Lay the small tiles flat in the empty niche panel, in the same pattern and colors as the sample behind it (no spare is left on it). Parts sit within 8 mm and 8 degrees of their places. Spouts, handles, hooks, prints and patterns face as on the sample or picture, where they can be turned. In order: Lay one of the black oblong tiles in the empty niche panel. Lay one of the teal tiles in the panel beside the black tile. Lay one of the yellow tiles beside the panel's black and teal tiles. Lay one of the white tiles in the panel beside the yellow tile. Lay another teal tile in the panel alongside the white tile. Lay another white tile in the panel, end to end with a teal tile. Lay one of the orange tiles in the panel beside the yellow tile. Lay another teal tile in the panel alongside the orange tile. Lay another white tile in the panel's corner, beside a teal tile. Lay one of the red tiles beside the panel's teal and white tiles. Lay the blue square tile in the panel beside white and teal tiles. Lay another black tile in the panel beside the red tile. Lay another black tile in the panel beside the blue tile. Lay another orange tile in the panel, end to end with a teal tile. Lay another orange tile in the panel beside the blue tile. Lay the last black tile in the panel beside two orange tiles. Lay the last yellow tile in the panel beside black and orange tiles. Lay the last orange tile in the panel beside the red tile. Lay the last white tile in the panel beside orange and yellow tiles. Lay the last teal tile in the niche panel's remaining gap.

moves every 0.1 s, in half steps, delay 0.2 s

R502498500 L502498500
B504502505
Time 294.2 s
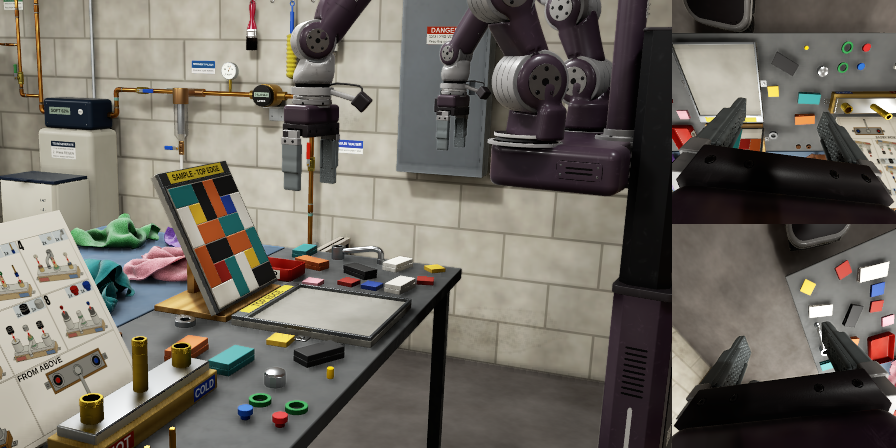C511 R575544728500600501446500416094e607436693 L491546559500600500447500416094e539438571

B513507519
B525514537
B536520552
B543524562
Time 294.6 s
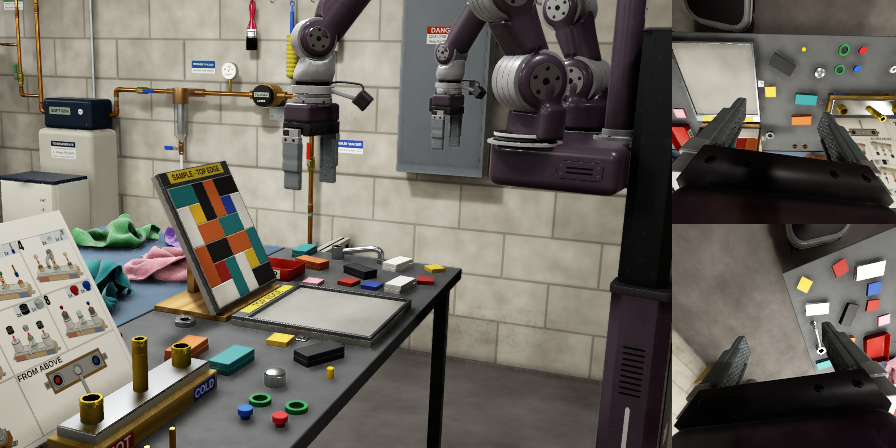C511 R566543726499600500450500413094e597436693 L490545553500600500451500413094e535439567

B545526566
B543525564
B537521555
R512496498 B527515540
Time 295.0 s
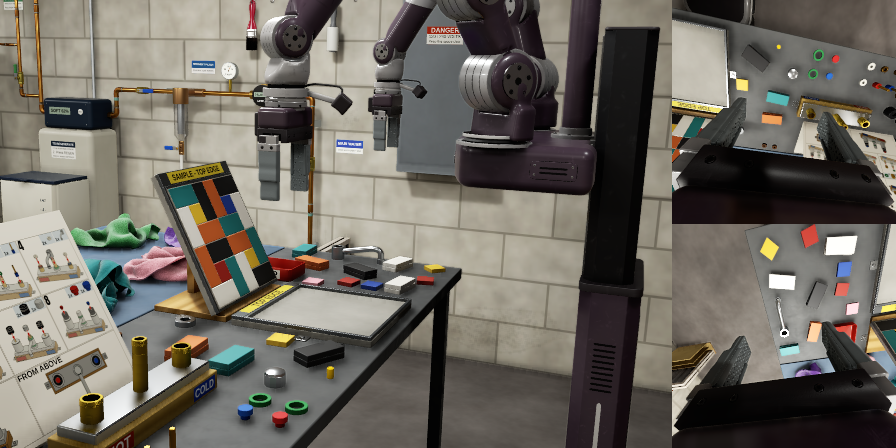C511 R523544714500600500467500406094e563436687 L480546530501600500468500405094e524439552

B515508522
hold
hold
hold
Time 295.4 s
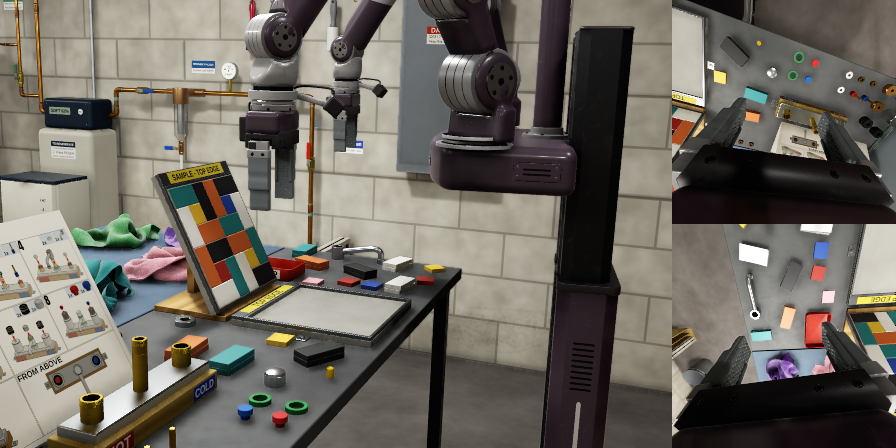C511 R507543705500600501474501403094e549435683 L479546519500600500475501403094e522438546

hold
hold
hold
hold
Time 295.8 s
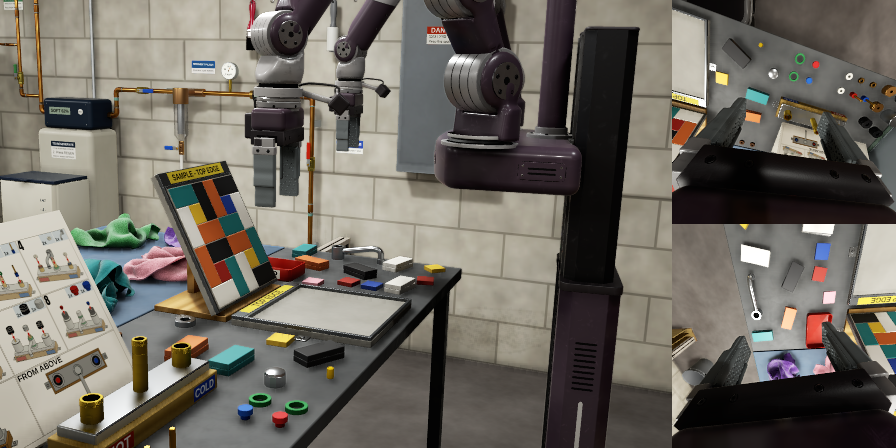C511 R508544706500600500474500403094e549436683 L479546520500600500475500403094e521439546

hold
hold
hold
R503500508500508500460 L503498510500498500500
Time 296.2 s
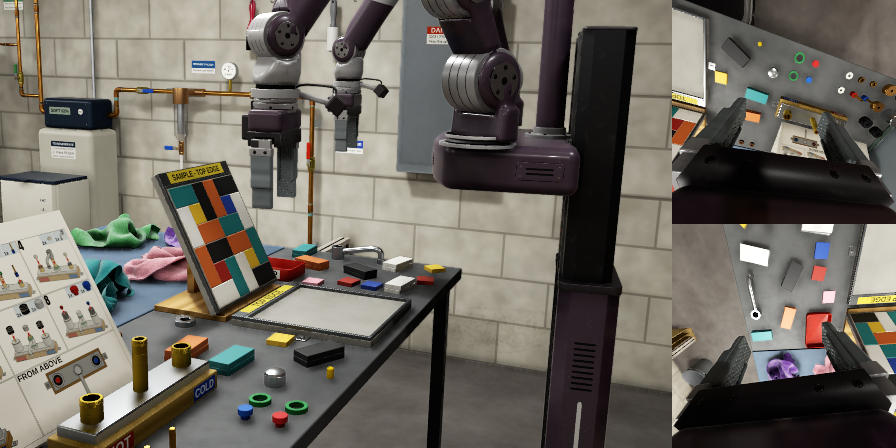C511 R508543706500600500474500403094e549436683 L479546520500600500475500403094e521438546

R504500517500516500500 L507498523500494500500
R505498533498526500500 L514498546500490502500
R509498548498534500500 L519498567500488502500
R510498560500538500500 L520498584500486500500
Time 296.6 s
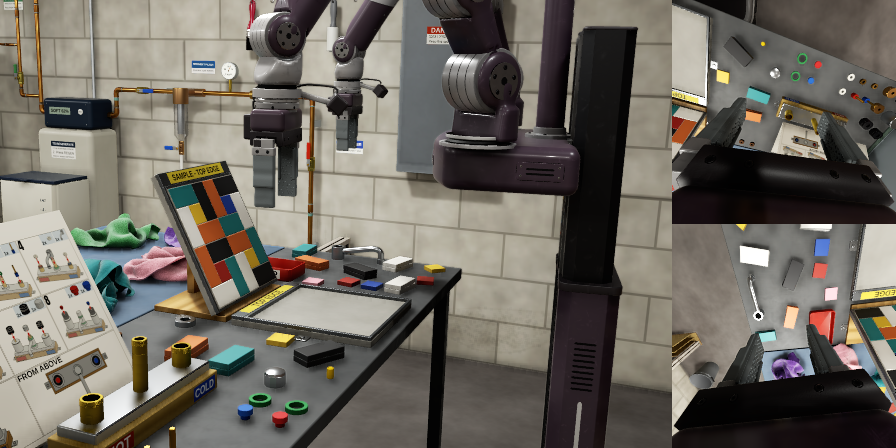C511 R508544709500600500464500407054e549436685 L480546524500600500479500402094e522437548

R511502564502538500500 L523498592500486500500
R509510566502538500500 L523498592502486500500
R509522564500538500500 L523498592502486500500
R509540562500538500500 L523498592502486498500
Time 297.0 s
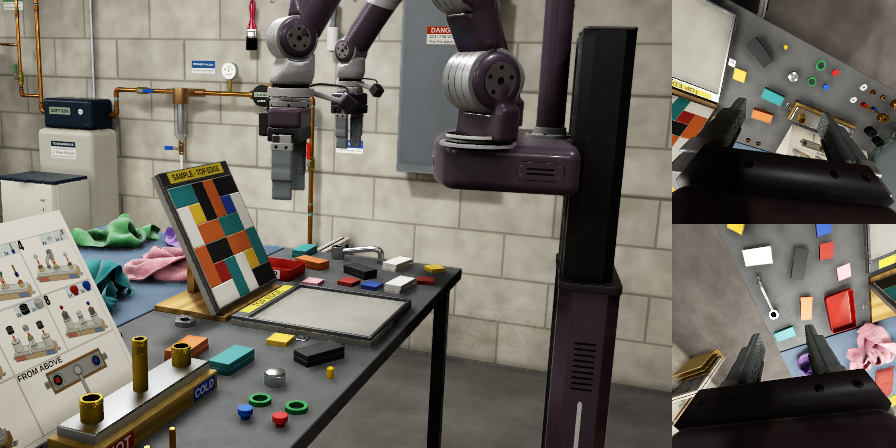C511 R510544722500600500440500420054e549439692 L484546542500600499489499401094e525433558

R511554562502538500500 L523498592502486498500
R511566564502538500500 L523500592502486500500
R511570564502538500500 L523500592502486500500
R509572562502538500500 L523498592502486500500
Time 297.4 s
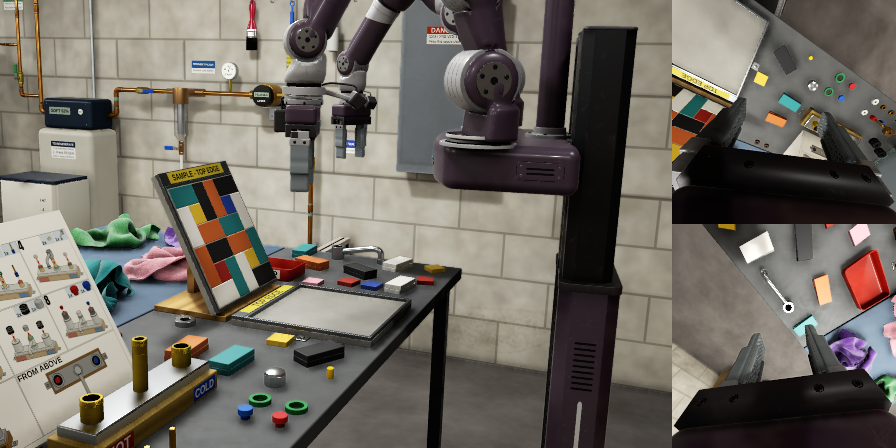C511 R512555736500600499420499439054e546448702 L488546561500600499499499400094e529431567

R509572562502536500500 L523498592502488500500
R509572562502538500500 L523498592502488498500
R509572562502538500500 L523500592502486498500
R509572562502538500500 L521500590504486499500
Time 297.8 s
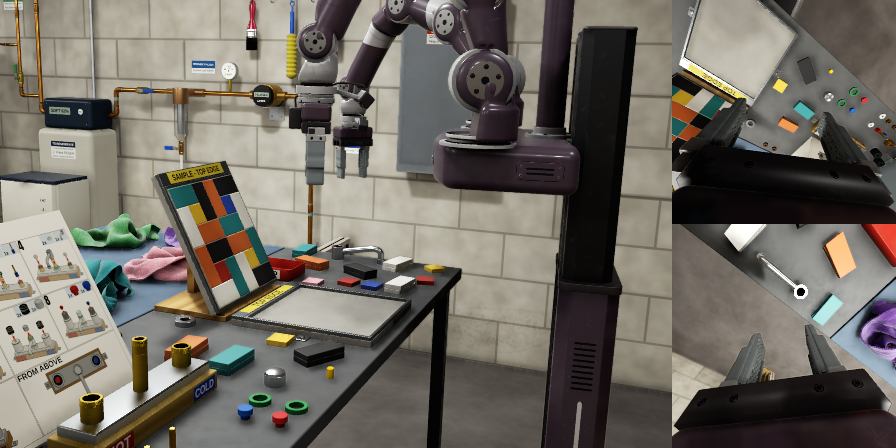C511 R514570749500600499407500463054e543462714 L493545581500600499508499400094e531430575

R509572562502538500500 L521500590504486501500
R509570562502538500500 L523498590502486500500
R509570562502536500500 L523500592502486498500
R509570562504538501500 L521508592502486498500
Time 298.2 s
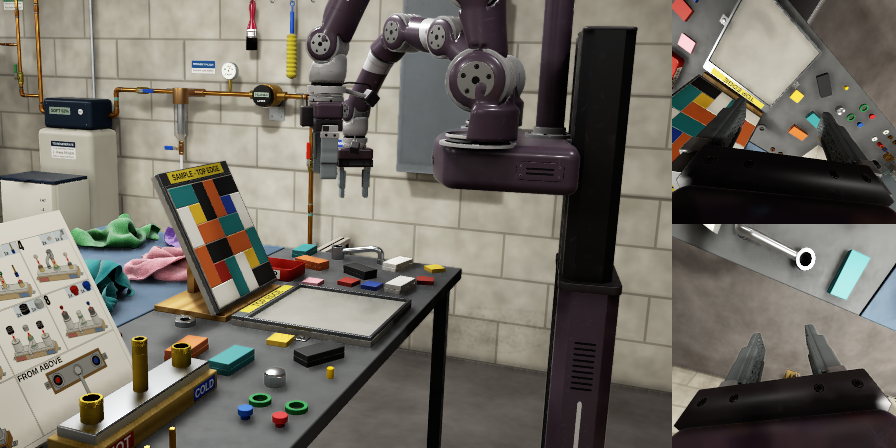C511 R515585762500600499401500490054e543479723 L497546600499600499519499402094e533430584

R507570562504538501500 L521518592502486498500
R506566557502538500500 L521534590502486500500
R507560551502536500500 L521550590504486501500
R505544537502530500500 L521564592504486501500
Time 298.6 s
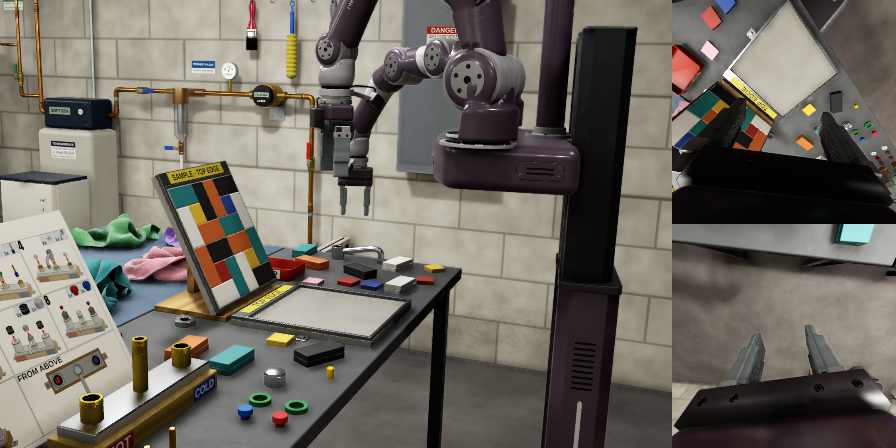C511 R517599776500600499401501517054e545500729 L501549619500600498529499404094e532434595

R503526521504522501500 L521568592502486498500
R501510508 L521570590502486498500
R502502500502504500500 L521572590504486501500
L523572592504486501500
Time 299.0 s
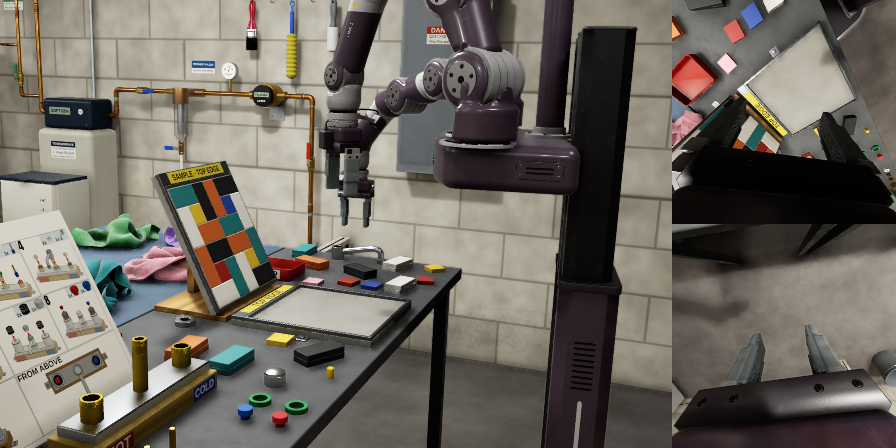C511 R518606781500600500406500533054e546513730 L505563638500600498538498408094e528445611

L523572592502486500500
L521572592502486500500
L521572592504488501500
L521570592504488501500
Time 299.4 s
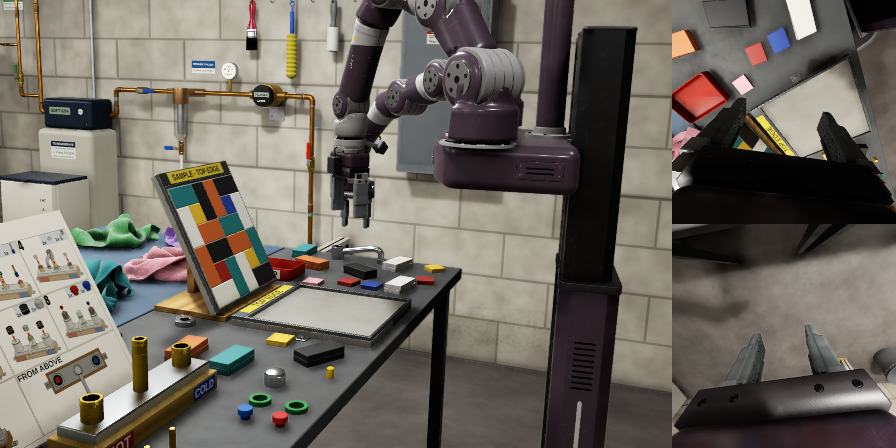C511 R518606782500600500406500534054e547513730 L509577655500600498546498411094e528456623

R501496496 L521570592502486500500
L521572592502486500500
L521572592504486501500
L520566586504486501500
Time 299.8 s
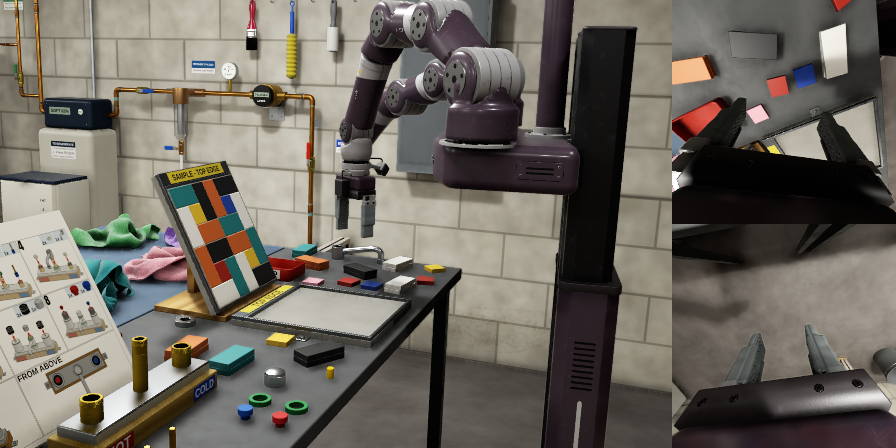C511 R518606782500600500406500534054e546513730 L514593676500600498556499417094e531479639

L517558575504486501500
L512544554502490500500
L509526534502492500500
L504512517
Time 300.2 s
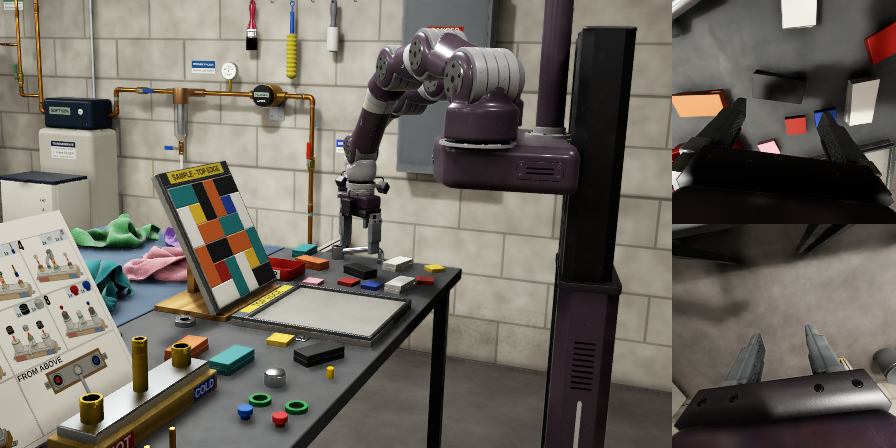C511 R517606782500600500406500534054e546513730 L517606692500600499563499423094e535500645

hold
hold
hold
hold
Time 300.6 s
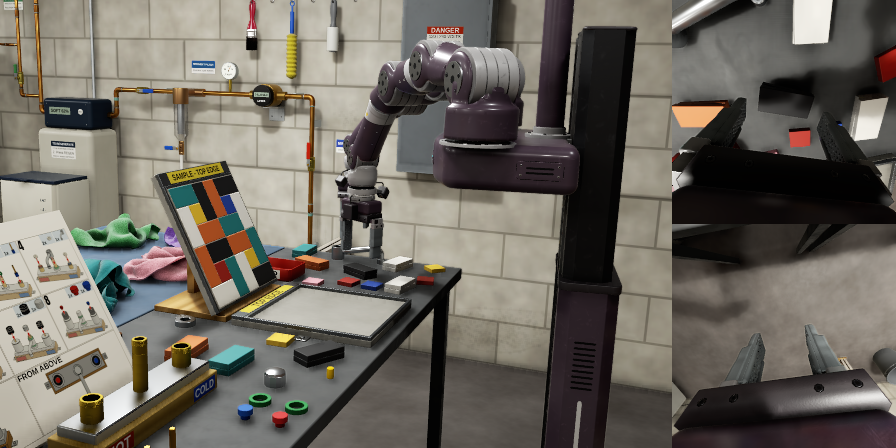C511 R517606782500600500406500534054e546513730 L518607694500600499565499424094e535503645

hold
R503496496 L503496496
R505494495
L503496496
R503494494
hold
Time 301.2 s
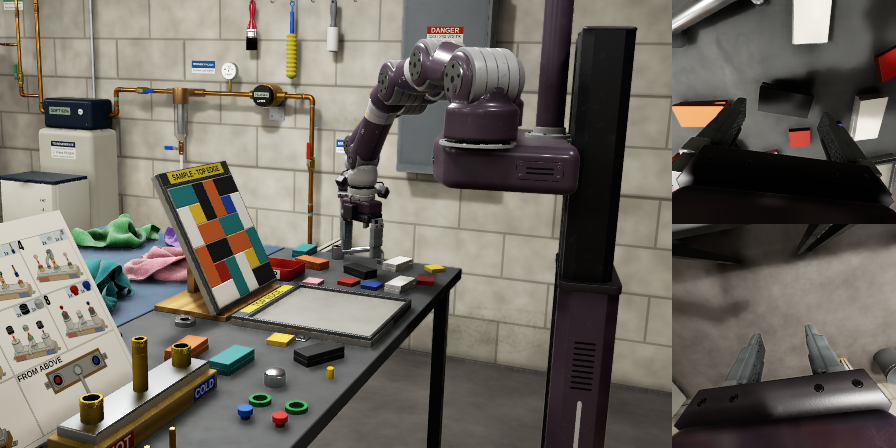C511 R518606782500600500406500534054e546511730 L518607694500600500565500424094e535503645

hold
L503514496
L503530494502498500500
L503540494
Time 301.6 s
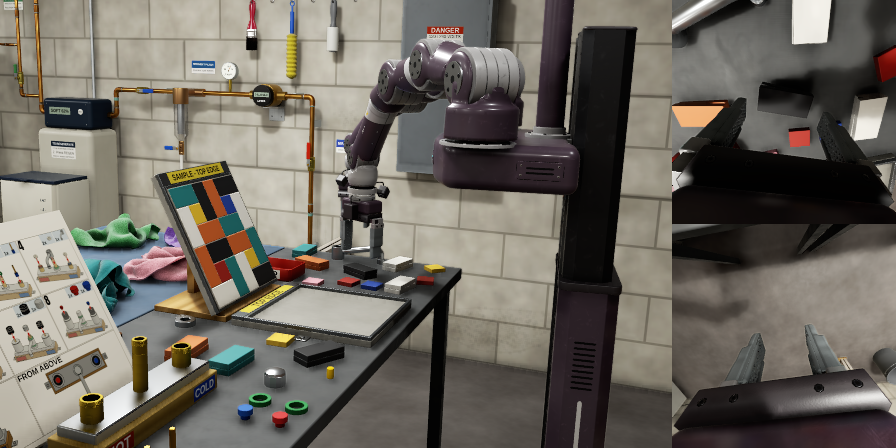C511 R518606781500600500406500534054e546511730 L518607694500600500565500424094e535504645

L501538496
L502534498
L502528498
L502520498
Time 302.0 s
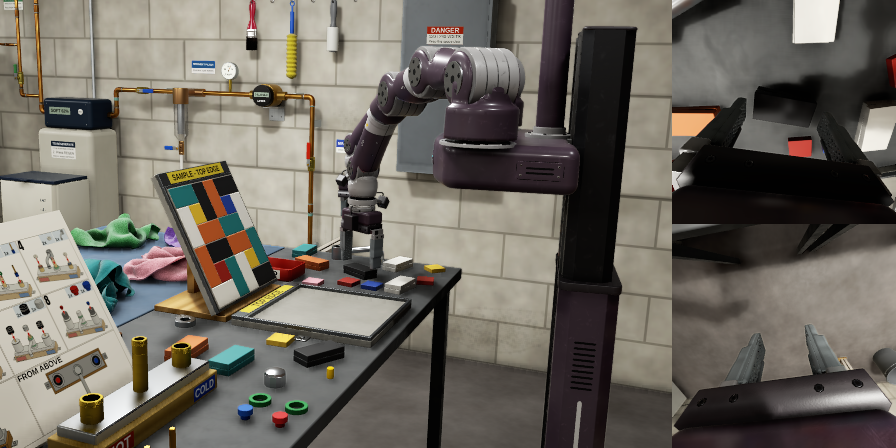C511 R518606781500600500406500534054e546511730 L518616693500600500565500424094e536512645

L501516496
L501512496
L500508498
L502504498
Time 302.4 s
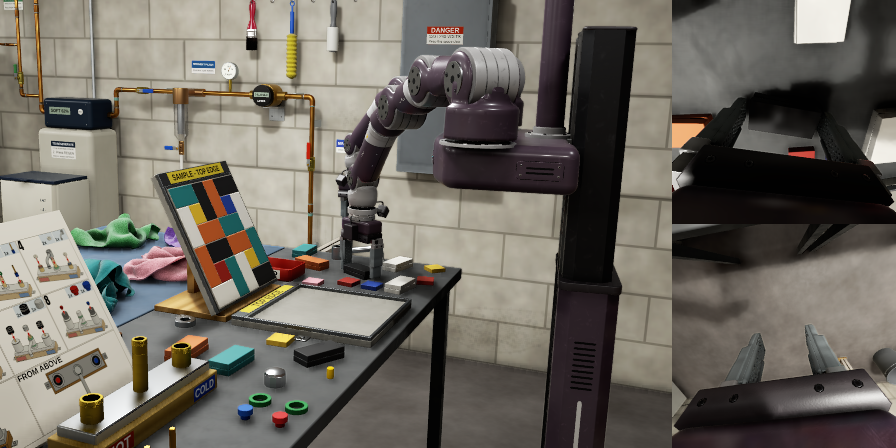C511 R518606781500600500406500534054e546511730 L518620693500600500565500424094e536517644

hold
hold
L502492498
L502482498
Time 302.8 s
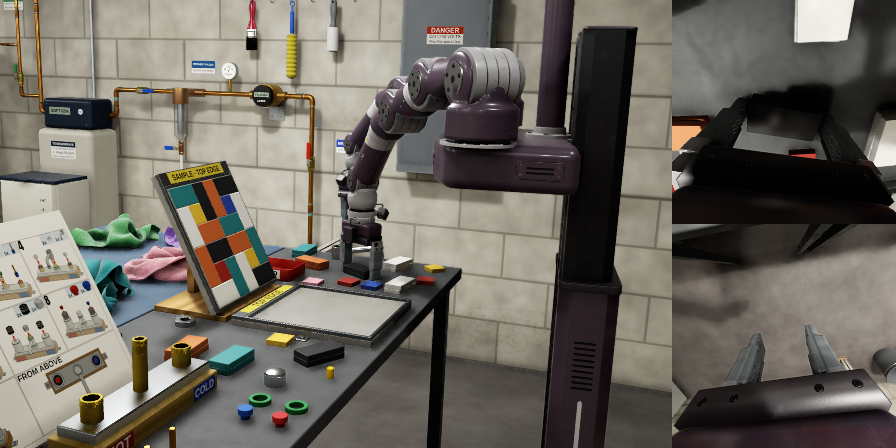C511 R518606781500600500406500534054e546511730 L518621693500600500565500424094e536518644

L500474498
L501476496
hold
hold
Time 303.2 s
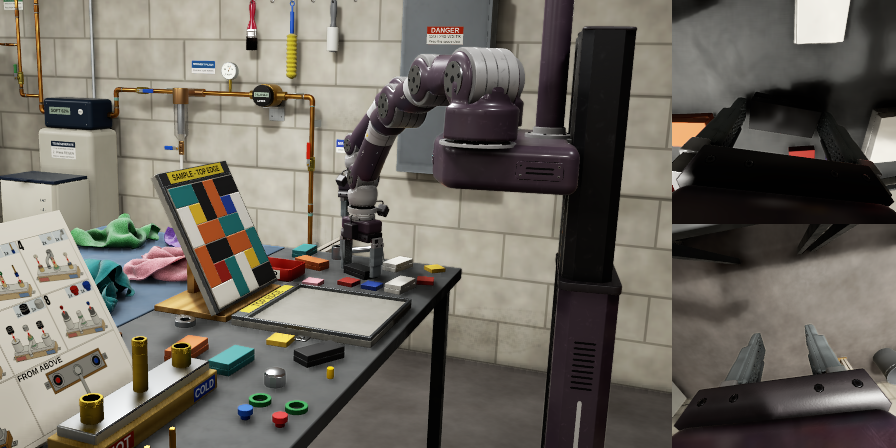C511 R518606781500600500406500534054e546511730 L518618694500600500565500424094e536512644

hold
hold
L502496498500500500460
L503496496500500500460
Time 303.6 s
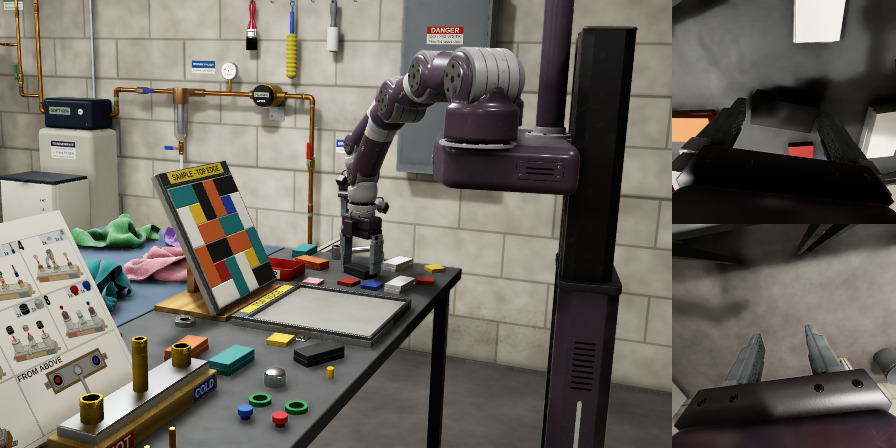C511 R518606781500600500406500534054e546511730 L518617693500600500565500424094e536512644

L501496496500500500460
L500498498500500500490
R501498496 L500496498500500500490
R497498492 L503486496500500500490
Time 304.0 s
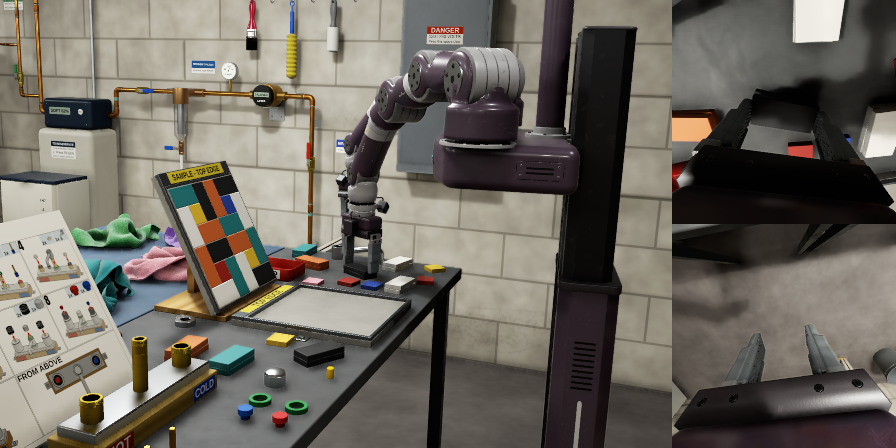C511 R518606781500600500406500534054e546511730 L518617693500600500565500424080e536512644

R490496482 L503472492500504500500
R478496471 L505454480500512500500
R468496459 L508444461500522500500
R461496450 L511454439500530500500
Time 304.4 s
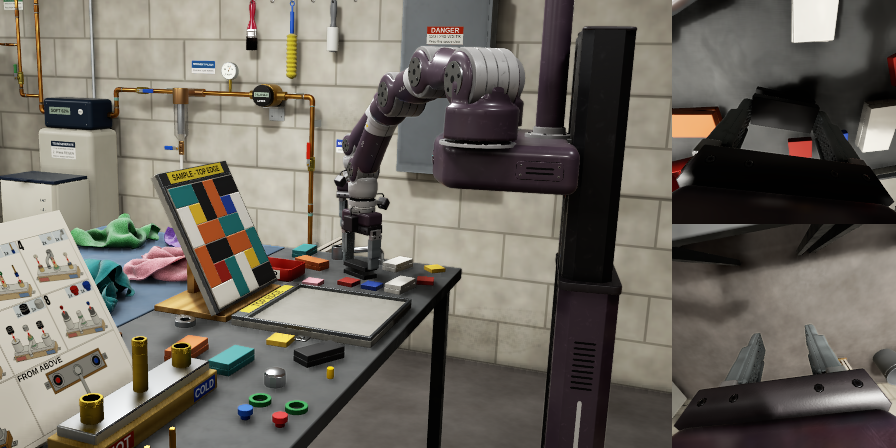C511 R515606779500600500406500534054e544509729 L518612692500600500563500422080e535505645

R455494445 L516474419498534500500
R454496443 L519492408498536500500
R453496445 L518496406498536500500
R455498445 L518498404498536500500
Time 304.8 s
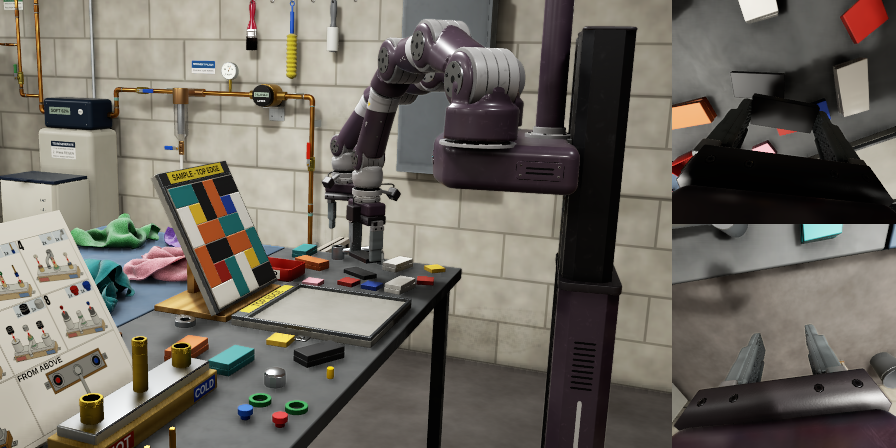C511 R506606768500600500406500534054e538505724 L521606678500600501543501410080e535489642

R453496447 L520498406498536500500
R455498445 L520500406500536502500
R455498445 L518500406500536502500
R453498445 L518498404498536500500
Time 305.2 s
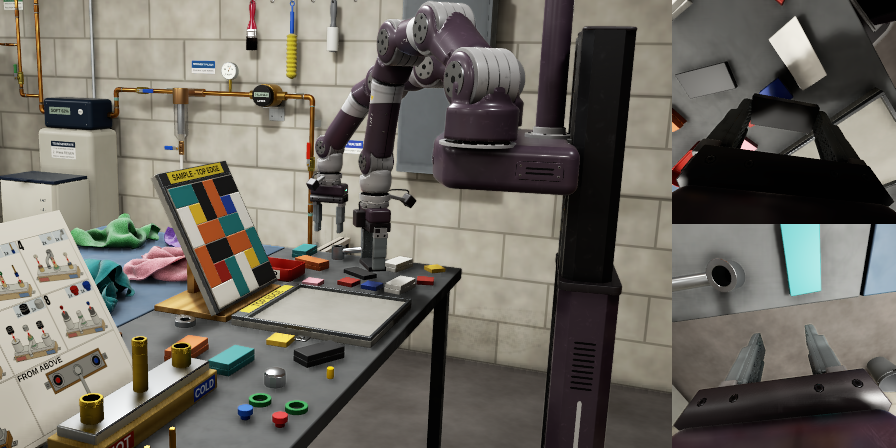C511 R496606757501600500406500534054e531503719 L525606659500600501518501402080e534482638

R453500447 L520498406498536500500
R457504449 L518502406498536500500
R462506454 L517506408500536500500
R473504466 L516508413500536500500
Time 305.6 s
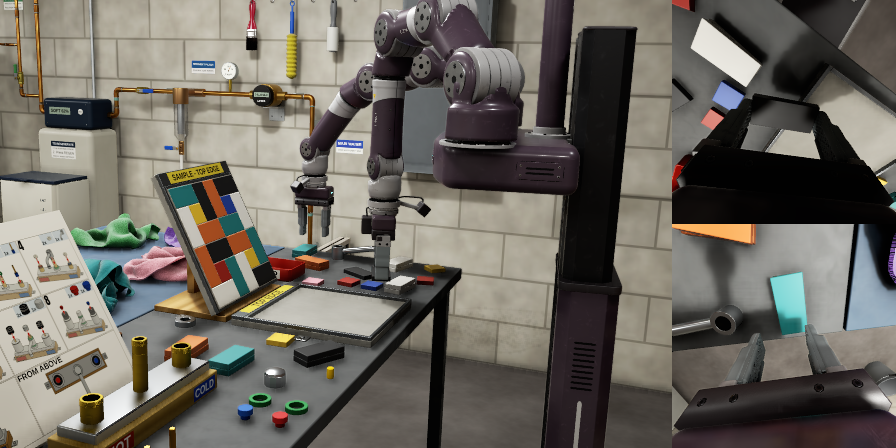C511 R486607747501600500406500534054e526504712 L528606639500600500492500400080e532479633

R485502478 L517510422498536500500
R494500489 L512510443498528502500
L509508465500520502500
L505502482500512500500
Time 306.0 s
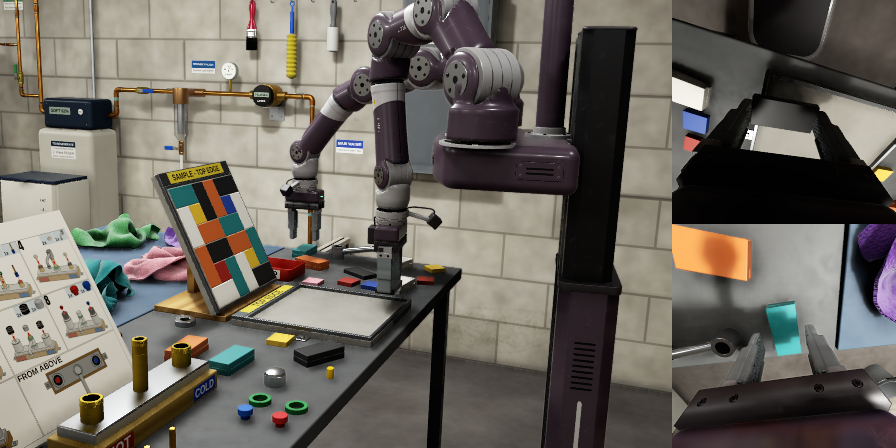C511 R482608742500600500406500534054e523506709 L531608624500600500468500405080e529481628

hold
hold
Le491504521
Le491502521
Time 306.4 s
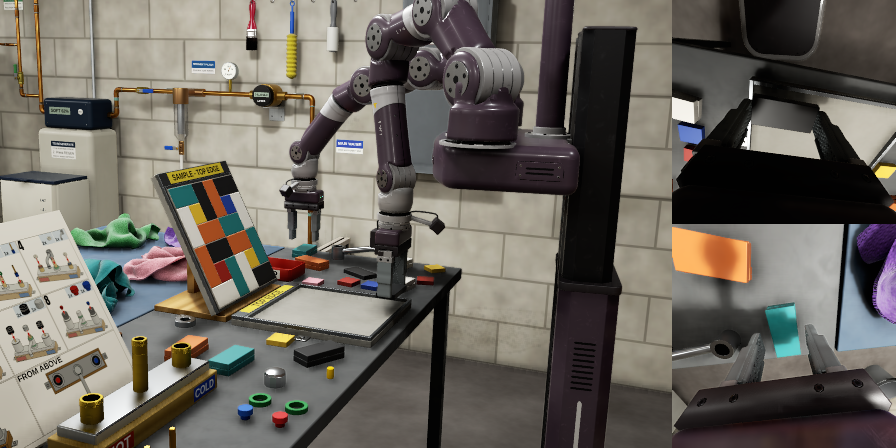C511 R482608742500600500406500534054e523506709 L532609622500600500463500407080e528482628

hold
hold
R506510503 L500510498
R507524509500502500500 L500520498
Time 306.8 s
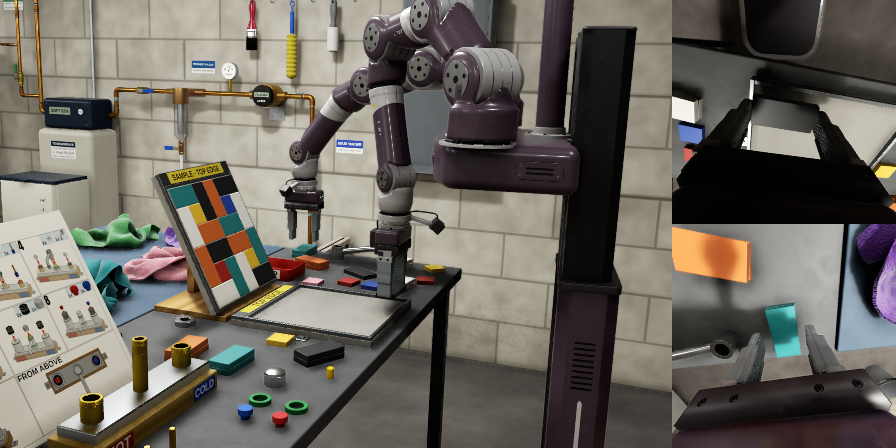C511 R482608742500600500406500534054e523506709 L532609622500600500463500407080e527482630

R507534509 L500524498
R503532505 L500522498
R504528499 L500518498
R502522498 L502514498
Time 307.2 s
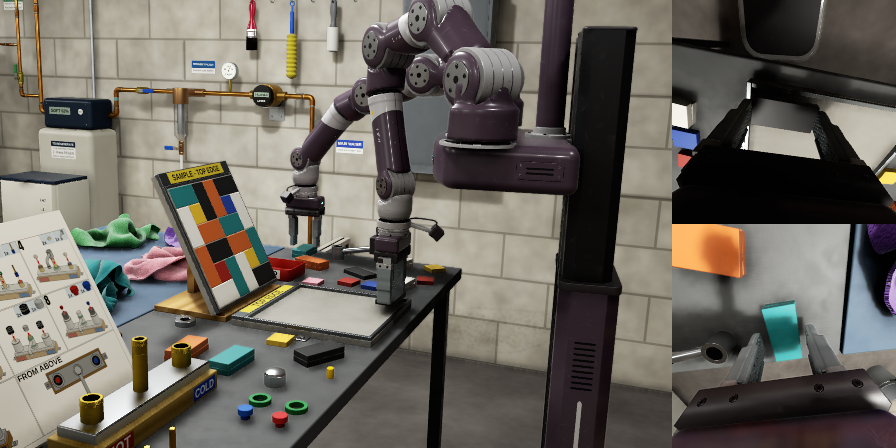C511 R482614744500600499406501534054e524514710 L531613622500600500463500407080e527487630

R503518496 L510508501
R502514498 L516504504
R500510498 L514502504
R500506498
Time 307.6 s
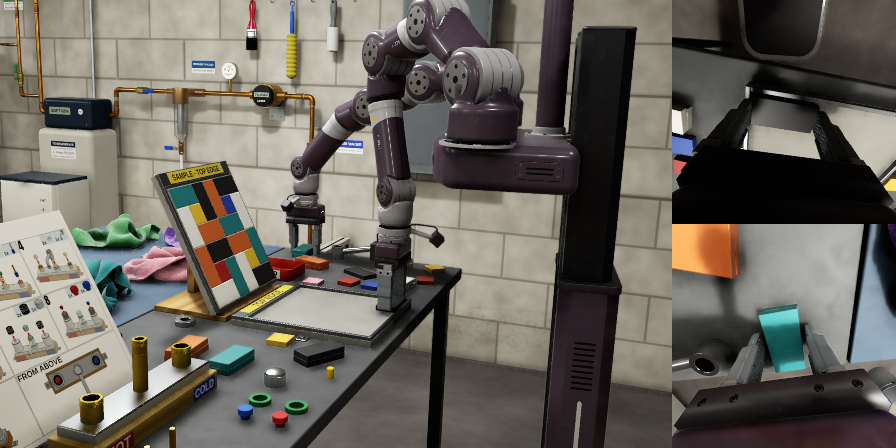C511 R482619743500600500406501534054e525519709 L533616622500600500463500407080e528489632

hold
R502506498
hold
R502506498500500500500
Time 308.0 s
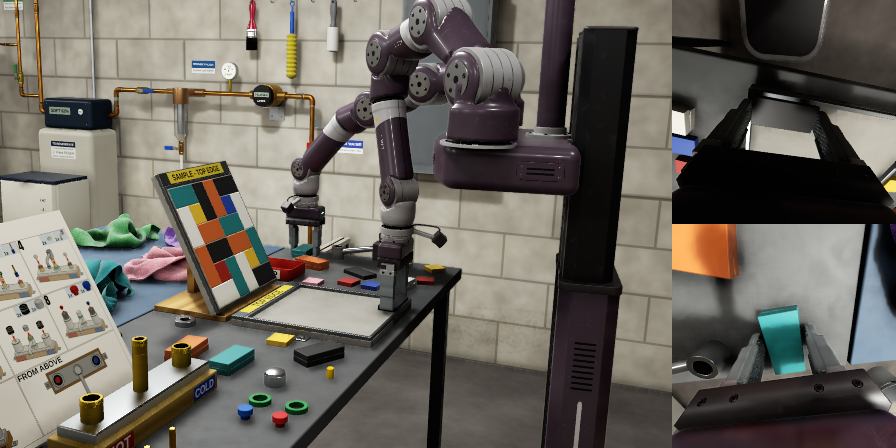C511 R482619743500600500406500534054e525520709 L533616623500600501464500407080e528489632

hold
hold
R502494498
R502482498
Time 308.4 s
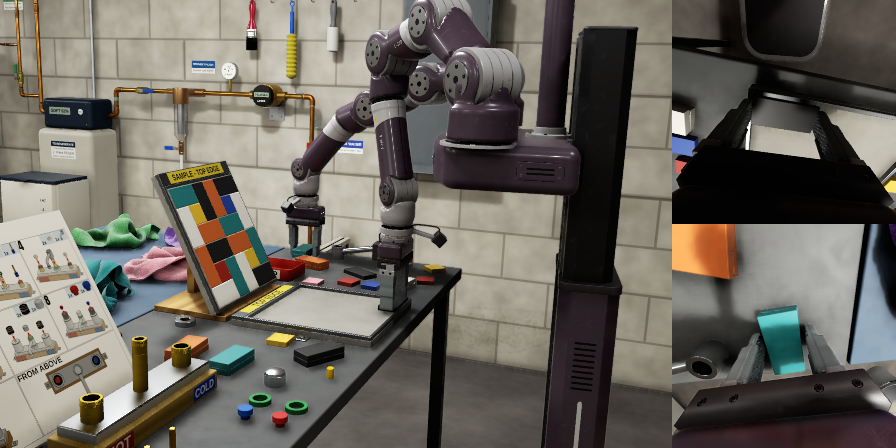C511 R482619743499600500406499534054e525519709 L533616623500600501464500407080e528489632

R500474498
R503474496
R503482496
hold
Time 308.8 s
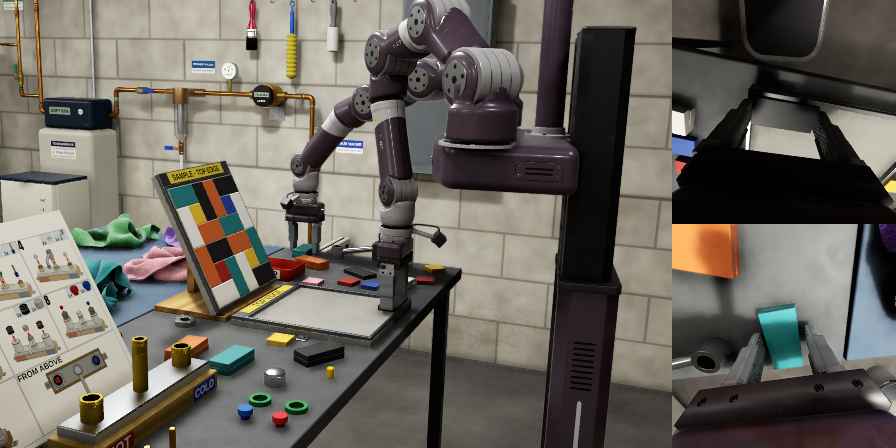C511 R482615743500600500406500534054e525514710 L533616623500600500464500407080e528489632

L506502499500502500500
hold
hold
hold
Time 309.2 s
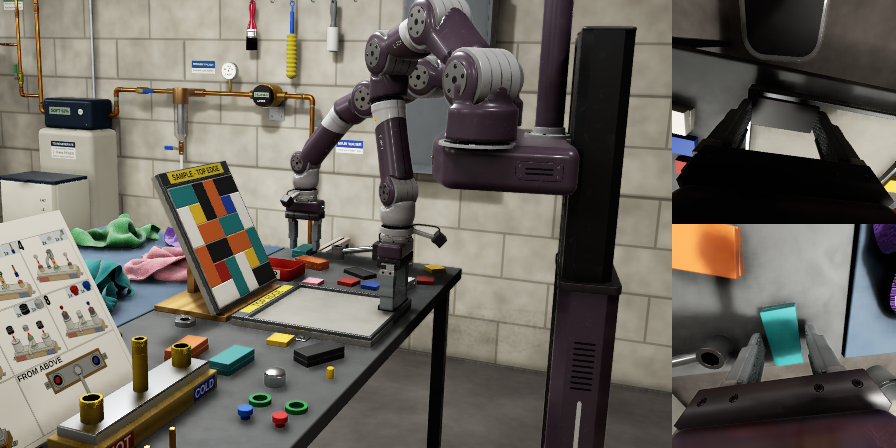C511 R482615743500600500406500534054e524514710 L533616623500600500464500407080e529489632

hold
hold
R504498501
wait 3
R502496498500500500460 L506502499500502500510
R502496498500500500460
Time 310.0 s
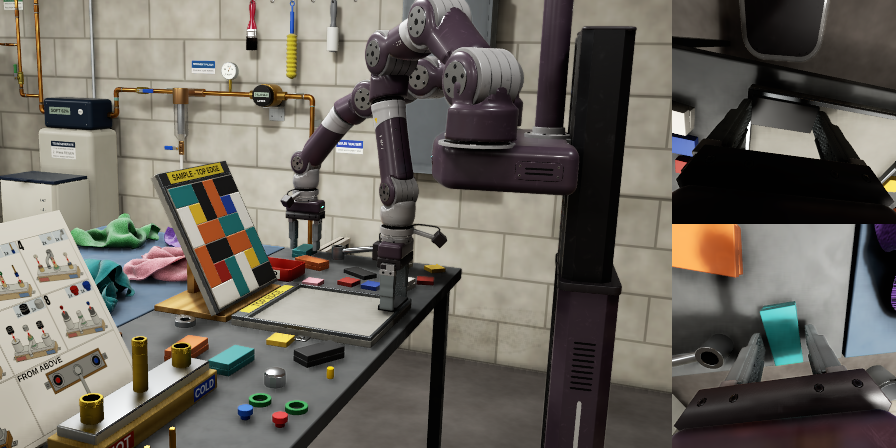C511 R482615744500600500406500534054e525514710 L533616623500600500464500407080e529489632

R502498498500500500460
R500498498500500500490
R501492496500500500490 L502496498
R503482494500500500490 L500484498
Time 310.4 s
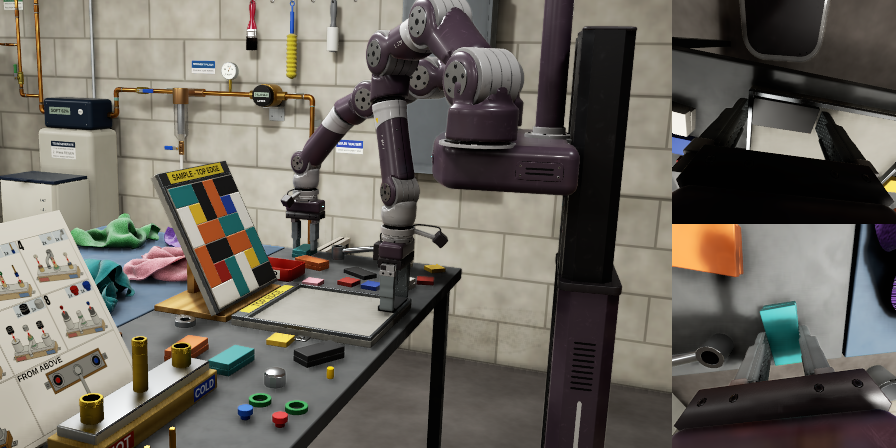C511 R482615744500600500406500534039e525514710 L533616623499600501464500407090e529489632

R506466487500492502500 L491466491
R512454469500482500500 L477452476
R518456446500472500500 L459454460500498500500
R525472423500466500500 L439472445
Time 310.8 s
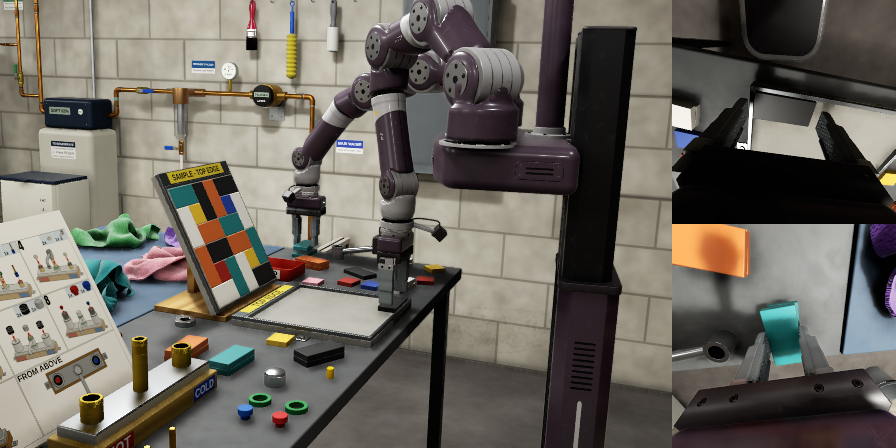C511 R483609741499600500404499529039e524505709 L531610621500600500463500407090e527483629

R533486408498464498500 L425488435
R537494400498462498500 L419496428498498500500
R537496398498462500500 L418498426
R539498397500462500500 L418500426
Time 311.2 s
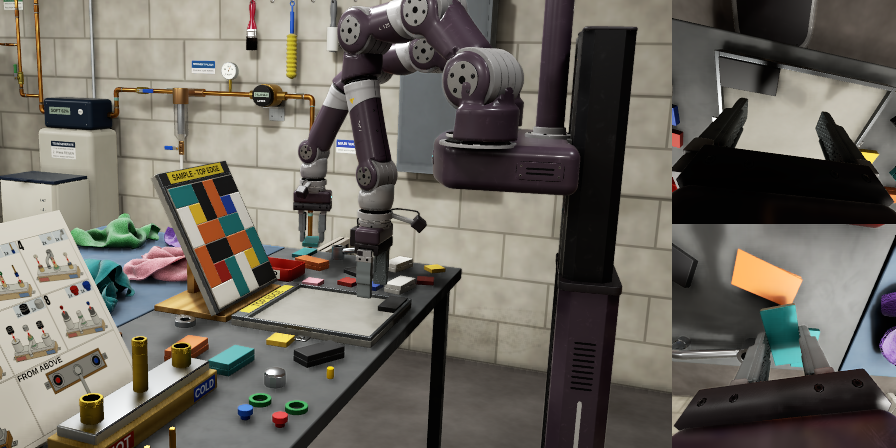C511 R489606724500600500400500504039e522491702 L517606609501600501464501407090e510479614

R539498397500462500500 L418500426498498502500
R539498399498462500500 L416500425
R537496398498462498500 L416502427500498502500
R537498398498462498500 L417506428500498502500
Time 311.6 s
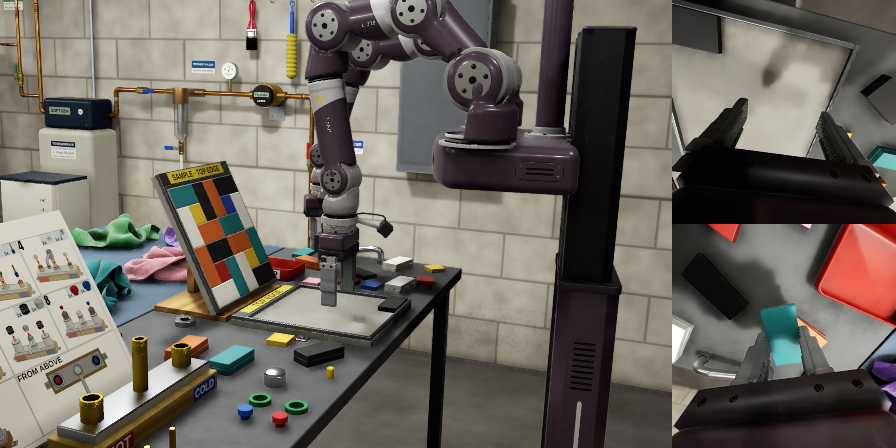C511 R496606703499600500403499477039e520484692 L500606594501600500465501406090e498478594

R537498398498462500500 L421514430
R539498400498462500500 L424522437498498502500
R539498400500462500500 L439524449
R537500400500462500500 L457518463
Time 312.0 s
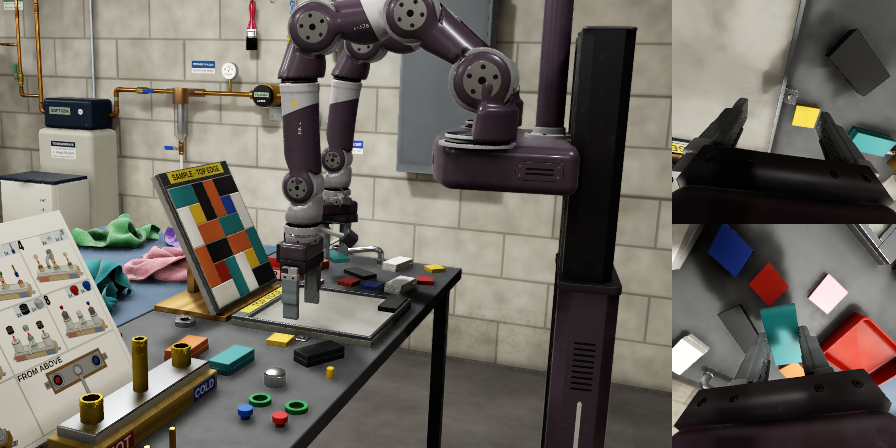C511 R503606682500600500413500451039e518481678 L484609580500600500466500406090e491482579

R537500400500462500500 L475510480500498500500
R537498400500462498500 L489504492
R536498402498462498500 L498500498
R534500402498462500500
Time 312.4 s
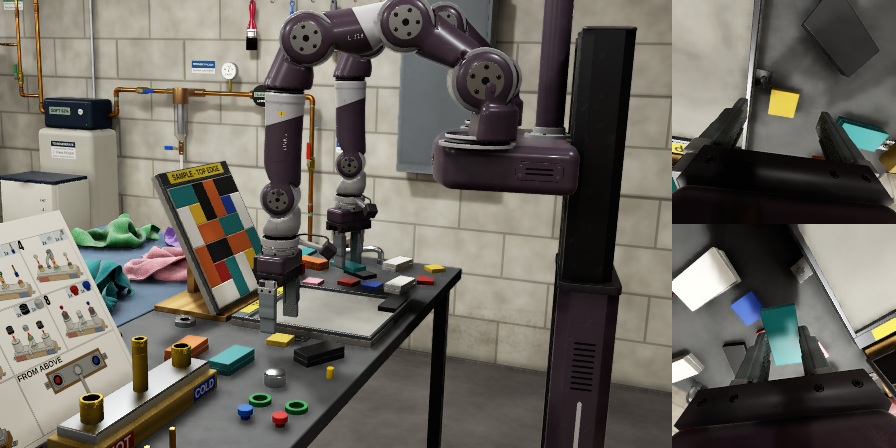C511 R511606661500600500429500430039e517480660 L477612575501600500467500405090e489485574

R534502406498462500500
R533504412498460500500
R528504429498464500500
R521504453500474500500
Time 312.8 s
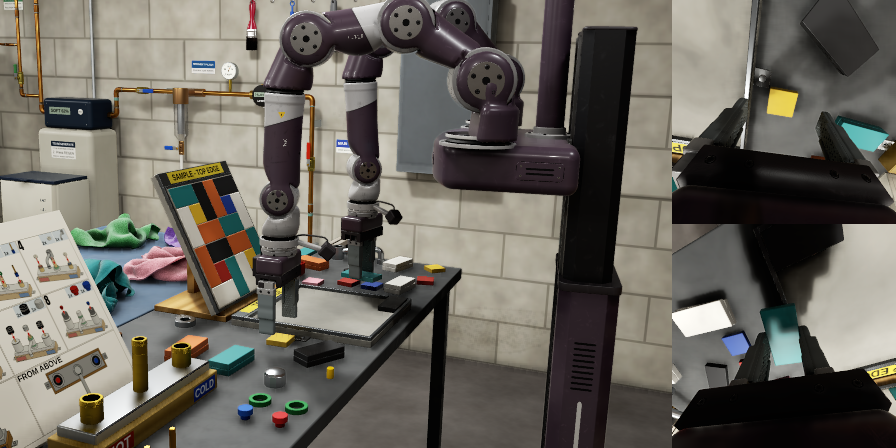C511 R517606641500600500451500413039e522480642 L477612574500600500467500405090e489485574

R512502473500484500500
hold
hold
hold
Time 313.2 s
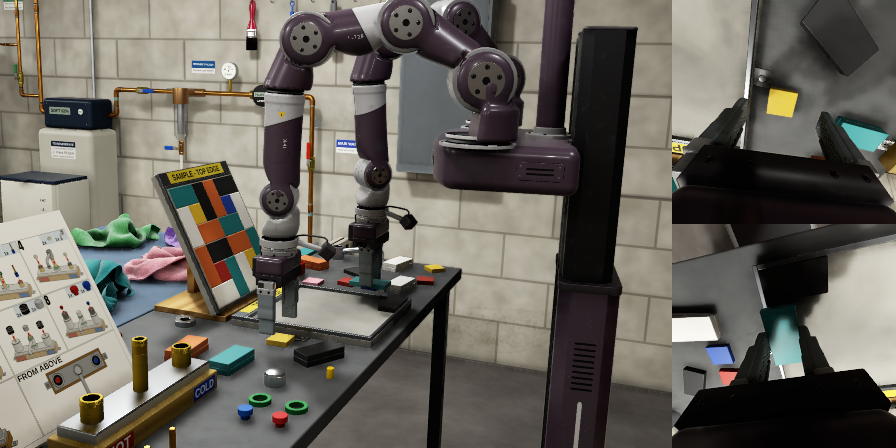C511 R520607634500600500463500407039e524481635 L477612574500600500467500405090e489485574

hold
hold
R502500502 L503498505
hold
Re473500494 Le477496503
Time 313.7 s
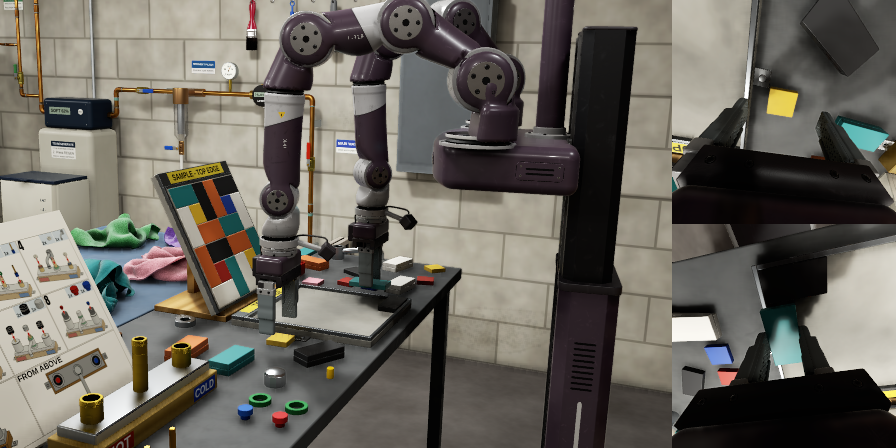C511 R520607634500600500463500407039e524481635 L477612575500600500468500405090e489485574

R502498502
L502498500
L502498500500500500464
hold
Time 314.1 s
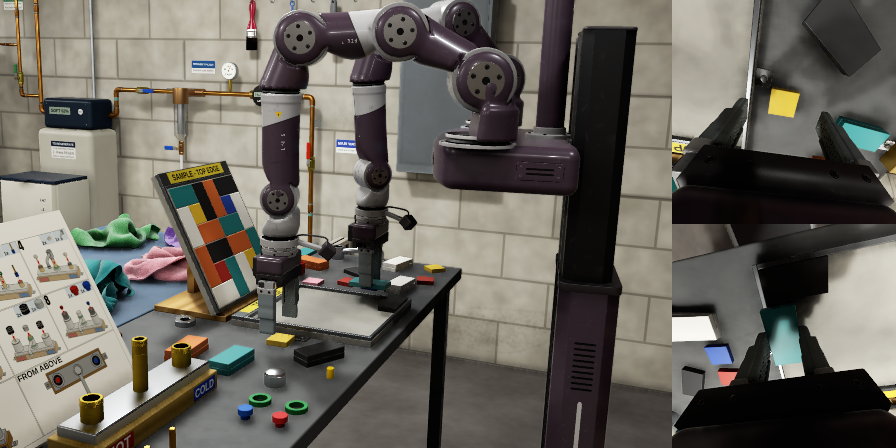C511 R520607634500600500463500407039e524481635 L477612575500600500468500405090e486485575

hold
hold
R500500500 L502500502
R495508495 L499510504
R489518490500502500500 L499522506
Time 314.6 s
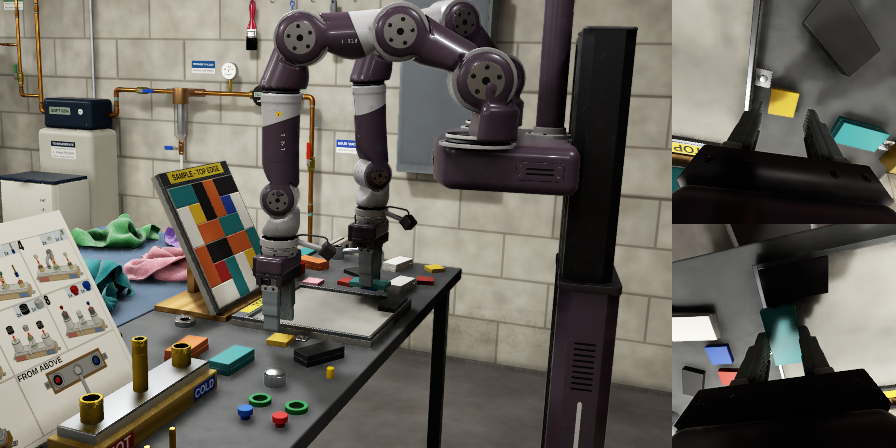C511 R520607634500600500463500407039e524481635 L477612575500600500468500405054e486485575

R491522493 L499526504
R496520497 L502524502
R500518500 L502516502500500502500
R504516503 L504510503
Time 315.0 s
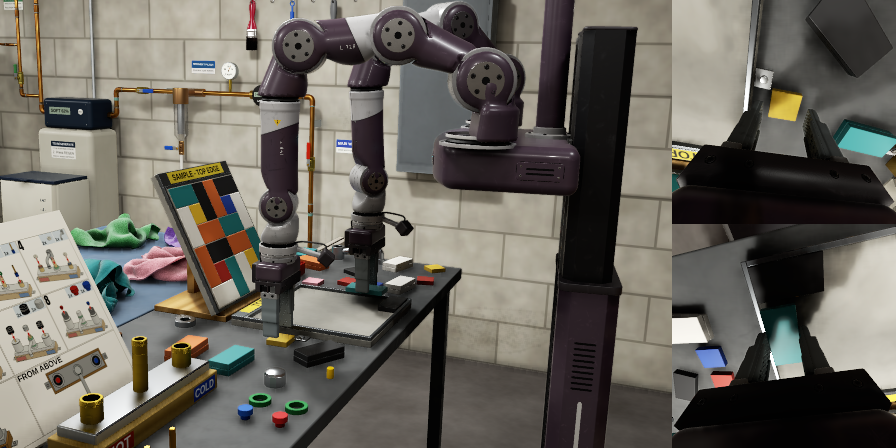C511 R518611633501600500462500408039e523485634 L477617575501600500468500405054e486490575

R511510506
R517504509
R515500506
hold
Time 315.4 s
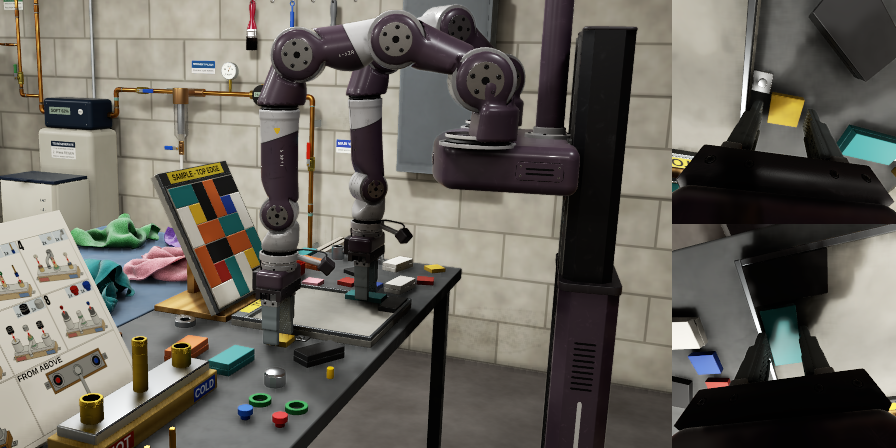C511 R519614633500600500462500408039e522488634 L477619576500600500468500405054e485491575

Le508504497
hold
hold
R506498503500500500510 L502498500500500500460
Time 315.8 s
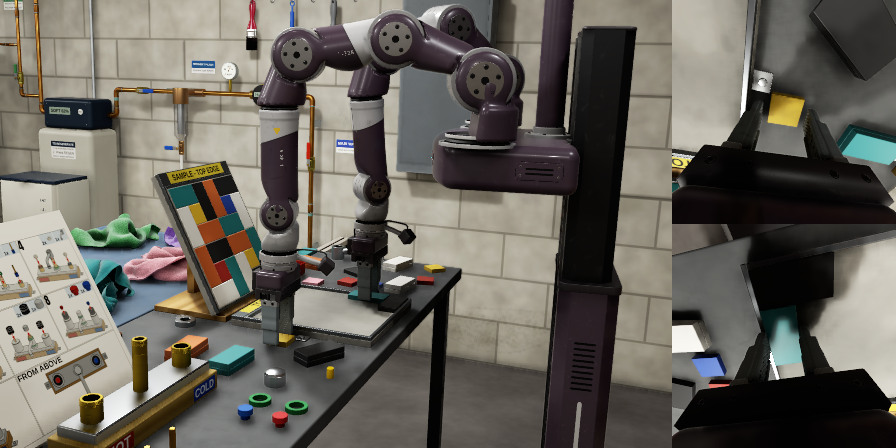C511 R519614634500600500462500408039e522488634 L477619576500600500468500405054e486492575

L502498500500500500460
L502498500500500500460
R502498500
L502496502
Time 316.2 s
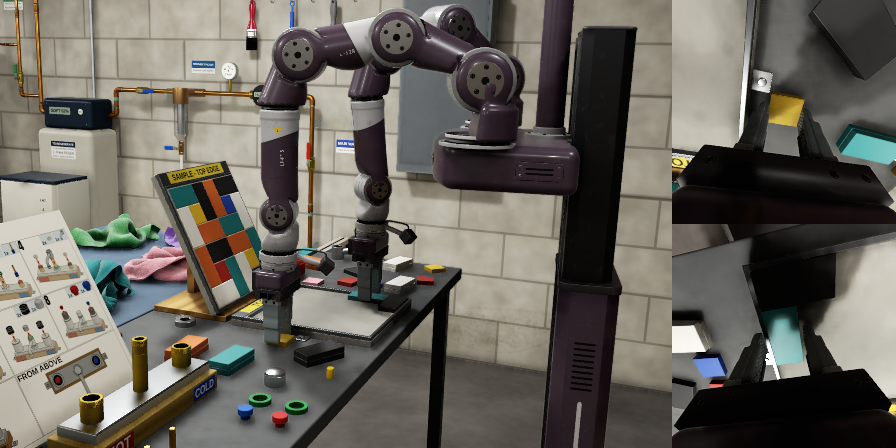C511 R520614634500600500462500407049e523488634 L477619576500600500468500405039e486492575

R502490502 L504486503
R503478505500498500500 L505472505
R508464517500488500500 L510450512
R511460536498476500500 L521438521
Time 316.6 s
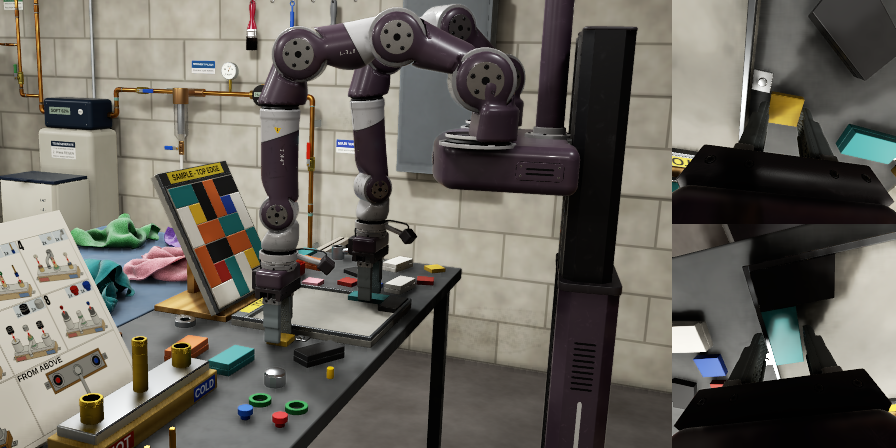C511 R520613634500600500462500407049e523486634 L477617576500600500468500405039e486489576

R518470559498466500500 L534448533500502500500
R523484578500462500500 L542468544
R526494587500460500500 L547484551
R527498591500460500500 L547494553
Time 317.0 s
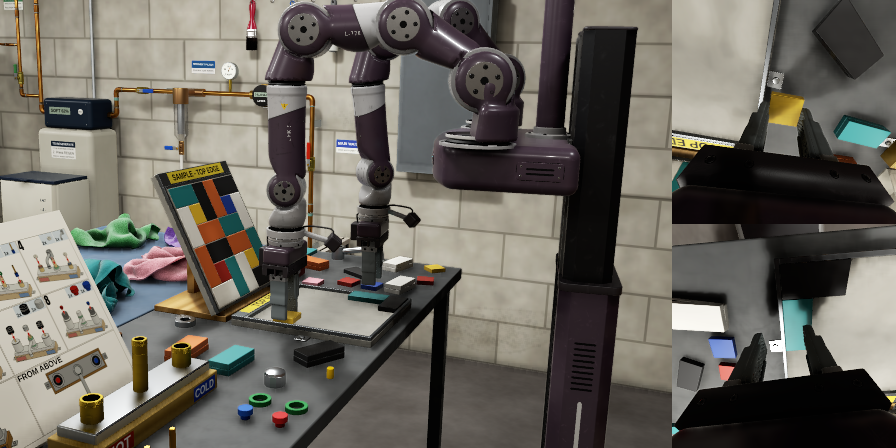C511 R522607641500600499476499403049e522480641 L481608580499600500467500406039e489480579

R529498591502460500500 L549498552500502500500
R527498591502460500500 L551498552
R527500591502460500500 L551498552
R527500591502460500500 L549498552502502498500
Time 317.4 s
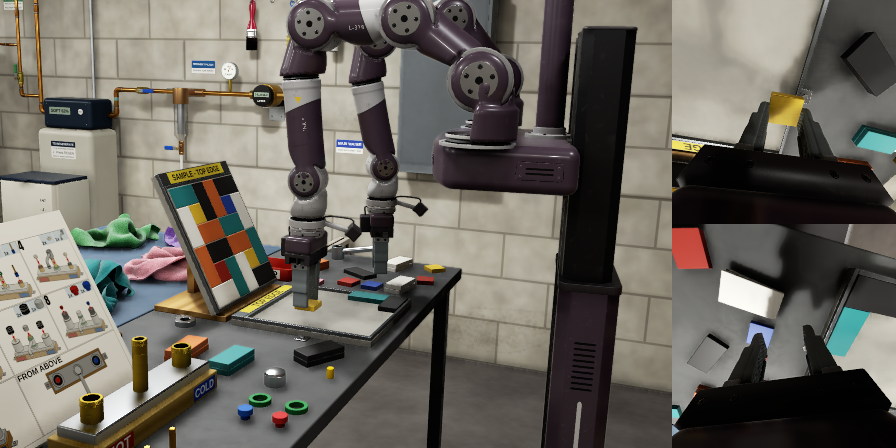C511 R528606661500600499509499400049e521480664 L491606592500600499466499406039e494478593

R527500593502460500500 L549500552
R527500593502460500500 L549500552
R525500591502460500500 L549498552500502500500
R525498591502460500500 L549498552
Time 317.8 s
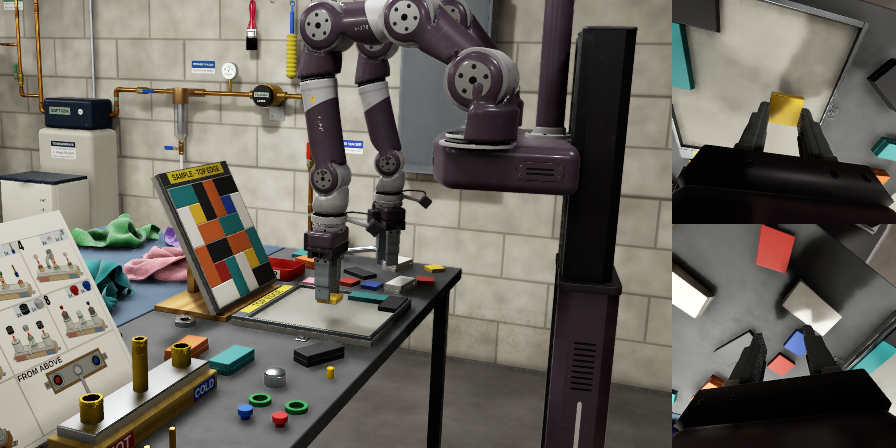C511 R533606681500600499537499407049e526480686 L501606602500600500465500406039e500478606

R525500591502460500500 L549500552
R525502591502460500500 L547504551502502500500
R522504584502460500500e529502538 L544508547e534512557
R522506574502462500500e540508556 L541510540502502498500e516508533
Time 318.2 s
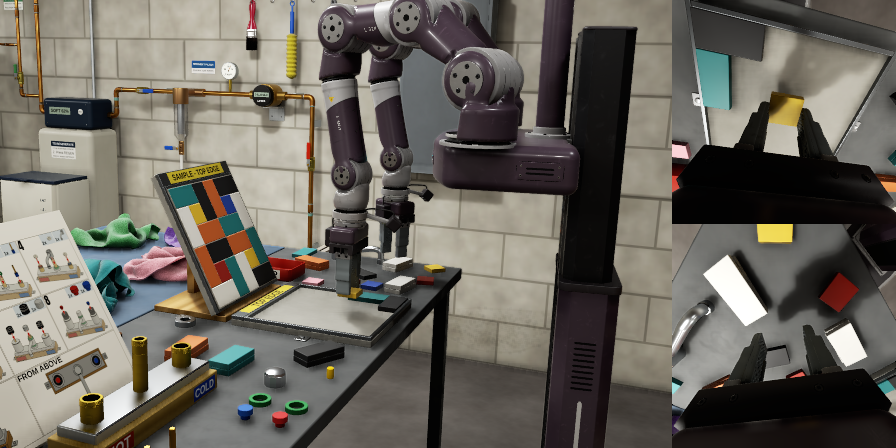C511 R539606700500600499562499421049e537480705 L511606613500600499465499406039e509479619

R516506555500470500500e519506533 L530510529e523512534
R511504534500478500500e519506525 L518508519
R504500515502488500500e509502509 L509504507
R502498502e501502504 L502500500
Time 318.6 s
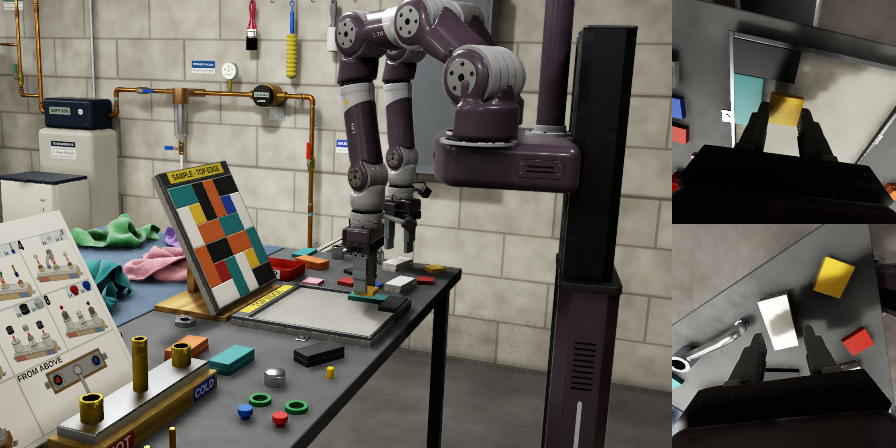C511 R543608714501600499579499438049e543481713 L519608621500600500463500407039e515481627

Re500500500
hold
hold
hold
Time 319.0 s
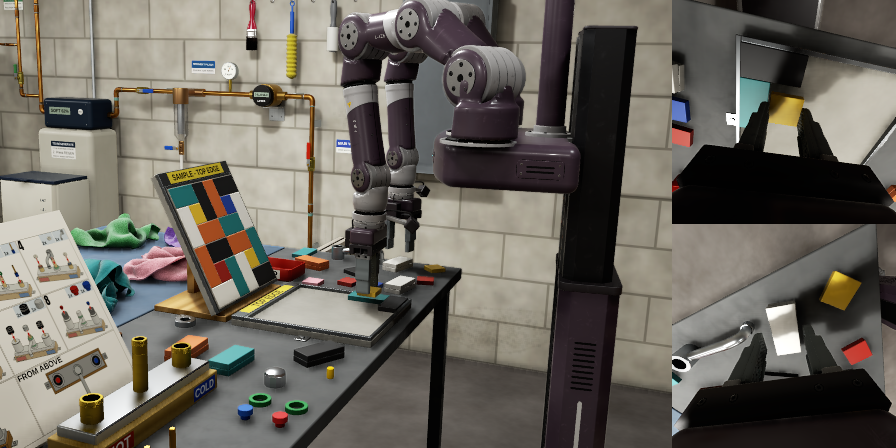C511 R543608715500600500581500441049e544481713 L519609622500600500463500407039e515481627

hold
R501498496 L501500496
hold
hold
hold
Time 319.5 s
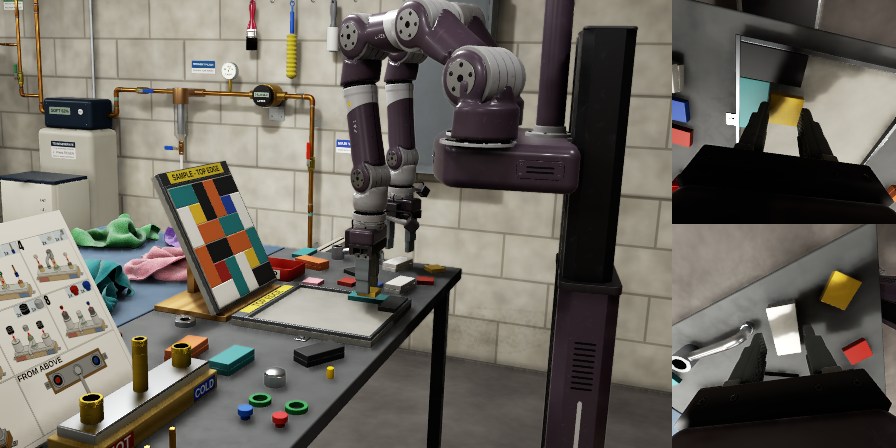C511 R543608715500600500581500441049e544481713 L519609622500600500463500407039e515482627

R501510494 L500506498
R501524492500502500500 L500514498
R501528492 L501520496
R501524496 L501520496
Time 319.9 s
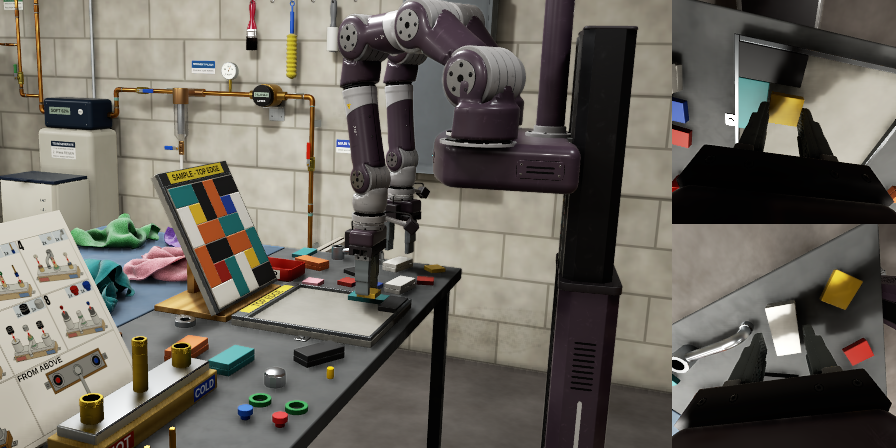C511 R543610714501600500581499441049e543484713 L519610622500600500463500407039e514483627

R501516496 L500516498
R502510498 L504512499
L510508501
L516504504
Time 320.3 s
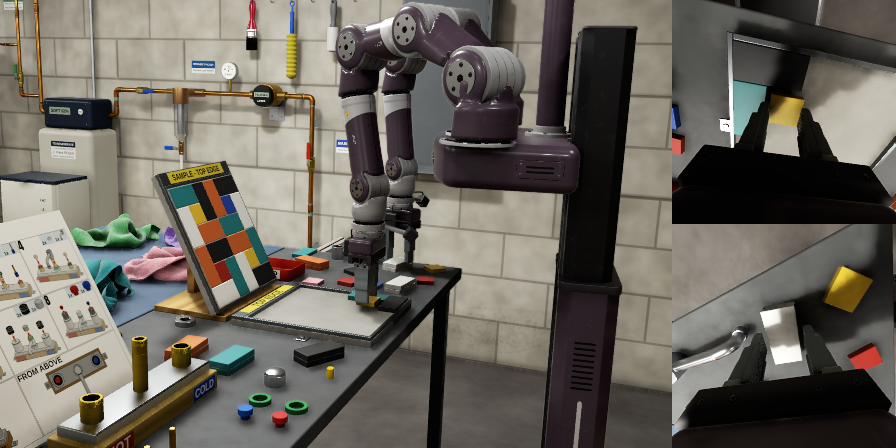C511 R543614714501600500580499441049e542488714 L519614622500600500463500407039e514487627

R500498498 L514500504
hold
hold
hold
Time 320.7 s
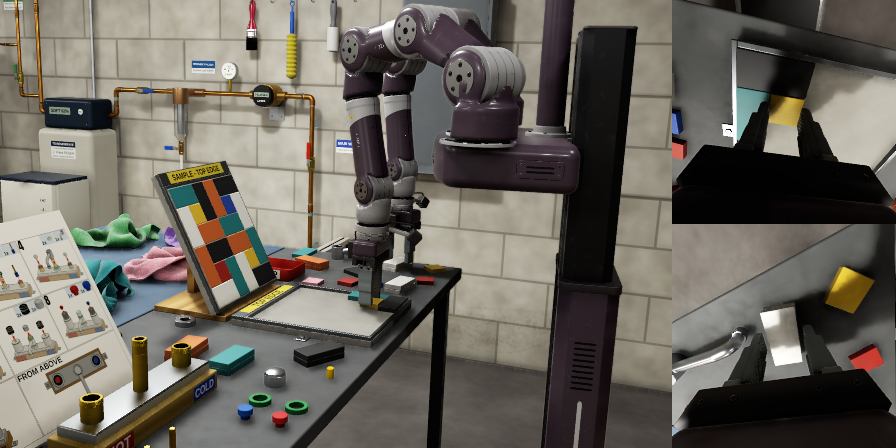C511 R543615714501600500580499441049e542488714 L521615622500600500463500407039e516488629

hold
hold
R502498498500500500460 L504500499500500500515
R502498498500500500460
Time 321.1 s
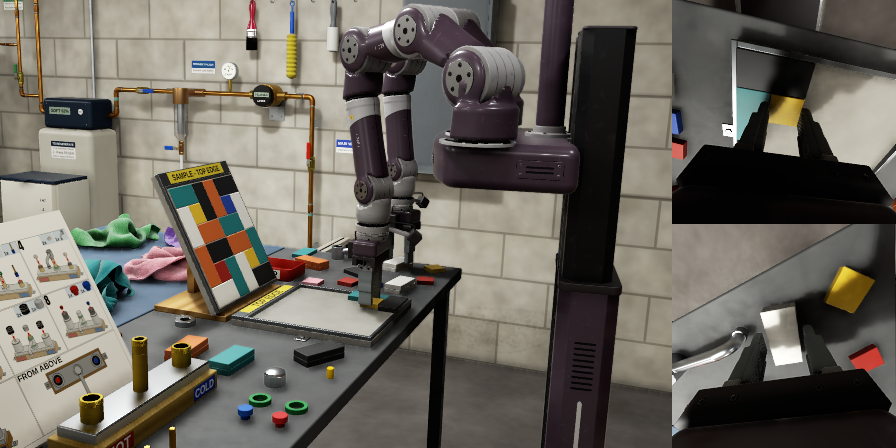C511 R543615714500600500580499441049e542488714 L521615622500600500463500407039e516488629

R502498498500500500460
R500498498500500500490
R501492496500500500490 L500494498
R501482496502502502490 L501484496
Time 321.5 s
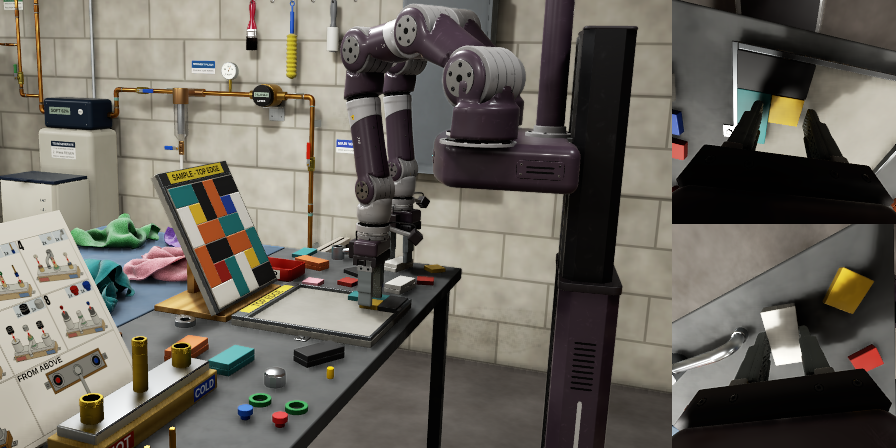C511 R543615714501600500580499440039e542488714 L521615623500600500464500407053e516488629

R498470486502508502500 L494470489500492500500
R494458469500516500500 L485456476500480500500
R490458446500524498500 L470458457500470500500
R485472421500532500500 L454476439500464500500
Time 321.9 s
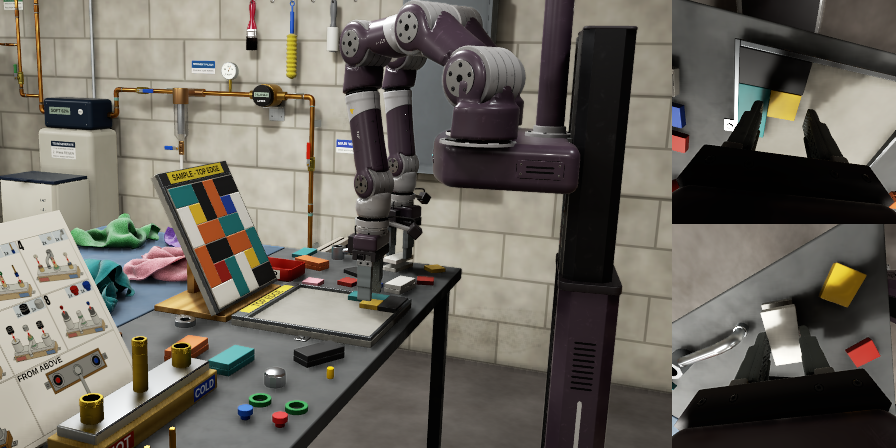C511 R542609711500600500577500436039e541483711 L519609621500600500469500405054e515482626

R482488402500536500500 L444490427500460500500
R479496396500536500500 L440498423500458500500
R479498394498534500500 L441498421500460500500
R479498394498534502500 L441500421500460502500
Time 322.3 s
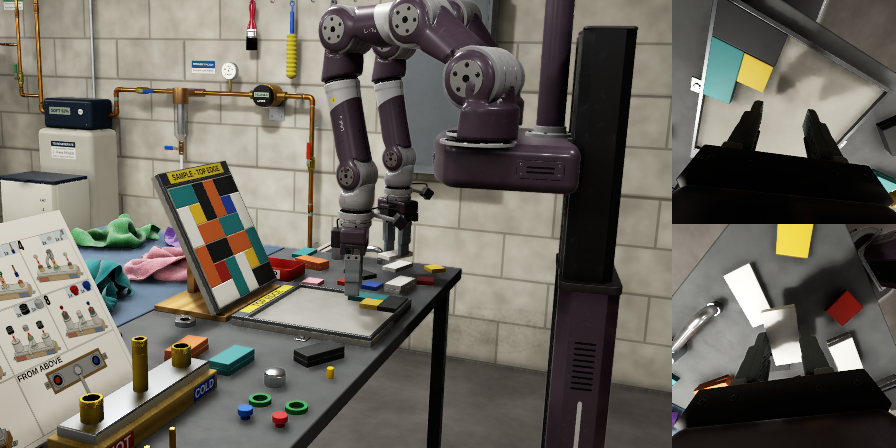C511 R538606693501600501559500419039e531480696 L508606607500600500496500400054e502479611

R481498394498536502500 L439498420498458502500
R479500394498536502500 L439500420498458502500
R479500394498536502500 L439500420498458500500
R479500396498536500500 L439500420500460500500
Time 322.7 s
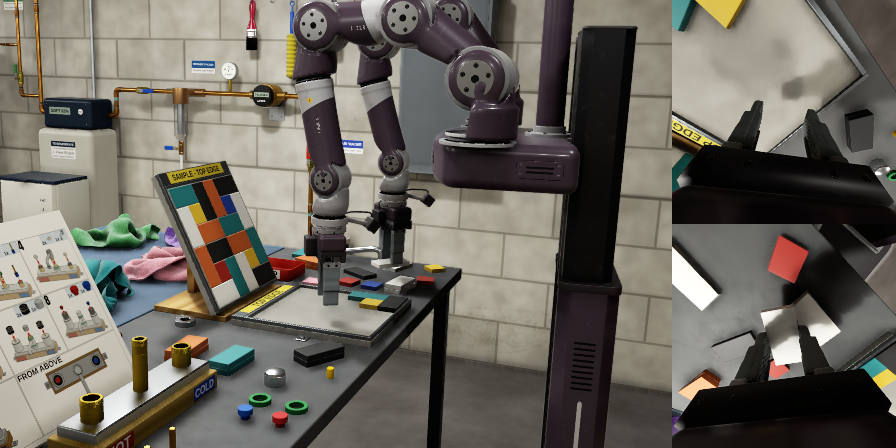C511 R533606671500600501537501407039e523480672 L496606591500600500525500403054e493478592

R479500396498536500500 L441498421500460502500
R477500396498536500500 L438498422498460502500
R477498396498536502500 L438498424498458500500
R477498396498534502500 L438498424500458500500
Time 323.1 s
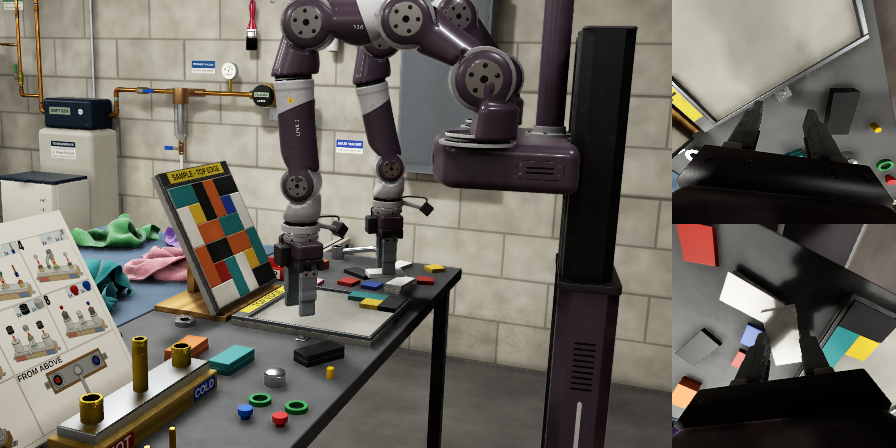C511 R529606652501600501515501401039e523480653 L485606577500600501549500413054e489478578

R477500396498534502500 L440500423500458502500
R477502396500536500500 L440504423498460502500
R478502400500536500500 L442506425498460502500
R479504408498536500500 L445510431498460502500
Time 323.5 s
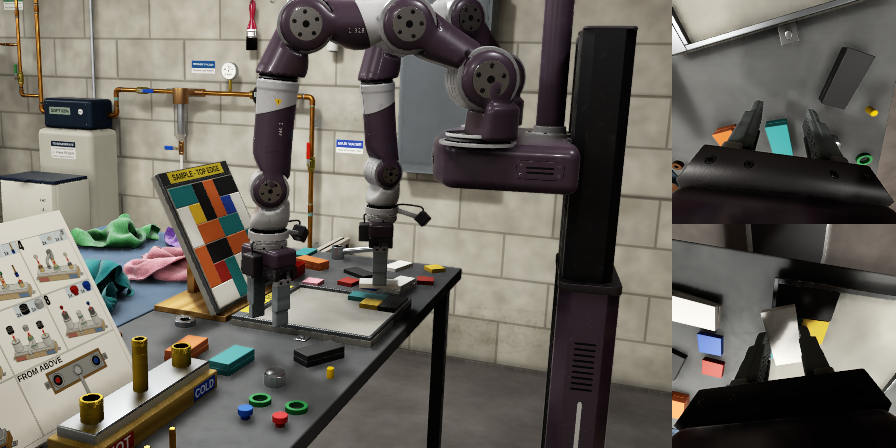C511 R524606627500600501487501401039e528480629 L470607559500600500575500434054e487481561

R483504425498532502500 L455512445500464502500
R487502448500524502500e510510469 L471510463500470500500
R492500471500516500500e510506485 L484504482498482500500e497514490
L495498493498492502500
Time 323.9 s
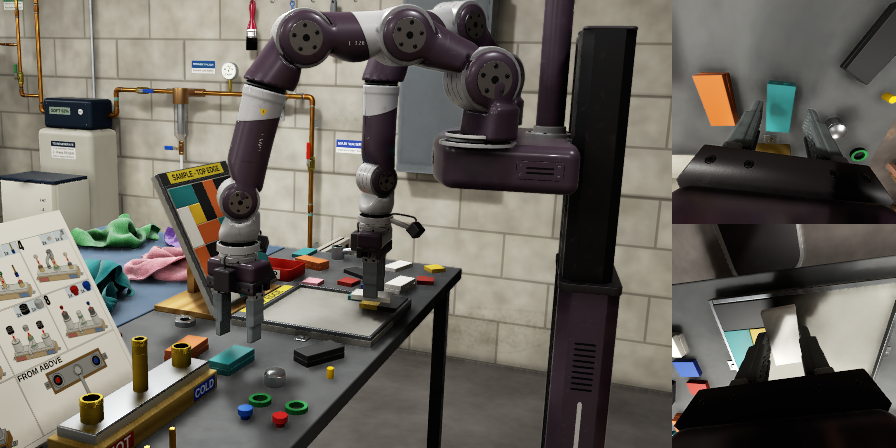C511 R521607612500600500467500406039e530481620 L461609547500600501588500453054e487485554

hold
hold
R502498500
hold
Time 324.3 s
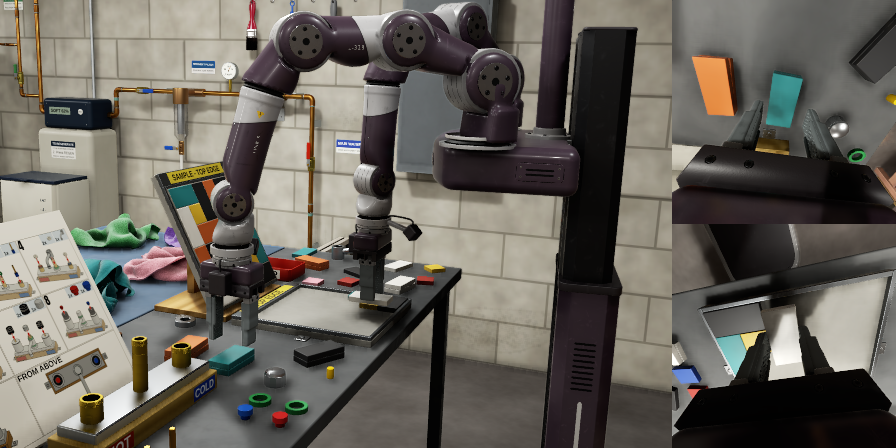C511 R520607610501600500462500407039e531482618 L460609546500600500591500458054e487487553

hold
L501498504
R501498504
hold
hold
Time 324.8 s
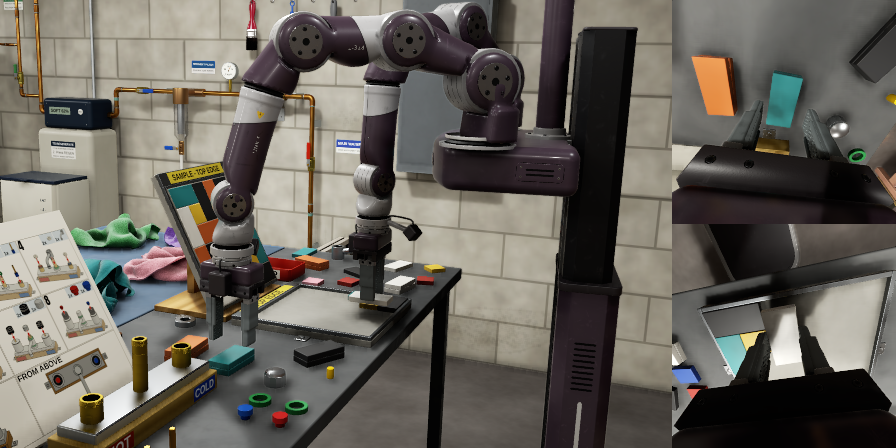C511 R520607610501600500462500407039e531482618 L460609546500600500591500458054e487487553

hold
R502508500500502502500 L502510502
R502518500 L501524504
R502522500 L501528504
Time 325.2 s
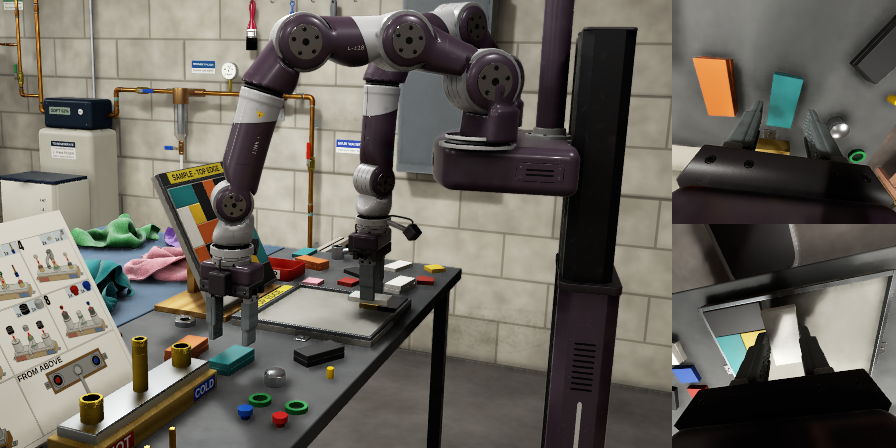C511 R520608610500600500462500408039e531483618 L460610546500600500591500458054e487488553

R502520500 L499524504
R504516501 L500516502
R506510503 L502508502
R511506506 L502502500
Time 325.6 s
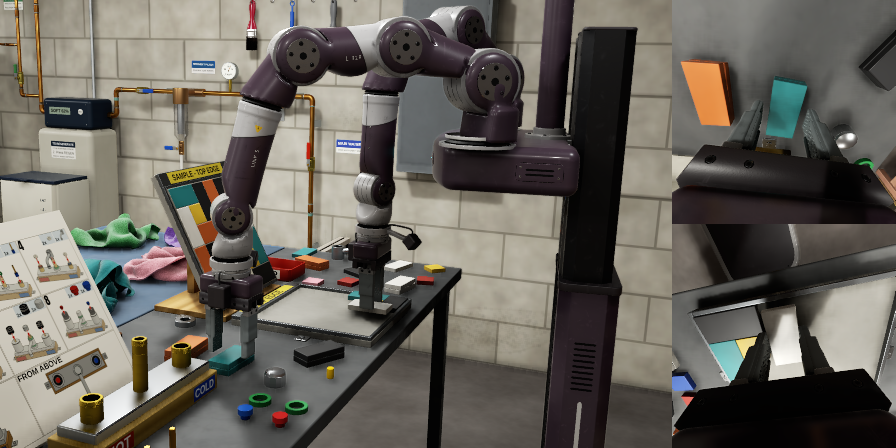C511 R520612610500600500461500408039e531487618 L460616547500600500591500458054e486493553

R515502508
R513500506
hold
hold
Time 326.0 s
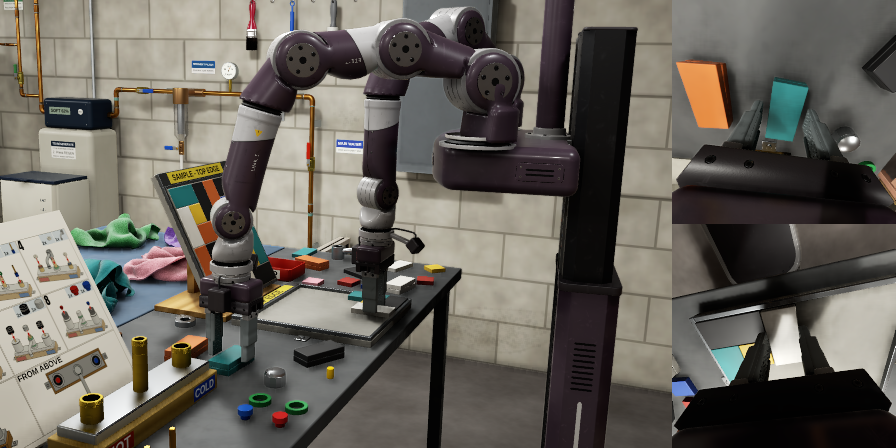C511 R521613611499600500461499408039e531488617 L460616547500600500591500458054e486494553

hold
R504498503500500500510 L504496503500500500460
L504496503500500500460
L502498502500500500460
L502498500500498500490
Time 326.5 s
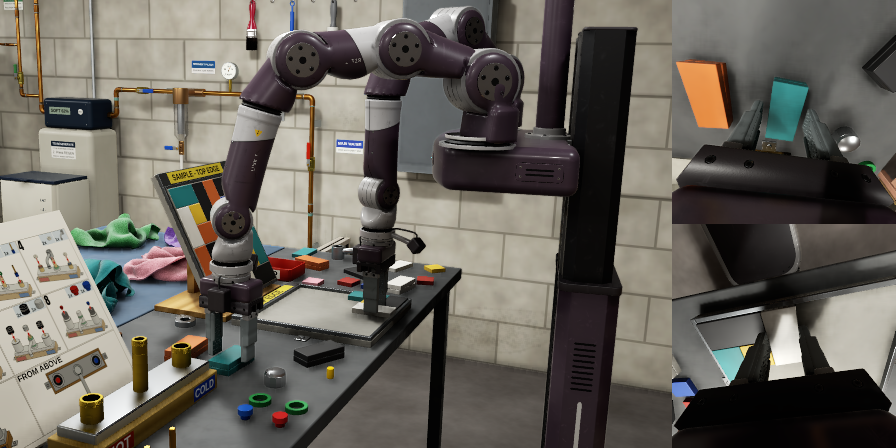C511 R522613611500600500462500408050e531488617 L460616547500600500591500458045e486494553

R502494502 L502490500500500500490
R502486502 L504480501500502500490
R504474513500494500500e508478513 L509464507500508500500
R508464529500484500500e512468530 L518448517500518500500e500476502
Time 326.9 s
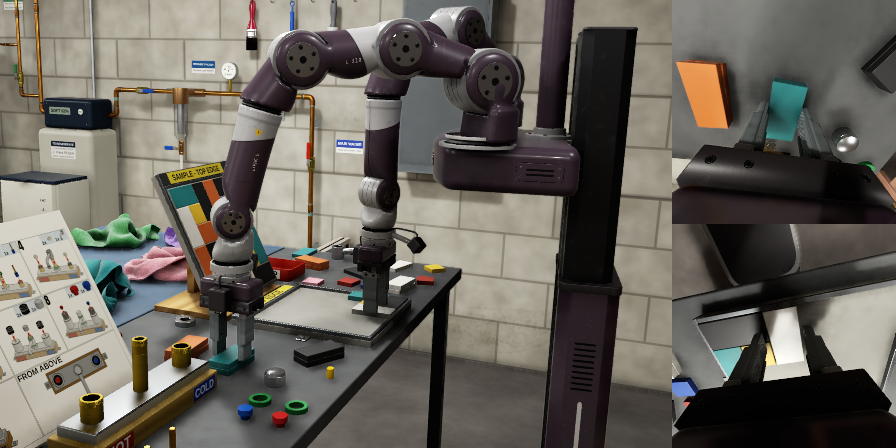C511 R522613611500600500462500408049e531487617 L460616547500600500591500458039e486493553

R512466554500474500500e512468546 L532450531500530500500e512446518
R519478579500468500500e502478559 L546466543500536500500e510460526
R521490594500466498500e496490568 L555484550500540500500
R522496600500464498500e506496582 L557494553500540500500e502490516
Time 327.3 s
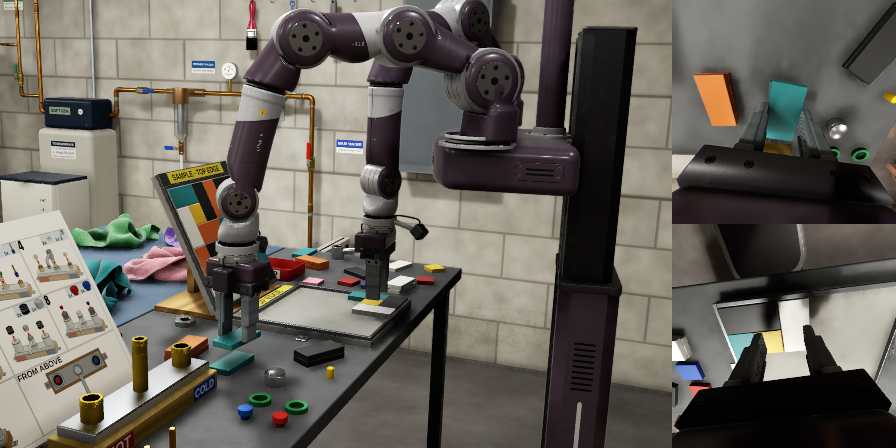C511 R523607619499600500474500403049e533481626 L464607551500600500583500444039e488482557

R521498604500464500500e515498589 L559498555500540500500e503486539
R521498604500464500500e511500591 L561498555500540498500
R521498604502464500500e506500588 L563498556500542498500
R521498604502464502500e505498590 L561498555500540500500
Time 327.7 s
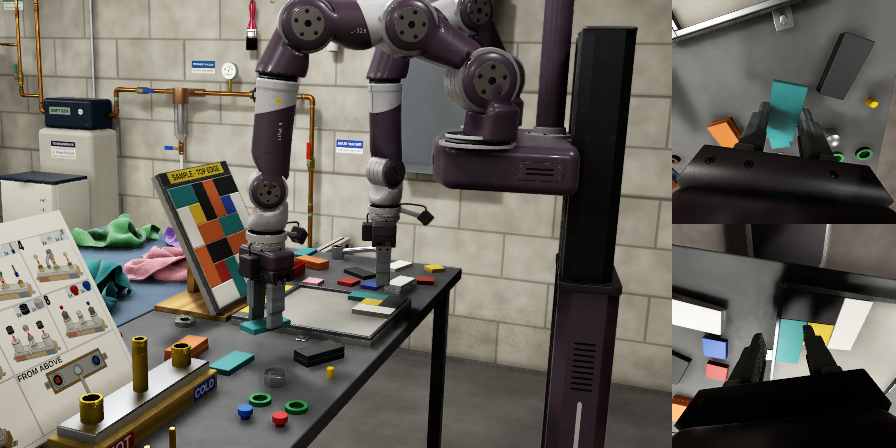C511 R528606640500600499499499400049e533480644 L476606562499600500564500423039e489479564

R521498604502464502500 L559498555500540500500
R519498604502464500500 L559498555500540500500
R521500604502464500500 L561498555500542500500
R521500604502464500500 L561498555500540500500
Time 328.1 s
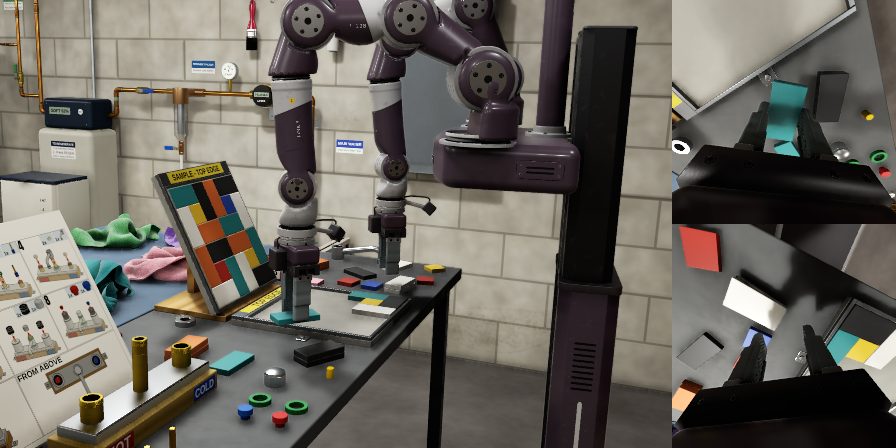C511 R532606661500600498525499403049e534479664 L488606573500600500539500408039e490478575

R521500604502464500500 L559498555500540500500
R519498604502464502500 L559498553502540498500
R519500604502466502500 L561500553502540498500
R519504604502466500500e530506585 L561502553502540500500e516504541
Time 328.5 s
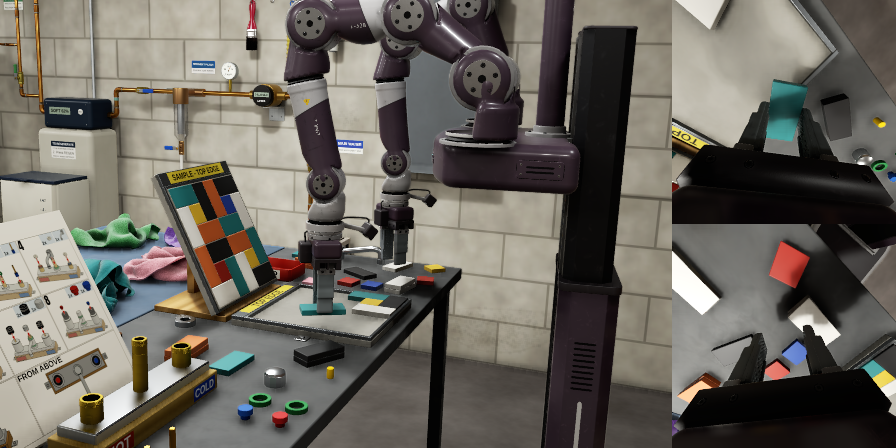C511 R537606683500600499549499413049e540480685 L500606585499600499510499401039e493479589

R518510602502464500500 L557506551500542500500e534514576
R515516595502464500500 L553510550500540500500e535516580
R513516579502468500500 L545510541500536500500
R508510556502474498500 L531506527502528500500
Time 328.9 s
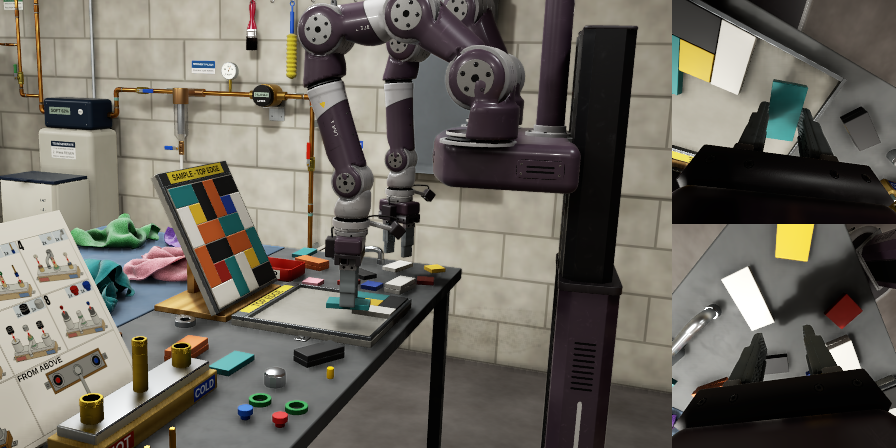C511 R541607701500600499567499426049e544481699 L510607594500600500484500401039e498481600

R501504533504484501500 L517504510500518498500
L506502501500508498500
R500498502502498500500
L500498498
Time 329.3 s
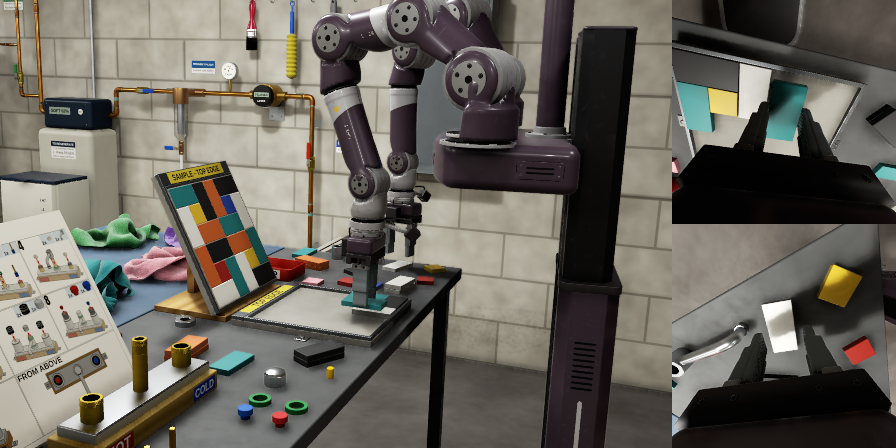C511 R543610714500600499580499440049e548484708 L517608601500600500464500407039e503483610

hold
hold
hold
R500498498 L501498496
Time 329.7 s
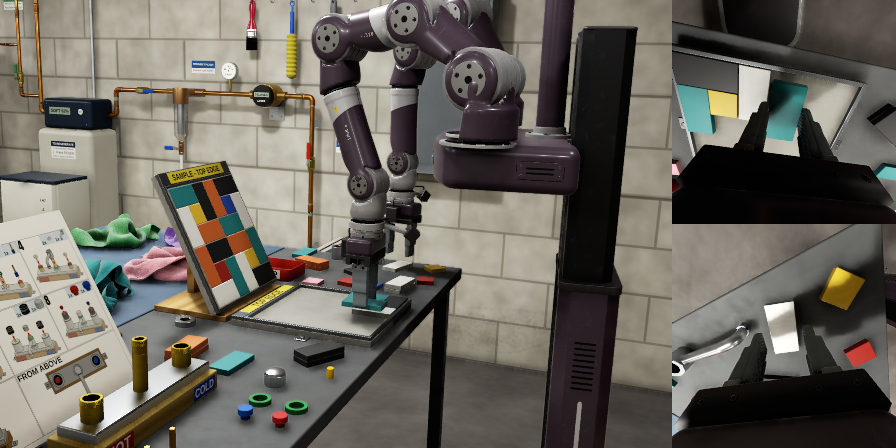C511 R543610714500600500580500440049e548484707 L517608601500600500463500407039e503483610

R499498496
hold
hold
R502498498 L502500498
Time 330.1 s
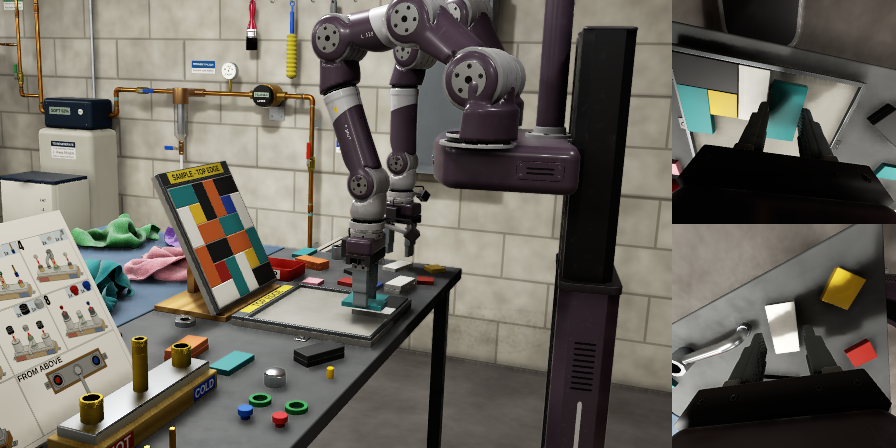C511 R543610714500600500580500440049e548484707 L517608600500600500463500407039e503483610

R502500498
R502512498500504500500 L500508498
R502524498500506500500 L500516498
R502528498500506500500 L500522498
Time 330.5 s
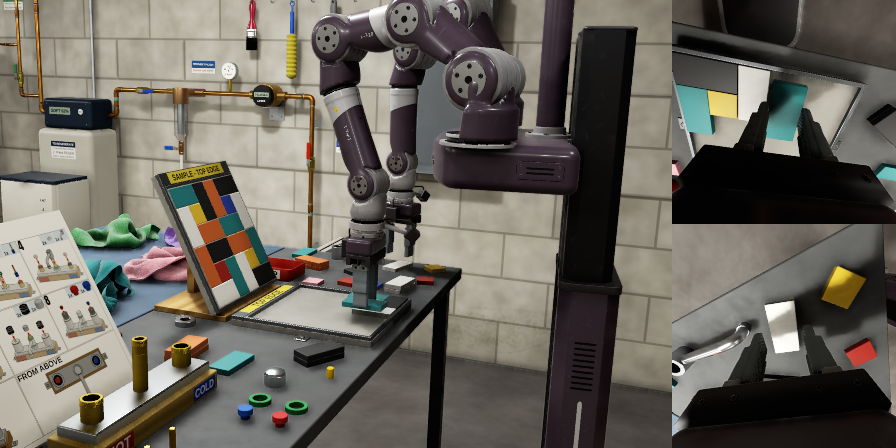C511 R543611714500600500580500440049e548485707 L517609600500600500463500407039e502484610

R502524498 L502520498
R502518498 L500516500
R500510498 L502510498
R500504498 L510504501
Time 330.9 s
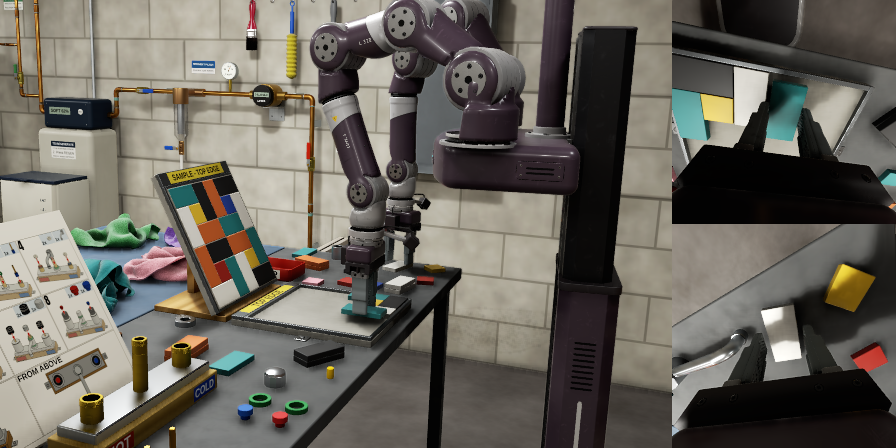C511 R543616714500600500578500438049e548491708 L517613600500600500463500407039e502489611

L516500504
L514500504
hold
hold
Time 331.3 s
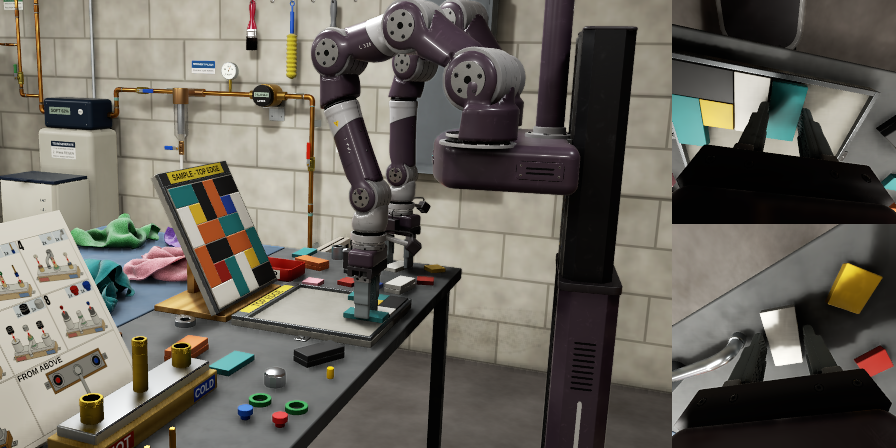C511 R543618714500600500578500438049e548492707 L519614601500600500463500407039e503490613

hold
R502498498500500500460 L504498499500500500540
R502498498500500500460 L504498499500500500540
R502498498500500500461 L504498499500500500540
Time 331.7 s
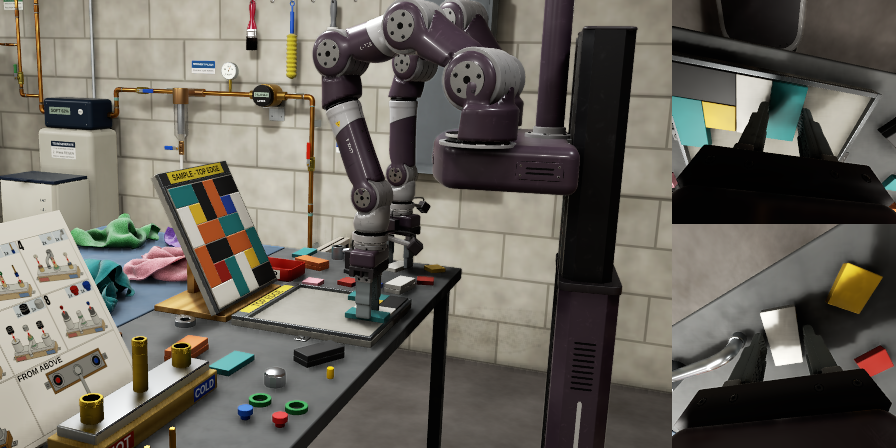C511 R543618714500600500578500438049e548492707 L519615601500600500463500407039e503490613

L500498498502500500518
hold
L500500498
hold
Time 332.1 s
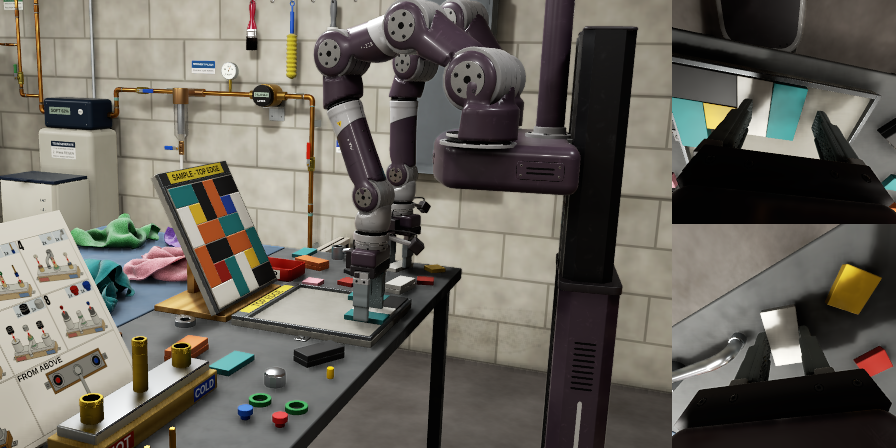C511 R543618714500600500578500438039e548492707 L519614601500600500463500407079e503490613

hold
R500496498 L500496498
R500486498 L500488498
R499472494500504500500 L499478496
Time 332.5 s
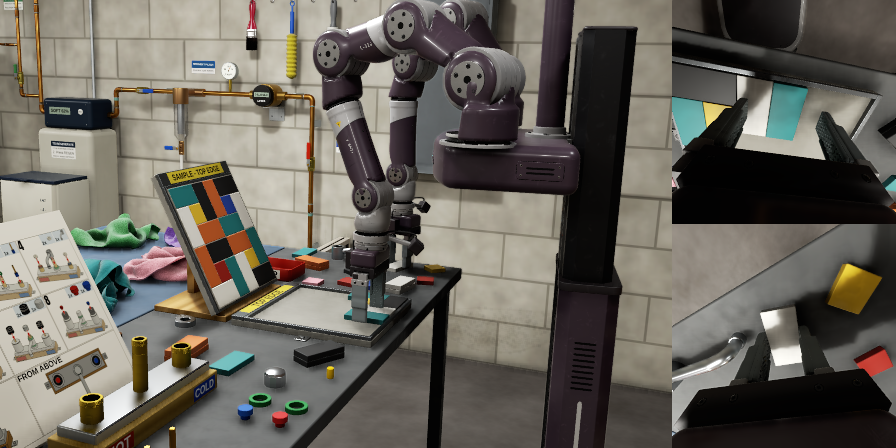C511 R543618714500600500578500438039e548491707 L519615601500600500463500407090e503490613

R492454483500514500500 L486464484
R482442467500524500500 L472458470500502500500
R470452445502530500500 L452468453
R462474426500536500500 L438484439
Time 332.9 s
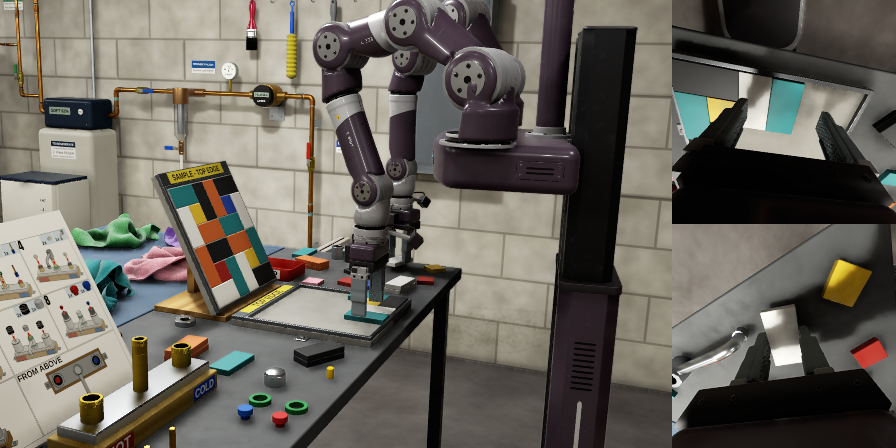C511 R542611712500600500574500433039e546483704 L517609600500600500463500407090e501483607

R458490415500538500500 L429494431
R456498415500538500500e424496451 L425498429498502500500e482494445
R455500417500538500500e425500443 L425500429
R457500417500540500500e435502434 L425498429500502500500e490498446
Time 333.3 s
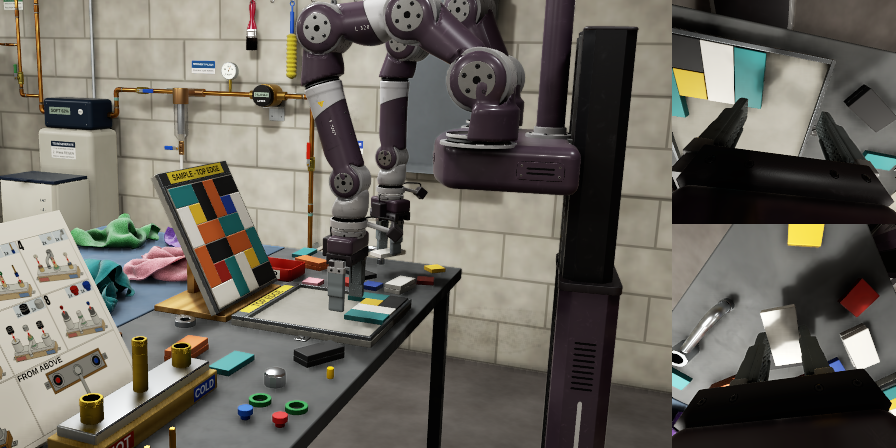C511 R532606697500600500554500416039e537480691 L504606587500600501462501407090e493479588

R455500417500540500500e448502426 L426498427
R454500415498538500500e454502425 L425498429
R451498416498538500500e463502422 L425500429500502502500
R451500416500538502500 L423500432
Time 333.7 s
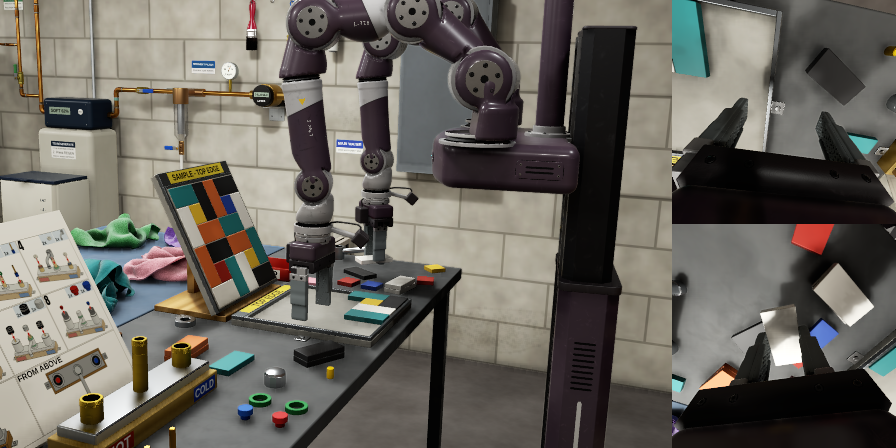C511 R523606680500600501529501404039e525480676 L488606573500600500461500408090e491478571

R451502418500538502500 L423504432500502500500
R451500418500538502500 L423508430500502500500
R449498416498540500500 L430518435
R447500416500540500500 L440524443
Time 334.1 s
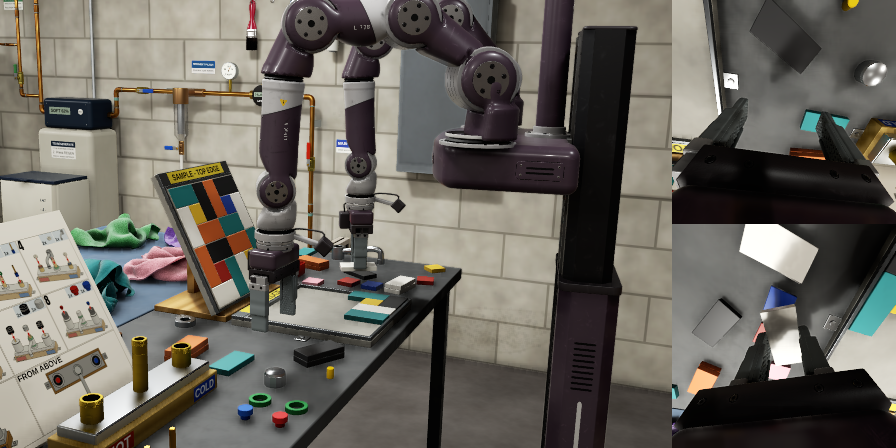C511 R513606663500600500502500400039e519480660 L472607558501600501460501409090e489482559

R451502422500538500500 L455522459
R457504431500536500500 L471514474498502502500
R467502449500530502500 L487506490
R480500469500524502500
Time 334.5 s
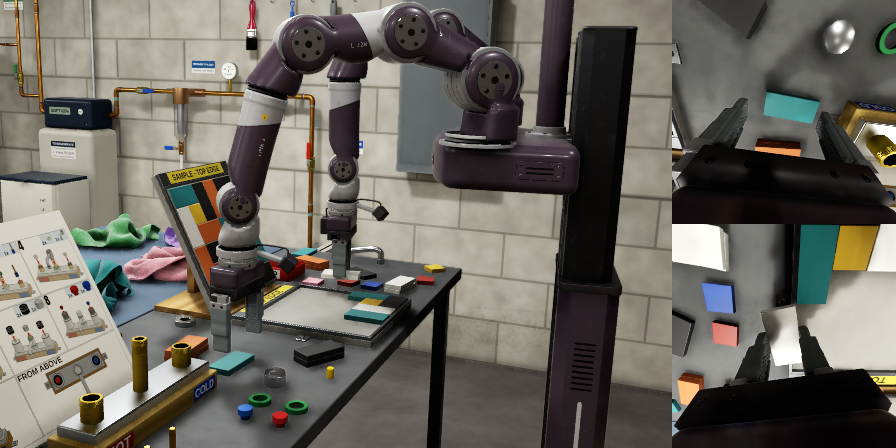C511 R503607646501600500474500403039e513481646 L461612547501600501459501409090e488490553

R492500487
R499500496500504500500
hold
hold
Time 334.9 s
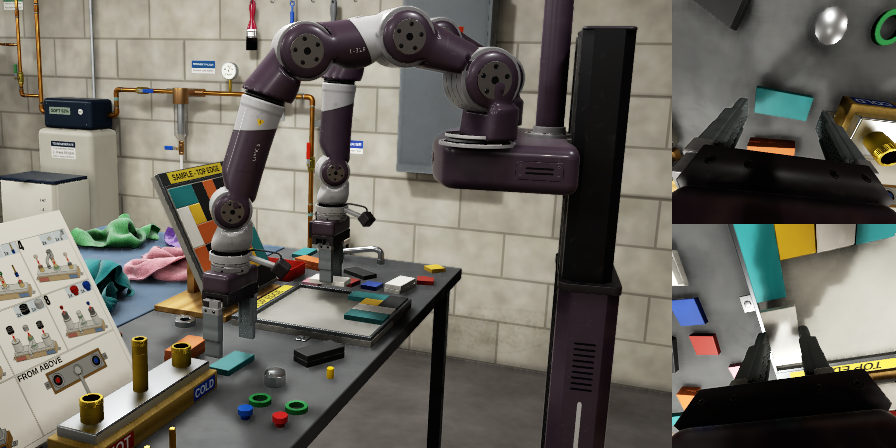C511 R499607640500600500461500408039e513482643 L460612546500600500458500409090e487490553

hold
hold
R502498502 L504496503
R503498505 L503496505
hold
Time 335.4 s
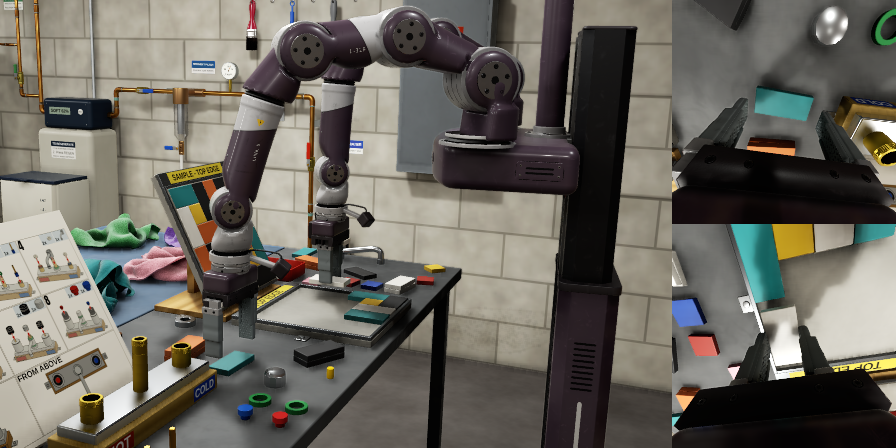C511 R499607640500600500461500408039e513482643 L460612546500600500458500409090e487490553

hold
hold
R502508502
R503520505
R503524505
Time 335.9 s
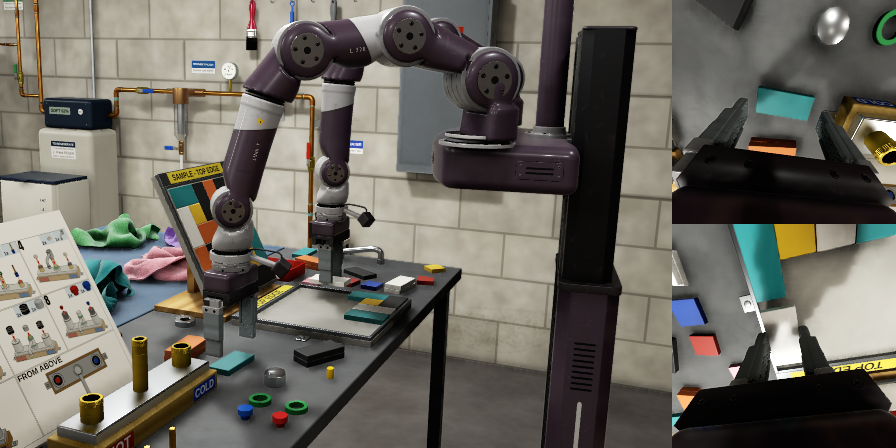C511 R499607640500600500461500408039e512483643 L460612547500600500458500409090e487490554

R504522503
R502516502
R506514503
R510508503
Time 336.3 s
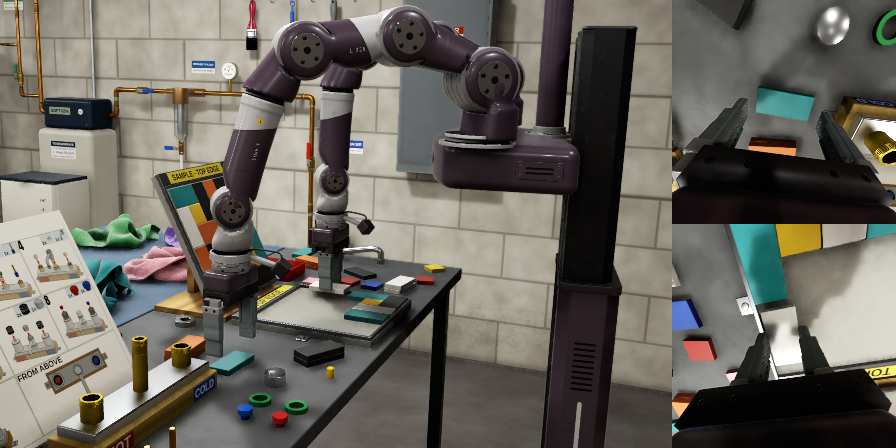C511 R499612641500600500461500408039e512487643 L460612547500600500458500409090e487490554

R517504507
R513500506
hold
hold
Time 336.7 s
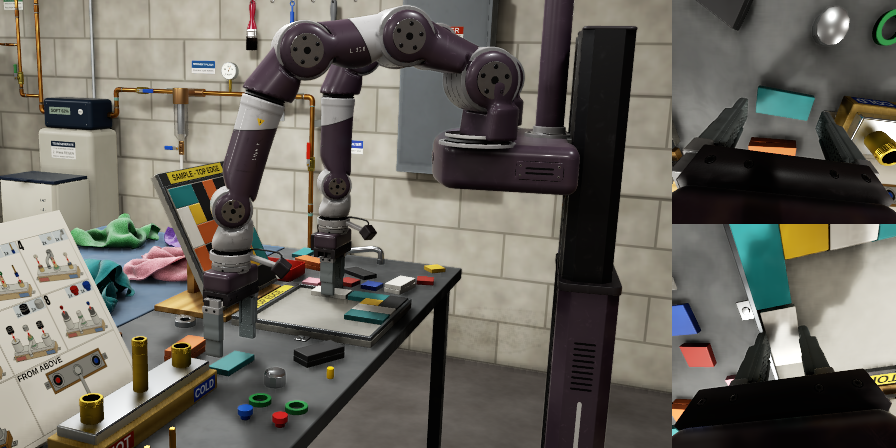C511 R501614641500600500461500408039e512488643 L460612547500600500458500409090e487490554

R506500503500500500540
R506500503500500500540
R502498502500500500537
R502498500
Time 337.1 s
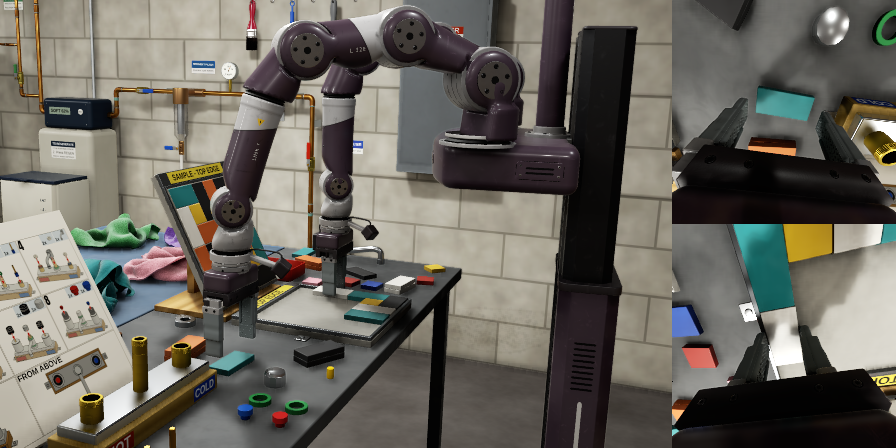C511 R501614641500600500462500408073e512489643 L460612547500600500458500409090e487490554

hold
hold
R502496502
R502488502
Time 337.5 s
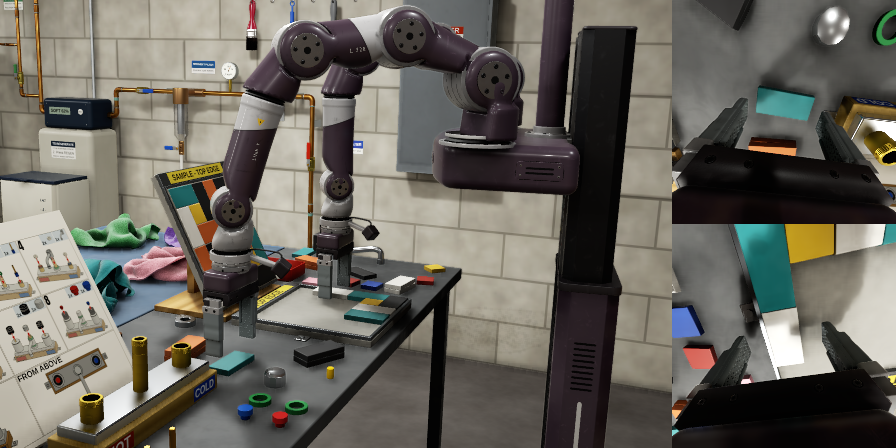C511 R501614641500600500462500408094e512489643 L460612547500600500458500409090e487490554

R501478506500498500500
R498466516500488500500
R495460532500476500500
R493470551500468500500
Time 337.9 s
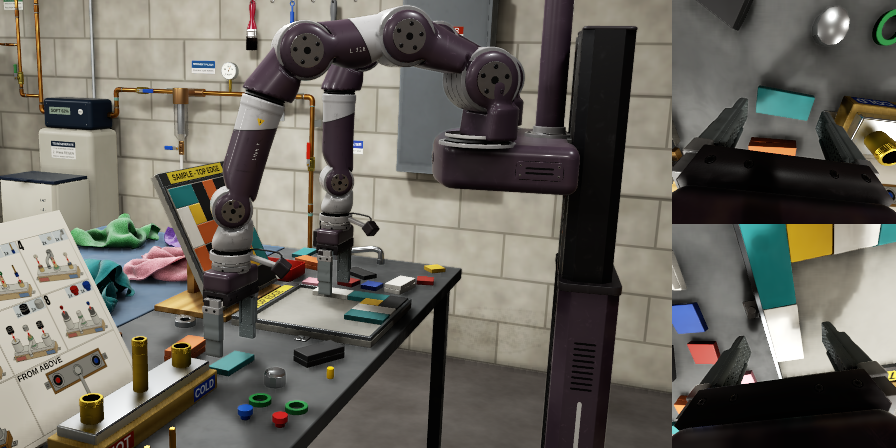C511 R501610643500600500465500406094e512485645 L460612547500600500458500409090e487490554

R490484567500464500500
R487494575500462500500
R487498579500462498500
R486500581500462498500
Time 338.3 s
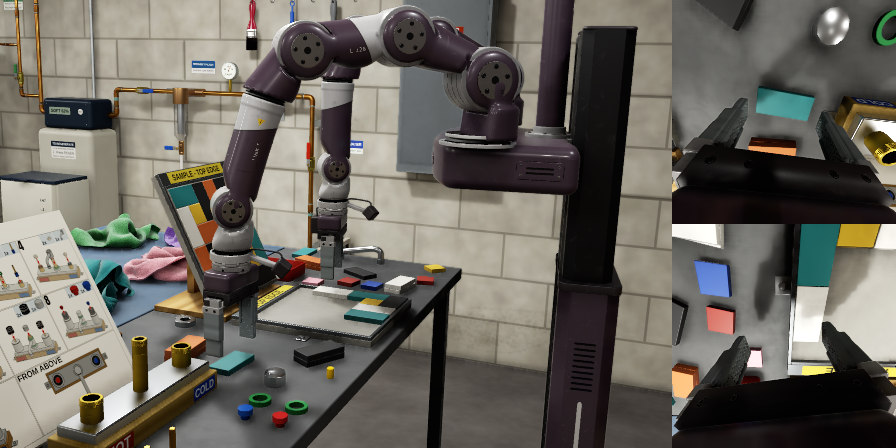C511 R499606653499600500486500401094e511481652 L460612547500600500458500409090e487490554

R484498581498462500500
R484498581498462500500
R484498581500462502500
R484500581500462502500
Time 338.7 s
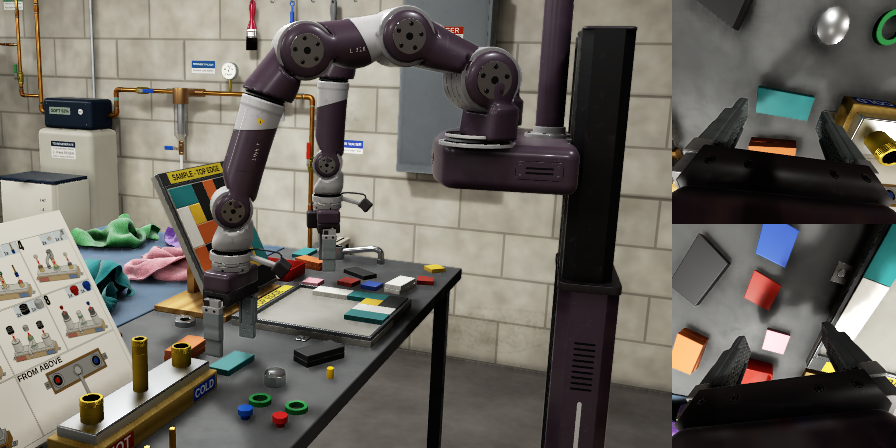C511 R496606670500600500513500401094e510481667 L460612547500600500458500409090e487490554

R486500581500462500500
R486498581502462500500
R486498581502462500500
R486500581500462502500
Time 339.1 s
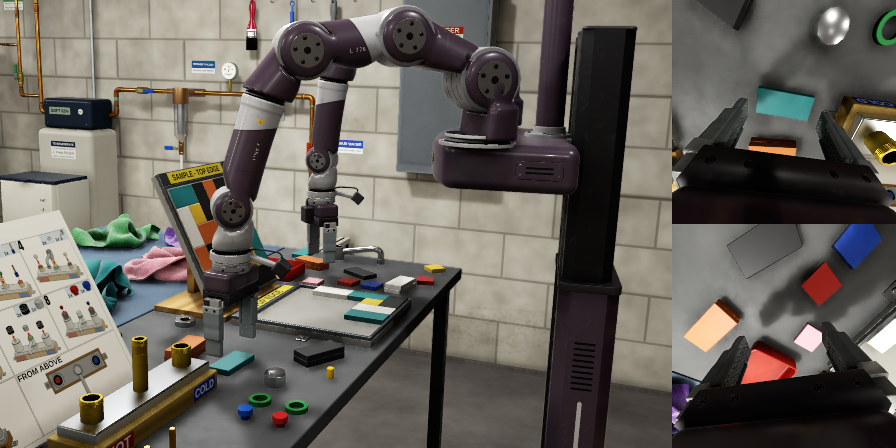C511 R493606689500600500543499410094e512483683 L460612547500600500458500409090e487490554

R486502581500462502500
R489506575502464500500
R488506567502464500500
R493504548500470500500
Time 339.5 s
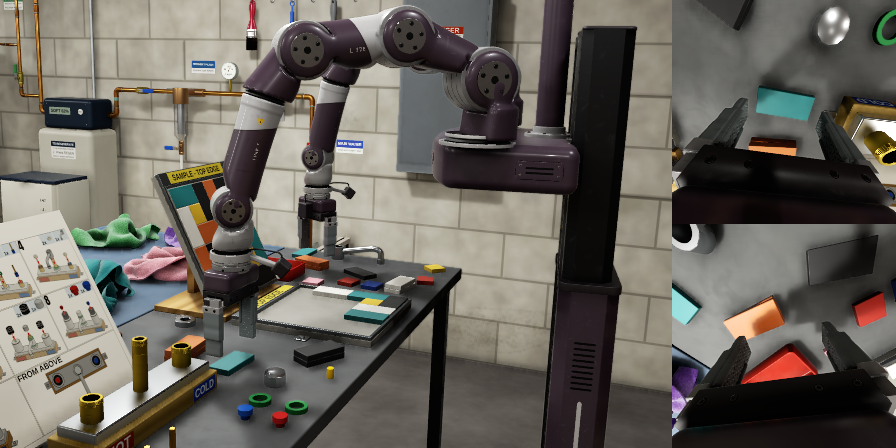C511 R490607703500600499563499423094e514485692 L460612547500600500458500409090e487490554

R496502530500478500500
R498500514502488500500
hold
hold
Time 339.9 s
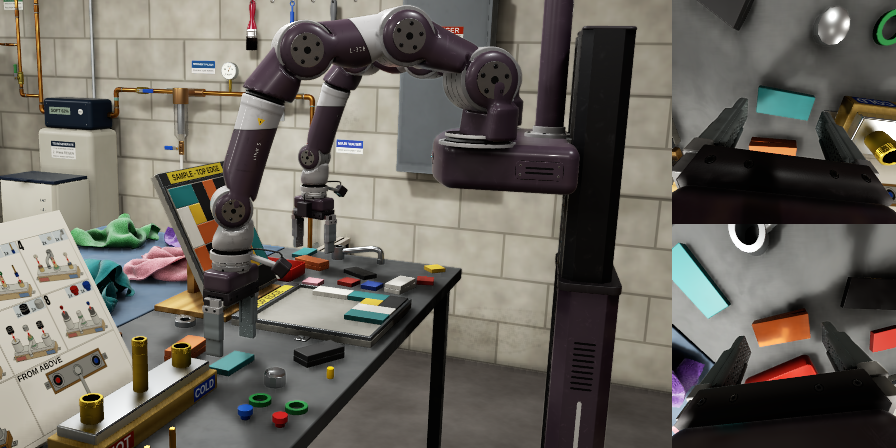C511 R488608713501600500577499437094e516489698 L460612547500600500458500409090e487490554

hold
hold
hold
R502498498
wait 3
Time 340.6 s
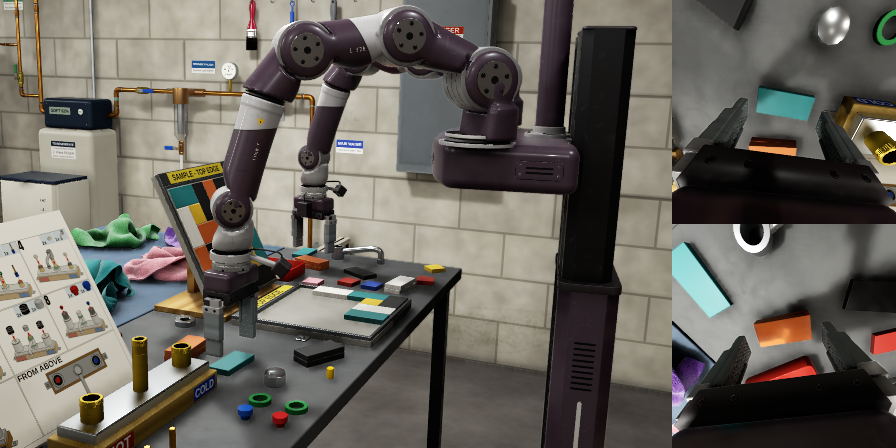C511 R488608712500600500577500437094e516489698 L460612547500600500458500409090e487490554

R500512500
R498524498500502502500
R500528498
R500524500
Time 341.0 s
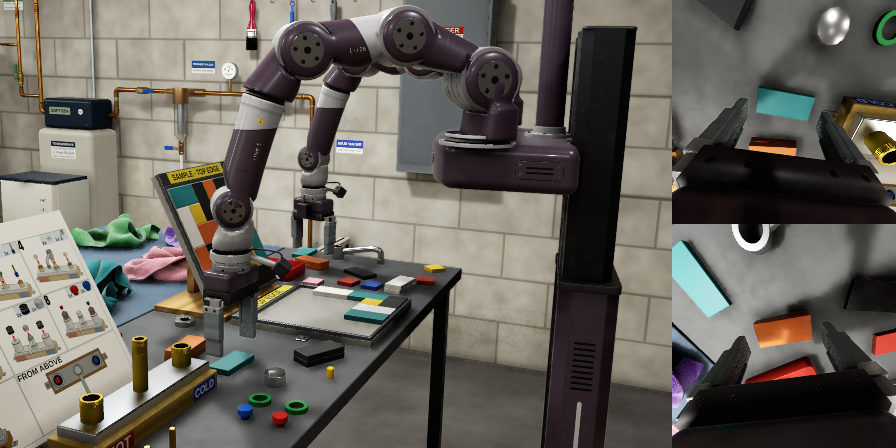C511 R488610712500600500577500436094e516491698 L460612547500600500458500409090e487490554

R502518500
R500510500
hold
hold
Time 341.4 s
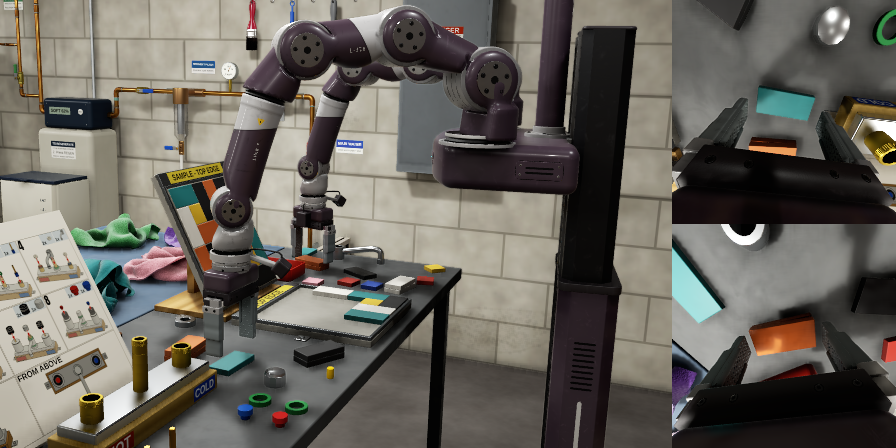C511 R488614712500600500577500436094e515495698 L460612547500600500458500409090e487490554

hold
R502498500500500500460
R502498500500500500460
R502498500500500500460
R502498500500500500490
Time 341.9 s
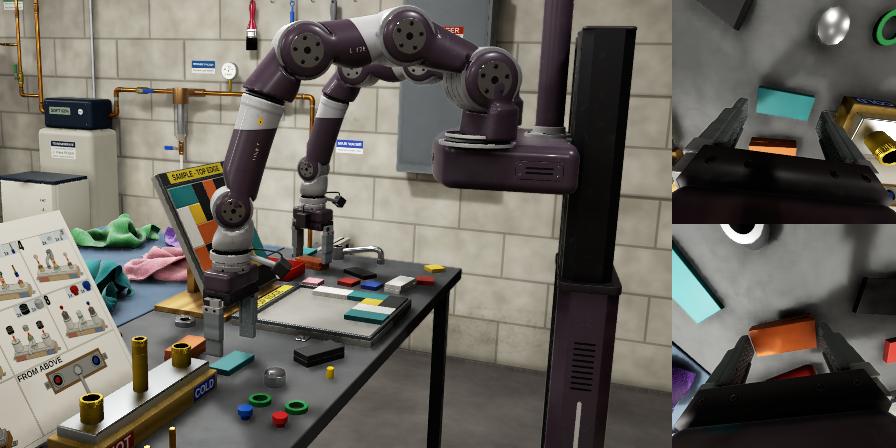C511 R488615712500600500577500436081e515495698 L460612547500600500458500409090e487490554

R502492500500500500490
R502482498500502500490
R506470489500508500500
R508460471500518500500
R514460447500528500500
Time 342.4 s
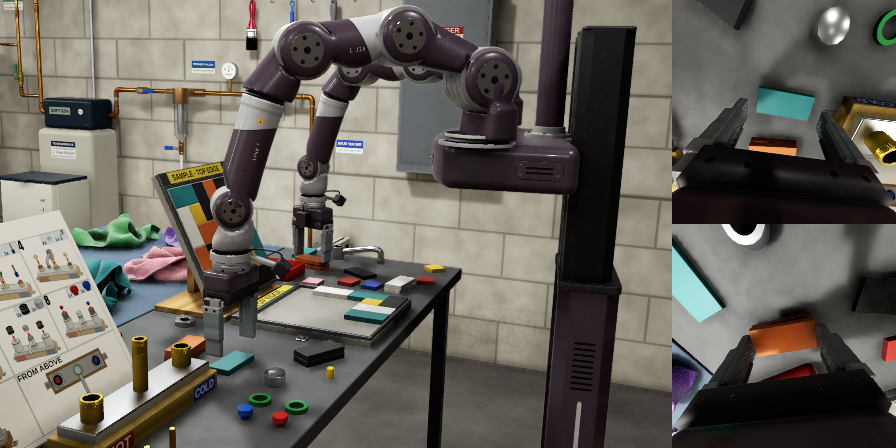C511 R488612712500600500576500435081e515492697 L460612547500600500458500409090e487490554

R519474424500534500500
R524488406500536498500
R525496398498538498500
R525498397498538500500
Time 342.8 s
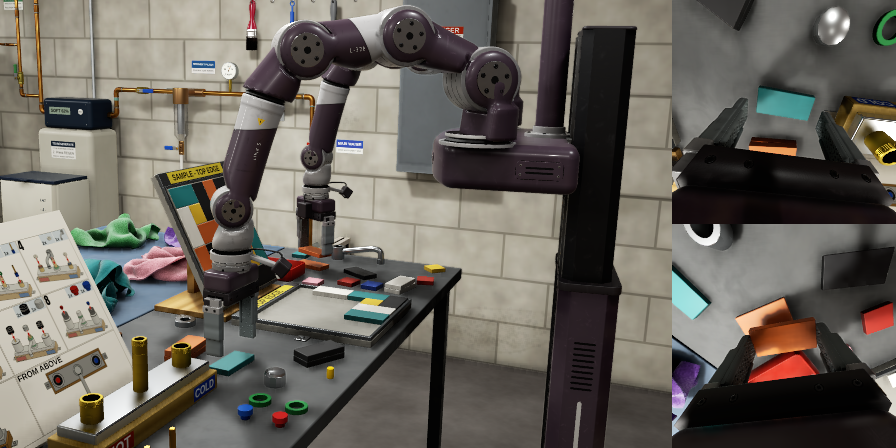C511 R491606700499600501561501421081e513484688 L460612547500600500458500409090e487490554

R527498397498538500500
R527498397500538500500
R527498397500538500500
R527498397500538500500
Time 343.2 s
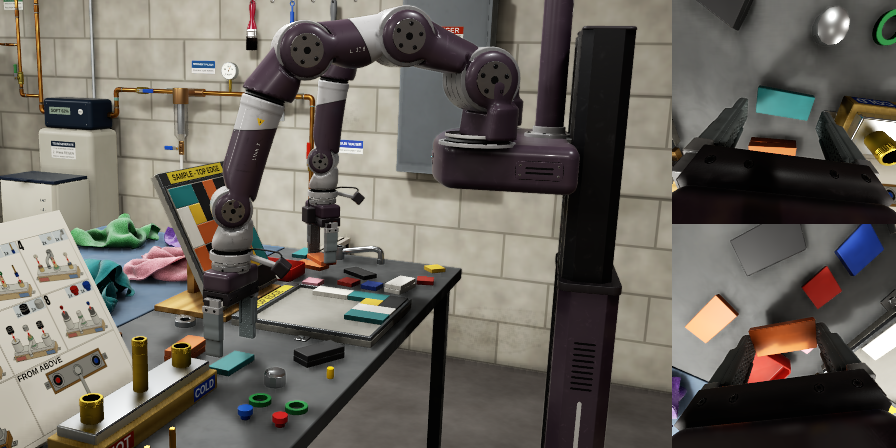C511 R495606678500600500537500407081e511481672 L460612547500600500458500409090e487490554

R525498398500538500500
R525500398500536500500
R525500398500536500500
R523500398500538500500
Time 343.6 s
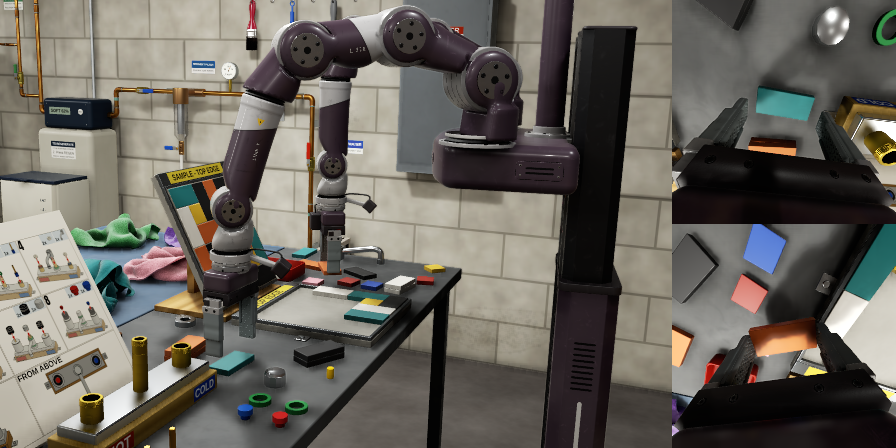C511 R499606659500600500514500401081e510480659 L460612547500600500458500409090e487490554

R521498398500538500500
R518500400500538500500e528508415
R518502406500538500500e533508424
R513502423500534500500e531508440
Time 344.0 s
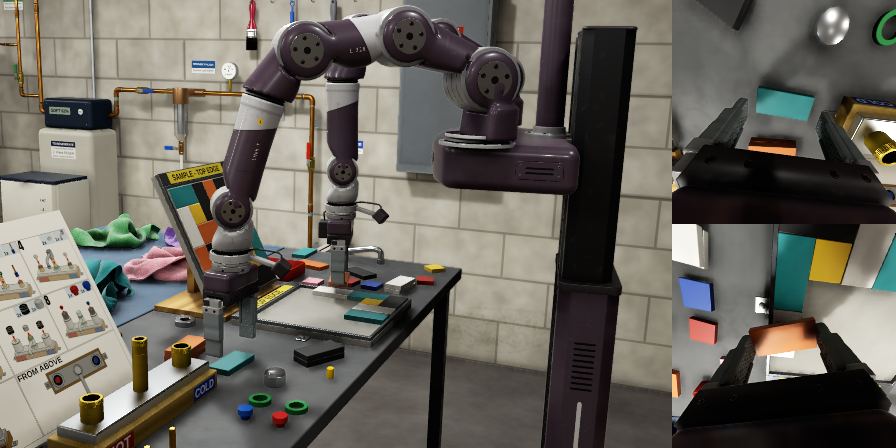C511 R505606635500600500484500401081e515481635 L460612547500600500458500409090e487490554

R508500447500526498500e522506461
R502498470500516498500
R500498488500508500500
hold
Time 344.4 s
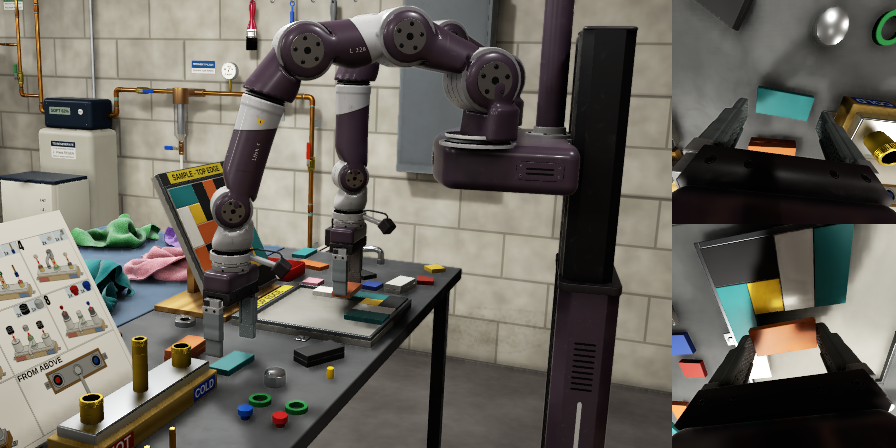C511 R508607621500600500463500407081e518482626 L460612547500600500458500409090e487490554

hold
hold
R502508500 L502510500
R500516500 L502524500
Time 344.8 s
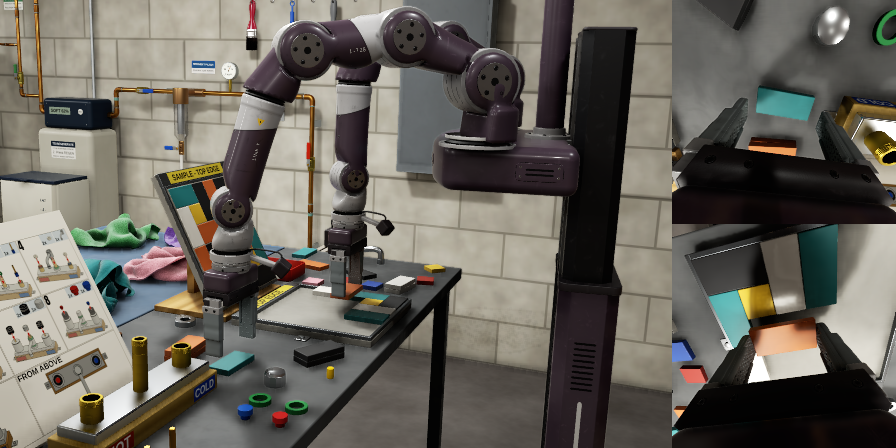C511 R508607621500600500461500408081e519482626 L460612547500600500458500409090e487490554

R500522500 L504528501
R500520500 L502524500
R504516503 L502516500
R504510503 L502508500
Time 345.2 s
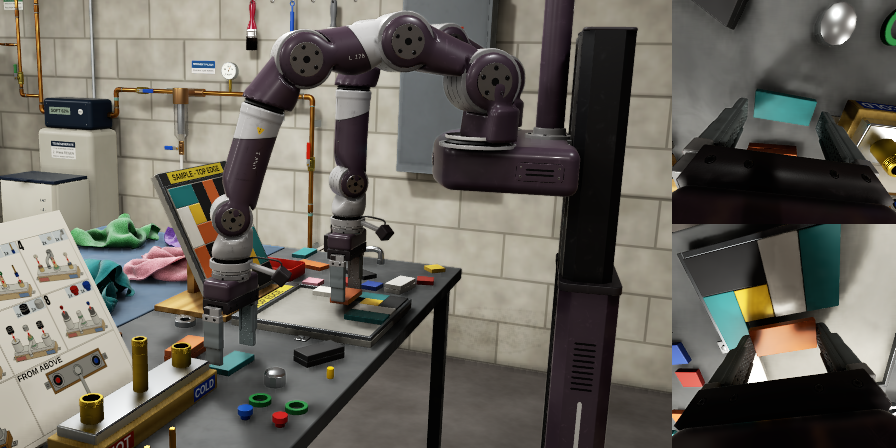C511 R507611620501600500461500408081e518486625 L460617547500600500458500409090e487495553

R511506506 L502502502
R519502507
R515500506
hold
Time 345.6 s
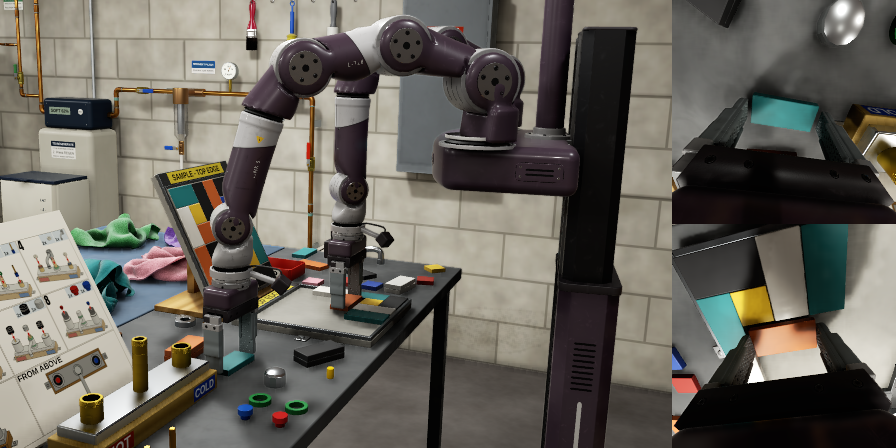C511 R508613621500600500461500408081e518488625 L460619547500600500458500409090e487497553

hold
hold
R506498501500500498514 L504496501500500500460
L504496501500500500460
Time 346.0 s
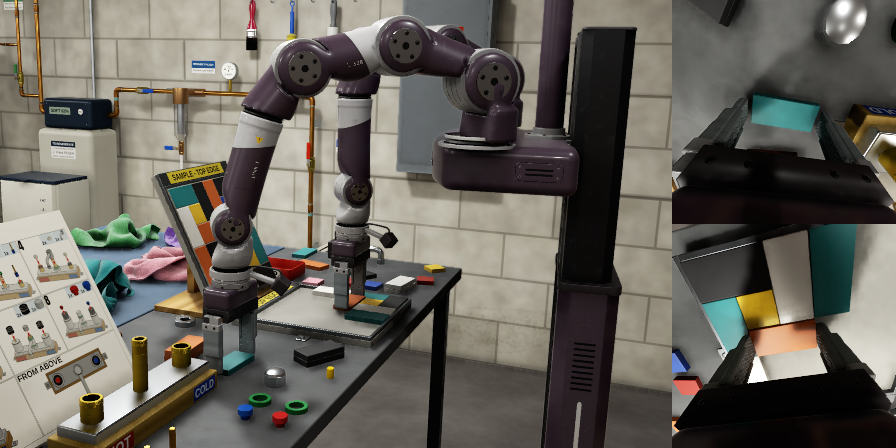C511 R509613621499600500461500408081e518488625 L460619547500600500458500409090e487497553

L504498501500500500490
L502498500500500500490
R500494502 L502490502500500500490
R502486502 L502478502
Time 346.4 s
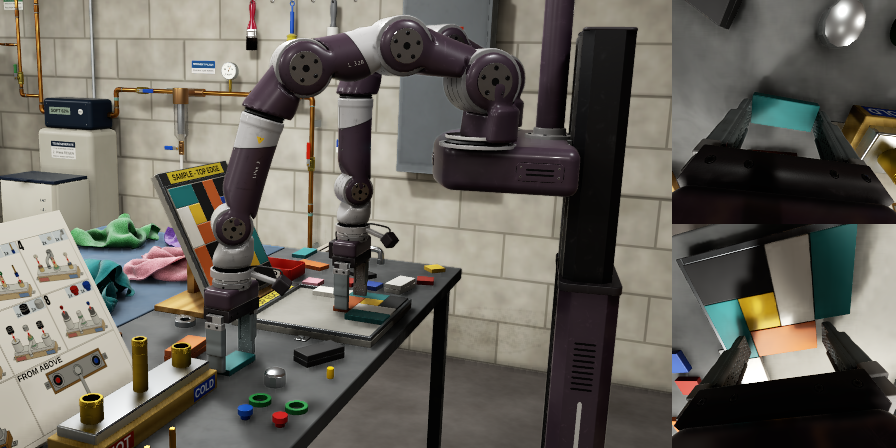C511 R510613621500600500461500408094e518488625 L460619547500600500458500409080e487497553

R510474512 L506460513
R520464527500502502500 L516442529500498500500
R535466552500504502500 L529440553
R552478574500506500500 L540454574
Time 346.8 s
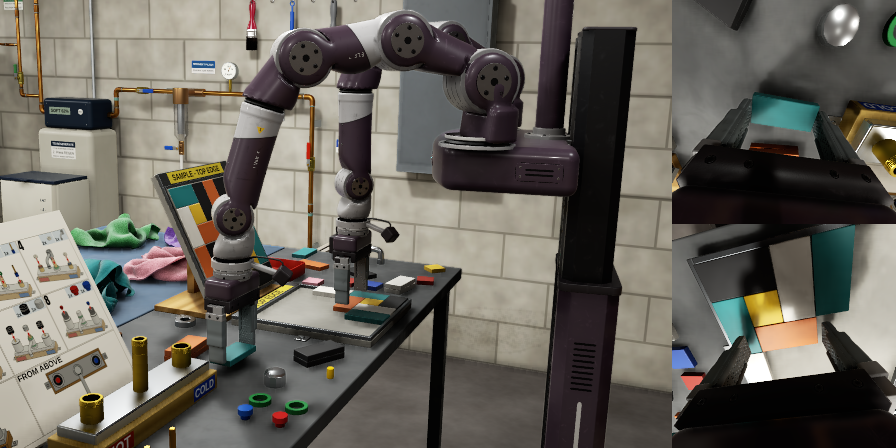C511 R510610623500600500461500408094e519485626 L460614548500600500459500409080e487493554

R562490590500506498500 L549474592
R565496596500506500500 L553490598502498500500
R567500597500506500500 L552498600
R569502597500506500500 L552500600
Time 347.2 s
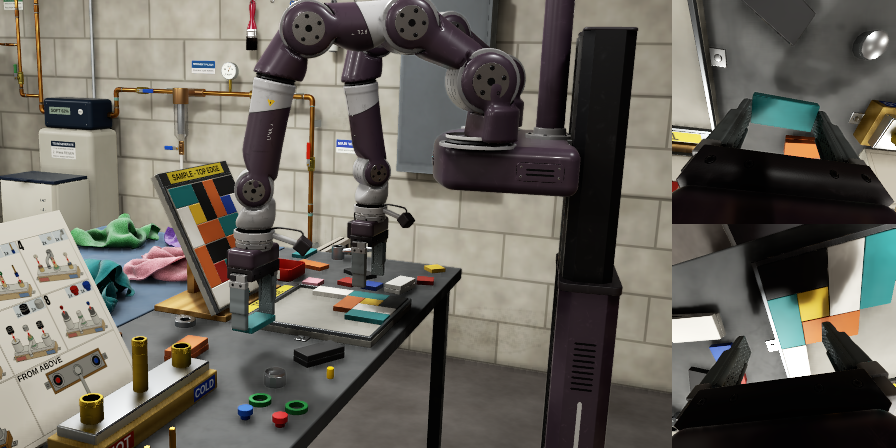C511 R523606641500600500457500410094e517480638 L470606566500600500460500409080e489481568

R567502595502506500500 L552498602500498500500
R564504590502506500500e479532606 L554498603e511498552
R552506572502506500500 L554498603500498500500
R535506550502506500500 L552498602
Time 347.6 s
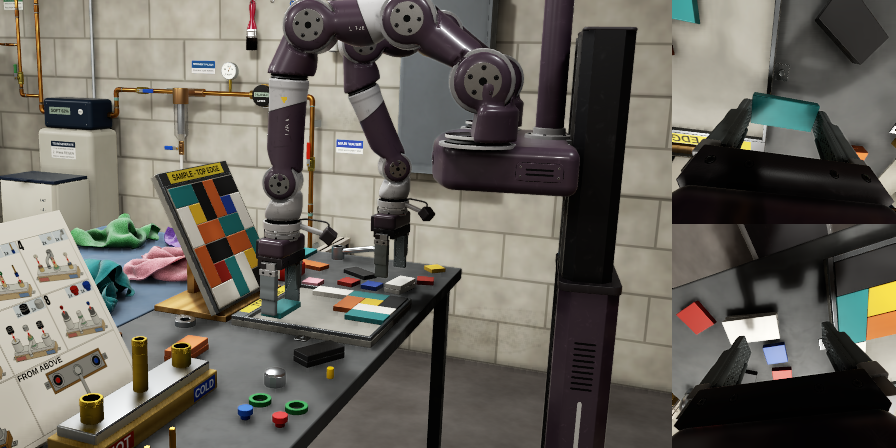C511 R536607660500600499453499412094e513485659 L480606587499600500461500408080e491479585

R518504527 L550500602500498498500
R508500511 L548500602
L547504598
L543508591502498500500
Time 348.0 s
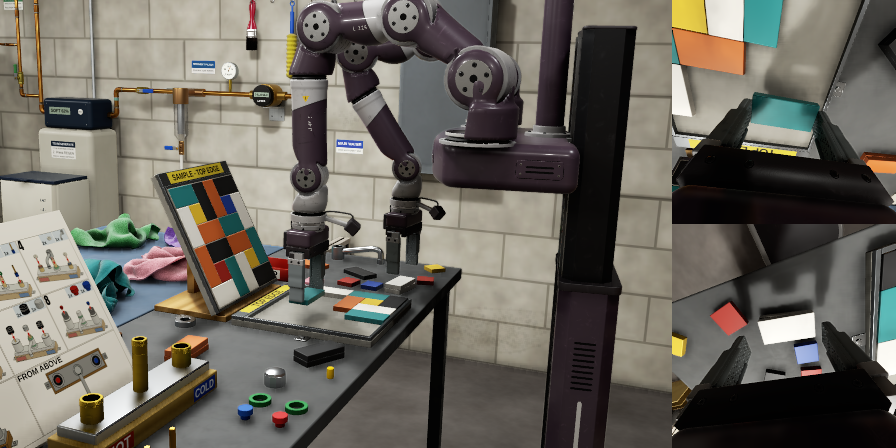C511 R541608667500600500451500413094e512488670 L491606607500600499462499407080e499479604

L534510576
L523508554
L512504532
hold
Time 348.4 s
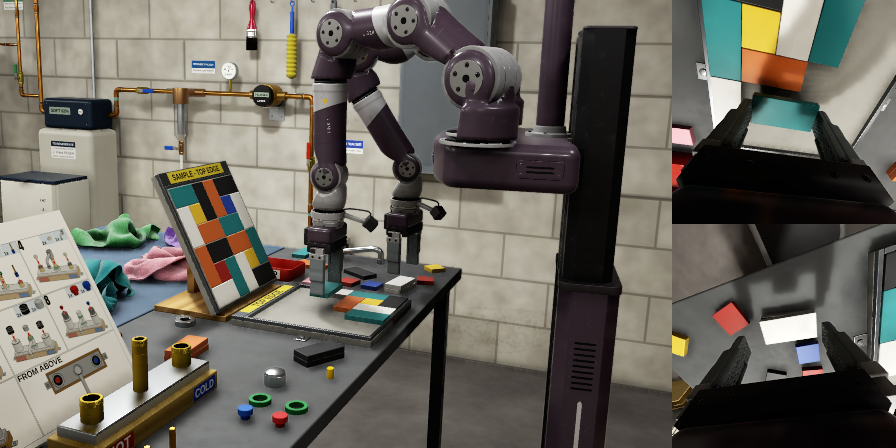C511 R541608667500600500451500413094e512488669 L499608622500600500463500407080e506481617

hold
hold
hold
hold
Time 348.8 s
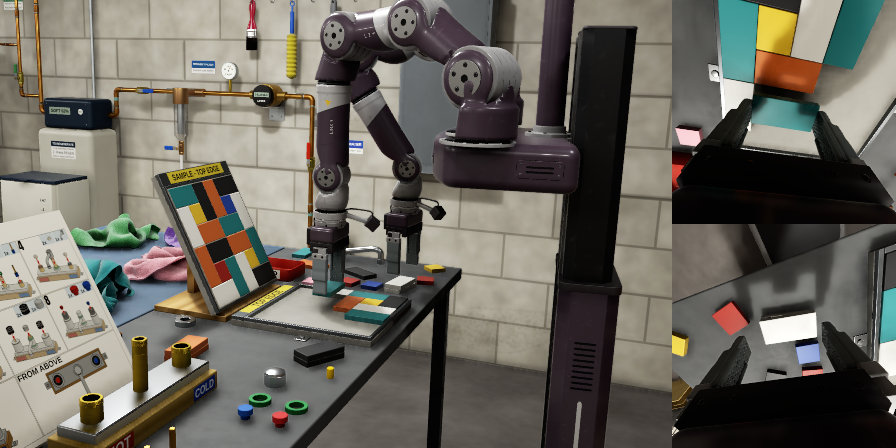C511 R541608667500600500451500413094e512488669 L499609624500600500463500407080e507482618

L500500498
hold
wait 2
R499512494500502500500 L500506498
R495524489 L500516498
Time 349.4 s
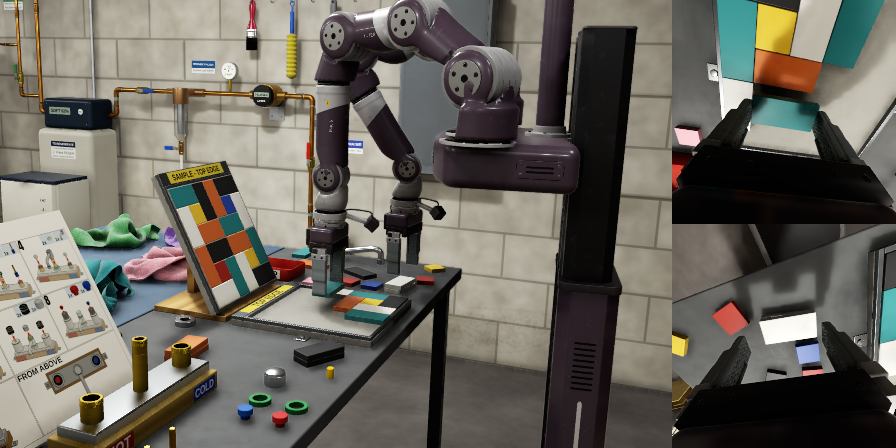C511 R541608667500600500451500413094e512488669 L499609624500600500463500407080e507482618

R497528492 L500522498
R499524496 L500520498
R500518498 L502514498
R502510498 L504510501
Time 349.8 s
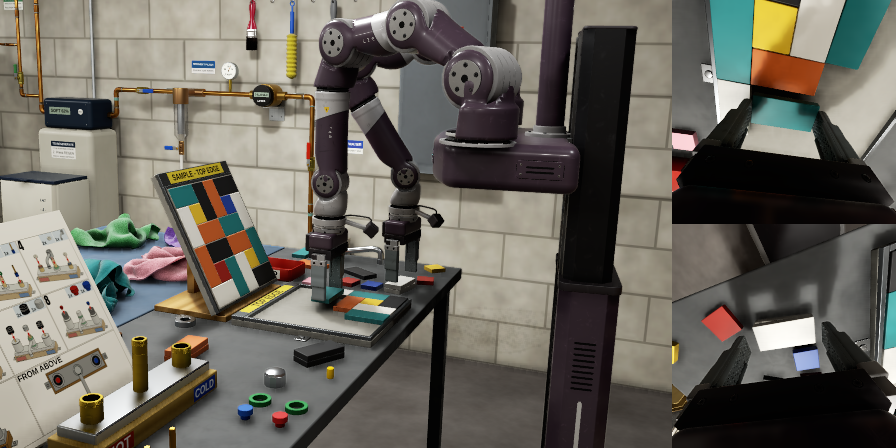C511 R540613666500600500450500413094e512493667 L499613624500600500463500407080e506486618

R502504498500502500500 L512506504
L518502505
R500498498500500500500 L514500504
hold
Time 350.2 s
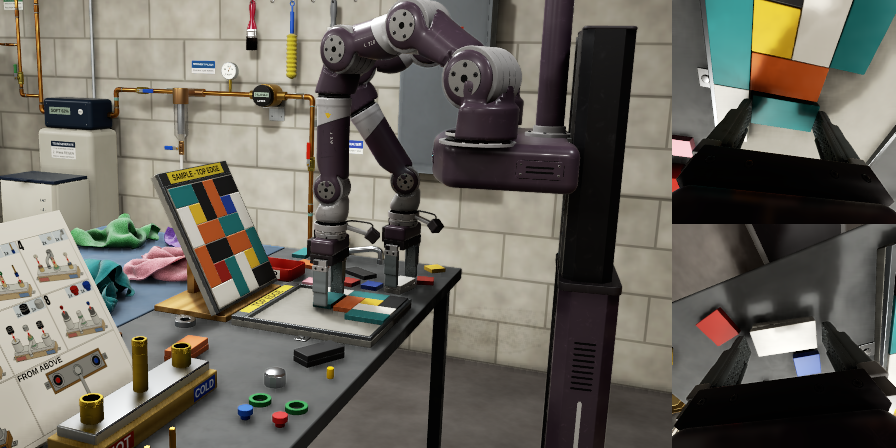C511 R540615666500600500449500414094e511495667 L500615624500600500463500407080e507488618

hold
hold
R502500500500500500460 L504500499500500500510
R502500500500500500460
R502498500500500500460 L502500498
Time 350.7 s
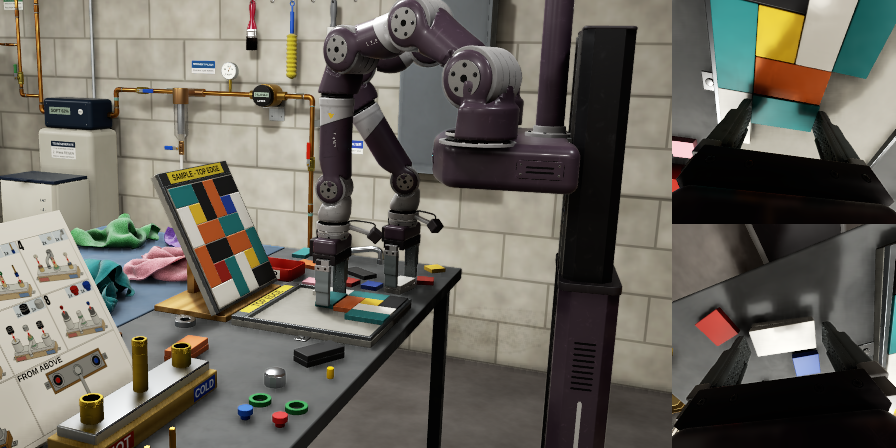C511 R540615665500600500450500414092e511495667 L501615625500600500463500407081e509488618

R502498500500500500490
R500494498500500500490 L500494498
R500484498500500500490 L501484496
R497470490 L500468486500502500500
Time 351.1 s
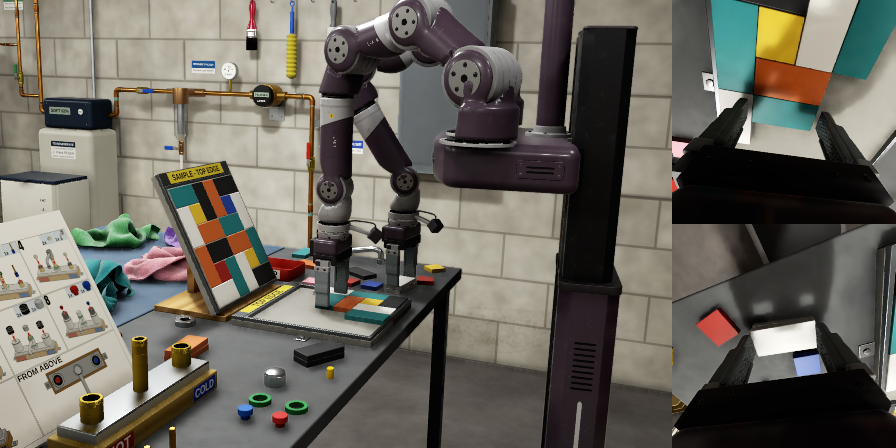C511 R540615666500600500450500414081e511494667 L501615625500600500463500407090e509488618

R495458477 L497456467500506500500
R490460456500498500500 L491460438500510500500
R485474437500496500500 L485476409500512500500
R479488424500496500500 L481490390500514500500
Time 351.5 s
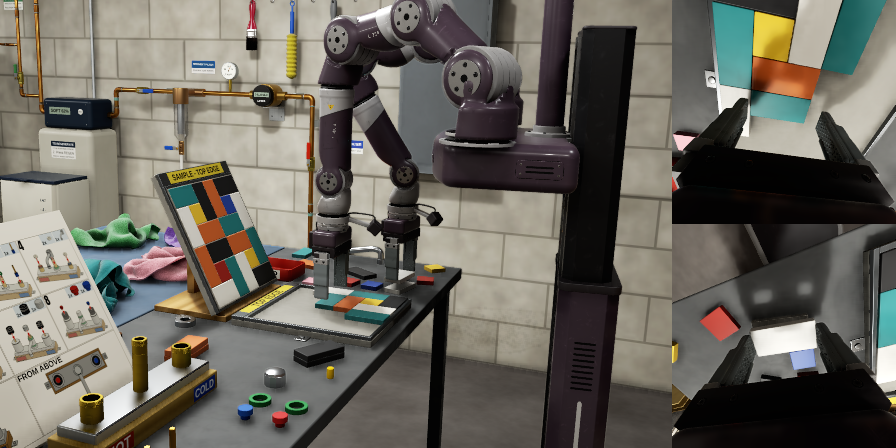C511 R539608663500600500450500414081e512486660 L500608621500600500460500408090e508480612

R475496420500496500500 L479498382498514500500
R475498418500496500500 L479500382498514500500
R475500418498496502500 L481500382498512500500e469500407
R477500418498496502500e516494456 L483500382500512502500e480502400
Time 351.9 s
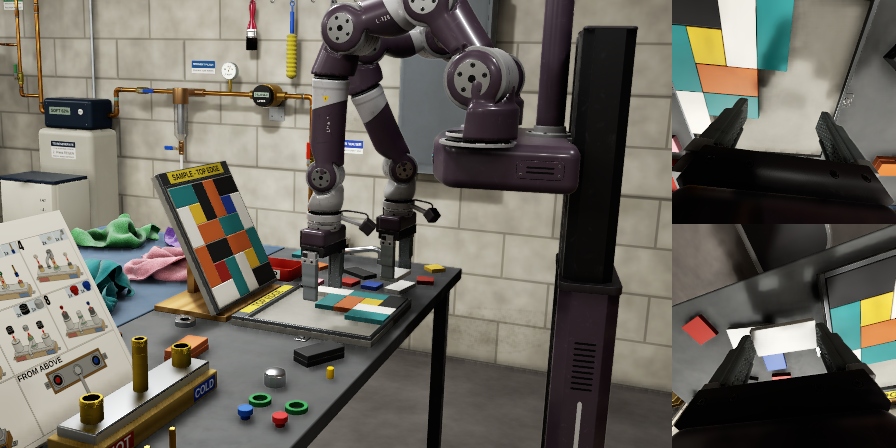C511 R535606649500600501452501412081e515483643 L496606602500600501453501412090e506479597

R475500418498496500500e526490431 L485502381500514502500e486504399
R475498418500496500500e512494459 L483500382500514500500e494506400
R475500418500496500500 L479500382500514500500
R475500420500496502500 L475498381500512500500
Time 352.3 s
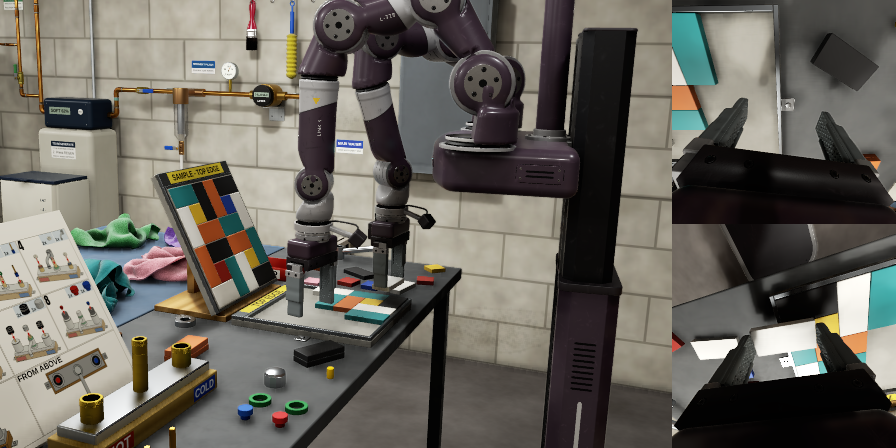C511 R530606632500600500454500411081e521481627 L491606578500600500444500417090e503479577

R477498418500496502500 L477498381498514500500
R477498420 L481498382498514500500
R477498420498496500500 L479498382498514502500
R475500422500496500500 L477498381498512502500
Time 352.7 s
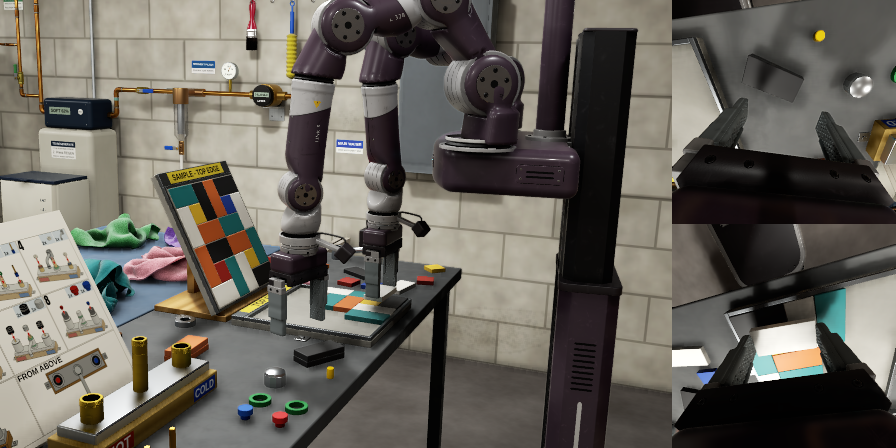C511 R524606612500600501457500410081e528480613 L486606550500600501435501424090e503481553

R475500420500496500500 L477498381496512499500
R477502422500496502500 L478498386496514499500
R480502426498496502500 L479498394498514502500
R484502443 L484498413498512502500
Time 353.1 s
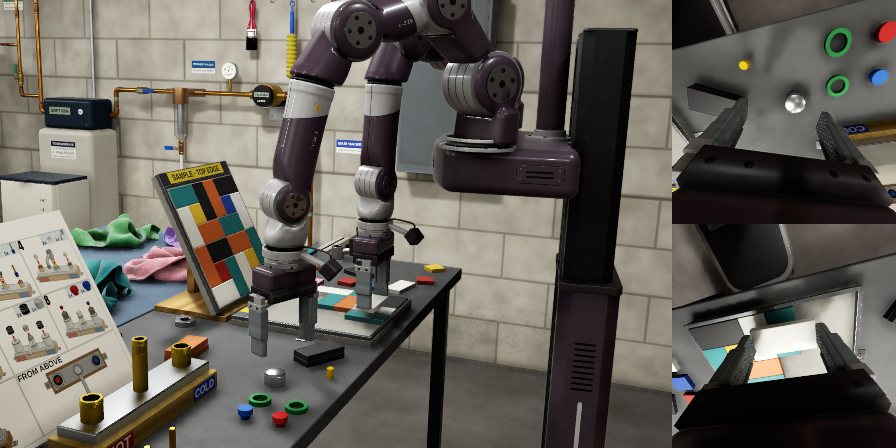C511 R518606595500600501459501409081e532483607 L481606526500600501429501430090e505484538

R491502462498498500500 L490498442498508500500
R495500481 L496498469498506500500
R499498492
hold
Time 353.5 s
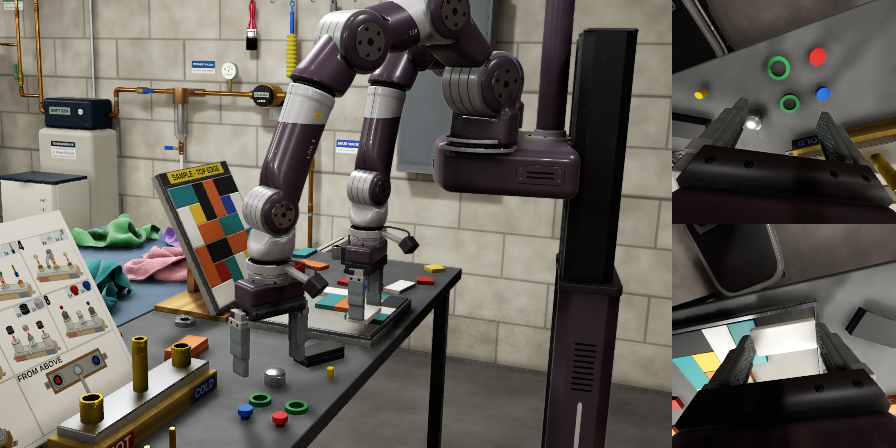C511 R515607585500600500461500408081e534486604 L478606510500600501424501436090e506488531

hold
L500498500
R502498502
hold
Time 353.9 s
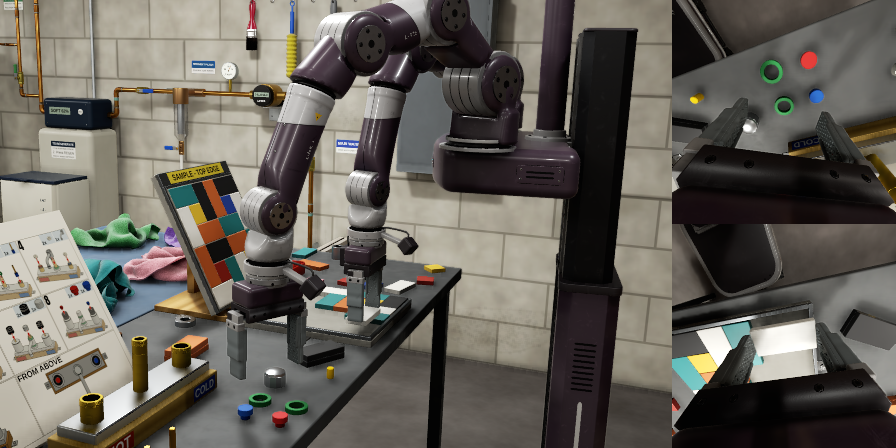C511 R515607584500600500461500408081e534486604 L478606510500600500423500436090e506488531

R501498504
hold
hold
hold
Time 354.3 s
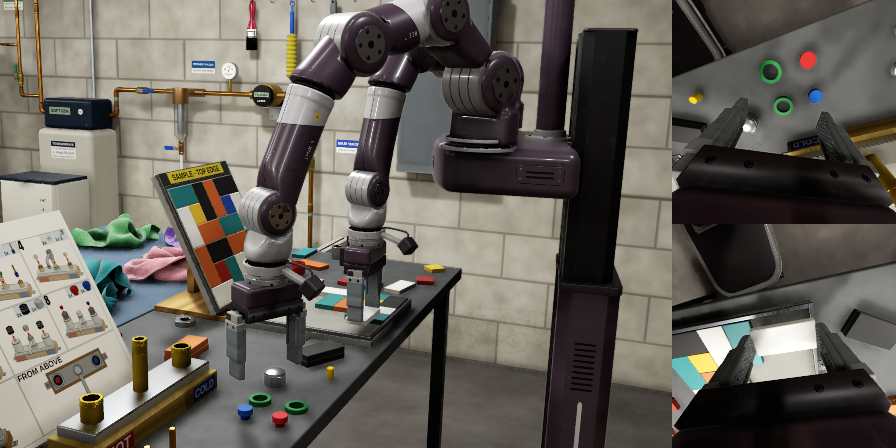C511 R515607584500600500461500408081e534486604 L478606509500600500423500436090e506488531

R502506500
R502516502500498500500
R502522502
R503520505
R505512509
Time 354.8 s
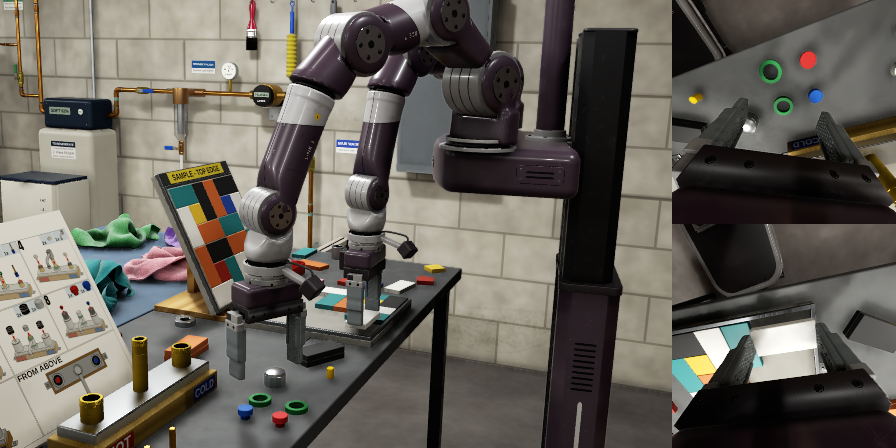C511 R515610584500600500462500408081e533489604 L478606509500600500423500436090e506488531

R505504511
R503502507
R504504501
R507504497
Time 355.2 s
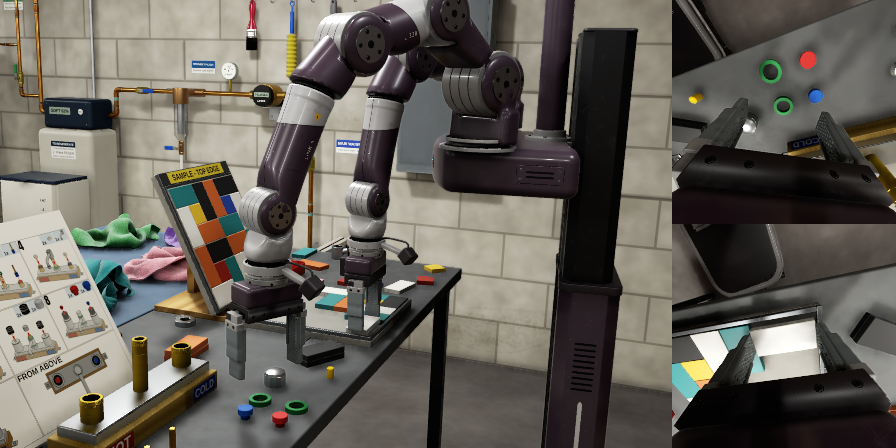C511 R515612586500600500462500408081e533491604 L478606510500600500423500436090e506488531

R511502495
R510500497
hold
hold
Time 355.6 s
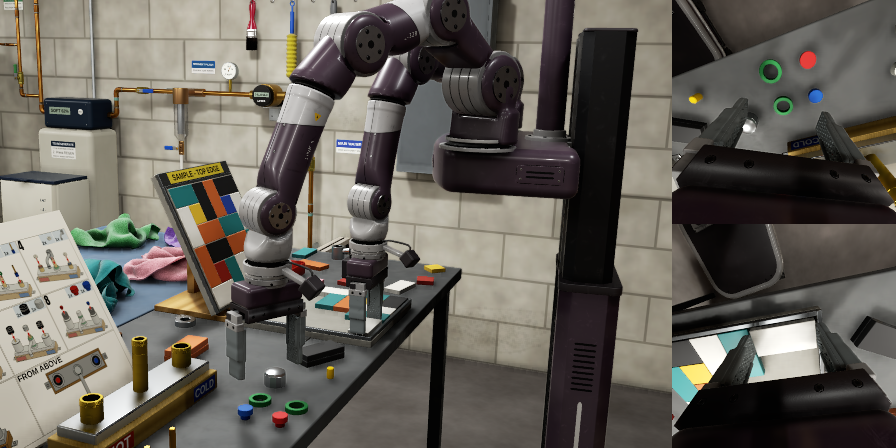C511 R516613585500600500462500408081e534492603 L478606509500600500423500436090e506488531

hold
R502500500500500502510
hold
hold
R502500500498500500500
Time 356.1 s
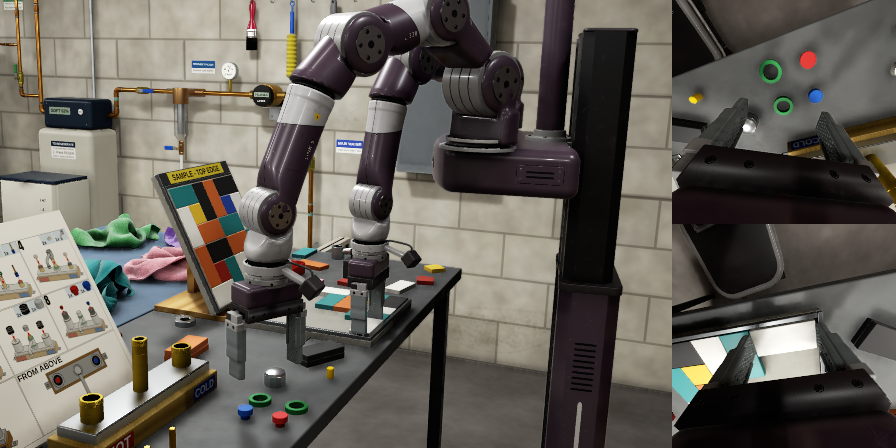C511 R517613585500600501462501408081e534492603 L478606510500600500423500436090e506488531

hold
hold
R502494502
R501486504
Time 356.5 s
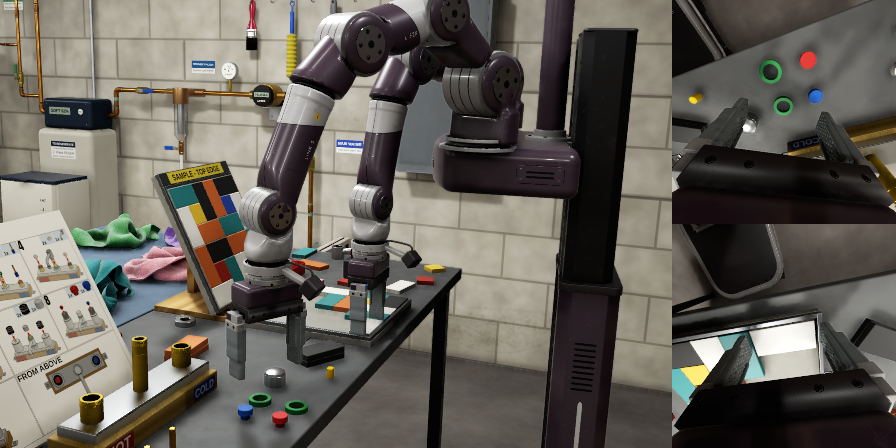C511 R517613585500600500462500408091e534492603 L478606509500600500423500436090e506488531

R500474514
R499464532500504500500
R498466558500506500500
R498478587500506500500
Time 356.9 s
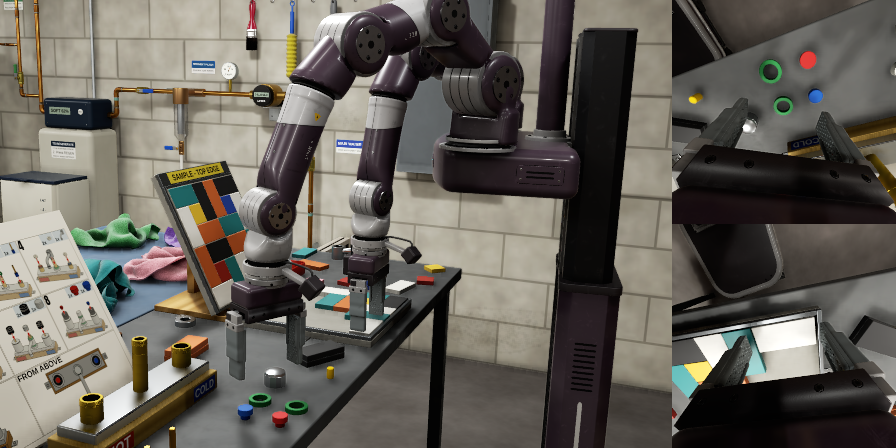C511 R517611586500600500462500408091e534489604 L478606509500600500423500436090e506488531

R495490604500506500500
R494496612500506500500
R494498614500506500500
R495500617500506498500
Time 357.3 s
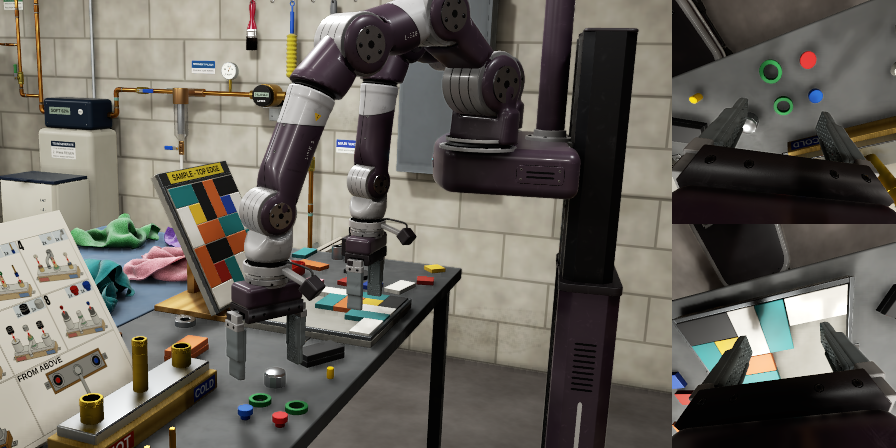C511 R516606602500600499458499409091e528482612 L478606510500600500423500436090e506488531

R495500617500506498500
R493498616500506500500
R492498614502506500500
R494498614502506500500
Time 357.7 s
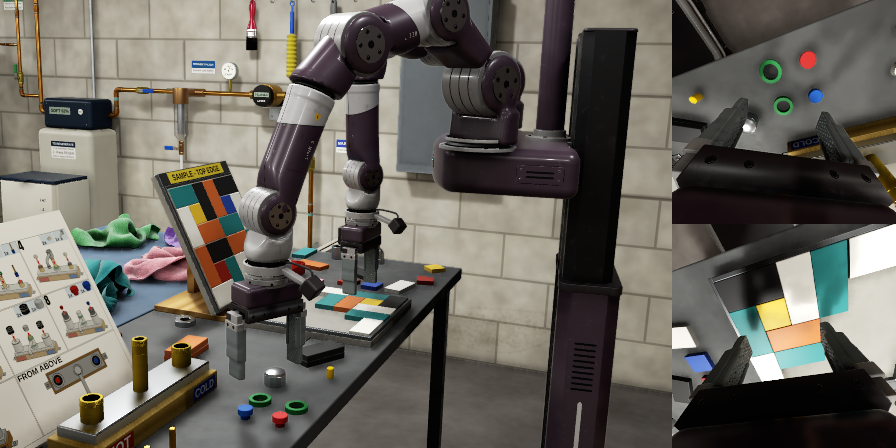C511 R514606629500600499454500411091e517480633 L478606509500600500423500436090e506488530

R496500615502508500500
R493504616
R494512612502506500500
R495518604500506500500
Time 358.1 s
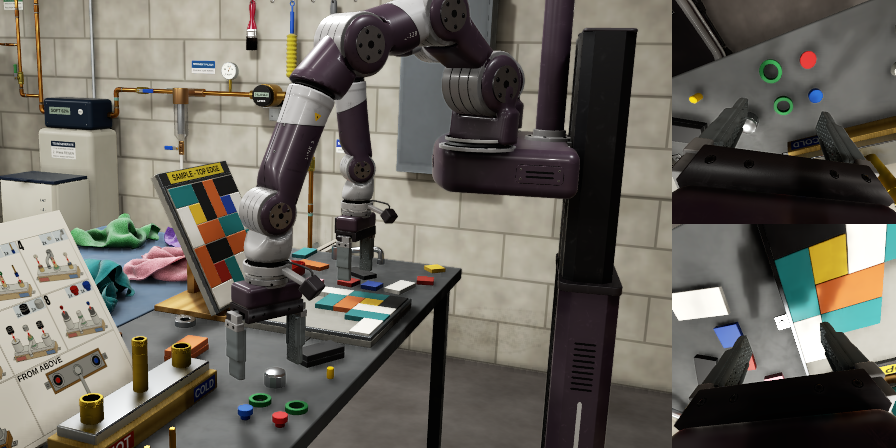C511 R512606652500600500449500414091e512480655 L478606510500600500423500436090e506488530

R496518584500506500500
R496514558502506500500
R498508530
R500502512
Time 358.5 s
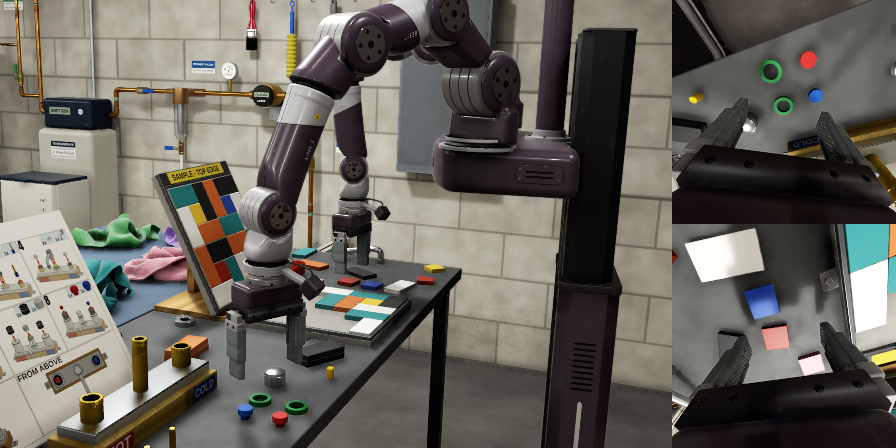C511 R511609672500600499446499416091e512484673 L478606510500600500423500436090e506488530

hold
hold
hold
R500500500500500502464
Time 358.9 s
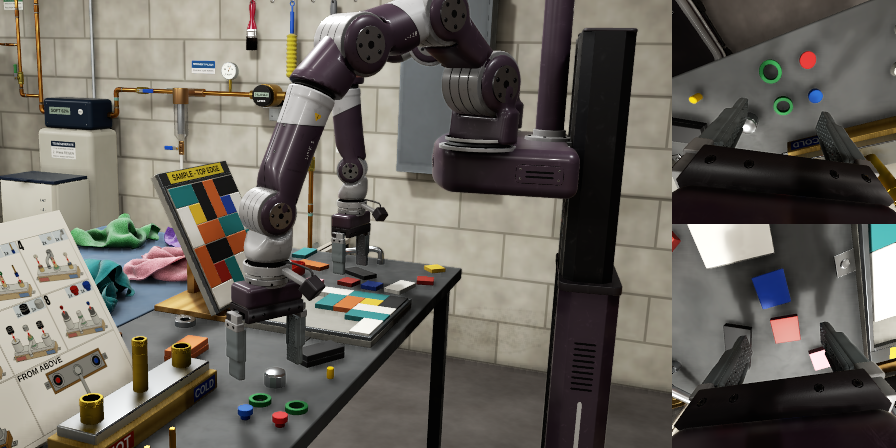C511 R511610675500600500445500416091e512484674 L478606509500600500423500436090e506488530

hold
hold
hold
R502506502
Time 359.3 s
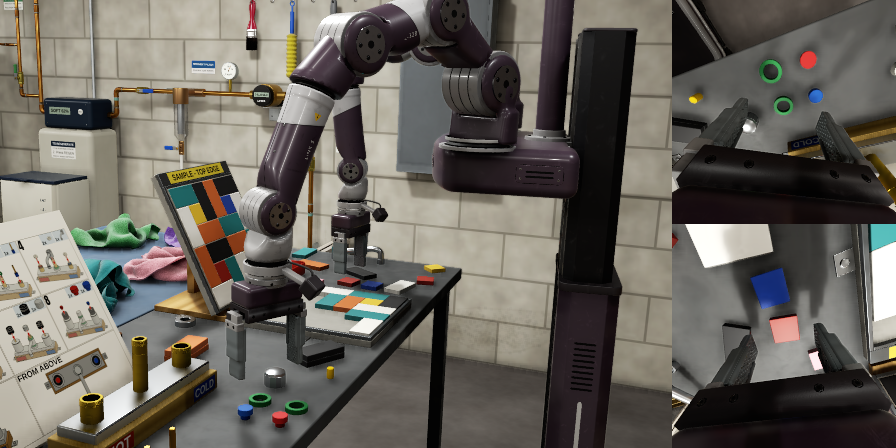C511 R511610674500600500445500416055e512484674 L478606510500600500423500436090e506488530

R500518500500502500500
R500526500
R500526500500502500500
R502522500
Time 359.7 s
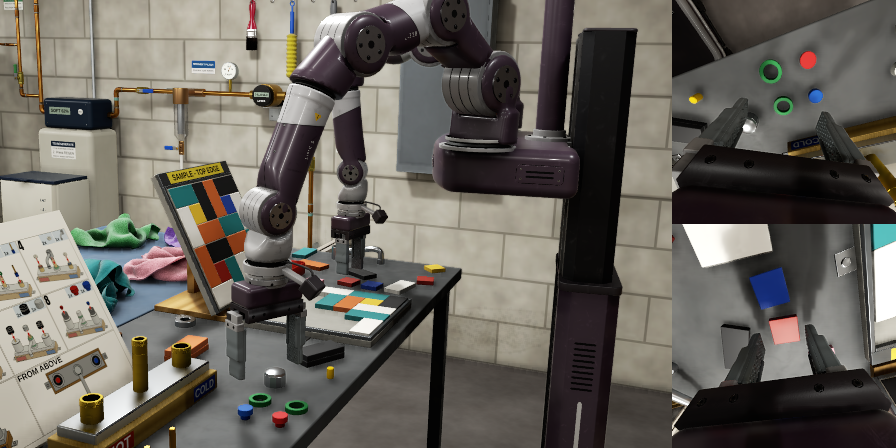C511 R510613674500600500444500417055e511487674 L478606510500600500423500436090e506488530

R502514500
R504506501
R502502502
hold
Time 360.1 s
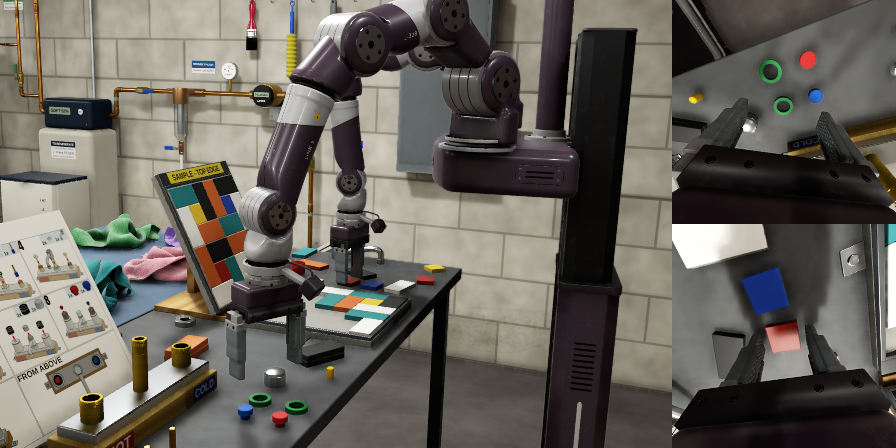C511 R510617674500600500444500417055e511491674 L478606510500600500423500436090e506488530

hold
hold
R502498500500500500460
R502498500500500500460
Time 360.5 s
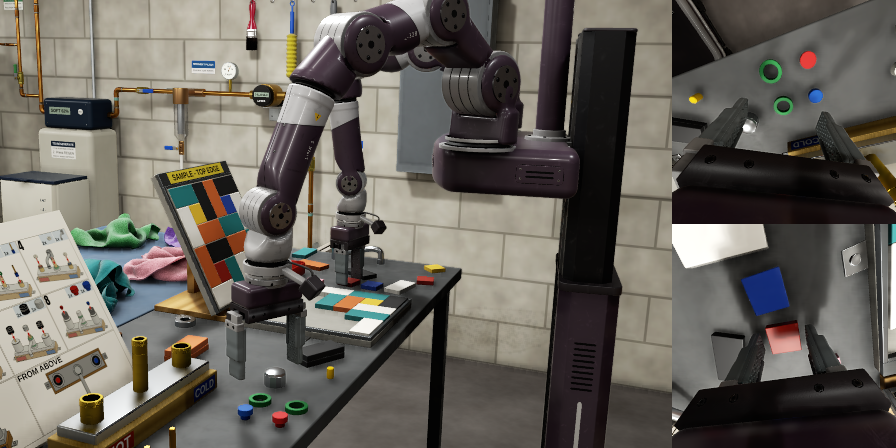C511 R510617674500600500444500417055e511491674 L478606510500600500423500436090e506488530

R502498500500500500461
hold
R502492500
R502480500
R501464490
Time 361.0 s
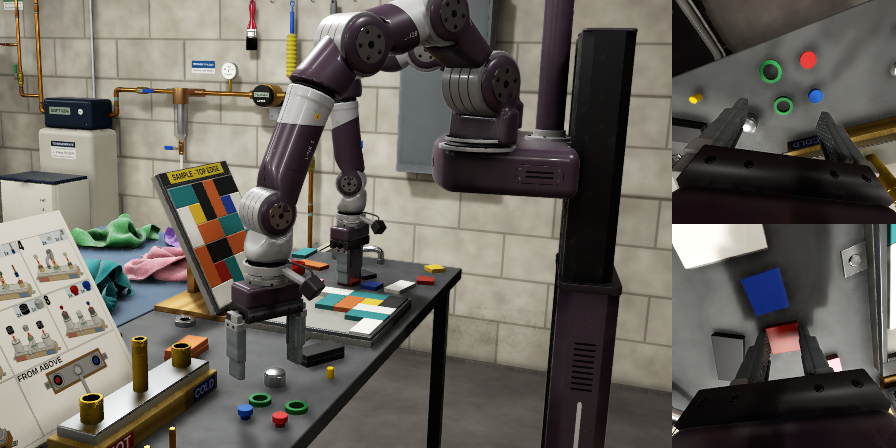C511 R510617674500600500444500417039e511491674 L478606510500600500423500436090e506488530

R502448472500496500500
R499450447500494500500
R499466425500494500500
R499484409498494500500
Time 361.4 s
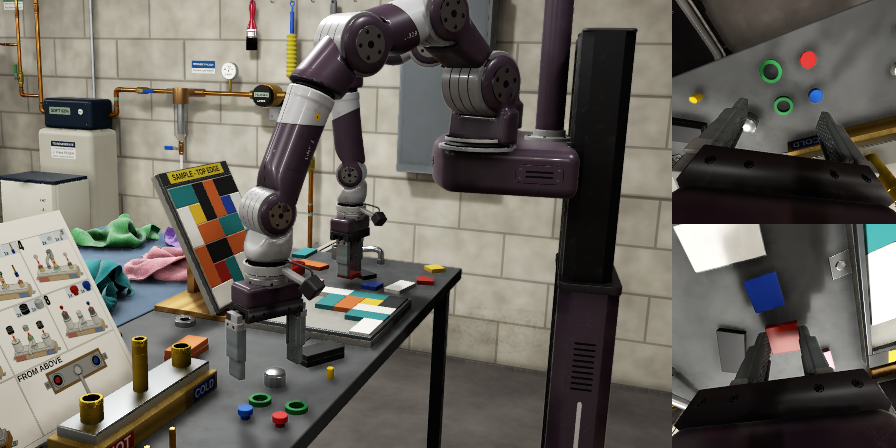C511 R510609670500600501445500416039e512482667 L478606510500600500423500436090e506488530

R500494401498494500500
R498498399498492500500
R498500399500492500500
R498500399500494502500
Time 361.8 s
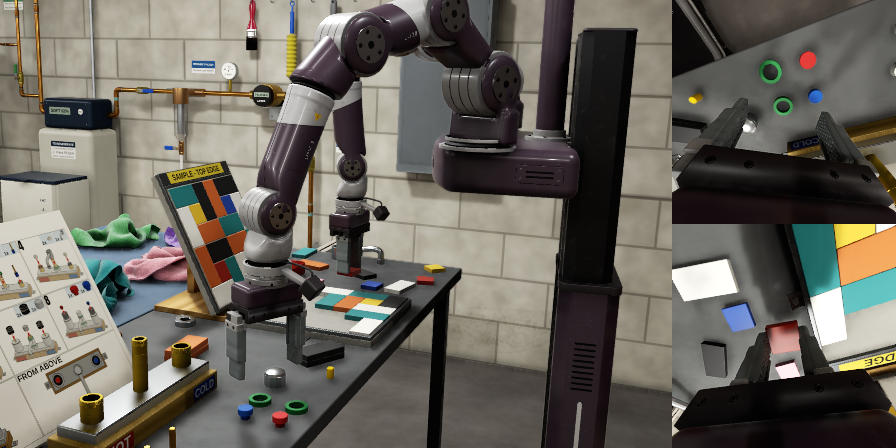C511 R509606653500600501448500414039e513480653 L478606509500600500423500436090e506488530

R500500399498494502500
R498500399498492500500
R495498396500492500500
R495500394500492500500
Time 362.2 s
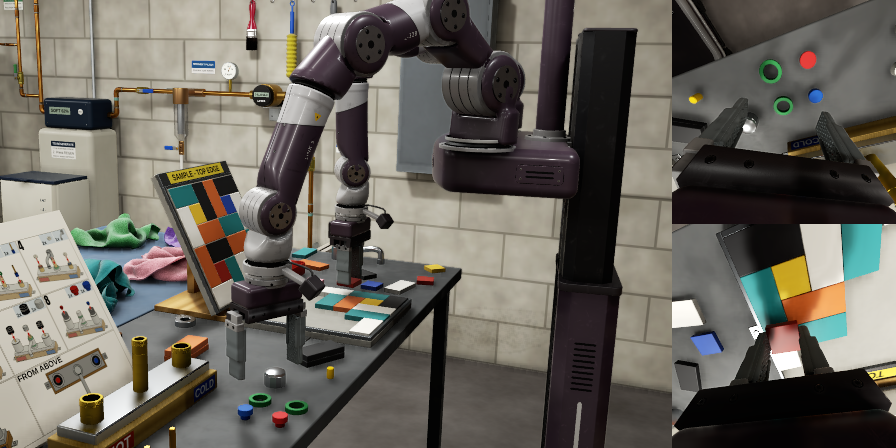C511 R509606630500600500453500412039e518481631 L478606509500600500423500436090e506488530

R495500394500494502500
R498502399498494500500
R499504407498494500500
R501504425498494500500
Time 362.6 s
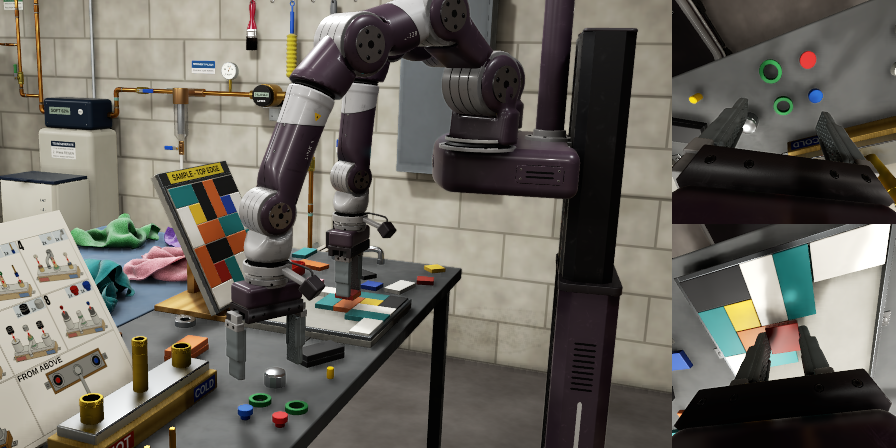C511 R508606608500600501457501410039e525483617 L478606509500600500423500436090e506488531

R499502449498494502500
R500500472
hold
R502500500500500500500
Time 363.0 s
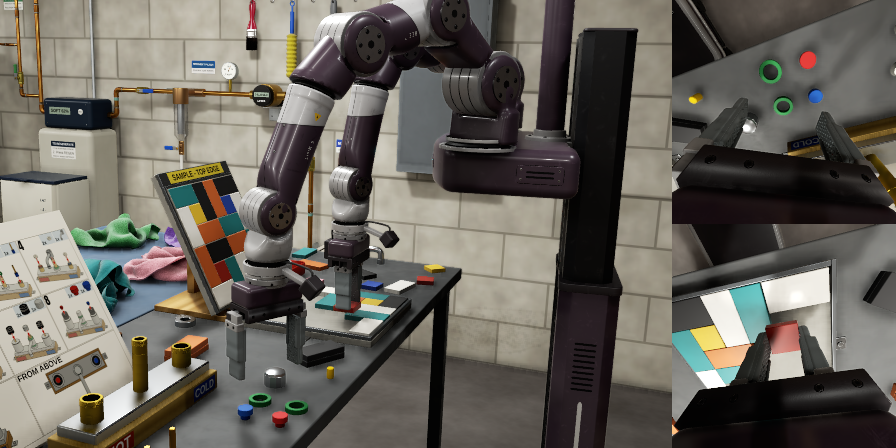C511 R507607594500600500461500408039e528486611 L478606509500600500423500436090e506488531

hold
hold
R502508500
R502518502
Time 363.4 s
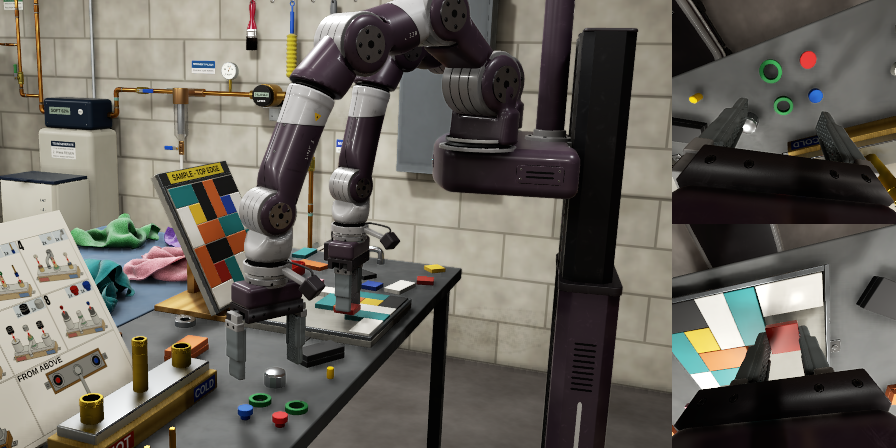C511 R507607593500600500462500408039e528486611 L478606510500600500423500436090e506488531

R502522502500498500500
R502520502
R502514500
R504510503
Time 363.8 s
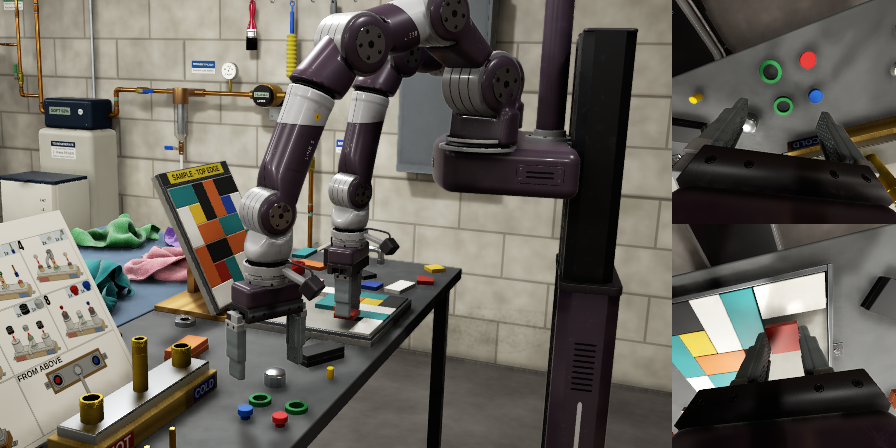C511 R507611593500600500462500407039e528490610 L478606509500600500423500436090e506488531

R511506506
R517502509
R515500506
hold
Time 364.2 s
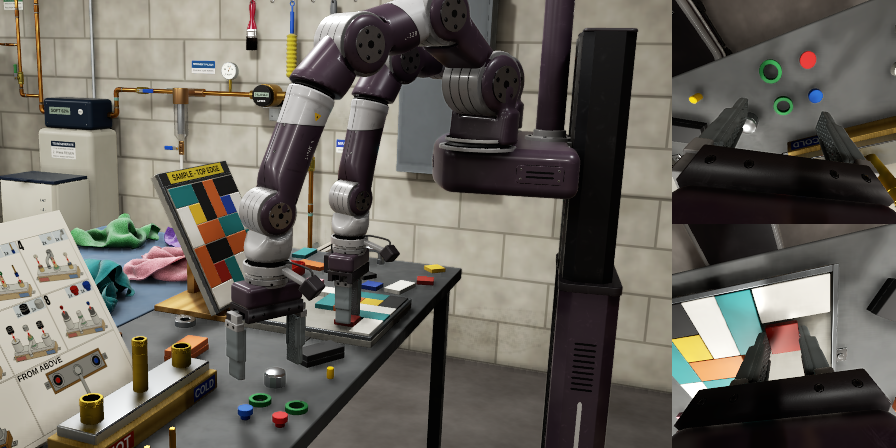C511 R508613594500600500462500407039e528491610 L478606509500600500423500436090e506488531

hold
hold
R505500505500500500516 L504496503500500500504
hold
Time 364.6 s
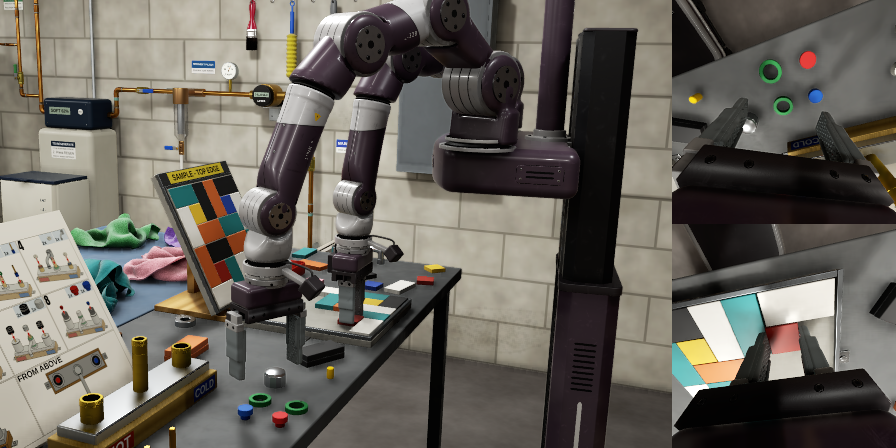C511 R509613594500600500462500407039e528491610 L478606509500600500423500436090e506488531

hold
hold
R502496502 L503498505
R502486502 L506498513
R504474513500502500500 L512498528
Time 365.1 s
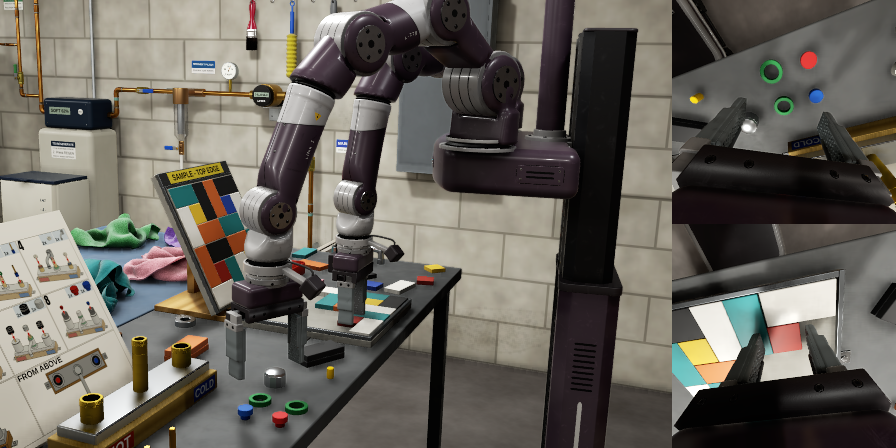C511 R510613594500600500462500407055e528491610 L478606510500600500423500436094e506488531

R508464531 L520498545
R512466556500502500500 L528498561
R517478581500502500500 L528496569
R520490600500504500500 L530498573
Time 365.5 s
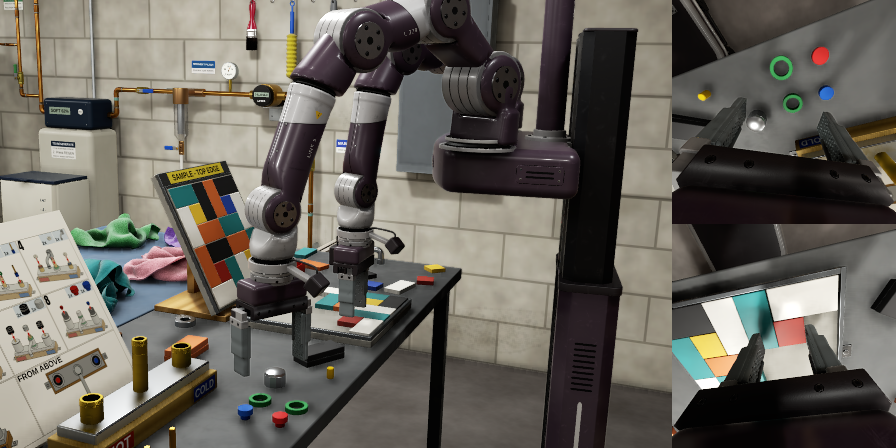C511 R510608599500600500461500408055e527484613 L480606516500600500423500436094e506485535

R521496606500504500500 L530498573
R523496608500504500500 L532498573
R525498609 L532498573
R523498608500504500500 L532500573
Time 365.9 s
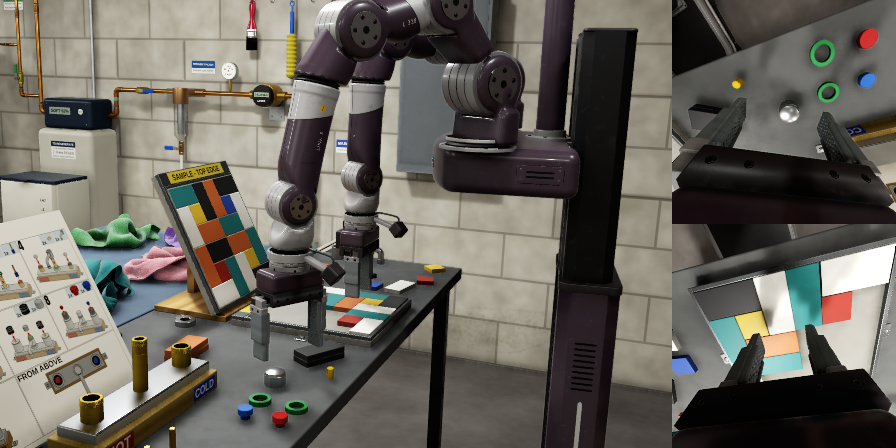C511 R514606619500600500459500409055e522480625 L486606531500600500423500436094e506481543

R523498610 L532502573
R523500610502504500500e482500552 L530506571e507504548
R523506610502504500500e470510599 L527512565e515512549
R521510606500504500500e474518611 L523512552e518514541
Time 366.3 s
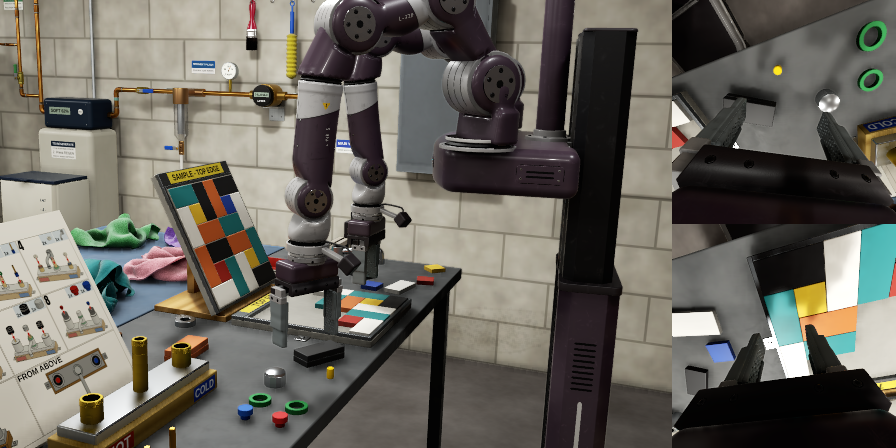C511 R519606642500600499457499410055e516480643 L492607546500600500423500436094e505480552

R520516600500504500500 L515508537
R517518579 L507504521
R512514554502502500500
R508508529
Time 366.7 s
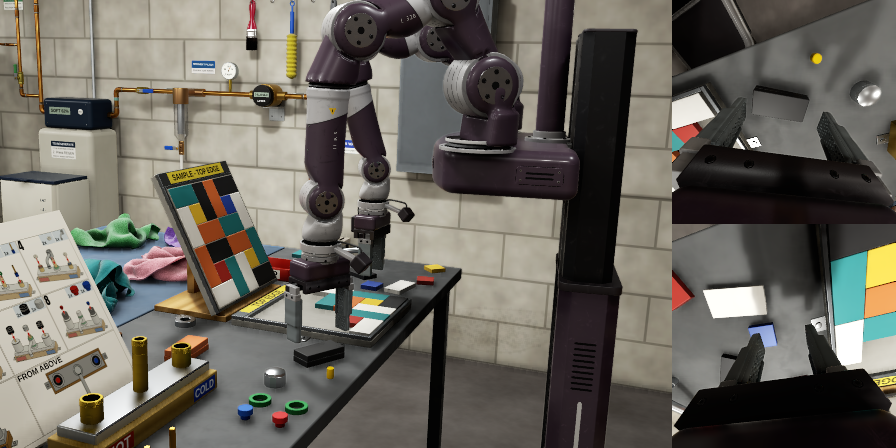C511 R523609663500600499455499411055e512484665 L496609556500600500423500436094e507482559

hold
R502500502
L502498500
Re498500500 Le506502503
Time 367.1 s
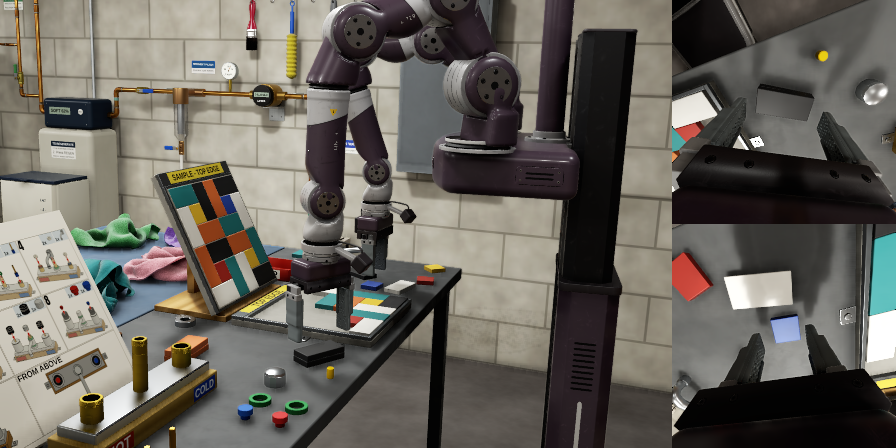C511 R524610668500600500454500411055e512485669 L496609556500600500423500436094e507483559

hold
hold
hold
hold
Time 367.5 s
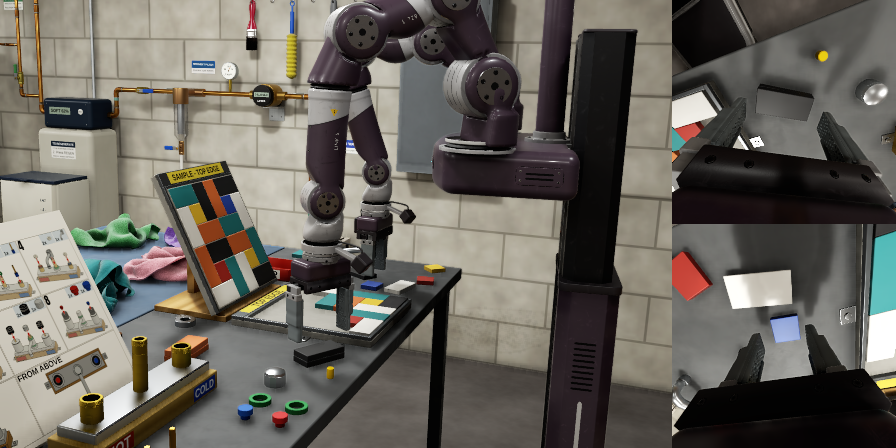C511 R524610668500600500454500411055e512485669 L496609556500600500423500436094e508483559

hold
R502500500 L504500503
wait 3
R500512498500502500500
R499524496
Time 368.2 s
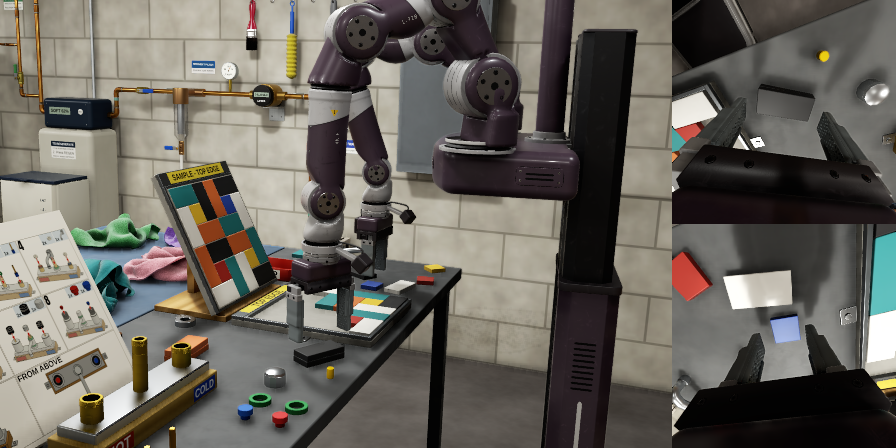C511 R524610668500600500454500411055e512485669 L496609556500600500423500436094e508483559

R498528498500502500500
R500524498500502500500
R502518500
R502510500
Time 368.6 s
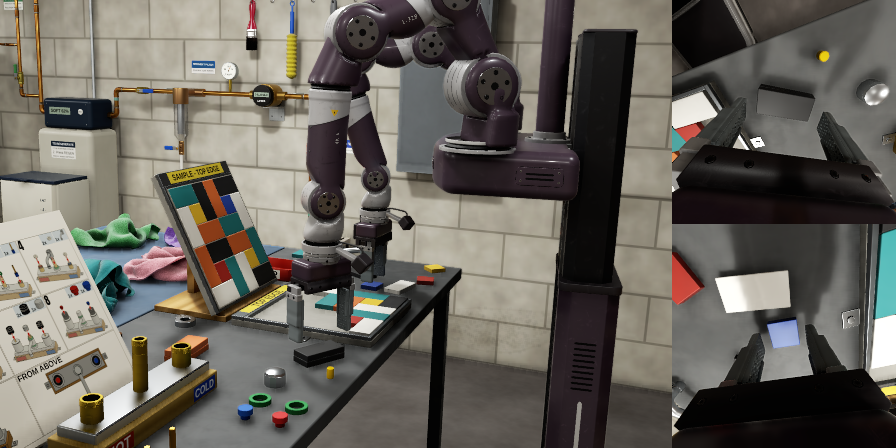C511 R523615667500600500453500412055e511491668 L496609556500600500423500436094e508483559

R502504500
hold
hold
hold
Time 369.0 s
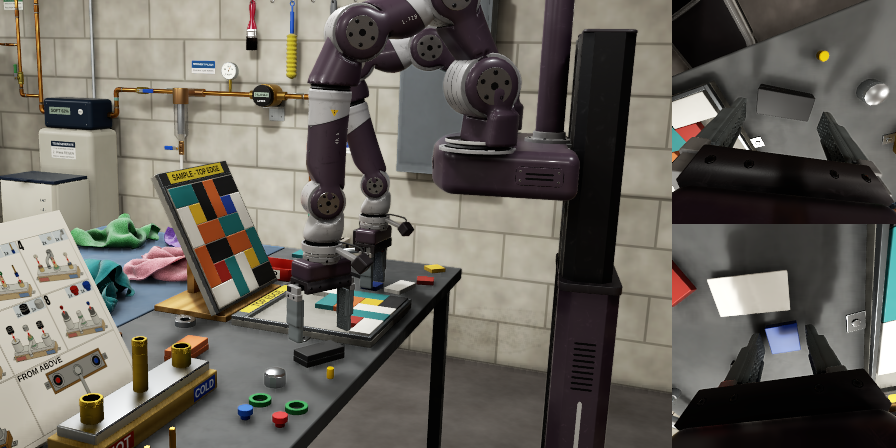C511 R524617667500600500452500412055e511492668 L496609556500600500423500436094e508483559

R502498500500500500460
R502498500500500500460
R502500502500500500461
hold
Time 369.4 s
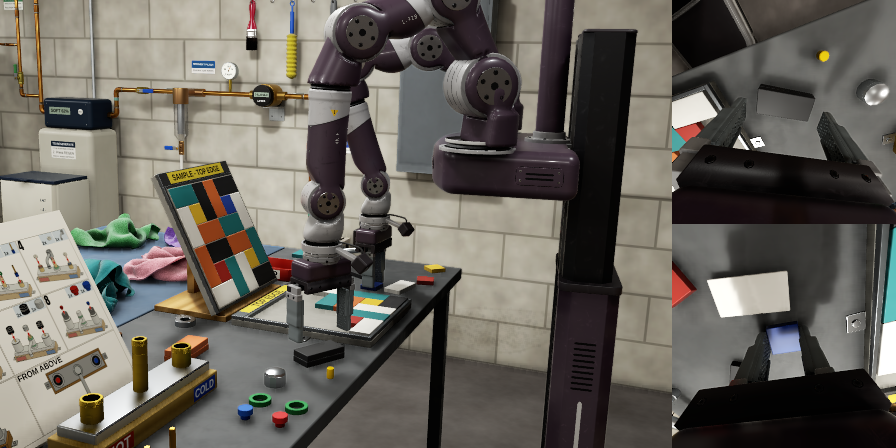C511 R524617667500600500453500412039e511492668 L496609556500600500423500436094e508483559

R500492500
R500480498
R493464491
R482448481500498500500
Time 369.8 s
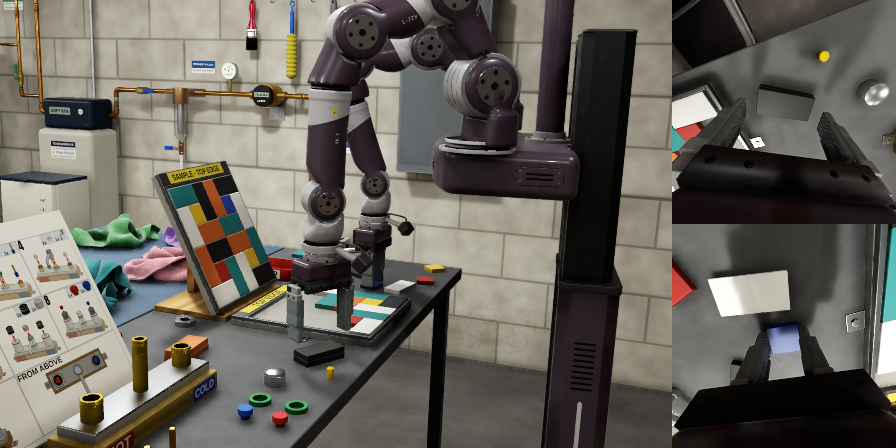C511 R523616667500600500452500412039e511492668 L496609556500600500423500436094e508483559

R465450465500496500500
R449466446500494500500
R437484432500494500500
R434494428498494500500
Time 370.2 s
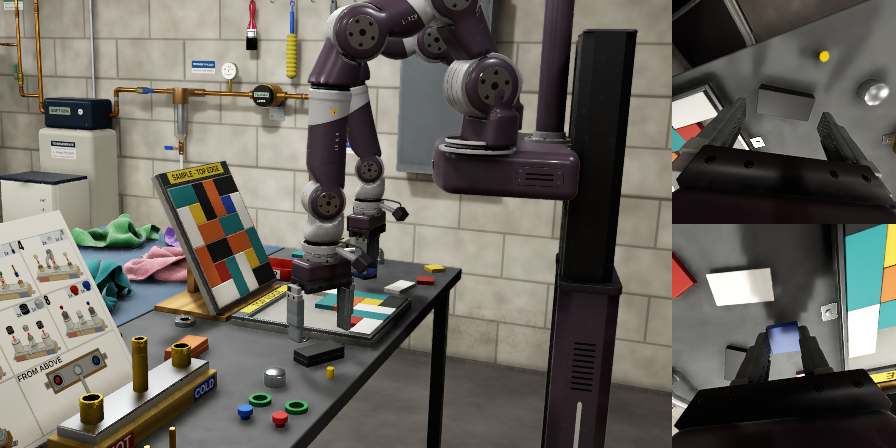C511 R516607660500600501455501411039e512481659 L496609556500600500423500436094e508483559

R432500428498494502500
R431502429500494502500
R435502432
R438504437500496502500
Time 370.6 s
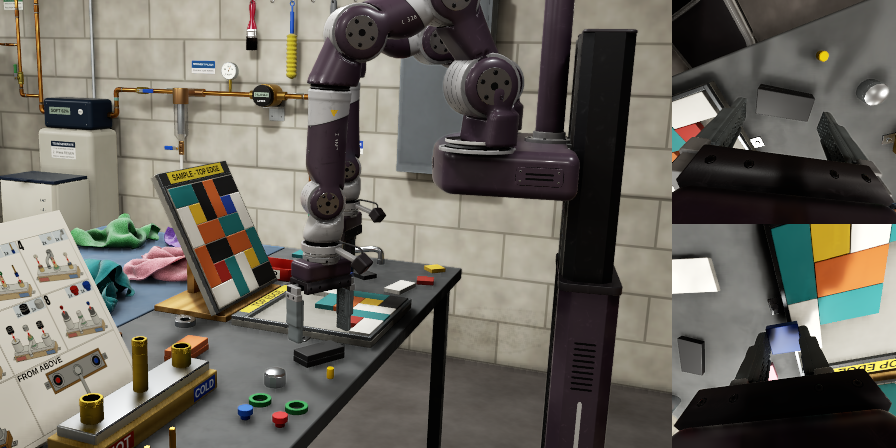C511 R502606645500600500458500409039e513481646 L496609556500600500423500436094e508483559

R451504446498494502500
R467502465
R482500481
hold
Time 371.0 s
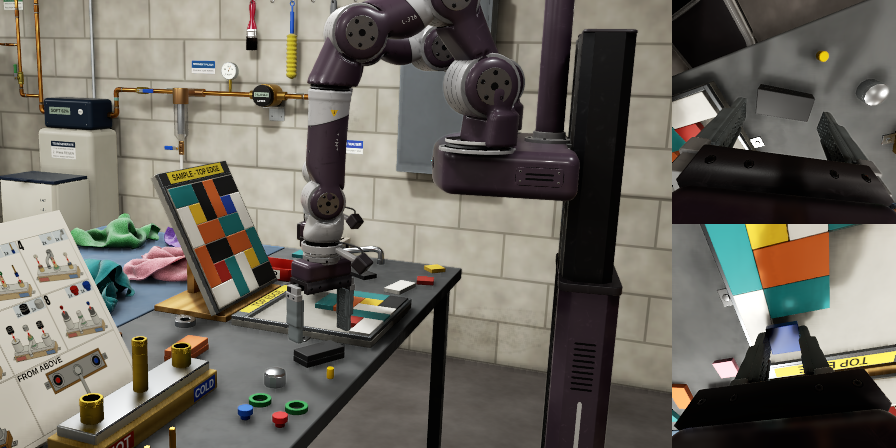C511 R491607634500600500461500408039e513484640 L496609556500600500423500436094e508483559

R502498500500498500500
hold
R502498500500500500500
R502504502 L502504500
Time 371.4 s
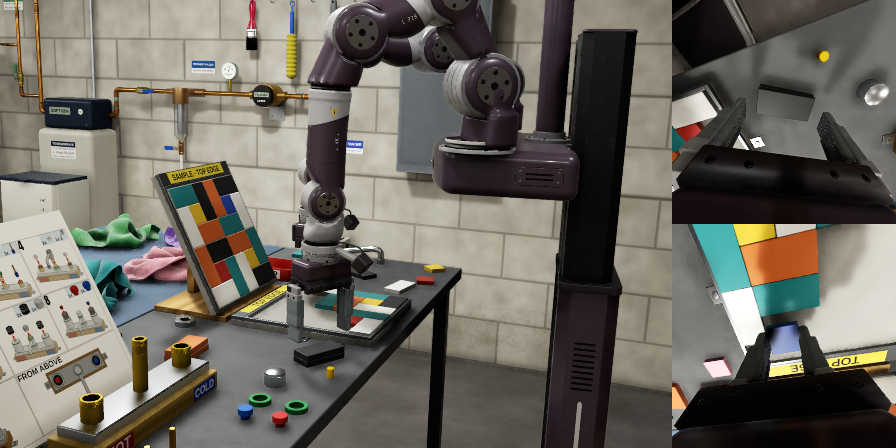C511 R491607633500600500462500407039e513485639 L496609556500600500423500436094e508483559

R503514505 L500516500
R505520505500498500500 L500526500
R506522503 L500526502
R504518501 L502520502
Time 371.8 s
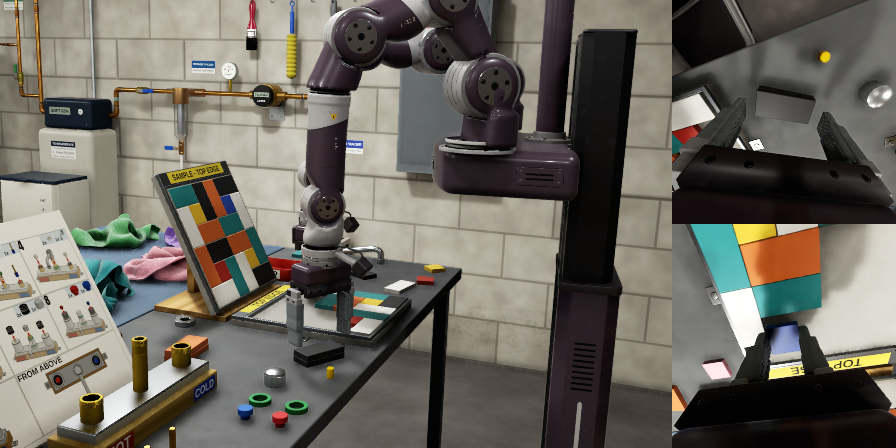C511 R491610633500600500462500407039e512487639 L496613556500600500423500436094e507486559

R504512501 L504512501
R506506503 L502506500
R515502506
R517500509
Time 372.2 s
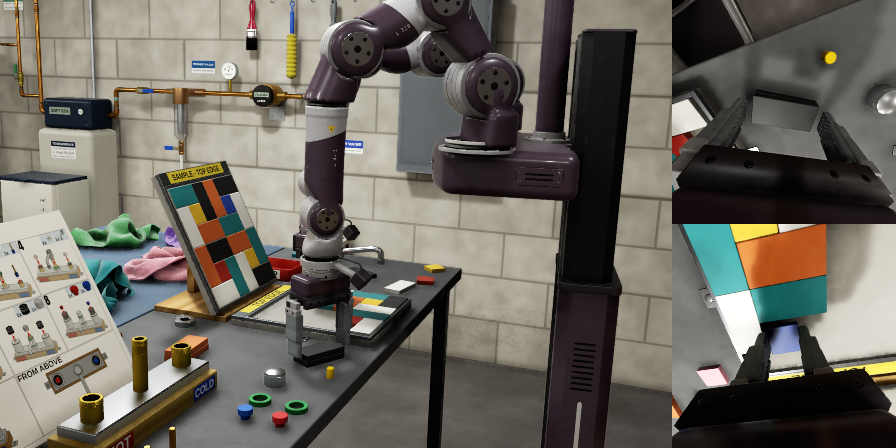C511 R491613633500600500463500407039e512490639 L496616556500600500423500436094e507489559

hold
hold
R504498503500500500540 L502498500500500500460
R504498503500500500540 L502498502500500500460
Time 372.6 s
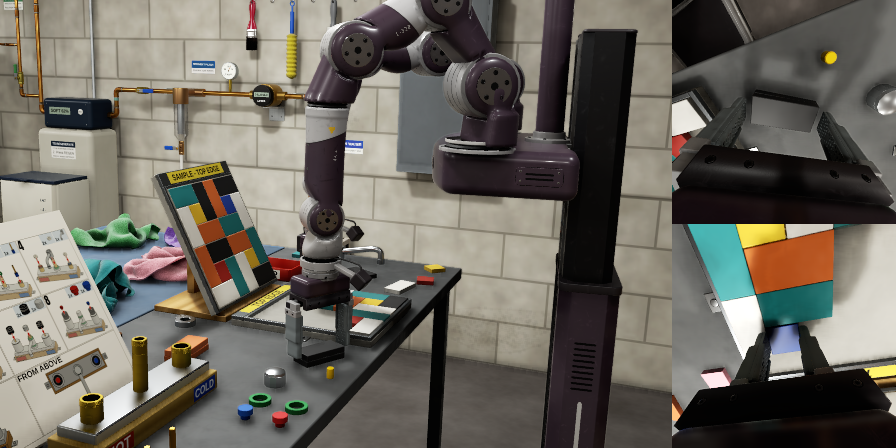C511 R493613634500600500463500407039e512490639 L496616556500600500423500436094e507489559

R502498502500500500534 L504498503500500500460
L504498501500500502490
R502498500 L502498500500500502490
L502498500500500500490
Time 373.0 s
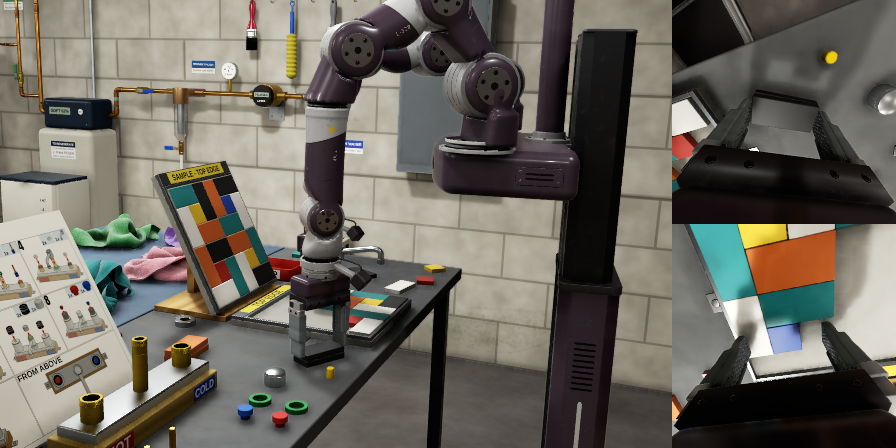C511 R493613634500600500462500407094e512490639 L496616556500600500423500436080e507490559

R502496500 L502496502
R502490502 L502486502
R503482505500496500500 L501472504e511478506
R508470515500488500500e502490502 L504456515500494500500e524464516
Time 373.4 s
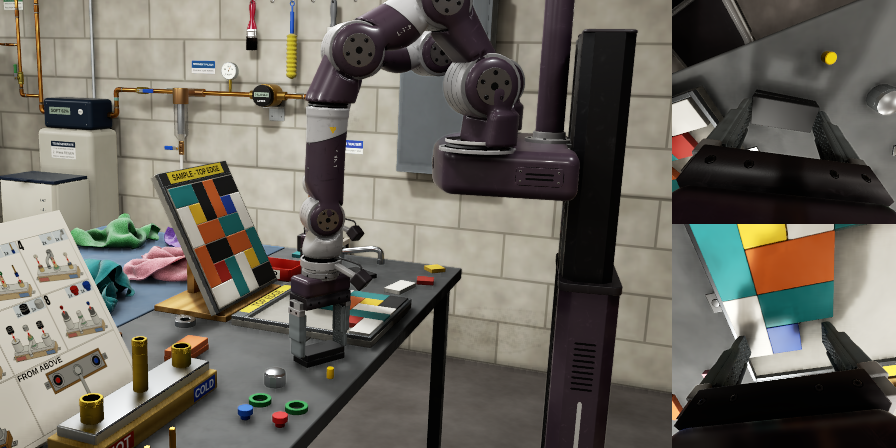C511 R493612634500600500462500407094e512489639 L496615556500600500423500436080e507489559

R514464530500478500500 L506448527500488500500
R523472552500470500500e504478517 L508460544500484500500e517466535
R529486567500466500500 L508478556500482500500
R530496575498464500500 L507492564500480500500
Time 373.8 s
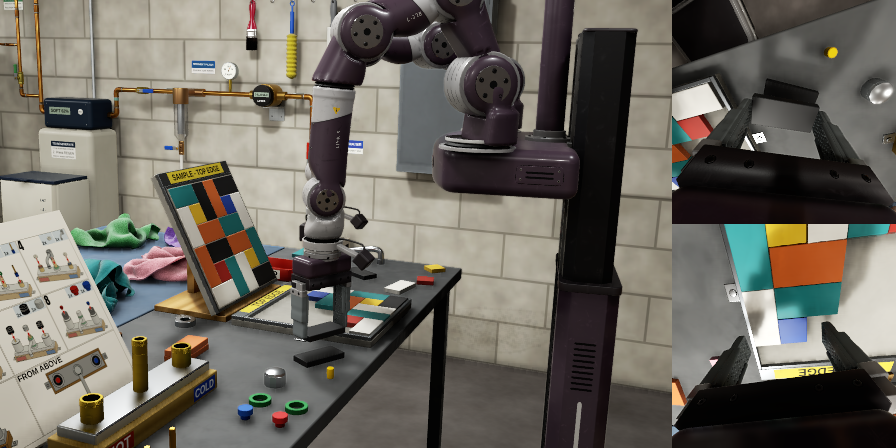C511 R496607640500600500476500403094e513483643 L497607561500600500428500431080e511481564

R531498577498464500500 L508498568500480500500
R533498578500464500500 L508500570500482500500e507502551
R534498576500462500500 L508498568500482500500e513502552
R534498576500462500500 L510498568500482500500
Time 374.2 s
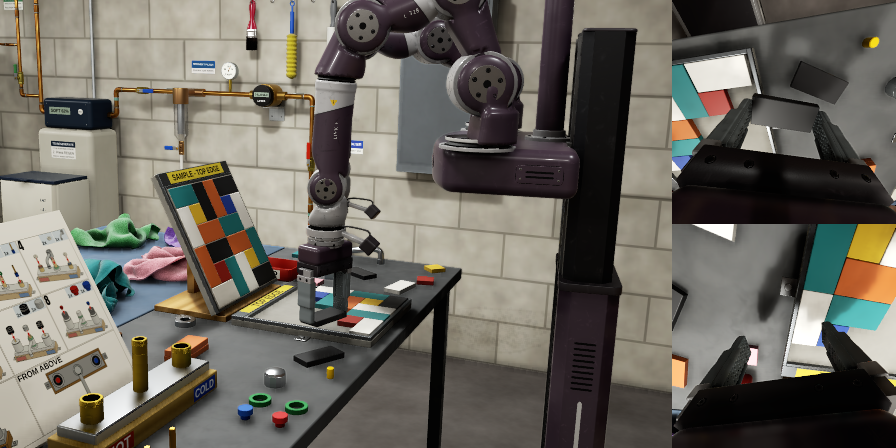C511 R502606656500600500502500400094e512480656 L498606575500600500438500422080e512480574

R531496577500464500500 L508498570502480500500
R531498577500464500500 L508500570502480500500
R529500577500464500500 L508504568502480500500
R529502577502464500500 L507508564500482500500
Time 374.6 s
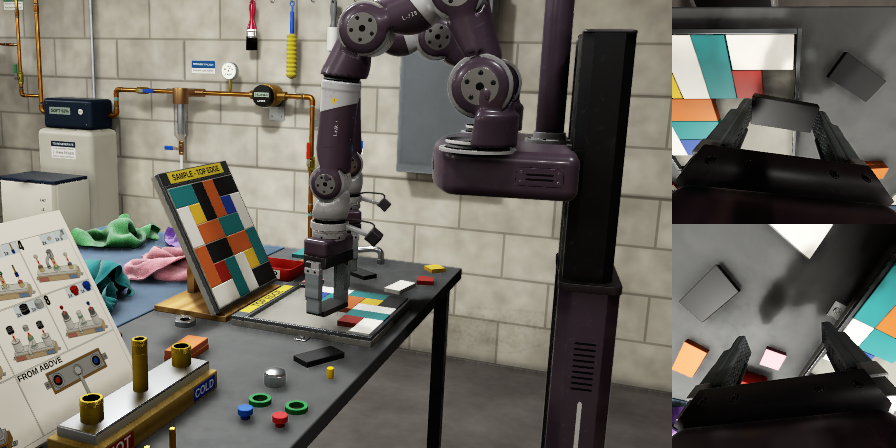C511 R509606672500600499528499404094e515480671 L500606589500600500450500414080e514480585

R529504577502464500500 L506510557500482500500
R528510573502464500500 L506510541502486500500
R525516564502464500500 L504506527502488500500
R517514547502470500500
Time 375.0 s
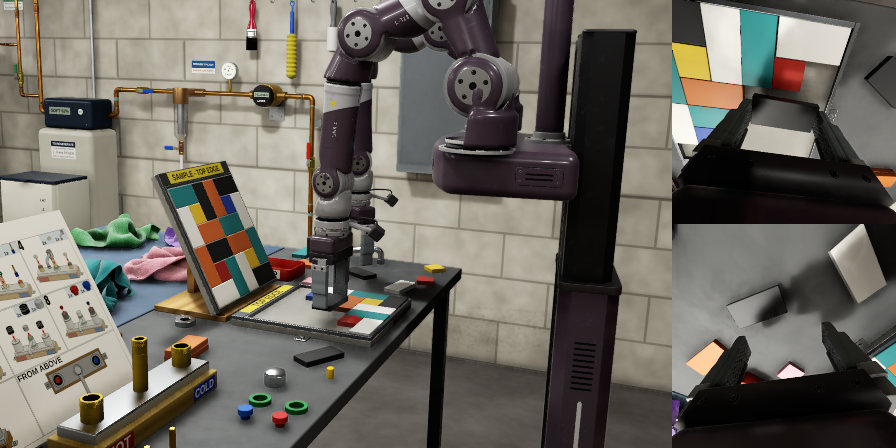C511 R515608687500600499552500414094e523482685 L501608600500600500460500408080e515482593

R508508529502478498500 L502500502
R502502514502488498500
R501500504500496500500 Le511504495
Re471498516
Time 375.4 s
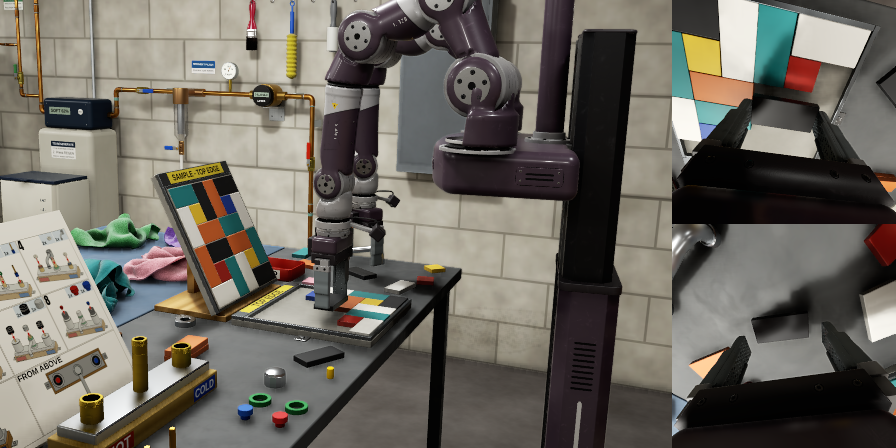C511 R518610694500600500565500424094e526484690 L501609602500600500463500407080e515483595

Re472498512
Re475498508 L500498500
Re474498510
Re474498510
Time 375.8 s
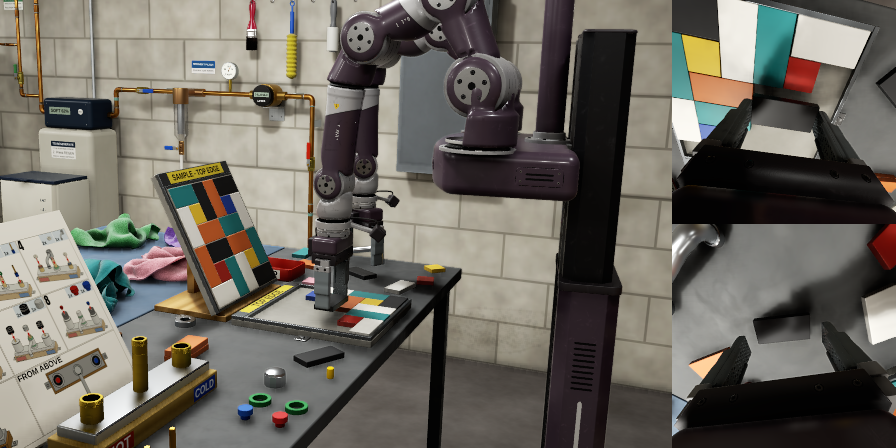C511 R518610695500600500565500424094e525484691 L501609602500600500463500407080e516483594

R501498496 L500498498
Re475498508
Re474498510 L500498498
Re474498510
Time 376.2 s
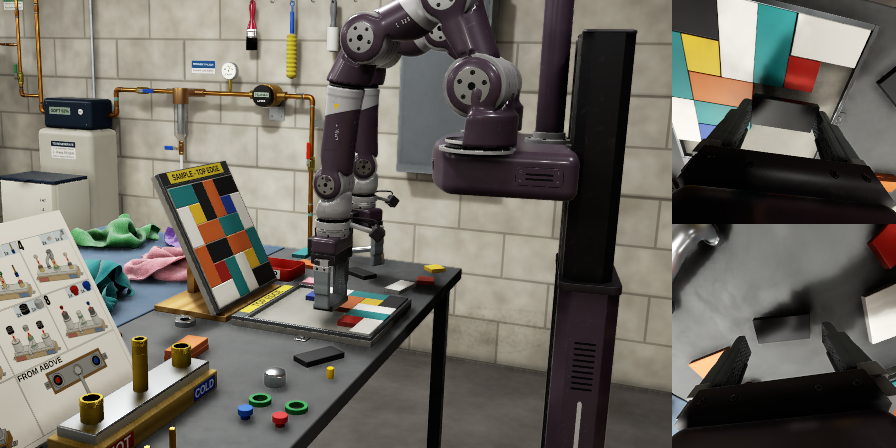C511 R518610694500600500565500424094e525484690 L501609601500600500463500407080e516483594

Re474498510
Re474498510
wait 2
R502512500500506500500 L502506498
R502524502500512500500 L504516501
R502530502500512500500 L504522501
R500526502 L502520500
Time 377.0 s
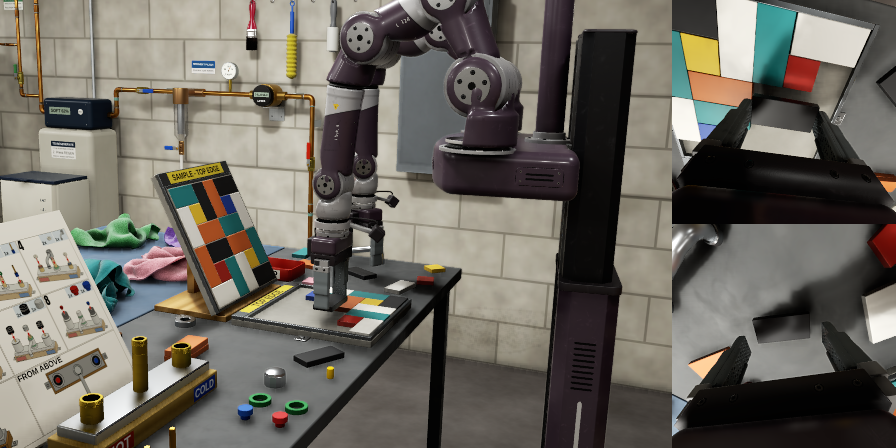C511 R518612694500600500563500423094e525487691 L501610601500600500463500407080e515485594

R500518500502502500500 L502516498
R500510500 L504510499
R502502498 L510506501
L516502504
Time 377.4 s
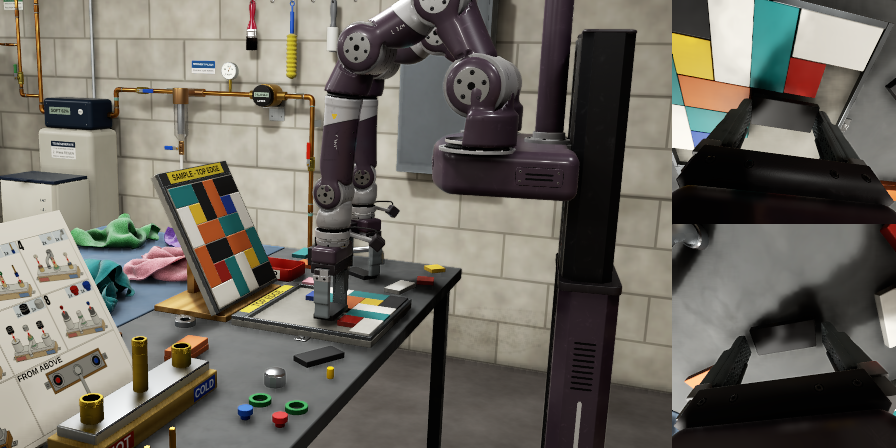C511 R518617695500600500560500420094e526492690 L501614602500600500463500407080e514488595

L514500504
hold
L504500501
hold
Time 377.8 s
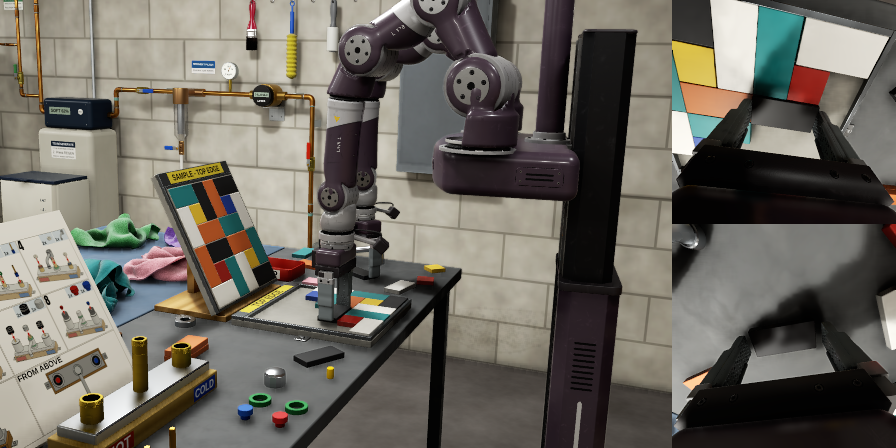C511 R518617695500600500560500420094e526492690 L503615602500600500463500407080e515489596

hold
hold
R502500502
hold
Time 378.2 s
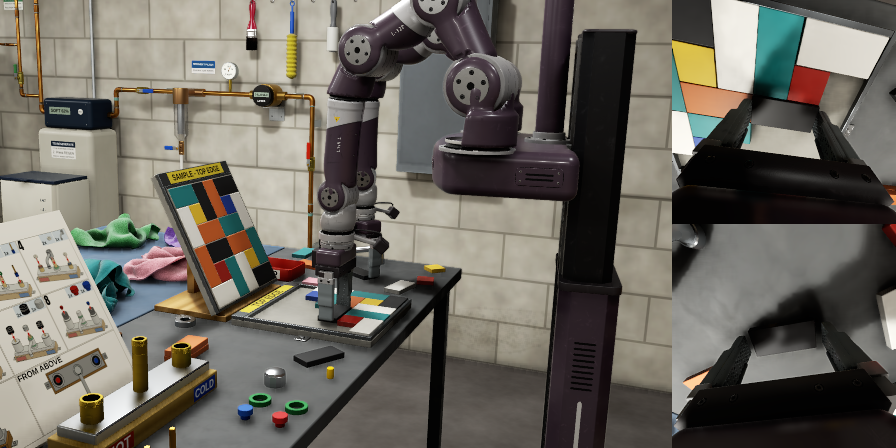C511 R518617695500600500560500420094e526492690 L503615602500600500463500407080e515489596

hold
hold
R502498500500500500460 L504500501500500500514
R502498500500500500460
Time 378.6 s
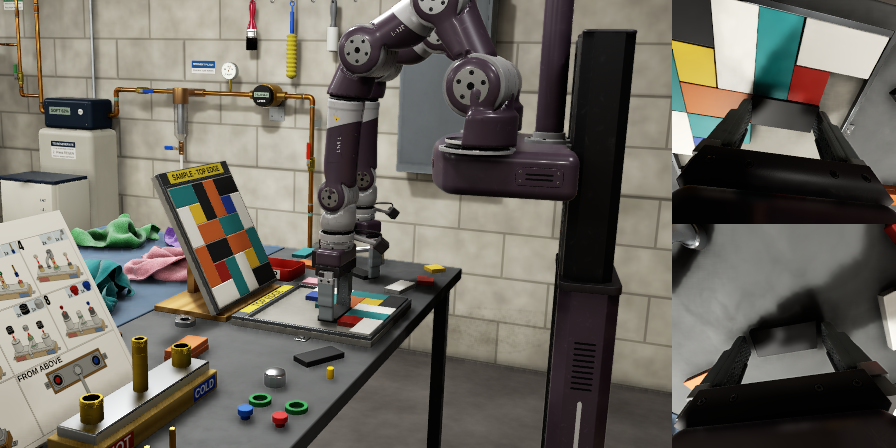C511 R518618695500600500560500420094e526492690 L503615602500600500463500407080e515489596

R504498501500500500460
R502498500500500500490
R502492498500500500490 L502494498
R501480496500500500490 L500484498
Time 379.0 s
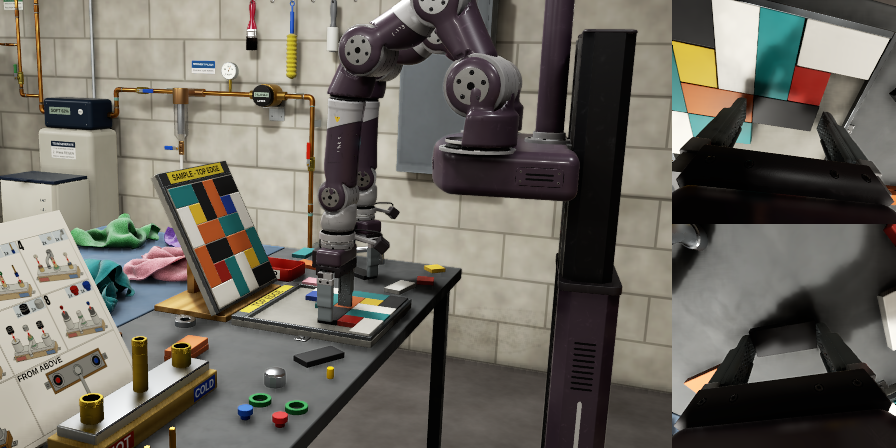C511 R518618695500600500560500420081e526492691 L503615602500600500463500407094e515489596

R495462489500508500500 L491470493
R487446478500518500500 L475458480
R478448458500528500500 L453460465500498500500
R464464440500534500500 L431474448
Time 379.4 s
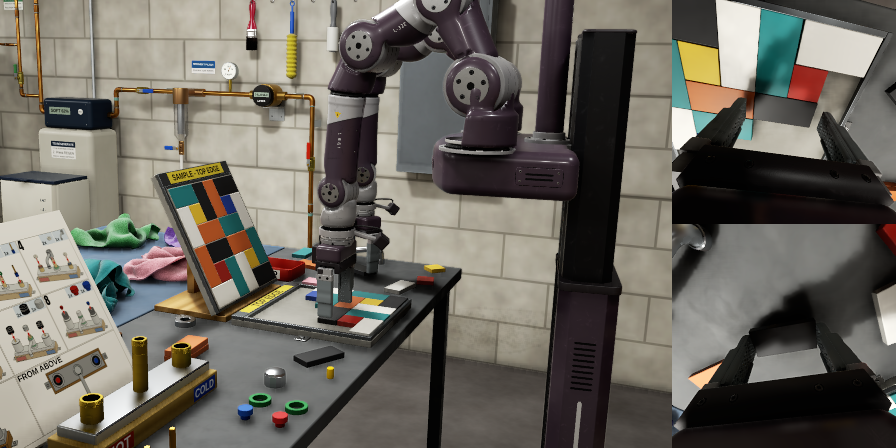C511 R517612694500600500557500418081e525485689 L502611602500600500463500407094e515484594

R456484427500538500500 L414488437500498500500
R453494422500540500500 L405496432500496500500
R453500420500540500500 L403498431
R455500419500538502500 L405498430498498502500
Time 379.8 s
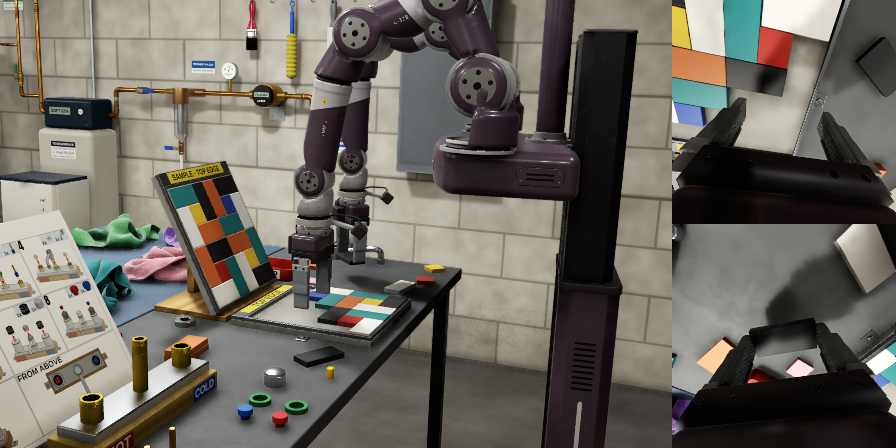C511 R508606682500600500535500406081e519480676 L487606591500600501464501407094e508483583

R453500418500538502500 L407498430498498502500
R451500420500540500500 L407498432498496502500
R451500420500540500500 L405500432
R449502420500538500500 L403502431498498502500
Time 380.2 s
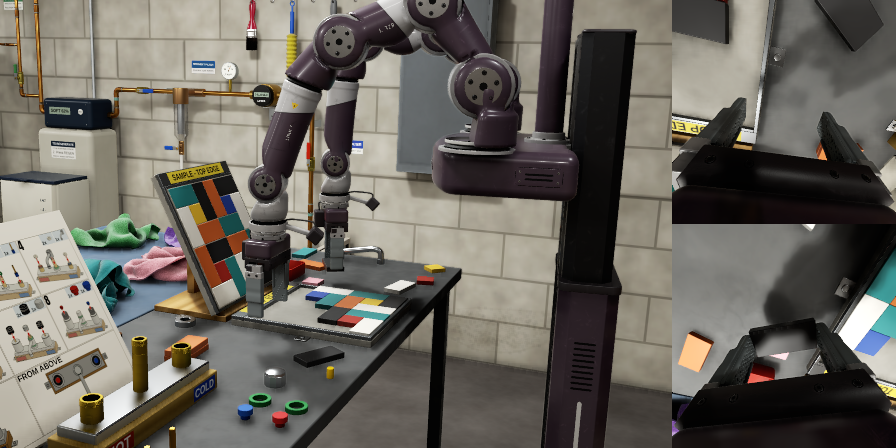C511 R498606665500600501507501400081e515482662 L467606577501600501466501406094e500488573

R450502424498538502500 L408508434498498502500
R456504429498540502500 L416512439500496502500
R466504443500536502500 L432512452
R477502462500528500500 L454510467
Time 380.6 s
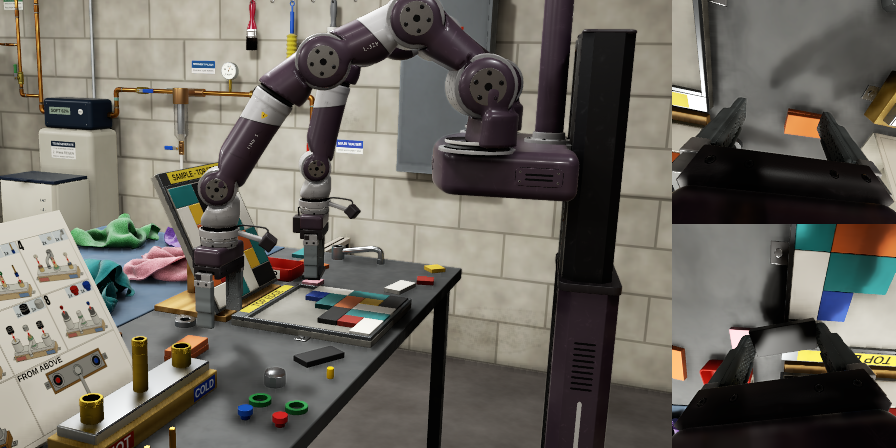C511 R488606649500600500479500402081e514486651 L448607563501600500468501405094e493499565

R487500480498516502500 L474504484
R497500493498508502500 L491500495
hold
R504498503500500500500
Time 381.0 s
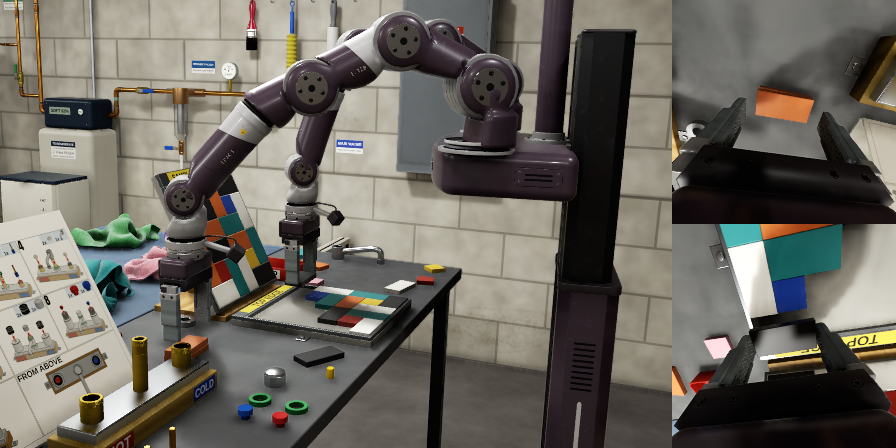C511 R483607642500600500463500407081e513488647 L439610557501600501469501405094e490505563

hold
hold
hold
R502498500 L503496505
hold
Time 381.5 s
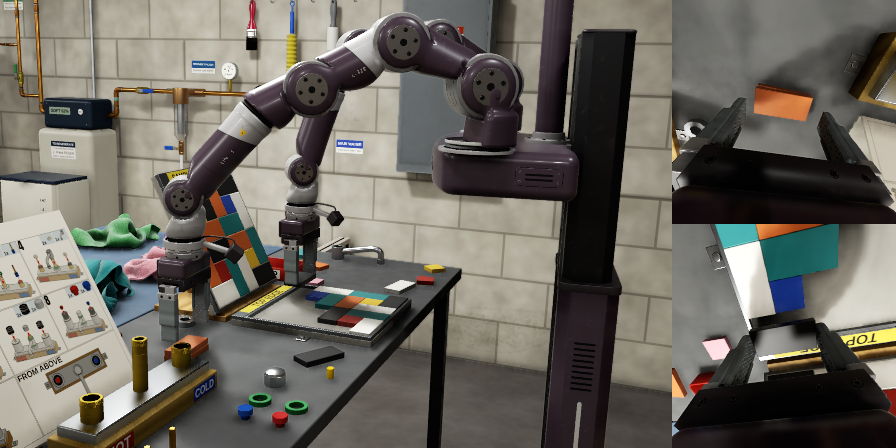C511 R483607642500600500462500407081e513488647 L439610557500600500469500405094e490505563

hold
hold
R502508502 L502512502498498500500
R502518502 L502524502
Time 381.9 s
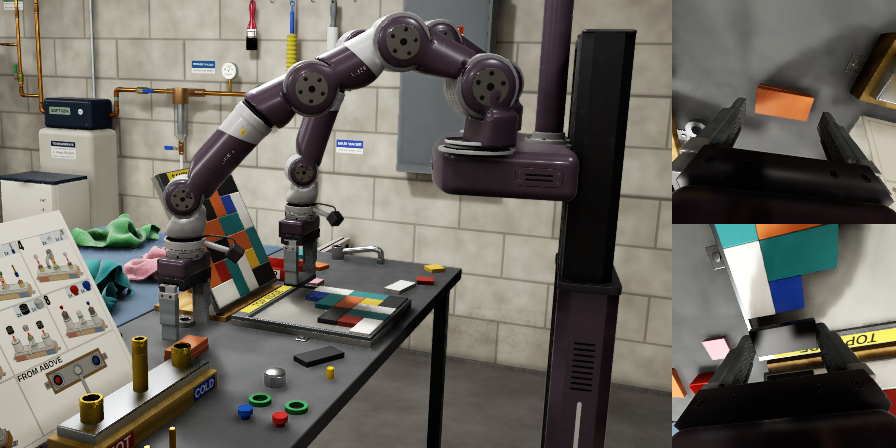C511 R483607642500600500462500407081e513488647 L439609557500600500469500405094e490505563

R504524503 L504528503
R504520501 L502522502
R510512499 L504516503
R512504498 L502510502
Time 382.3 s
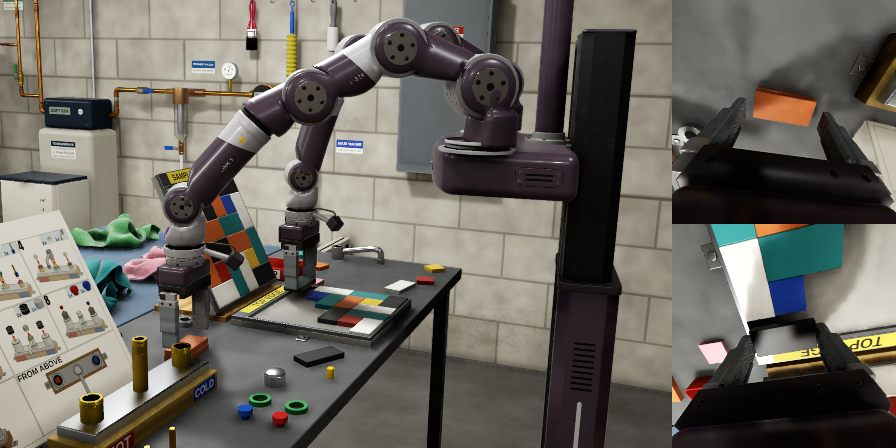C511 R483611642500600500462500407081e512492647 L439614557500600500470500405094e490510563

R510504499
R504508503
R501506508
R502504512
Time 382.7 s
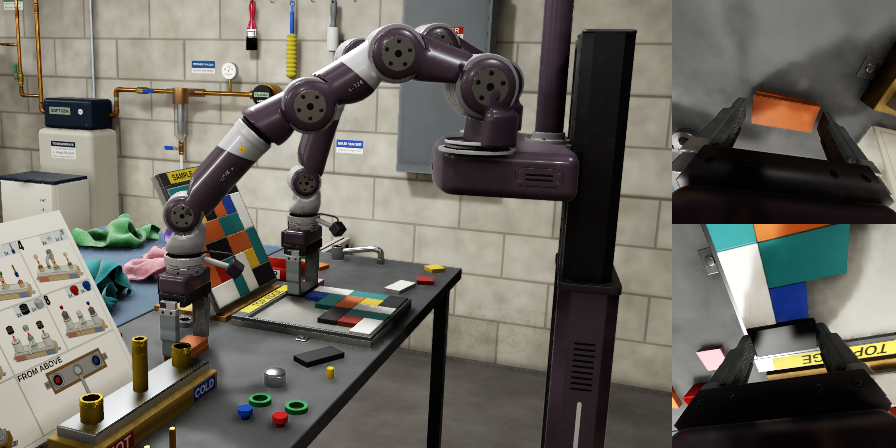C511 R484613641500600500462500407081e513493647 L439617558500600500470500405094e490512563

hold
R505498505
hold
hold
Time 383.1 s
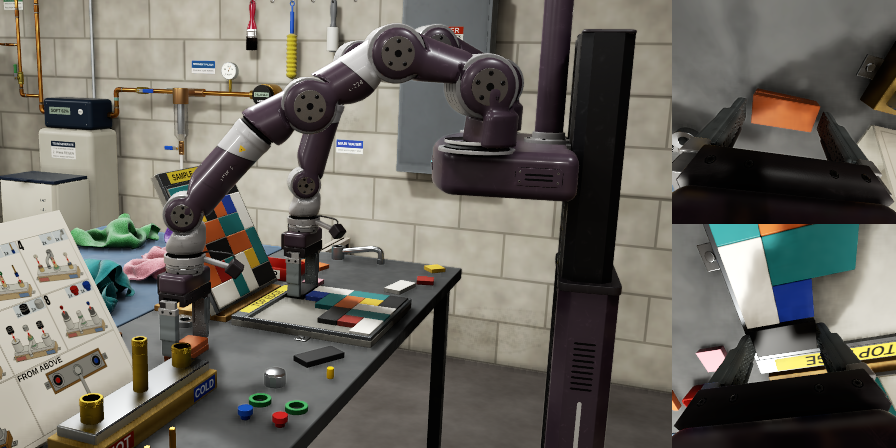C511 R484614643500600500462500407081e512493648 L439616558500600500470500405094e490512563

R504500503500500498510 L504496501500500500460
L504496501500500500460
L504498501500500500460
L502498502500500502490
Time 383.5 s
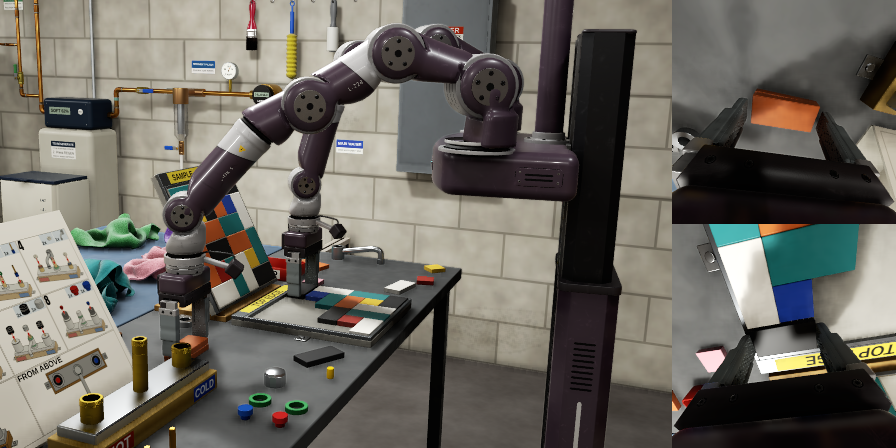C511 R484614643500600500462500407090e512494648 L439616557500600500470500405080e490511563

R504498503 L502496502500500502490
R503490505 L504486503500500500490
R501478506500502502500 L505472505
R501464520500504502500 L518454515
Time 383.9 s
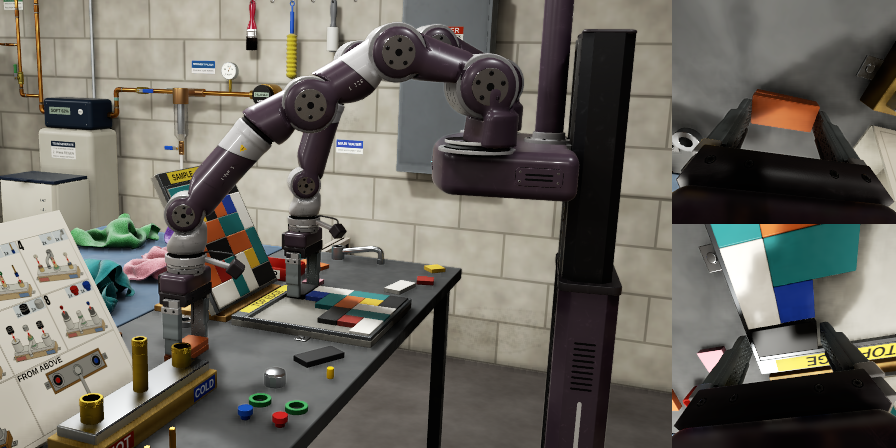C511 R485614643501600500462500407091e512494648 L439616558500600500470500405080e490511563

R503458539500508500500 L534444527500502500500
R505468565500510500500 L554456546
R506482586500510500500 L568476562
R506494598500510500500 L577492570500502498500
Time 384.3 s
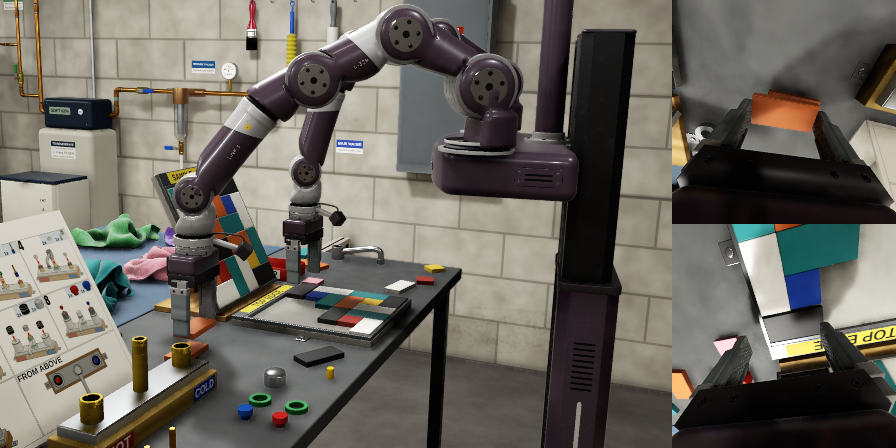C511 R485607651500600500458500409091e513486654 L445607563499600500469499405080e493498566

R508498602500512500500 L581496570500504498500
R508500602502512500500 L583498571502504498500
R506498602502512500500 L583498572
R506498602502512500500 L583498572500504500500
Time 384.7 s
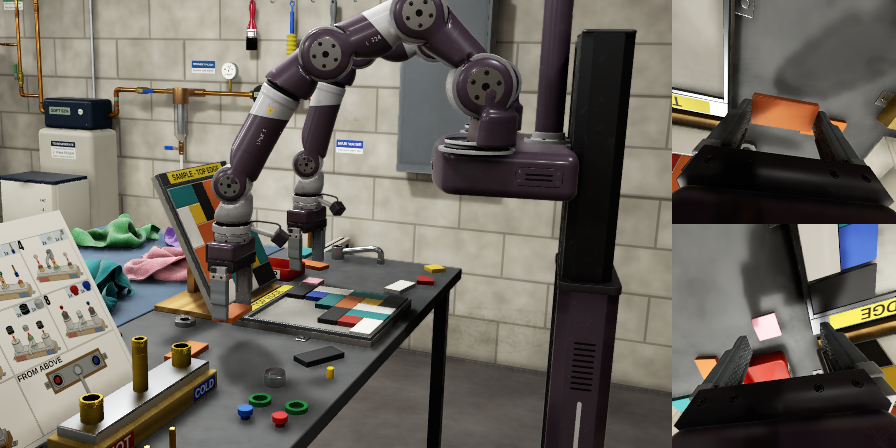C511 R486606671500600499451499413091e513485669 L460606577500600500467499406080e499489575

R505500604502512500500 L583498572
R505504604500512500500 L583502572500504498500
R506506602500512500500 L581504570
R504512596502512500500 L575508565502502498500
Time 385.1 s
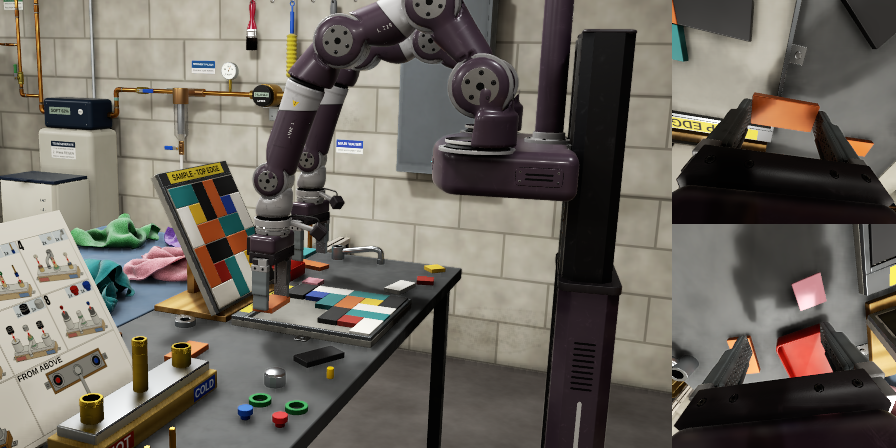C511 R487606693500600499443499418091e515487684 L477606592499600499465499406080e505485585

R504516583502510500500 L568510558502504500500
R505516561502508500500 L550510544
R503510539502506500500 L532506527
R501504518502504500500 L516504512
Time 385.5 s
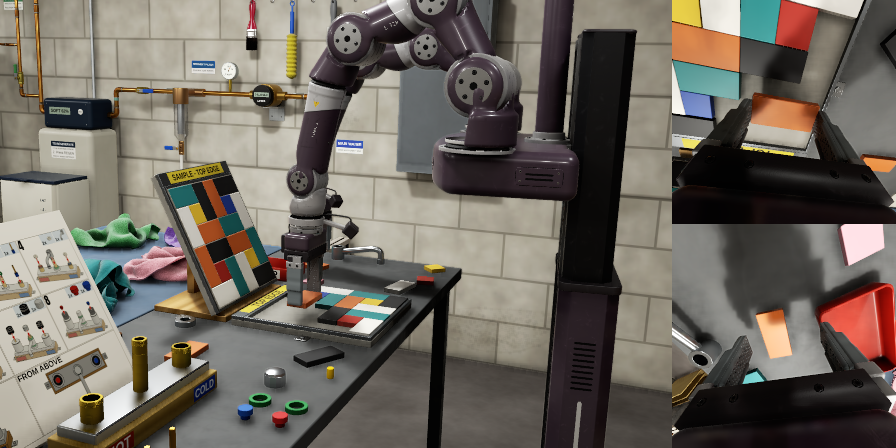C511 R488609710500600499437499422091e518492695 L490608604499600499463499407080e511484595

hold
L502498498
hold
hold
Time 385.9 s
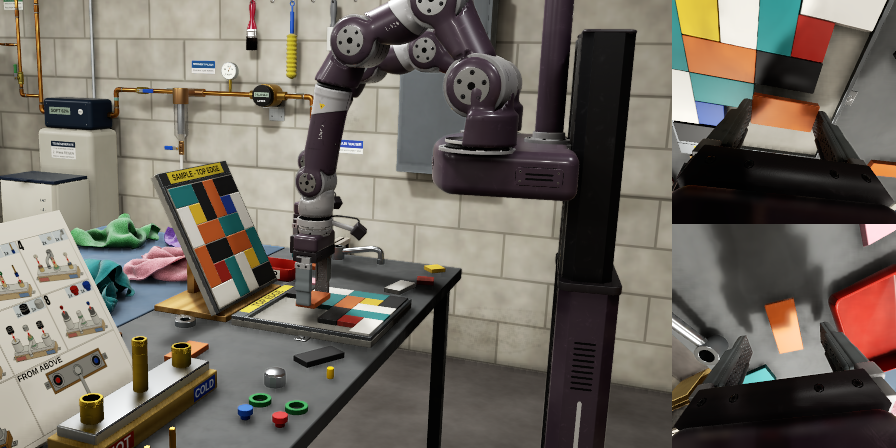C511 R488610713500600500436500423091e519493696 L492609605500600500463500407080e512484596

hold
R500498498 L500498498
R499498496
L500500498
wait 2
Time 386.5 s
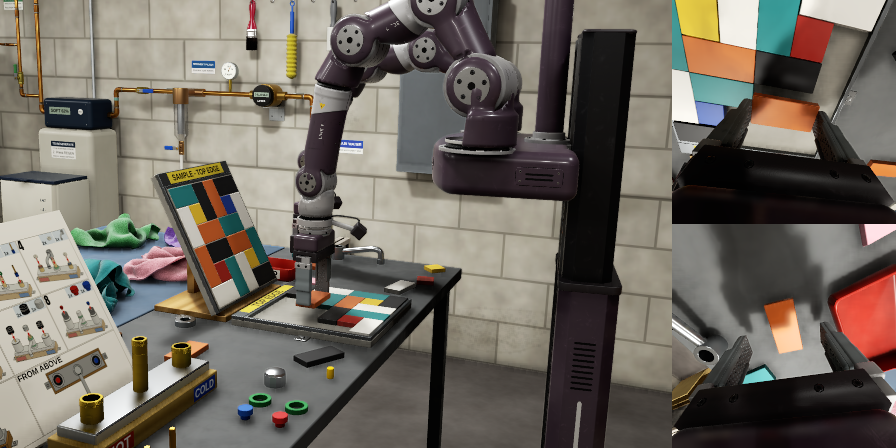C511 R488610712500600500436500423091e518493696 L492609605500600500463500407080e511484596

hold
R502498500500500500464
hold
hold
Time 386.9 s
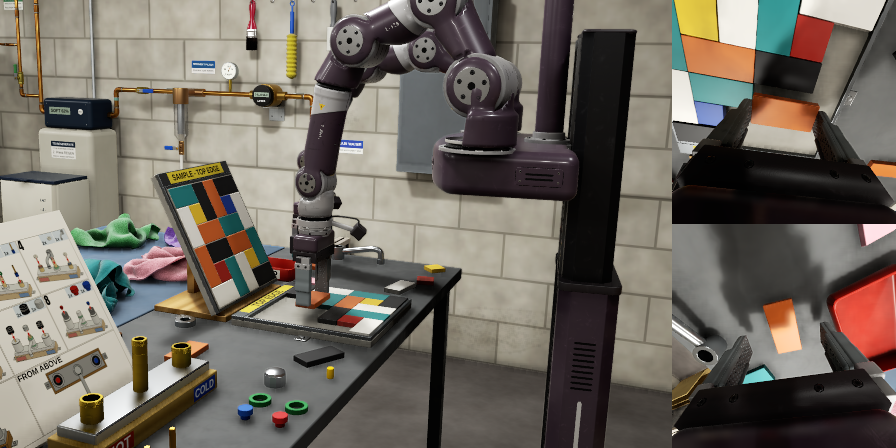C511 R488610712500600500436500423089e518493696 L492609605500600500463500407080e511485596

hold
R503504496500498500500 L500502498
R503516496500494500500 L500512498
R503524496500492500500 L500518498
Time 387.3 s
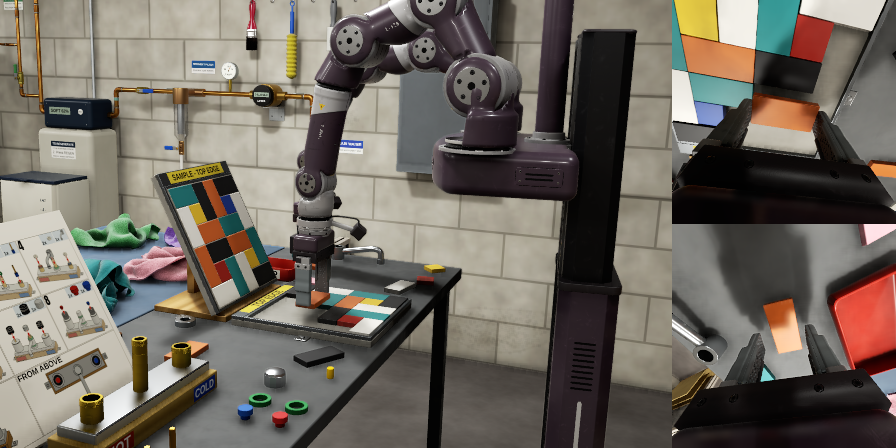C511 R488611712500600500436500423055e518493696 L492609605500600500463500407080e511485596

R502526498500494500500 L500520500
R500520498 L500518500
R502514498 L502514498
R500506498 L506508499
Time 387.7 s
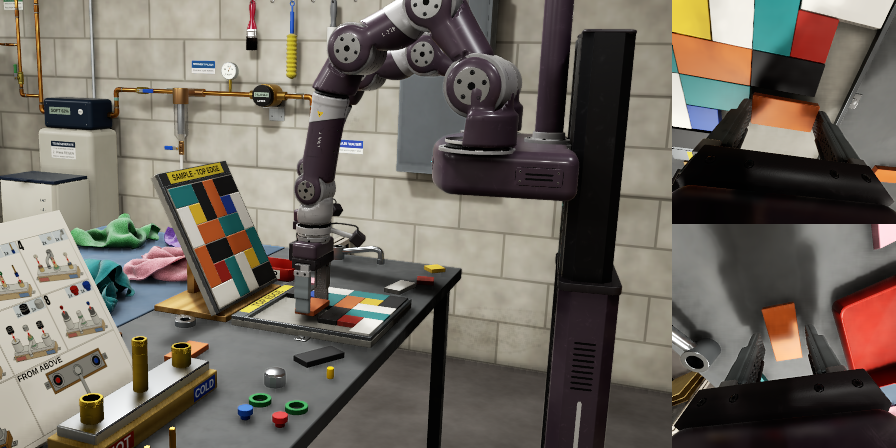C511 R488615712501600499440500420055e518497696 L491613605500600500463500407080e510488596

L514502504
L516500504
R502498500 L512500504
L506500501
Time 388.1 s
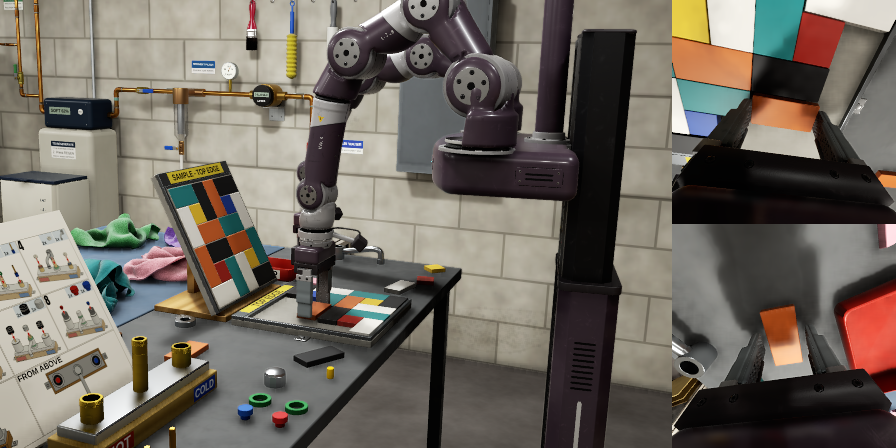C511 R488617712500600500440500420055e518499696 L493615606499600500463500407080e510490597

Le502506498
hold
hold
hold
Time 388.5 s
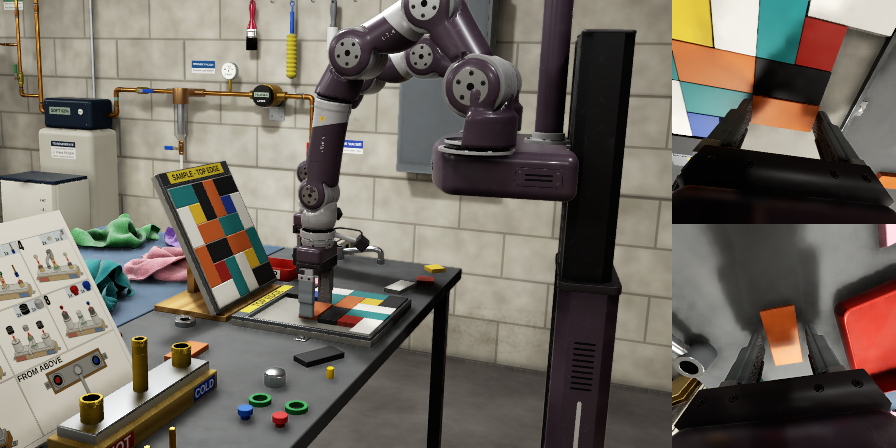C511 R488617712500600500440500420055e518500696 L493615606500600500464500407080e511490597

hold
R502498498502498500460 L504500499500500498510
R502498500502498500460
R502498500500500500461
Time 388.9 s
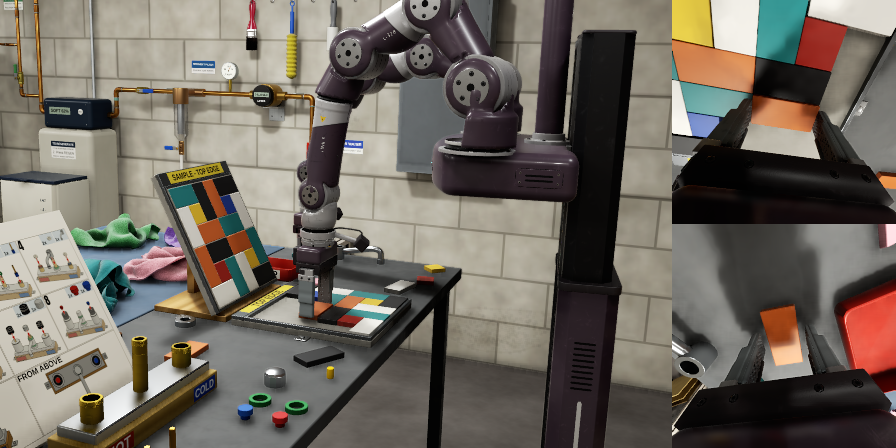C511 R488617712500600500440500420040e518499696 L493615606500600500464500407090e511490597

hold
R500496498
R501486496 L502490498
R501470492 L503476496500498500500
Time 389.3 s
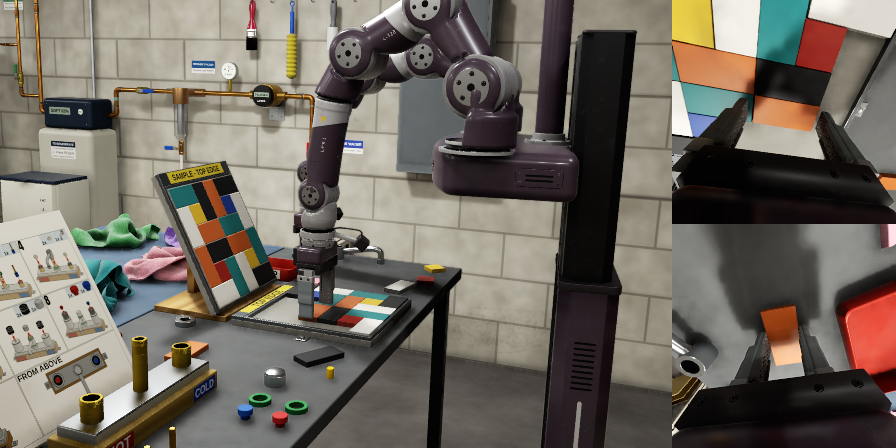C511 R488617712500600500440500420039e518499696 L494615606500600500464500407090e511490597

R505446479500496500500 L502462486500488500500
R508432457500494500500 L502456470500476500500
R511438427500492500500 L503466450500466500500
R512456405500492500500 L503482436500462500500
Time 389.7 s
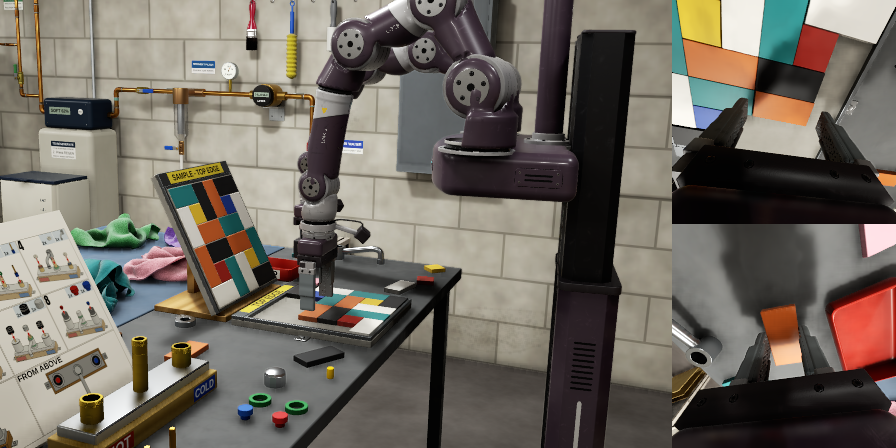C511 R488608708500600500442500419039e518490693 L494608603500600500472500404090e512484594

R511476393500492500500 L502494428500460500500
R508490388498492498500 L503498426500458500500
R506498388498492498500 L505500426498458500500
R502500387498490500500 L505498426498460502500e498498447
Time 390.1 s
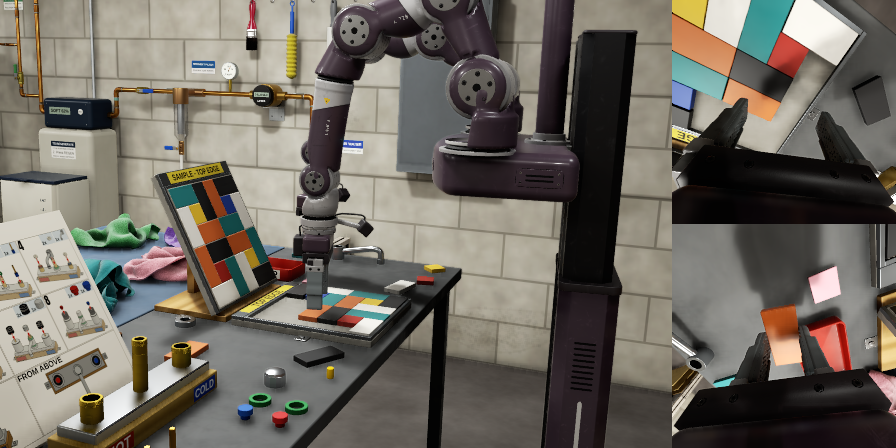C511 R490602690499600501446501416039e517482683 L494606591500600501496501400090e512481587

R500498389498490502500 L505498424498460502500e500498445
R496498388498492500500 L507500424500460500500e500500443
R492498388500492500500e495504453 L505504426500460500500e500506443
R488500389500492500500e494508418 L503510426498460500500e498512445
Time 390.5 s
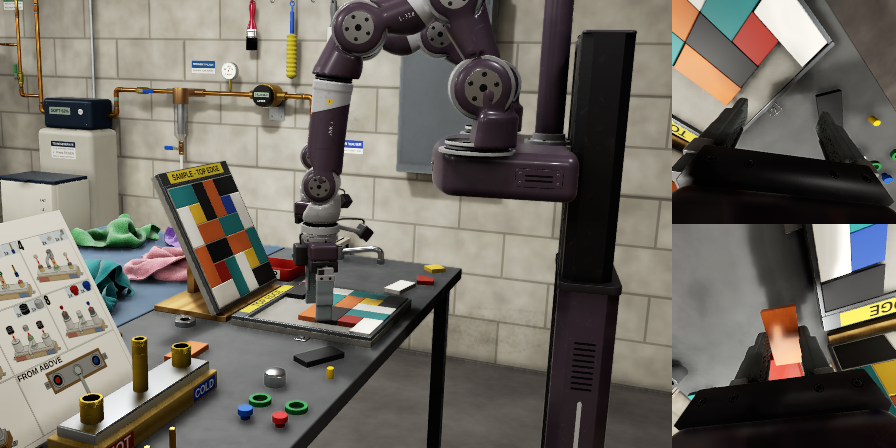C511 R489602664500600501452500412039e515480663 L495606574500600500529500404090e511480573

R484504389500490500500e493504450 L504518430498460500500e497520449
R481508390498490500500 L505524438500460500500
R481516396498492500500 L505524454500466500500
R479520408500492502500 L504514472498476500500
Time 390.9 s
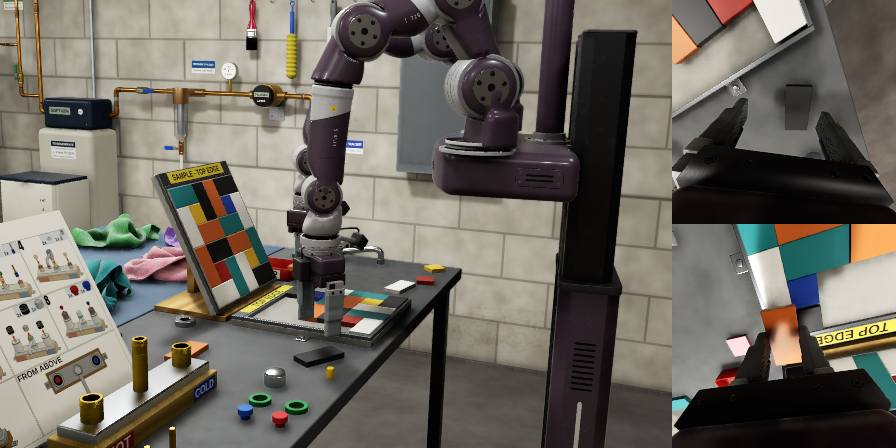C511 R486603641501600501458501409039e514483647 L496610560500600501555500416090e511484562

R485518433498492502500 L502506488498488502500
R490512458498494502500
R495506481
hold
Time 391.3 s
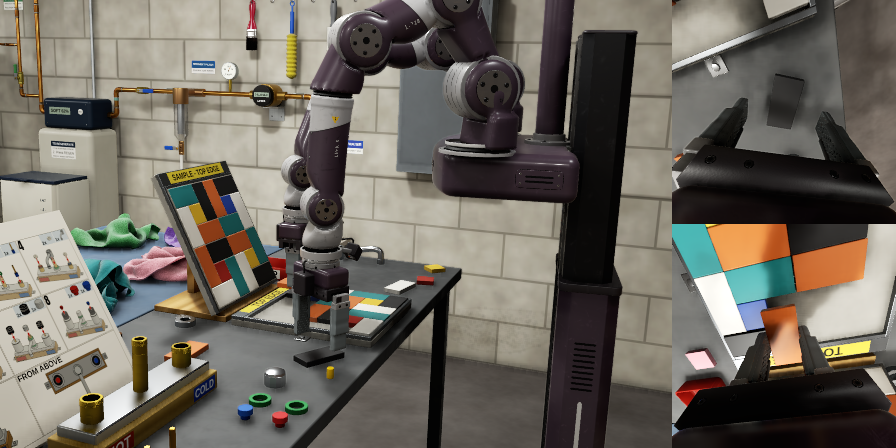C511 R482607626500600500462500407039e515489637 L496612556500600500564500423090e510486559

hold
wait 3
R504498503 L504498503
R503498505
hold
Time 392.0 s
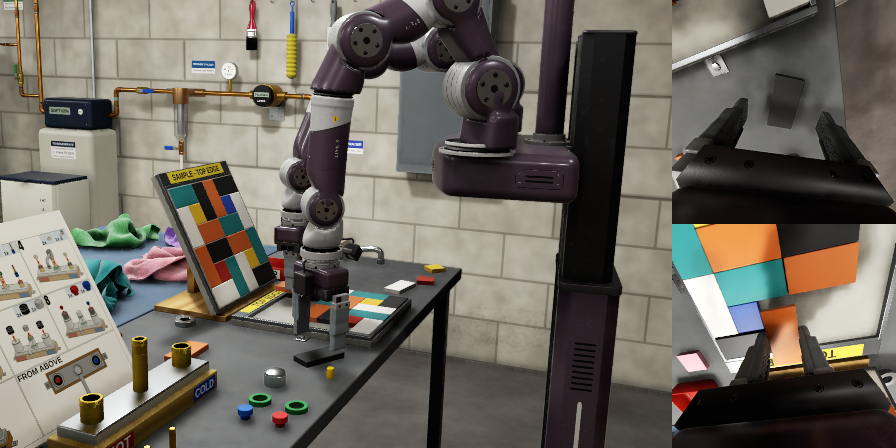C511 R482607626500600500462500407039e515490637 L496612556500600500564500423090e510486559

hold
hold
R502506500 L502500500500500500464
R504514499 L502504500
R504520499 L502512500500502500500
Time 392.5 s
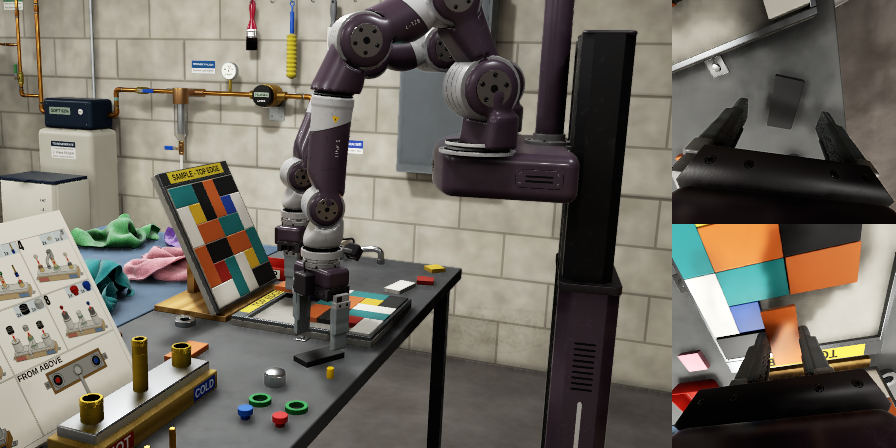C511 R482607626500600500462500407039e515490637 L496612556500600500564500423090e510486559

R506518499 L502520502500504500500
R508512499 L502524502
R510504499 L502522500
R508504499 L502516500
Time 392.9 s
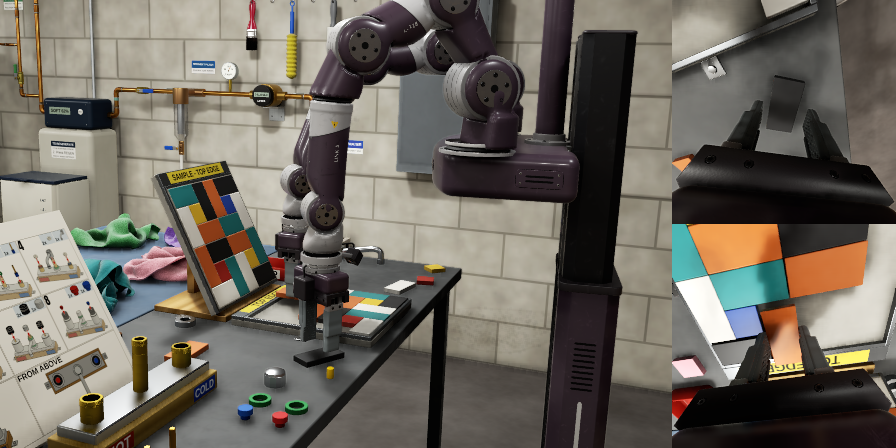C511 R482611625500600500462500407039e514494636 L496615556500600500562500422054e509490559

R504506501 L502508500
R505506509 L502502502
R504502513
R503500510
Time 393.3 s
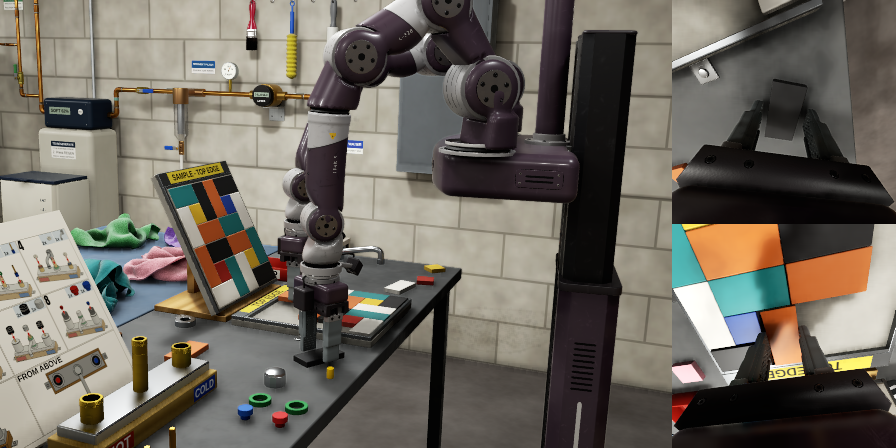C511 R483613625500600500462500407039e515494636 L496619556500600500562500422054e508492559

L502498500
hold
hold
R506500503500500498515 L502498502500500500460
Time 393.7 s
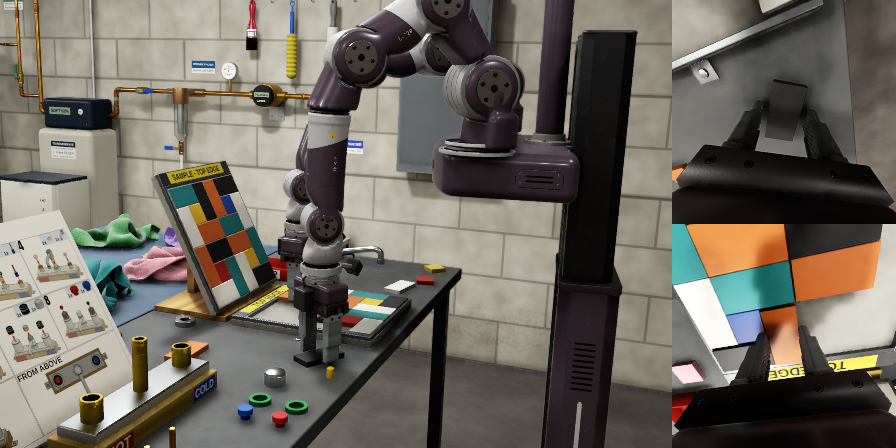C511 R483613627500600500462500407039e514495637 L496619556500600500562500422054e508492559

L502498502500500500460
R504500503500500500500 L502498502500500500460
hold
R502498502 L502496500
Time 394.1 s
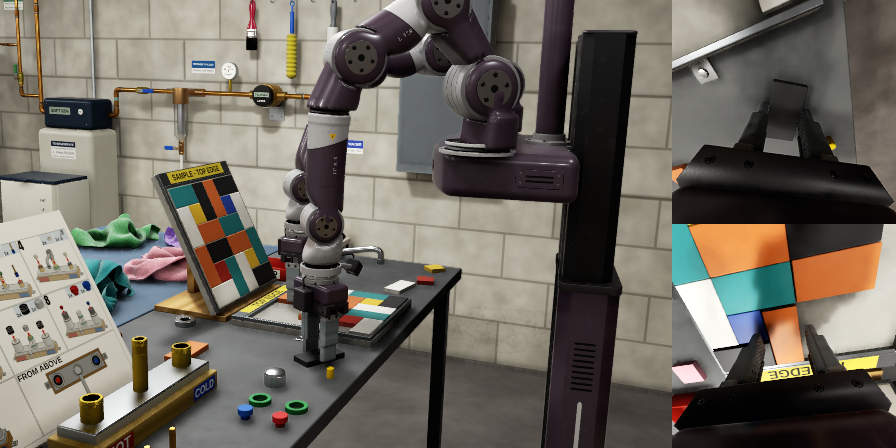C511 R484613627500600500462500407054e514495637 L496619556500600500562500422039e508492559

R504490503 L502486500
R505480505500502500500 L501470504500502500500e519480507
R518468517500508500500 L500450514500510500500
R534462533500512500500 L497438524500518500500
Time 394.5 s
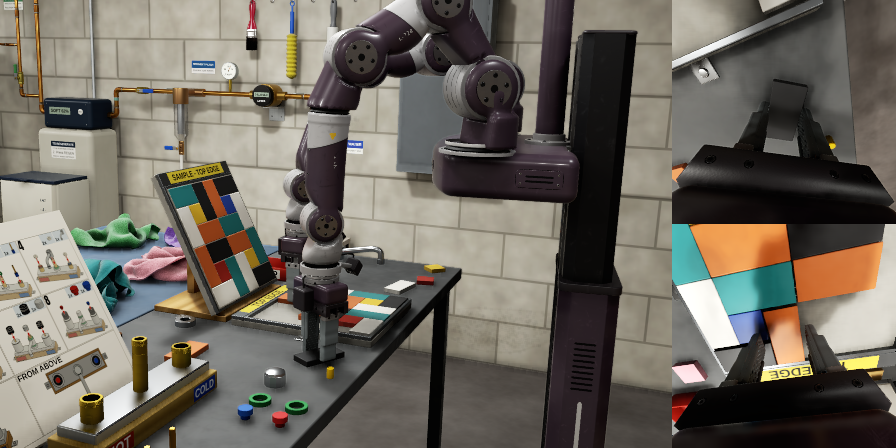C511 R484613627500600500462500407054e514494637 L496618556500600500562500422039e508491559

R555470554500516500500 L492448539500524500500
R571484571500520500500 L488468553500526500500
R579494582500520500500 L485484561500528500500
R581498584500520500500 L483494562500528500500
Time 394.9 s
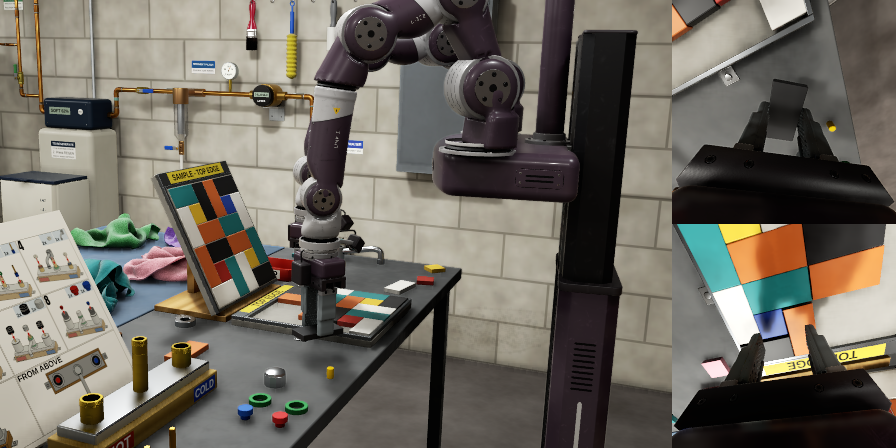C511 R492606635500600500454500411054e516483643 L494607562500600500551500414039e512481566

R585498585500520498500 L483498562500528500500
R585498583500522498500 L485500561502528500500
R585498585500522500500 L485498562502530500500
R585498585500520500500 L485498562502528500500
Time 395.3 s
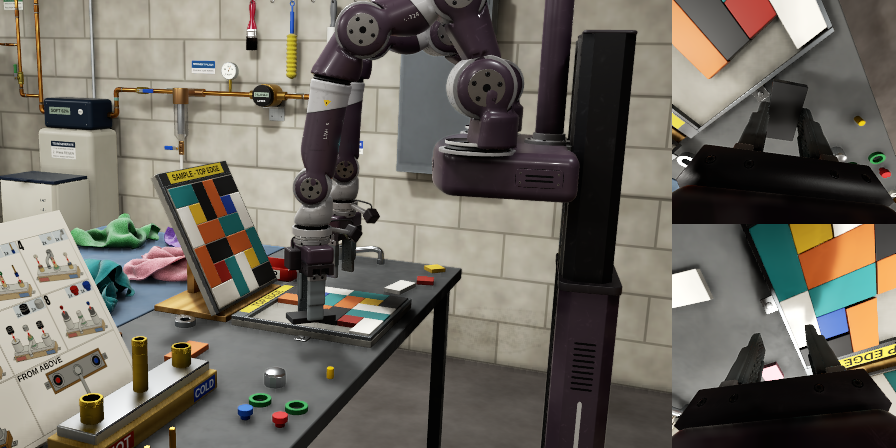C511 R509606652500600500441500419054e517480655 L491606574500600499533499406039e511481575

R585500585502520498500 L485498562500528500500
R585500583502520498500e510508596 L483498562500528500500e499504524
R583500585502520500500e506506559 L485498562500528500500e494508540
R583498585502520500500 L483498562502528502500
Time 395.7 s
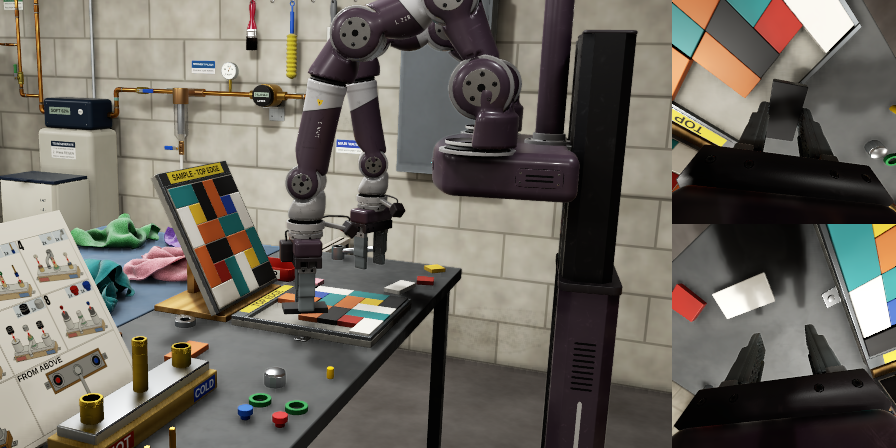C511 R524606668500600499431499428054e519480668 L488606585500600500516499401039e510482581

R585500585500520500500 L485500561502528500500
R585500585500522500500 L485498561502528500500
R583504585500522500500 L485500561500528500500
R581508582502520500500 L484502558500528500500
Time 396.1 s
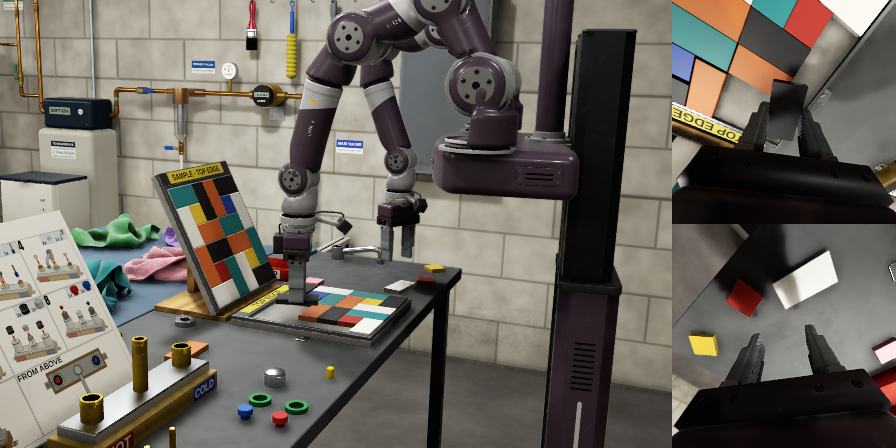C511 R543606687500600499420499440054e531482699 L484606600500600500493500400039e509484591

R576514578502520498500 L486508555502528500500
R567518570502520498500 L487510549502528500500
R549516552502516498500 L491508533502522500500
R532510533502512498500 L493504521502516502500
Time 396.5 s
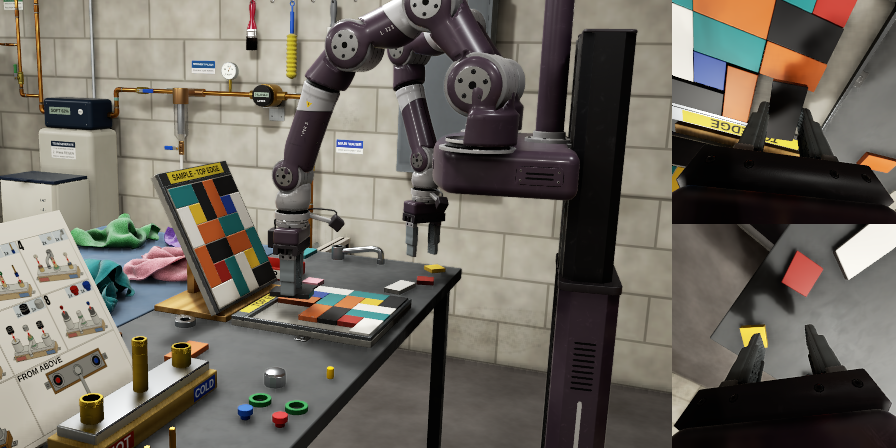C511 R558608702499600499413499451054e548483717 L481607611500600499475500403039e509487597

R516504514 L497502508
hold
L500498498500500500500
hold
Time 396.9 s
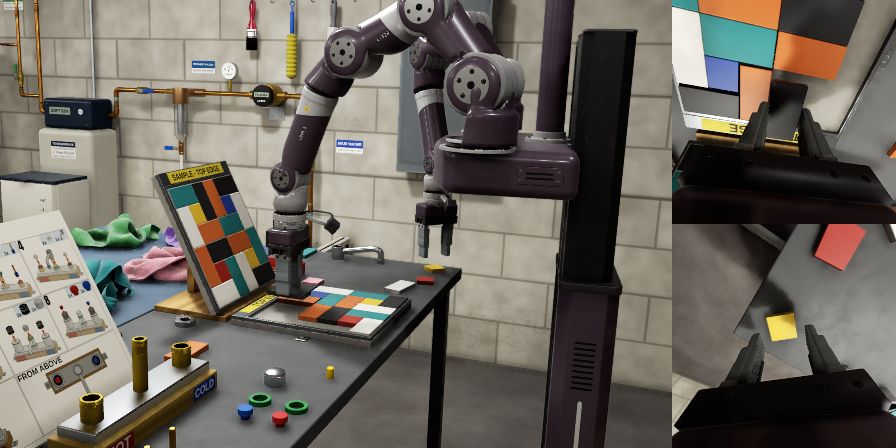C511 R565610710500600500409500459054e559486724 L479609616500600500463500407039e509490600

L502498498
hold
L503498494
R501498496
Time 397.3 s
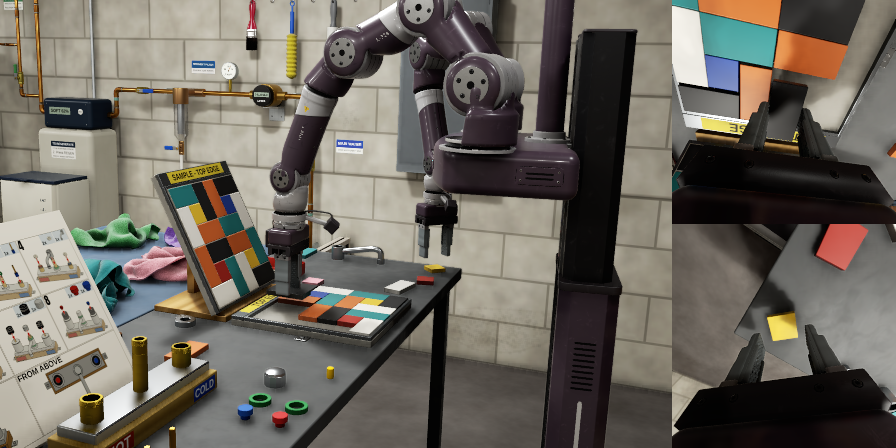C511 R565610710500600500409500459054e559486724 L479609616500600500463500407039e509490600

hold
hold
L500500498
hold
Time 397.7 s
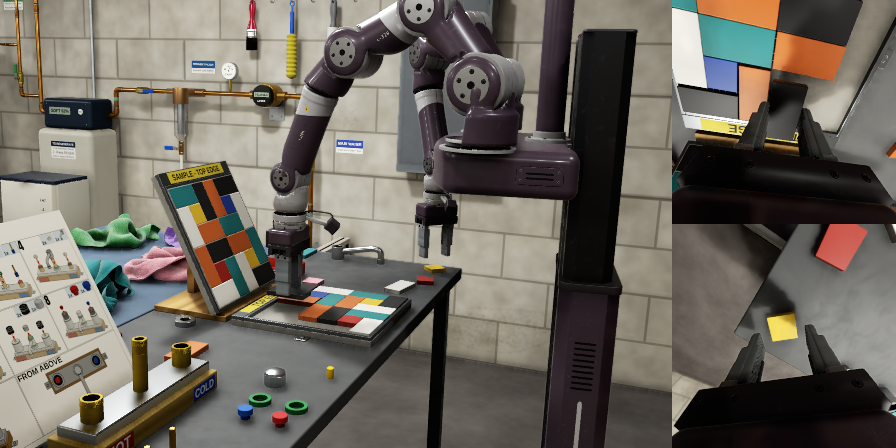C511 R565610710500600500409500459054e559486724 L479609616500600500463500407039e509490600

R502506498500502500500 L502504498
R505518495 L502510498
R505526495500502500500 L503518496
R503526494 L503520496
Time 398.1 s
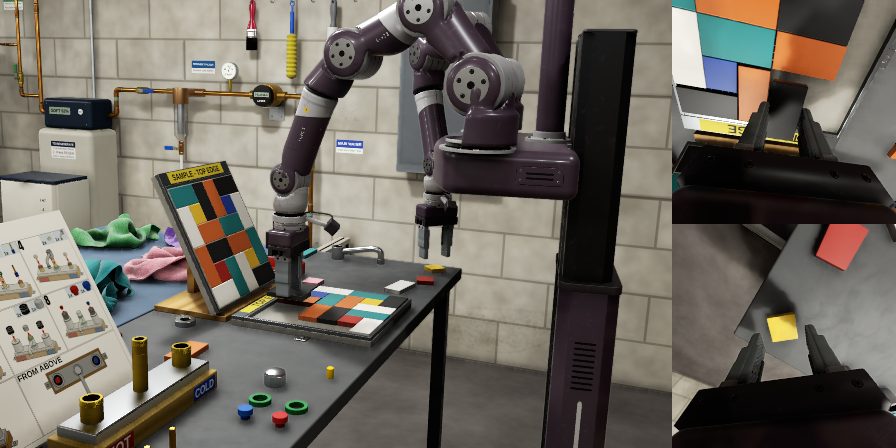C511 R566612710500600500408500460054e559488725 L479610616500600500463500407039e508491600

R503520496 L507516497
R503514496 L509508495
R502506498 L509504495
L505504497
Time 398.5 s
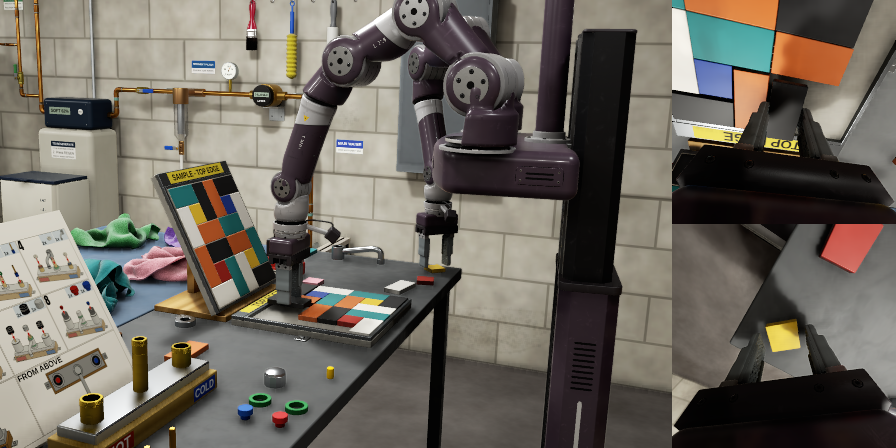C511 R566617709500600500408500460054e559493725 L480614616500600500463500407039e508494600

L502504502
L503504508
L503502508
hold
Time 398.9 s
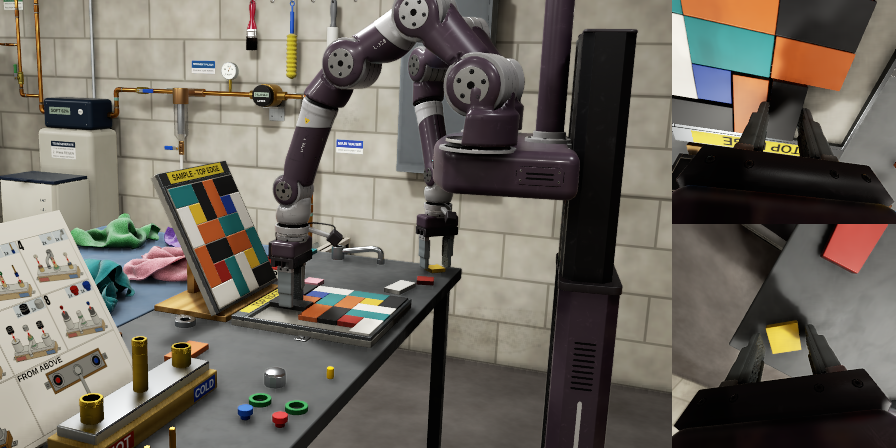C511 R566617709500600500408500460054e559493725 L480615616500600500463500407039e508495601

L502500500
hold
hold
R500500498500500500460 L502500500500500500515
R500500498500500500460
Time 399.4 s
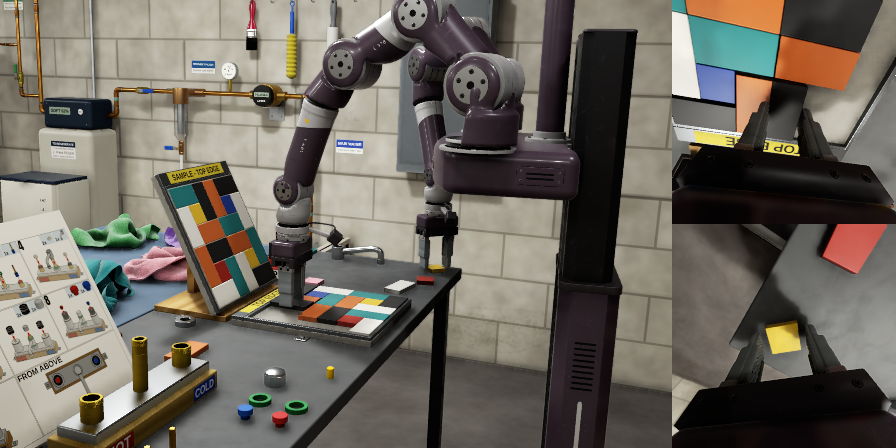C511 R566617709500600500408500460054e559493725 L481615617500600500463500407039e508495601

R502498498500500500460
R502498498500500500490
R500492498500500500490 L503494496
R500480498500500500490 L503484496500502500500
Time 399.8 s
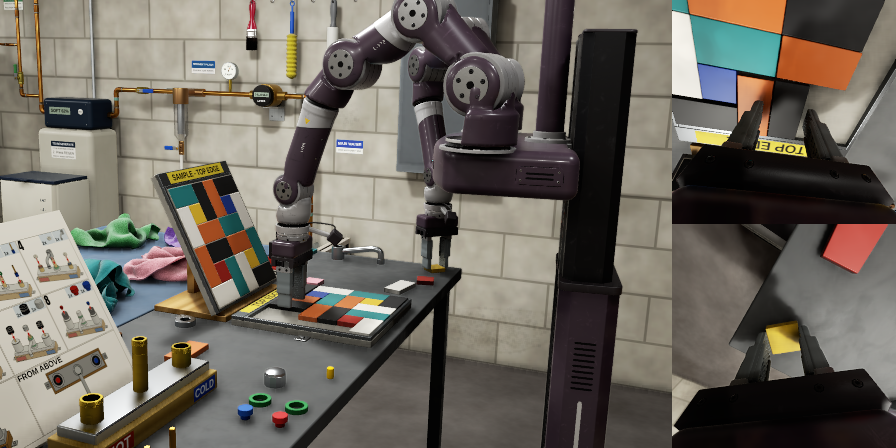C511 R566617709500600500408500460039e559493725 L481615617500600500463500407054e508495602

R494462489500498500500 L495470491500508500500
R482448473500492500500 L489456480500520500500
R464450452500486500500 L479458467500530500500
R449466434500484500500 L468474453500536500500
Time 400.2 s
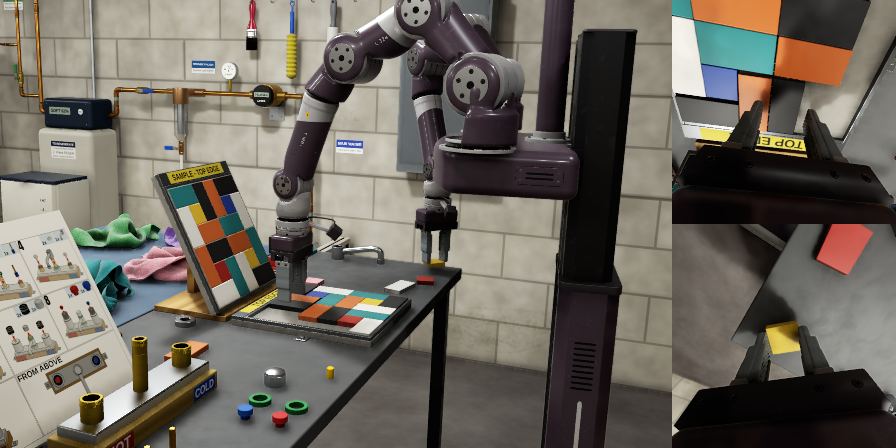C511 R564611707500600500409500458039e556486722 L480609615500600500457500410054e508490600

R437482420500484500500 L462490444500538500500
R432492413500482502500 L458496439500540500500
R430498411500482502500 L460498438500540500500
R432500409498482502500 L460498438500540500500
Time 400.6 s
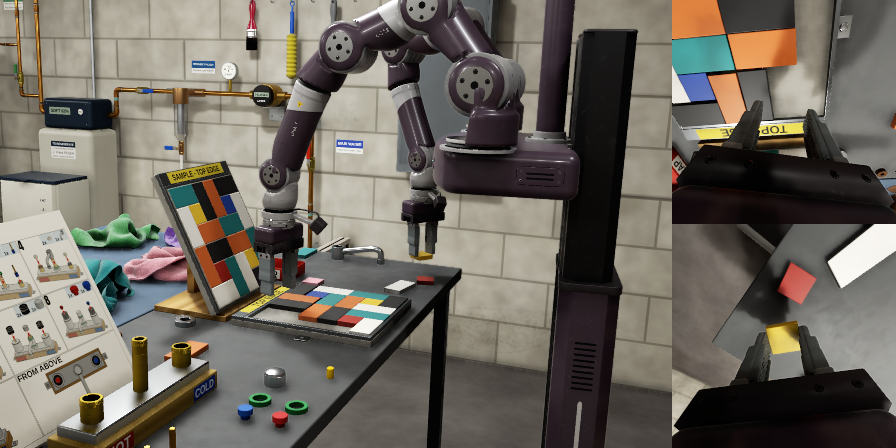C511 R551606692501600501415501448039e535482704 L472606605500600500434500424054e505488593

R432500409498482502500 L460498438500540502500
R430500411498482502500 L458498437498540502500
R428500413498482502500 L458498439498540502500
R428500413498482502500 L460500440498540500500
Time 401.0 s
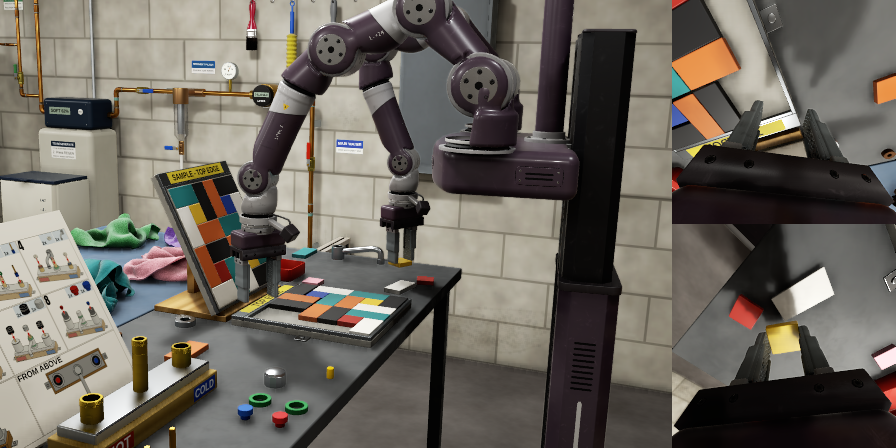C511 R537606674501600501422501437039e521481676 L463606592500600500416500446054e500489584

R428500411498482502500 L460498440500540500500
R430500411498482500500 L458498441500540502500
R430500413498482500500 L460498442500540502500
R428500413498482500500 L460498440498540502500
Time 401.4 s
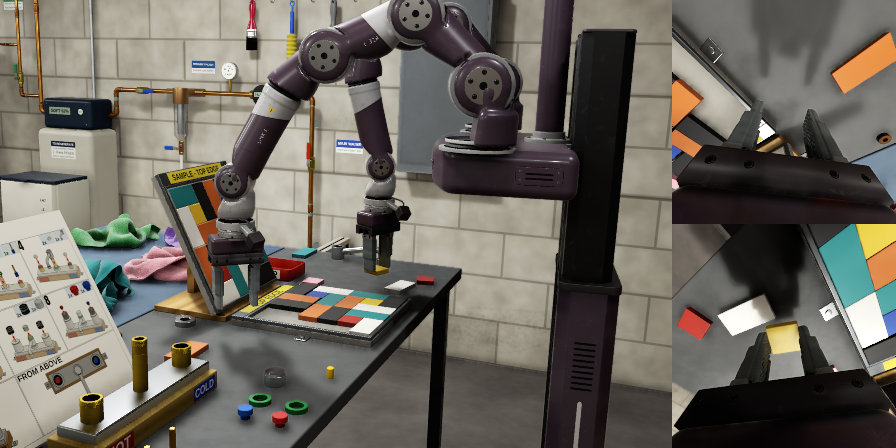C511 R522606656500600501431501428039e519480654 L454606580500600501404500473054e496492576

R428500413498482502500 L460500440498540502500
R428500413500482502500 L460506442498540500500
R429502415500482502500 L462512444500540500500
R428500413500482500500 L463522448500540502500
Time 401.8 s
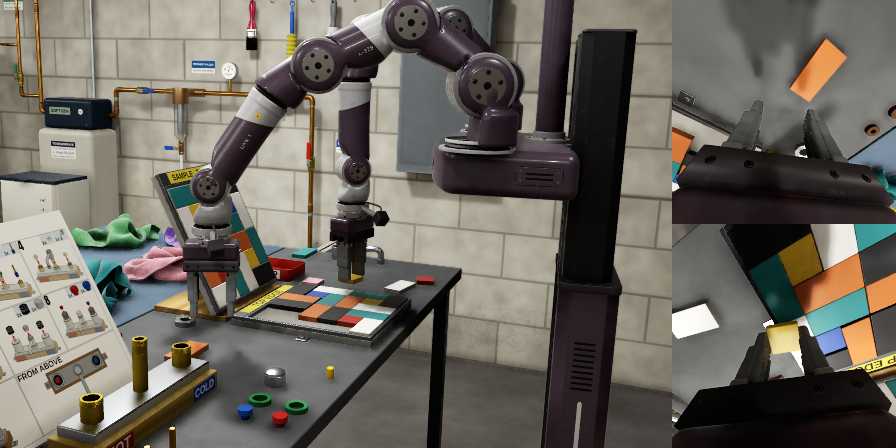C511 R507606637500600500440501420039e519481640 L446607567501600500400501501054e493497569

R430500411498482500500 L472524458500536502500
R430500411498482502500 L482518471498528502500
R433502418498482502500 L490508486498518502500
R438502424498482502500
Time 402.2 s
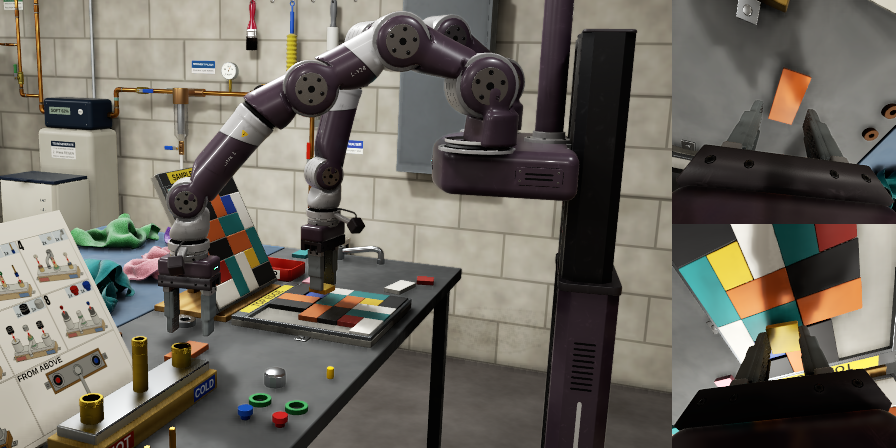C511 R492606619501600501451501413039e519486631 L439612558501600500404500527054e490506563

R450502438498484502500
R466502457498488502500
R481502477
R493500491500496500500
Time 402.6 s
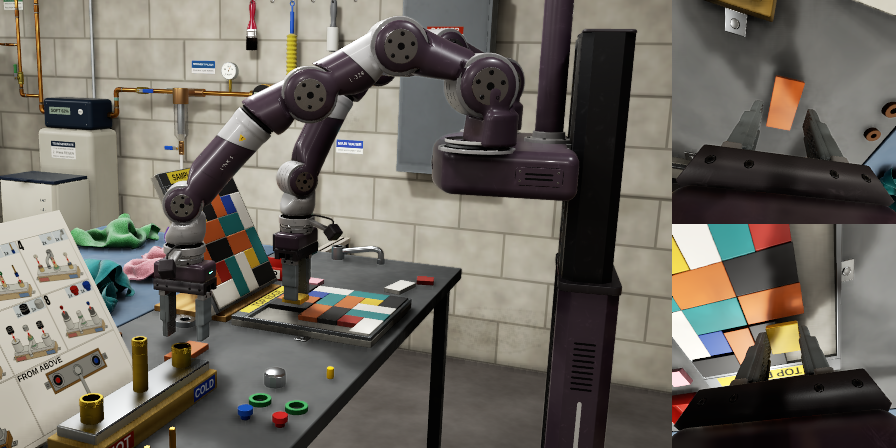C511 R481607606500600500461500408039e518495625 L439612557500600500405500530054e490507563

hold
hold
hold
hold
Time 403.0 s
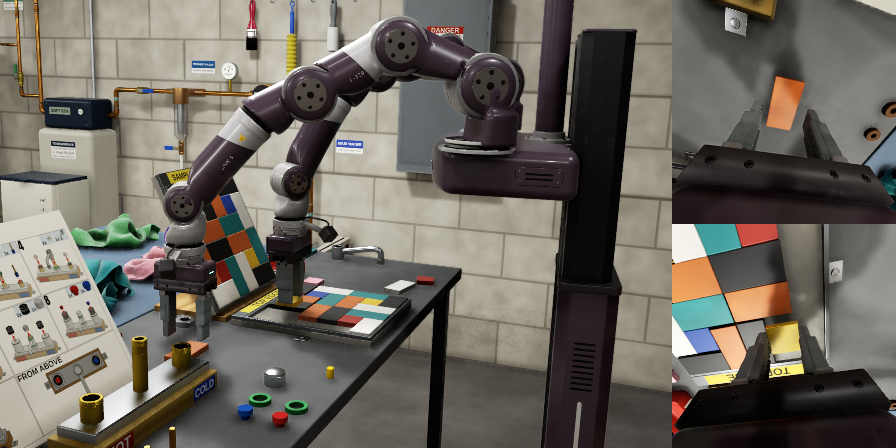C511 R480607605500600500463501407039e518496625 L439612557500600500405500530054e490507563

R504498503
R503498505 L504496503
R503498505 L503496505
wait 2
L502498500
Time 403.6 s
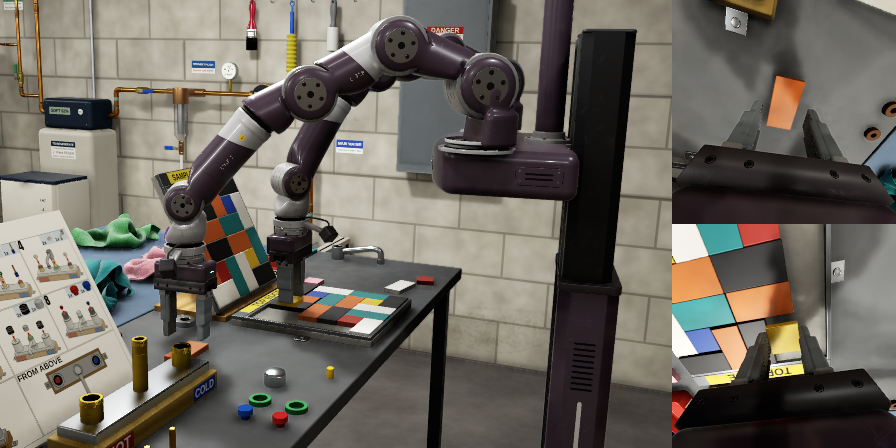C511 R480607605500600500463501407039e518496625 L439612557500600500405500530054e490507563

L502500500500502500500
R502506500 L502510500500504500500
R500514500 L502522500500506500500
R500520502 L502526500500506500500
R500520502 L504524501
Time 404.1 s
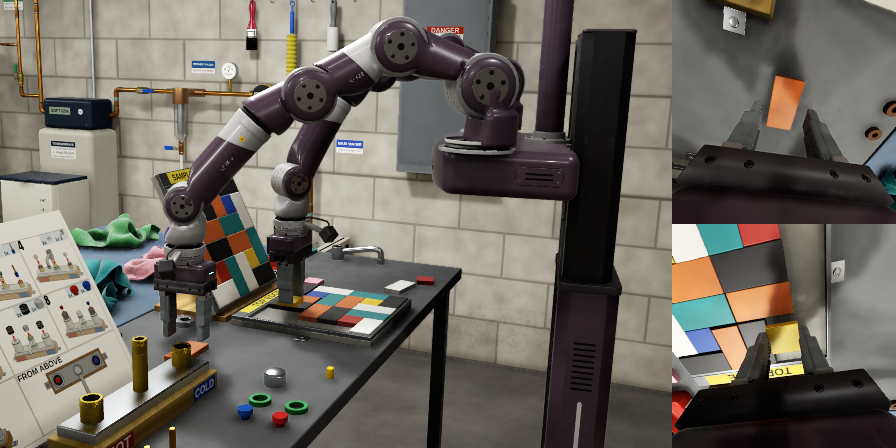C511 R480608605501600501463501407039e518497625 L439614557500600500405500531054e490510563

R502516502 L504516501
R506512503 L502508500
R512506504 L502502500
R517502507
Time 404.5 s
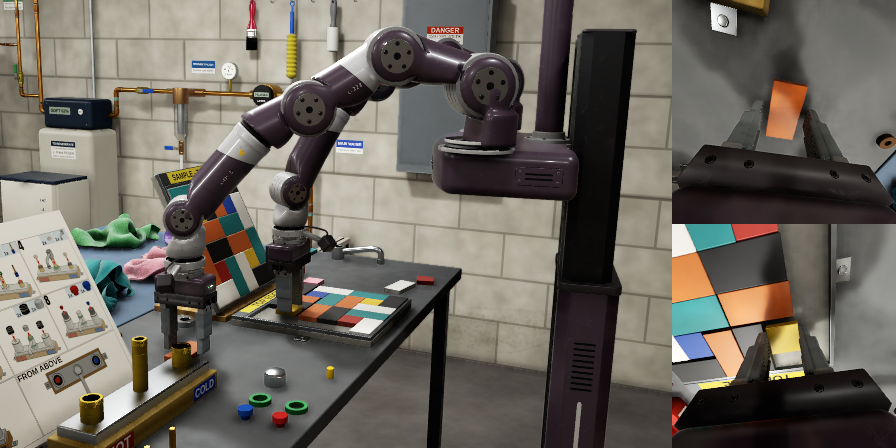C511 R479612605501600500463501407039e518501625 L439619557501600500406501534054e490513563

R515500506
L502496502
R503500505500502500500
R503500505
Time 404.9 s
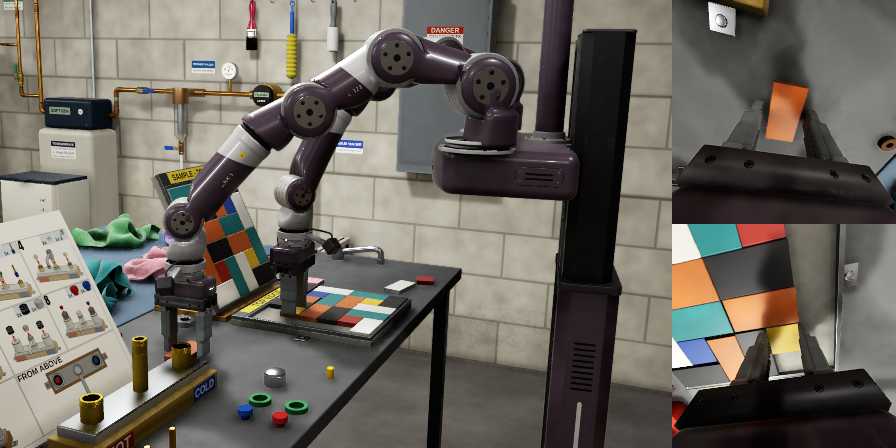C511 R481613606500600500463500407039e518500625 L439619557500600500406500533054e490514563

hold
R506500503500500500516 L502498500500500500460
L502498500500500500460
L502498502500500502460
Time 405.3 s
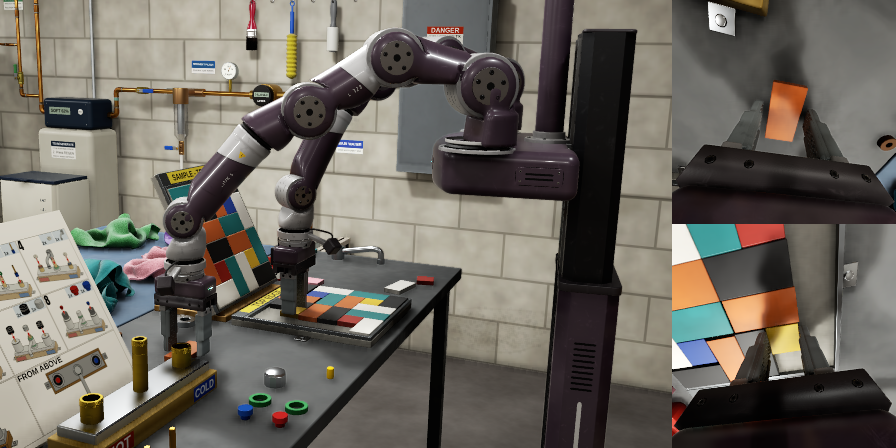C511 R481613606500600500462500407042e518500625 L439619557500600500406500533054e490514563

L504496503500500502490
L504494501500500500490
R504492503 L502484500500500500490
R505482505500498500500 L504470503500498500500
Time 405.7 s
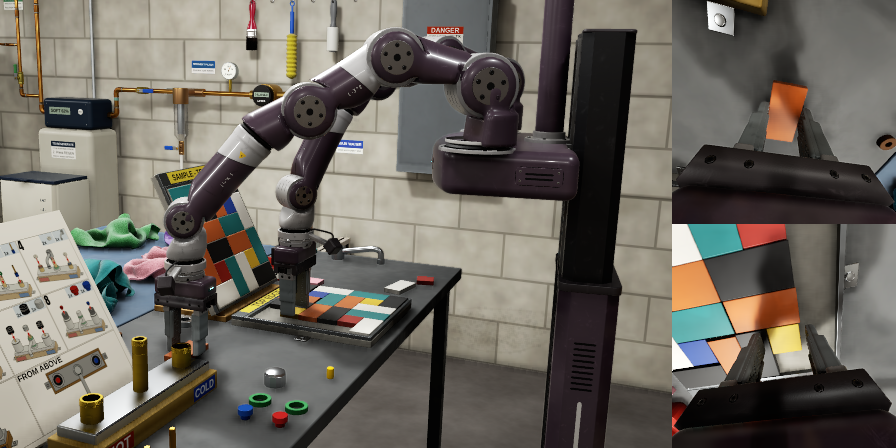C511 R482613606500600500462500407055e518500625 L439619557500600500406500534039e490513563

R512468514500488500500 L513450506500488500500
R523460525500476500500 L525436512500476500500
R539468540500468500500 L540444518500468500500
R551484550500464500500 L551464524500464500500
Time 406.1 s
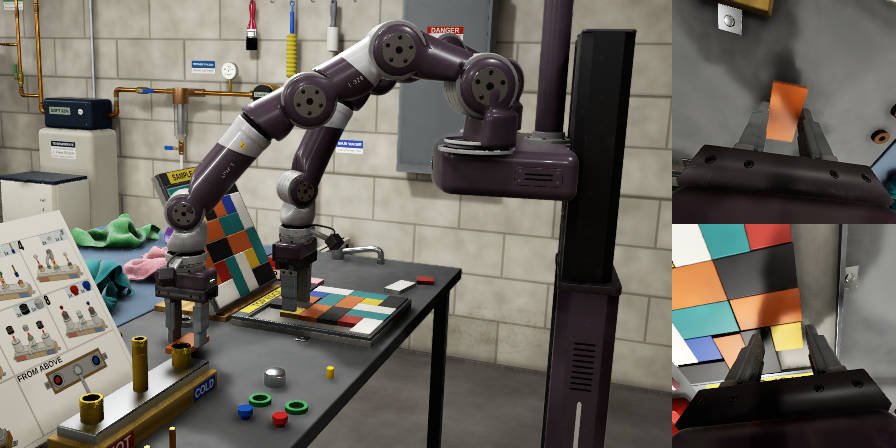C511 R483609608500600500468500405055e519493626 L440612558500600500404500528039e491503564

R558494559500462500500 L557484526500464498500
R558496561500462498500 L557492526500464498500
R560498561500462498500 L557498526500462498500
R560498561500462500500 L557498526500462500500
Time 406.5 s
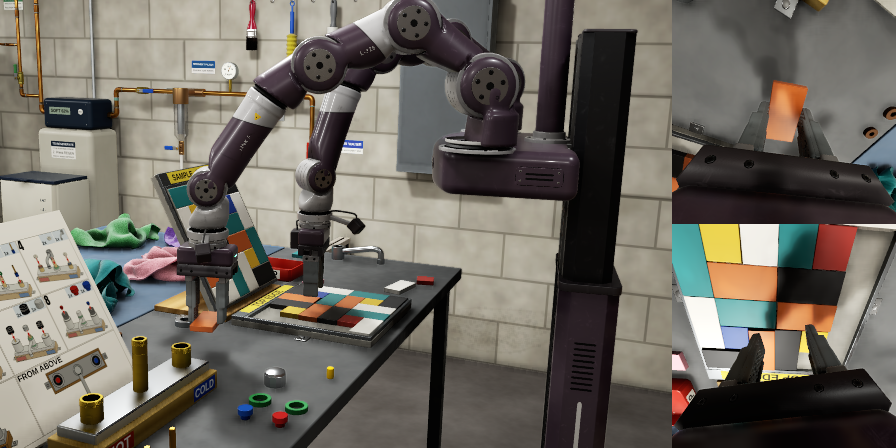C511 R493606618499600500493500400055e520485630 L450606562500600500400500503039e495493566

R562498561500462500500 L559498527500462500500
R560498561500462500500 L559496527500464500500
R560498561500462500500 L559498527500464498500
R560498561500462498500 L559498527502462498500
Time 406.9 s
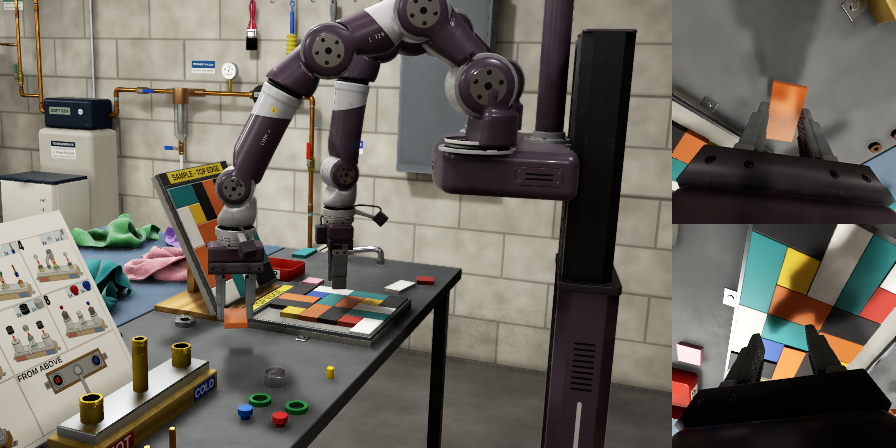C511 R504606629500600500517500402055e520482635 L460606567499600500402499479039e498489569

R560498561500462498500 L559498525502462500500
R560498561500462500500 L557498526500464500500
R560498561500462500500 L559498527500464498500
R562498561500462500500 L559498527500462498500
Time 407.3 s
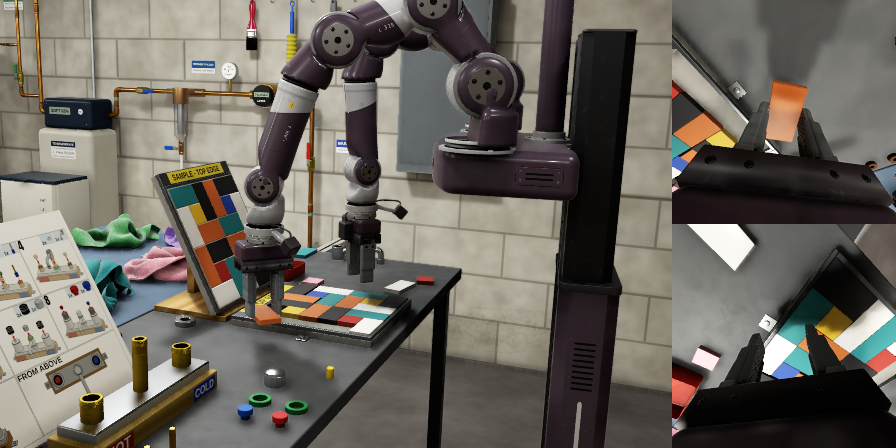C511 R518606643500600500547500412055e521480645 L473606573499600500413499451039e503484573

R560502561502462500500 L557498526500462500500
R560506561502462500500 L557498526500462500500
R557512557502462500500 L559500525500462500500
R551516550500462500500 L557504524500462500500
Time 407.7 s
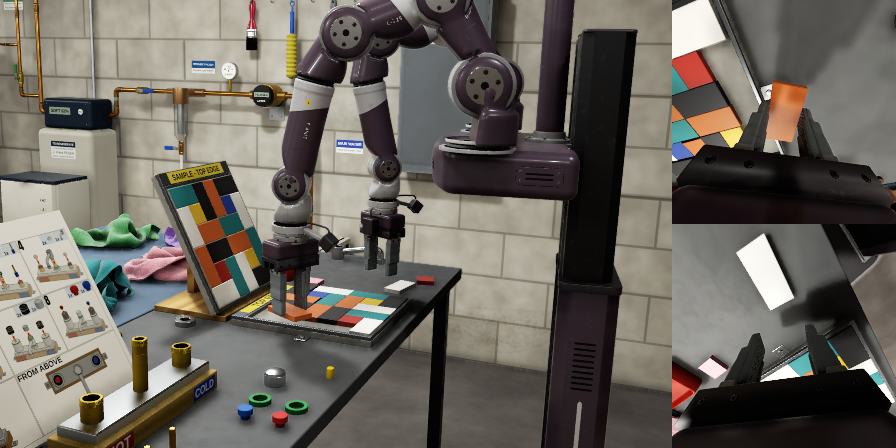C511 R528606654500600499567500425055e522480653 L483606578500600500427500432039e506482576

R537516536500468500500 L553508524500464500500
R523512522502478500500 L547510523502464500500
R513504510502488500500 L536508515502470498500
R504500503 L523506507500478500500e507506509
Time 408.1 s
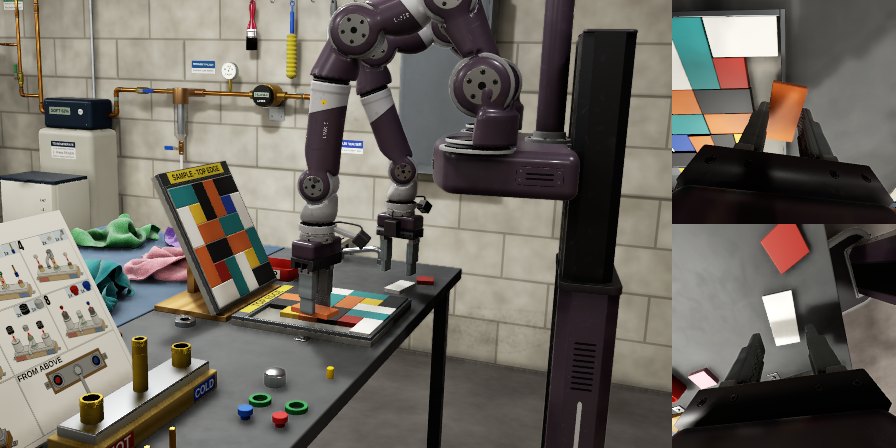C511 R539610665500600499585500447055e522486667 L496607583500600499451499413039e511481581

L512502504500488500500e505504505
Le504502503
R502498500
hold
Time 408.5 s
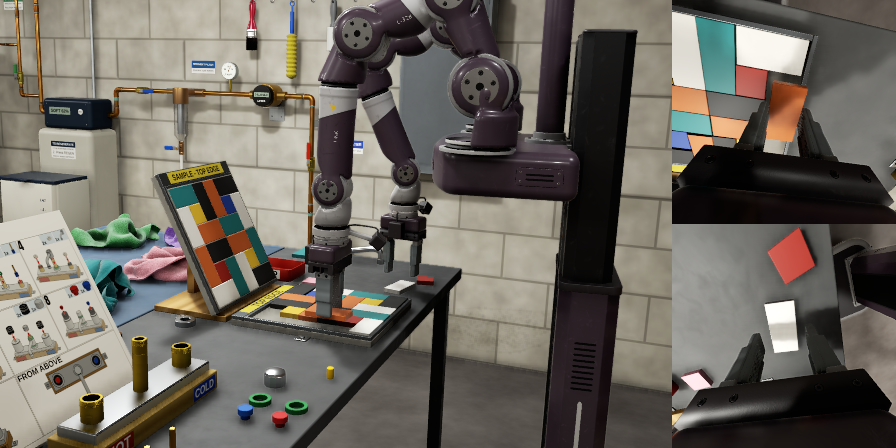C511 R540610666500600500587500450055e522486667 L500609585500600500463500407039e512482583

hold
hold
hold
R500500498 L500500498
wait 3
R502512502500506500500 L502506500
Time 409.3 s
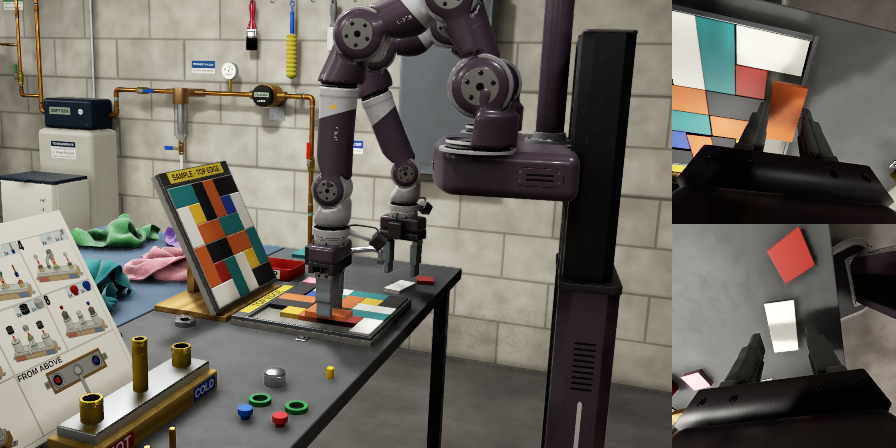C511 R540610666500600500586500450055e522486667 L500609585500600500463500407039e512482582

R501524504500510500500 L502516502
R501528504500508500500 L502520502e481518507
R502524502500504500500 L504520503
R504518501 L507512507
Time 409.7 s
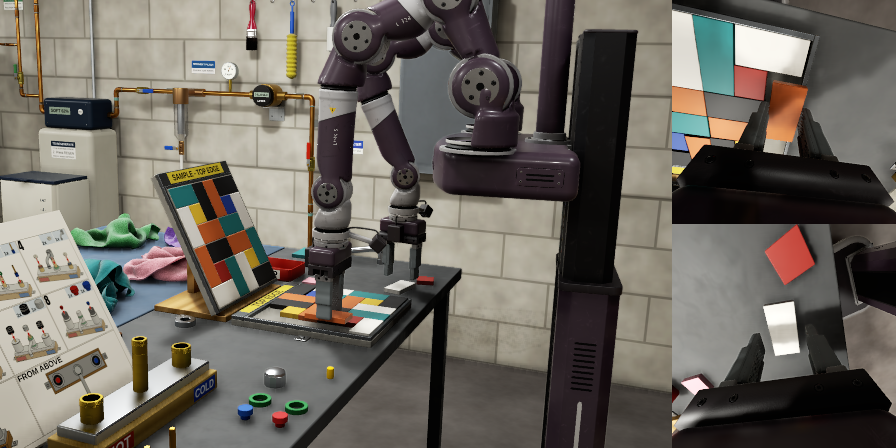C511 R539614666500600500584500446055e521491668 L500611585500600500463500407039e510485583

R504512499 L507504509e492506513
L505502505
L504506499
L505506495
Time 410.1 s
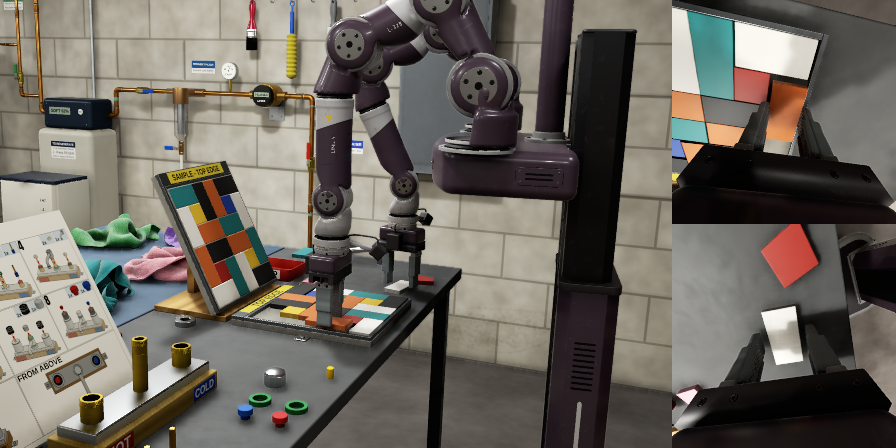C511 R540617666500600500584500445055e521494668 L501614586500600500463500407039e508487585

L511502494
hold
hold
hold
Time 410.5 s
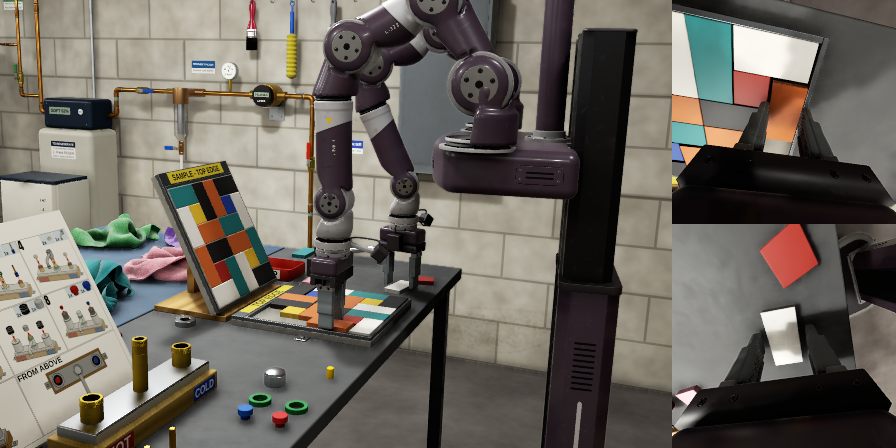C511 R540617666500600500584500445055e521494668 L501615586500600500463500407039e508487584

R502498500500500500460 L504500499500500500510
R502498500500500500460
R500498500500500500460
R500500500500500500490
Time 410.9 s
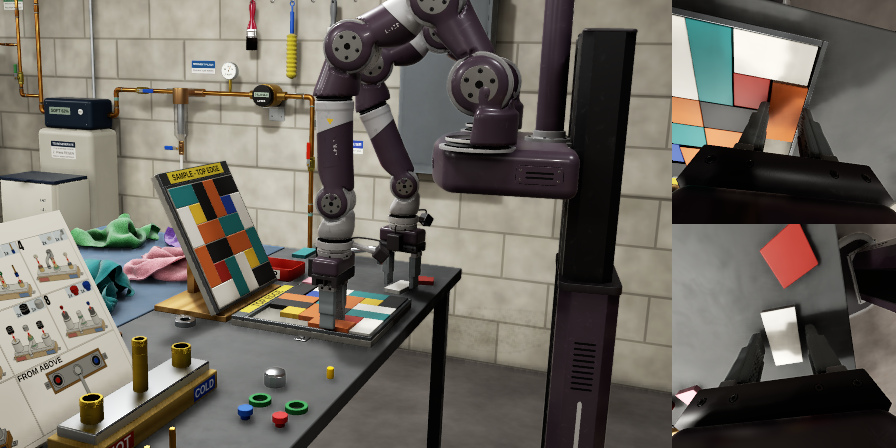C511 R540617666500600500584500445053e521494668 L502615586500600500463500407044e508487584

R500498500500500500490 L504498501
R502486498500502500490 L504488499
R499472496500504500500 L501472496
R490454484500514500500 L494448485
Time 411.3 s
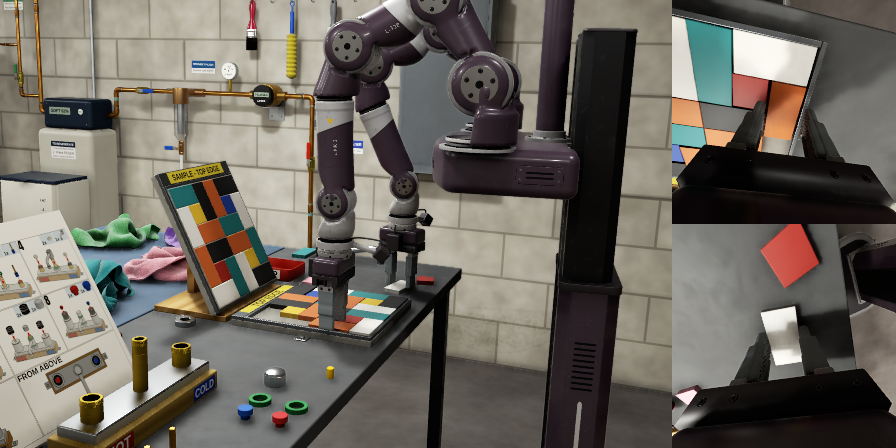C511 R539617666500600500584500445039e521493668 L502615585500600500463500407049e508487584

R476446468500524500500 L488428470
R459456448500534500500 L481418449
R445476431500538500500 L473414434
R436490422500540500500 L468416425
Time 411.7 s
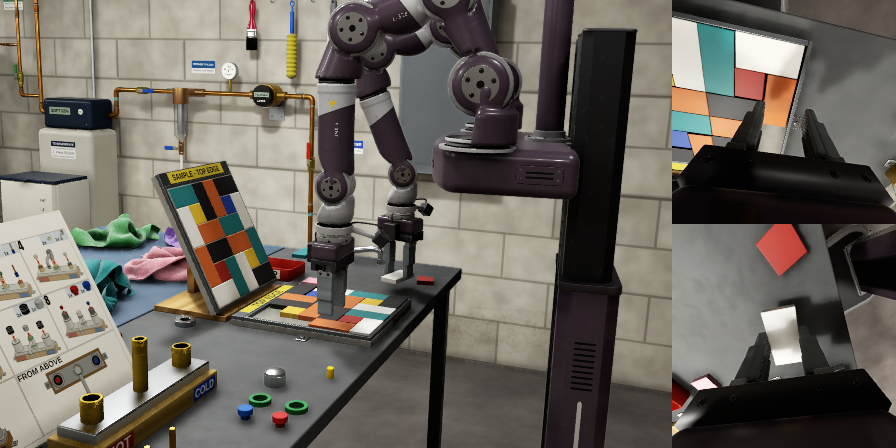C511 R536608662500600500576500435039e522482659 L500603581499600500463500407049e510474578

R433498418500540500500 L465420422
R433500418500542502500 L467438420
R431500417500542502500 L469456421
R433500420498540502500 L470478425
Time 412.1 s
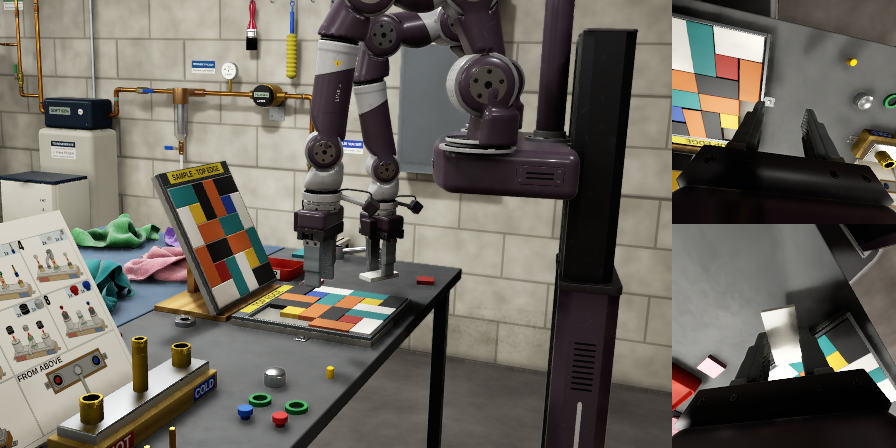C511 R523606645501600501554500416039e522480643 L493586566499600501463501407049e515461566

R431500419498540500500 L471492433
R429500417500542500500 L481498451
R431500415500542502500 L488498470
R435500418500540502500 L496498485498500500500
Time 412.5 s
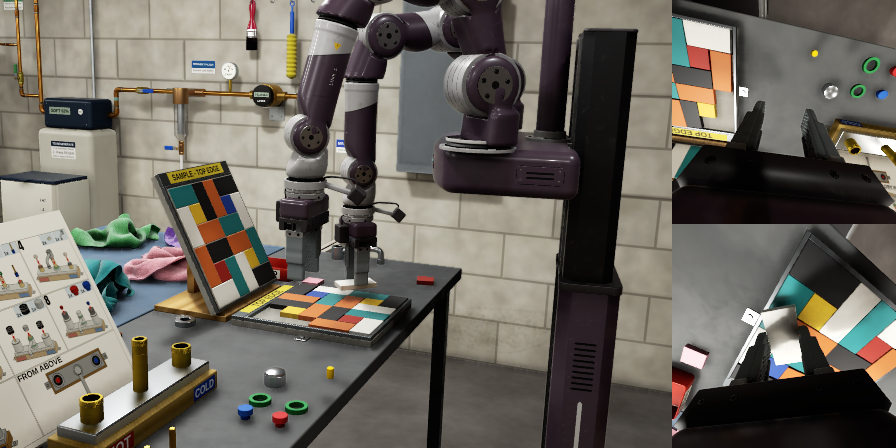C511 R509606628501600500528500404039e521482632 L487583551500600501463501407049e514461558

R435500420500540502500
R433500420500542502500
R435500418498542502500 L502498502
R440502423498540502500
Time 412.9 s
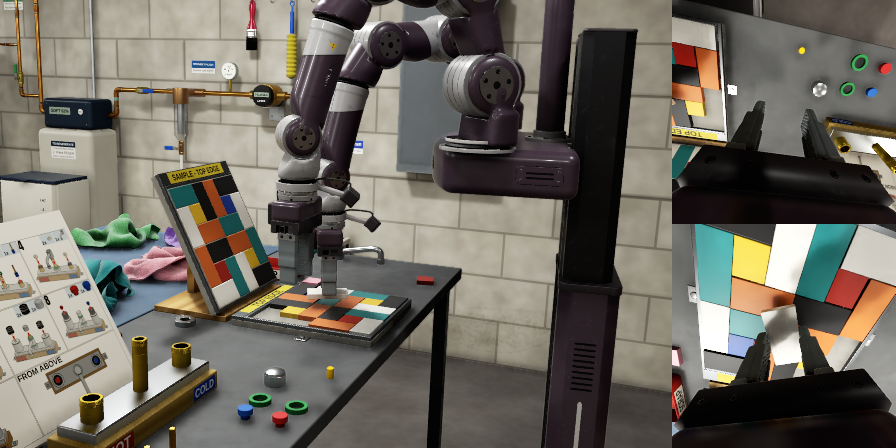C511 R494606611501600501498501400039e521488624 L486583548500600500463500407049e514461557

R447504432498540502500
R460504452498532502500
R474502470500524502500
R490500486500514502500
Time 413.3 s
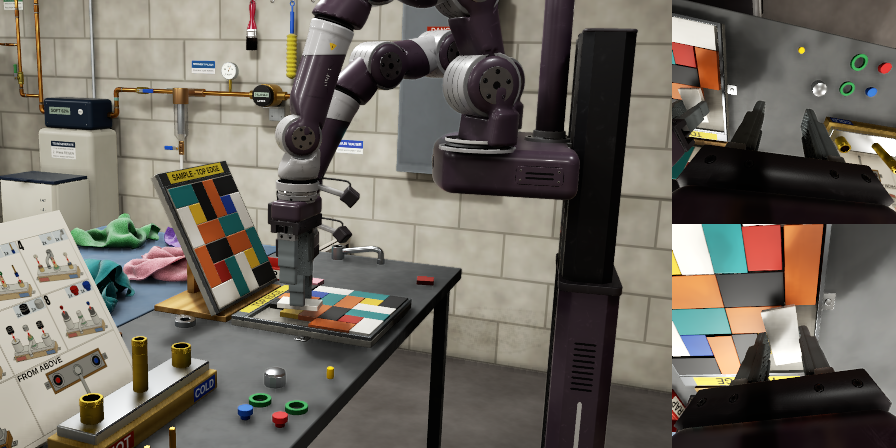C511 R482607596501600500470501405039e521498619 L486583548500600500463500407049e514461557

hold
R502498502
hold
hold
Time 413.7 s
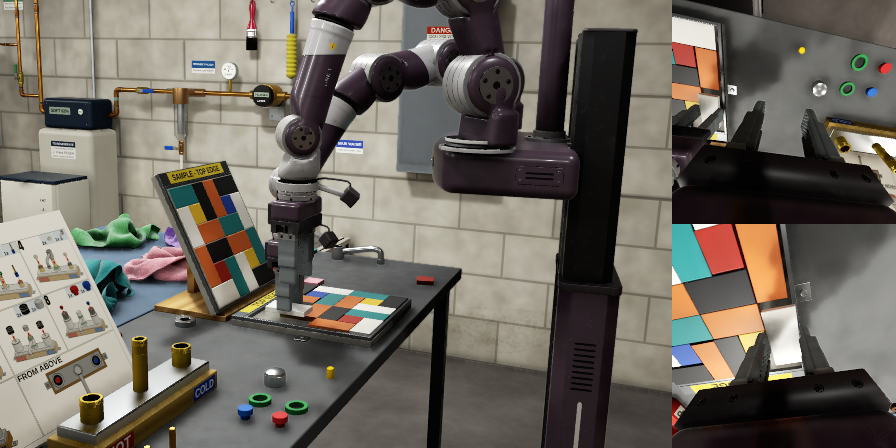C511 R480607593500600500462500408039e521500619 L486583549500600500463500407049e514461557

hold
R504498503
L503498505
hold
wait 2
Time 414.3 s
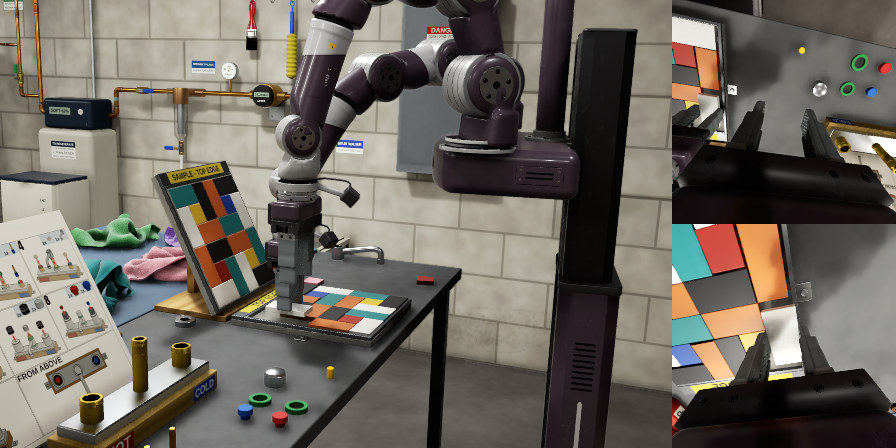C511 R480607593500600500462500407039e521500619 L486583549500600500463500407049e514461557

R502506502
R502516502
R501522504
R501518504
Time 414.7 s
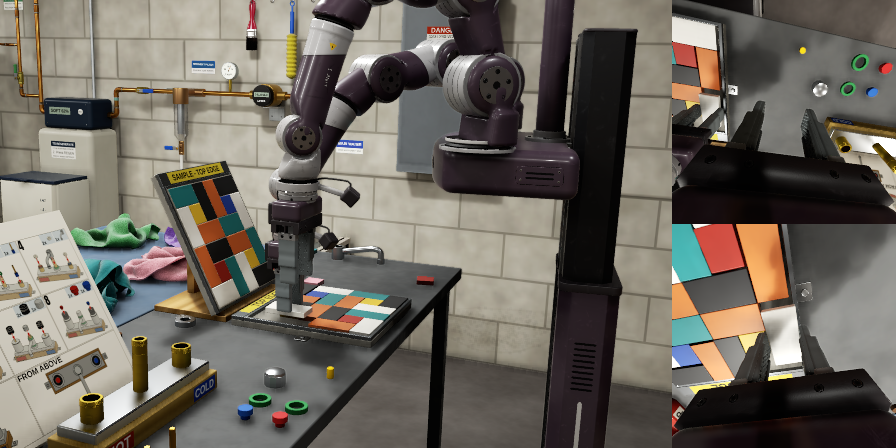C511 R480609593500600500462501407039e521502619 L486583549500600500463500407049e514461557

R505512509
R505502509
R505502507
R504504503
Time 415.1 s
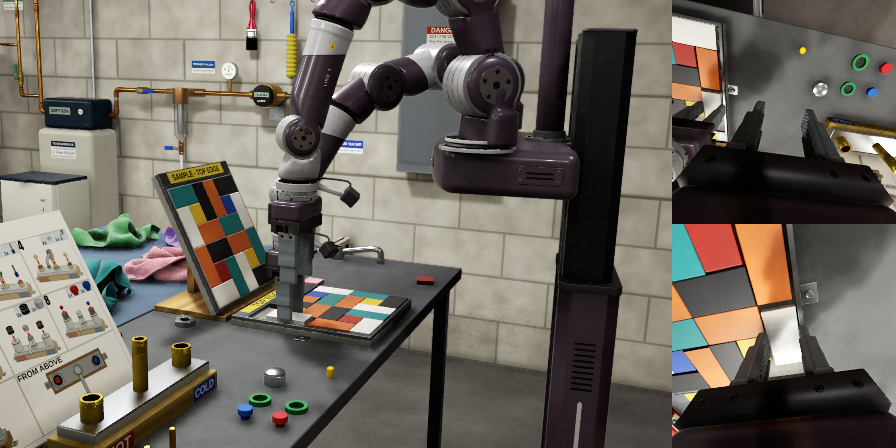C511 R480612594500600500462500407039e520504619 L486583549500600500463500407049e514461557

R508504497
R511500494
R510498497
hold
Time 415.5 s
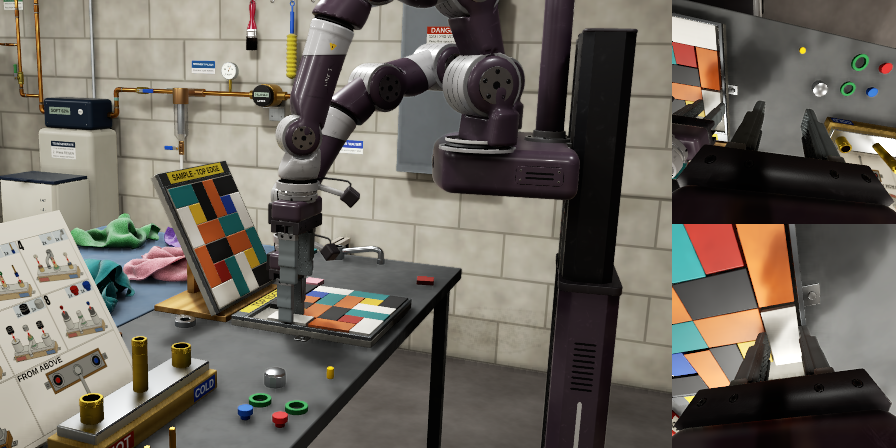C511 R481613594500600500462500408039e521505619 L486583549500600500463500407049e514461557

hold
R502498500
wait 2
R502498500498500500540
R502498502498500500540
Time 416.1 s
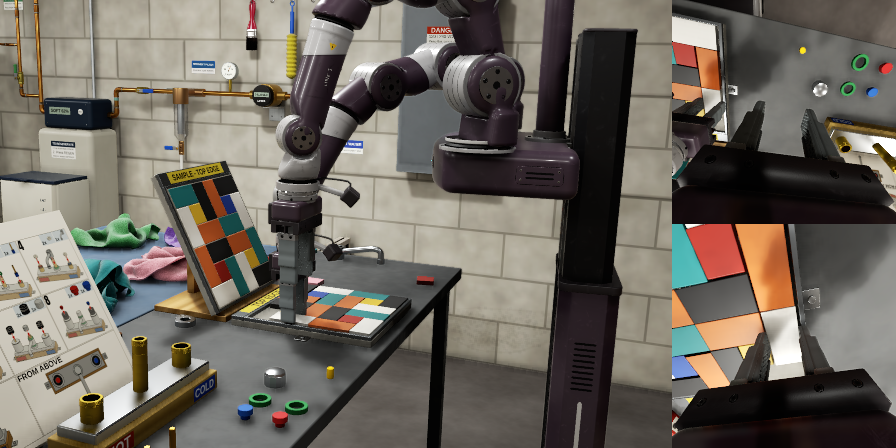C511 R482613594500600500462500407039e521505619 L486583549500600500463500407049e514461557

R502498502500500500540
R502498502500500500516
R502498500
hold
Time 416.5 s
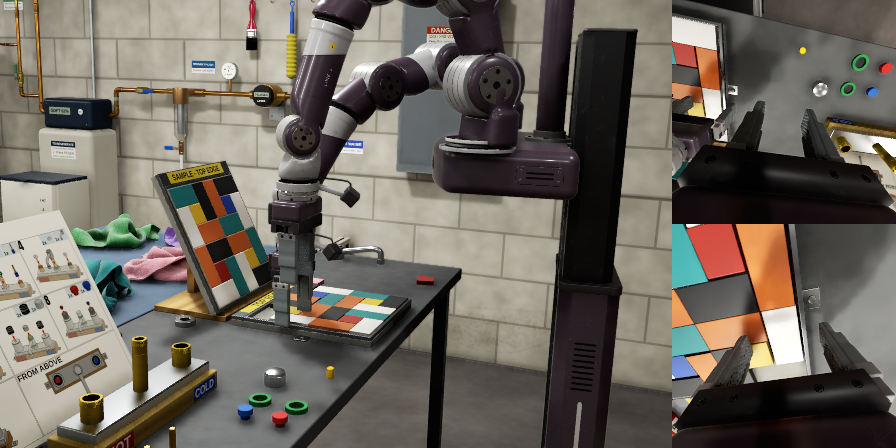C511 R481613594500600500462500407094e521505619 L486583549500600500463500407049e514461557

R504494501
R504486503
R504474515
R505464533
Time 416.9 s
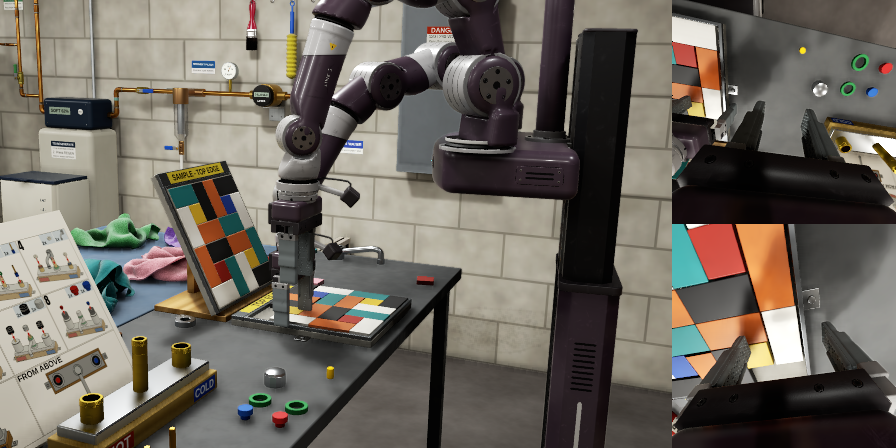C511 R482612594500600500462500407094e521503619 L486583549500600500463500407049e514461557

R508466560
R512480587
R513490605
R514496613502498500500
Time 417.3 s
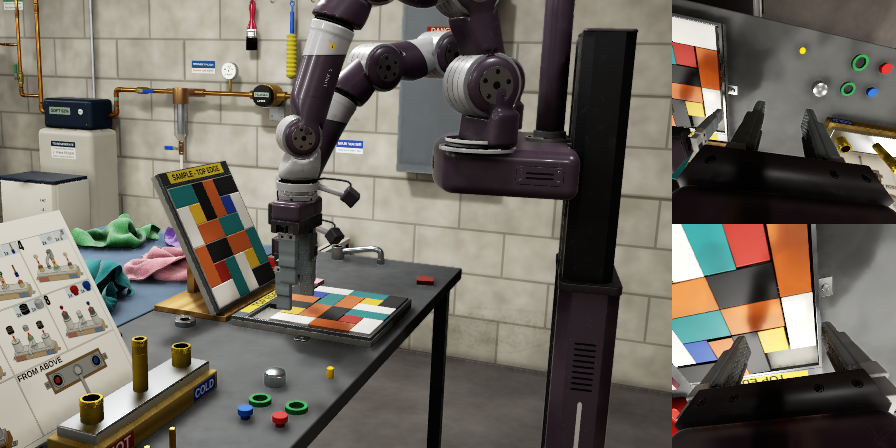C511 R483606605500600499462499407094e519493625 L486583549500600500463500407049e514461557

R513498617
R511498617
R511498617
R509498617
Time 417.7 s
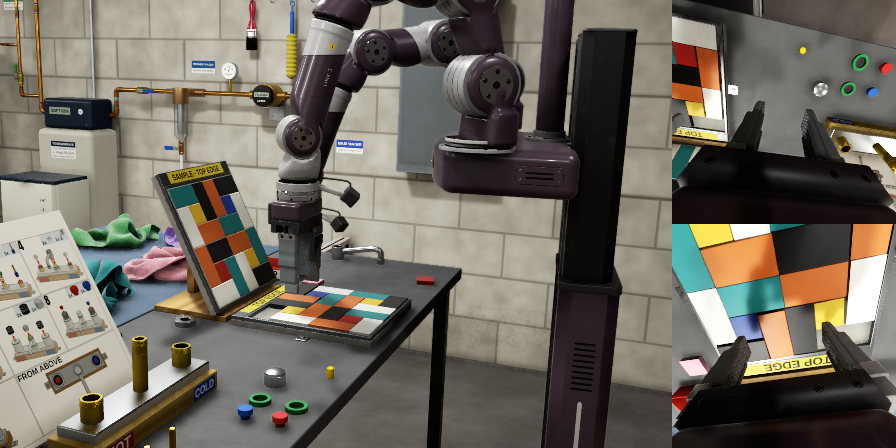C511 R485606628500600500463499407094e516487638 L486583549500600500463500407049e514461557

R507500618500498500500
R505500618
R505500618
R504498616
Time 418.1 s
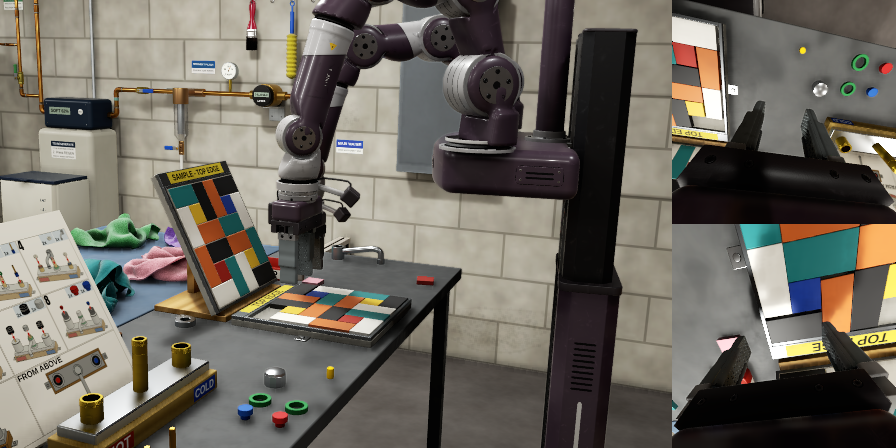C511 R487606652500600499464499407094e513485655 L486583549500600500463500407049e514461557

R501498617
R499498617
R499500617
R499500617
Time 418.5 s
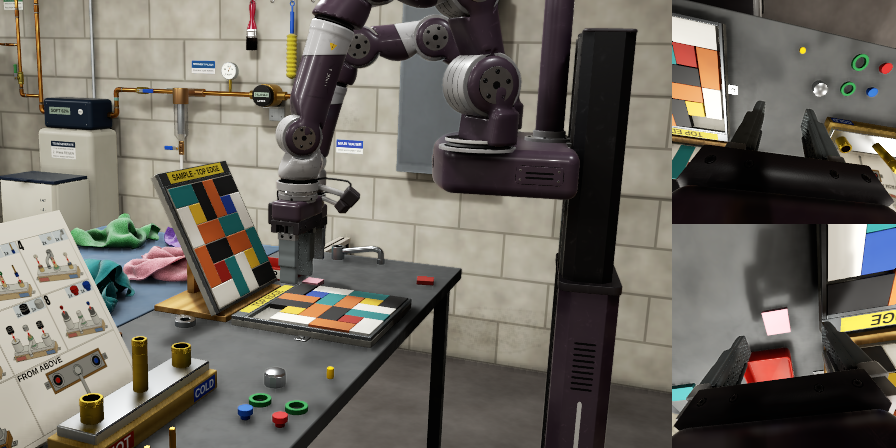C511 R487606676500600499464499407094e514485672 L486583549500600500463500407049e514461557

R497500619
R493500618502498500500
R493500618
R493500618
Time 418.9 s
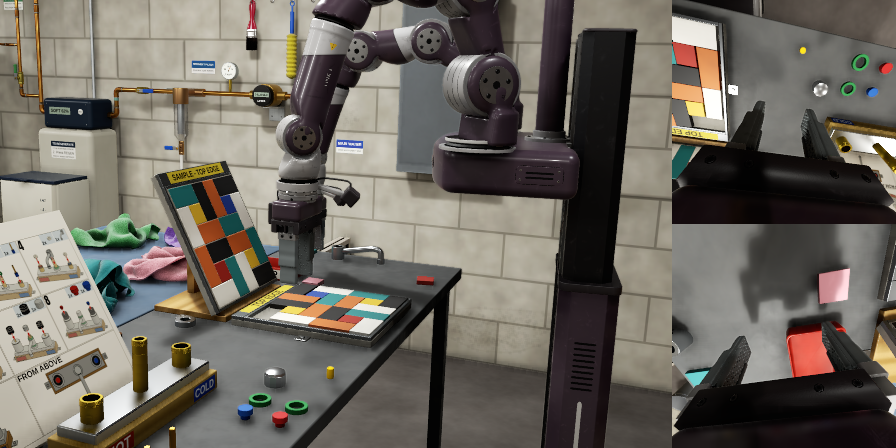C511 R486606700500600499464499407094e516488689 L486583549500600500463500407049e514461557

R491500618
R489504616
R488510611
R489516605
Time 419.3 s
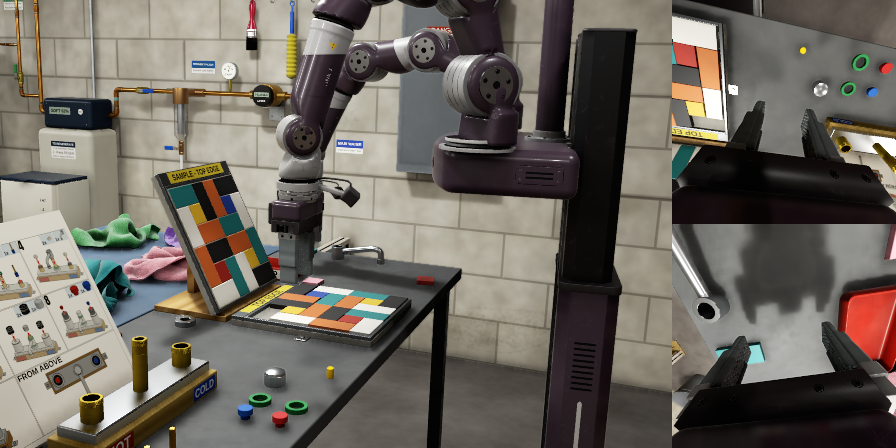C511 R484606724500600499465499406094e520495702 L486583549500600500463500407049e514461557

R492518586502498500500
R495514560 L502498498
R497506532
R498500512
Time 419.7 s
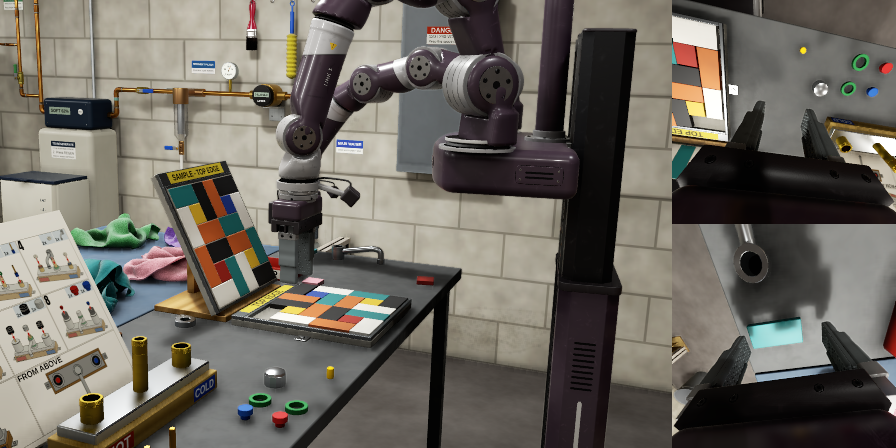C511 R483610742500600499466500406094e524507710 L486582549500600500463500407049e514461557

R500500502
hold
hold
R502510500500504500500
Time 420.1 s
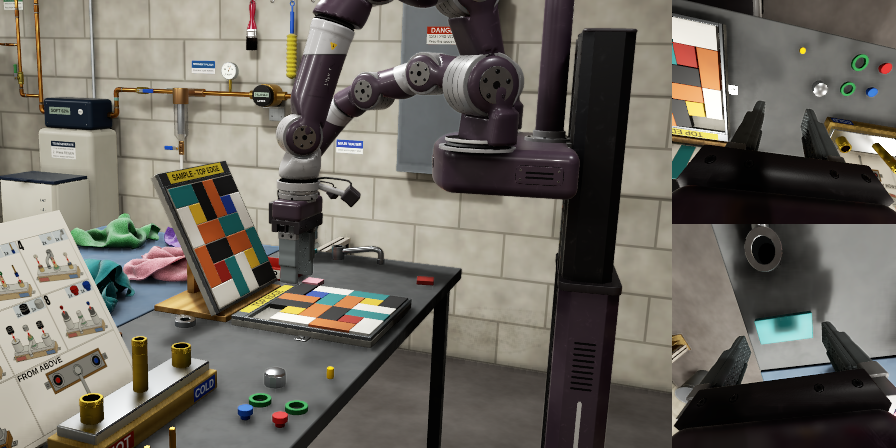C511 R482610744500600500466500406094e524509710 L486582549500600500463500407049e514461557

R502522498500506500500
R502528498500506500500
R502524498
R502518498
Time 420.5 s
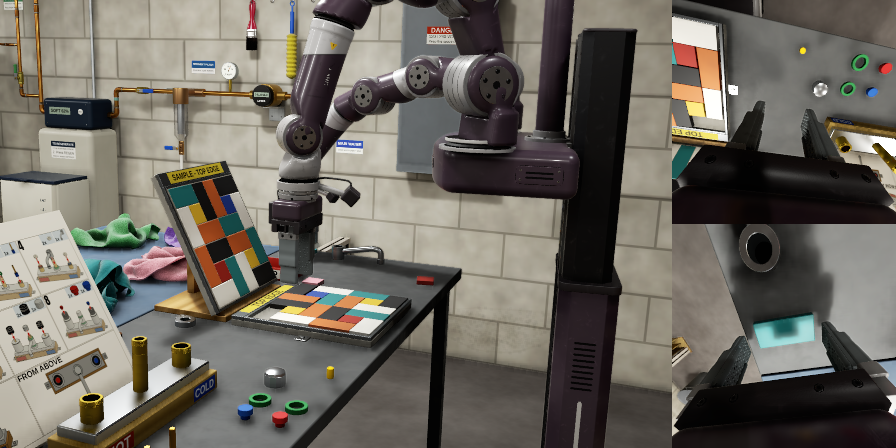C511 R482614744500600500463500407094e524514710 L486582549500600500463500407049e514461557

R502510498
hold
hold
hold
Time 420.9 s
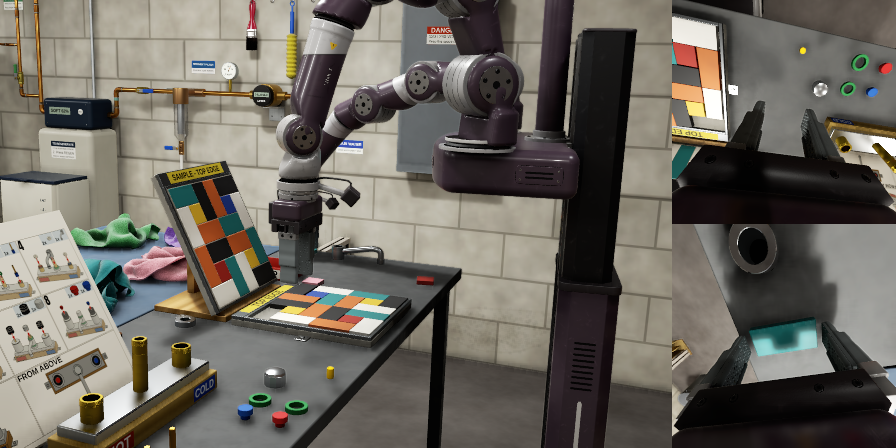C511 R482617744500600500462500407094e525517710 L486582549500600500463500407049e514461557

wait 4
R500496498500500500460
R500496498500500500460
R502498498500500500460
R502498498500500500490
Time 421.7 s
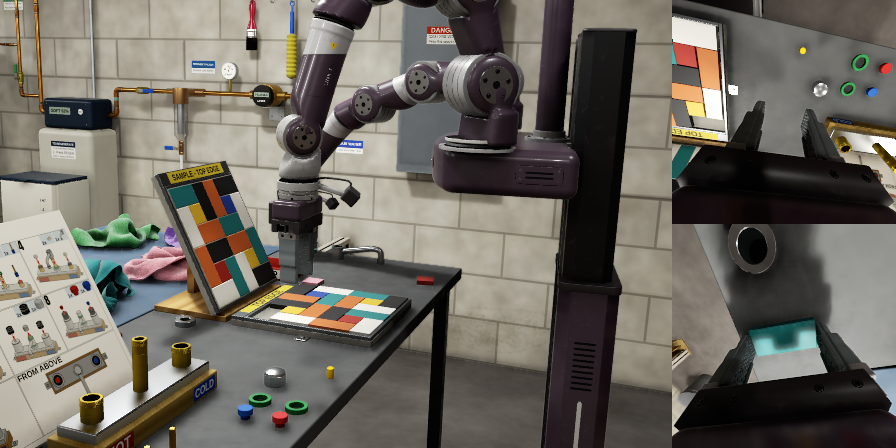C511 R482617743500600500462500407081e525517710 L486583549500600500463500407049e514461557

R502490498500500500490
R503478496500500500490
R504462486
R507448469
R512448443
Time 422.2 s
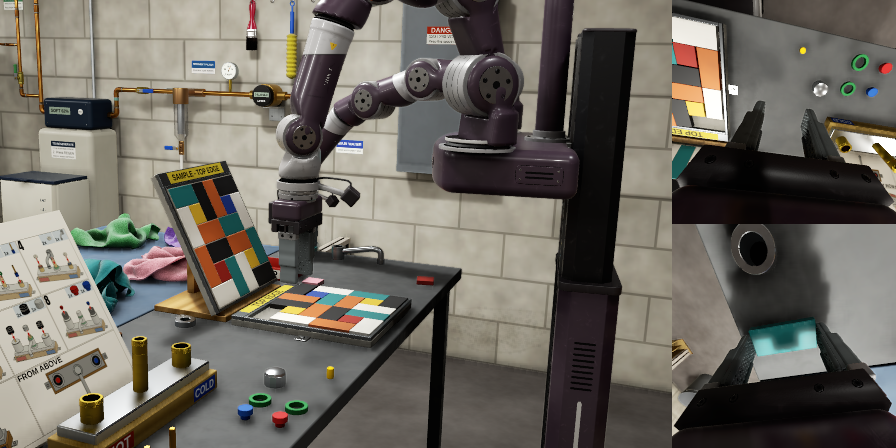C511 R482613742500600500462500407081e524511710 L486582549500600500463500407049e514461557

R516462417
R518480400
R518492389
R514498387
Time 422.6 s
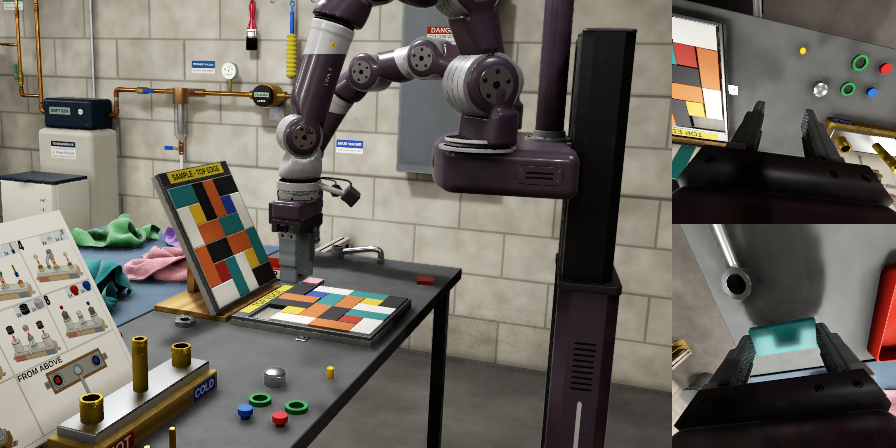C511 R484606730500600501462500407081e522498706 L486582549500600500463500407049e514461557

R512498389
R510498390
R506498390
R504498389
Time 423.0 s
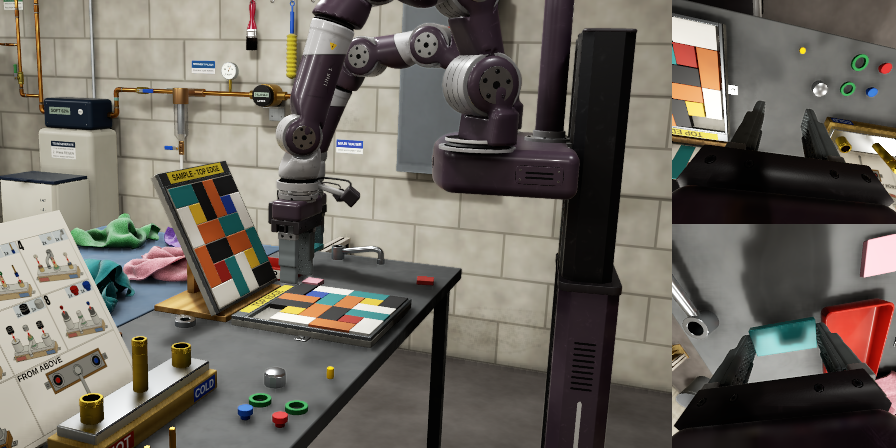C511 R487606704500600500462501407081e517488691 L486583549500600500463500407049e514461557

R500498391
R498498391
R496500390
R491498392
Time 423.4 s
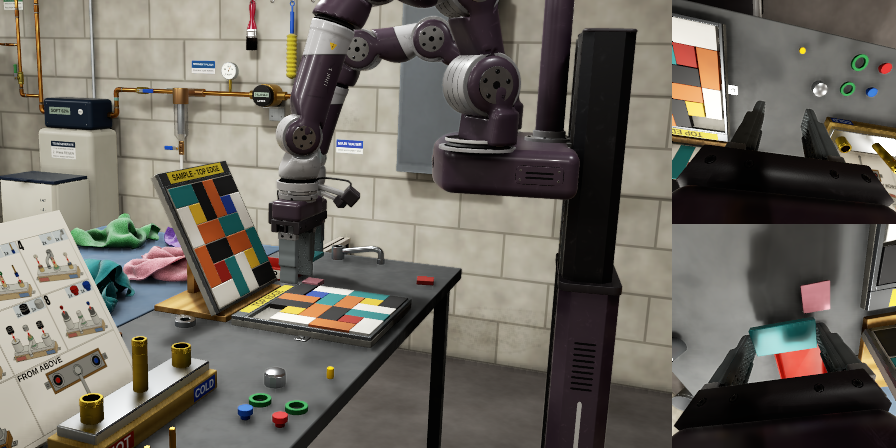C511 R487606682500600500462500407081e514486676 L486583549500600500463500407049e514461557

R487498391
R485498393
R483500393
R481500392
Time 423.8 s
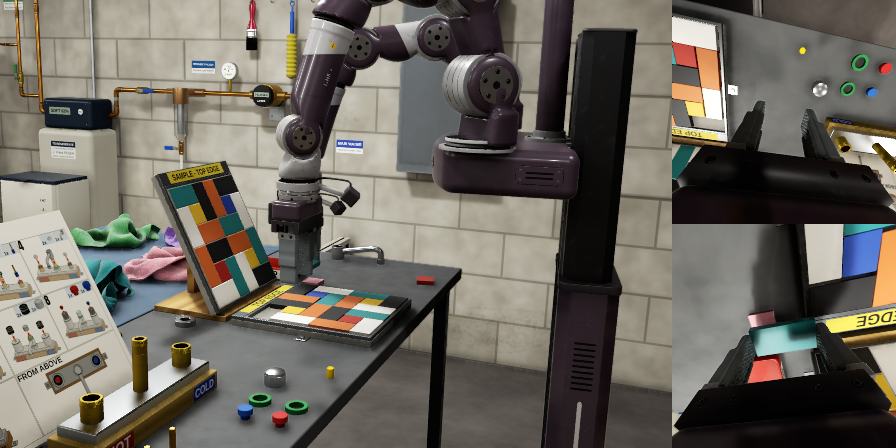C511 R484606660500600500462500407081e513486660 L486583549500600500463500407049e514461557

R477500392500500502500
R473498393
R473498395
R469500394
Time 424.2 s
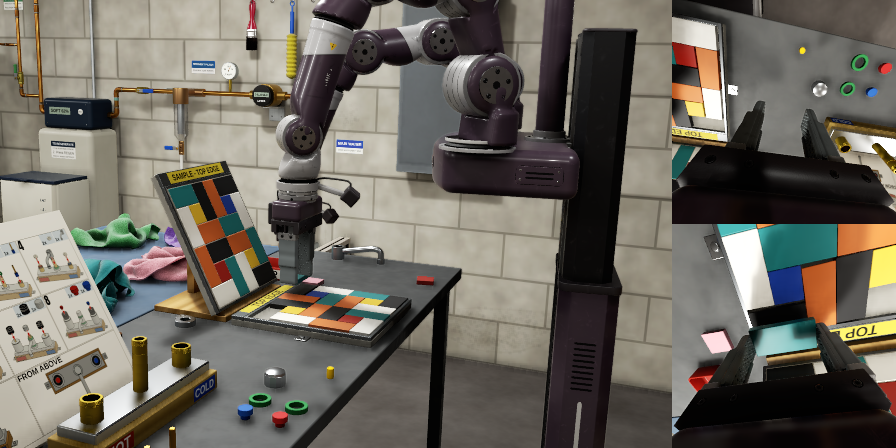C511 R480606640500600501462501407081e513488648 L486583549500600500463500407049e514461557

R467502394
R464502398
R465502406
R471502423
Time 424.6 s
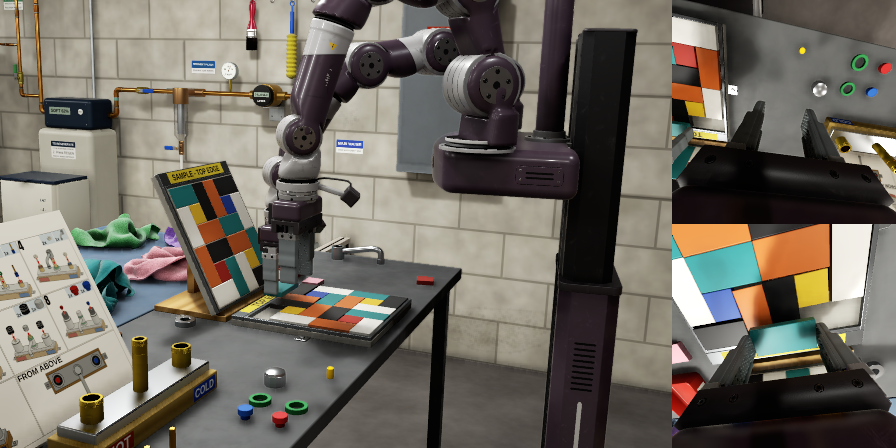C511 R473606618500600501462501407081e514495635 L486583549500600500463500407049e514461557

R481502447
R490500470
hold
R500498498
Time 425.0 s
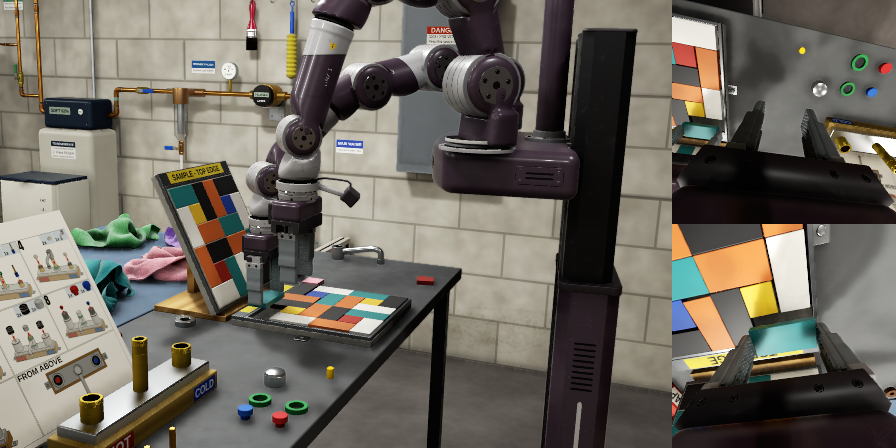C511 R467607604500600500462500407081e516506627 L486583549500600500463500407049e514461557

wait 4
R502498502
hold
hold
hold
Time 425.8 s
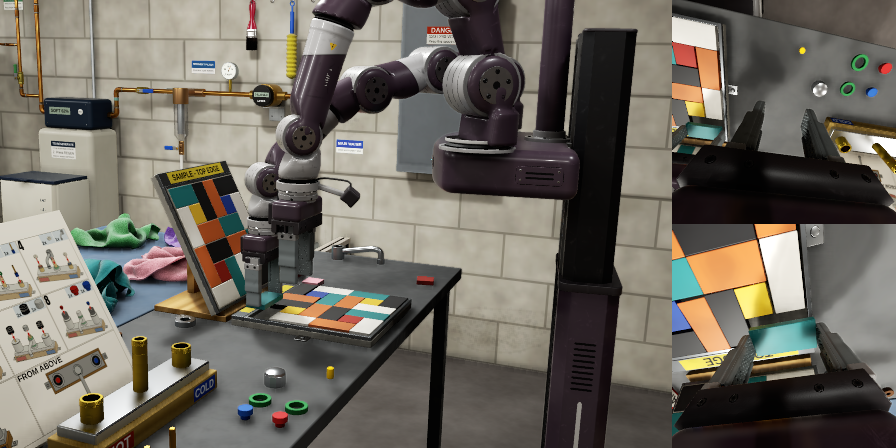C511 R467607604500600500462500407081e516506627 L486583549500600500463500407049e514461557

R504506503
R504514503
R506520503
R508518503
R511512506
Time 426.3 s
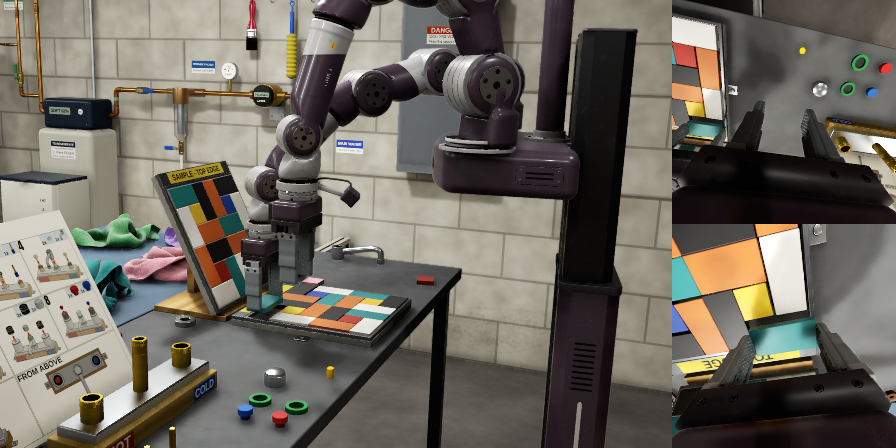C511 R467610604500600500462500407081e516509627 L486583549500600500463500407049e514461557

R515504508
R511502506500502500500
R506504503
R498504500
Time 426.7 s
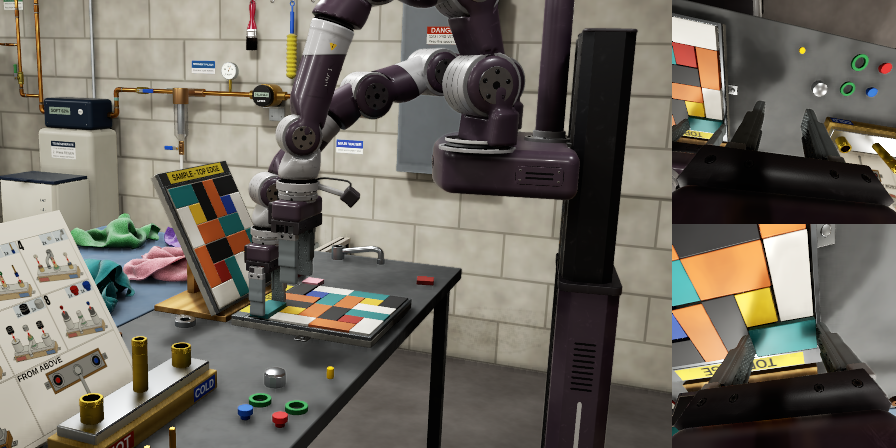C511 R469612605500600500462500408081e516509627 L486583549500600500463500407049e514461557

R498504500
hold
hold
hold
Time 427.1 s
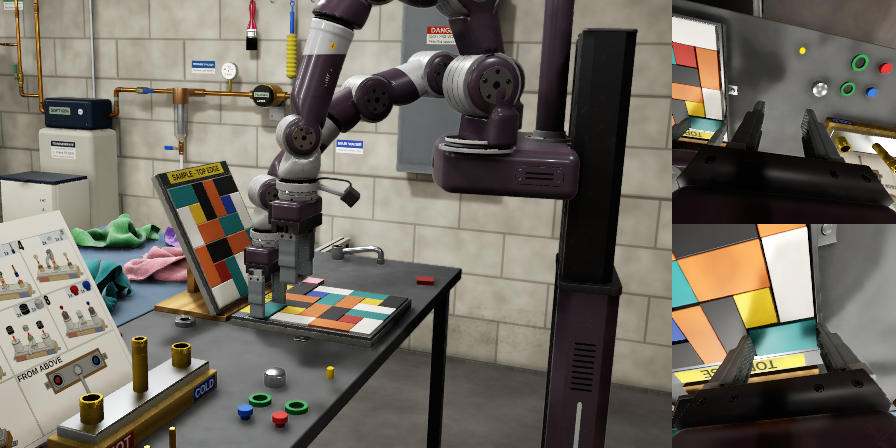C511 R468613605500600500461500408081e516511627 L486583549500600500463500407049e514461557

R502500500498500500510
hold
hold
hold
R504494503
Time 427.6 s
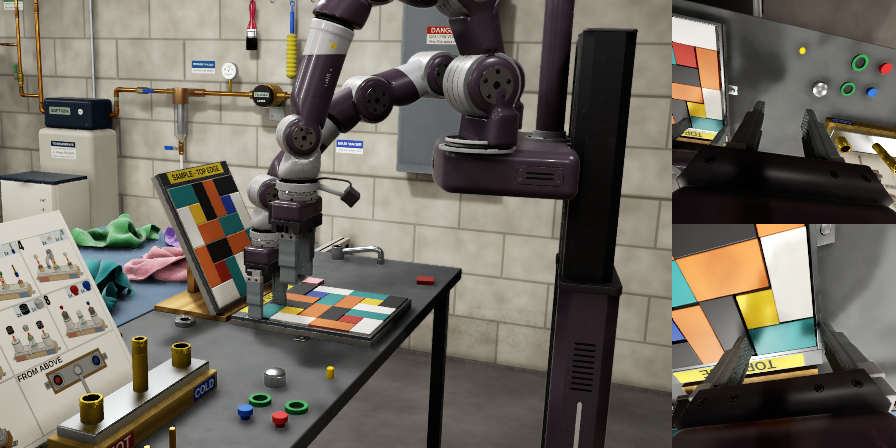C511 R468613604500600500461500408091e516511627 L486583549500600500463500407049e514461557

R504482503
R507460507
R518434515
R532418529
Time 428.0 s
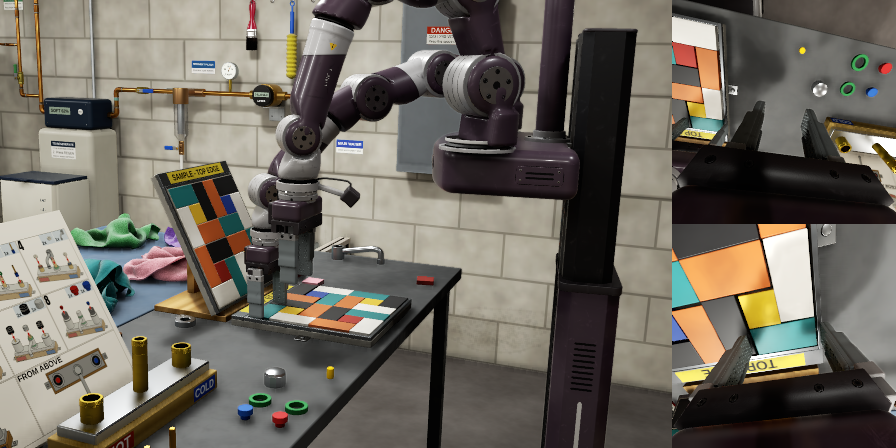C511 R469612605500600500461500408091e516509627 L486583549500600500463500407049e514461557

R544412543
R555412552
R558416557502498498500
R560432557
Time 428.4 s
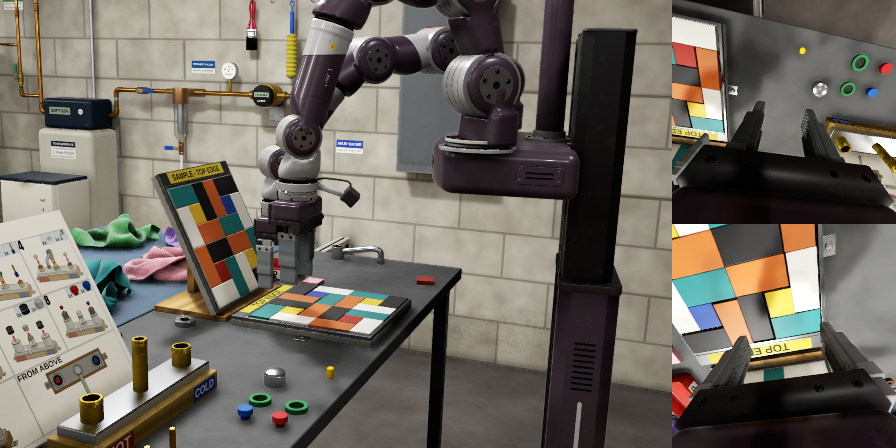C511 R474597610499600499461499408091e517489629 L486583549500600500463500407049e514461557

R560454557
R562474559
R562488559
R560496559
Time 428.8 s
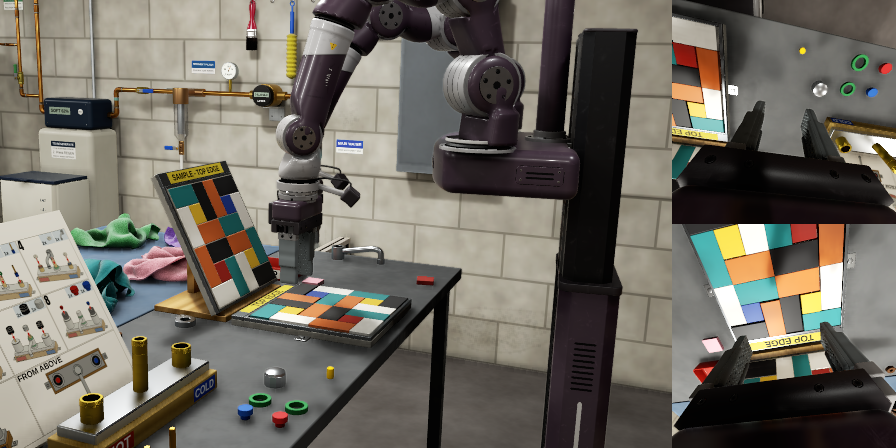C511 R487583622499600500462499407091e524467637 L486583549500600500463500407049e514461557

R560498557
R560498557
R562498557
R562498557
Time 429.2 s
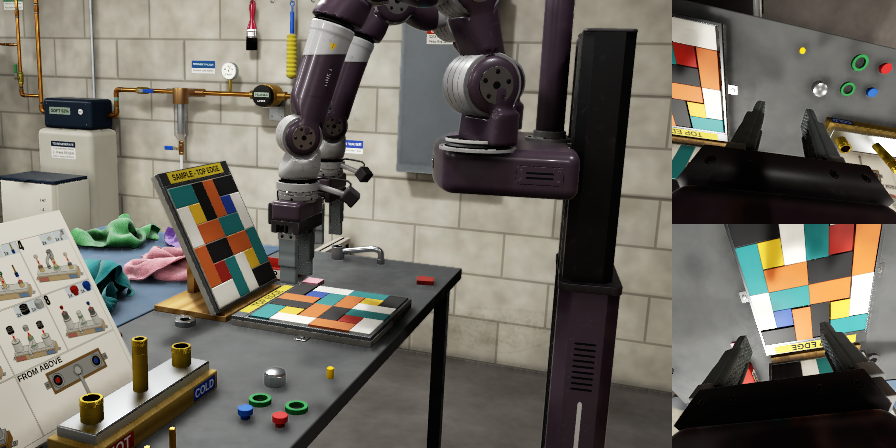C511 R500582634500600500462500407091e528462643 L486583549500600500463500407049e514461557

R560498557
R560498557
R560498557
R561500555
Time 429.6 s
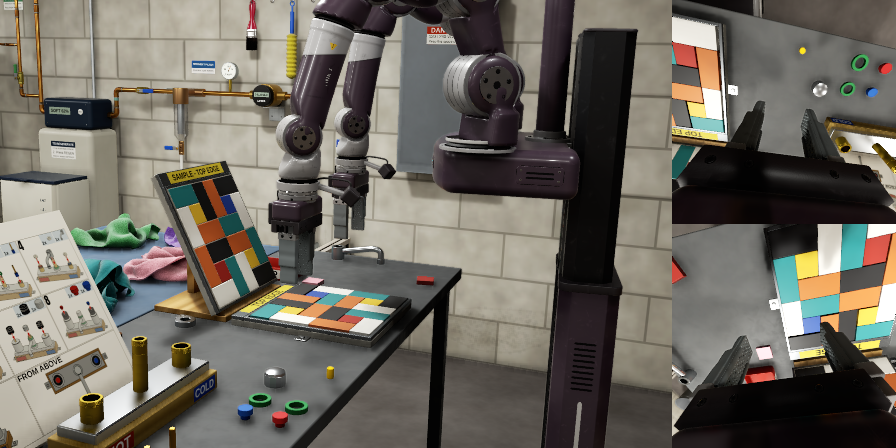C511 R512582646500600500462500407091e530458650 L486583549500600500463500407049e514461557

R559498555500498500500e522494542 Le498500500
R557498555
R553498550
R543498540e523498536
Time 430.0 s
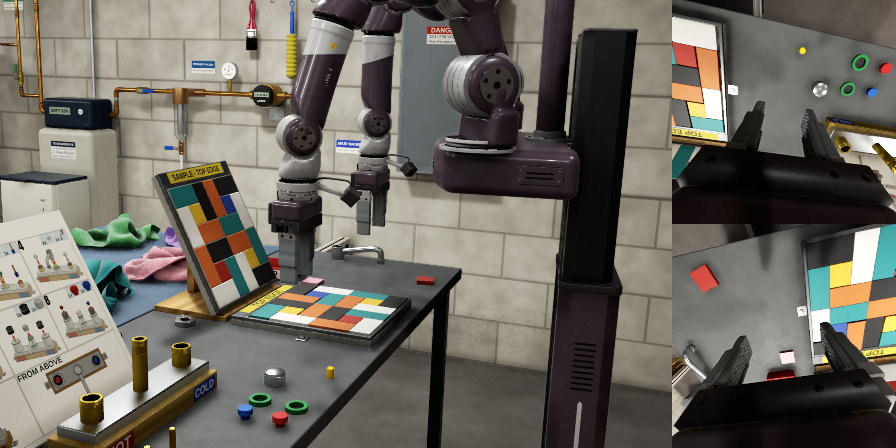C511 R523583656500600500463500407091e532457656 L486583549500600500463500407049e514461557

R528496528e507498523 Le498498500
R514496516e500498512
hold
R504500501
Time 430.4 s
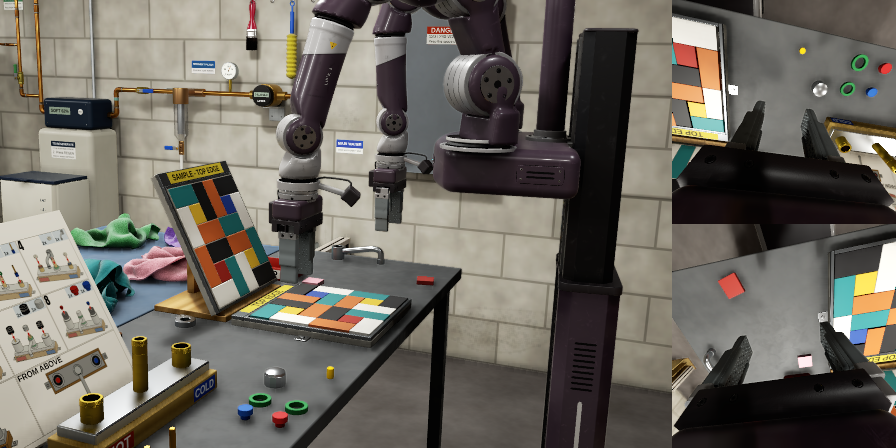C511 R532582665499600500463500407091e537456665 L486583549500600500463500407049e513461557

hold
hold
hold
hold
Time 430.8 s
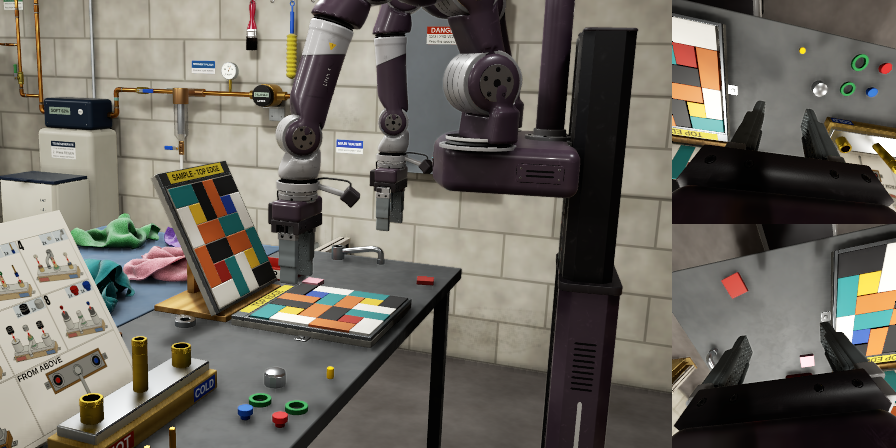C511 R532582665500600500463500407091e536456665 L486583549500600500463500407049e513461557

hold
hold
hold
hold
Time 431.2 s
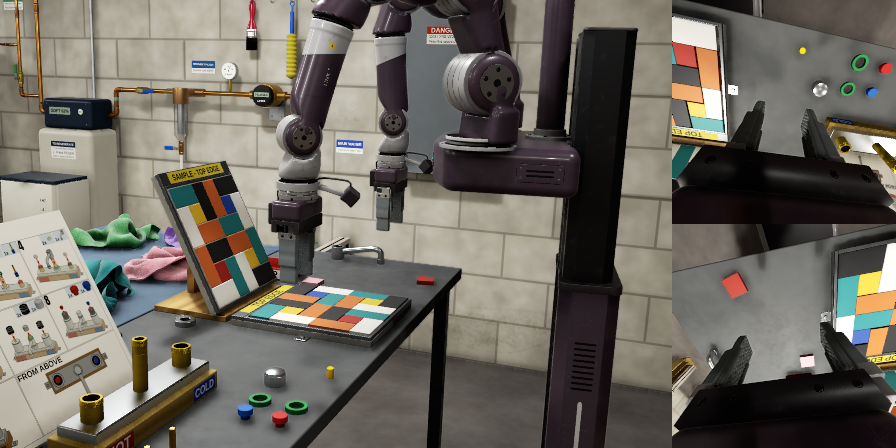C511 R532582665500600500463500407091e536456664 L486583549500600500463500407049e513461557

hold
hold
hold
hold
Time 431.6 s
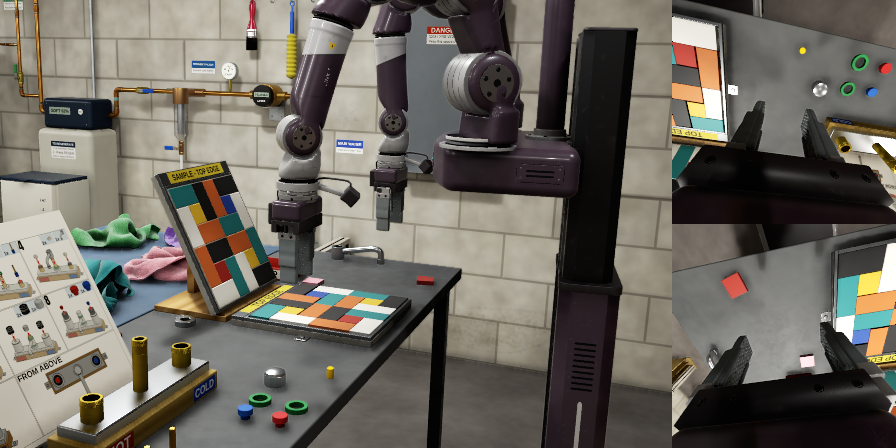C511 R532582665500600500463500407091e536456664 L486583549500600500463500407049e513461557

done
